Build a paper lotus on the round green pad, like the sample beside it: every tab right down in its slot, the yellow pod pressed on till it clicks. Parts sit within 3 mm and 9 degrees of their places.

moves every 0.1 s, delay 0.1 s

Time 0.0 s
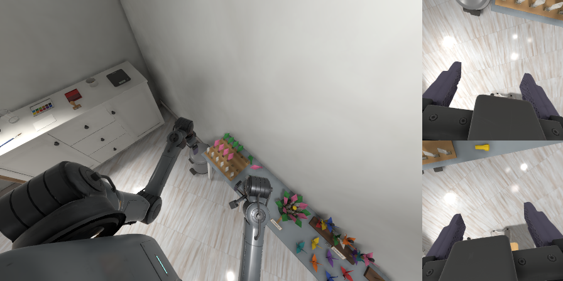C561 R538684277500600500568500426094e522649190 L469698349500600500567500426094e439652264 E548561

hold
R504500494
R509500485
R514500475
R518500470
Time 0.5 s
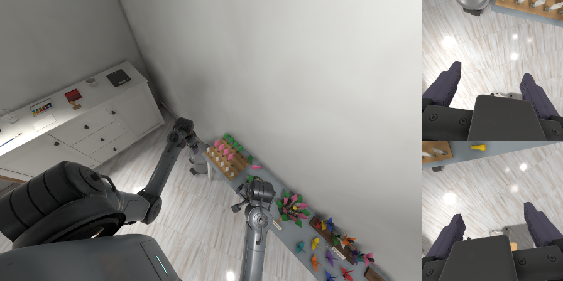C561 R542684271500600500568500426094e522651185 L469699349500600500567500426094e439652264 E548561

R521501467
R522500464
R523500463
R523500462
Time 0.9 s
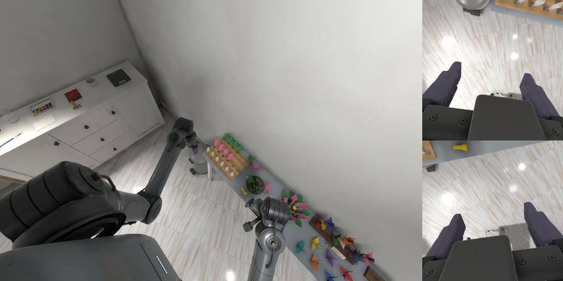C561 R553684253500600500568501426094e520652174 L469699349500600500567500426094e439652264 E548561

R522500464
R518500470
R511500483
hold
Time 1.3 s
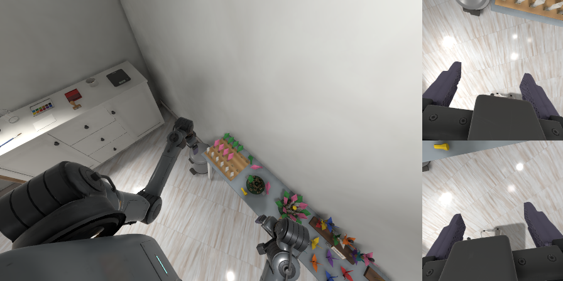C561 R560684243500600500568500426094e516652167 L469699349500600500567500426094e439652264 E548561

R500500500
hold
hold
L500499501
L502497504502500500500
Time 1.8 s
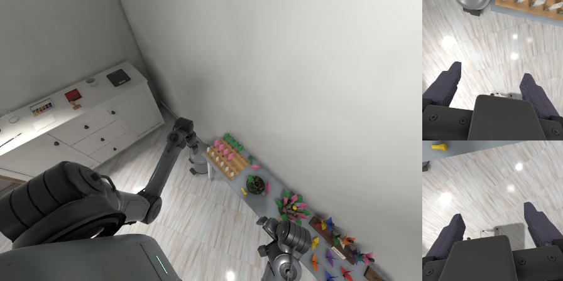C561 R559684243500600500568500426094e517652167 L469698349500600500567500426094e439652264 E548561

L505494508504500501500
L509490513506501501500
L513485518508501501500
L518481521511502501500
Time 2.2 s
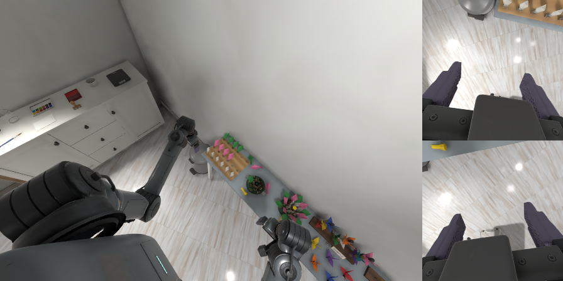C561 R559684243500600500568500426094e517652167 L472695354499600507567506426094e436652268 E548561

L521478523513502501500e491498518
L525475523515503500500e491496520
L530473521516504499500
L534473518516504498500
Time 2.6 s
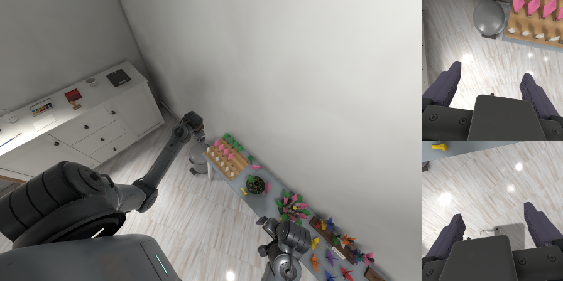C561 R559683243500600500568500426094e517652167 L484683364499595531563525427094e431650278 E548561

L537474512516505497500
L540475505515507495500
L540480497514508494500e484487530
L537486489512509494500e482484533
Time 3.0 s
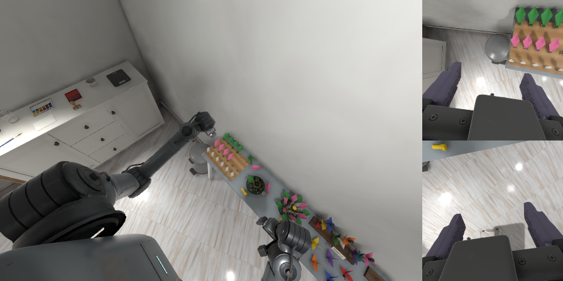C561 R559684243500600500568500426094e517652166 L499674367506586550559537428094e423645291 E548561

L531495481509510494500e479481532
R500500500 L525503472505510493500e479478530
L519507467501508492500e480476528
L511510466498505491500e481474527
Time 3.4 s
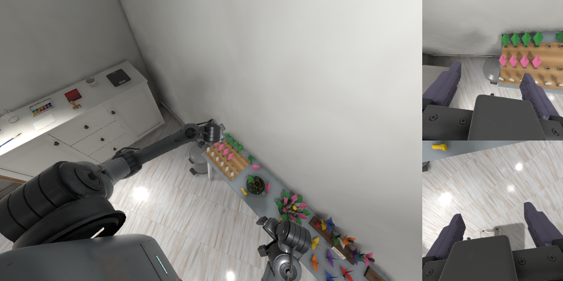C561 R559683243500600500568500426094e517652167 L513672356524578558552540425094e414635306 E548561

L506507470496503490500e483471528
L502499477494500489500e486469528
L497496481492498489500e487467526
L489499481490496491500e486465525
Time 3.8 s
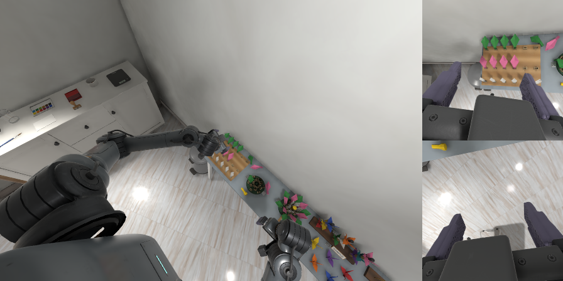C561 R559684243500600500568500426094e517652167 L514673346535577553556527422094e407621318 E548561

L484502479488496493500e488464523
L483503477485497495500e490465521
L477504476483497498500e491465517
L469505478483495502500e491466514
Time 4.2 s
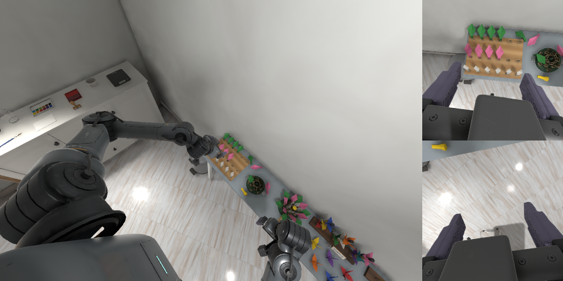C561 R559684243500600500568500426094e517652167 L505675334540584536563504422094e402605327 E548561

L462506480483492504500e491467510
L457505482484489506500e490468508
L454504484485487508500e490472505
L454502486486486509500e489476502
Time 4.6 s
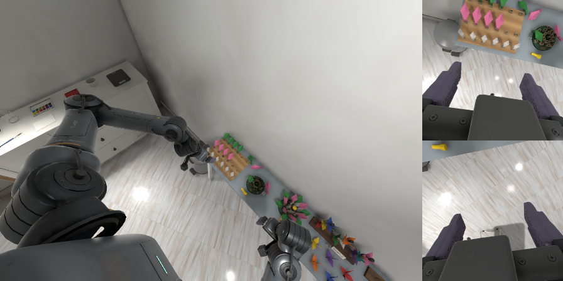C561 R559684243500600500568500426094e517652167 L489677327530593522573493432094e397591331 E548561

L455501486487486509500e489476501
L457500487489486509500e490480499
L460498489491486509500e490483498
L465497490492487508500e491485497
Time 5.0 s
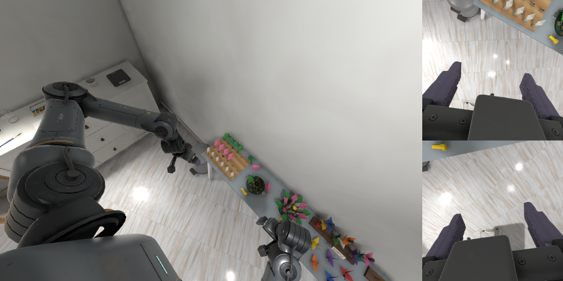C561 R559684243500600500568500426094e517652167 L467677320511599508588494454094e392581330 E548561

L470497491493489507500e493487497
L475498492495491506500
L482498494497493505500
L488498495497495504500
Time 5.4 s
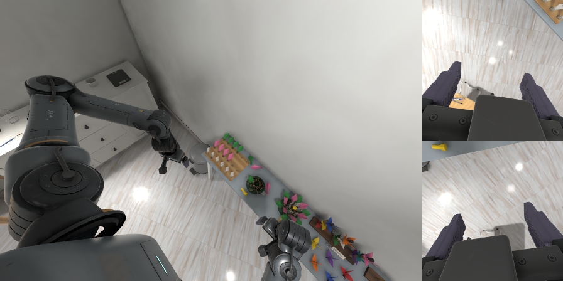C561 R559684243500600500568500426094e517652167 L455676317501600501595499467094e388577329 E548561

L494499497
L498500500500499500500
L500500500
hold
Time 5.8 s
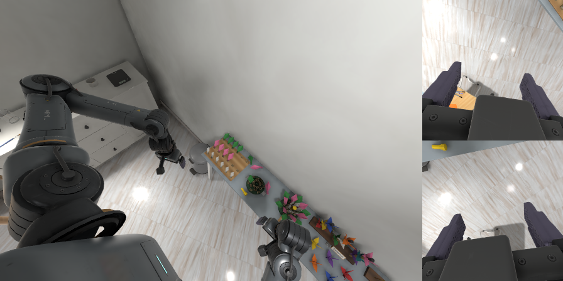C561 R559684243500600500568500426094e517652167 L454676316500600500595500470094e388577329 E548561

hold
B501500498
B503497488
B507493472
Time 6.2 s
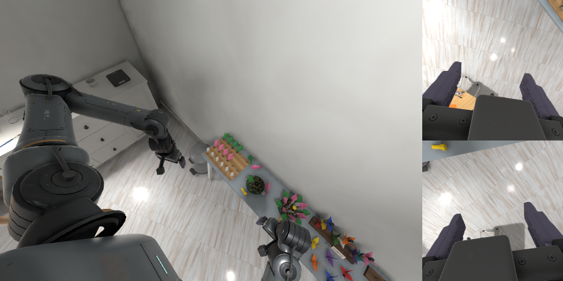C561 R561684241500600500566500425094e517652166 L457676317500600500595500468094e390576330 E548561

B510489456
B513486444
B515485437
B515485436
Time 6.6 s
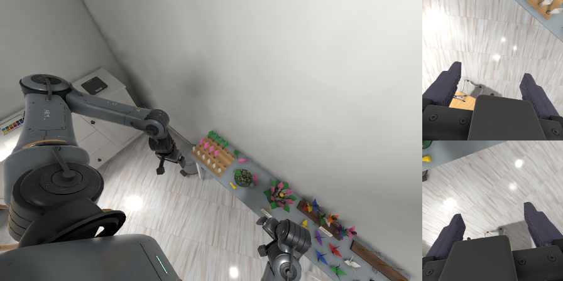C562 R560681234500600500562500421094e511650162 L461673315500600500593500462094e391574331 E548561

B514486441
B511488451
B508491465
B504496482
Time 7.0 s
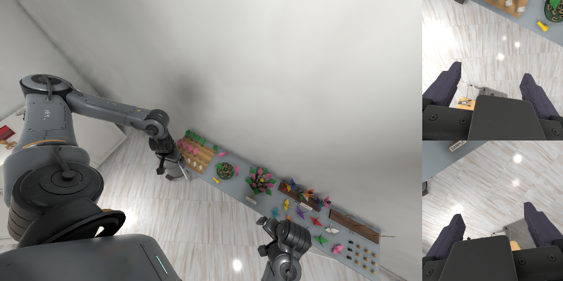C562 R564685237500600500565500424094e518654163 L461677314500600500594500467094e394578328 E548561

B502499491
B505498483
B511495466
B515492450
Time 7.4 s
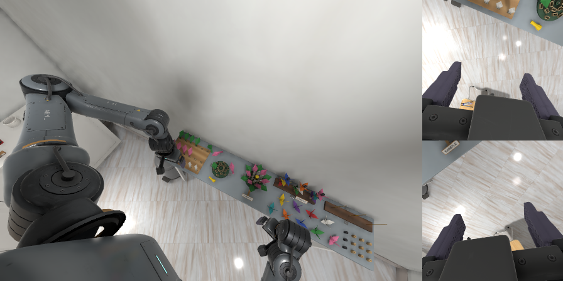C561 R559687239500600500565500424094e515656164 L456679315500600500594500467094e391580330 E548561

B518490440
B519490436
B519491437
B517492444
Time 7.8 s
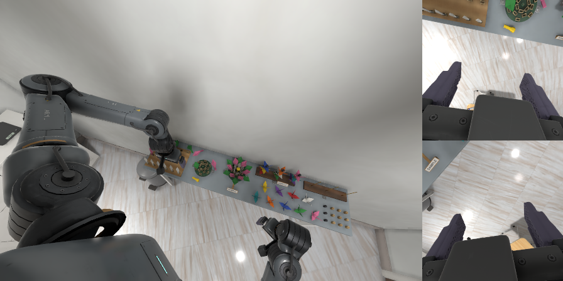C561 R563684239500600500564500423094e516653165 L461676317500600500594500466094e395577332 E548561

B513493457
B508496474
B502498490
hold
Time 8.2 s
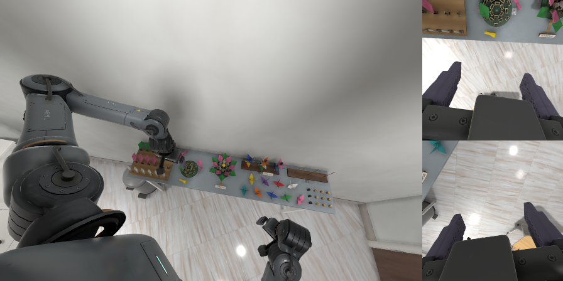C561 R561684242500600500567500426094e517652166 L456676316500600500595500469094e389576329 E548561

hold
hold
hold
hold
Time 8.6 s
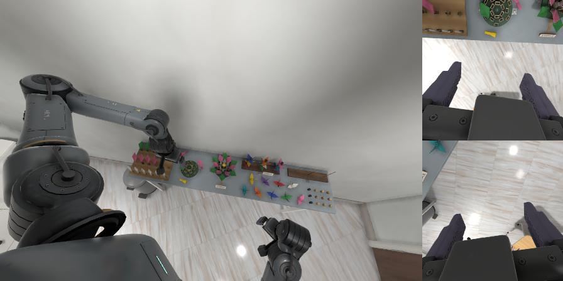C561 R560684243500600500567500426094e517652166 L455676316500600500595500470094e389576329 E548561

R500501500 L500501500
R500505500e500505500 L500505500e500505500
R500512500e500513500 L500512500e500513500
R500520499e500519500 L500519500e500519500
R500525500e500521499 L500525500e501522500
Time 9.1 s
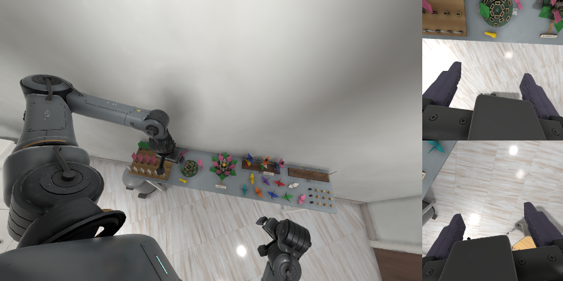C562 R563689241500600500568500427094e521657164 L457681313500600500596500470094e391582325 E548561

R500525500e500521499 L500526500e501523500
R500522500e499521500 L500523500e500522500
R500520500e500520500 L500520500e500520500
R500519500e500520500 L500518500e500519500
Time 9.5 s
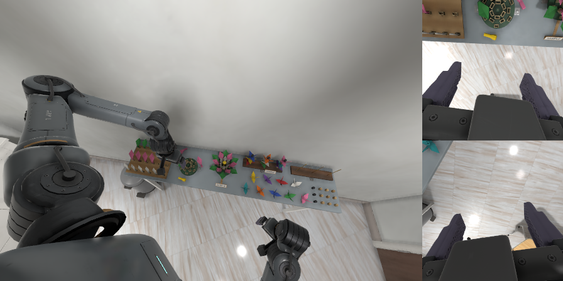C561 R563692242500600500567500426094e519659165 L458684315500600500595500469094e392584328 E548561

R500520500e500520500 L500519500e500520500
R500518500e500520501 L500518500e500519500
R500511500e501518502 L500512500e499515500
hold
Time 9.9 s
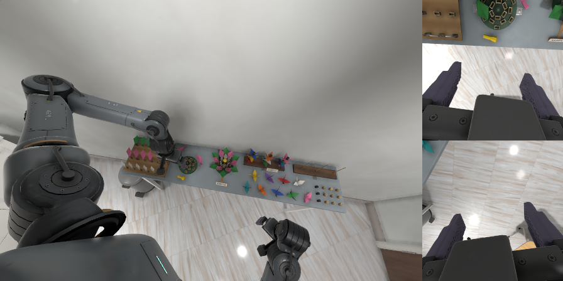C561 R561688242500600500567500426094e517656166 L456680317500600500595500469094e390580330 E548561

hold
hold
hold
hold
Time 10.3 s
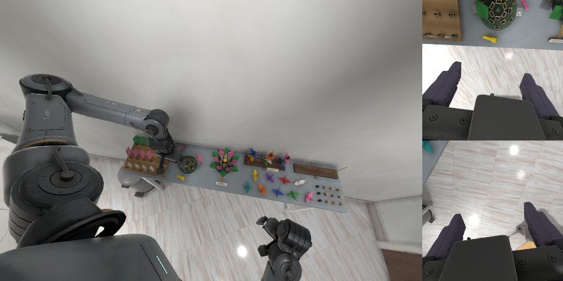C561 R561684239500600500568500426094e518652163 L455676312500600500595500470094e389576325 E548561

E494500
E473501
E443502
E417503
E408503
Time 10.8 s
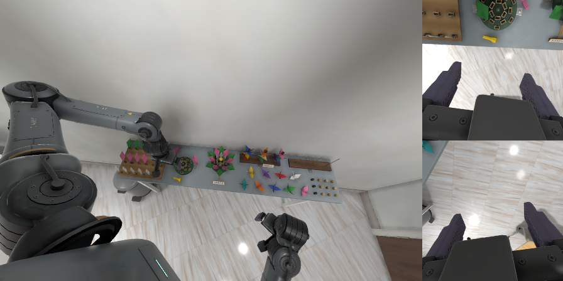C560 R564683251500600500573500432094e528652171 L453675315500600500598500478094e386576322 E536562

E420502
E449501
hold
hold
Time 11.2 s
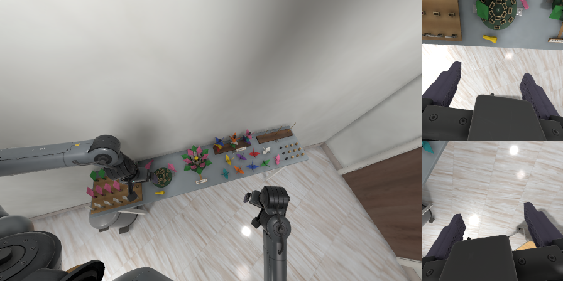C562 R549684269500600500592500461094e542653182 L423676292500600500599500512094e358577275 E521562

hold
hold
hold
hold
L502506504500509501460
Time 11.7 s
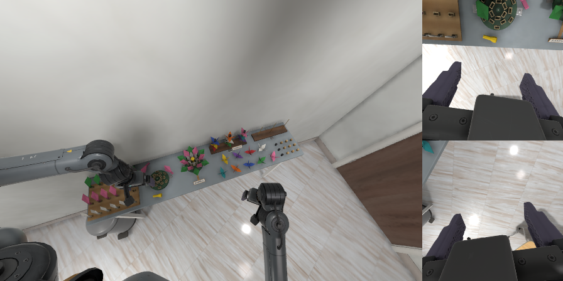C562 R547684272500600500594500466094e545653184 L420676287500600500598500518094e356577268 E520562

L505514509501520501460
R500500500 L508522514501530502460
L509527517501538503500
L510529519502541504460
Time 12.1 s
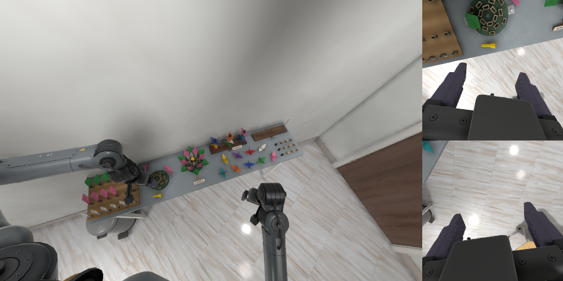C562 R547684271500600500594500466094e545653184 L423685293498600502597503474064e360585273 E520562

L510530519501542504460
L510531519500543504473
L510530519500543505500
L510530519500543505500
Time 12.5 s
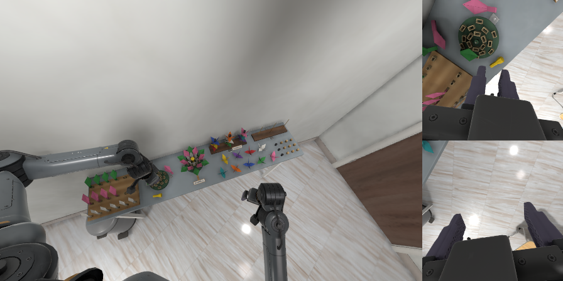C562 R547684271500600500594500466094e545653184 L427699302493600505561508421023e369596279 E520562

L510530520500543505500
L509530519499543506500e522516514
L510529519498542507500e524514515
L510529520498542507500e525514514
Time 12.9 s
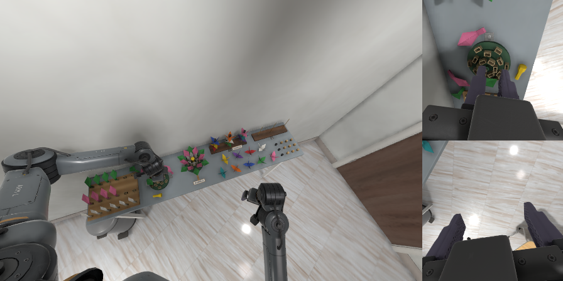C561 R546684272500600500594500466094e543652185 L430712312489599509499509400023e377603287 E520562

L510530519498542506500e525513512
L509530518497539506500
L507528516497534506500
L504523512499524504500
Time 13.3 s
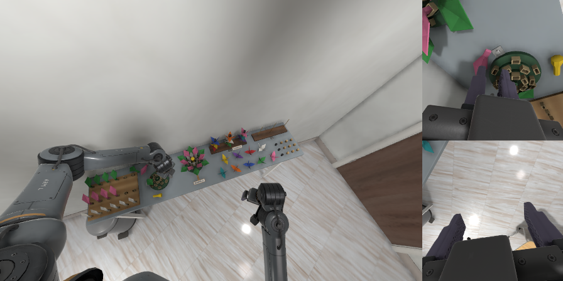C562 R547684272500600500594500466094e545653184 L436726318486598512444502417023e391610291 E520562

L501517506500513502500
L499510502500505501500
hold
hold
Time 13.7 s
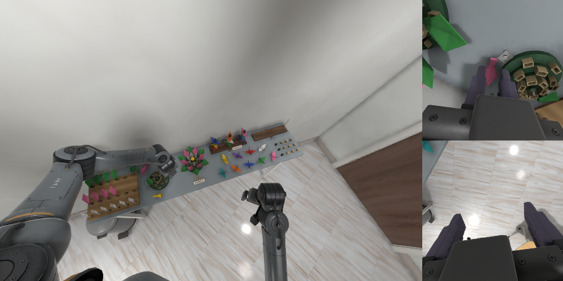C562 R547684271500600500594500466094e545653184 L436731320485598513434500425023e394612291 E520562

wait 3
L500501500
L500503500
L500505501
L500506501
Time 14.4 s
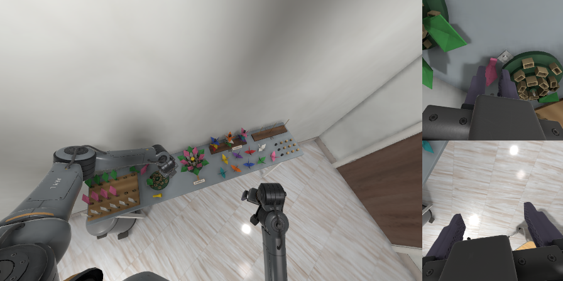C562 R547684271500600500594500466094e545653184 L436732320485598513434500424023e394612291 E520562

L500506501
L500505501
L500505501
L500505501
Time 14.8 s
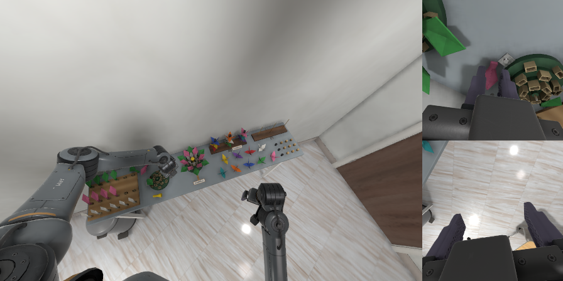C562 R547684271500600500594500466094e545653184 L436735321485598513435500424023e395614291 E520562

L501505501
L500506502
L500506501
L499505500
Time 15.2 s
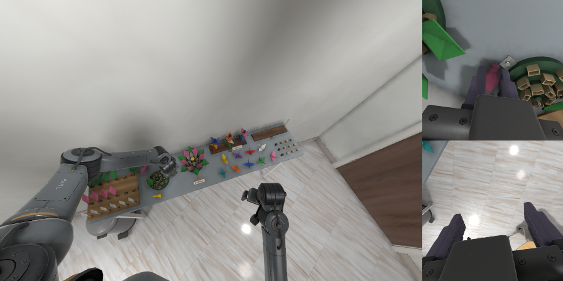C562 R547684271500600500594500466094e545653184 L436737321485598513435500424023e397615291 E520562

L499505501
L499506501
L500506501
L499505500
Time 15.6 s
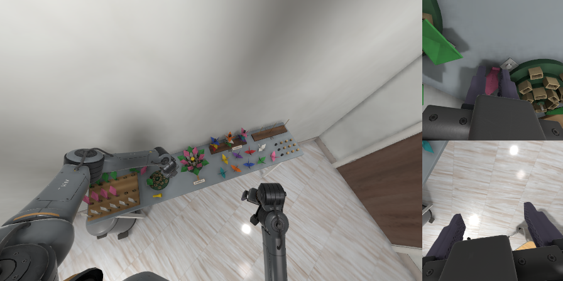C562 R547684271500600500594500466094e545653184 L435739322485598513434500424023e398616290 E520562

L499504500
L500503501
hold
hold
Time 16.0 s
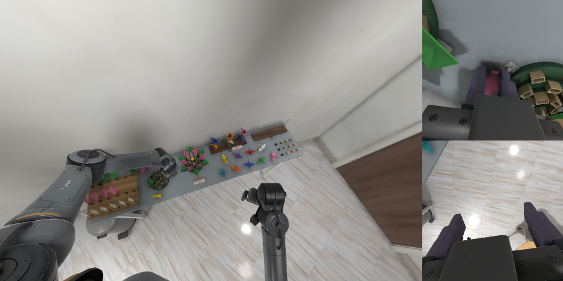C562 R547684271500600500594500466094e545653184 L435741322485598513435500424023e399617290 E520562

L500500500
hold
L500500500499500500488
L499501500
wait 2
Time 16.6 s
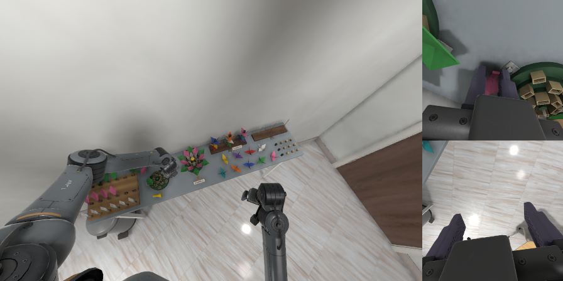C562 R547684272500600500594500466094e545653184 L435741322485598512435500424023e399617290 E520562

hold
hold
hold
hold
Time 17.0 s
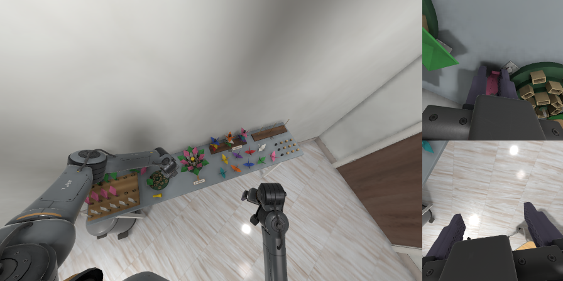C562 R547684271500600500594500466094e545653184 L435741322485598512435500424012e399617290 E520562

hold
hold
L502487499501498498500
L504475498502496495500
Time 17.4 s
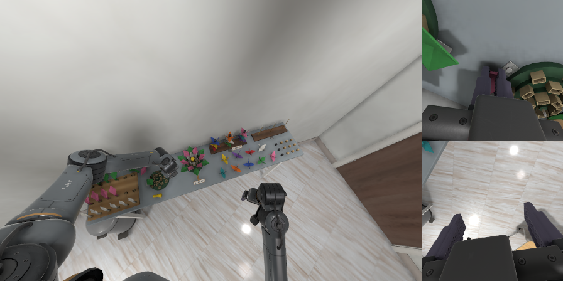C562 R547684271500600500594500466094e545653184 L436739321486598513435501424011e397616290 E520562

L509472493503489486500
L517476487504482477500
L522483483503479470500e459486478
L525489482501477466500
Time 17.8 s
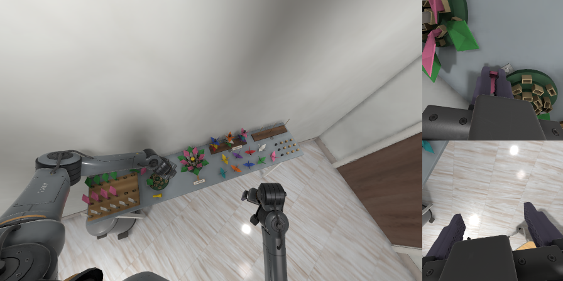C562 R547685271500600500594500466094e545653184 L444728316519596519464524410011e381609284 E520562

L525491482498476464500
L525491482496477464500
L524490482493479463500
L523490482492482464500
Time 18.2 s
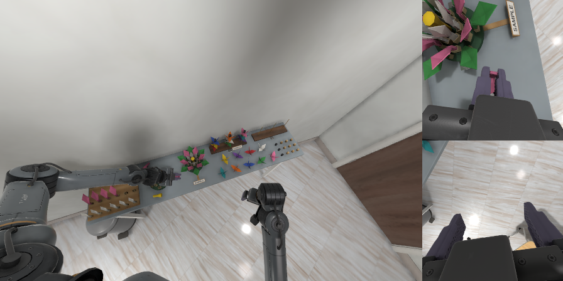C562 R547684271500600500594500466094e545653184 L455724308559576525511523403011e371610273 E520562

L513494489495489477500
L504499496
hold
hold
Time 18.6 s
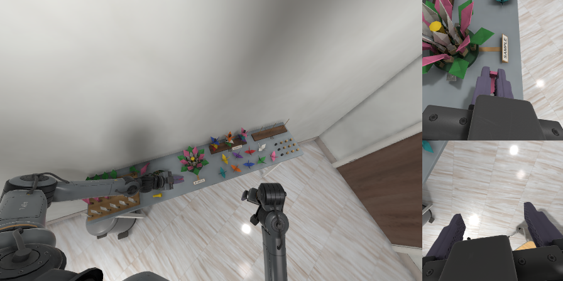C562 R547684272500600500594500466094e545653184 L457723306568569527520518404011e370612269 E520562

hold
L500500500
hold
hold
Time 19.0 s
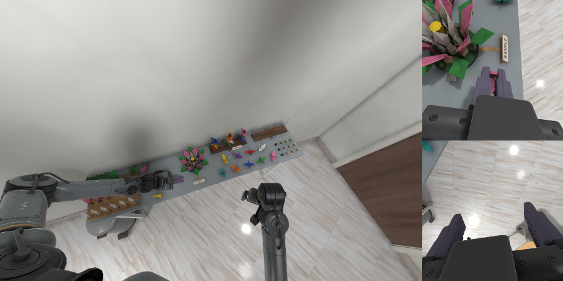C562 R547684271500600500594500466094e545653184 L457723306568569527519518404011e370612269 E520562

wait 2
L503500497498497495500
L507501493495494489500
L510502490494493486500
L510502491494493485500
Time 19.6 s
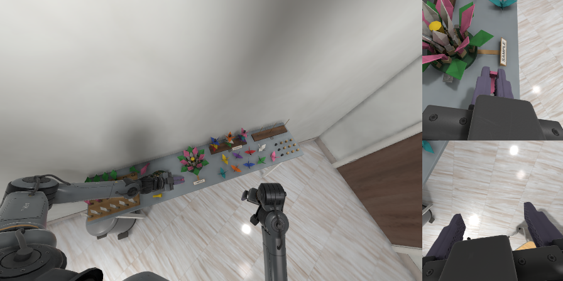C562 R547684271500600500594500466094e545653184 L459723304574561528528509405011e371616266 E520562

L508501493494494488500
L505500495496496492500
L502500498
hold
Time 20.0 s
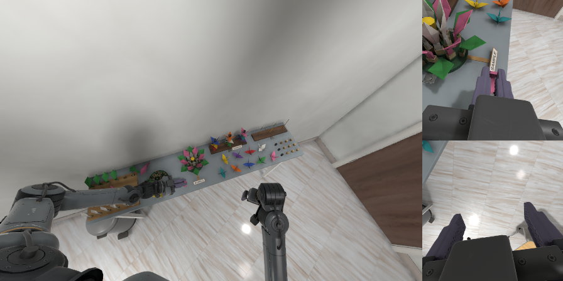C562 R547684271500600500594500466094e545653184 L462723302580552529535499406011e373620263 E520562

hold
L500503500
L500505500
L497503499499500502500
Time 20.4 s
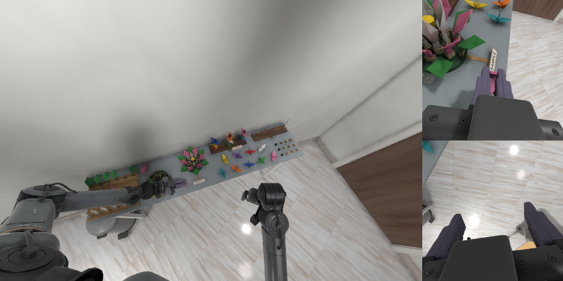C562 R547684271500600500594500466094e545653184 L462724301580552529535499406011e374621263 E520562

L493501498498500504500
L488500497498500507500
L485501495497500510500
L482502494496500512500
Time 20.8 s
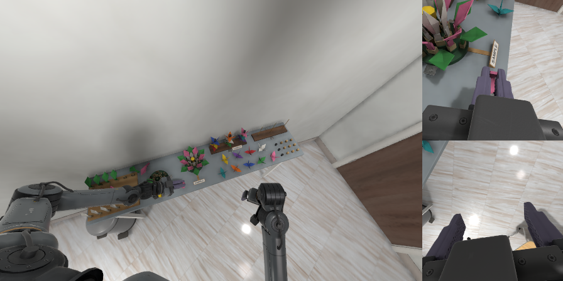C562 R547684271500600500594500466094e545653184 L457725300574561527535500406011e370616264 E520562

L480504494495500513500
L479507494495500515500
L479509493495501516500
L479512492495501516500
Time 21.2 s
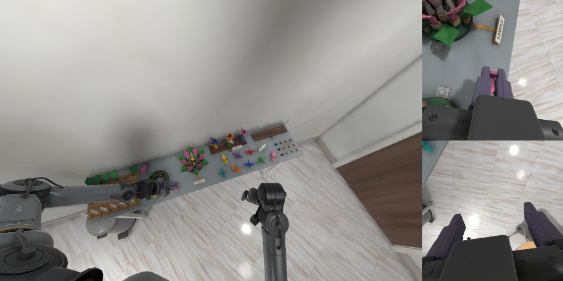C562 R547684271500600500594500466094e545653184 L448728297559578522534500406011e367611266 E520562

L480514493494500516500
L482517494494500517500
L485518495495500516500
L489517496495500514500
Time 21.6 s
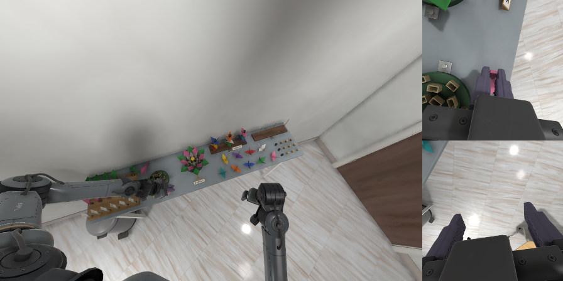C562 R547684271500600500594500466094e545653184 L439736294535593514534501406011e369611268 E520562

L491515497496500513500
L494514498497500511500e513508509
L496512498497500509500
L498508500498500506500
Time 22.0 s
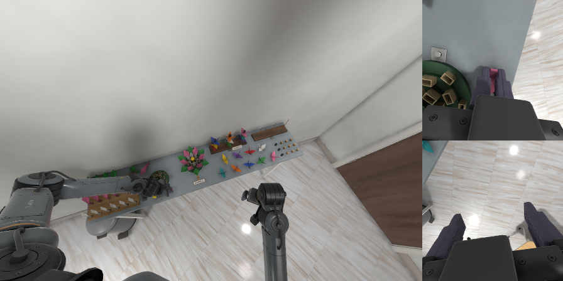C562 R547684272500600500594500466094e545653184 L437741293521597509534502406011e375615272 E520562

L499504500499500503500
hold
hold
hold
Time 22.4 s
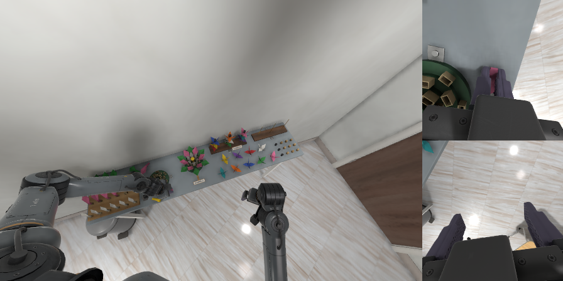C562 R547685271500600500594500466094e545653184 L436742293519598509534502406011e376616272 E520562

L500500500500500500511
hold
hold
hold
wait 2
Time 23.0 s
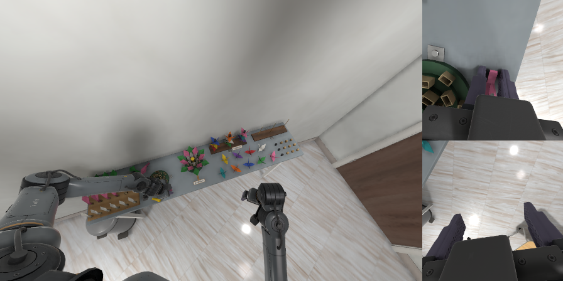C562 R547684271500600500594500466094e545653184 L436742293519598509534502406022e376616272 E520562

L499495499
L498490499
L497484499
L497481499
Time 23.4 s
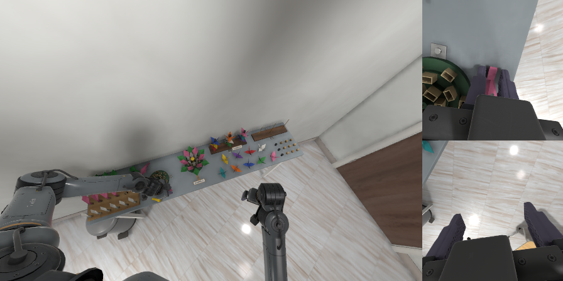C562 R547684271500600500594500466094e545653184 L436738293519598509534502406022e373613272 E520562

L497488499
hold
hold
L501500500
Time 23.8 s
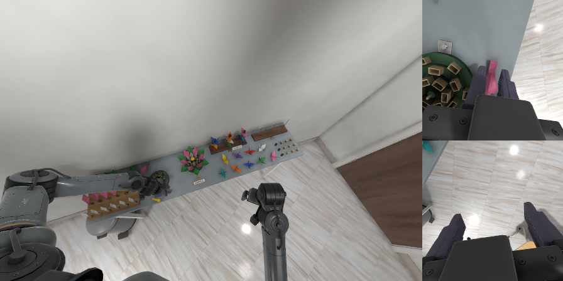C562 R547684271500600500594500466094e545653184 L435735292519598509534502406022e371611272 E520562

hold
L501500500498500504500
L503499501495500511500
L507498502492500519500e534515525
L509498503489500528500e560520539
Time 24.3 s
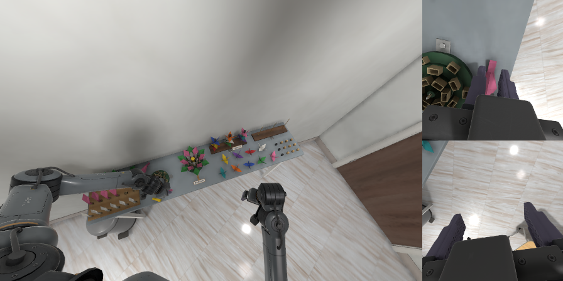C562 R547685271500600500594500466094e545653184 L436735292503600502533501406022e379615277 E520562

L509495505488500532500e579522541
L509492505488500531500e587520533
L506493503490500526500e581513523
L504494502493500519500e562505514
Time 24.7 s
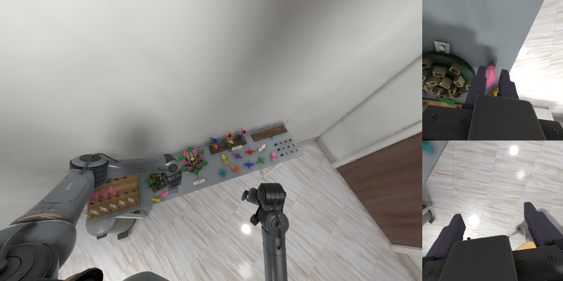C562 R547684271500600500594500466094e545653184 L440732294462591486533499406022e412622291 E520562

L502496502496500512500e539501507
L500498501e517500502
hold
hold
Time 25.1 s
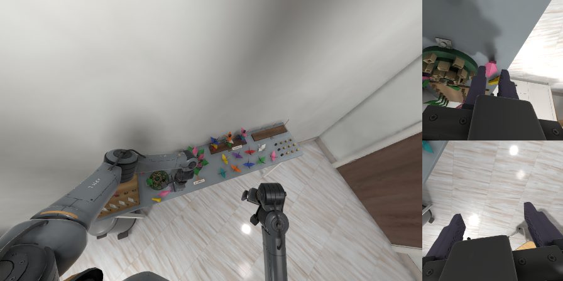C561 R546684272500600500594500466094e543652185 L439731296452586483533499406022e421622294 E520562

hold
L494510497e501501500
L488519496e502502499
L489519496e502504497
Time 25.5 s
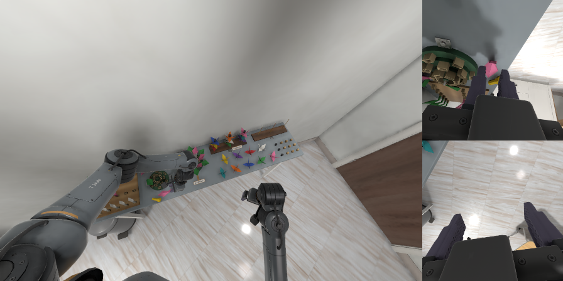C562 R547685271500600500594500466094e545653184 L438736294452586482533499406022e423623293 E520562

L493514497e501504496
L495509498
L497505499501500500489
L498502500
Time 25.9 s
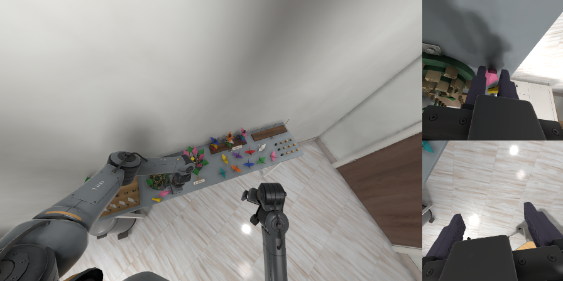C562 R547684271500600500594500466094e545653184 L435740293452586482533499406022e423625291 E520562

L499501500
hold
hold
hold
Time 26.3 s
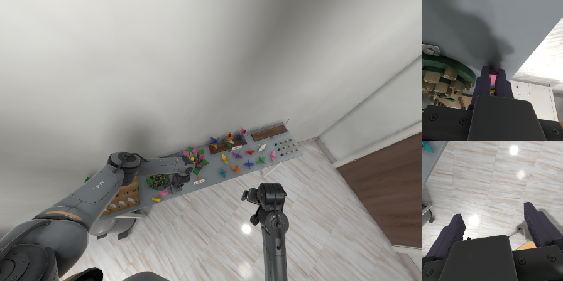C562 R547684271500600500594500466094e545653184 L435740293452586483533500406012e423625291 E520562

hold
L502489501500500496500
L504479501500501490500
L508478503501503479500
L514482502501505468500
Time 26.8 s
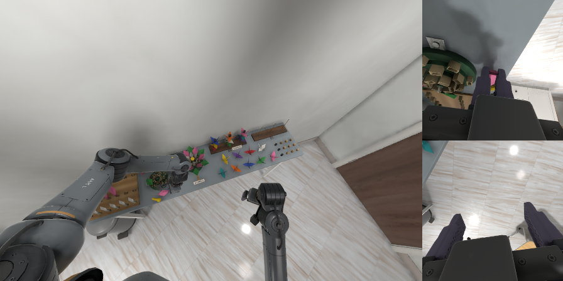C562 R547684272500600500594500466094e545653184 L437733293467593485531495405012e408618294 E520562

L517485503502506462500
L519487504504506459500
L520486504506506458500
L519484504507506458500
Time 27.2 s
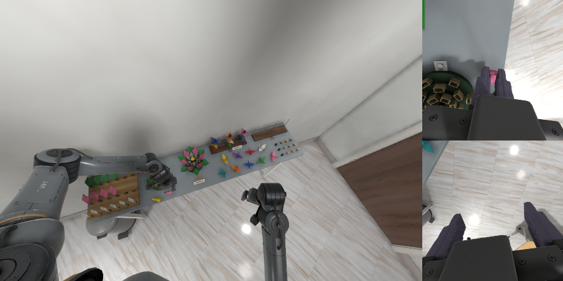C562 R547684271500600500594500466094e545653184 L447726294531595491514486402012e379606284 E520562

L519483505508505459500e471490477
L518483506509504459500e484500481
L515488505510504461500
L511496503510503466500
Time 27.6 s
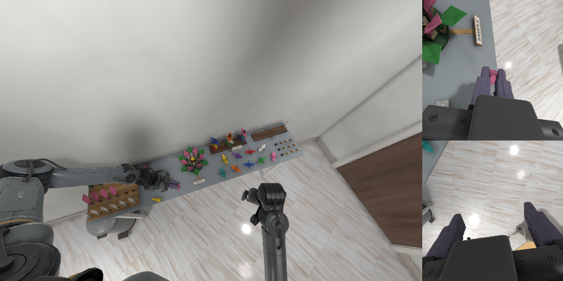C562 R547684271500600500594500466094e545653184 L454720297578563498501495400012e371606275 E520562

L508506501507502478500
L504513500503501489500
L501509501
hold
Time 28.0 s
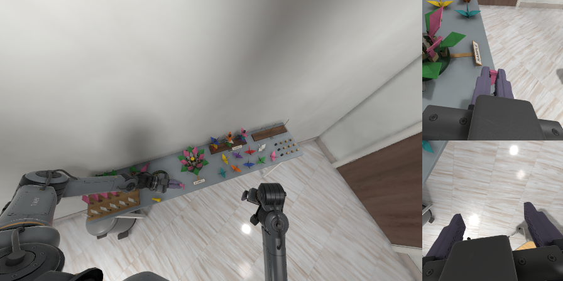C562 R547685271500600500594500466094e545653184 L455723297587550499500499400012e375616272 E520562

L499501499
hold
hold
hold
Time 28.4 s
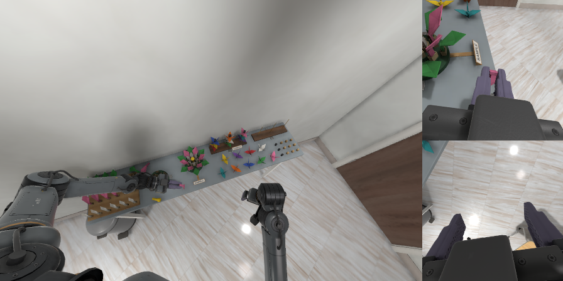C562 R547685271500600500594500466094e545653184 L455724297587550500500499400012e375616272 E520562

L500502500
L500504500
L497504500
L494503500
L491504500500500503500
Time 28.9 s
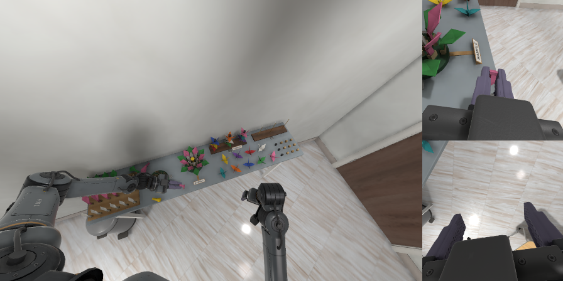C562 R547685271500600500594500466094e545653184 L454725297587550499500499400012e376617272 E520562

L489505501500500508500
L486506501501500512500
L485506500501500514500
L490504500500500510500
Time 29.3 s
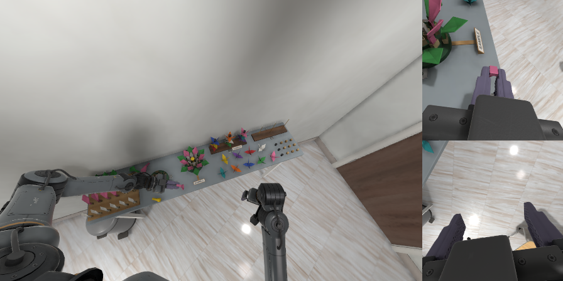C562 R547685272500600500594500466094e545653184 L449727297579561500500500400012e373612273 E520562

hold
hold
hold
L492505500500500508500
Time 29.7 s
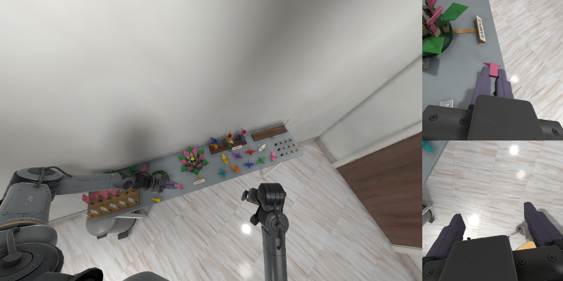C562 R547685271500600500594500466094e545653184 L447728297576565500500500400011e373611273 E520562

L484509500500500516500
L482512500500500519500
L484514499500500520500
L487515500500500520500
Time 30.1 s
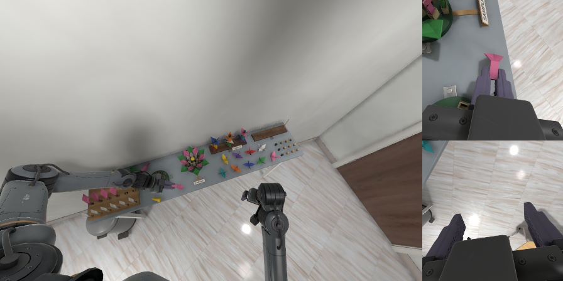C562 R547685271500600500594500466094e545653184 L441732297559581500500500400012e372608276 E520562

L489515500500500519500e510501512
L491514500500500517500
L493513501500500515500
L495512500500500513500
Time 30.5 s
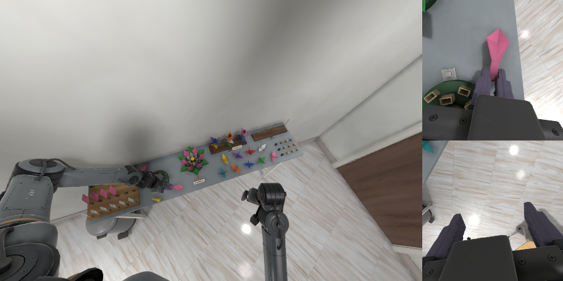C561 R546684272500600500594500466094e543653185 L434739298532595500499500400012e376609282 E520562

L496510500500500510500
L498506500500500507500
L499503500500500504500
hold
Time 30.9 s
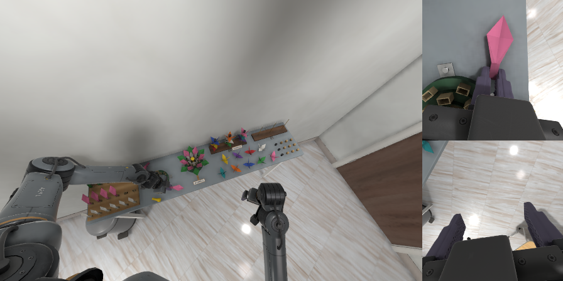C561 R546684272500600500594500466094e543653185 L433742298521598500499500400012e379611283 E520562

hold
hold
L500500500500500500510
hold
hold
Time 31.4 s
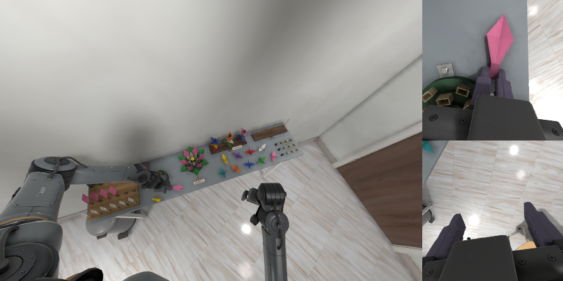C561 R546684272500600500594500466094e543653185 L433742298521598500499500400022e379611283 E520562

hold
hold
hold
L499495500
L498490500
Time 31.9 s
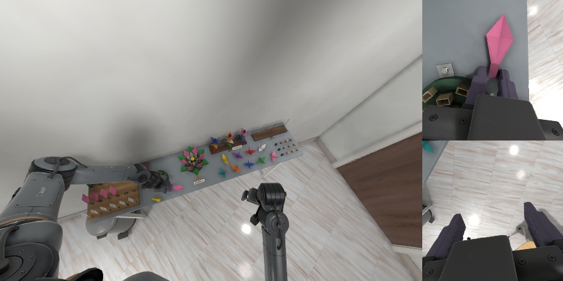C561 R546684272500600500594500466094e543653185 L433741298521598500499500400022e379610283 E520562

L496484500
L496482500
L497488500
hold
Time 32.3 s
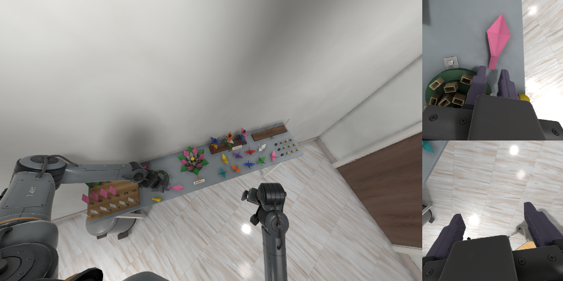C561 R546684272500600500594500466094e543653185 L432735298521598500499500400022e375606283 E520562

hold
hold
L493489502500501499500
L483479505500503496500
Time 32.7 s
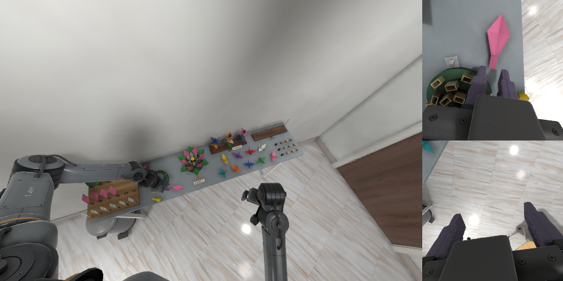C561 R546684272500600500594500466094e543653185 L431733298522598500499500400022e373604282 E520562

L465482511501505493500
L452491514501507490500
L445497515502507488500
L445500517502507487500
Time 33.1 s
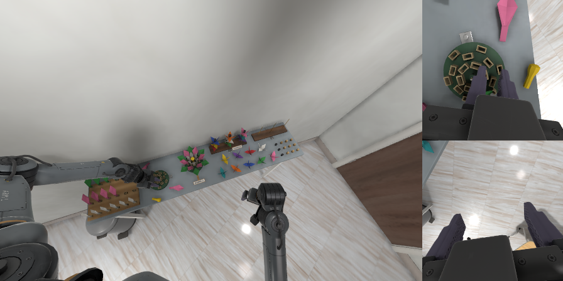C561 R546684272500600500594500466094e543653185 L412727304535594499490503401022e364596277 E520562

L447502516502508488500
L453504515503507489500
L468508510502505492500
L485510505501503495500
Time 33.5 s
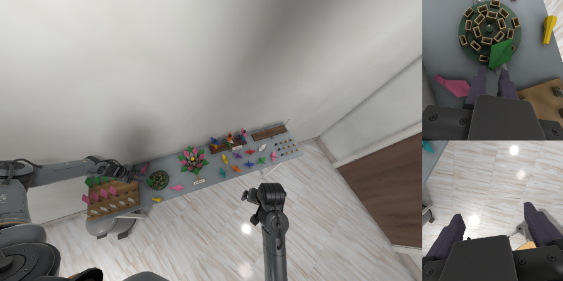C561 R546684272500600500594500466094e543653185 L392729311549587498480509402022e365599275 E520562

L496507502
hold
hold
hold
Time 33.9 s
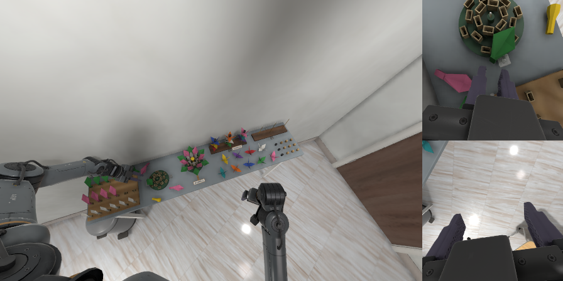C561 R546684272500600500594500466094e543653185 L390731311551586498480509403022e366602276 E520562

L507510500500499500500
L513519500500498500500e512515504
L514519499500498500500e512515504
L509513501
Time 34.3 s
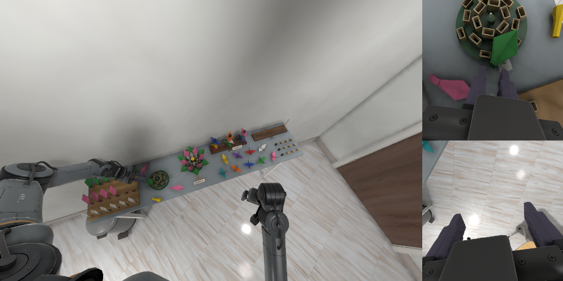C561 R546684272500600500594500466094e543653185 L395737311551586499482509402022e370607277 E520562

L504508500
L503505500500500500490
hold
L501501500
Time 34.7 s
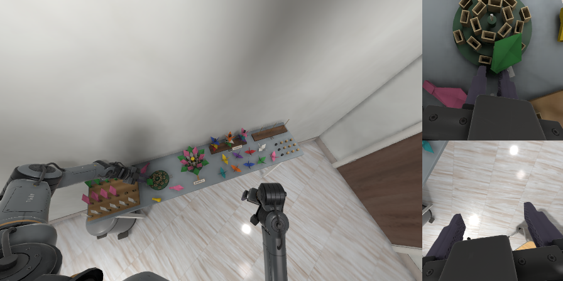C561 R546684272500600500594500466094e543653185 L396740311551586499482509402022e372609277 E520562

hold
hold
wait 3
L490494499503500504500
L478488498507500509500
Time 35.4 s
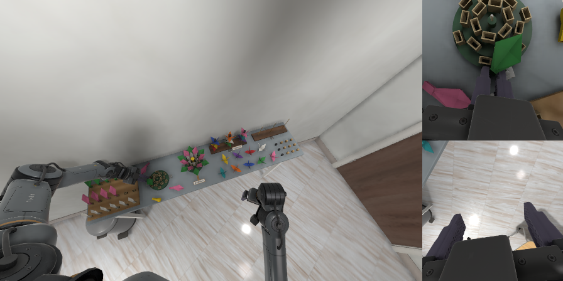C561 R546684272500600500594500466094e543653185 L395739311549587500482511402012e370607276 E520562

L463489497512499515500
L454493496515499520500
L452498494516500521500
L456501496515500520500
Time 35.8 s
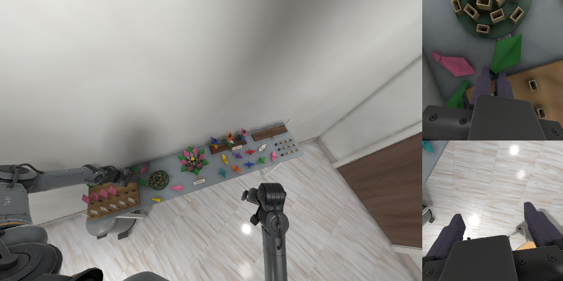C561 R546684272500600500594500466094e543653185 L379735310528595517478523405012e361597271 E520562

L469505497510499514500
L482508498506500508500
L492507499503500504500
hold
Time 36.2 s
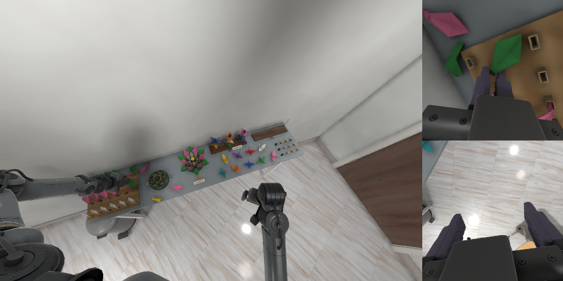C561 R546684272500600500594500466094e543653185 L367738308510595530473532409012e360598269 E520562

hold
hold
L500500500500500500511
hold
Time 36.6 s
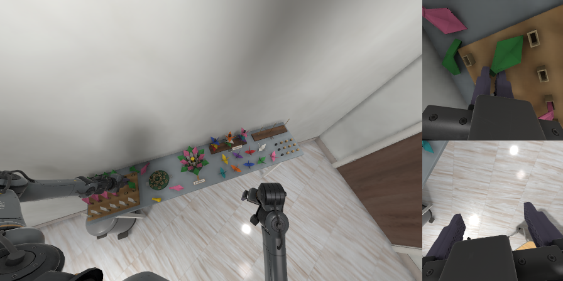C561 R546684272500600500594500466094e543653185 L367738308509595531473532409012e360598269 E520562

hold
hold
hold
hold
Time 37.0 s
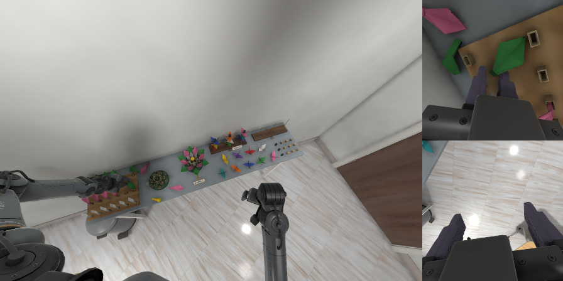C561 R546684272500600500594500466094e543653185 L367738308509595531473532409023e360598269 E520562

hold
hold
L498486497500500500527
L494470494
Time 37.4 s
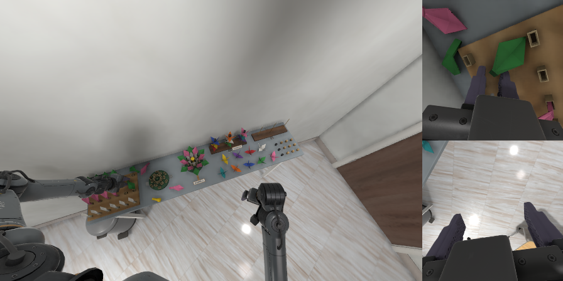C561 R546684272500600500594500466094e543653185 L367738308509595531473532409023e359596268 E520562

L487456491500497500500
L483451489499492498500
L475461490497480495500
L468477492496468492500
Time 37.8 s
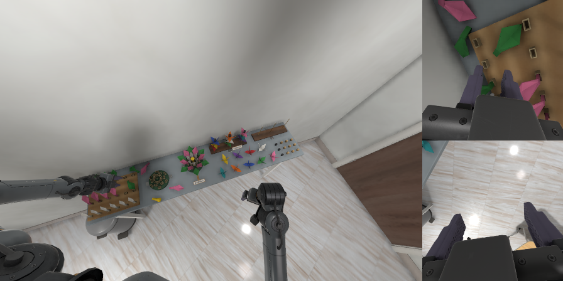C561 R546684272500600500594500466094e543653185 L358717304507595530489531406050e351578262 E520562

L465493494496460490500
L464502497496457490500
L464506498496456490500
L463506498497455491500
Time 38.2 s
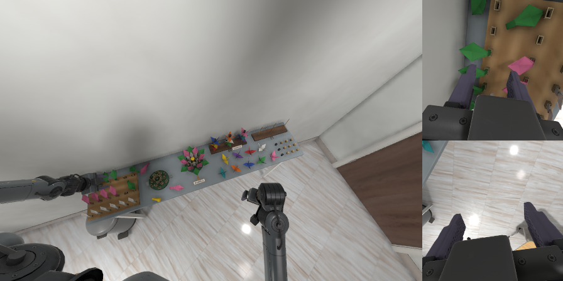C561 R546684272500600500594500466094e543653185 L345716302504596528544524413050e351577261 E520562

L463505498497455491500
L464505498498455491500
L464505498499455492500
L464506497499455493500
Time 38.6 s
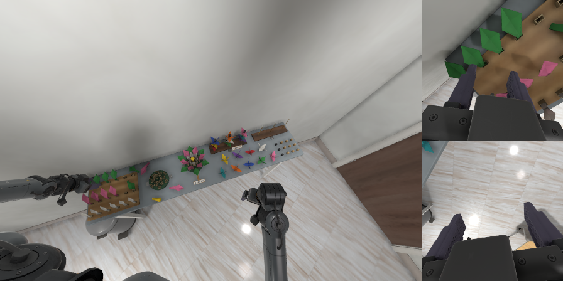C561 R546684272500600500594500466094e543653185 L326718301498597525595510470050e352582262 E520562

L466507498500457493500
L470509499501462494500e507520504
L478511500501473496500
L487511503501484498500
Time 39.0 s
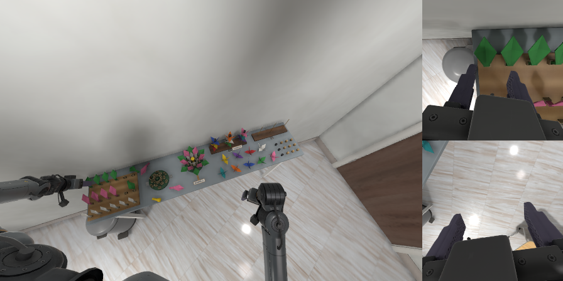C561 R546684272500600500594500466094e543652185 L314722300494597523598502521050e354590263 E520562

L494508500500493499500
hold
hold
hold
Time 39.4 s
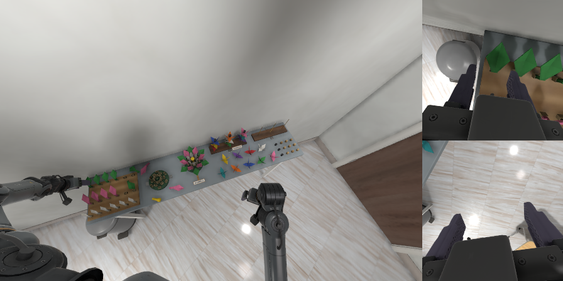C562 R547684271500600500594500466094e545653184 L313725299493597522595500531050e357594262 E520562

L501508500
L501516500
L502518501
L500515503
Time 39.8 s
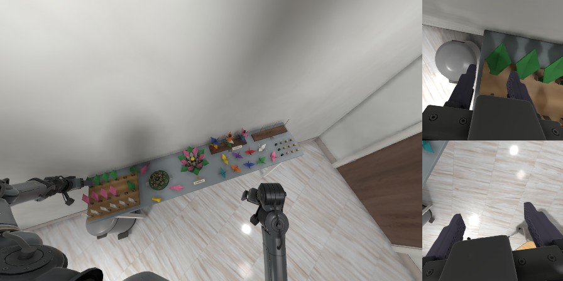C562 R547684271500600500594500466094e545653184 L313731299493597522595500531050e359601261 E520562

L498510502
L500506501
L502503502
L504501502
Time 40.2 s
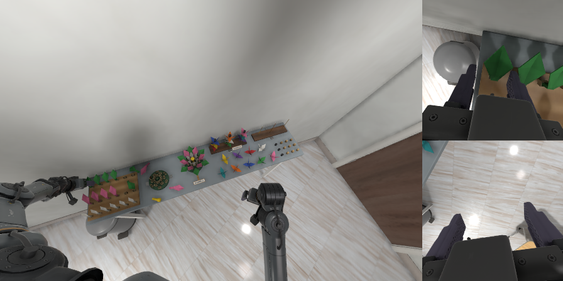C562 R547684271500600500594500466094e545653184 L313733300493597522595500531050e362606261 E520562

L503500501
hold
L496501499
L491500497
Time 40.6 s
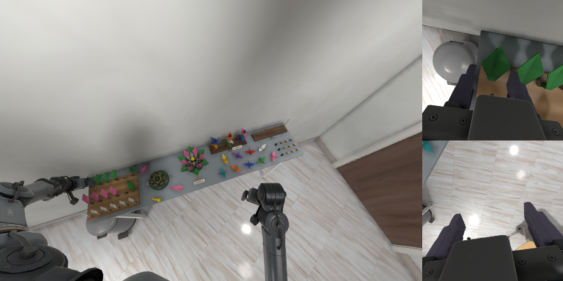C562 R547684272500600500594500466094e545653184 L313734300493597523595500531050e362606261 E520562

L492500497
hold
L501500503
L503499506
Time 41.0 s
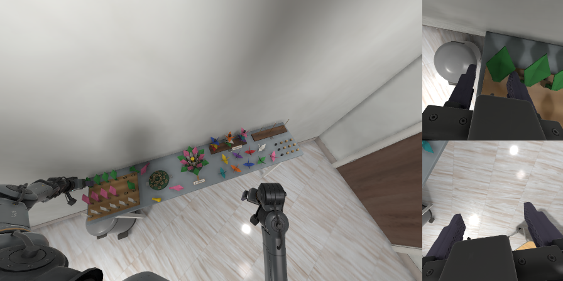C562 R547684271500600500594500466094e545653184 L312734300493597522595500531050e362608260 E520562

L502499508
L499500508
L498501506
L499501504500500500491
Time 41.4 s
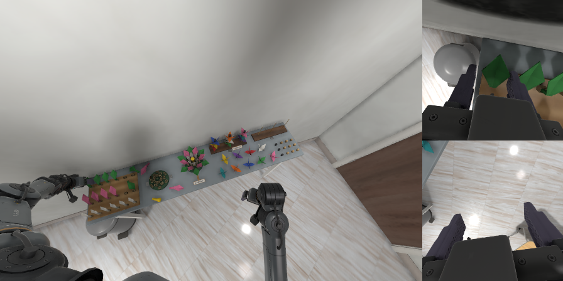C562 R547684271500600500594500466094e545653184 L312733303493597522595500531050e364609261 E520562

L500500502
L502500501
hold
hold
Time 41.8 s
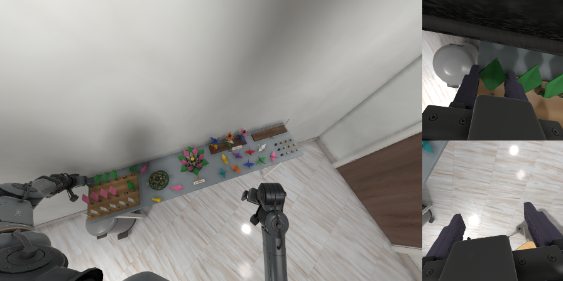C562 R547684271500600500594500466094e545653184 L312734304493597523595500531041e364609262 E520562

hold
hold
L500490500
L501479501
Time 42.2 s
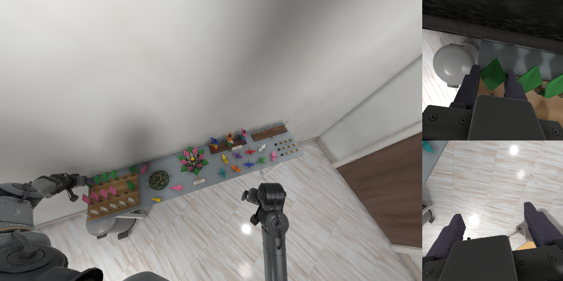C562 R548684271500600500594500466094e545653184 L313732303493597522595500531041e363606262 E520562

L507472503500502501500
L520474504500505500500
L537482506500510500500
L551492508499513500500
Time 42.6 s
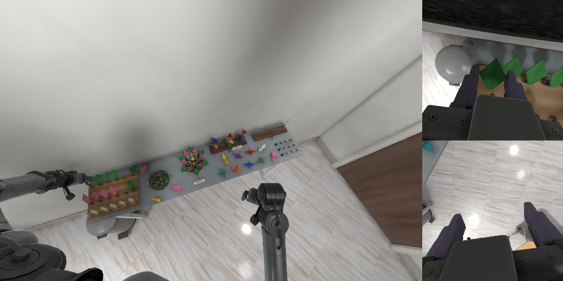C562 R547685271500600500594500466094e545653184 L321721305494597523597501523041e356588263 E520562

L557497510499514500500
L557499510500515500500
L556500509500515500500
L557500510500515500500
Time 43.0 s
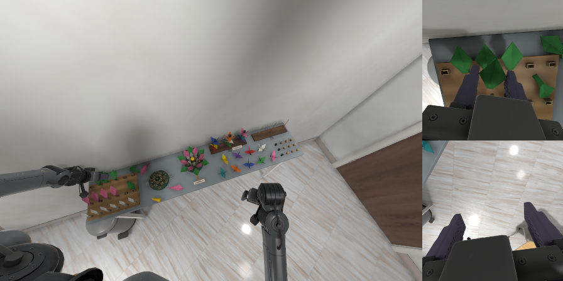C562 R547685271500600500594500466094e545653184 L349720310499597524600502498041e355583263 E520562

L557500510500515500500
L556500510501515501500e505503509
L556500510501515501500
L557500511501514500500
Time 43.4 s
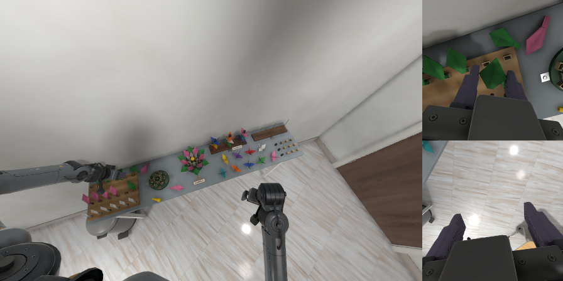C562 R547684271500600500594500466094e545653184 L374720315503597525597503475041e357584267 E520562

L556500509501514500500
L556500509501515501500
L556500510501515501500
L557500510501515501500
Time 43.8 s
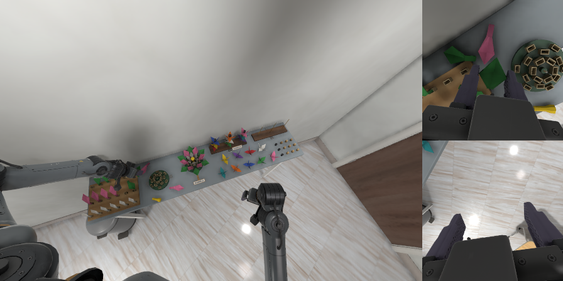C562 R547685272500600500594500466094e545653184 L399720319508597525588505453041e361590272 E520562

L557500510502514501500e517513519
L555501510502514500500
L550506509502513500500
L542512507501511501500
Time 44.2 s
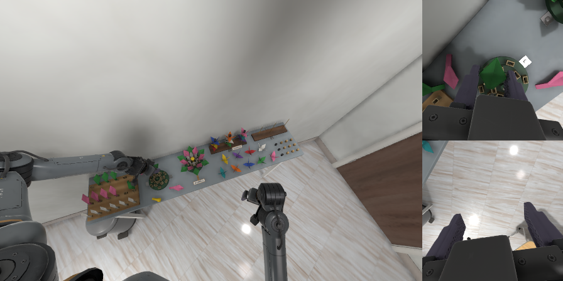C561 R546684272500600500594500466094e543653185 L419721324512596526578507438041e368596282 E520562

L528516504501507501500
L513516503501503500500
L502510500
hold
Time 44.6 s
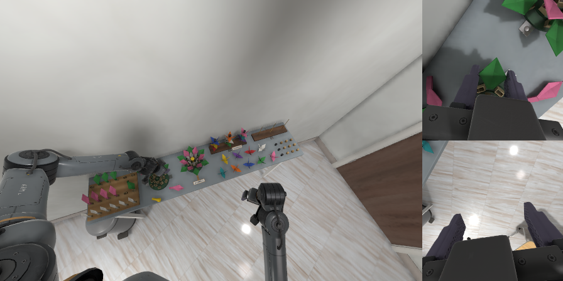C561 R546684272500600500594500466094e543653185 L427727325513596526573508433041e374602285 E520562

L500500500
hold
hold
L500500500498500500500
L500500500496500500500
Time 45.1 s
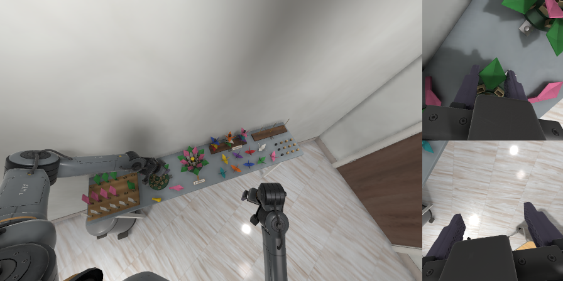C561 R546684272500600500594500466094e543653185 L427727325513596525573507433041e374602285 E520562

hold
L500502500
L500505499
L500507499
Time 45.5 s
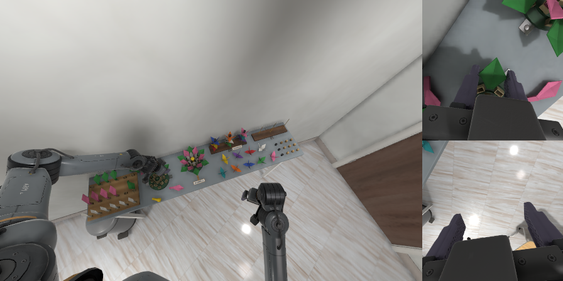C561 R546684272500600500594500466094e543653185 L427728325513597522573506432041e375603285 E520562

L500509500
L500510500
L500507500
hold
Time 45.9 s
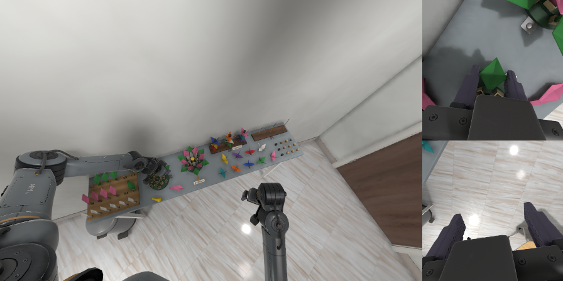C561 R546684272500600500594500466094e543653185 L427732325513597523574506432041e377605286 E520562

hold
hold
L500500500500500500505
hold
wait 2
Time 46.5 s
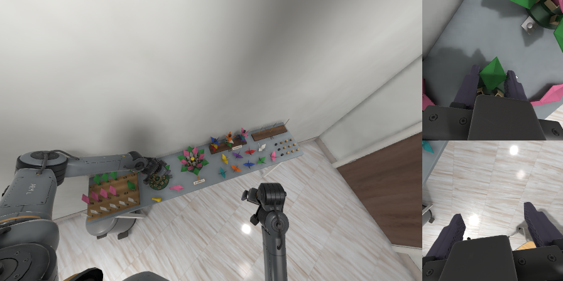C561 R546684272500600500594500466094e543653185 L427732325513597523573506432046e377605285 E520562

hold
hold
L497486497499499500504
L491473493499498500500e483479496
L476469491499493500500e475472490
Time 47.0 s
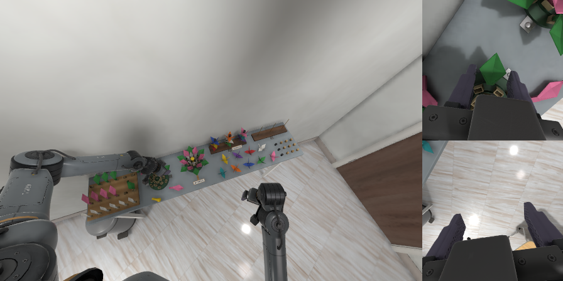C561 R546684272500600500594500466094e543652185 L425726324513597522575505434050e373600285 E520562

L462472488498487500500
L451485489498481499500
L445499492498478499500
L443505493498477499500
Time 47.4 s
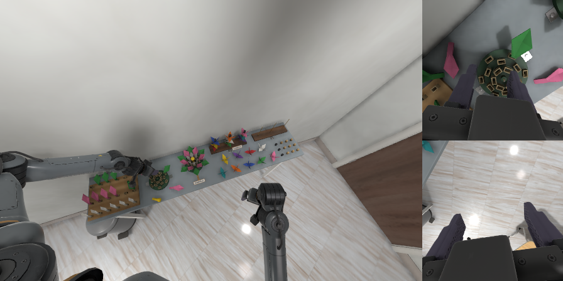C562 R547684271500600500594500466094e545653184 L406719318507597522590503456050e363591275 E520562

L443506493499477499500
L442506493499477499500
L443506493499477499500
L443505494500478500500
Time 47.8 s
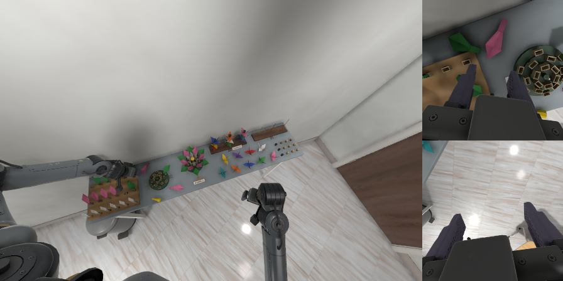C562 R547684271500600500594500466094e545653184 L381722315501598522600501490050e359588269 E520562

L443505493500478500500
L446506493501478500500
L451505494501480500500
L464503495501486499500
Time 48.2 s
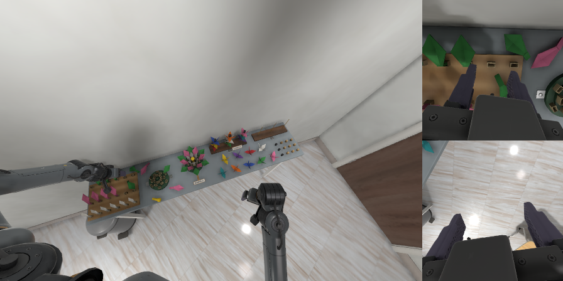C562 R547684271500600500594500466094e545653184 L357724312494597522597501523050e357587266 E520562

L477502497501491500500
L489501499
L498500500500499500500
L500500500
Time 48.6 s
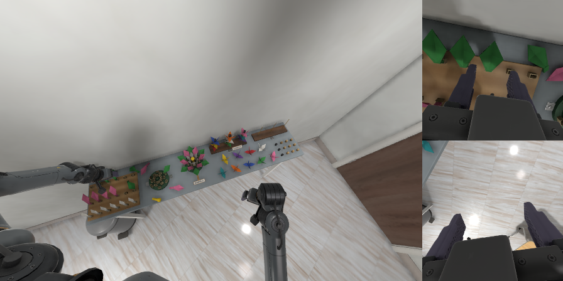C562 R547684271500600500594500466094e545653184 L351725311493597522595500531050e357587266 E520562

hold
L500502500
L501508500e504506505
L501515499501500500500e507512507
L501517501
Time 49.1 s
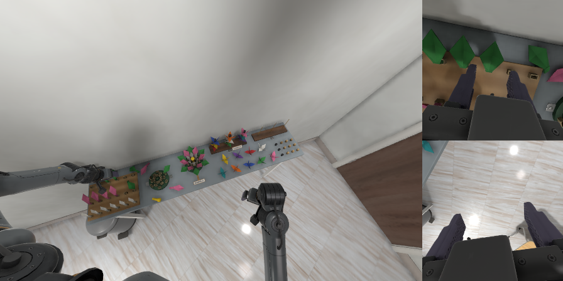C562 R547684271500600500594500466094e545653184 L351727311493597522595500531050e358590267 E520562

L500515501
L500510502
L499506501
L496503500
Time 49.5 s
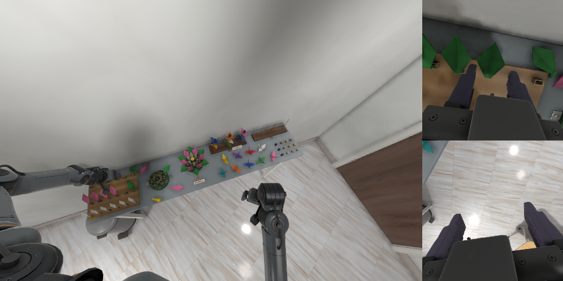C562 R547684271500600500594500466094e545653184 L351733312493597523595500531050e361595269 E520562

L494501499
hold
L498500499500500501500
L503500501
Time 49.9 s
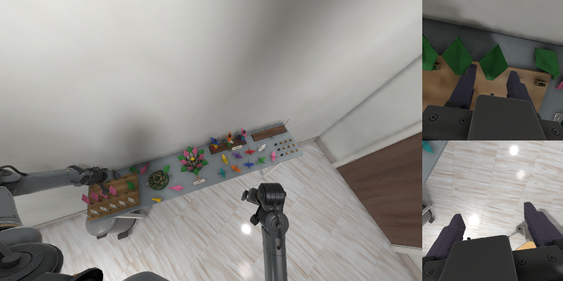C562 R547685271500600500594500466094e545653184 L350733312493597523595500531050e360595268 E520562

L509500503
L509500503
L503500502
L496500501
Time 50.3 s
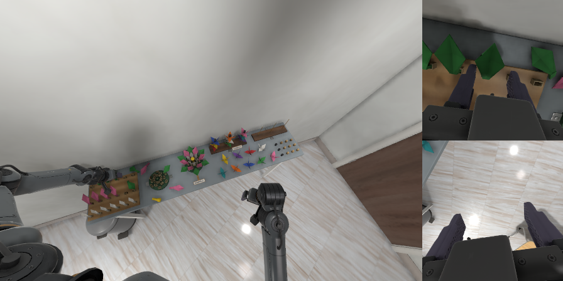C562 R547685271500600500594500466094e545653184 L352733312492597523595500531050e361595269 E520562

L494500503
L494500505
L496500508
L498500507
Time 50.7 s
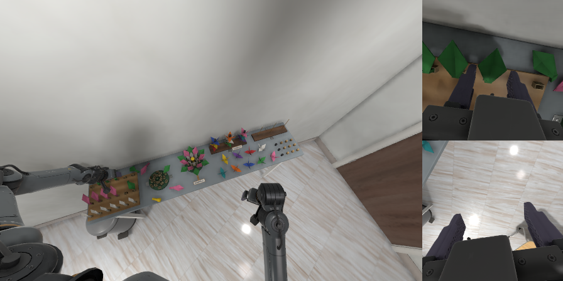C562 R547684271500600500594500466094e545653184 L350733314492597523595500531050e362596269 E520562

L499500503500500500491
L498500500
L498500499
L499500500
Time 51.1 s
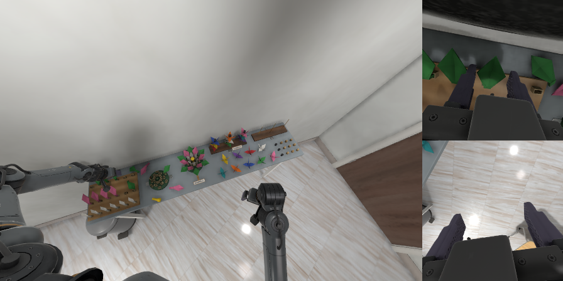C562 R547685271500600500594500466094e545653184 L349733315492597523595500531042e362596270 E520562

hold
hold
hold
hold
hold
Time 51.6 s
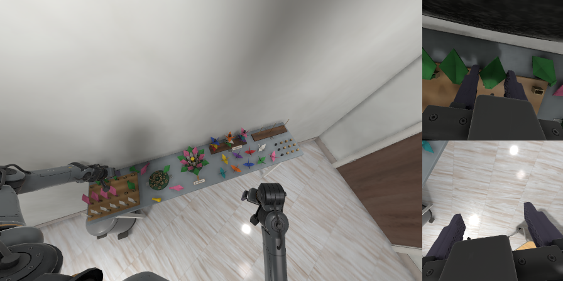C562 R547685271500600500594500466094e545653184 L349733315492597523595500531041e362596270 E520562

hold
hold
hold
hold
L500500500500500500504
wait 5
L500500500500500500494
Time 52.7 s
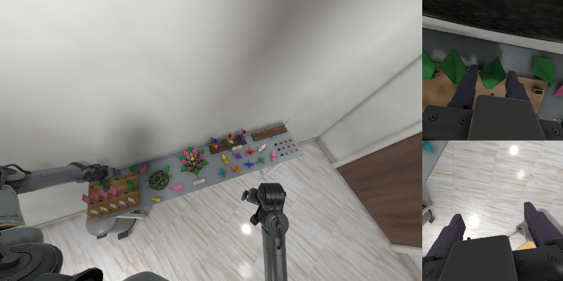C562 R547685271500600500594500466094e545653184 L349733315492597523595500531045e362596270 E520562

hold
hold
hold
hold
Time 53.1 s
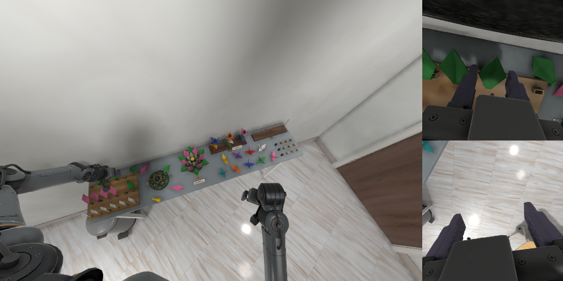C562 R547685271500600500594500466094e545653184 L349733315492597523595500531041e362596270 E520562

L500500500
hold
hold
L500490500
L502481499499501500500
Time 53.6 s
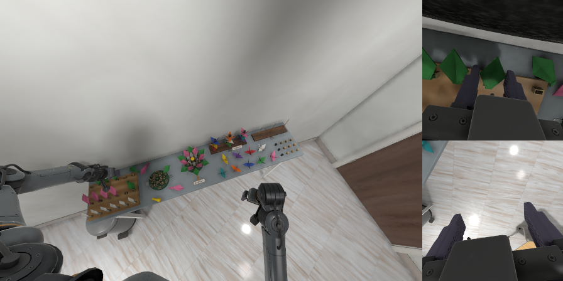C562 R547684271500600500594500466094e545653184 L349732315492597523595500531039e361595269 E520562

L511484499498508500500
L513494499498509500500
L507500499499504500500
hold
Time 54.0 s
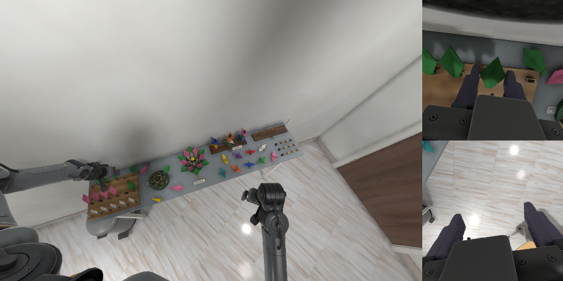C562 R548684271500600500594500466094e545653184 L353728315494597521597501523039e359591269 E520562

hold
hold
hold
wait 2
L512498499498508500500
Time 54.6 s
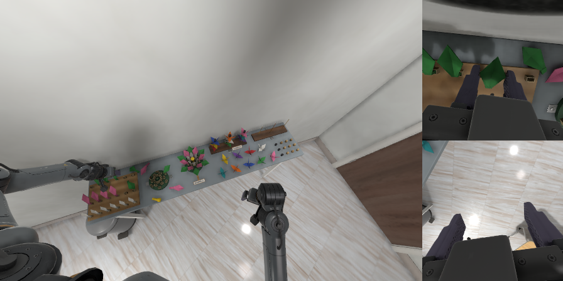C562 R547685271500600500594500466094e545653184 L352728315494597521597501523039e359591269 E520562

L525497497496517501500
L536495496495525501500
L544494495493531500500
L549493495493534500500
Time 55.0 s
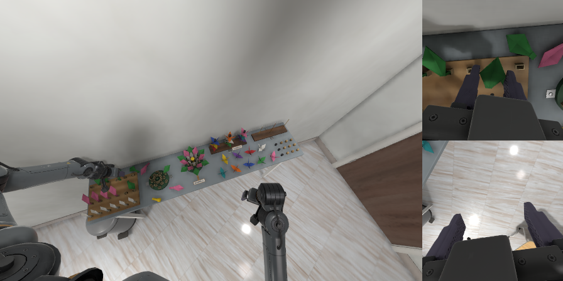C562 R547685271500600500594500466094e545653184 L365726313499599516600502493039e359589270 E520562

L551493495494535499500
L551494494495536497500
L550493494495536497500
L549493494496535496500
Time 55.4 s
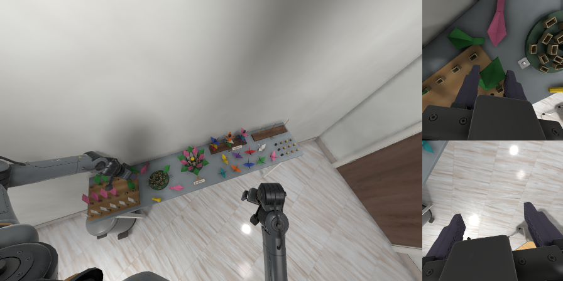C562 R547685271500600500594500466094e545653184 L390722310508600504577497437039e362590274 E520562

L550493495497535495500e511504514
L550493494498535494500e513503516
L550493494498535493500e514504516
L550493494499535492500e515506516
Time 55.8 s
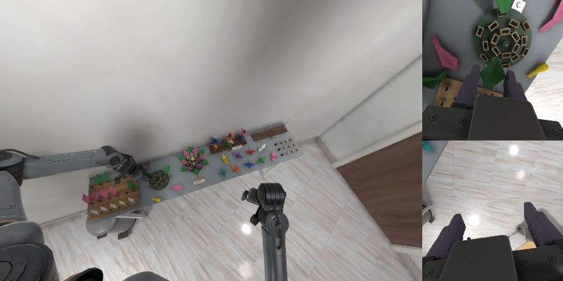C562 R547684272500600500594500466094e545653184 L412719308517598494533489406039e367591280 E520562

L549495495500534492500e517507516
L544505495501531492500e522513517
L537516495501526492500e525516517
L523522496500516495500e521517511
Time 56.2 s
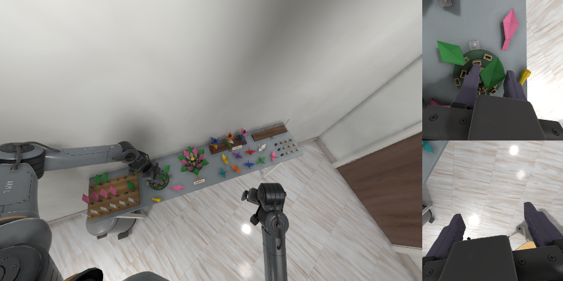C562 R547685272500600500594500466094e545653184 L432721306524596485485489402039e377597288 E520562

L509520499500506498500
L501512500
hold
L500500500
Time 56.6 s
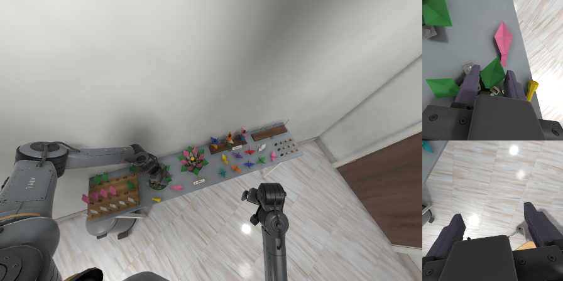C562 R547684271500600500594500466094e545653184 L434727305525596484479489403039e380601289 E520562

hold
hold
L500501500
L500503500
L500505500
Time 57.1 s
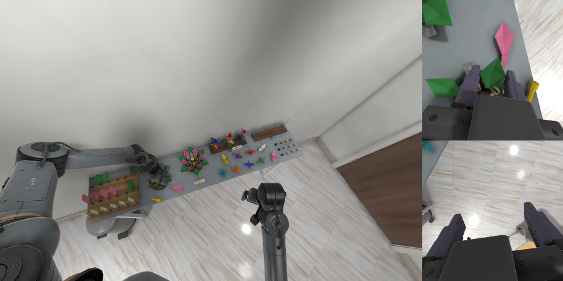C562 R547684271500600500594500466094e545653184 L434728305525596484479489403039e381601289 E520562

L500507500
L500509501
L500510500
L500507500
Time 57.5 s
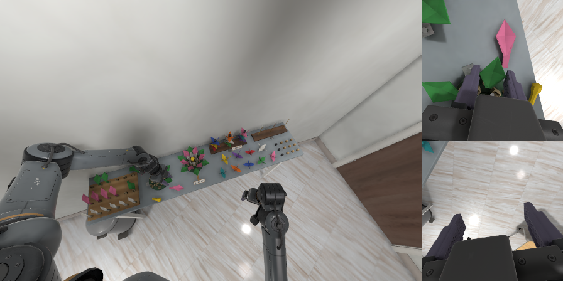C562 R547684271500600500594500466094e545653184 L434731305525596484479489403039e383604289 E520562

hold
hold
hold
L500500500500500500507
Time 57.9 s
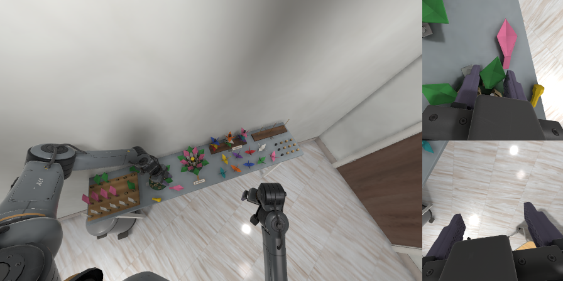C562 R547684271500600500594500466094e545653184 L434732305525596484479489403039e383604289 E520562

hold
hold
hold
hold
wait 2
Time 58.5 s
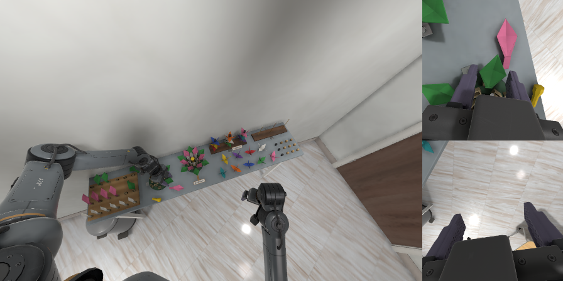C562 R547684271500600500594500466094e545653184 L434732305525596484479489403046e383604289 E520562

hold
L495489502501501501500
L488478503502502502511
L474477502505505505500
L463482498509509508500
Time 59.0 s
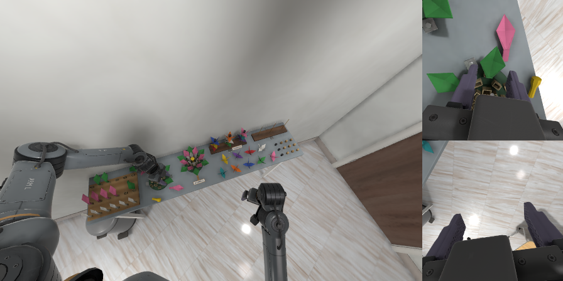C562 R547684272500600500594500466094e545653184 L428725306520597487476492403046e377598287 E520562

L456492493511512511500
L453501490512513513500
L452506489512514514500e486490489
L452506489511514515500
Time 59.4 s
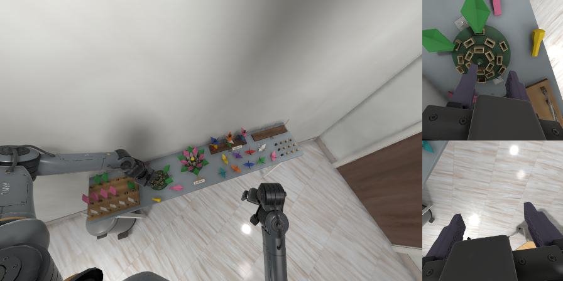C562 R547684271500600500594500466094e545653184 L405724302498600505455503411056e369592281 E520562

L452505490510514515500
L452505490509514516500
L456507491508512515500
L462508493507510513500
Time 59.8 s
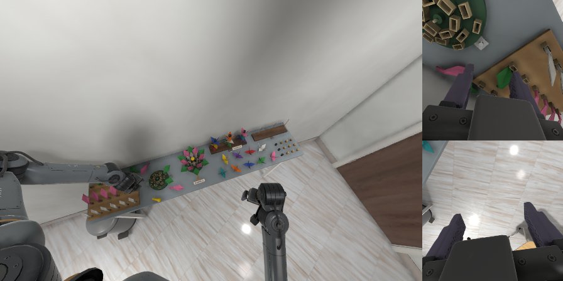C562 R547684271500600500594500466094e545653184 L387726298480596518439502421057e365591277 E520562

L473509497505507509500
L485510500502504505500
L494506501
L499502500
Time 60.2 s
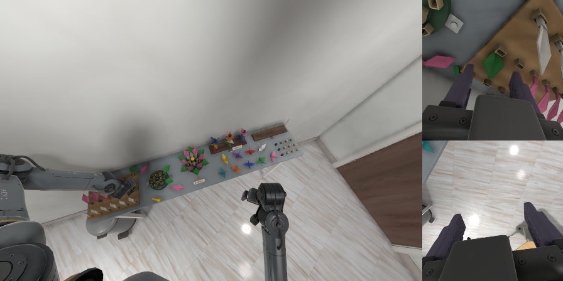C562 R547684272500600500594500466094e545653184 L379730298473593524433500426057e365594276 E520562

hold
hold
hold
hold
L499510504500499500500
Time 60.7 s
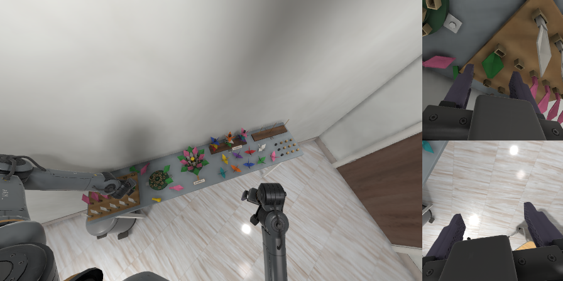C562 R547684271500600500594500466094e545653184 L379730297473593524433500425057e365594276 E520562

L497520508
L497520507500499500500
L496515504
L497509502
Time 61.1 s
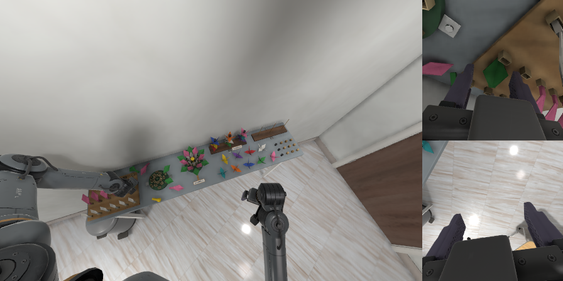C562 R547684271500600500594500466094e545653184 L377738300472593524434500424057e370600279 E520562

L498505501500500500483
L499503501
hold
hold
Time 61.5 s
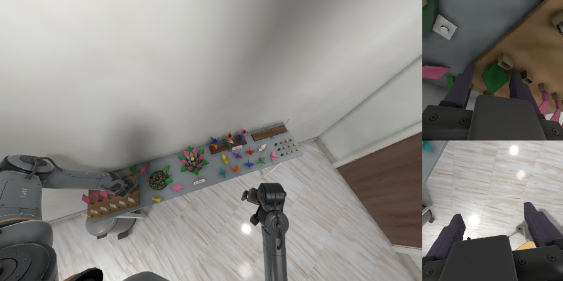C562 R547684271500600500594500466094e545653184 L377740301472593524434500424052e371601279 E520562

hold
hold
hold
hold
L502490499498503501500e497491502
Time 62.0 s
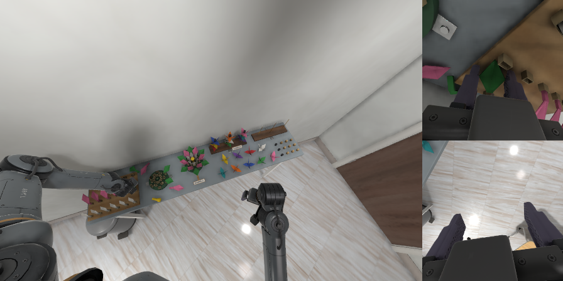C562 R547684271500600500594500466094e545653184 L377740301472593524434500424041e371601279 E520562

L505480499495508502500e493483502
L507482499492512502500e495485503
L504492498494509501500
hold
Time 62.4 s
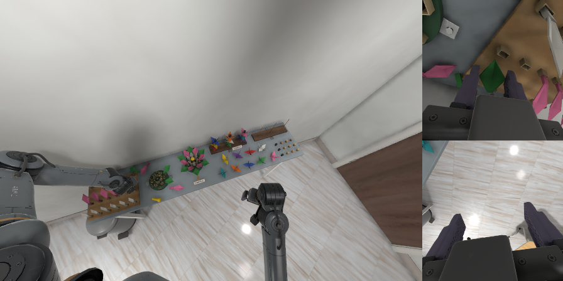C562 R547684271500600500594500466094e545653184 L379733300473594520425492435041e369596280 E520562

hold
hold
hold
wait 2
L505498499494508501500
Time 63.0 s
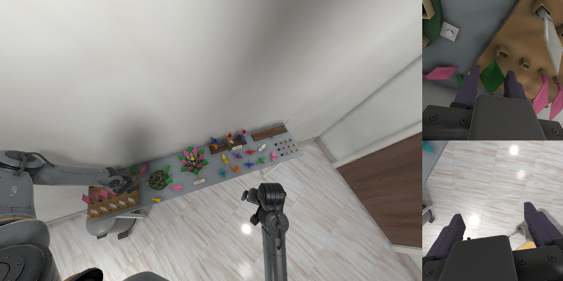C562 R547684271500600500594500466094e545653184 L379733300473594519425492434041e369596280 E520562

L511495497488518503500e502499503
L517493497482527503500e505499506
L520492495477534502500e511498513
L522490496475537500500e517498519
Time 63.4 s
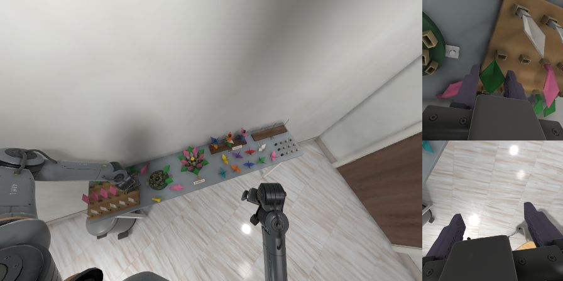C562 R547684271500600500594500466094e545653184 L387730298475597502405476480041e371595283 E520562

L523489495474538499500
L523489494474539496500
L523489495474538494500e519503515
L520491495476535492500
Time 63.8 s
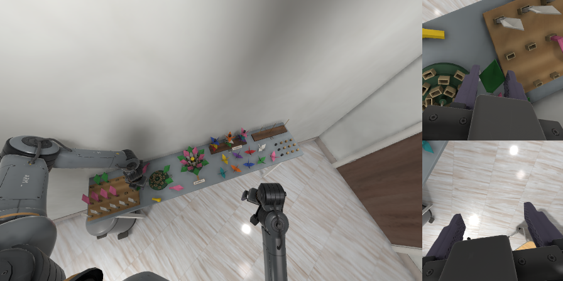C562 R547685271500600500594500466094e545653184 L396725296475595481409484538041e380595291 E520562

L519495495479531491500
L513502497485522493500
L508507498492512496500
L503505498497505498500
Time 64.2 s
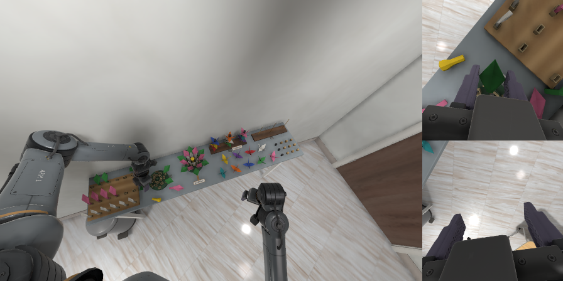C562 R547684271500600500594500466094e545653184 L402726294476592467427506569041e388598296 E520562

hold
L499500501500500500500
hold
hold
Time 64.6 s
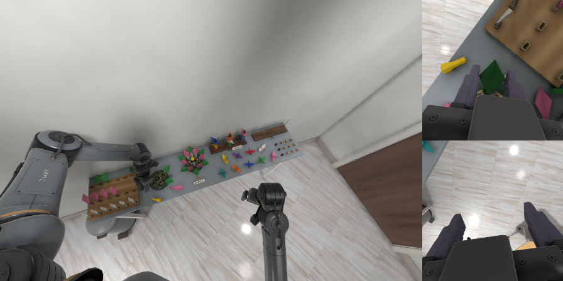C562 R547684271500600500594500466094e545653184 L402726294476591467428506569041e388598296 E520562

hold
L501501500
L501502500
L501504500
L500507500
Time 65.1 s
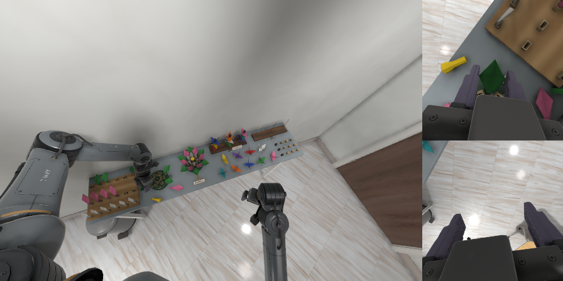C562 R547684271500600500594500466094e545653184 L402727294476591467428506569041e389599296 E520562

L500509500
L500510500
L500507500
hold
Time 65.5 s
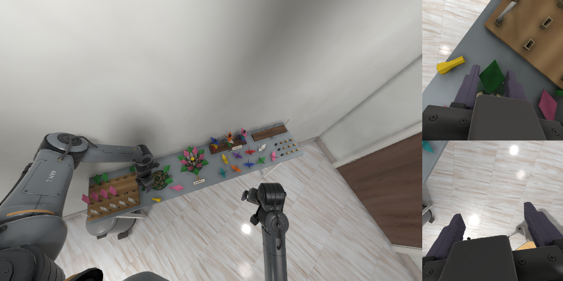C562 R547684271500600500594500466094e545653184 L402730294476591467428506569041e391601296 E520562

hold
L500500500500500500505
hold
hold
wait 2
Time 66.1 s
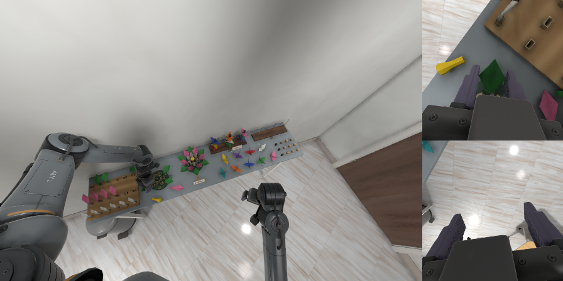C562 R547684271500600500594500466094e545653184 L402731294476591467428506569046e391601296 E520562

hold
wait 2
L498490503503499499500
L496482508507497497500
L489487516515495494500
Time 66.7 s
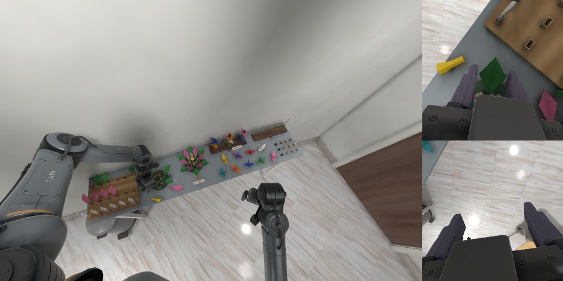C562 R548684271500600500594500466094e545653184 L402728295478593470427505568046e386597295 E520562

L485496522522492490507
L483502525526490487500
L482505528527489485500
L482506529527489484500
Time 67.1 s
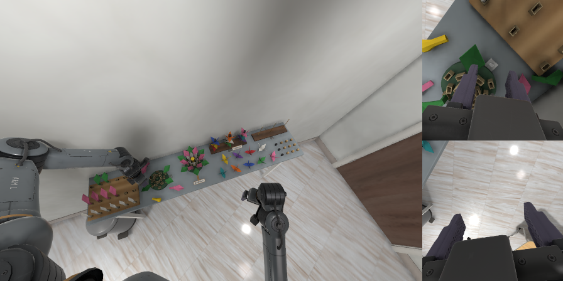C562 R547684271500600500594500466094e545653184 L394727307498600505417495556053e368590282 E520562

L482506529527490484500
L483506527524491484500
L486506524520493485500
L492507519514496490500
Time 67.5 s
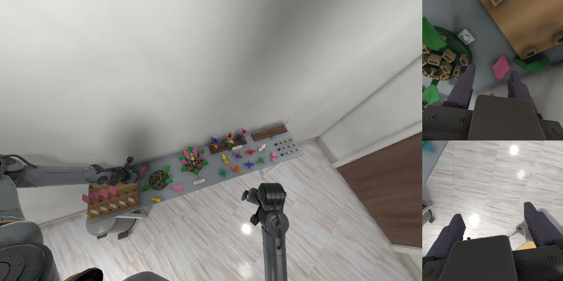C562 R547684271500600500594500466094e545653184 L388729317515592537410497544053e363593274 E520562

L498509512508498494500
hold
L500502501
hold
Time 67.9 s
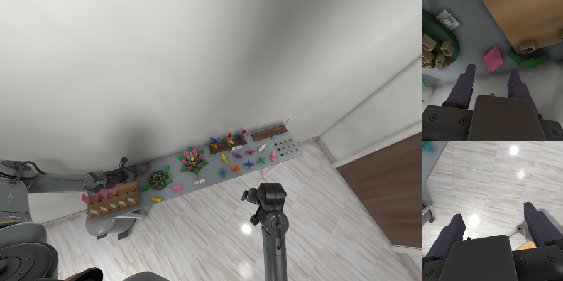C562 R547684271500600500594500466094e545653184 L387731322521586547409500541053e365598274 E520562

hold
L504511504e510510507
L506520509
L508519511
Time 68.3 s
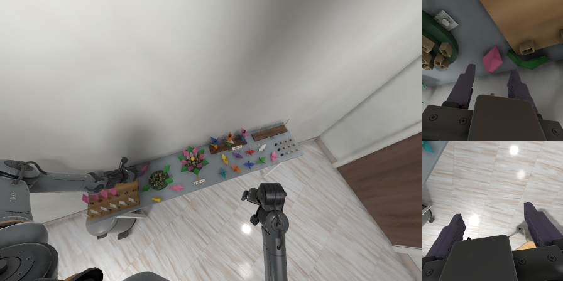C562 R547684271500600500594500466094e545653184 L388736324521586547409500541053e369602276 E520562

L504514507
L501509504
L500505502500499500484
L501502501
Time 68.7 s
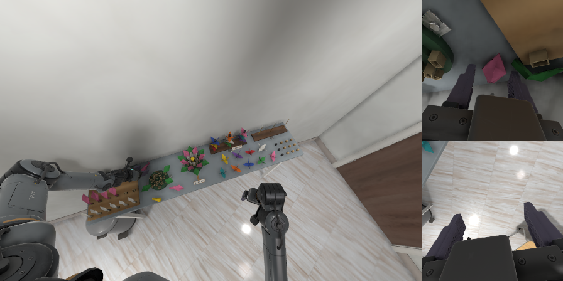C562 R547684271500600500594500466094e545653184 L389740326521586547409500541053e373607277 E520562

L501501501
hold
hold
hold
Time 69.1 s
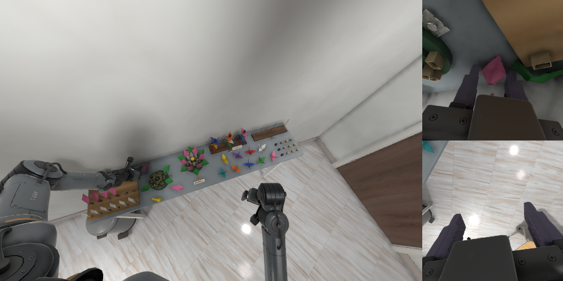C562 R547684271500600500594500466094e545653184 L389741326521586547408500540037e373607277 E520562

hold
hold
L504491499497494496500
L510483497494486490500
L517480495489476483500
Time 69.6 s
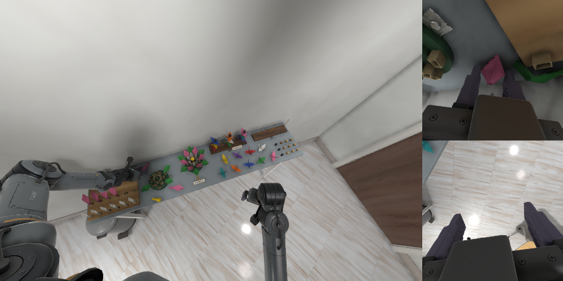C562 R547684271500600500594500466094e545653184 L391738326522586546406506534037e370603277 E520562

L524482492485468478500
L528483491482463477500
L528484491480462477500
L528484491479461477500
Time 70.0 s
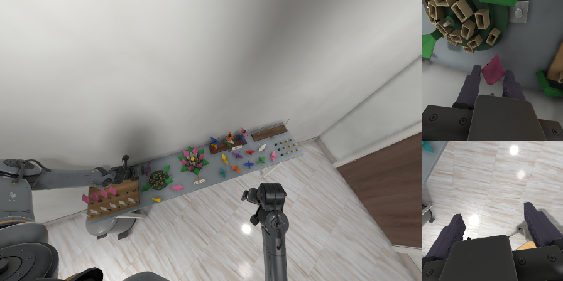C562 R547684271500600500594500466094e545653184 L401730322529588538410538480037e365597274 E520562

L527484491479461478500
L528484491478461480500e497491501
L528484491476462481500e497492500
L528484492475462482500e498495500
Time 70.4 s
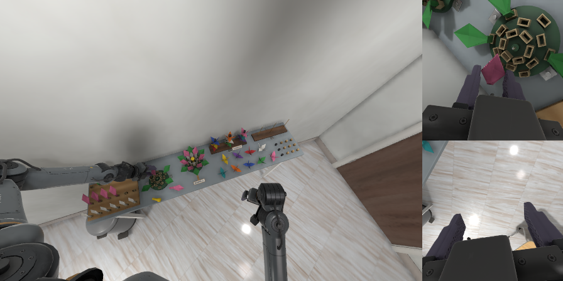C562 R547684271500600500594500466094e545653184 L414723318538588528454544423037e363593274 E520562

L526485491474461483500
L526490492475463485500
L524497493477468487500
L517507495484478492500
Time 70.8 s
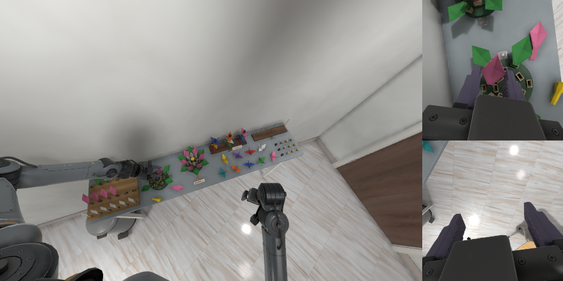C562 R547684271500600500594500466094e545653184 L425717315546587519514514402037e363594274 E520562

L507514497492489496500
L502510499
L500503500
L500500501500500500500
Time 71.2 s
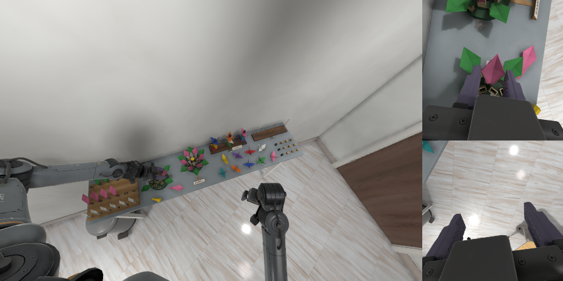C562 R547684271500600500594500466094e545653184 L428721314548586516530501404037e365597274 E520562

hold
hold
hold
L500502500
L500504499
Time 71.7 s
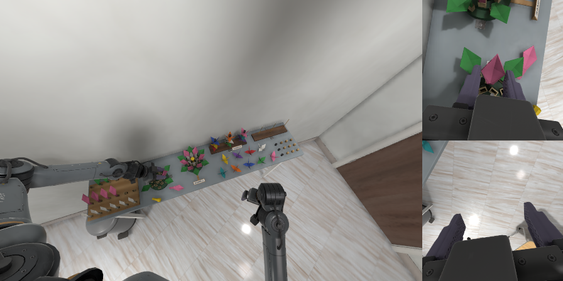C562 R547684271500600500594500466094e545653184 L428721314548586516530501405037e366597275 E520562

L500507499
L499509500
L499510500
L500507499
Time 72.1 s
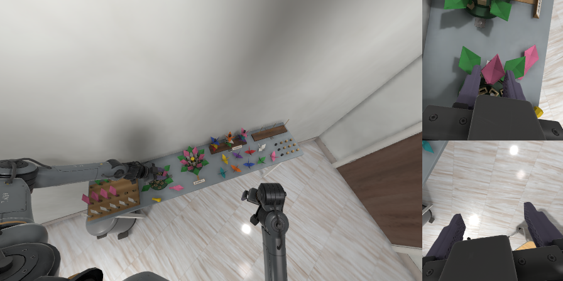C562 R547684271500600500594500466094e545653184 L428725314548586516530501405037e367600275 E520562

hold
hold
L500500500500500500505
hold
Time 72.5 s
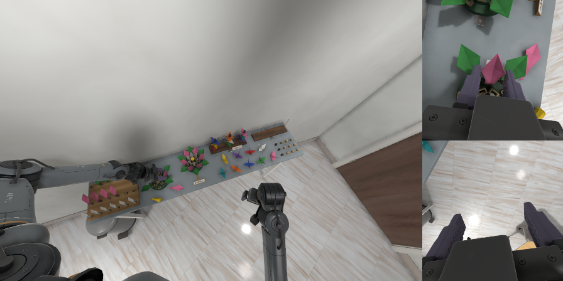C562 R547684271500600500594500466094e545653184 L428726313549586516530501405037e367600275 E520562

hold
hold
hold
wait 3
L490501502502504506500
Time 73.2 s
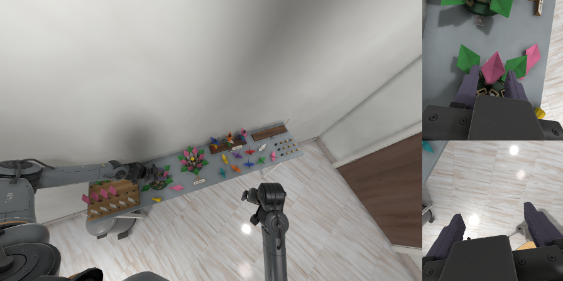C562 R547684271500600500594500466094e545653184 L429726313549586516530501404042e367600275 E520562

L478501504503508513500
L467502506504511519500
L460503508505514524481
L456502508503517527500
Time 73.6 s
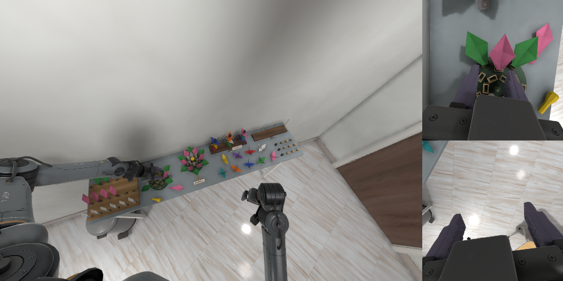C562 R547684272500600500594500466094e545653184 L417727315530594516515511402042e367597277 E520562

L454501508501518528500e507495512
L454501509500518528500e510499513
L455501509499518527500e512502513
L457503507497516525500
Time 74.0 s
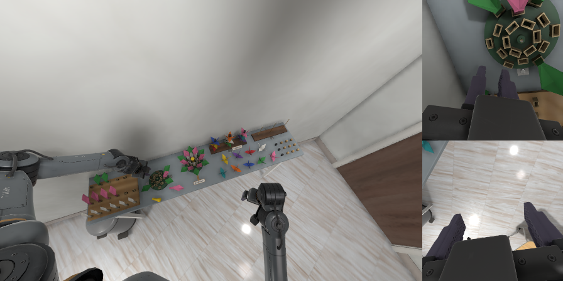C562 R547684271500600500594500466094e545653184 L397727319494599514482513402023e370596282 E520562

L462505507496514522500
L473507505497509516500
L484508503499505509500
L492506501
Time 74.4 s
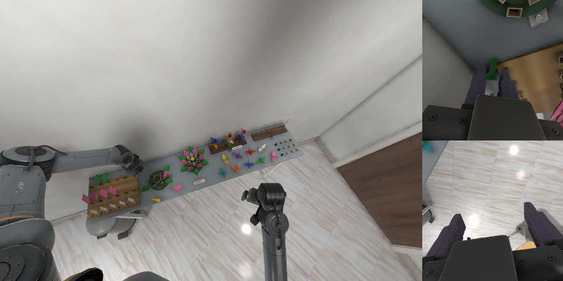C562 R547684271500600500594500466094e545653184 L383730322469594513463501407023e376600285 E520562

hold
hold
hold
L497511502
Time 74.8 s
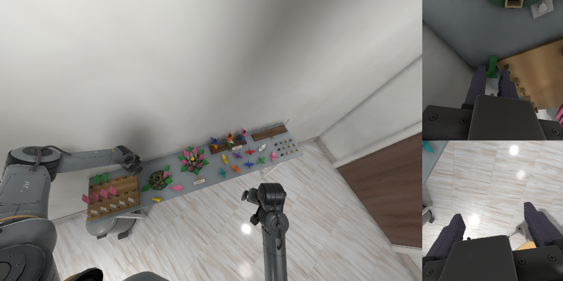C562 R547684271500600500594500466094e545653184 L382731322468594513462500407023e376600285 E520562

L494521505499501500500
L495521504
L496515503
L496509501
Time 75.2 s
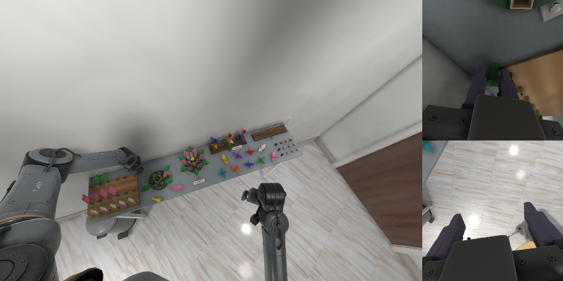C562 R547684271500600500594500466094e545653184 L379739324468594513462499408023e381607286 E520562

L498505500501500500488
L499502501
L500501501500500500500
L500501500
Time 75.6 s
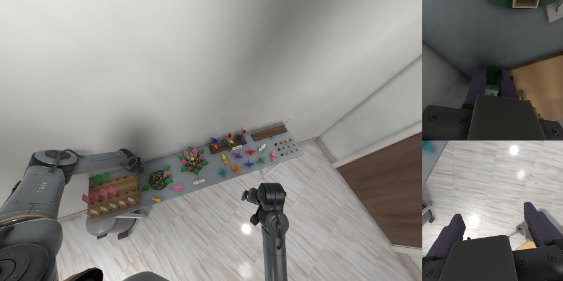C562 R547684271500600500594500466094e545653184 L379740324468594513462500408022e382608286 E520562

hold
hold
hold
hold
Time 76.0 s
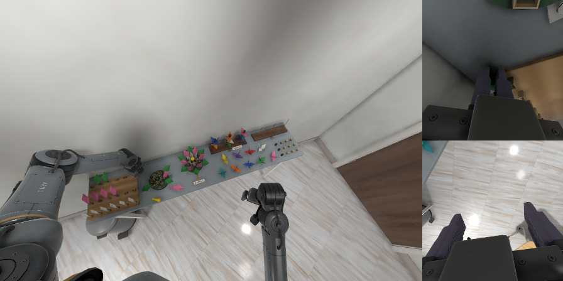C562 R547684271500600500594500466094e545653184 L379741324468594513462500408011e382608286 E520562

L500492494500497500500
L500485485500493500500
L499483473500487500500
L501487464500483500500e485488493
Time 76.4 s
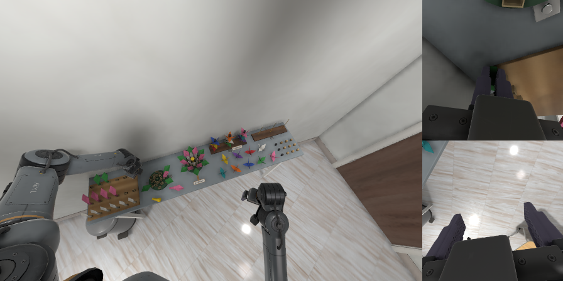C562 R547684272500600500594500466094e545653184 L379735317466594510472500404011e377604284 E520562

L502496462500483500500
L501505467500485501500
L500511479500490501500
L501511493
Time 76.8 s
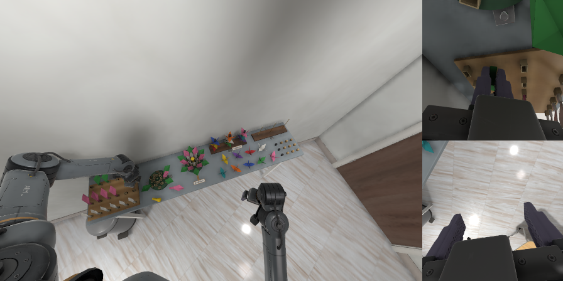C562 R547684271500600500594500466094e545653184 L379737303464593502494500400011e375604281 E520562

L501506500
hold
hold
hold
hold
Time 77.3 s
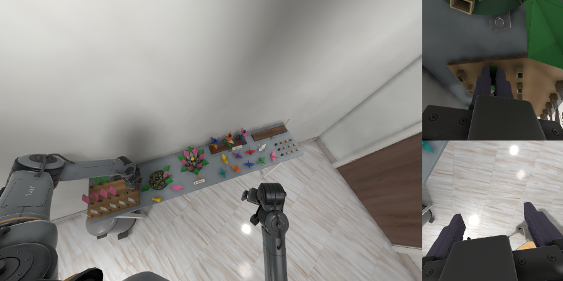C562 R547684271500600500594500466094e545653184 L379738303464593502494500400011e376605282 E520562

hold
L500501499500499503500
L500502499499498505500
L502502499499498503500
hold
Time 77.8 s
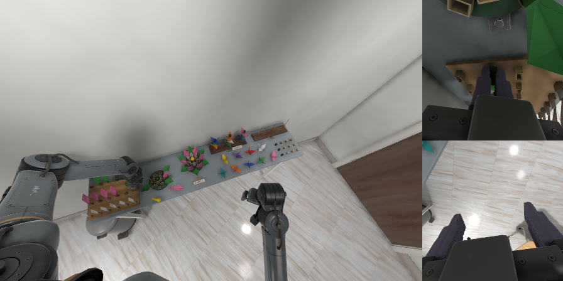C562 R547684271500600500594500466094e545653184 L380738303460592501496499400011e378607283 E520562

hold
hold
L500500500500500500511
hold
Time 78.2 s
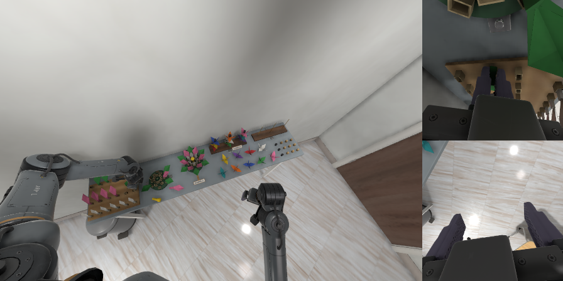C562 R547684271500600500594500466094e545653184 L380738303460592501496499400011e378608283 E520562

hold
hold
hold
hold
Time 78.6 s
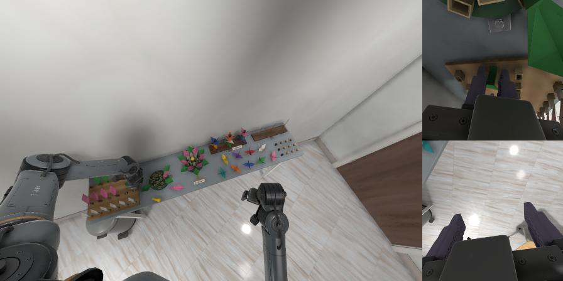C562 R547684271500600500594500466094e545653184 L380738303460592501496499400022e378608282 E520562

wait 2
L496492501500500495500
L490484501500500488535
L481482500499500478500
L478483501499500471500
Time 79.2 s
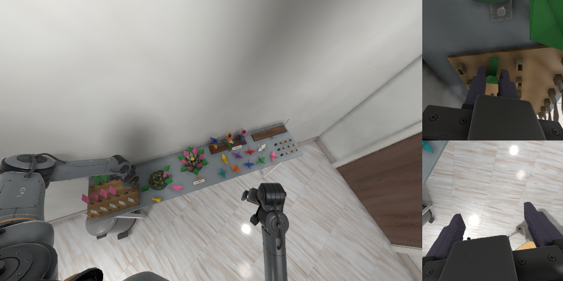C562 R547684272500600500594500466094e545653184 L375733303477597500496499400022e368598278 E520562

L478485501499500469500
L480488502500500470500
L487496502500500478500
L493502501500500487500
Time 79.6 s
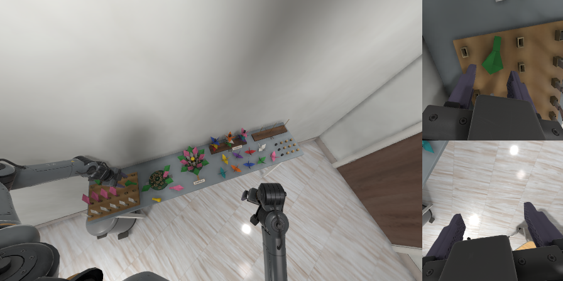C562 R547684271500600500594500466094e545653184 L367729304520598499496500400057e361592271 E520562

L500504500500500493500
hold
L499500500
hold
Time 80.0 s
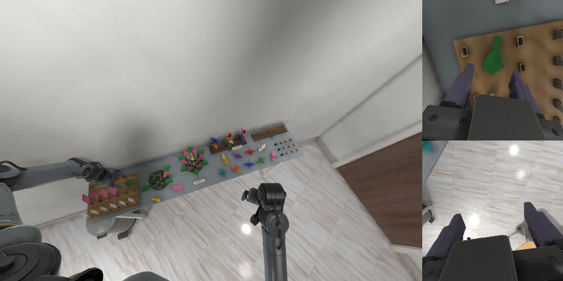C562 R547684271500600500594500466094e545653184 L367730304524597499496500400057e361593270 E520562

L500502500
L502511500
L505521499
L506521499
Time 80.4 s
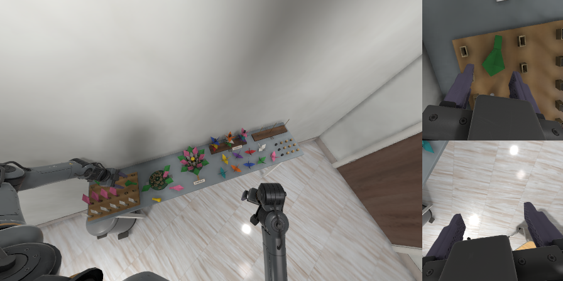C562 R547684271500600500594500466094e545653184 L368735304524597499496500400057e364598271 E520562

L504515499
L502509500500499501500
L502506501500499501483
hold
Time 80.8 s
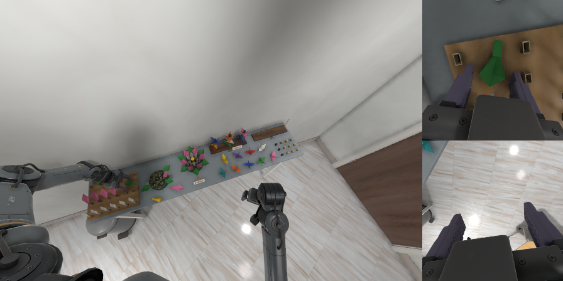C562 R547684271500600500594500466094e545653184 L369740304523597499497500400057e366602272 E520562

L500501500
hold
hold
hold
hold
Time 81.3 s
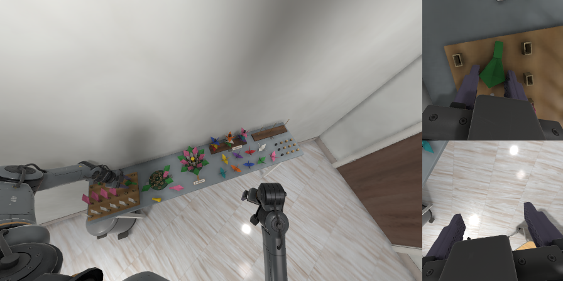C562 R547684271500600500594500466094e545653184 L369740304523597499497500400040e366603272 E520562

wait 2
L507497503501501506500
L515492505502503512500
L512493505502502509500
L504498502
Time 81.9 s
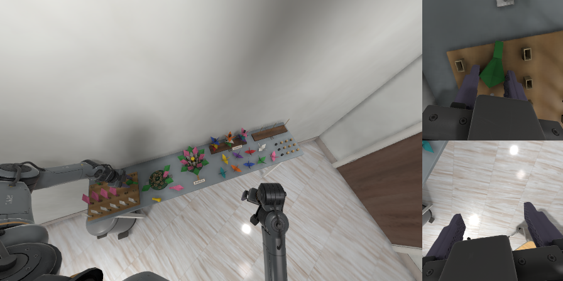C562 R547684272500600500594500466094e545653184 L373738305513599501494501400040e365599273 E520562

L499500499500500501500
hold
hold
L500500500
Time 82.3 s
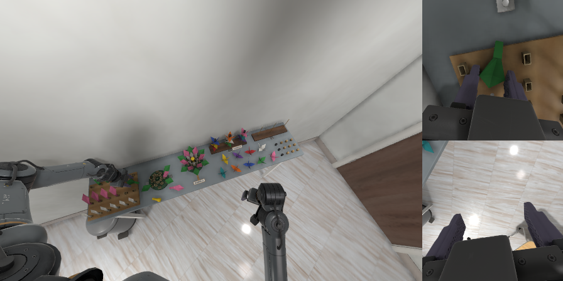C562 R547684271500600500594500466094e545653184 L373737305511599501494502400040e365599273 E520562

hold
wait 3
L506496502501501505500
L513492505501502511500
L521488509501503517500
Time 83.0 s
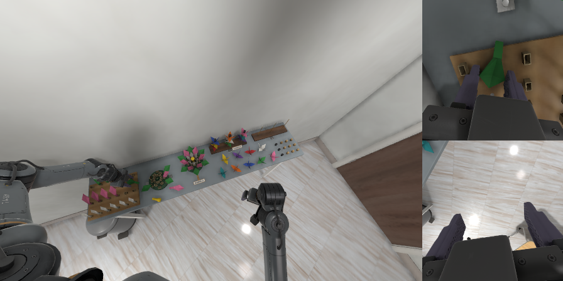C562 R547684271500600500594500466094e545653184 L375736306506600502493502400040e365598274 E520562

L526484510502503522500
L528481511502504524500
L528481511501504525500
L527484511501504524500
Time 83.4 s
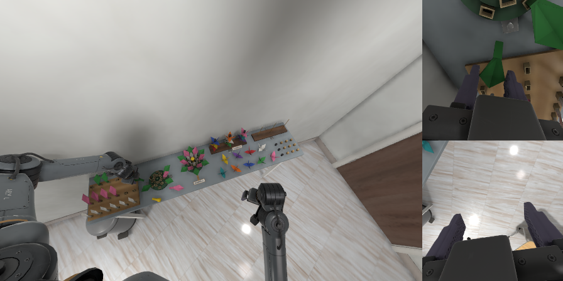C562 R547684271500600500594500466094e545653184 L386729310473596505487501401040e373600282 E520562

L525488510501504521500
L517496507500502515500
L509503504500501509500
L503503501
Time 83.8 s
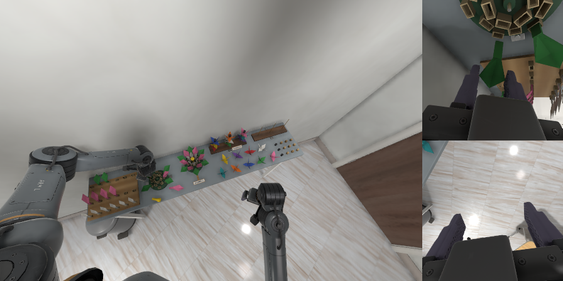C562 R547684271500600500594500466094e545653184 L395725314449586508483499402040e387609289 E520562

hold
hold
hold
L501501499501501500500
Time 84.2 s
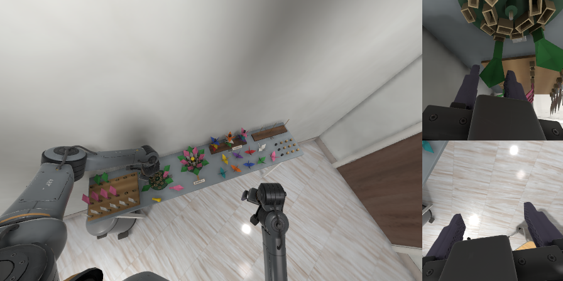C562 R547684271500600500594500466094e545653184 L395726314447585508483498402040e388609290 E520562

L501502499502501500500
L500502500
L500502501501500500500
L500504500
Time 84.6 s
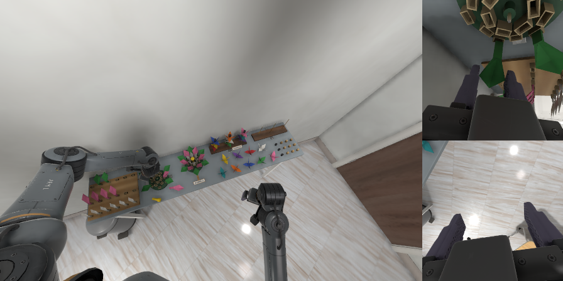C562 R547684271500600500594500466094e545653184 L396726314447584510482500402040e388610289 E520562

L500507499
L500510500
L500510501
L500506500
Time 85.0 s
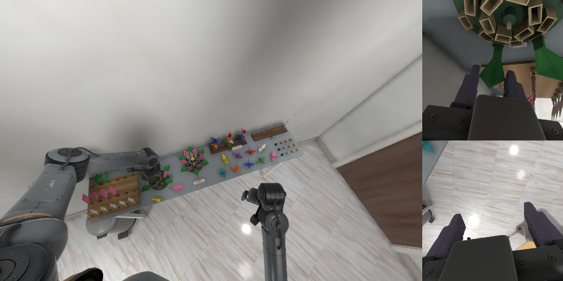C562 R547684271500600500594500466094e545653184 L396730314447584510482501402040e390612289 E520562

hold
hold
L500500500500500500506
hold
hold
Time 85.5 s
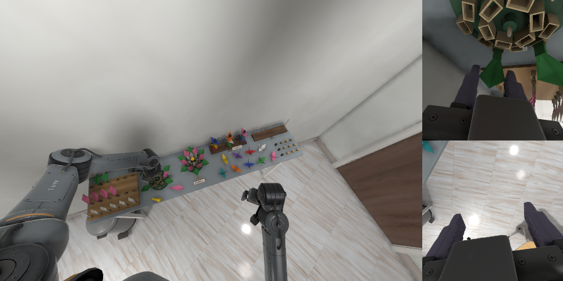C562 R547684271500600500594500466094e545653184 L395731314447584510482501402040e390612289 E520562

hold
hold
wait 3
L497490500502497499500e492490501
L491481499505492496500
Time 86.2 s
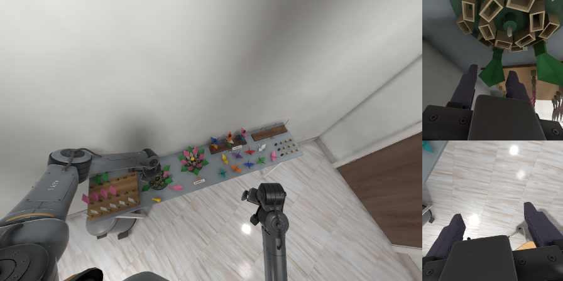C562 R547684271500600500594500466094e545653184 L395729314448585510483502401046e389610289 E520562

L479482498511484492500
L470490496516475489500
L466496495517470487500
L465500496517469486500
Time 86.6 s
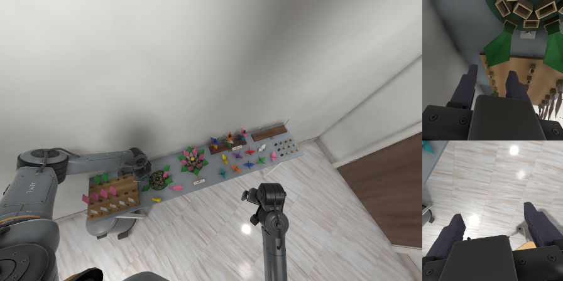C562 R547685271500600500594500466094e545653184 L385724312455589512513520403046e373601281 E520562

L464501497517468485500
L465501496516467485500
L465501496514467484500
L465501496513467484500
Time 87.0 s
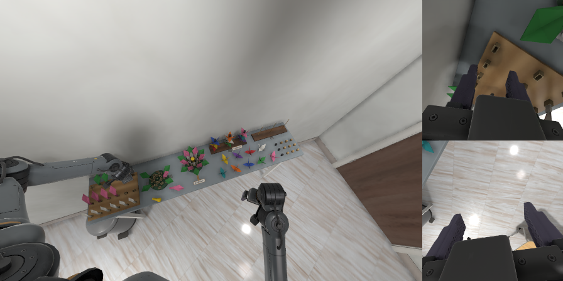C562 R547685271500600500594500466094e545653184 L370725311469594516563533430046e361593271 E520562

L464500496512467484500
L465500496510467483500
L465501495509466483500
L465501496508466483500
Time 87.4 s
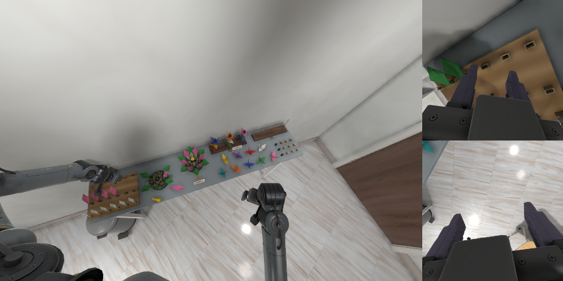C562 R547685271500600500594500466094e545653184 L354725309484597520595521477046e356588265 E520562

L468500496506468483500
L471499496504472485500
L479500497502479489500
L487501498501486493500
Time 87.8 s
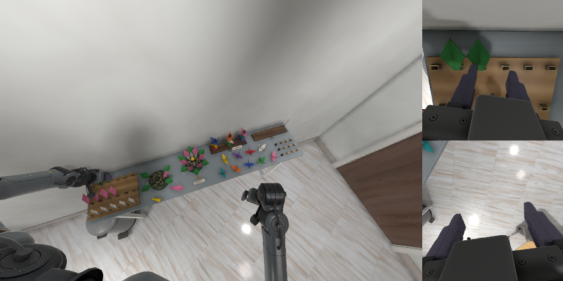C562 R547685271500600500594500466094e545653184 L339725307498597524596496526046e355588262 E520562

L495501500501494497500
L498500500
L500500500500500500500
hold
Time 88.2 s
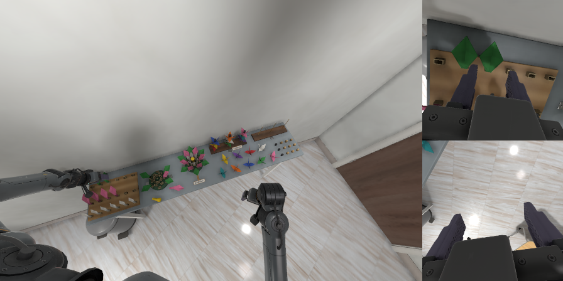C562 R547685271500600500594500466094e545653184 L338725307499597524595493531046e355588262 E520562

L501501500
L503508497500500504500
L504515495499500507500e505510506
L504517498499500505500
L500514503
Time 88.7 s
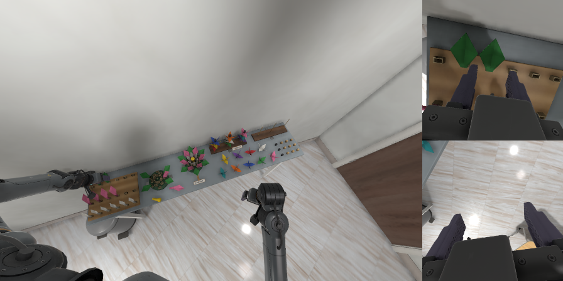C562 R548685271500600500594500466094e545653184 L340730306493597524595499531046e357592264 E520562

L497510502
L499507501
L497504499
L493501498
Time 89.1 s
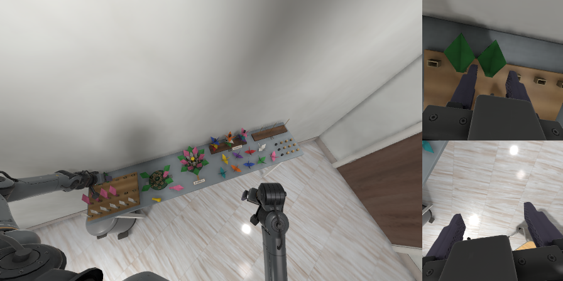C561 R546684272500600500594500466094e543653185 L338733309493597523595500531046e357596266 E520562

L494499498
L499499500
L507500503
L514500505
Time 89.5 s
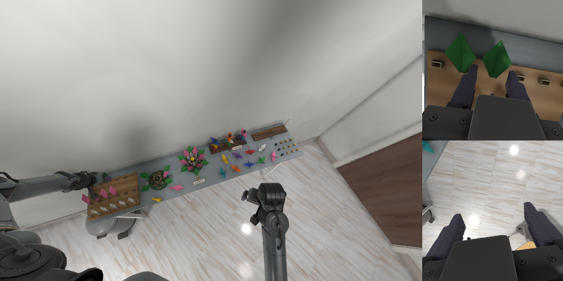C561 R546684272500600500594500466094e543653185 L337733308493597523595500531046e357595266 E520562

L511500504
L502500501
L496500502
L492500504
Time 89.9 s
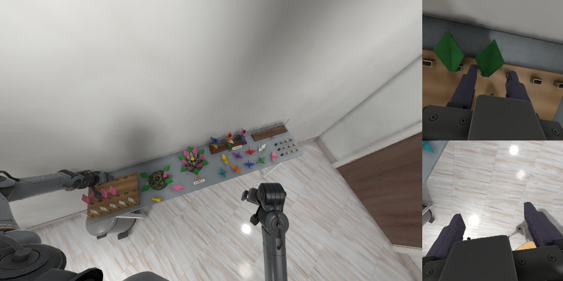C561 R546684272500600500594500466094e543653185 L339733310493597524595500531046e357595266 E520562

L492500507
L495500509
L498500508
L499500504
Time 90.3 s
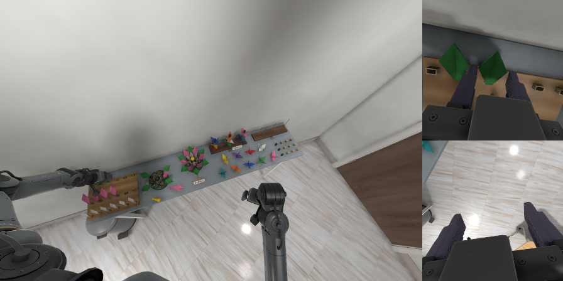C561 R546684272500600500594500466094e543653185 L337733313493597524595500531046e359597267 E520562

L499500502
hold
L500500500
L500500500500500500494
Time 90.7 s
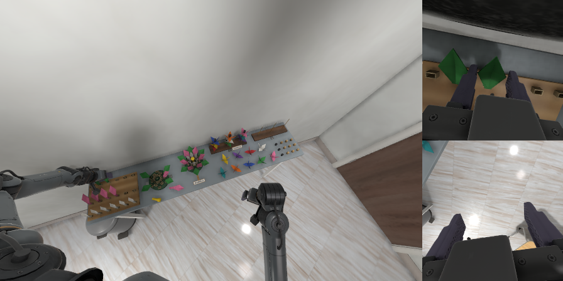C561 R546684272500600500594500466094e543653185 L336733313493597523595500531046e359597267 E520562

hold
L500500500
hold
hold
hold
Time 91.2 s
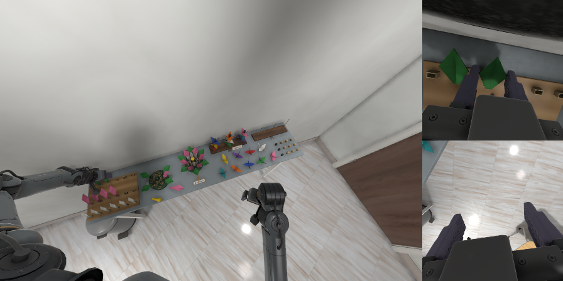C561 R546684272500600500594500466094e543653185 L336733313493597524595500531041e359597267 E520562

hold
L500500500
hold
hold
L500490500
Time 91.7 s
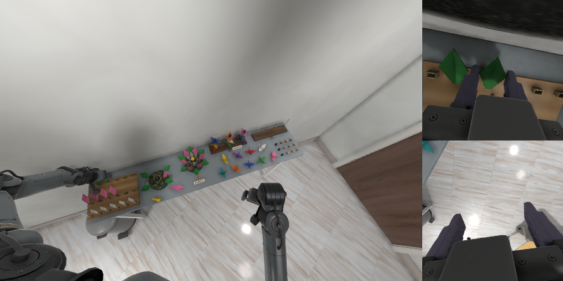C561 R546684272500600500594500466094e543653185 L336733313493597523595500531041e359597267 E520562

L502480500
L514476504
L531479507501500499500
L549484511
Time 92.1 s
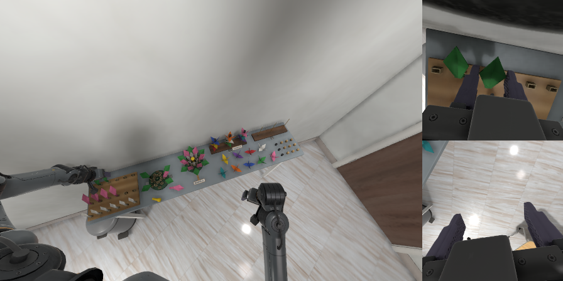C561 R546684272500600500594500466094e543653185 L343723315493597524595499531041e355588266 E520562

L559488512501500498500
L564489514502500497500
L563490514502500498500
L563490514502500498500
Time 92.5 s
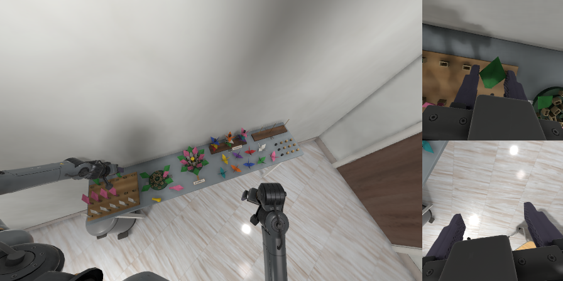C561 R546684272500600500594500466094e543653185 L367719320495596526595496531041e355586268 E520562

L563490514502500498500e508507511
L563491514502500498500e511510514
L562496514502500498500e515516516
L552512511501500498500
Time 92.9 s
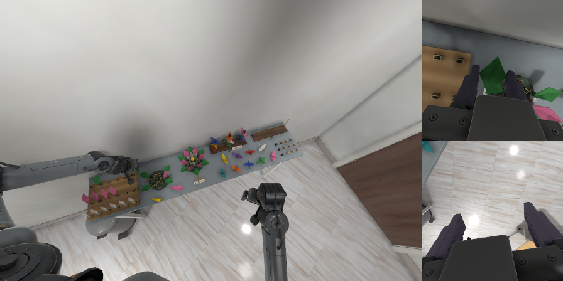C562 R547684272500600500594500466094e545653184 L396715324498596530595492531041e361591272 E520562

L539527508
L522529504
L508523501501500500500
L500513500
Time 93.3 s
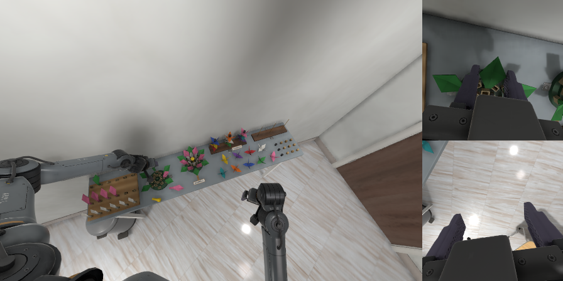C562 R547685271500600500594500466094e545653184 L410725328499595530595491531041e370603276 E520562

hold
hold
hold
L500500499
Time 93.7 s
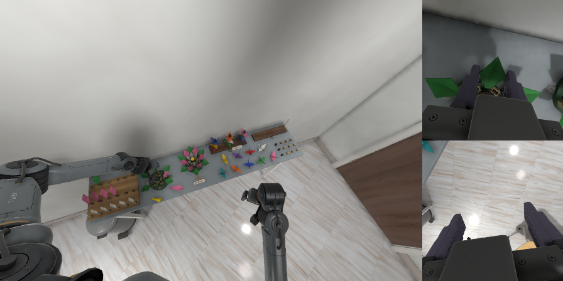C562 R547685271500600500594500466094e545653184 L410728327499595531595491531041e370604276 E520562

L501501499
L500504500
L500507500
L500509499
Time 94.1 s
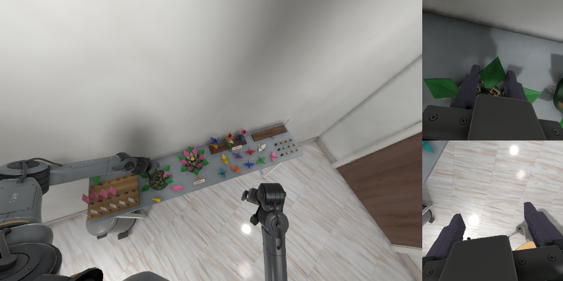C562 R547685271500600500594500466094e545653184 L411729327499595531595491531041e371605276 E520562

L500510499
L500507500
hold
hold
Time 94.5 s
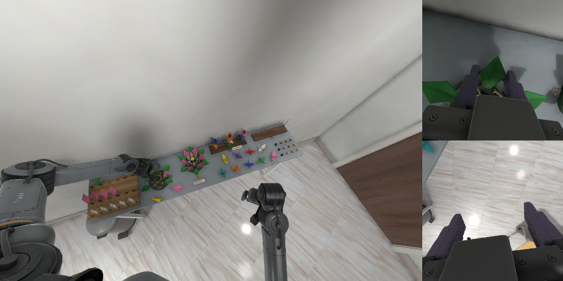C562 R547685271500600500594500466094e545653184 L410732327499595531595491531041e372607276 E520562

hold
L500499500500500500505
hold
L500500500
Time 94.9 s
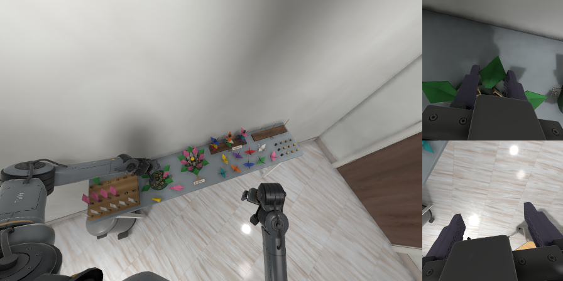C562 R547685271500600500594500466094e545653184 L410732327499595531595491531046e372606276 E520562

hold
hold
hold
L493493495499500500500
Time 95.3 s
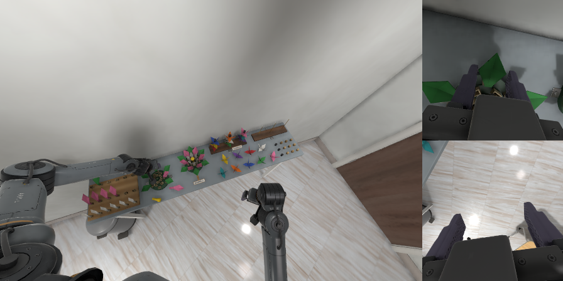C562 R547685271500600500594500466094e545653184 L410732327499595531595491531046e372606276 E520562

L484486488497500500500
L471485480495500500500
L462488472493501499500
L458489468492501499500
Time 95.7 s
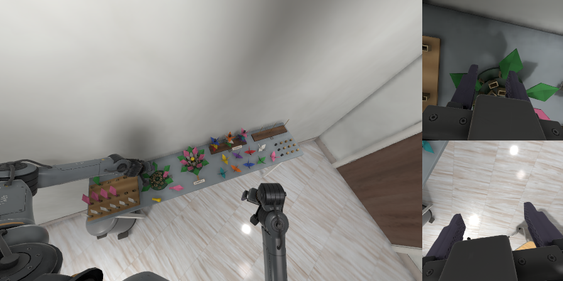C562 R547685271500600500594500466094e545653184 L399726319500597524595492531046e364598272 E520562

L456490467492500500500
L456491467492500500500
L456492466492501500500
L456491466492501500500
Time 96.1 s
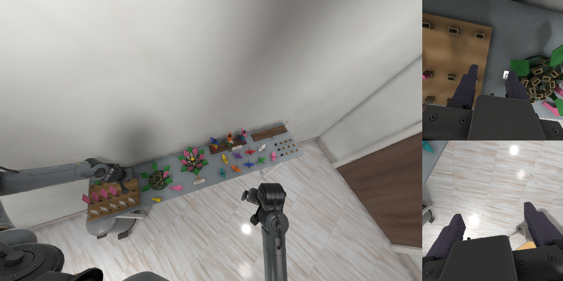C562 R547685271500600500594500466094e545653184 L377721302500599511595497531046e357587266 E520562

L456491467492500500500
L459494469493500500500
L465497474494501499500
L476503482496501500500
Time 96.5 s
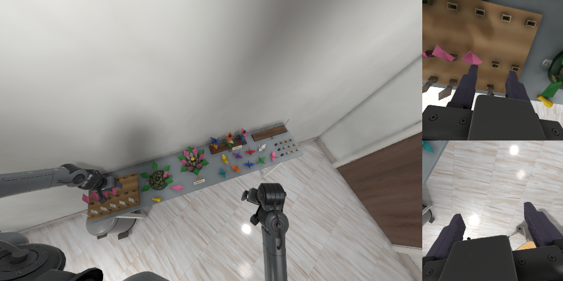C562 R547685271500600500594500466094e545653184 L360719289501600501595499531046e353579262 E520562

L486507490497500500500
L495506495
hold
hold
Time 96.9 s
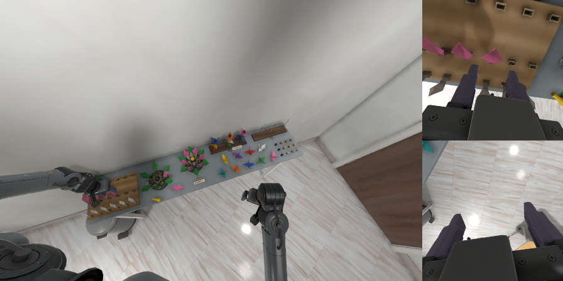C562 R547685271500600500594500466094e545653184 L358721287501600499595500531046e353581262 E520562

hold
L500508500501500501500
L500516500502500501500
L501518499
L501515500
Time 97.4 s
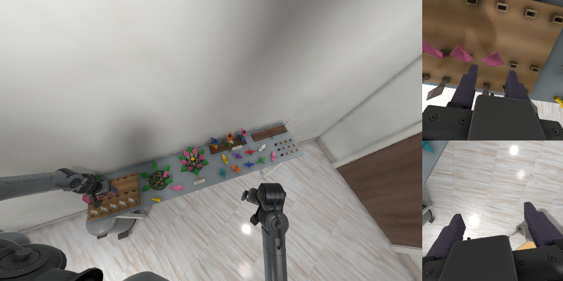C562 R547685271500600500594500466094e545653184 L358726287500600500595500531046e355585262 E520562

L500510501
L500506500
L503503501
L506501502
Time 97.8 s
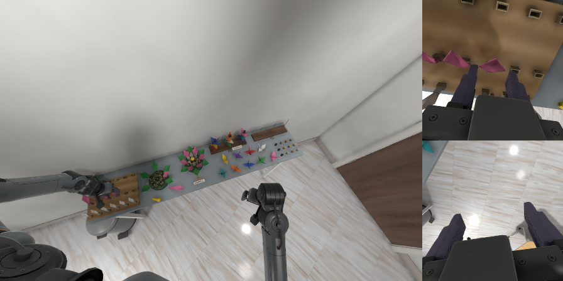C562 R547685271500600500594500466094e545653184 L358730287500600500595500531046e356588263 E520562

hold
hold
L498500500
L496500501
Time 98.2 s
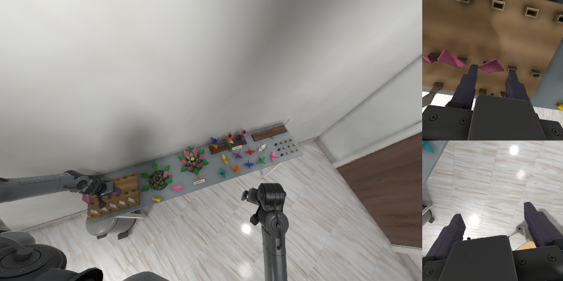C562 R547685271500600500594500466094e545653184 L359730288500600500595500531046e356588263 E520562

L496500503
L497500505
L499500505
L499500503
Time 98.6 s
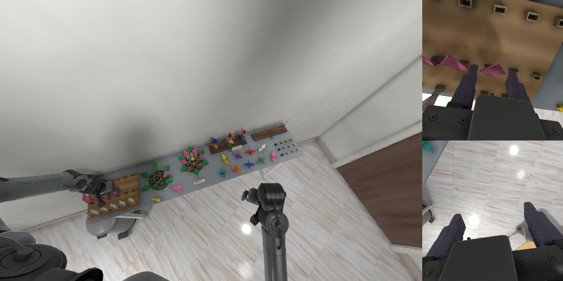C562 R547685271500600500594500466094e545653184 L358730289500600500595500531046e356589264 E520562

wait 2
L500500500500500500491
hold
L499500499
Le501498503
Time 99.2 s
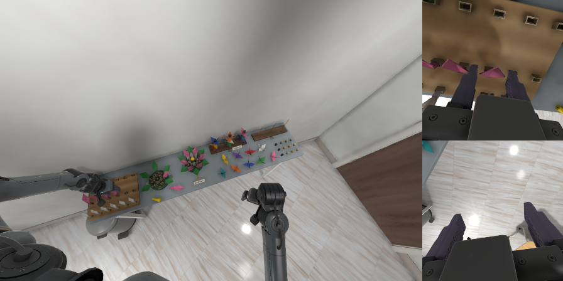C562 R547685271500600500594500466094e545653184 L358730290500600501595500531046e356589264 E520562

hold
hold
hold
hold
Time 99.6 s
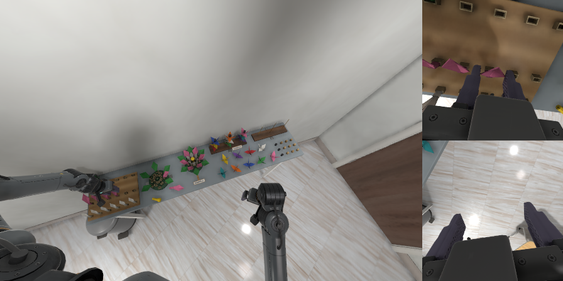C562 R547685271500600500594500466094e545653184 L357730290500600501595500531037e356589264 E520562

L500490500
L501481500500502500500
L504479500500512501500
L510483498500525501500
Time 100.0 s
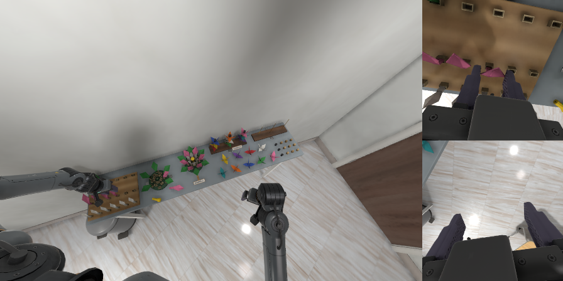C562 R547685272500600500594500466094e545653184 L359722289499600501598501518037e354583263 E520562

L517490498500539500500
L519496498500548501500
L520499498500551502500
L520499498500552502500
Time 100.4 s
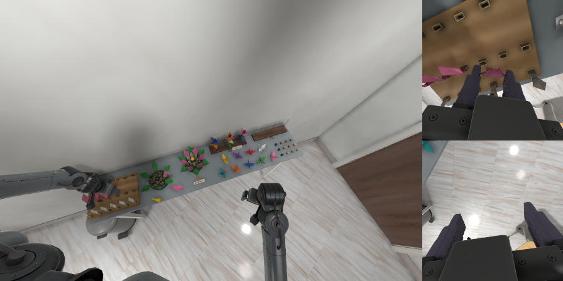C562 R547685271500600500594500466094e545653184 L367720288498600502585502448037e354581263 E520562

L520499500500552501500
L519499502499552502500
L519499504499553502500
L518499505499553502500
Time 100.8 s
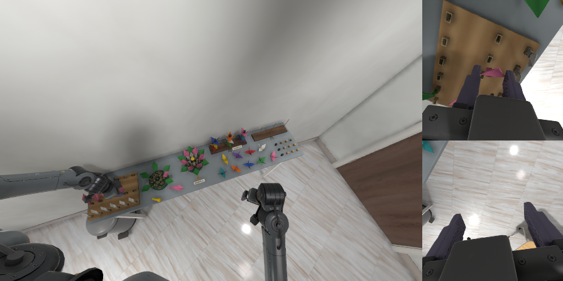C562 R547685271500600500594500466094e545653184 L375720289497600502531503405037e354582264 E520562

L517499505499552502500
L518499506499552502500
L518499507499553503500
L518500507498553503500
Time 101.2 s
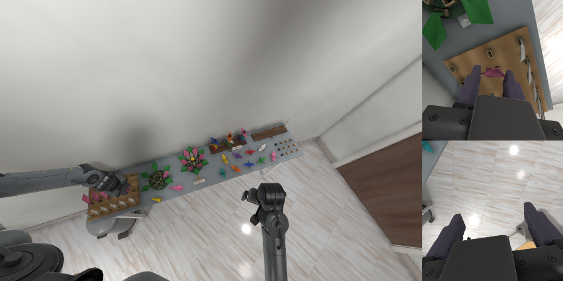C562 R547685271500600500594500466094e545653184 L384719292496600503444500417037e356584265 E520562

L518500506498552503500e506505510
L517499507498552503500
L517498507498552503500
L516499506497552503500
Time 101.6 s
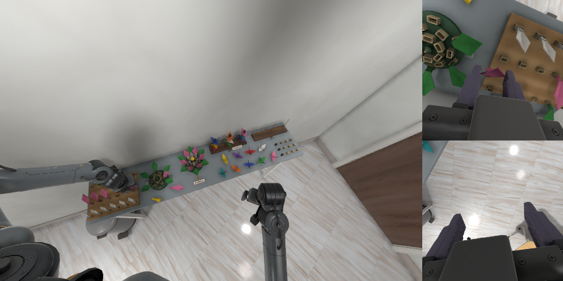C562 R547684271500600500594500466094e545653184 L391719295494600504402495482037e358586269 E520562

L517500509497553503500
L516499513498552503500
L515499513497552503500
L514499514497551503500
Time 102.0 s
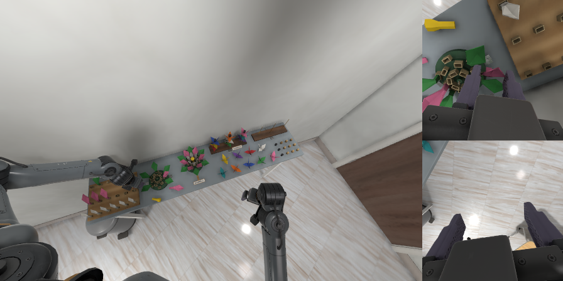C562 R547684271500600500594500466094e545653184 L397718300493600505414492550037e361589273 E520562

L514501514497549503500
L512503513497544503500
L509507510498532502500e511506512
L505510505499519502500
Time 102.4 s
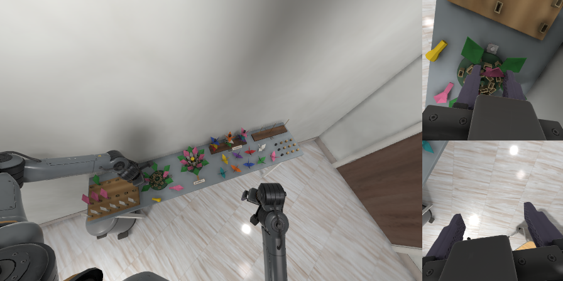C562 R547684271500600500594500466094e545653184 L403720305492600505462492592037e366592278 E520562

L502507503500509501500
hold
hold
hold
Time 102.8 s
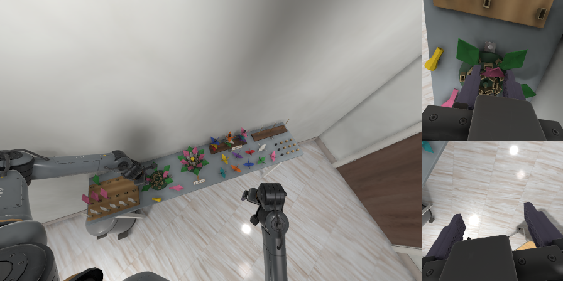C562 R547684271500600500594500466094e545653184 L403722306492599506469492595037e367593279 E520562

hold
L501499499500499498500
L501499499501499496500
hold
L500502500
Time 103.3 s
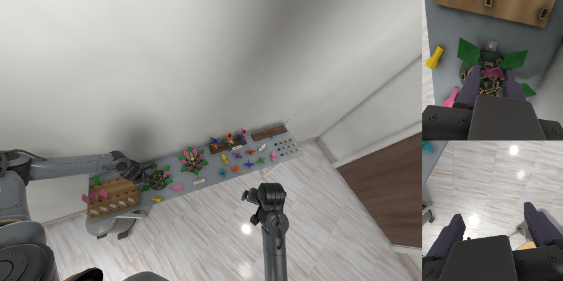C562 R547684271500600500594500466094e545653184 L403722306495600507468492594037e366593278 E520562

L500505500
L500507500
L500509500
L500510500
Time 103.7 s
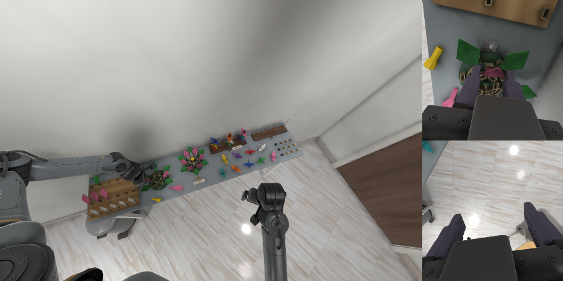C562 R547684271500600500594500466094e545653184 L403724306495600507468492594037e367594279 E520562

L500506500
L500502500
hold
hold
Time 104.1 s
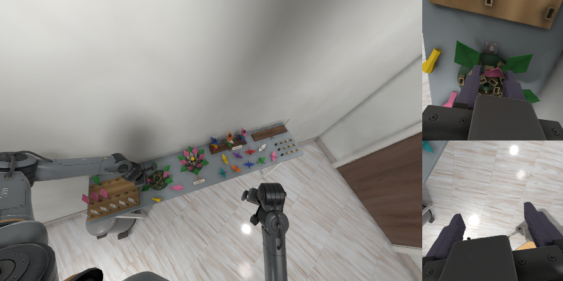C562 R547684271500600500594500466094e545653184 L403726306495600507468492594037e368595279 E520562

L501500500500500500505
hold
hold
hold
hold
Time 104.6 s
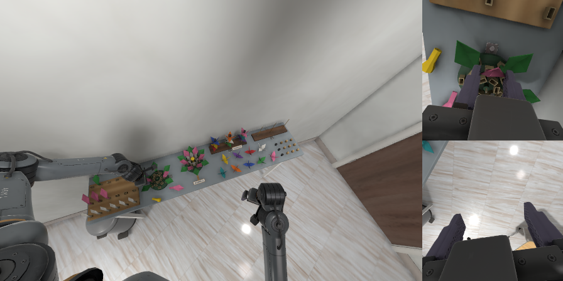C562 R547684271500600500594500466094e545653184 L403726306495600507468492594042e368595279 E520562

hold
hold
hold
L502487497500501501500
L506477492500504504496
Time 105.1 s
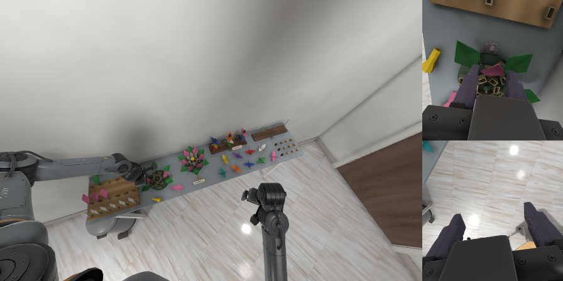C562 R547684271500600500594500466094e545653184 L404724305495600507469492595042e367594279 E520562

L514486481499510510500
L524502469497515515500
L530514464496517517500
L528520465496517518500
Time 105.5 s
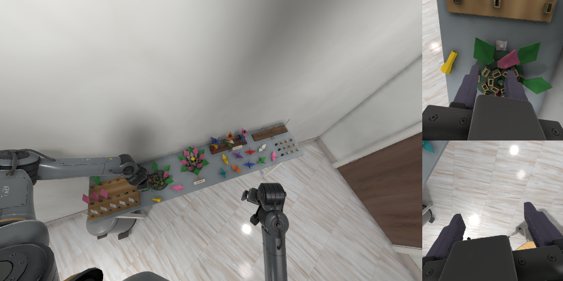C562 R547684271500600500594500466094e545653184 L411722296480598506486491599038e376601284 E520562

L526521467496517518500
L524519469495515516500
L518514477495511511500
L511509486497507508500
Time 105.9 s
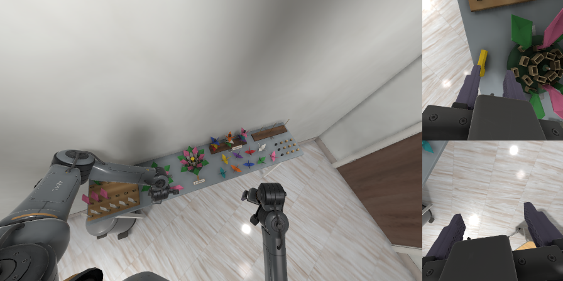C561 R546684272500600500594500466094e543653185 L421730283459591508513497599038e397618290 E520562

L504504494
hold
hold
hold
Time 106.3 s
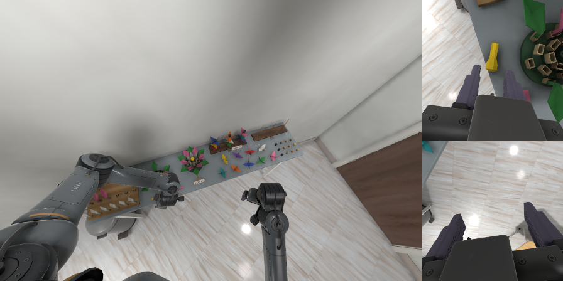C562 R547684271500600500594500466094e545653184 L424732279454589508516499599038e402621289 E520562

L494511500499499500500
L488520501
L488519501500499500500
L492514501
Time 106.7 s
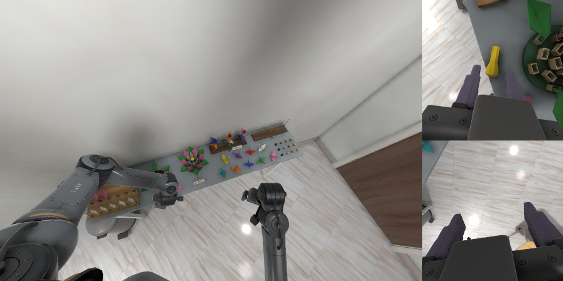C562 R547684271500600500594500466094e545653184 L421737280454589507515500599038e402622287 E520562

L496509501
L497505500500500500481
L498503500
hold
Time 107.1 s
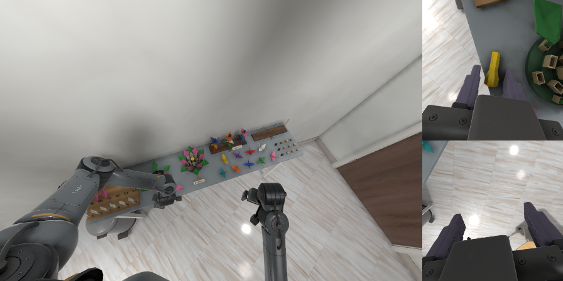C562 R547684271500600500594500466094e545653184 L419741280454588507515500599038e402623286 E520562

hold
hold
L500500501
hold
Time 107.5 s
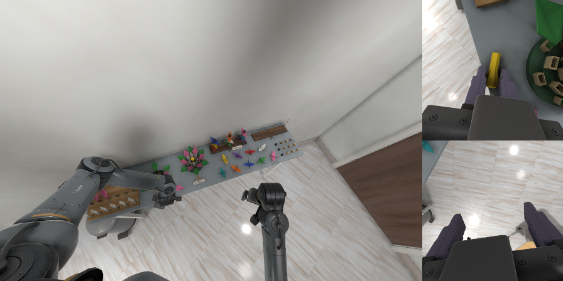C562 R547684271500600500594500466094e545653184 L419741280454589507515500599022e402623286 E520562

hold
hold
L500492504504497495500
L499483509509494489500
L496482515513490483500
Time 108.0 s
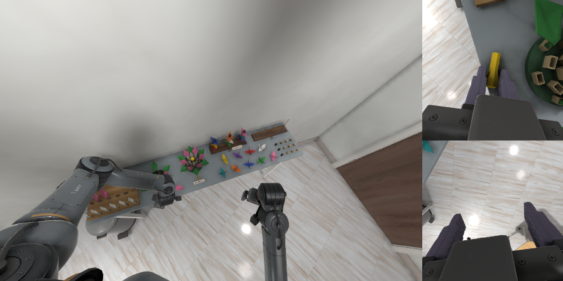C561 R546684272500600500594500466094e543653185 L418737283461591511510493599022e394618288 E520562

L497485517515488478500
L499485519515486476500
L499485519515485474500
L499485520515486472500e459476471
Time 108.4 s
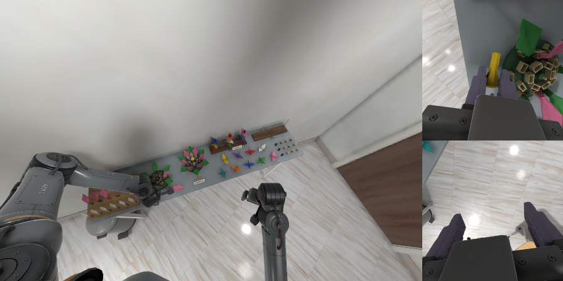C562 R547684271500600500594500466094e545653184 L418732289485596524487474596022e374604281 E520562

L498482522514485469500e463481467
L497479526514483465500
L497477528513483462500
L497477526511485461500
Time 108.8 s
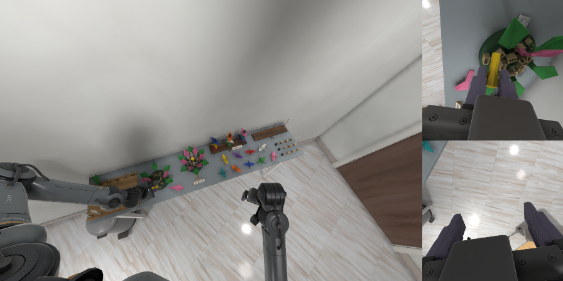C561 R546684272500600500594500466094e543653185 L416722302527584547445474580022e361596271 E520562

L497483524508487462500
L497490521506489464500
L498501513503493475500
L499511505501497488500
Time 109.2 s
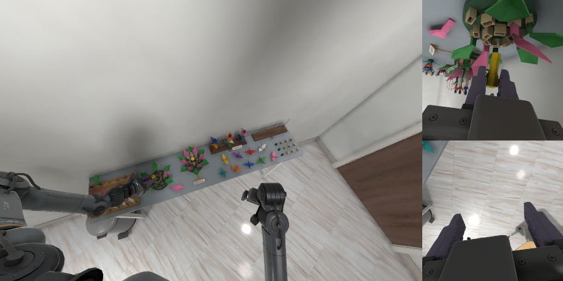C561 R546684272500600500594500466094e543653185 L415718311555559560426500568022e362604268 E520562

L500510502501499496500
hold
L499501500500500500500
hold
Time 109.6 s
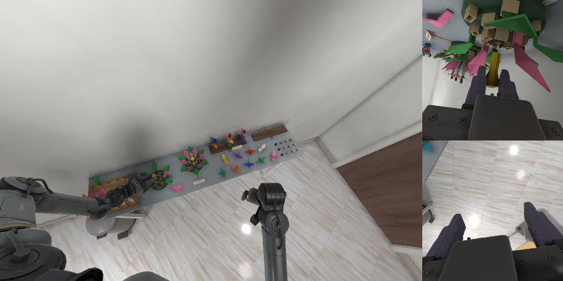C561 R546684272500600500594500466094e543653185 L415720311556556561426502567022e364608267 E520562

hold
L501500500
L501501501
L501502501
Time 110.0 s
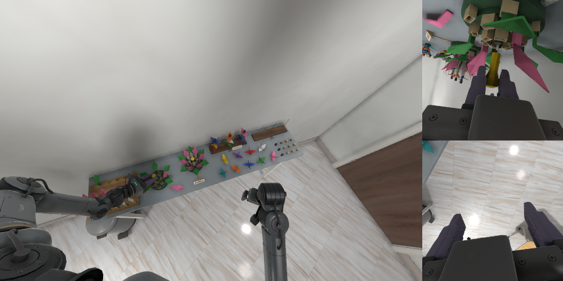C561 R546684272500600500594500466094e543653185 L415720311557556560426503567022e364608267 E520562

L500503500
L500503500
L500504500
L500505500
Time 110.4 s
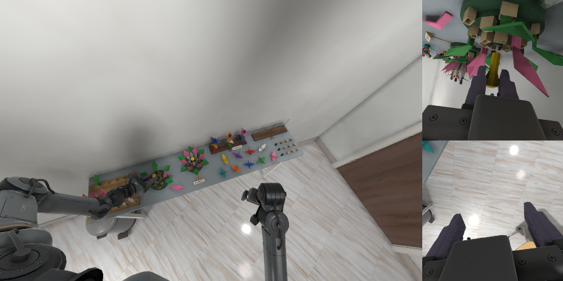C561 R546684272500600500594500466094e543653185 L415722311557556560426502567022e365609267 E520562

L500506500
L500506500
hold
hold
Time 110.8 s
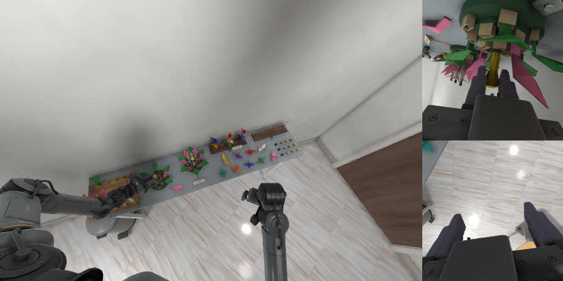C561 R546684272500600500594500466094e543653185 L415724311557556560426503567022e366611267 E520562

hold
L500500500500500500512
hold
hold
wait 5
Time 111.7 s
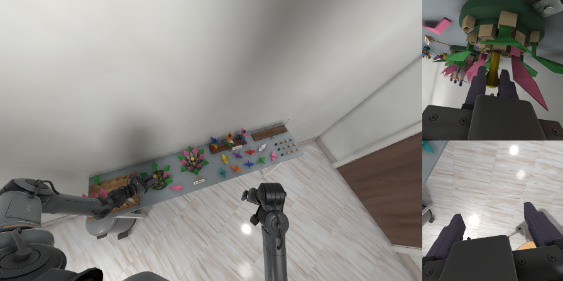C561 R546684272500600500594500466094e543653185 L415724311557556560426503567034e366611267 E520562

hold
hold
hold
hold
L492492491
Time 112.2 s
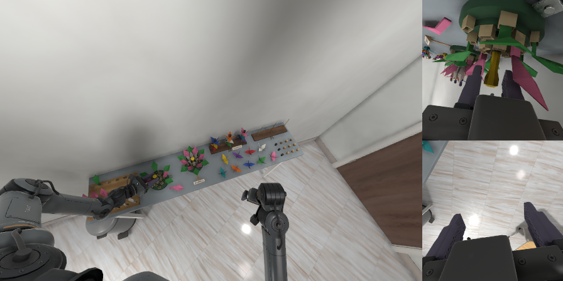C561 R546684272500600500594500466094e543653185 L415724311557556560426503567034e366611267 E520562

L484484482500500502519
L484480474498503509500
L494481473496506517500
L513492483494509524500
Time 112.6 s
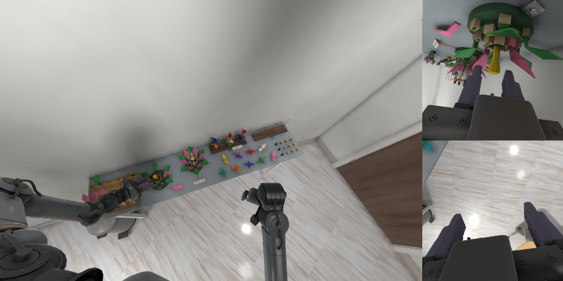C561 R546684272500600500594500466094e543653185 L410716301550565556429494570034e358598266 E520562

L531504493492512529500
L540510498491514530500
L539510499489515529500
L535509499488515527500e526511532
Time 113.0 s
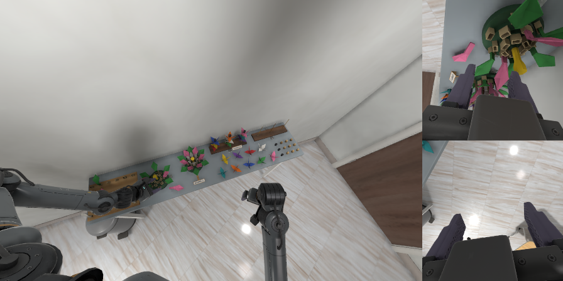C561 R546684272500600500594500466094e543653185 L425720299525589538451478584053e361595272 E520562

L531507500488515524500e535514538
L531507501488514522500
L530507500487514521500
L529507500486514521500
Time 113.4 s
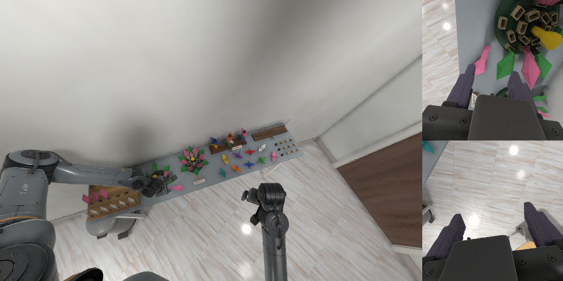C562 R547684271500600500594500466094e545653184 L441723297496599516483483597053e380604287 E520562

L528512501485513521500
L526517500485512518500
L516519498489507512500
L504517498494503506500
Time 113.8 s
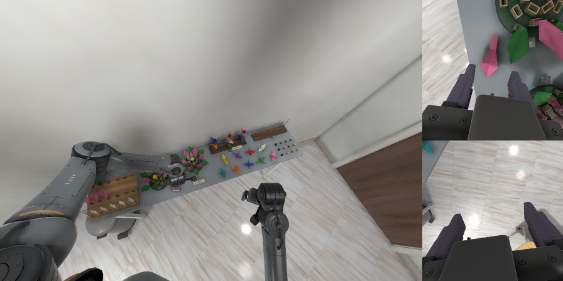C562 R548684271500600500594500466094e545653184 L449729297476597502500498600053e408615296 E520562

L498511498
hold
hold
hold
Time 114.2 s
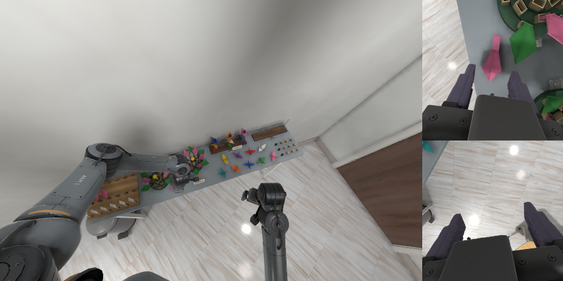C562 R547684271500600500594500466094e545653184 L449732297474597500501500600053e411616296 E520562

L497511500
L494521500
L495521499
L496515500
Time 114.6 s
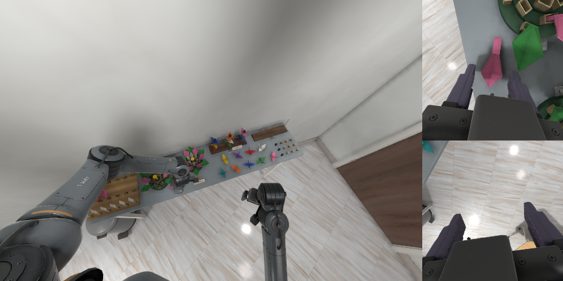C562 R547684271500600500594500466094e545653184 L447739297474597500501501600053e412619294 E520562

L497510501501499500500
L498506501501499500483
L500503500500500500500
hold
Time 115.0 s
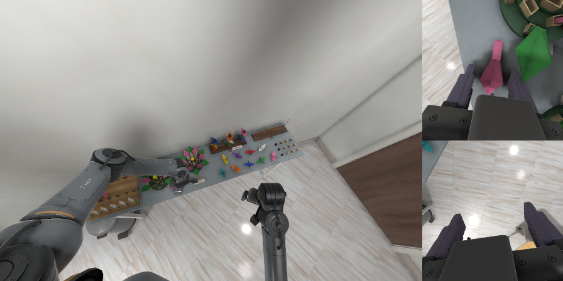C562 R547684271500600500594500466094e545653184 L446742297474597500500500600053e413620293 E520562

hold
hold
hold
hold
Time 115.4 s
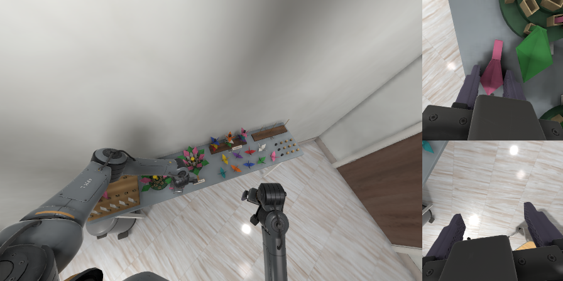C562 R547684271500600500594500466094e545653184 L446742297474597500500500600037e413620293 E520562

hold
hold
L503488500
L506473500501499500500
L506462503503495501500
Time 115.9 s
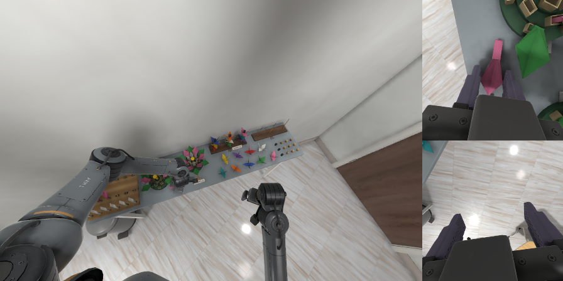C562 R547684271500600500594500466094e545653184 L448736297474597501500499600036e411618294 E520562

L503473502502495501500
hold
L500500499
L500500500500500500500
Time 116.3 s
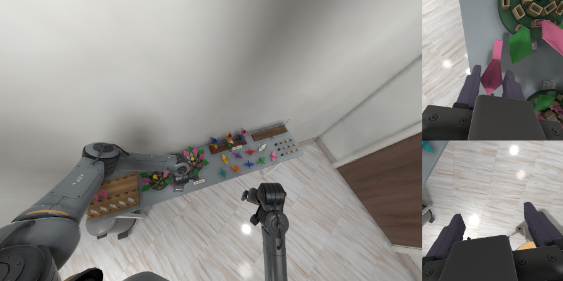C562 R547684271500600500594500466094e545653184 L449729298474596501495497600036e409615296 E520562

hold
hold
hold
hold
L497489501502496501500
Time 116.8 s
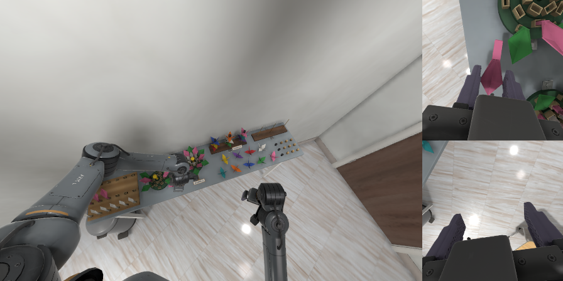C562 R547684271500600500594500466094e545653184 L449729298474596501495497600036e409615296 E520562

L493478503505491501500
L486476508511480502500
L479479511517469503500
L475484512520464502500
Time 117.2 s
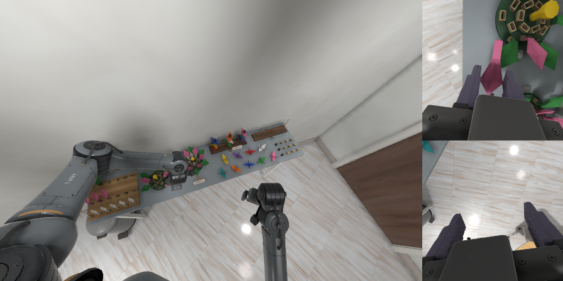C562 R547684271500600500594500466094e545653184 L443719301469595509467481592036e403612296 E520562

L473487513523463501500e490493500
L472488513524462500500e496487506
L474488514525462499500e500484510
L473488514526463497500e501484509
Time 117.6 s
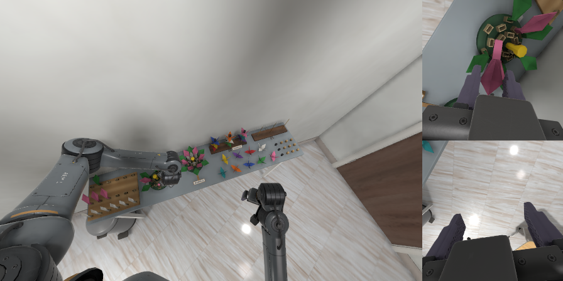C562 R547684272500600500594500466094e545653184 L429713307460588524421453540036e400607297 E520562

L473488514527464496500e501485509
L473488513528465494500e500489506
L473488513529466493500e498493503
L473487513529466491500e496495500
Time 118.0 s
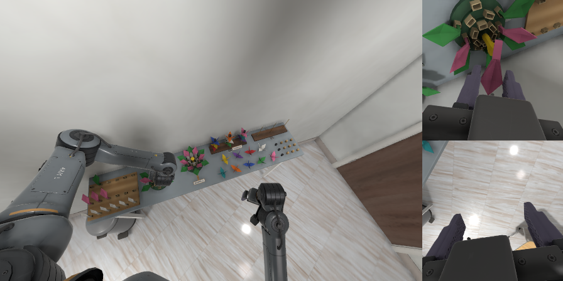C561 R546684272500600500594500466094e543653185 L417708314453581536412456482036e398601301 E520562

L473489513530468490500e496497499
L474497513531470489500e496503496
L477507512529473489500
L483525508520481492500
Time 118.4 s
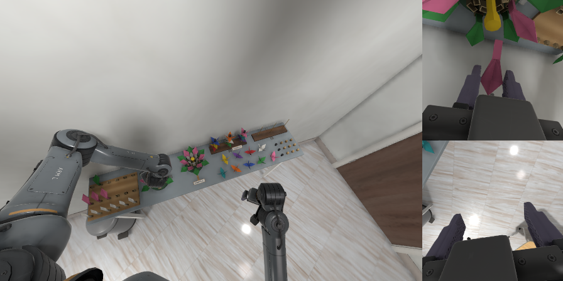C562 R547684271500600500594500466094e545653184 L407707318446570547428491431036e397603298 E520562

L491538504510490496500
L498534501
L501523500
L500511500
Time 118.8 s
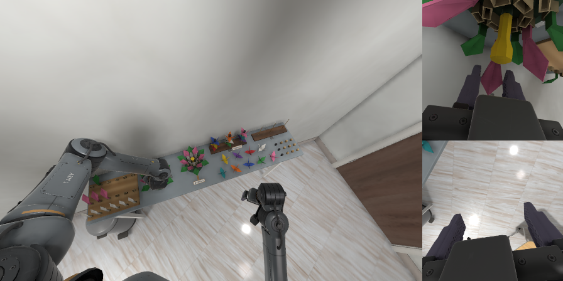C562 R547685271500600500594500466094e545653184 L405722320444568548434500424036e401610296 E520562

L500503500
hold
hold
L500501500
L499503500
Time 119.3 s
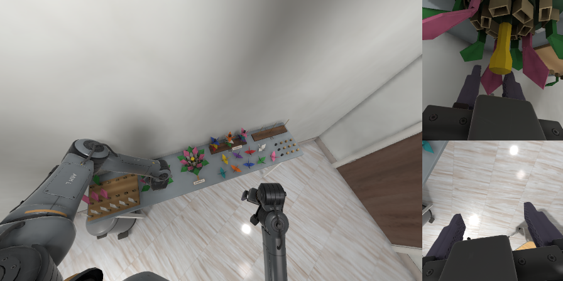C562 R547685271500600500594500466094e545653184 L405722320444568548434500425036e401611296 E520562

L500505500
L500507500
L500509500
L500510500501500500500
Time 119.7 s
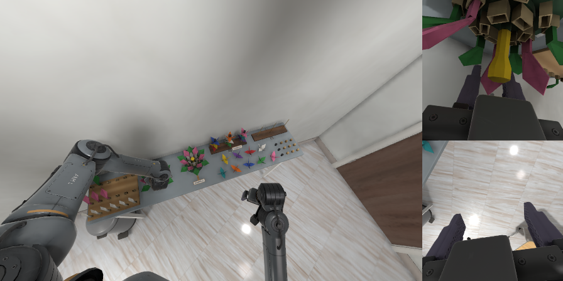C562 R547685271500600500594500466094e545653184 L405725320444568548434499425036e403612295 E520562

L501507500
hold
hold
L500500500500500500506
hold
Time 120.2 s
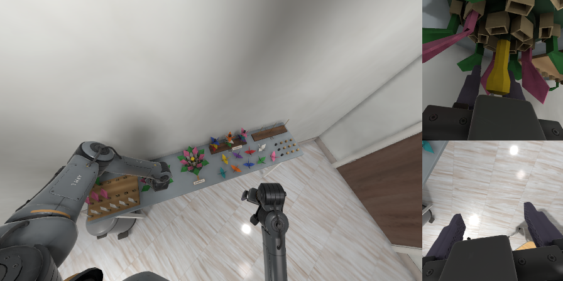C562 R547685271500600500594500466094e545653184 L405727320444567549434500425036e404613295 E520562

hold
hold
hold
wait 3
L499486500500499499511
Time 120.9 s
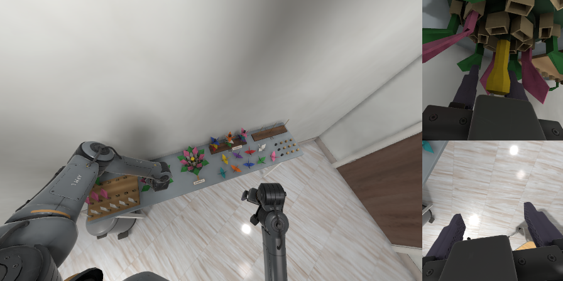C562 R547685271500600500594500466094e545653184 L405727320444567549434500425042e404613295 E520562

L496472499501498497500
L484469498506491490500
L473473496510483483500
L464486494512478479500
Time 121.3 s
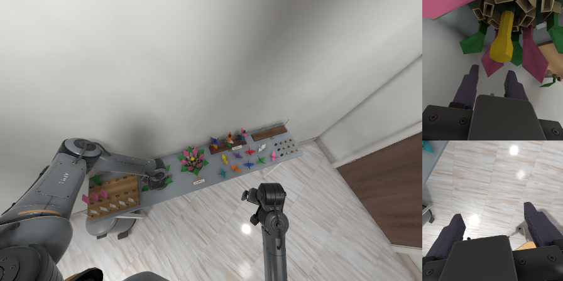C562 R547685272500600500594500466094e545653184 L400716319447571547443512419053e388602294 E520562

L461500492513475476500
L461507491513472474500e451475467
L460507492512471474500e455482461
L458506493511471475500
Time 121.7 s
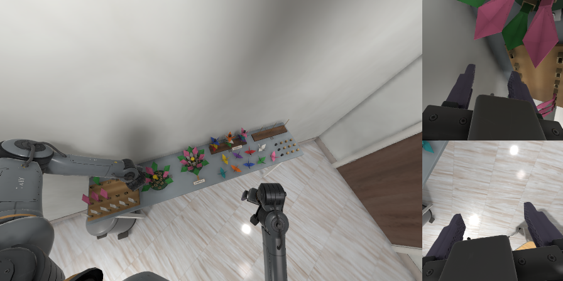C562 R547685271500600500594500466094e545653184 L383716315456580542489542410053e367591280 E520562

L460506494511471476500
L460506494510470476500
L460506492508469477500
L459506492506468478500
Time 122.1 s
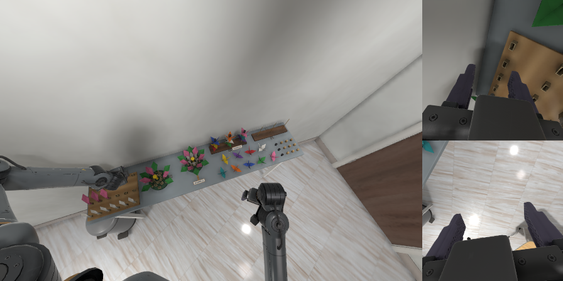C561 R546684272500600500594500466094e543653185 L362718313470588537552548429053e357585271 E520562

L460506493505468478500
L460506492504467478500
L460506492503467479500
L461506492502467480500
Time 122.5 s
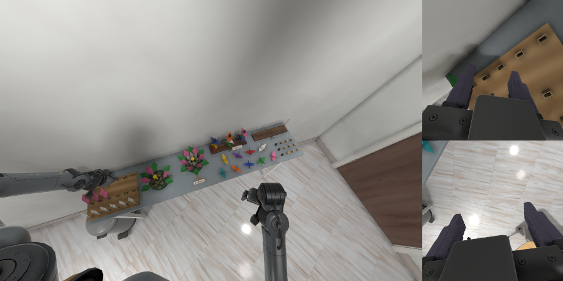C561 R546684272500600500594500466094e543653185 L346721311482593532588530463053e354583267 E520562

L461506492501466480500
L464505493499467481500
L467504494498470484500
L475503495499477488500
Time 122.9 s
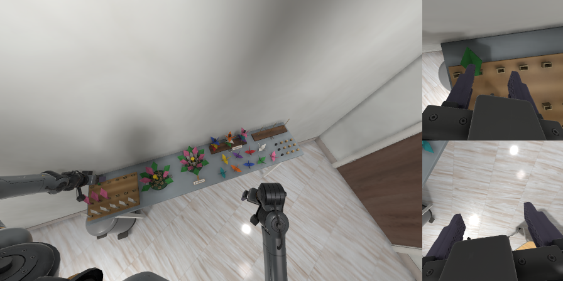C561 R546684272500600500594500466094e543653185 L328723307496597526599500517053e355587267 E520562

L484503496499485492500
L493502498499493496500
hold
hold
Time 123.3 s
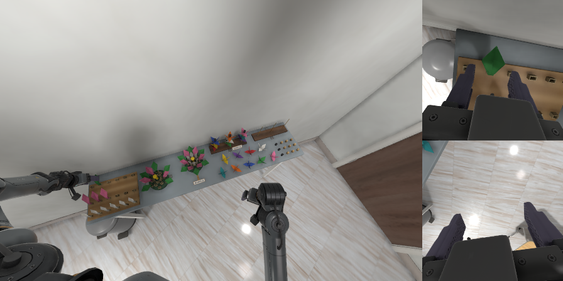C561 R546684272500600500594500466094e543653185 L323724306500597524595492531053e356590266 E520562

hold
L498508507501499501500
L497516512501499502500e513523509
L500518510
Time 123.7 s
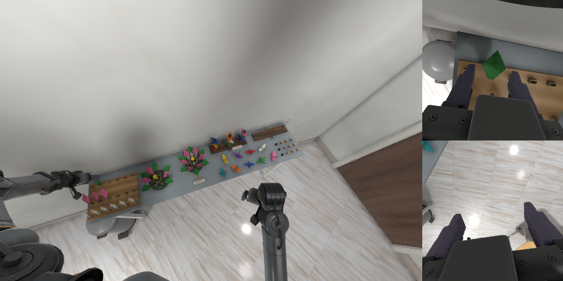C561 R546684272500600500594500466094e543652185 L322727309498597525595494532053e358595268 E520562

L500514507
L498509502
L499505501500500500487
L500503501
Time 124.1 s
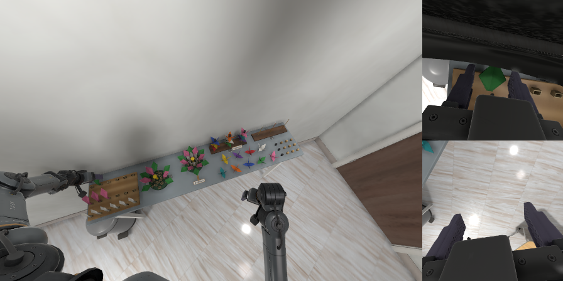C562 R547684271500600500594500466094e545653184 L323732309498597525595494532053e363603267 E520562

L500502501
hold
hold
hold
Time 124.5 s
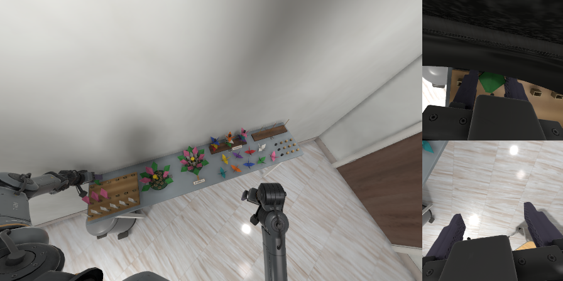C562 R547684271500600500594500466094e545653184 L323733309498597525595494532041e364603267 E520562

hold
hold
L500490500
L502481500500502501500
L511483499498511502500
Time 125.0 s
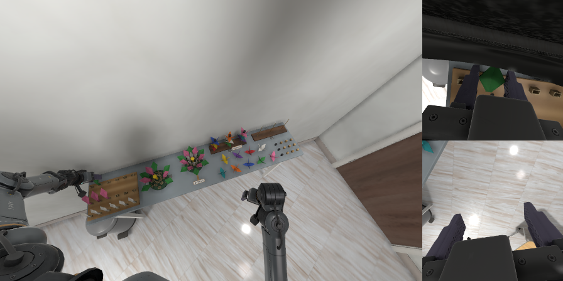C562 R547684271500600500594500466094e545653184 L324729309498597525595494531041e361597267 E520562

L523491495496521504500
L534494493495529505500
L539493492494534506500
L540492492493537505500
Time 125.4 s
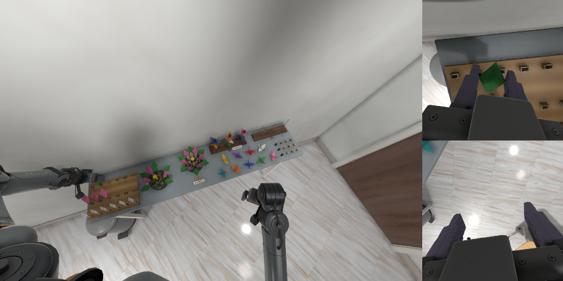C562 R547684271500600500594500466094e545653184 L339724306500598517598503483041e358587268 E520562

L541492493493538504500
L541492492494538503500
L541492492494538502500
L541492492494538502500
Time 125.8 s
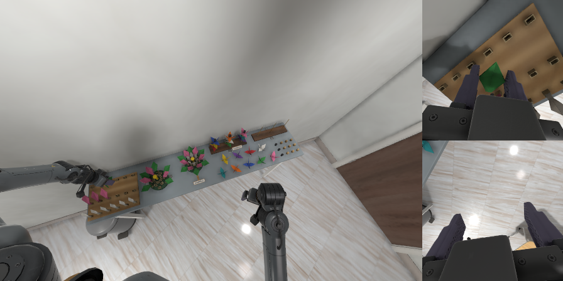C562 R547685271500600500594500466094e545653184 L356721303502600508577504436041e356582268 E520562

L541492493494537501500
L541492492495537499500
L541492492495538498500
L540491492495538498500
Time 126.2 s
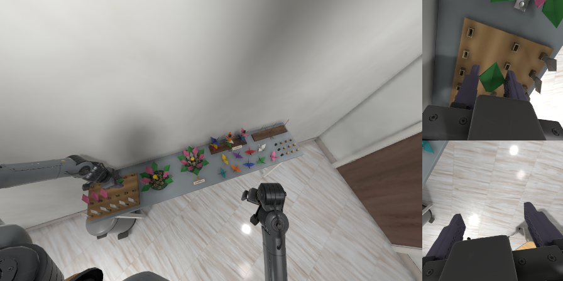C562 R547685271500600500594500466094e545653184 L374718299504600499530497405041e357581269 E520562

L541491493495538497500
L541492493496538496500
L541492492496537495500
L541491492496537494500e510502515
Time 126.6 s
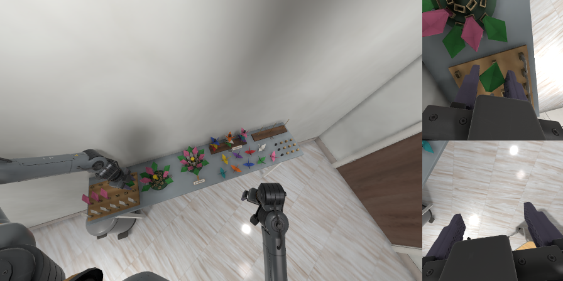C562 R547684271500600500594500466094e545653184 L392714296506599489472491404041e360582274 E520562

L541491492496537493500e513501519
L540491492496537493500
L540493492496537492500
L540500492497536491500
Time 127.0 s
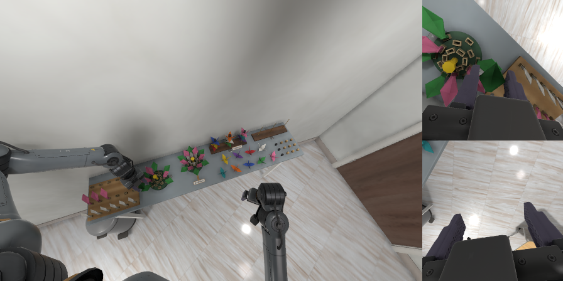C561 R546684272500600500594500466094e543653185 L411709293508597478419494442041e365582284 E520562

L537509493497533490500
L526526494498523493500
L514540497499512496500
L505536498
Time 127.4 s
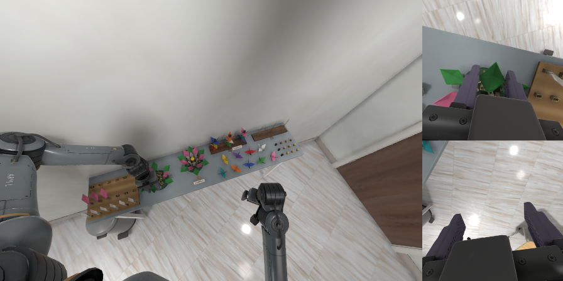C561 R546684272500600500594500466094e543653185 L421720291509596472405500468041e376591292 E520562

L501524500
L499512501500500500500
hold
hold
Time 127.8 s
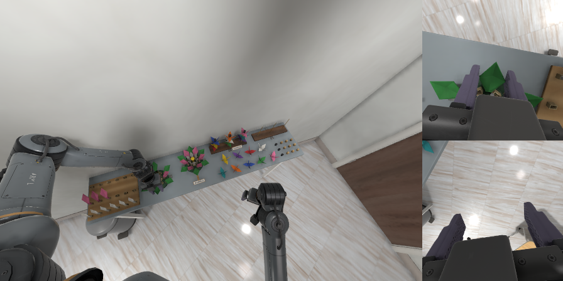C561 R546684272500600500594500466094e543653185 L421727291509596472405500469041e380596293 E520562

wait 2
L499500501
L499503501
L500506501
L501509500
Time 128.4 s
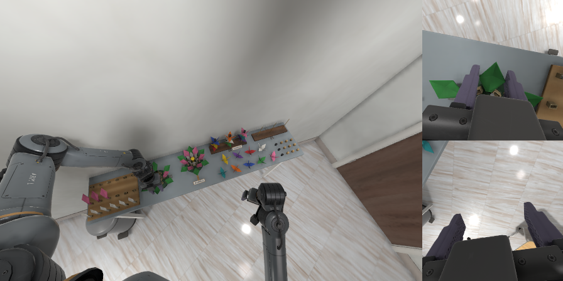C561 R546684272500600500594500466094e543653185 L421728291509596472405500469041e381596293 E520562

L500510500
L500507500
hold
hold
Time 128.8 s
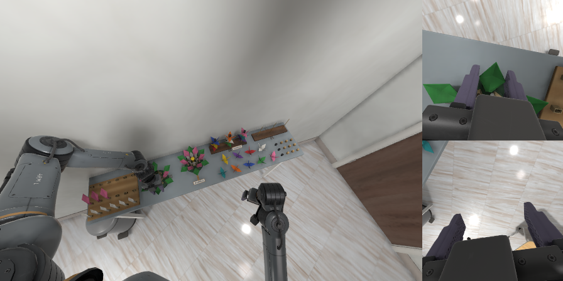C561 R546684272500600500594500466094e543653185 L421731291509596472405500469041e382599294 E520562

hold
L499500500501500500505
hold
hold
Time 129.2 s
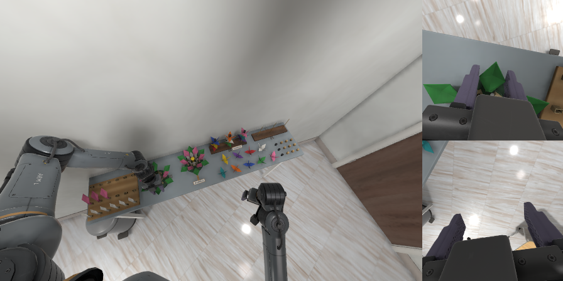C561 R546684272500600500594500466094e543653185 L420731292509596473405501469041e382598293 E520562

hold
hold
hold
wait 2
L499487500e495489501
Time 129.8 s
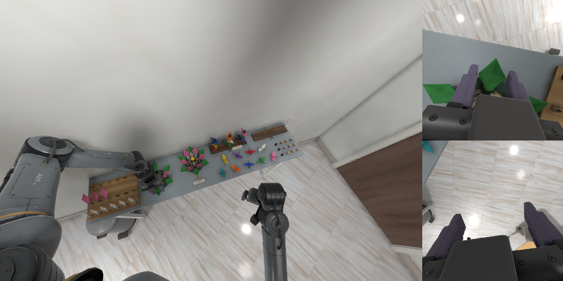C561 R546684272500600500594500466094e543653185 L421731291509596473405501469046e382598293 E520562

L495474499e486480498
L481469499502500501500e471478485
L465470497503500501500e462478474
L452482495504500501500
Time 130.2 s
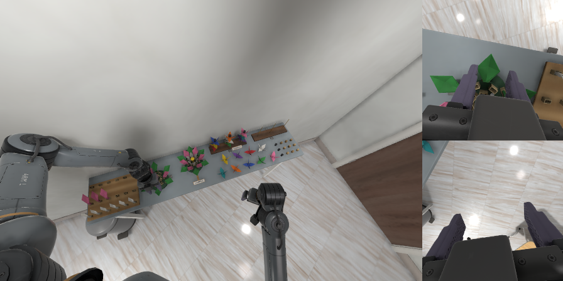C562 R547684272500600500594500466094e545653184 L416720290509596475405501469046e371589286 E520562

L445496495506500502500
L443503495506500502500
L442504494506500502500
L442503495507500502500
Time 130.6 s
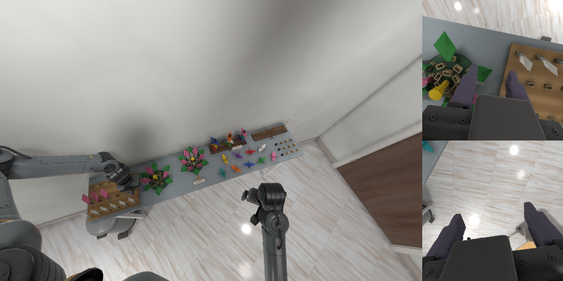C561 R546684272500600500594500466094e543653185 L391718289506598483405501469046e359583275 E520562

L442503494507500502500
L442503495506500502500
L443503495506500502500
L446503495506500502500
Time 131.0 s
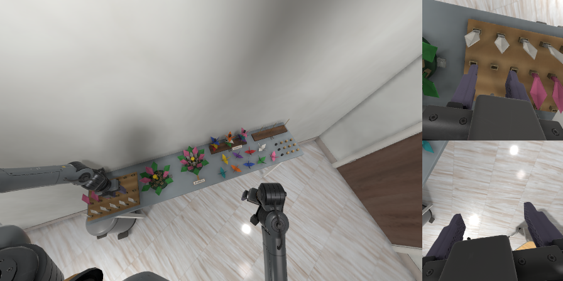C561 R546684272500600500594500466094e543653185 L362719286503600494405501469046e353579266 E520562

L452503495505501502500
L465502497504500502500
L479501499503500501500
L490500500
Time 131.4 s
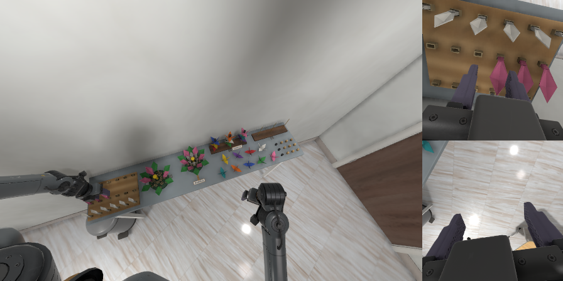C561 R546684272500600500594500466094e543653185 L346720285501600500405501470046e352578264 E520562

hold
L500500500
hold
hold
hold
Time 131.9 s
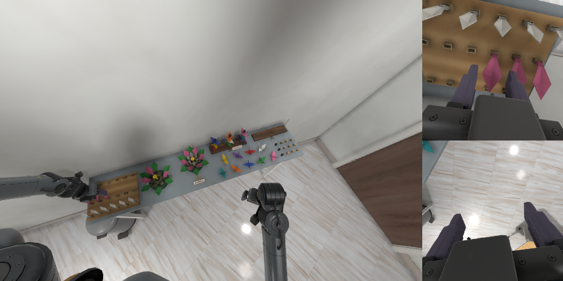C561 R546684272500600500594500466094e543653185 L345720285501600500405501470046e352578263 E520562

L501509500
L501517501499499501500
L502518500
L501515500500500500500
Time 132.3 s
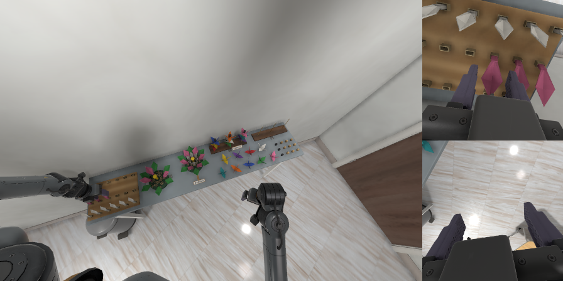C561 R546684272500600500594500466094e543653185 L345726285500600499405500469046e354583267 E520562

L499511500
L500507500
L504503501
L505500502
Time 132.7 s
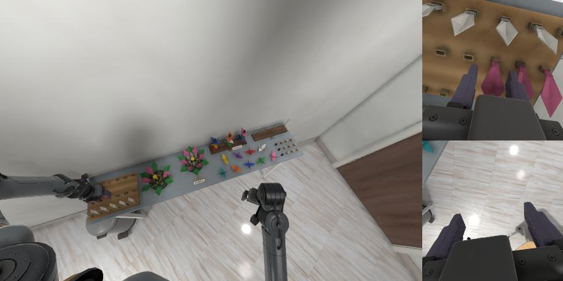C561 R546684272500600500594500466094e543653185 L346729285500600499405500469046e356586269 E520562

L504500502
hold
L499500500
L496500501
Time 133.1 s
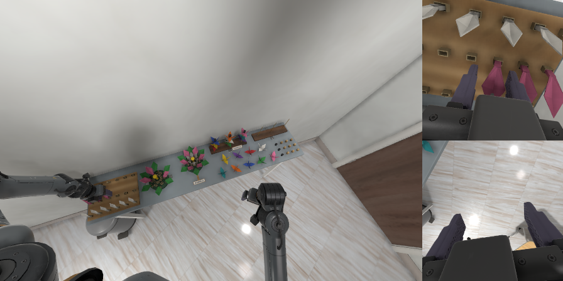C561 R546684272500600500594500466094e543653185 L346729286500600499405500469046e356586269 E520562

L495500503
L497500505
L499500505
L499500503500500500491
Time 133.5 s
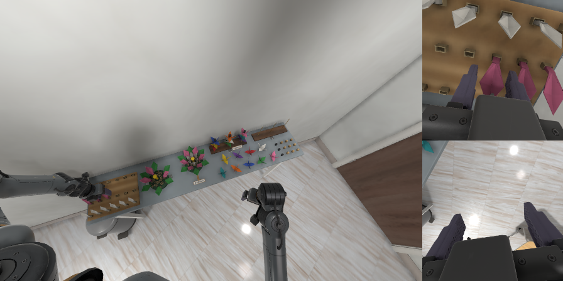C561 R546684272500600500594500466094e543653185 L345729287500600500405500469046e356586270 E520562

hold
hold
hold
hold
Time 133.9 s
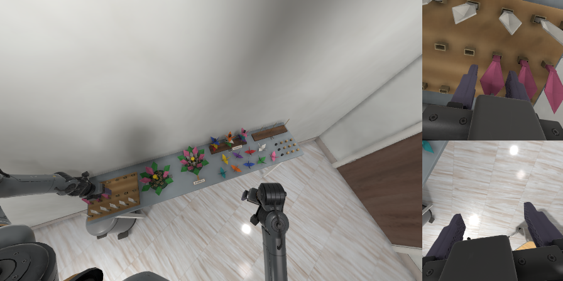C561 R546684272500600500594500466094e543653185 L345729287500600499405500469038e356586270 E520562

L500500500
hold
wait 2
L500490500
L502481500500498500500
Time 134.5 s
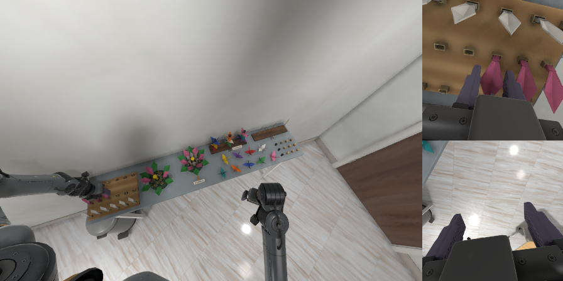C561 R546684272500600500594500466094e543653185 L345729287500600499405500470037e355585269 E520562

L510483502500488500500
L521490504500477501500
L531492506500467501500
L535491506500461501500
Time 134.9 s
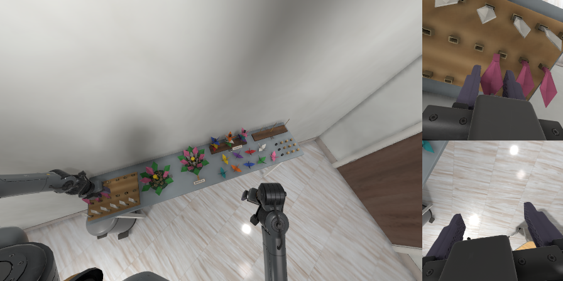C561 R546684272500600500594500466094e543653185 L351722289499600500415499447037e353580266 E520562

L535491506500459502500
L536491506500458502500
L537491506500458501500
L537491506500459501500
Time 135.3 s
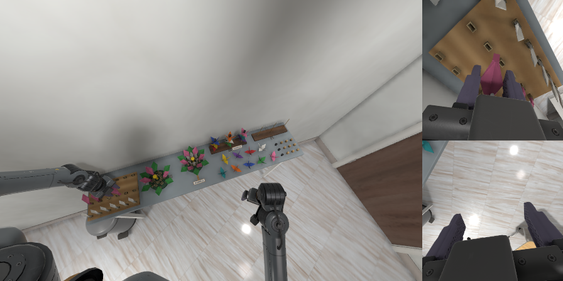C561 R546684272500600500594500466094e543653185 L369717291497600499471498404037e353579267 E520562

L537491506501459502500
L537491506501458502500
L537491505501458502500
L536490506501458502500
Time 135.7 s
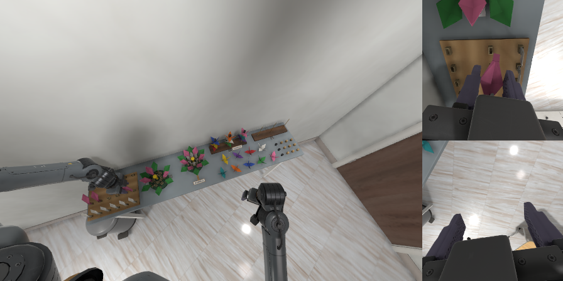C561 R546684272500600500594500466094e543653185 L383714294495600498526499403037e355581270 E520562

L537490506502458502500
L536491506502459502500e512508516
L536493506502459502500
L536497507502459502500
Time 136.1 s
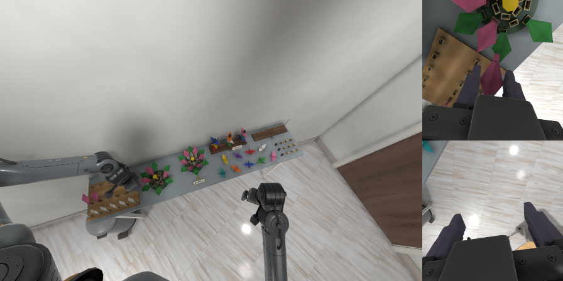C561 R546684272500600500594500466094e543652185 L402709297493600498583504444037e360585277 E520562

L529514504502466502500
L521529503501476502500
L511529501500487501500
L504522501501495500500
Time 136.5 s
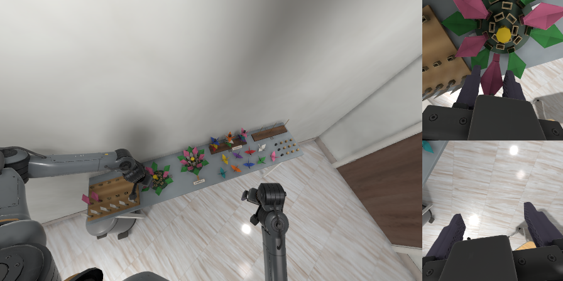C562 R548684271500600500594500466094e545653184 L413719297492600496598507479037e370595282 E520562

L499512500
L500503500500500500500
L500500500
hold
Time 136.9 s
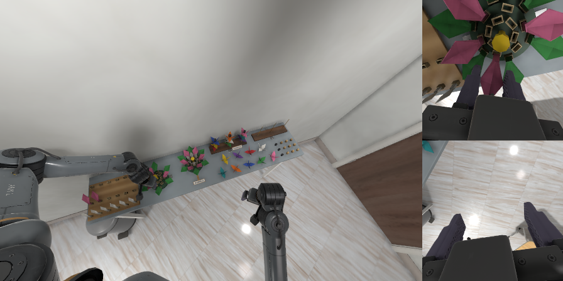C562 R547684272500600500594500466094e545653184 L413722297492600497598508480037e371597282 E520562

hold
hold
hold
L499502500
L499504500
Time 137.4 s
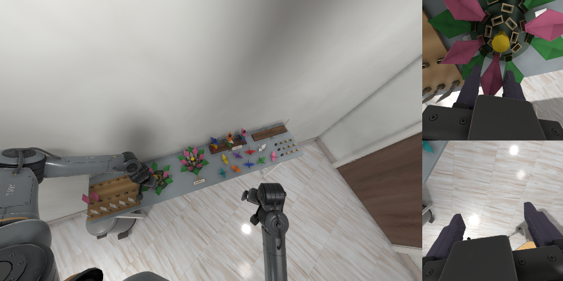C562 R547684271500600500594500466094e545653184 L413722297492600497598508480037e371597282 E520562

L500507500
L500509501e505503504
L501510500
L501506501
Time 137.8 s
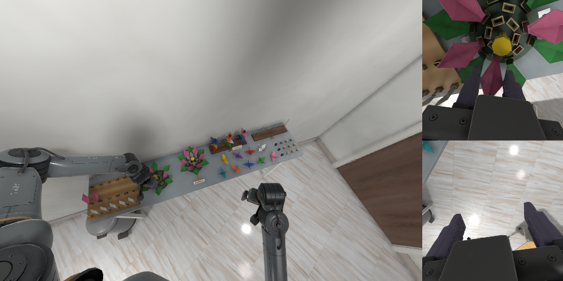C562 R547684272500600500594500466094e545653184 L413726297492600497598508480037e373598283 E520562

hold
L500500500
hold
L500500500500500500505
hold
L500500500
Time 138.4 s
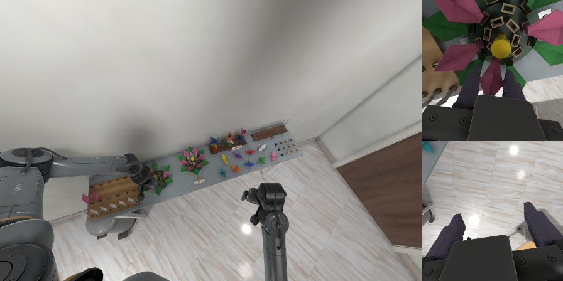C562 R547684271500600500594500466094e545653184 L413726297492600497598508480037e373599283 E520562

hold
hold
hold
L500487496500500500503
L497473491500499500500
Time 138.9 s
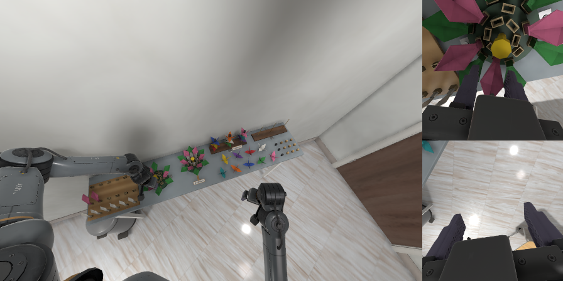C562 R547684271500600500594500466094e545653184 L413726297492600497598508480045e372597283 E520562

L481469488501496499500
L464473485501493499500
L450486485501491499500
L444500488501489498500
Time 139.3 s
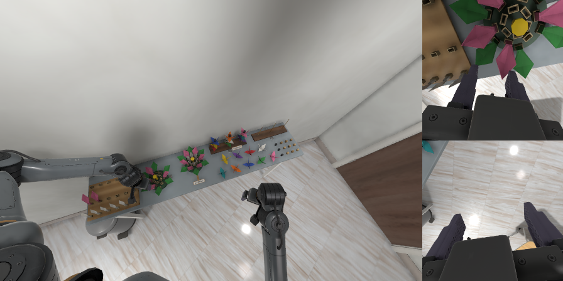C562 R547684271500600500594500466094e545653184 L399713290493600498599506490045e360586272 E520562

L441506490501489498500
L441507491501489498500
L440507490501489499500
L440507490501489499500
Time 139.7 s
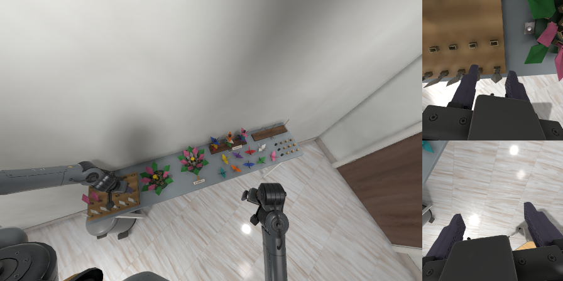C562 R547684271500600500594500466094e545653184 L376716286496600498600504505045e354578263 E520562

L441507490501489498500
L441507490501489498500
L445506491501490498500
L450505492501491499500
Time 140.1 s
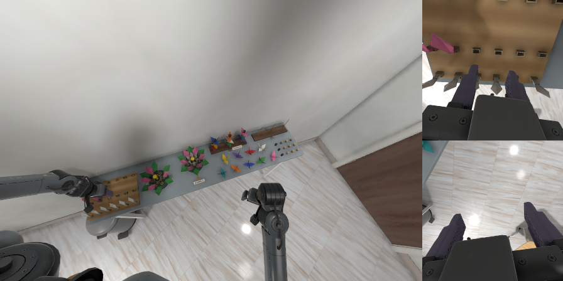C562 R547684271500600500594500466094e545653184 L349719282499600499598501522045e352577260 E520562

L463504494501493499500
L477503496501495499500
L489502498
hold
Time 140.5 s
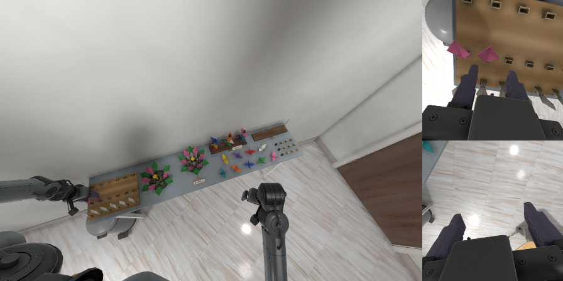C562 R547684271500600500594500466094e545653184 L335721280501600500595499531045e353579260 E520562

hold
hold
hold
L499508500500500501500
L499517500501500501500
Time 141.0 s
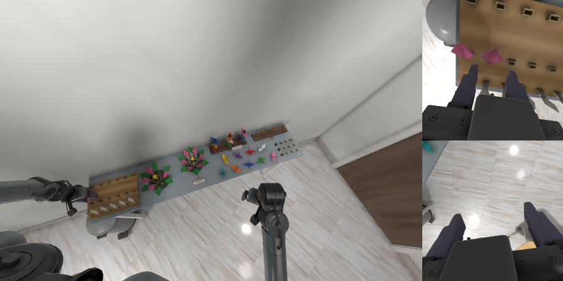C562 R547684271500600500594500466094e545653184 L334722280500600500595500531045e353581261 E520562

L501519499
L500515499e507514508
L499510500
L501506502
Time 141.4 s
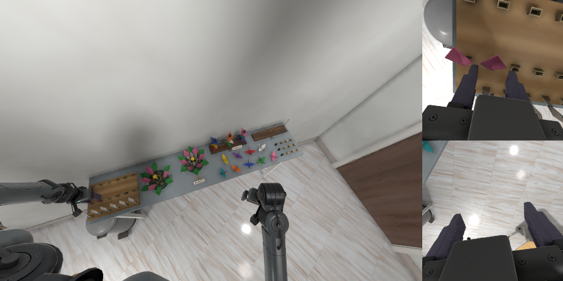C562 R547684272500600500594500466094e545653184 L334729280500600501595500531045e356587264 E520562

L503503500
L505501502
L504500502
hold
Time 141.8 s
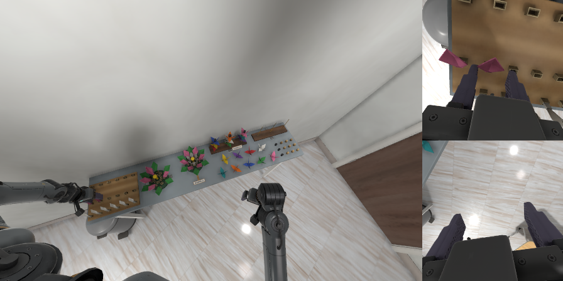C562 R547685271500600500594500466094e545653184 L336730280500600501595500531045e356588264 E520562

L498500500
L496500501
L496500503
L497500505
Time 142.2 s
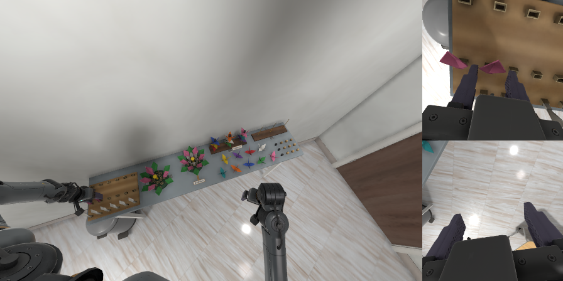C562 R547685271500600500594500466094e545653184 L335730281500600501595500531045e356588264 E520562

L498500505
hold
hold
L500500500500500500492
hold
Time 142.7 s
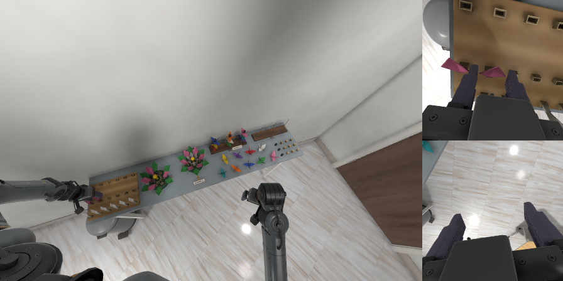C562 R547685271500600500594500466094e545653184 L334730282500600501595500531045e356589265 E520562

hold
hold
L500500500
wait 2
L500490500
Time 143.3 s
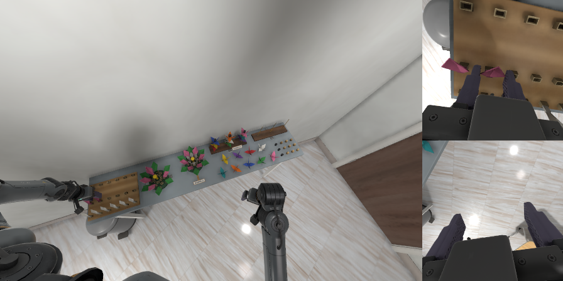C562 R547685271500600500594500466094e545653184 L334730282500600501595500531037e356589265 E520562

L502479501
L508472505500502500500
L520470510500504499500
L537476518500506499500
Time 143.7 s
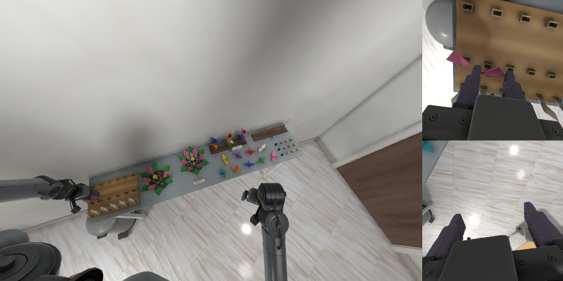C562 R547685271500600500594500466094e545653184 L337720283500600501596500529037e352577260 E520562

L551483524500508499500
L557488527501510498500
L557490528501510498500
L557490527500510498500
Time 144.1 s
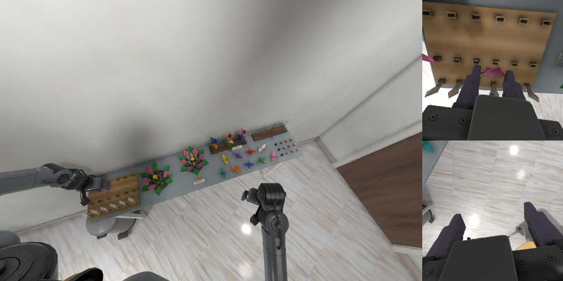C562 R547685271500600500594500466094e545653184 L362712295502600502599497514037e352575261 E520562

L558490527501510498500
L557490528501510498500
L557491527501510498500
L557490527501510498500
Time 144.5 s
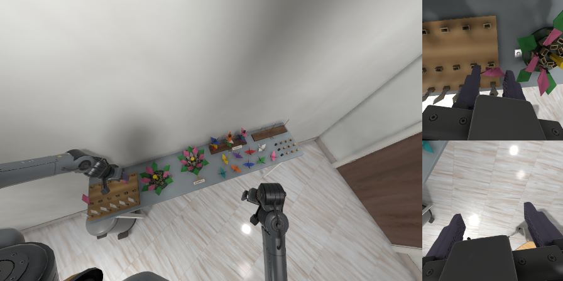C562 R547685271500600500594500466094e545653184 L388708308506600503600494499037e356580268 E520562

L557491527501510498500
L557496527501510498500e522516529
L553504525501510499500e527517532
L538523519501507499500e528522527
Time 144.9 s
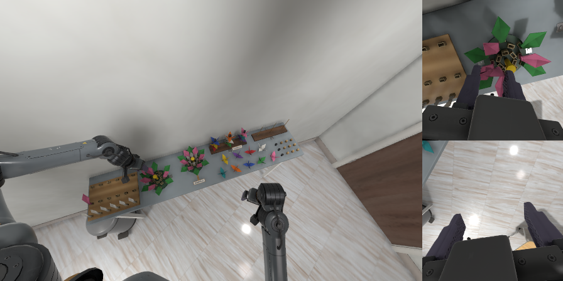C562 R547685271500600500594500466094e545653184 L410706318509600503599492485037e366587280 E520562

L522541510501504499500e527527520
L509539503
L502527500
L498513500
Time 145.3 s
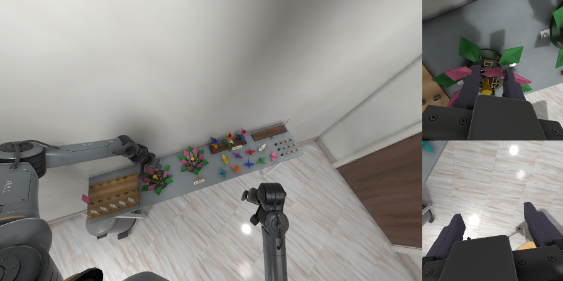C561 R546684272500600500594500466094e543653185 L418721324510599504597491479037e373596287 E520562

L499504500
hold
hold
L500501499
L500502499
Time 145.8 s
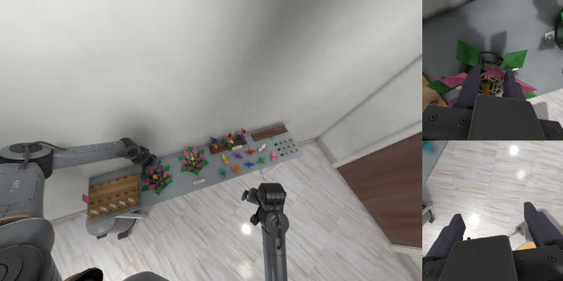C561 R546684272500600500594500466094e543653185 L418722324510599504597491479037e374596287 E520562

L500504499
L500506500
L500509500
L500510500
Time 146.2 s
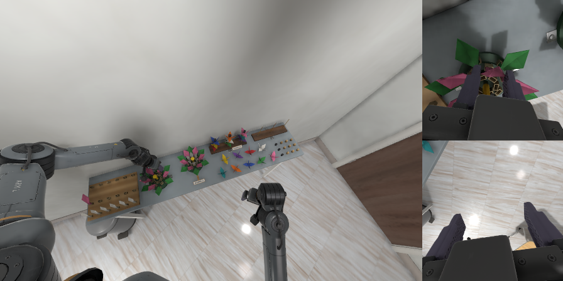C561 R546684272500600500594500466094e543653185 L418724323510599504597491479037e375598288 E520562

L500506500
L500502500
hold
hold
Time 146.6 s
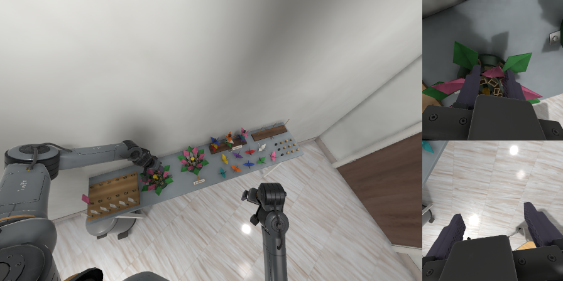C561 R546684272500600500594500466094e543653185 L417726323510599504597491479037e376599288 E520562

L500500500500500500505
hold
hold
hold
hold
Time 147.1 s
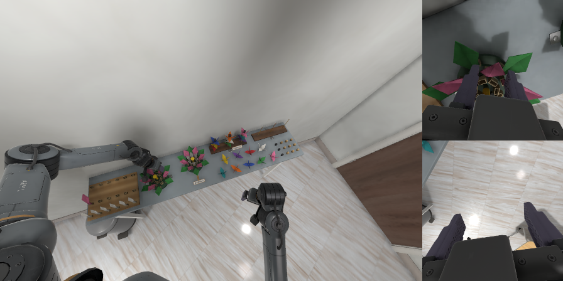C561 R546684272500600500594500466094e543653185 L417726323510599504597491479042e376599288 E520562

hold
L497488498500499500507
L491476496
L475474489499497501500
L461479481498494501500
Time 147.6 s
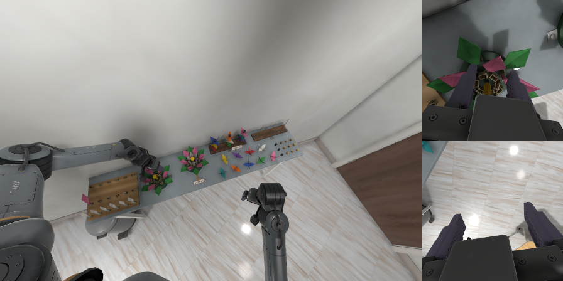C561 R546684272500600500594500466094e543653185 L414719322509599504598492480049e369593284 E520562

L452489476498492501500
L448497475499492501500
L447501474499492501500
L447501474499492501500
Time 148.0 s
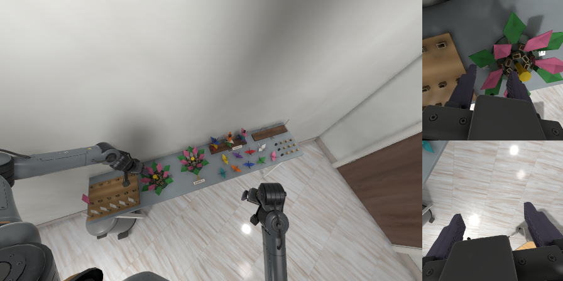C561 R546684272500600500594500466094e543653185 L393715312507600503599493492049e358585273 E520562

L446501474499491502500
L446501474499491502500
L446501474499492501500
L446500474499492501500
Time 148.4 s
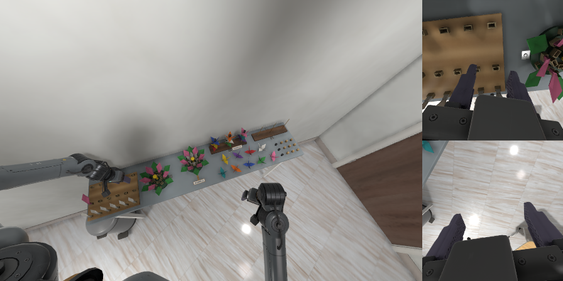C561 R546684272500600500594500466094e543653185 L366716299504600502600496507049e353579265 E520562

L446500474499492502500
L447501474499492502500
L447501474499492501500
L447501474499491501500
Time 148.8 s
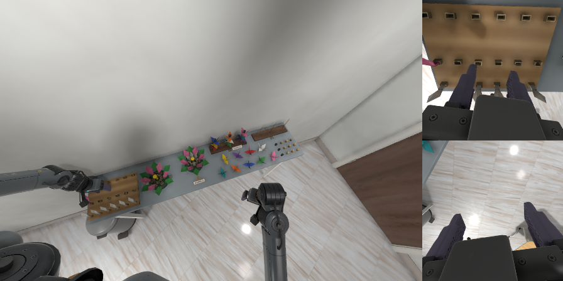C561 R546684272500600500594500466094e543653185 L345716288502600501598498518049e350575261 E520562

L450502476499492502500
L457505479500493502500
L470508485500495501500
L482510491
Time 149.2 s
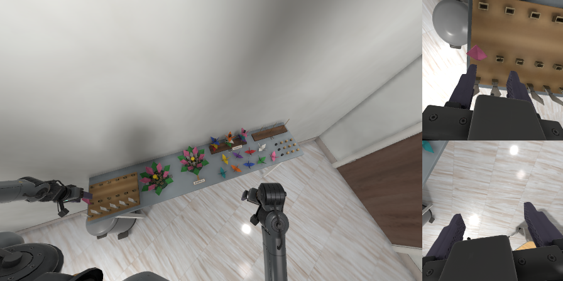C561 R546684272500600500594500466094e543653185 L323718278500600500595500530049e351579261 E520562

L493507497
hold
hold
L498509505
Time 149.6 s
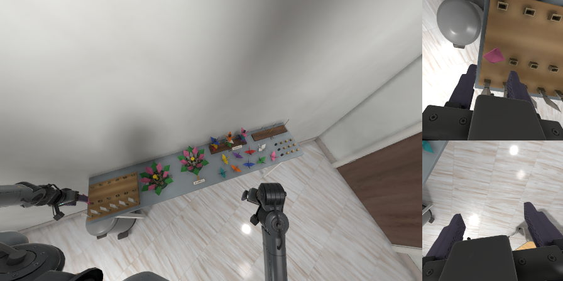C561 R546684272500600500594500466094e543653185 L321720277500600500595500530049e351581261 E520562

L496518509501500500500e509523510
L499520506
L500515503
L499510499
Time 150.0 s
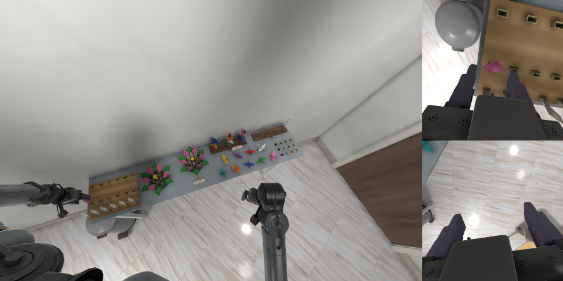C562 R547684272500600500594500466094e545653184 L322727278500600501595500531049e356590263 E520562

L500506500500500500487
L500503500
hold
hold
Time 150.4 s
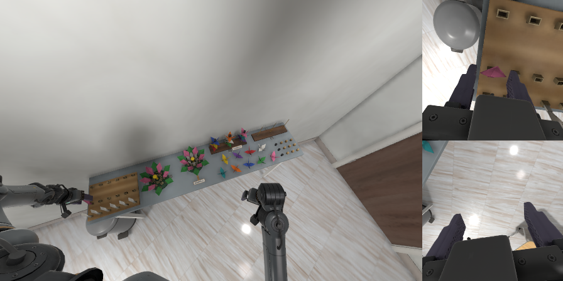C562 R547685271500600500594500466094e545653184 L321730278500600501595500531038e357593263 E520562

L500500500
hold
hold
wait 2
L500490500
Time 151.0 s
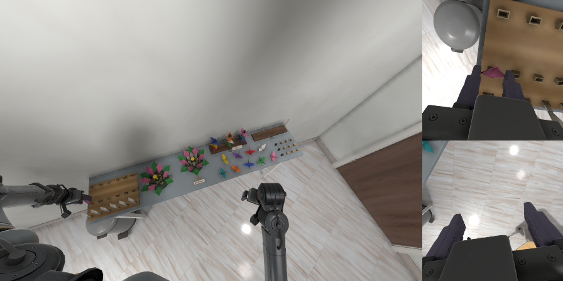C562 R547685271500600500594500466094e545653184 L321730278500600501595500531036e357592263 E520562

L501481500500501500500
L500485501
L501496501500501500500
hold
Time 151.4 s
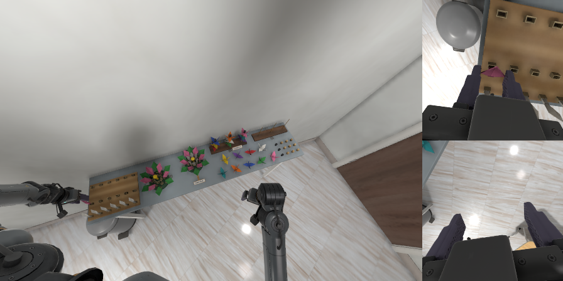C562 R547685271500600500594500466094e545653184 L322724278500600501596500529036e355586262 E520562

hold
hold
L500500500
hold
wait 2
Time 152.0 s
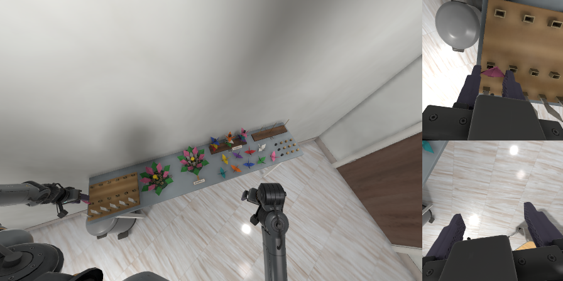C562 R547685271500600500594500466094e545653184 L322724278500600501596500529036e355586262 E520562

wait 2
L502498500500501500500
L511491502500508500500
L522485505500516500500
L533486509500524500500
L542491510499531500500
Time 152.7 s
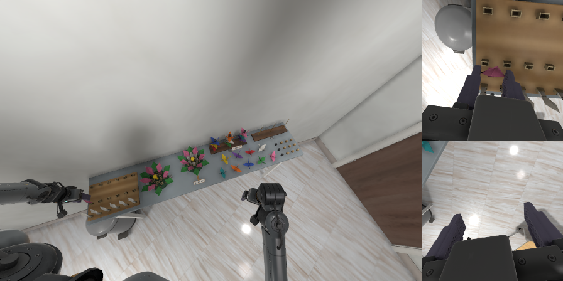C562 R547685271500600500594500466094e545653184 L329720280500600501599500512036e352579260 E520562

L547494510499533499500
L547494510499533499500
L546494510500533500500
L545494510500534500500
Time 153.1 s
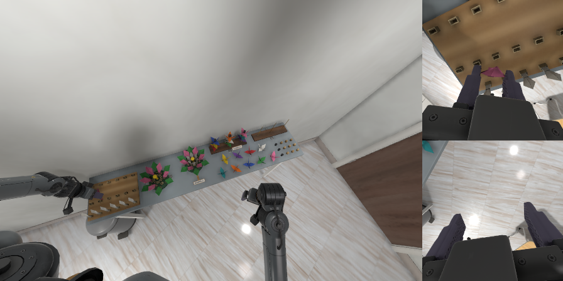C562 R547685271500600500594500466094e545653184 L352716285500600500590500457036e352575260 E520562

L546494510499534499500
L546494511499533499500
L547494511500533499500
L546494510500533499500
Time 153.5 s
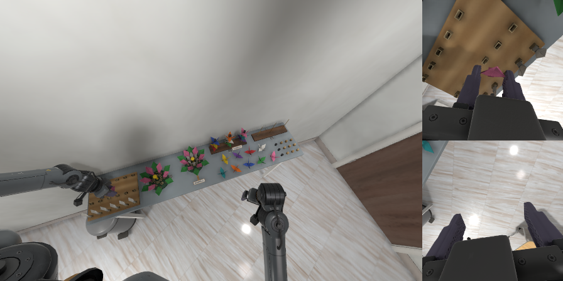C562 R547685271500600500594500466094e545653184 L370714289501600499562498422036e353576262 E520562

L546494510500533499500
L546495510500533499500
L546495510500533499500
L546494510500533499500
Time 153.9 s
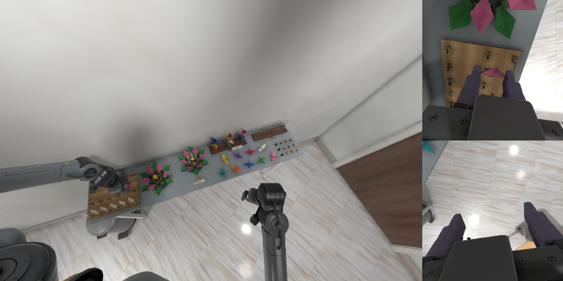C562 R547685271500600500594500466094e545653184 L393711294502600498509498400036e356581268 E520562

L546494510500533499500e514511521
L546494511500533499500e517512523
L546495511500533499500e519512524
L544501509500532499500
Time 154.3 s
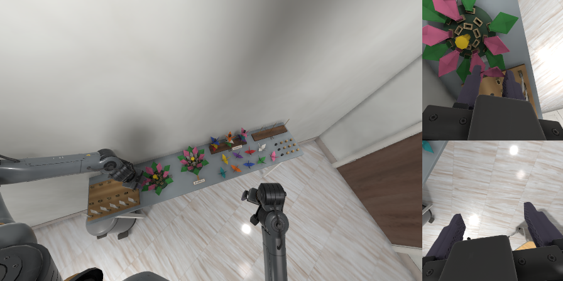C562 R547684272500600500594500466094e545653184 L411708298502600497465498406036e363586277 E520562

L536516508500526499500
L526530505500518499500
L514531502500510499500
L504523501
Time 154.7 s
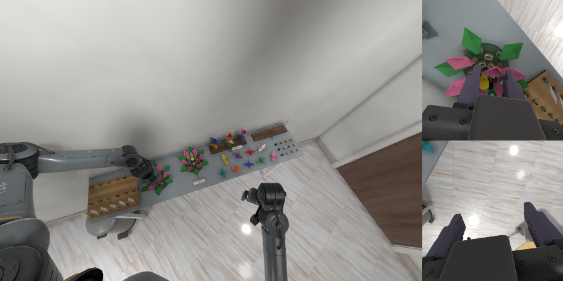C562 R547684271500600500594500466094e545653184 L425717301503600496434499425036e374596285 E520562

L500512500
L500503500
hold
hold
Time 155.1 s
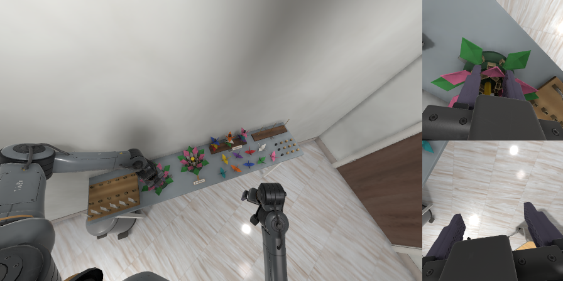C562 R547684271500600500594500466094e545653184 L425722301503600497434499425036e375597286 E520562

L500500500
L500502500
L500504500
L500506500
L500509500
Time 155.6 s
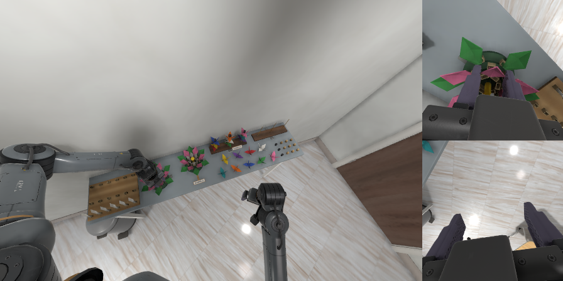C562 R547684271500600500594500466094e545653184 L425723301503600497434499425036e376598286 E520562

L500510500
L500507500
hold
hold
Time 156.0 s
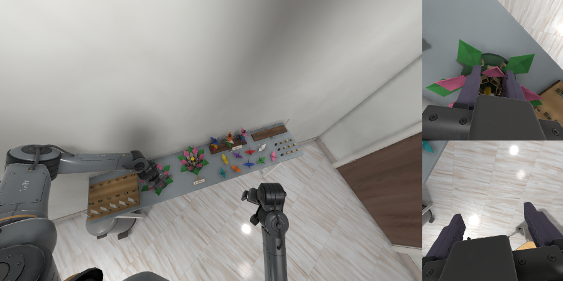C562 R547684271500600500594500466094e545653184 L425726301503600497434499425036e377600286 E520562

hold
L500500500500500500506
hold
hold
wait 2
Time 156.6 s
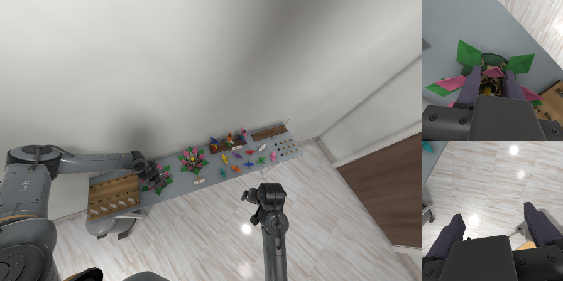C562 R547684271500600500594500466094e545653184 L425726301503600497434499425042e377600286 E520562

hold
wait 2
L498488499500501500500
L493477497499503500494
L480474492498507499500
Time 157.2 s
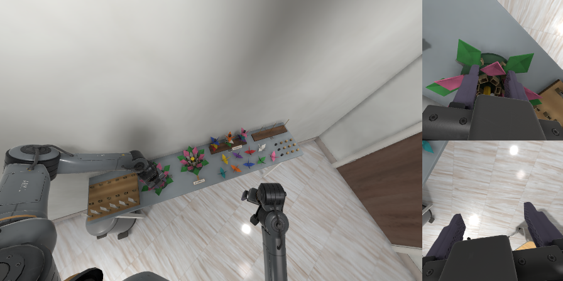C562 R547684271500600500594500466094e545653184 L425723301503600496433499426042e374597285 E520562

L468478485496512498500
L458487479495516497500
L455495478494517497500
L454499478494517497500
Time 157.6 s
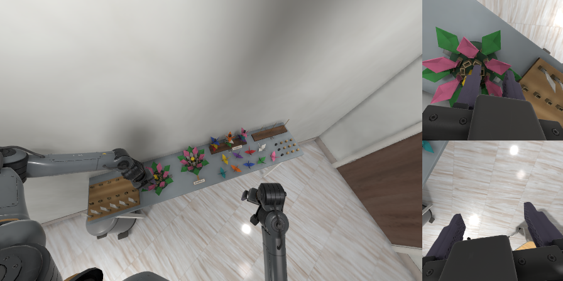C562 R547684271500600500594500466094e545653184 L409715294505599490419498441036e363587277 E520562

L454500478494517496500
L457502479495516496500
L463504481496514496500
L476508487497509497500
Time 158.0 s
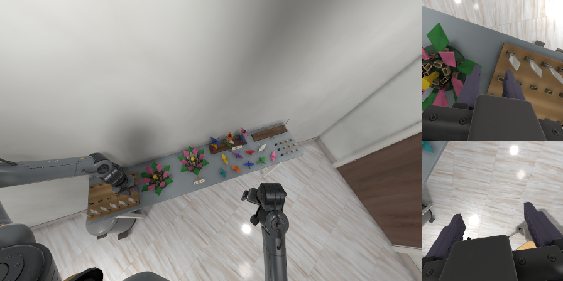C562 R547684271500600500594500466094e545653184 L390715284507598480407499463036e358583270 E520562

L488509492499505499500
L497506497
L499502499
hold
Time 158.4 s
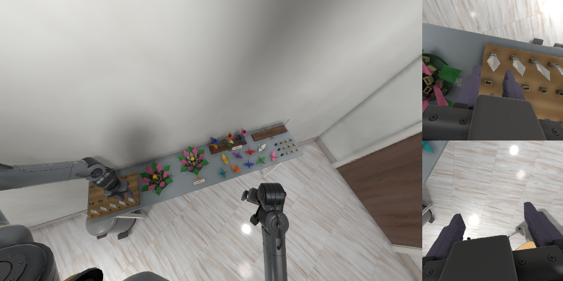C562 R547684271500600500594500466094e545653184 L385718281507597478405500469036e358584270 E520562

hold
L501511496
L502522493501499500500e509513510
L503522494
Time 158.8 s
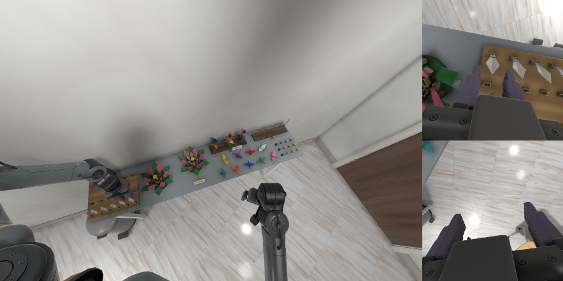C562 R547684271500600500594500466094e545653184 L386724279507597479405500469036e360587272 E520562

L502515497
L499509498
L500505499500500500488
L500503500
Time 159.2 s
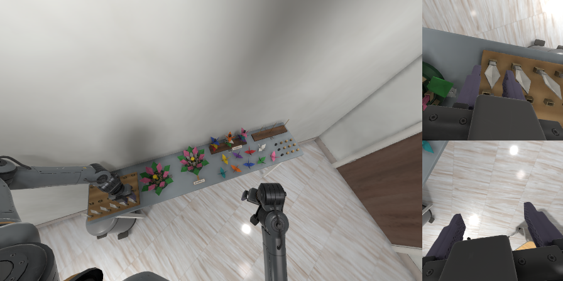C562 R547684271500600500594500466094e545653184 L386728278507597479405500468036e362590273 E520562

L500502500
hold
hold
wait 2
L500490500
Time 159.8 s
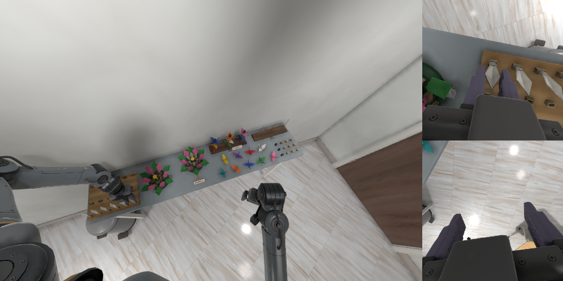C562 R547685271500600500594500466094e545653184 L386728278507597479405500468024e362590274 E520562

L501480501500501500500
L505475507501505500500
L513475513501511500500
L522475522502518500500
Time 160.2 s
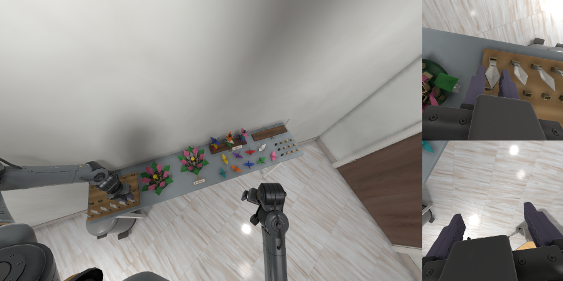C562 R547685271500600500594500466094e545653184 L387720280506598480403500474024e359584271 E520562

L528476528503523500500
L530478531502525500500
L530479531501526500500
L530478532501526500500
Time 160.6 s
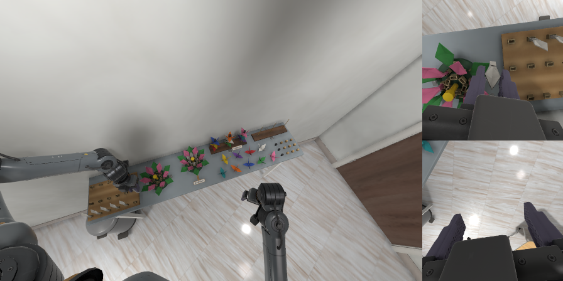C562 R547685271500600500594500466094e545653184 L399709293499598482400501509024e363584277 E520562

L529478531501525500500
L530479531501525500500e521498525
L530483531500525501500
L527501528500523501500
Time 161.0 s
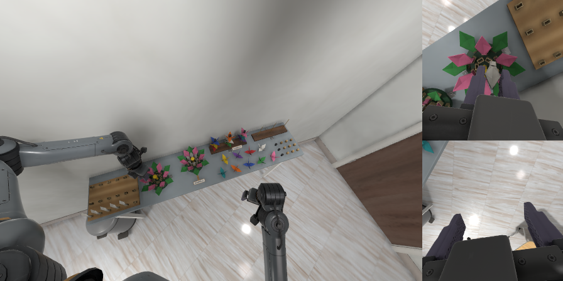C562 R547684271500600500594500466094e545653184 L414699308492599486414500551024e372584288 E520562

L522522523500519501500
L512536512500511501500
L505541504500504500500
L499534500
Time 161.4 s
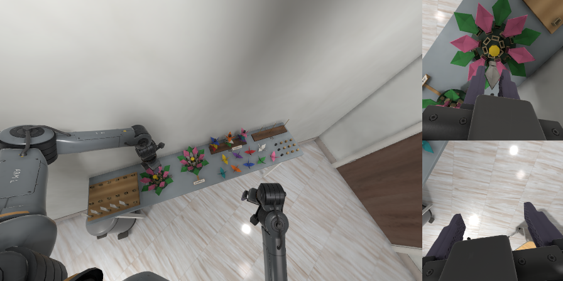C562 R547685272500600500594500466094e545653184 L421710315488598487425500566024e385592296 E520562

L499523499
L500510500
L500503500
hold
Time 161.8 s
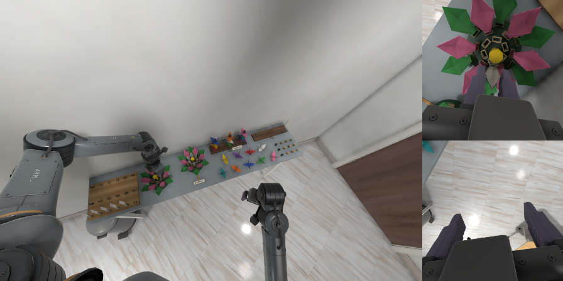C562 R547685271500600500594500466094e545653184 L421719315488598487425500566024e387596296 E520562

hold
L500500499
L499502499
L499504499
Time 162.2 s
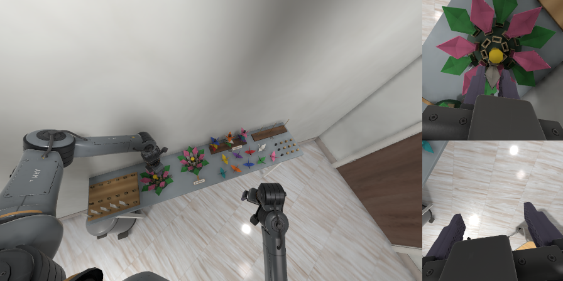C562 R547685271500600500594500466094e545653184 L420719315488598487425500566024e387596296 E520562

L500506500
L501509500
L500510500
L500507499
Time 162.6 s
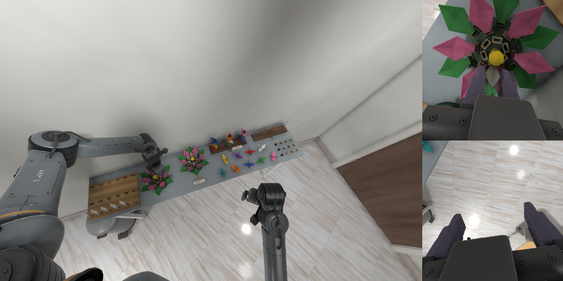C562 R547685271500600500594500466094e545653184 L420723314488598487425500566024e389598296 E520562

hold
hold
L500500500500500500503
hold
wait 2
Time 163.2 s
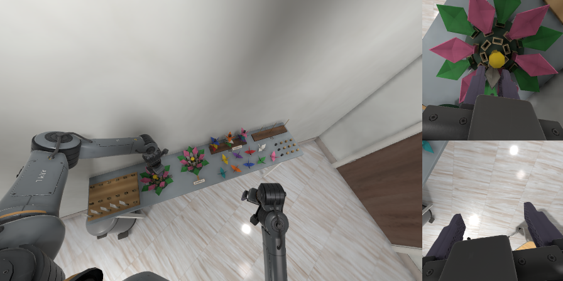C562 R547685271500600500594500466094e545653184 L420723314488598487425500566027e389599296 E520562

hold
hold
L495489497500497500500
L489479492500493500509
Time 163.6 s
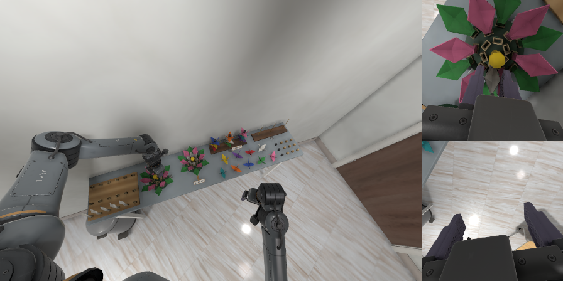C562 R547685271500600500594500466094e545653184 L420723314488598487425500566027e387597295 E520562

L476481484500486499500
L466489474500480499500
L461495469499476499500
L460498469499474499500
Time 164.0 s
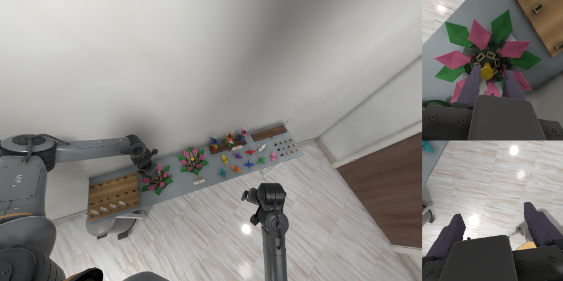C562 R547685271500600500594500466094e545653184 L406716304494599484409501541036e372591286 E520562

L459499469499474500500
L459499468498475500500
L459499468497475499500
L460499469497475500500
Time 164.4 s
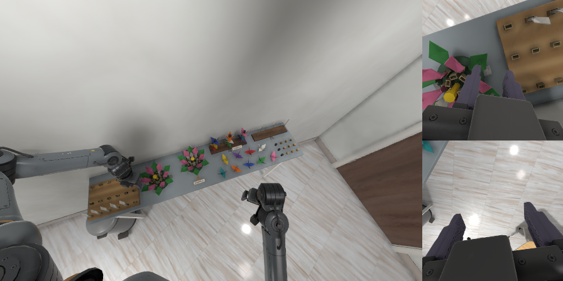C562 R547685271500600500594500466094e545653184 L391715292500598481400501507036e360585273 E520562

L463501471497476501500
L468504474497479500500
L478507481498486500500
L487509488499492501500
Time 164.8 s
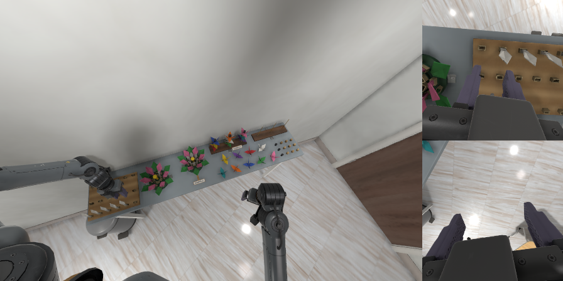C562 R547685271500600500594500466094e545653184 L375716279507597478404501473036e355581266 E520562

L496506495
L499502499
hold
L500500500
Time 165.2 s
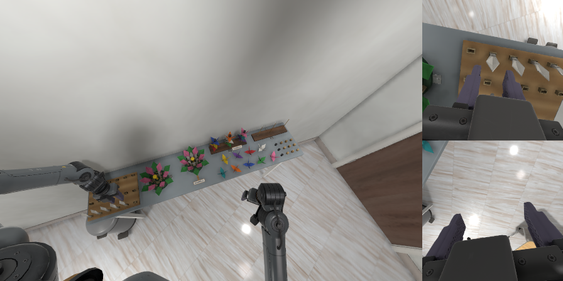C562 R547685271500600500594500466094e545653184 L373718277507597478405500469036e355581266 E520562

L501502499
L502511497
L502520494501500500500
L503521494
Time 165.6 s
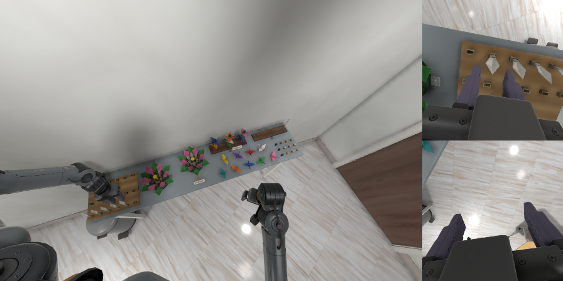C562 R547685272500600500594500466094e545653184 L374723276507597478405500469036e357585267 E520562

L501516496e507510508
L500510498
L501505500501500500487
L500503498
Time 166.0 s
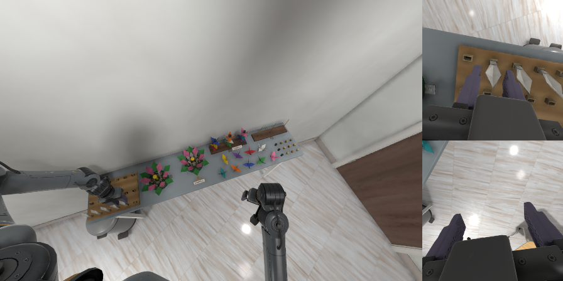C562 R547685271500600500594500466094e545653184 L374728275507598479405500469036e359588270 E520562

hold
hold
hold
hold
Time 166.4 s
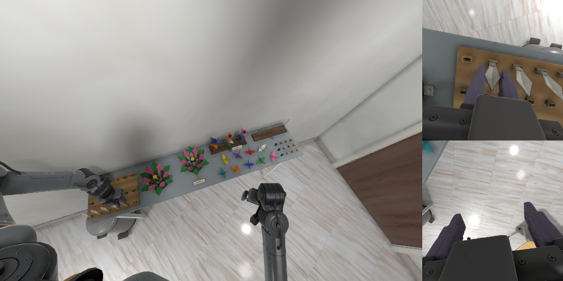C562 R547685271500600500594500466094e545653184 L374729274507598479405500469024e359588270 E520562

hold
L500490500
L501480502500499500500
L506475508500493501500
L515475516501487501500
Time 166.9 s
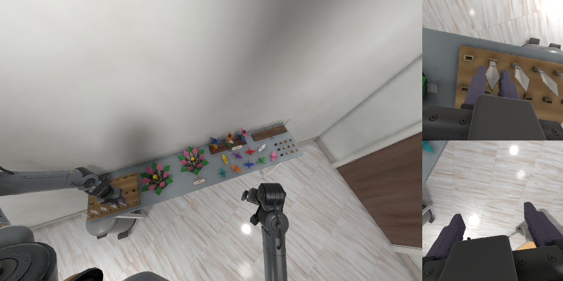C562 R547685271500600500594500466094e545653184 L375723275507598479406500467024e356583267 E520562

L524477525501480502500
L530479531501474502500
L533480534502472502500
L533480535502472502500
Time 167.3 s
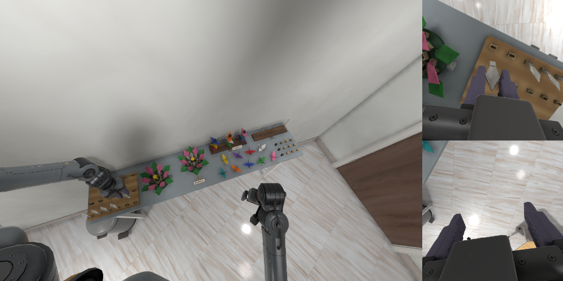C562 R547685272500600500594500466094e545653184 L386713287510598485422498438024e356580267 E520562

L534481535501471501500
L533482535501471500500
L533488534501471500500
L532499532500473499500
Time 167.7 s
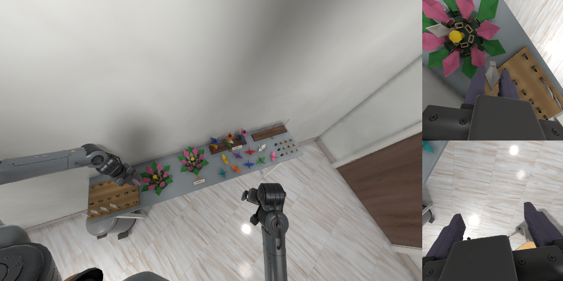C562 R547685271500600500594500466094e545653184 L402704304514599493461499408024e358581271 E520562

L523520523500481499500e517516521
L512537512500489500500
L504535504
L500524500
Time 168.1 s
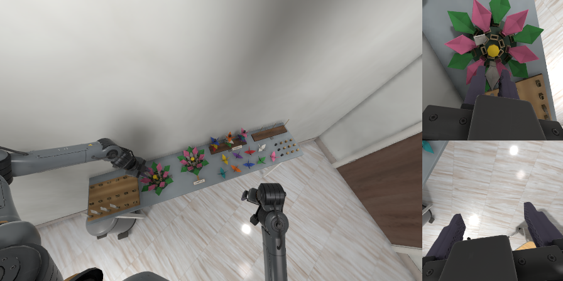C562 R547685271500600500594500466094e545653184 L409714311516599496480499402024e366589279 E520562

L499511500
L499503500
hold
hold
L500501500
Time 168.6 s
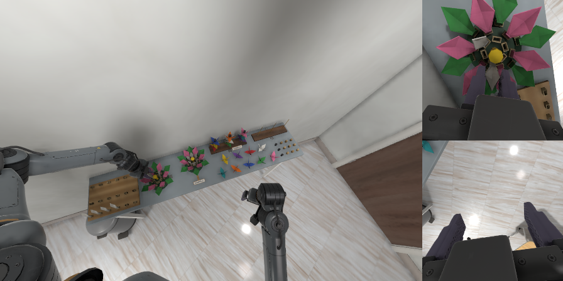C562 R547685271500600500594500466094e545653184 L409719311516599496480499402024e367591280 E520562

L501502500
L501504500
L500506500
L500509500
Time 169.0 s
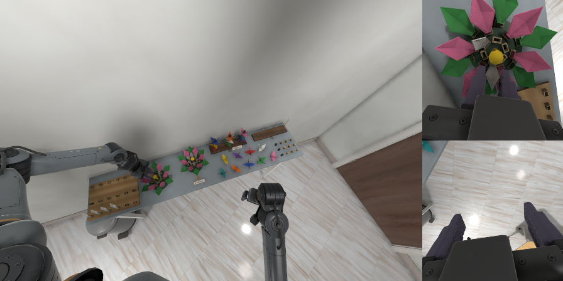C562 R547685271500600500594500466094e545653184 L409721311516599496480499402024e368592280 E520562

L500510500
L500507500
hold
hold
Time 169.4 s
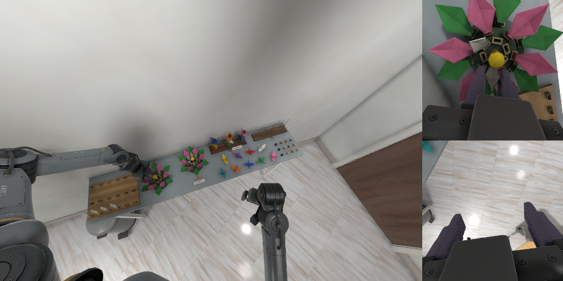C562 R547685271500600500594500466094e545653184 L409724311516599496480499402024e369594281 E520562

L500500500500500500504
hold
hold
hold
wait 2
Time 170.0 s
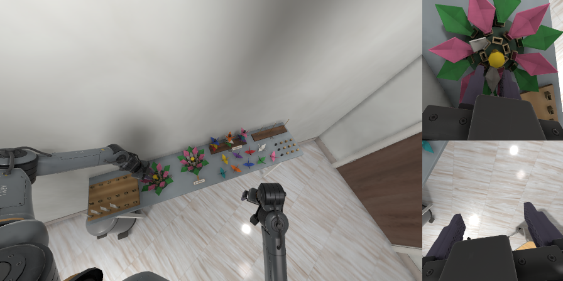C562 R547685271500600500594500466094e545653184 L409724311516599496480499402028e369594281 E520562

hold
L499486499500500500509
L496472496501503500500
L483469488503510501500
L471475477504517503500
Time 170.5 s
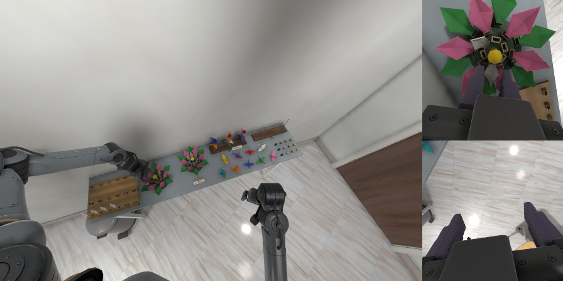C562 R547685272500600500594500466094e545653184 L407716310515599497476501403028e363587276 E520562

L463489470505523504500
L460502466506526504500
L459508465505527504500
L458509465505527505500
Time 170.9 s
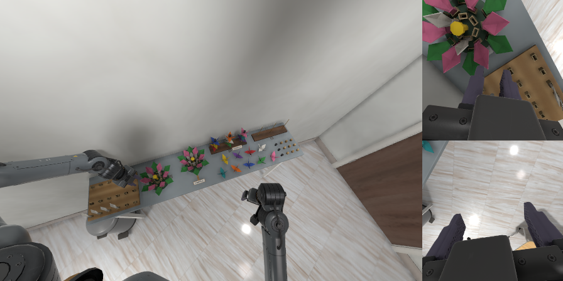C562 R547685271500600500594500466094e545653184 L391712296509600500443505418028e355579266 E520562

L458508466505526505500
L458508466504526505500
L460508468503526506500
L464507471503523505500
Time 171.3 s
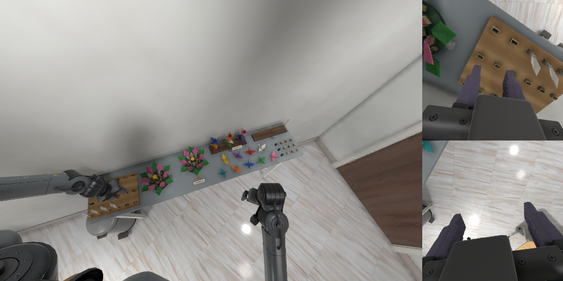C562 R547685271500600500594500466094e545653184 L372716281502600505415504447037e352575259 E520562

L474505478502517504500
L483503486501511503500
L492502494
L498501499500502500500
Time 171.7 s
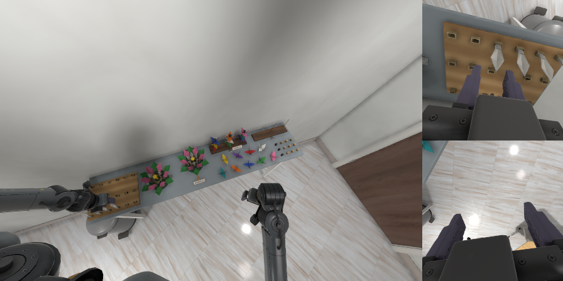C562 R547685271500600500594500466094e545653184 L362718273498600507405500468037e351574258 E520562

L500500500
hold
L500501500
L500511501501499501500
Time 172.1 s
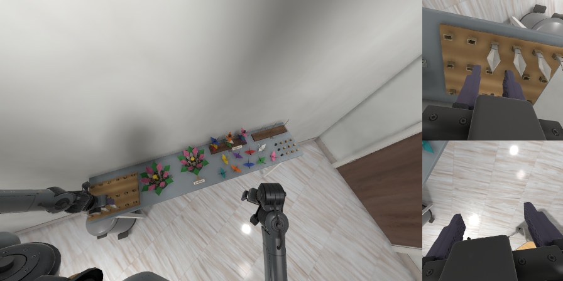C562 R547685271500600500594500466094e545653184 L362719273498600507405500469037e351574258 E520562

L500521501502499501500
L501521500
L500516500501500501500
L500510501
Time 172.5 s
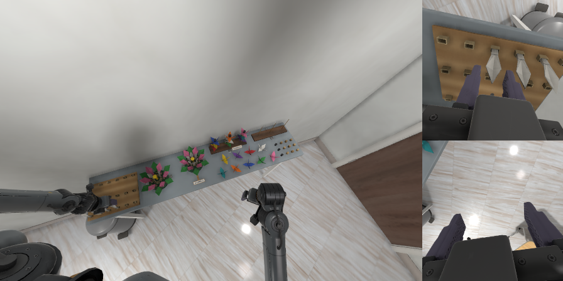C562 R547685271500600500594500466094e545653184 L362727273497600509405500469037e353582262 E520562

L500506500500500500487
hold
L500501501
L500501501
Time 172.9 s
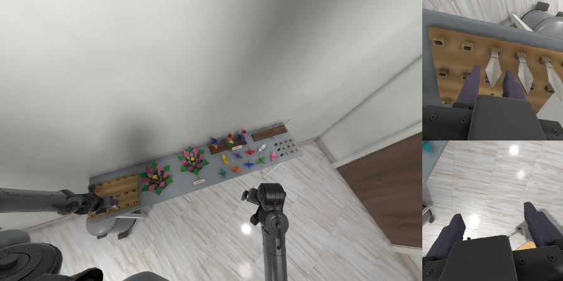C562 R547685271500600500594500466094e545653184 L362728273497600509405500468025e354583262 E520562

hold
hold
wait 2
L500490500
L501479501
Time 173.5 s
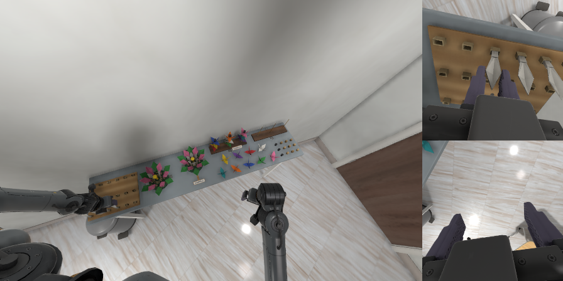C562 R547685271500600500594500466094e545653184 L362728273497600509405500469024e354582262 E520562

L506471506
L514468513
L527470525
L537475534
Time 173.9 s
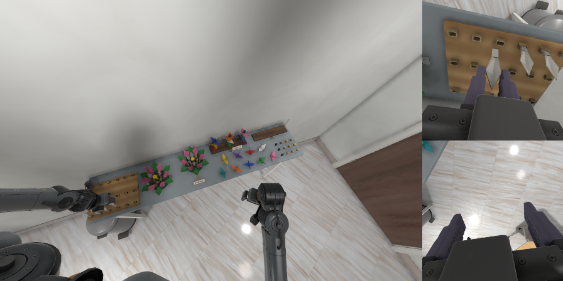C562 R547685271500600500594500466094e545653184 L368713279497600509405500468024e351572257 E520562

L543479539
L544481540499500500500
L544482540
L544481540
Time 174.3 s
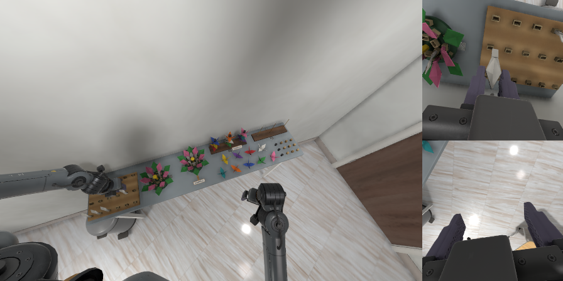C562 R547685271500600500594500466094e545653184 L388704297497600509405500469024e353575262 E520562

L544481540e514514526
L543485539499500499500e519514531
L541499538e524517535
L536517532
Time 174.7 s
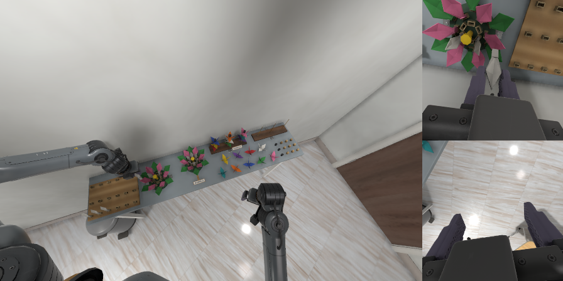C562 R547684272500600500594500466094e545653184 L404698312498600508405500469024e361582276 E520562

L522535519
L508545507
L500539500
L499525499
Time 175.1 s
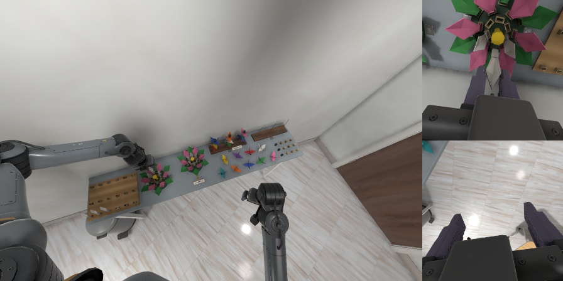C562 R547684271500600500594500466094e545653184 L412715319498600507405500468024e371592284 E520562

L499512500
hold
L500500500
hold
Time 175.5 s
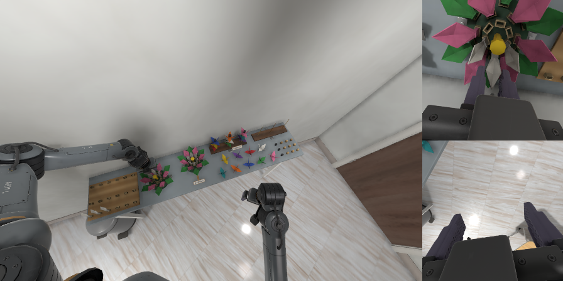C562 R547684271500600500594500466094e545653184 L413718319498600508405500469024e372594284 E520562

hold
L500501500
L500502500
L500503500
L500504500
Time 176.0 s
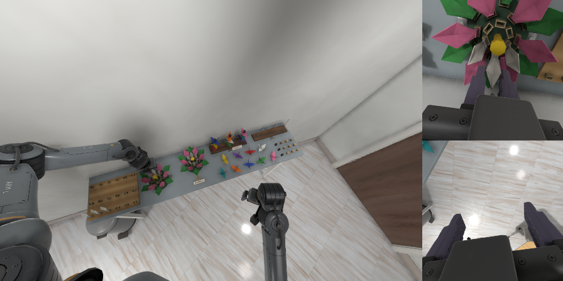C562 R547684271500600500594500466094e545653184 L413719319498600508405500469024e372594284 E520562

L500505500
L501506500
L501505499
L500504499
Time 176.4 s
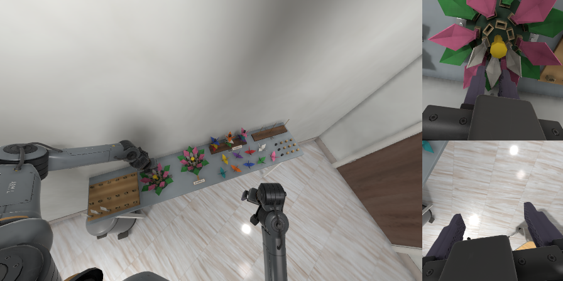C562 R547684271500600500594500466094e545653184 L413721319498600508405500469024e373596285 E520562

L499504500
L499504501
L500503500
hold
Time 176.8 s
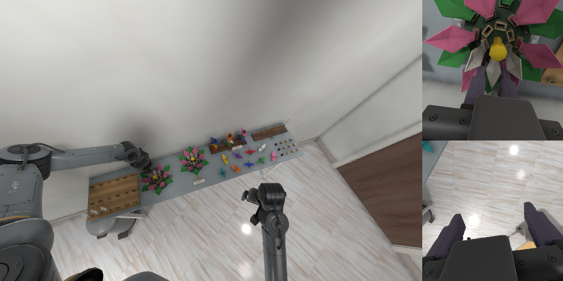C562 R547684271500600500594500466094e545653184 L413723319498600508405500469024e374597285 E520562

hold
hold
L500500501500500500504
hold
hold
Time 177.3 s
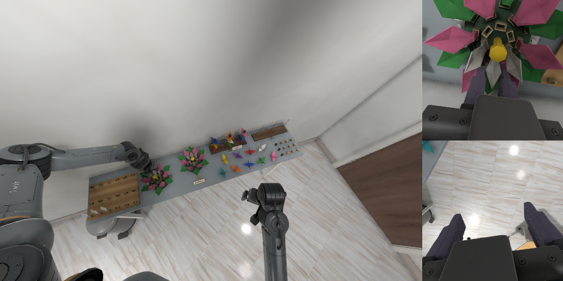C562 R547684271500600500594500466094e545653184 L412723319498600508405500469024e374597285 E520562

hold
hold
hold
hold
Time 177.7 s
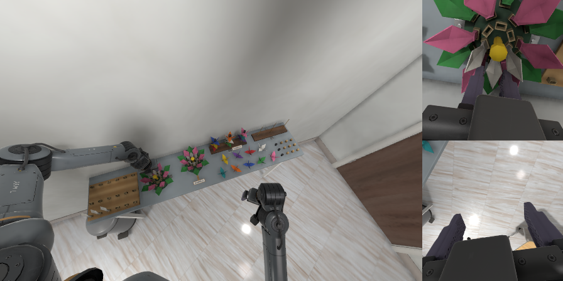C562 R547684271500600500594500466094e545653184 L413723319498600508405500469028e374597285 E520562

L499486499
L496473496500500500508
L482469487498500499500
L469474475495500499500
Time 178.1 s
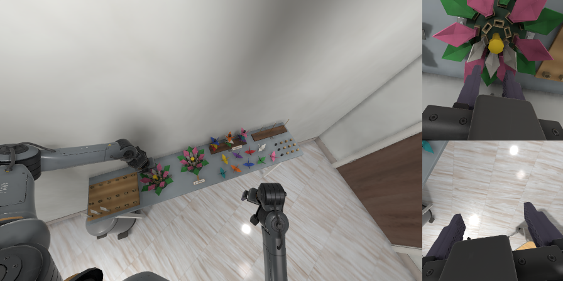C562 R547684272500600500594500466094e545653184 L409714317498600507405501469036e368590281 E520562

L459487467494500498500
L455501464493500498500
L453508462493500498500
L453508462493500498500
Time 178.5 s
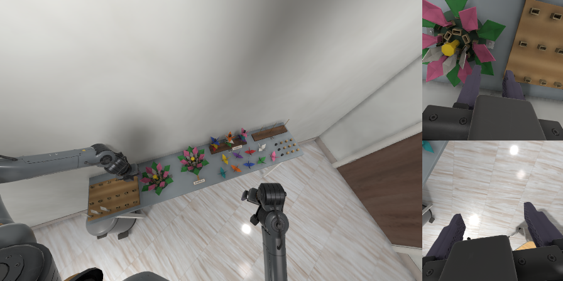C562 R547684271500600500594500466094e545653184 L388712299501600496405500468036e358583271 E520562

L453508463493500498500
L453508463494500498500
L453507463494500497500
L453507463493500498500
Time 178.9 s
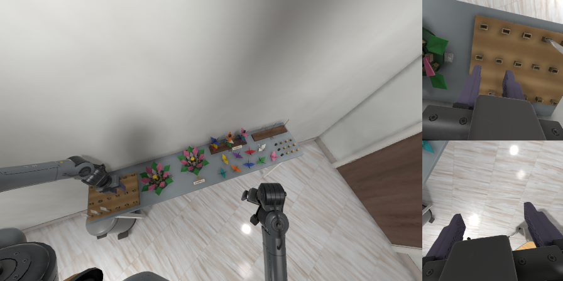C562 R547684271500600500594500466094e545653184 L369715285505599487405500469036e354578264 E520562

L456507465494500498500
L461506469495500498500
L471504476496500499500
L482503485497500500500
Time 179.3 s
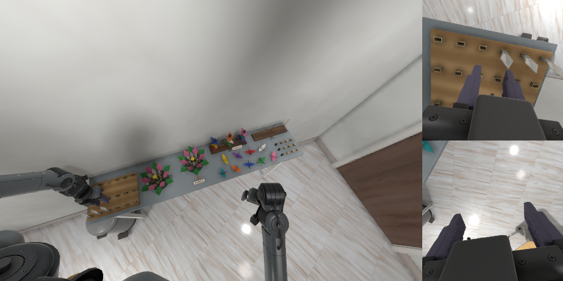C562 R547684271500600500594500466094e545653184 L352718271507598479405500469036e353578261 E520562

L492502494
L498501498
L499500500
hold
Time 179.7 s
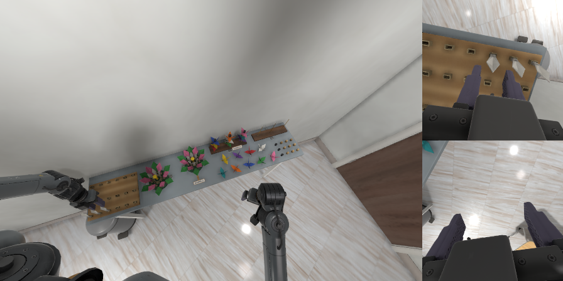C562 R547684271500600500594500466094e545653184 L350718269507597478405500469036e353578261 E520562

L500501500
L501511497501501500500
L502521494
L503521494501500500500
L502515496e506511508
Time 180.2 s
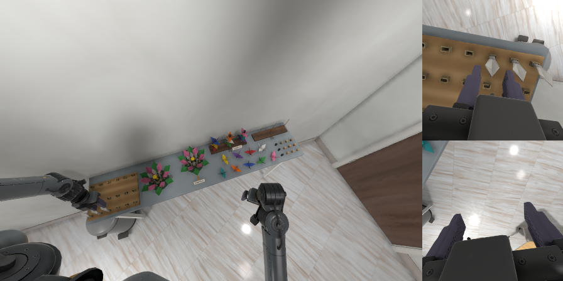C562 R547684271500600500594500466094e545653184 L351724268507597479405500469036e355584263 E520562

L500509498
L500506501500500500488
L500503499
L501501500
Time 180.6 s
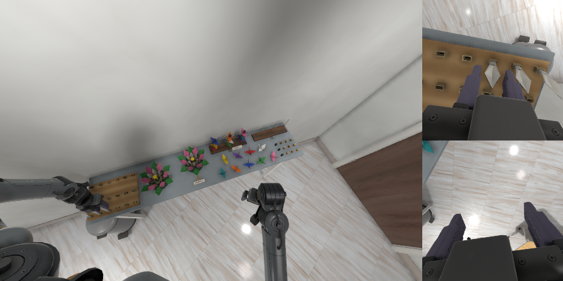C562 R547685271500600500594500466094e545653184 L351728267507597479405500469036e356586265 E520562

hold
L500501500
hold
hold
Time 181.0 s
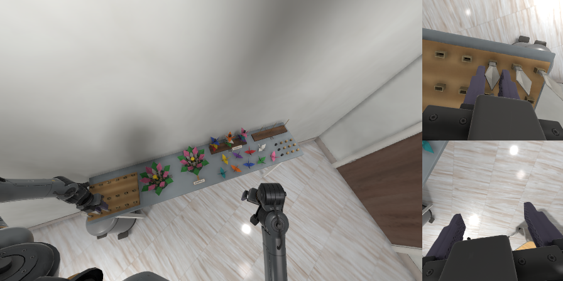C562 R547685271500600500594500466094e545653184 L351728267507598479405500469024e356586265 E520562

L500500500
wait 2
L500490500
L502481501500498501500
L509483505501487503500
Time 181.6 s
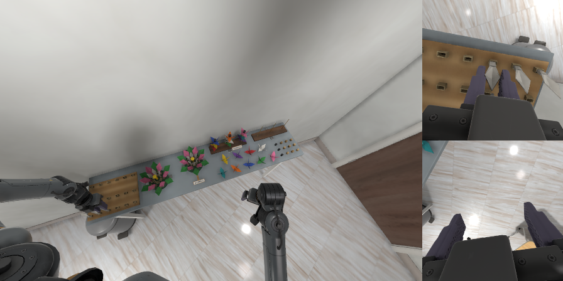C562 R547684271500600500594500466094e545653184 L351724267506598479405499468024e354582264 E520562

L519490510502475505500
L527493514502466507500
L531492516502460508500
L532491517502457508500
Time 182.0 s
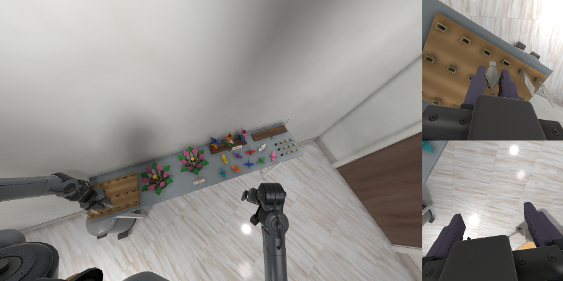C562 R547685271500600500594500466094e545653184 L362720273505599485432493427024e353579262 E520562

L532491517503456507500
L532491517504456506500
L532491518504456505500
L533490518504456504500
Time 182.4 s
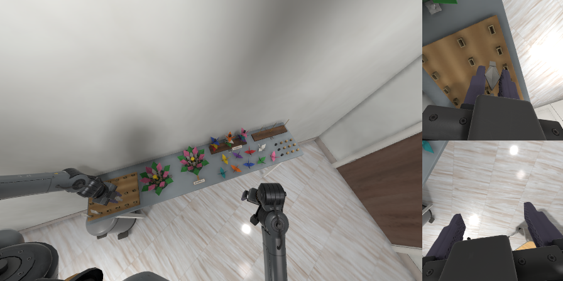C562 R547685271500600500594500466094e545653184 L376716281503600494493494400024e353578262 E520562

L533490517504456504500
L533491517504456503500
L532491517504456501500
L532491517505456500500
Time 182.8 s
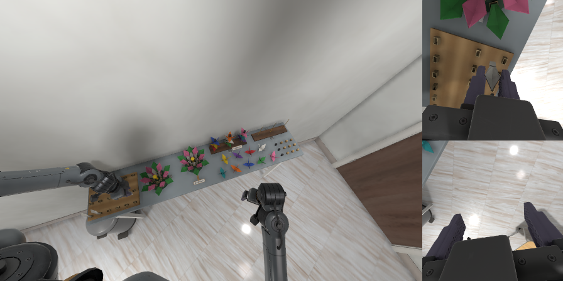C562 R547685271500600500594500466094e545653184 L391711288500600501557501418024e355579265 E520562

L532491518505456500500
L533491518505455499500e509507515
L533491518506455499500e510510515
L532492518506456498500e511513514
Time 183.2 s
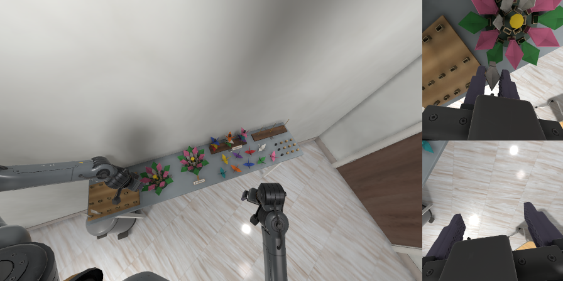C562 R547685272500600500594500466094e545653184 L407707297497599510598505481024e358583270 E520562

L531497514506458497500e513515515
L527511514506464497500e517520517
L520527511504472497500e519524516
L511530505502484498500
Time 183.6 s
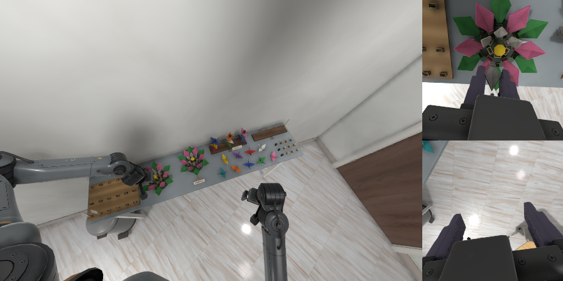C562 R547685271500600500594500466094e545653184 L418714303495599515596500529024e365592277 E520562

L503523502501495499500
L500513501
hold
hold
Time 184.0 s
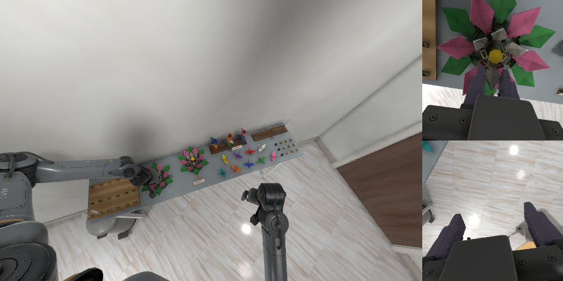C562 R547685271500600500594500466094e545653184 L418719303495599516595500531024e368596279 E520562

hold
L499500500
L499502500
L499505500
L500507500
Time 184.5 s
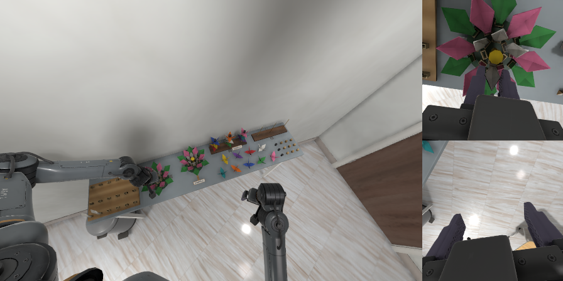C562 R547685271500600500594500466094e545653184 L418720303495599516595500531024e368597279 E520562

L500509500
L500510500
L500506500
L500502500
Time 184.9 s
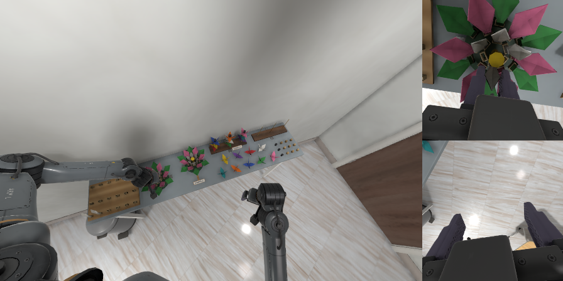C562 R547685271500600500594500466094e545653184 L418723303495599516595500531024e370599279 E520562

hold
hold
L500500500500500500503
hold
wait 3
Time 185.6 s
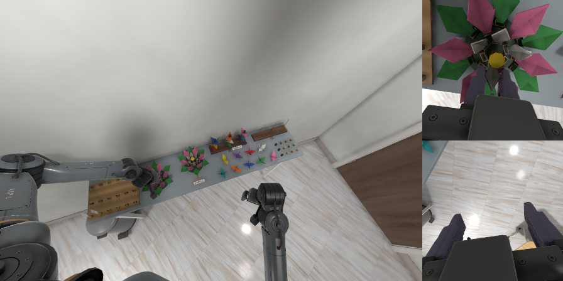C562 R547685271500600500594500466094e545653184 L418723303495599516595500531027e370599279 E520562

hold
hold
L499485499500501500509
L496471498500504501500
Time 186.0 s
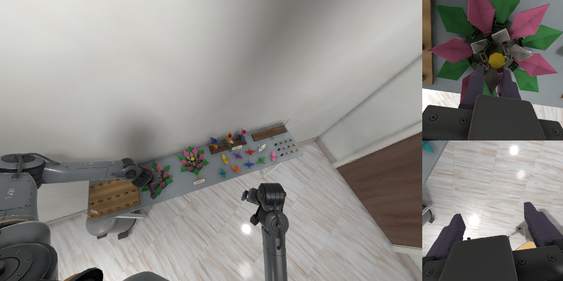C562 R547685271500600500594500466094e545653184 L418721303495599516595500530036e368597278 E520562

L484467494499515502500
L473471488498526504500
L464484483498534505500
L461497482497538505500
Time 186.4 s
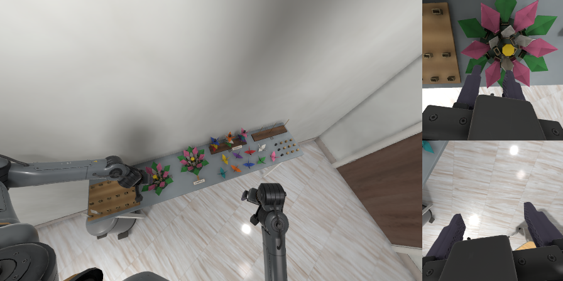C562 R547685271500600500594500466094e545653184 L407709298496599515600505495036e359585271 E520562

L459502480497540506500
L459503481497541506500
L459503481497541505500
L460503482497541505500
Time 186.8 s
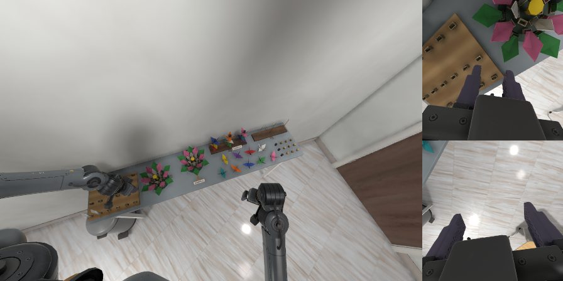C562 R547685271500600500594500466094e545653184 L386710289496599513573512432036e353577263 E520562

L460503481498541505500
L459502481498541505500
L459502480497541505500
L459503481497541504500
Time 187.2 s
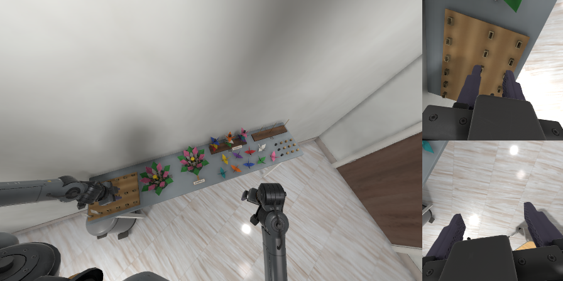C562 R547685271500600500594500466094e545653184 L371711281496599511526512404036e350571257 E520562

L460503482498541504500
Re500501500 L460502481498541504500e497494492
L459502481498541504500e498496493
L459503481498540504500e499497497
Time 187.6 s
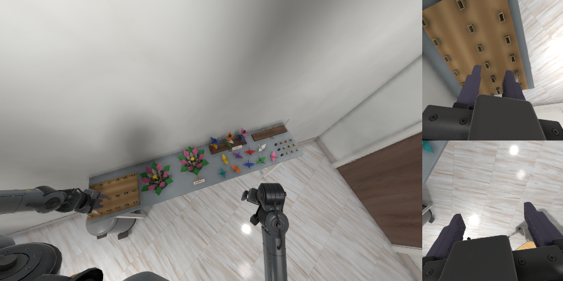C562 R547685271500600500594500466094e545653184 L352712273497599510464508407036e349568254 E520562

L460503480498540504500e500500500
L460503482498541503500e501503501
L462504483498539503500e501507502
L465506484498535503500
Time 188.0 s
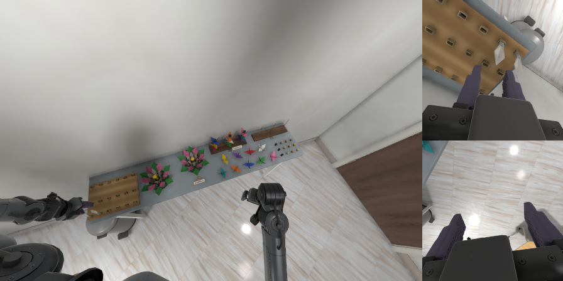C562 R547685272500600500594500466094e545653184 L335714265498600508417503445036e350570254 E520562

L475509489499525502500
L486511494499515501500
L495508498500507501500
hold
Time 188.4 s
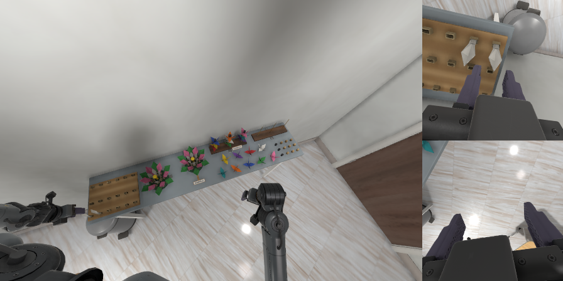C562 R547685271500600500594500466094e545653184 L327718261498600508405501469036e351575256 E520562

L499500499
hold
L500502500
L501511500
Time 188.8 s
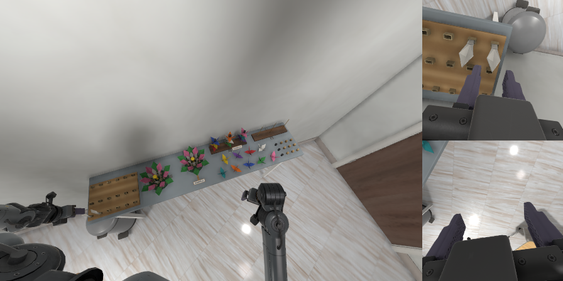C562 R547685271500600500594500466094e545653184 L327719261498600508405500469036e351576256 E520562

L500521500501499501500
L500521500
L500516501
L498510501
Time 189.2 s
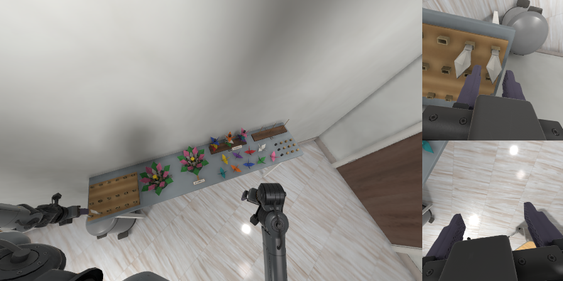C562 R547685271500600500594500466094e545653184 L327726261497600509405500468036e353585259 E520562

L499505501500500500488
L500503500
hold
hold
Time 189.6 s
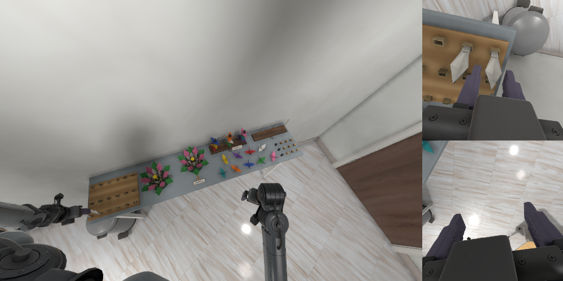C562 R547685271500600500594500466094e545653184 L327728262497600509405500468034e354587259 E520562

L500500500
hold
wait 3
L501490500
L501478500
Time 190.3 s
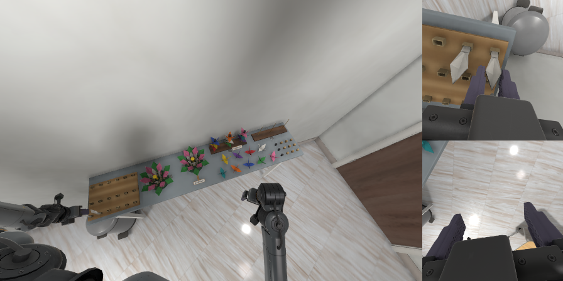C562 R547685271500600500594500466094e545653184 L327728261497600508405500468024e353585259 E520562

L499467501
L502461502500498500500
L512457506500491499500
L524460512500482498500
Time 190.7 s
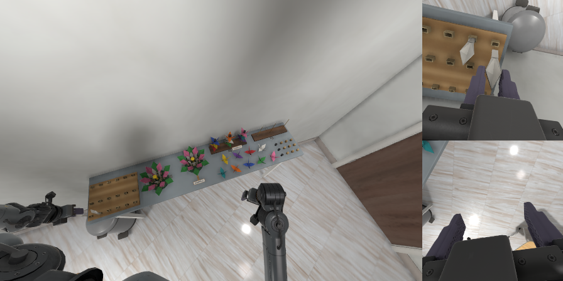C562 R547685271500600500594500466094e545653184 L328712262496600509406499465024e349566253 E520562

L535475518499474498500e497473483
L543491521498470498500
L546499522498468497500
L545501522499467498500
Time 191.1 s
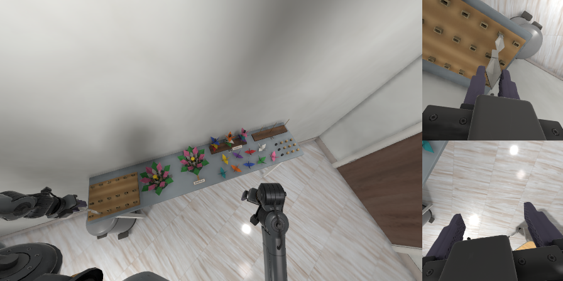C562 R547684271500600500594500466094e545653184 L347703271497600505432501426024e348560249 E520562

L545501523499467499500
L546501523499467499500
L545501522499466499500
L545500522499466499500
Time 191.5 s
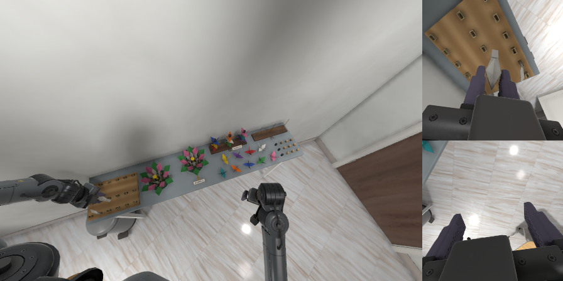C562 R547684271500600500594500466094e545653184 L364703280496600503471501404024e349565253 E520562

L546500522499467500500
L545501522498467500500
L545501522498466500500
L544501523499466501500
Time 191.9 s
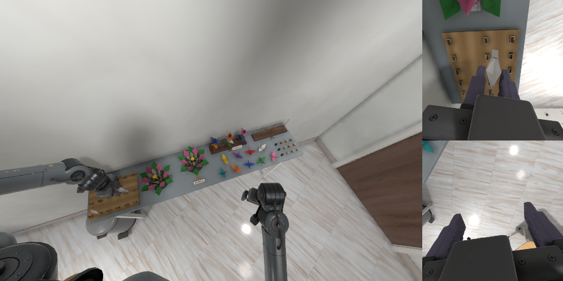C562 R547684271500600500594500466094e545653184 L387703291496600498528499404024e353575263 E520562

L545502522499467501500
L544506521499468501500
L535520517499473502500e525527530
L526533513499481501500
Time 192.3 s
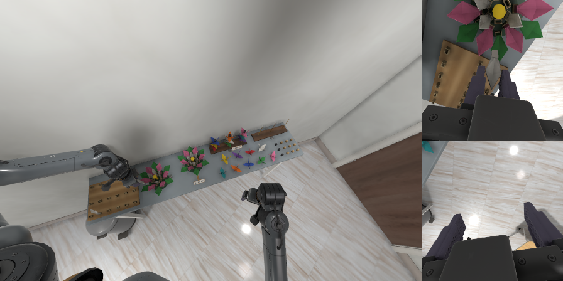C562 R547684272500600500594500466094e545653184 L405707300496600494568499427024e362587275 E520562

L514532507500490500500
L504524501500496501500
L499513500
hold
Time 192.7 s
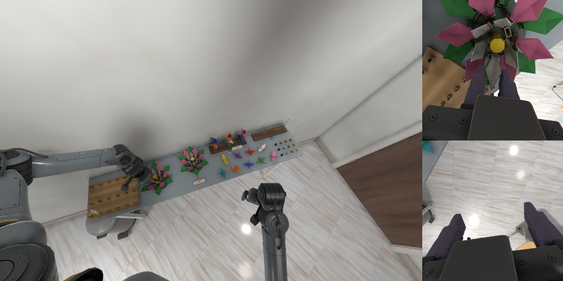C562 R547685271500600500594500466094e545653184 L409718302495600494575499434024e368595280 E520562

hold
hold
hold
L501500501
L501500502
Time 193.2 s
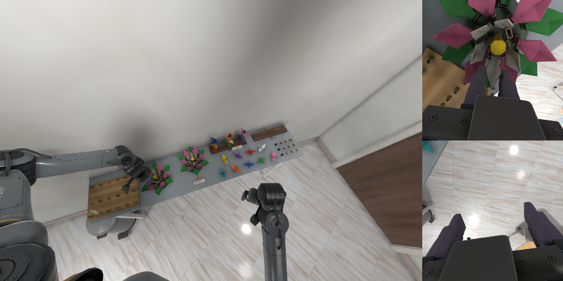C562 R547685271500600500594500466094e545653184 L409718302495600494575500434024e368595280 E520562

hold
L500501500
L500503500
L500505500
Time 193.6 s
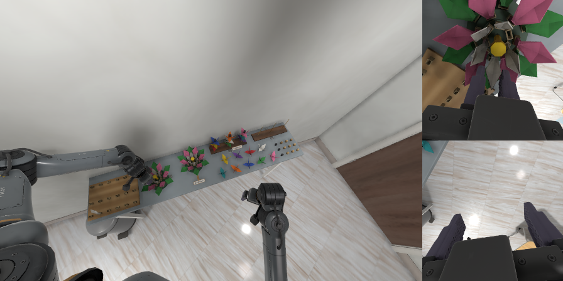C562 R547685271500600500594500466094e545653184 L409719302495600494575500434024e369595280 E520562

L500505500
L500505500
L500505500
L500505500
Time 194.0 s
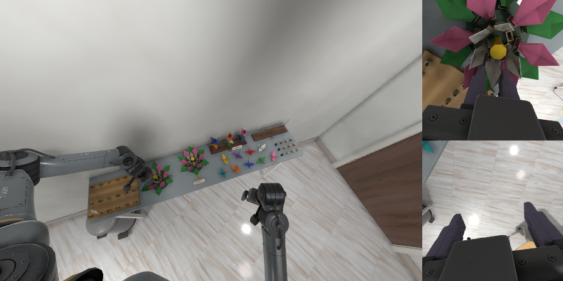C562 R547685271500600500594500466094e545653184 L409721303495600494575500433024e370596280 E520562

L500505499
L500505499
hold
hold
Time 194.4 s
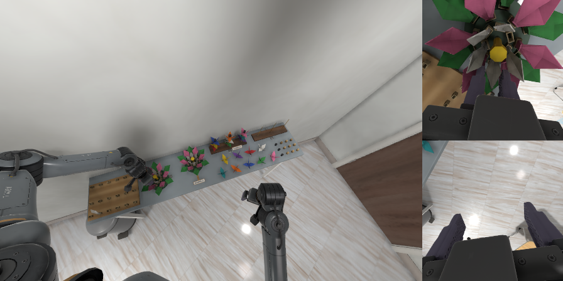C562 R547685271500600500594500466094e545653184 L409723302495600494575499434024e370598281 E520562

hold
L500500500500500500503
hold
hold
hold
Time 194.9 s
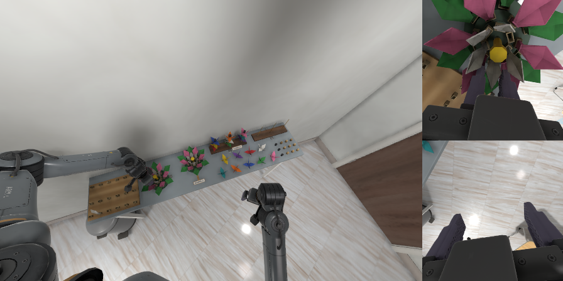C562 R547685271500600500594500466094e545653184 L409723302495600494575499433027e370598281 E520562

hold
hold
hold
L495489498500504499500
L487478494500510499509
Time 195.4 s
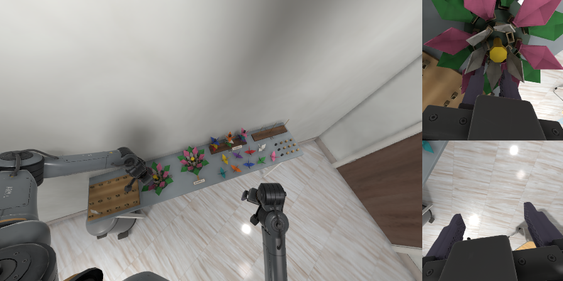C562 R547685271500600500594500466094e545653184 L409723302495600494574499433027e369596280 E520562

L474481487501521499500
L464490480501531498500
L459495477501535498500
L457498477501537499500
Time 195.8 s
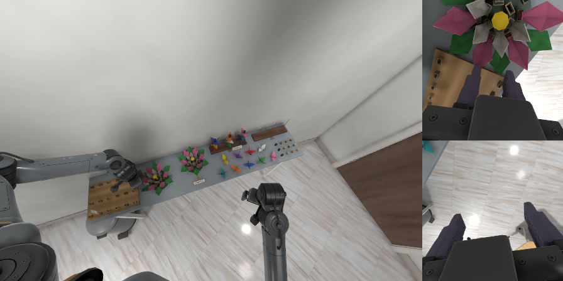C562 R547685271500600500594500466094e545653184 L396716296496600497545499411036e359586271 E520562

L457499478501537499500
L457499477501537499500
L457499476501537499500
L458499477501537500500
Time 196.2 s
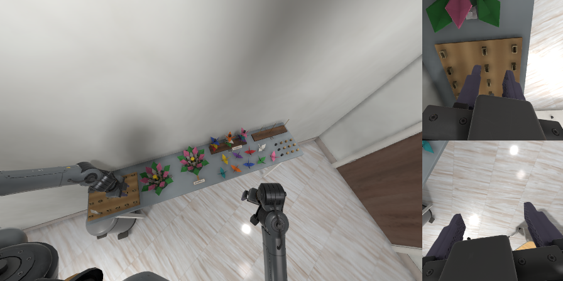C562 R547685271500600500594500466094e545653184 L377715285497600500490500400036e353577262 E520562

L457499478501537500500
L457500478501537500500
L457499477502538501500
L458499477502537501500
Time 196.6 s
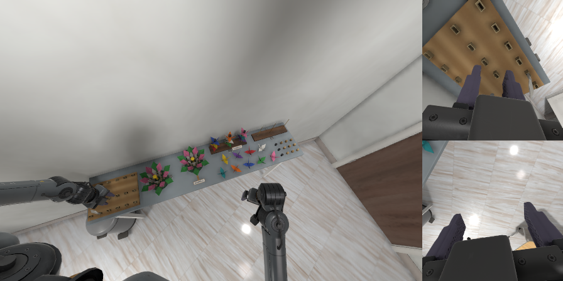C562 R547685271500600500594500466094e545653184 L358715275497600503438501421036e350571256 E520562

L459501479501535502500
L463503481501532502500
L475507487501523501500
L486510493501513501500
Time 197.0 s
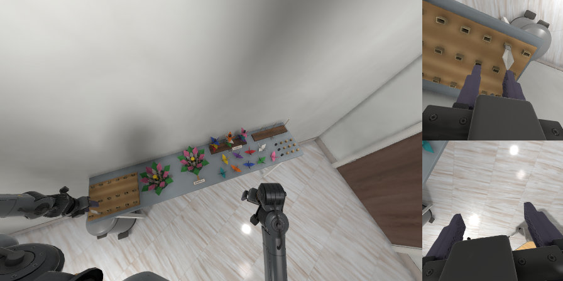C562 R547685271500600500594500466094e545653184 L341715266498600506408500461036e350571256 E520562

L494508497501506500500
hold
hold
hold
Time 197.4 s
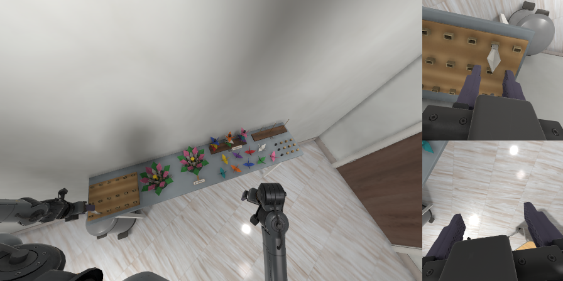C562 R547685271500600500594500466094e545653184 L338718265498600508405501469036e350573256 E520562

hold
hold
L500511500501500501500
L501521500
L502522500501500501500
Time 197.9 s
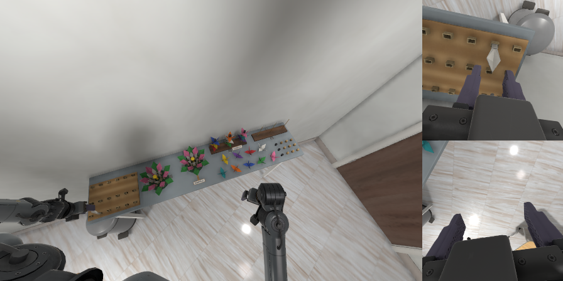C562 R547685271500600500594500466094e545653184 L339721265498600508405500469036e351578258 E520562

L499516501
L498510501
L499505501500500500488
L500503501
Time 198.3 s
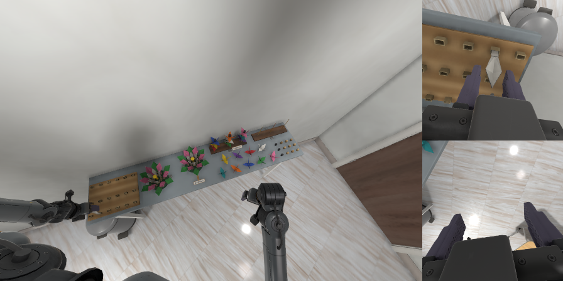C562 R547684271500600500594500466094e545653184 L338728265497600509405500469036e353583259 E520562

hold
hold
L500500500
hold
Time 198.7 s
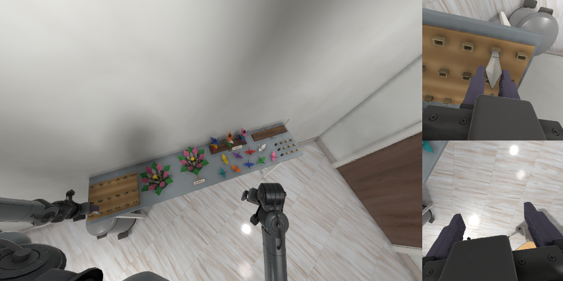C562 R547685271500600500594500466094e545653184 L338728266497600509405500469024e353584259 E520562

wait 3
L500490500
L503481501500501500500
L512482507499509500500
L526487513498518500500
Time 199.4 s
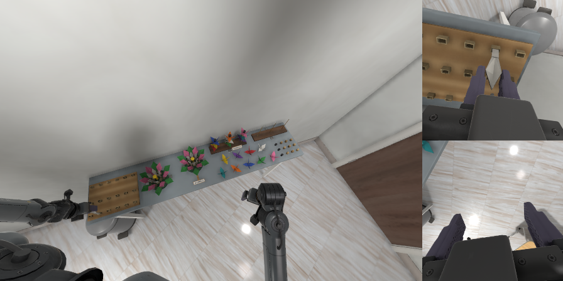C562 R547685271500600500594500466094e545653184 L341722267497600509403499474024e351577258 E520562

L538488517498525501500
L543486520498530501500
L546485522498531500500
L546485523498531500500
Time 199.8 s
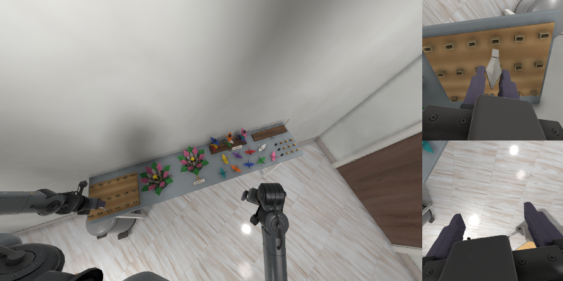C562 R547685271500600500594500466094e545653184 L359716275499600506401498517024e351572257 E520562

L545485522498532500500
L545485522498532500500
L545485522499531500500
L546485521499531499500
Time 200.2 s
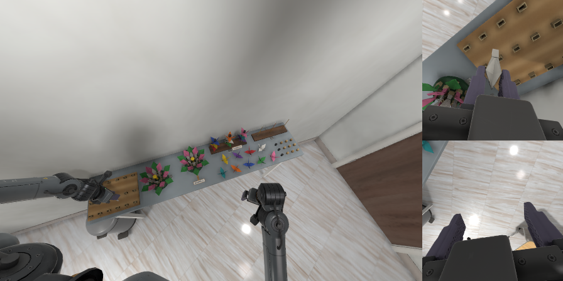C562 R547685271500600500594500466094e545653184 L379709285502600504421499561024e351573259 E520562

L546485521499531499500
L545485522499531499500
L546486522499531499500
L545486522499531499500e512513522
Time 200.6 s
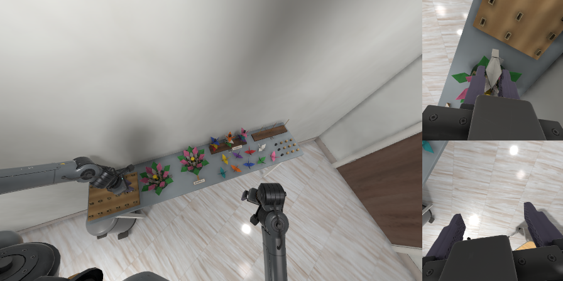C562 R547685271500600500594500466094e545653184 L400702295504600501459501591024e354578265 E520562

L546485522500531498500e515511525
L545487523500531498500
L542500519500529498500
L539516518500526498500
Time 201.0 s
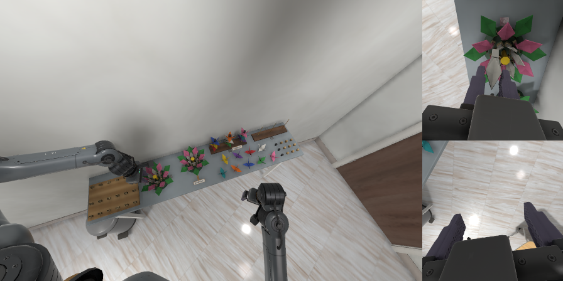C562 R547685271500600500594500466094e545653184 L419698304507600498505501600024e362584277 E520562

L525535511500517499500
L510546504
L501541499500501500500
L499528499
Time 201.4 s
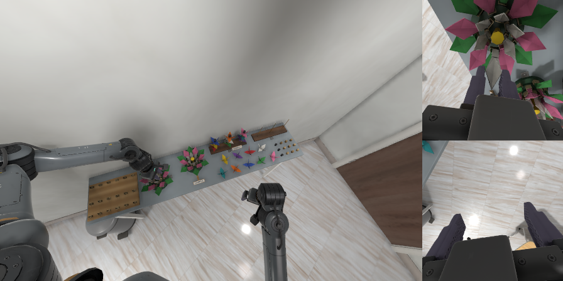C562 R547685271500600500594500466094e545653184 L426715307507600497521502598024e372596284 E520562

L499513501
L499504500
hold
hold
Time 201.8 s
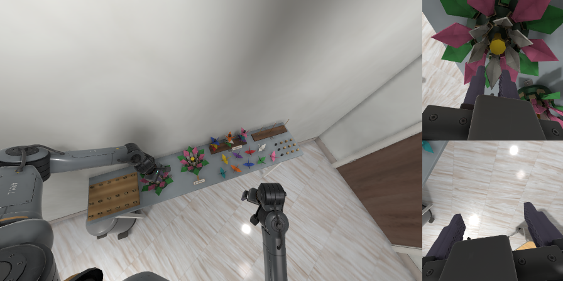C562 R547685271500600500594500466094e545653184 L426719307508600497521501598024e373597284 E520562

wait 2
L499499500
L498500500
L499501500
L500503500
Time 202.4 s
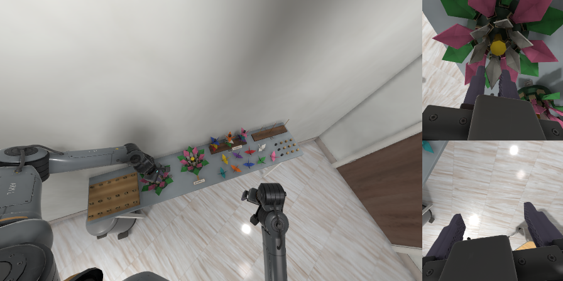C562 R547685271500600500594500466094e545653184 L425719307508600497521501598024e373597284 E520562

L500505500
L500505499
L500505499
L500505500
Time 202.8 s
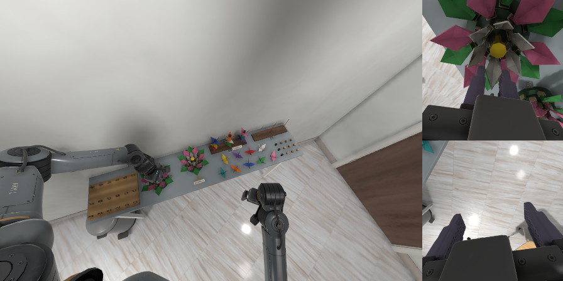C562 R547684271500600500594500466094e545653184 L426721307508600497521501598024e374598284 E520562

L500505501
L500504501
L500504500
L500503500
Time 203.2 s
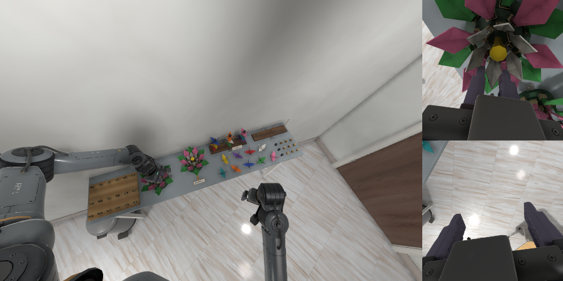C562 R547684271500600500594500466094e545653184 L426723307508600497521501598024e375600284 E520562

hold
hold
L500500500500500500503
hold
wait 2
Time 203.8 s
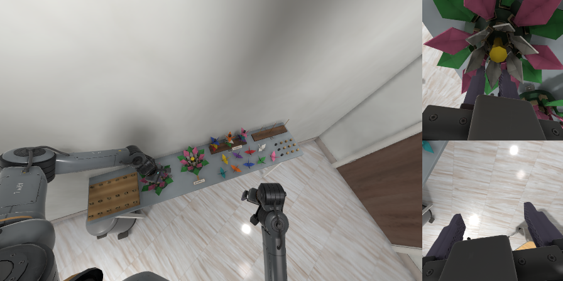C562 R547685271500600500594500466094e545653184 L426723307508600497521501598024e375600284 E520562

hold
hold
hold
L500487500
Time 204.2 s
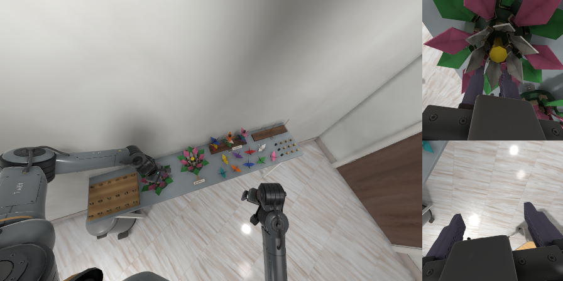C562 R547684271500600500594500466094e545653184 L426723307508600497521501598027e375600284 E520562

L498474500500500500473
L487473503501500502500
L478481505502500505500
L478491505502500505500
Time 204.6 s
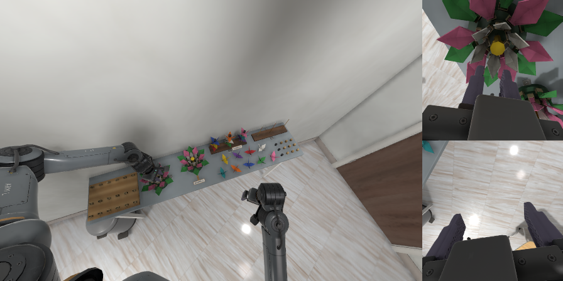C562 R547685272500600500594500466094e545653184 L422714308505600498521501598016e370593282 E520562

L483499504501500504500
L490502502
hold
hold
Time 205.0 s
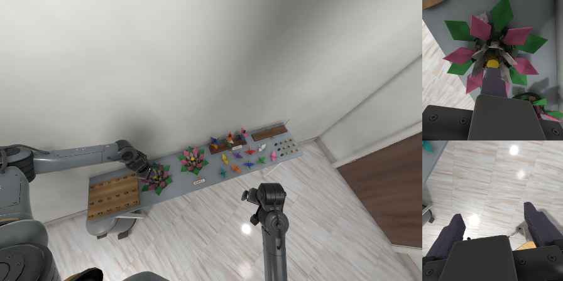C562 R547684271500600500594500466094e545653184 L416713309500600500521500598000e369592281 E520562

hold
L500506500
L500513500
L500514500
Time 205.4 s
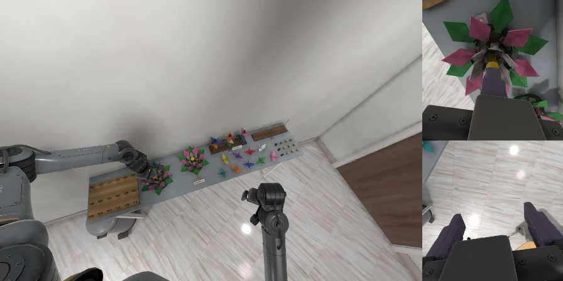C562 R547685271500600500594500466094e545653184 L416717309500600500521500598000e370594282 E520562

L500512500
L499509500
L500507500
L500505500
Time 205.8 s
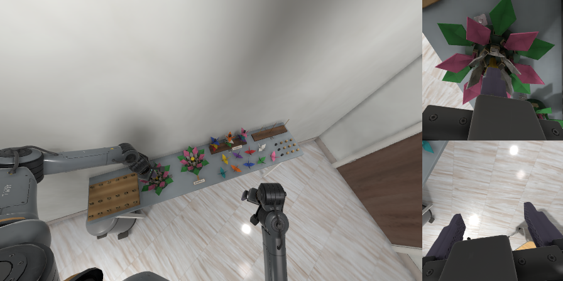C562 R547684271500600500594500466094e545653184 L415720310500600500521500598000e371596282 E520562

L500504500
L500506499
L500508499
hold
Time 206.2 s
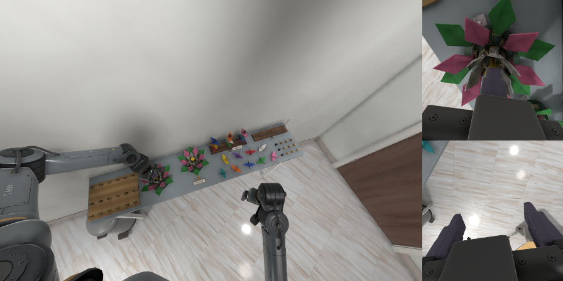C562 R547685272500600500594500466094e545653184 L415721310501600500521500598000e372597282 E520562

hold
L500499499
L500490499
L500476500
L500466501501500501540
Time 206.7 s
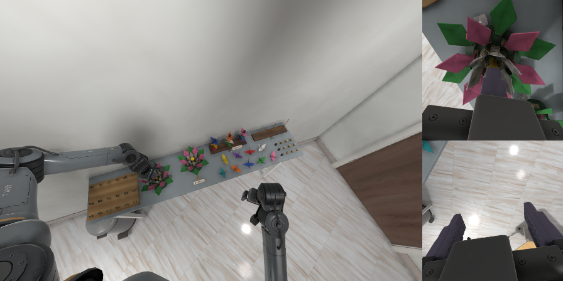C562 R547684271500600500594500466094e545653184 L416717309500600500521500598000e369594282 E520562

L504460500
L508458498500500500540
L510460498499500500540
L510466498499500500540
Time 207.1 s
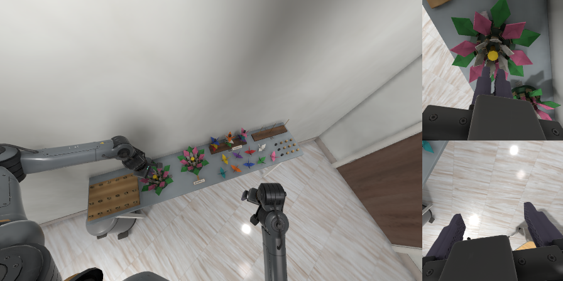C562 R547684271500600500594500466094e545653184 L418698309500600500521500598032e365586279 E520562

L509477498500500500540
L505488498500500500540
L502495500499500500533
hold
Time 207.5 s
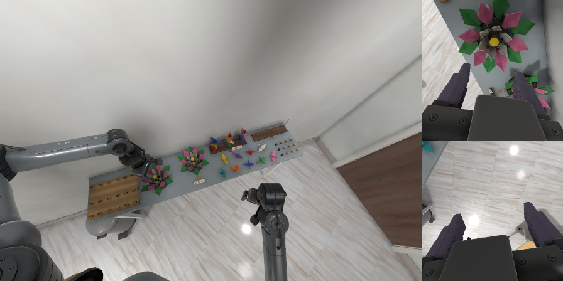C562 R547684271500600500594500466094e545653184 L421691308500600500521500598082e364584279 E520562

L501500500500500500500
hold
hold
hold
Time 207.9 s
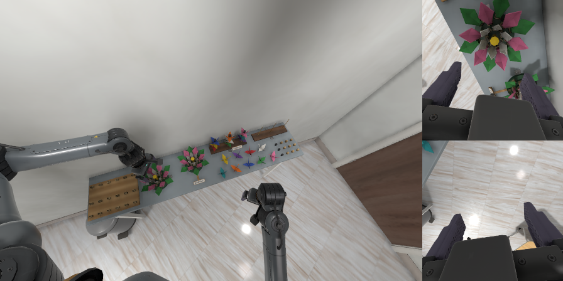C562 R547684271500600500594500466094e545653184 L421691308500600500521500598094e364584279 E520562

hold
hold
hold
hold
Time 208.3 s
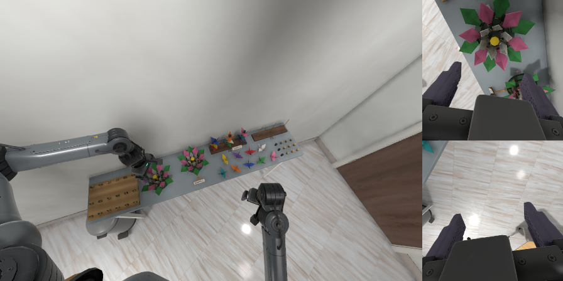C562 R547684271500600500594500466094e545653184 L421691308500600500521500598094e364584279 E520562

hold
hold
hold
hold
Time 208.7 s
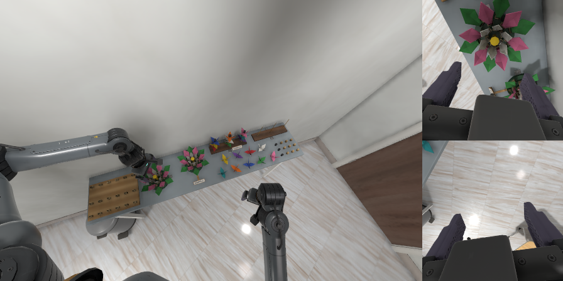C562 R547684271500600500594500466094e545653184 L421691308500600500521500598094e364584279 E520562

done
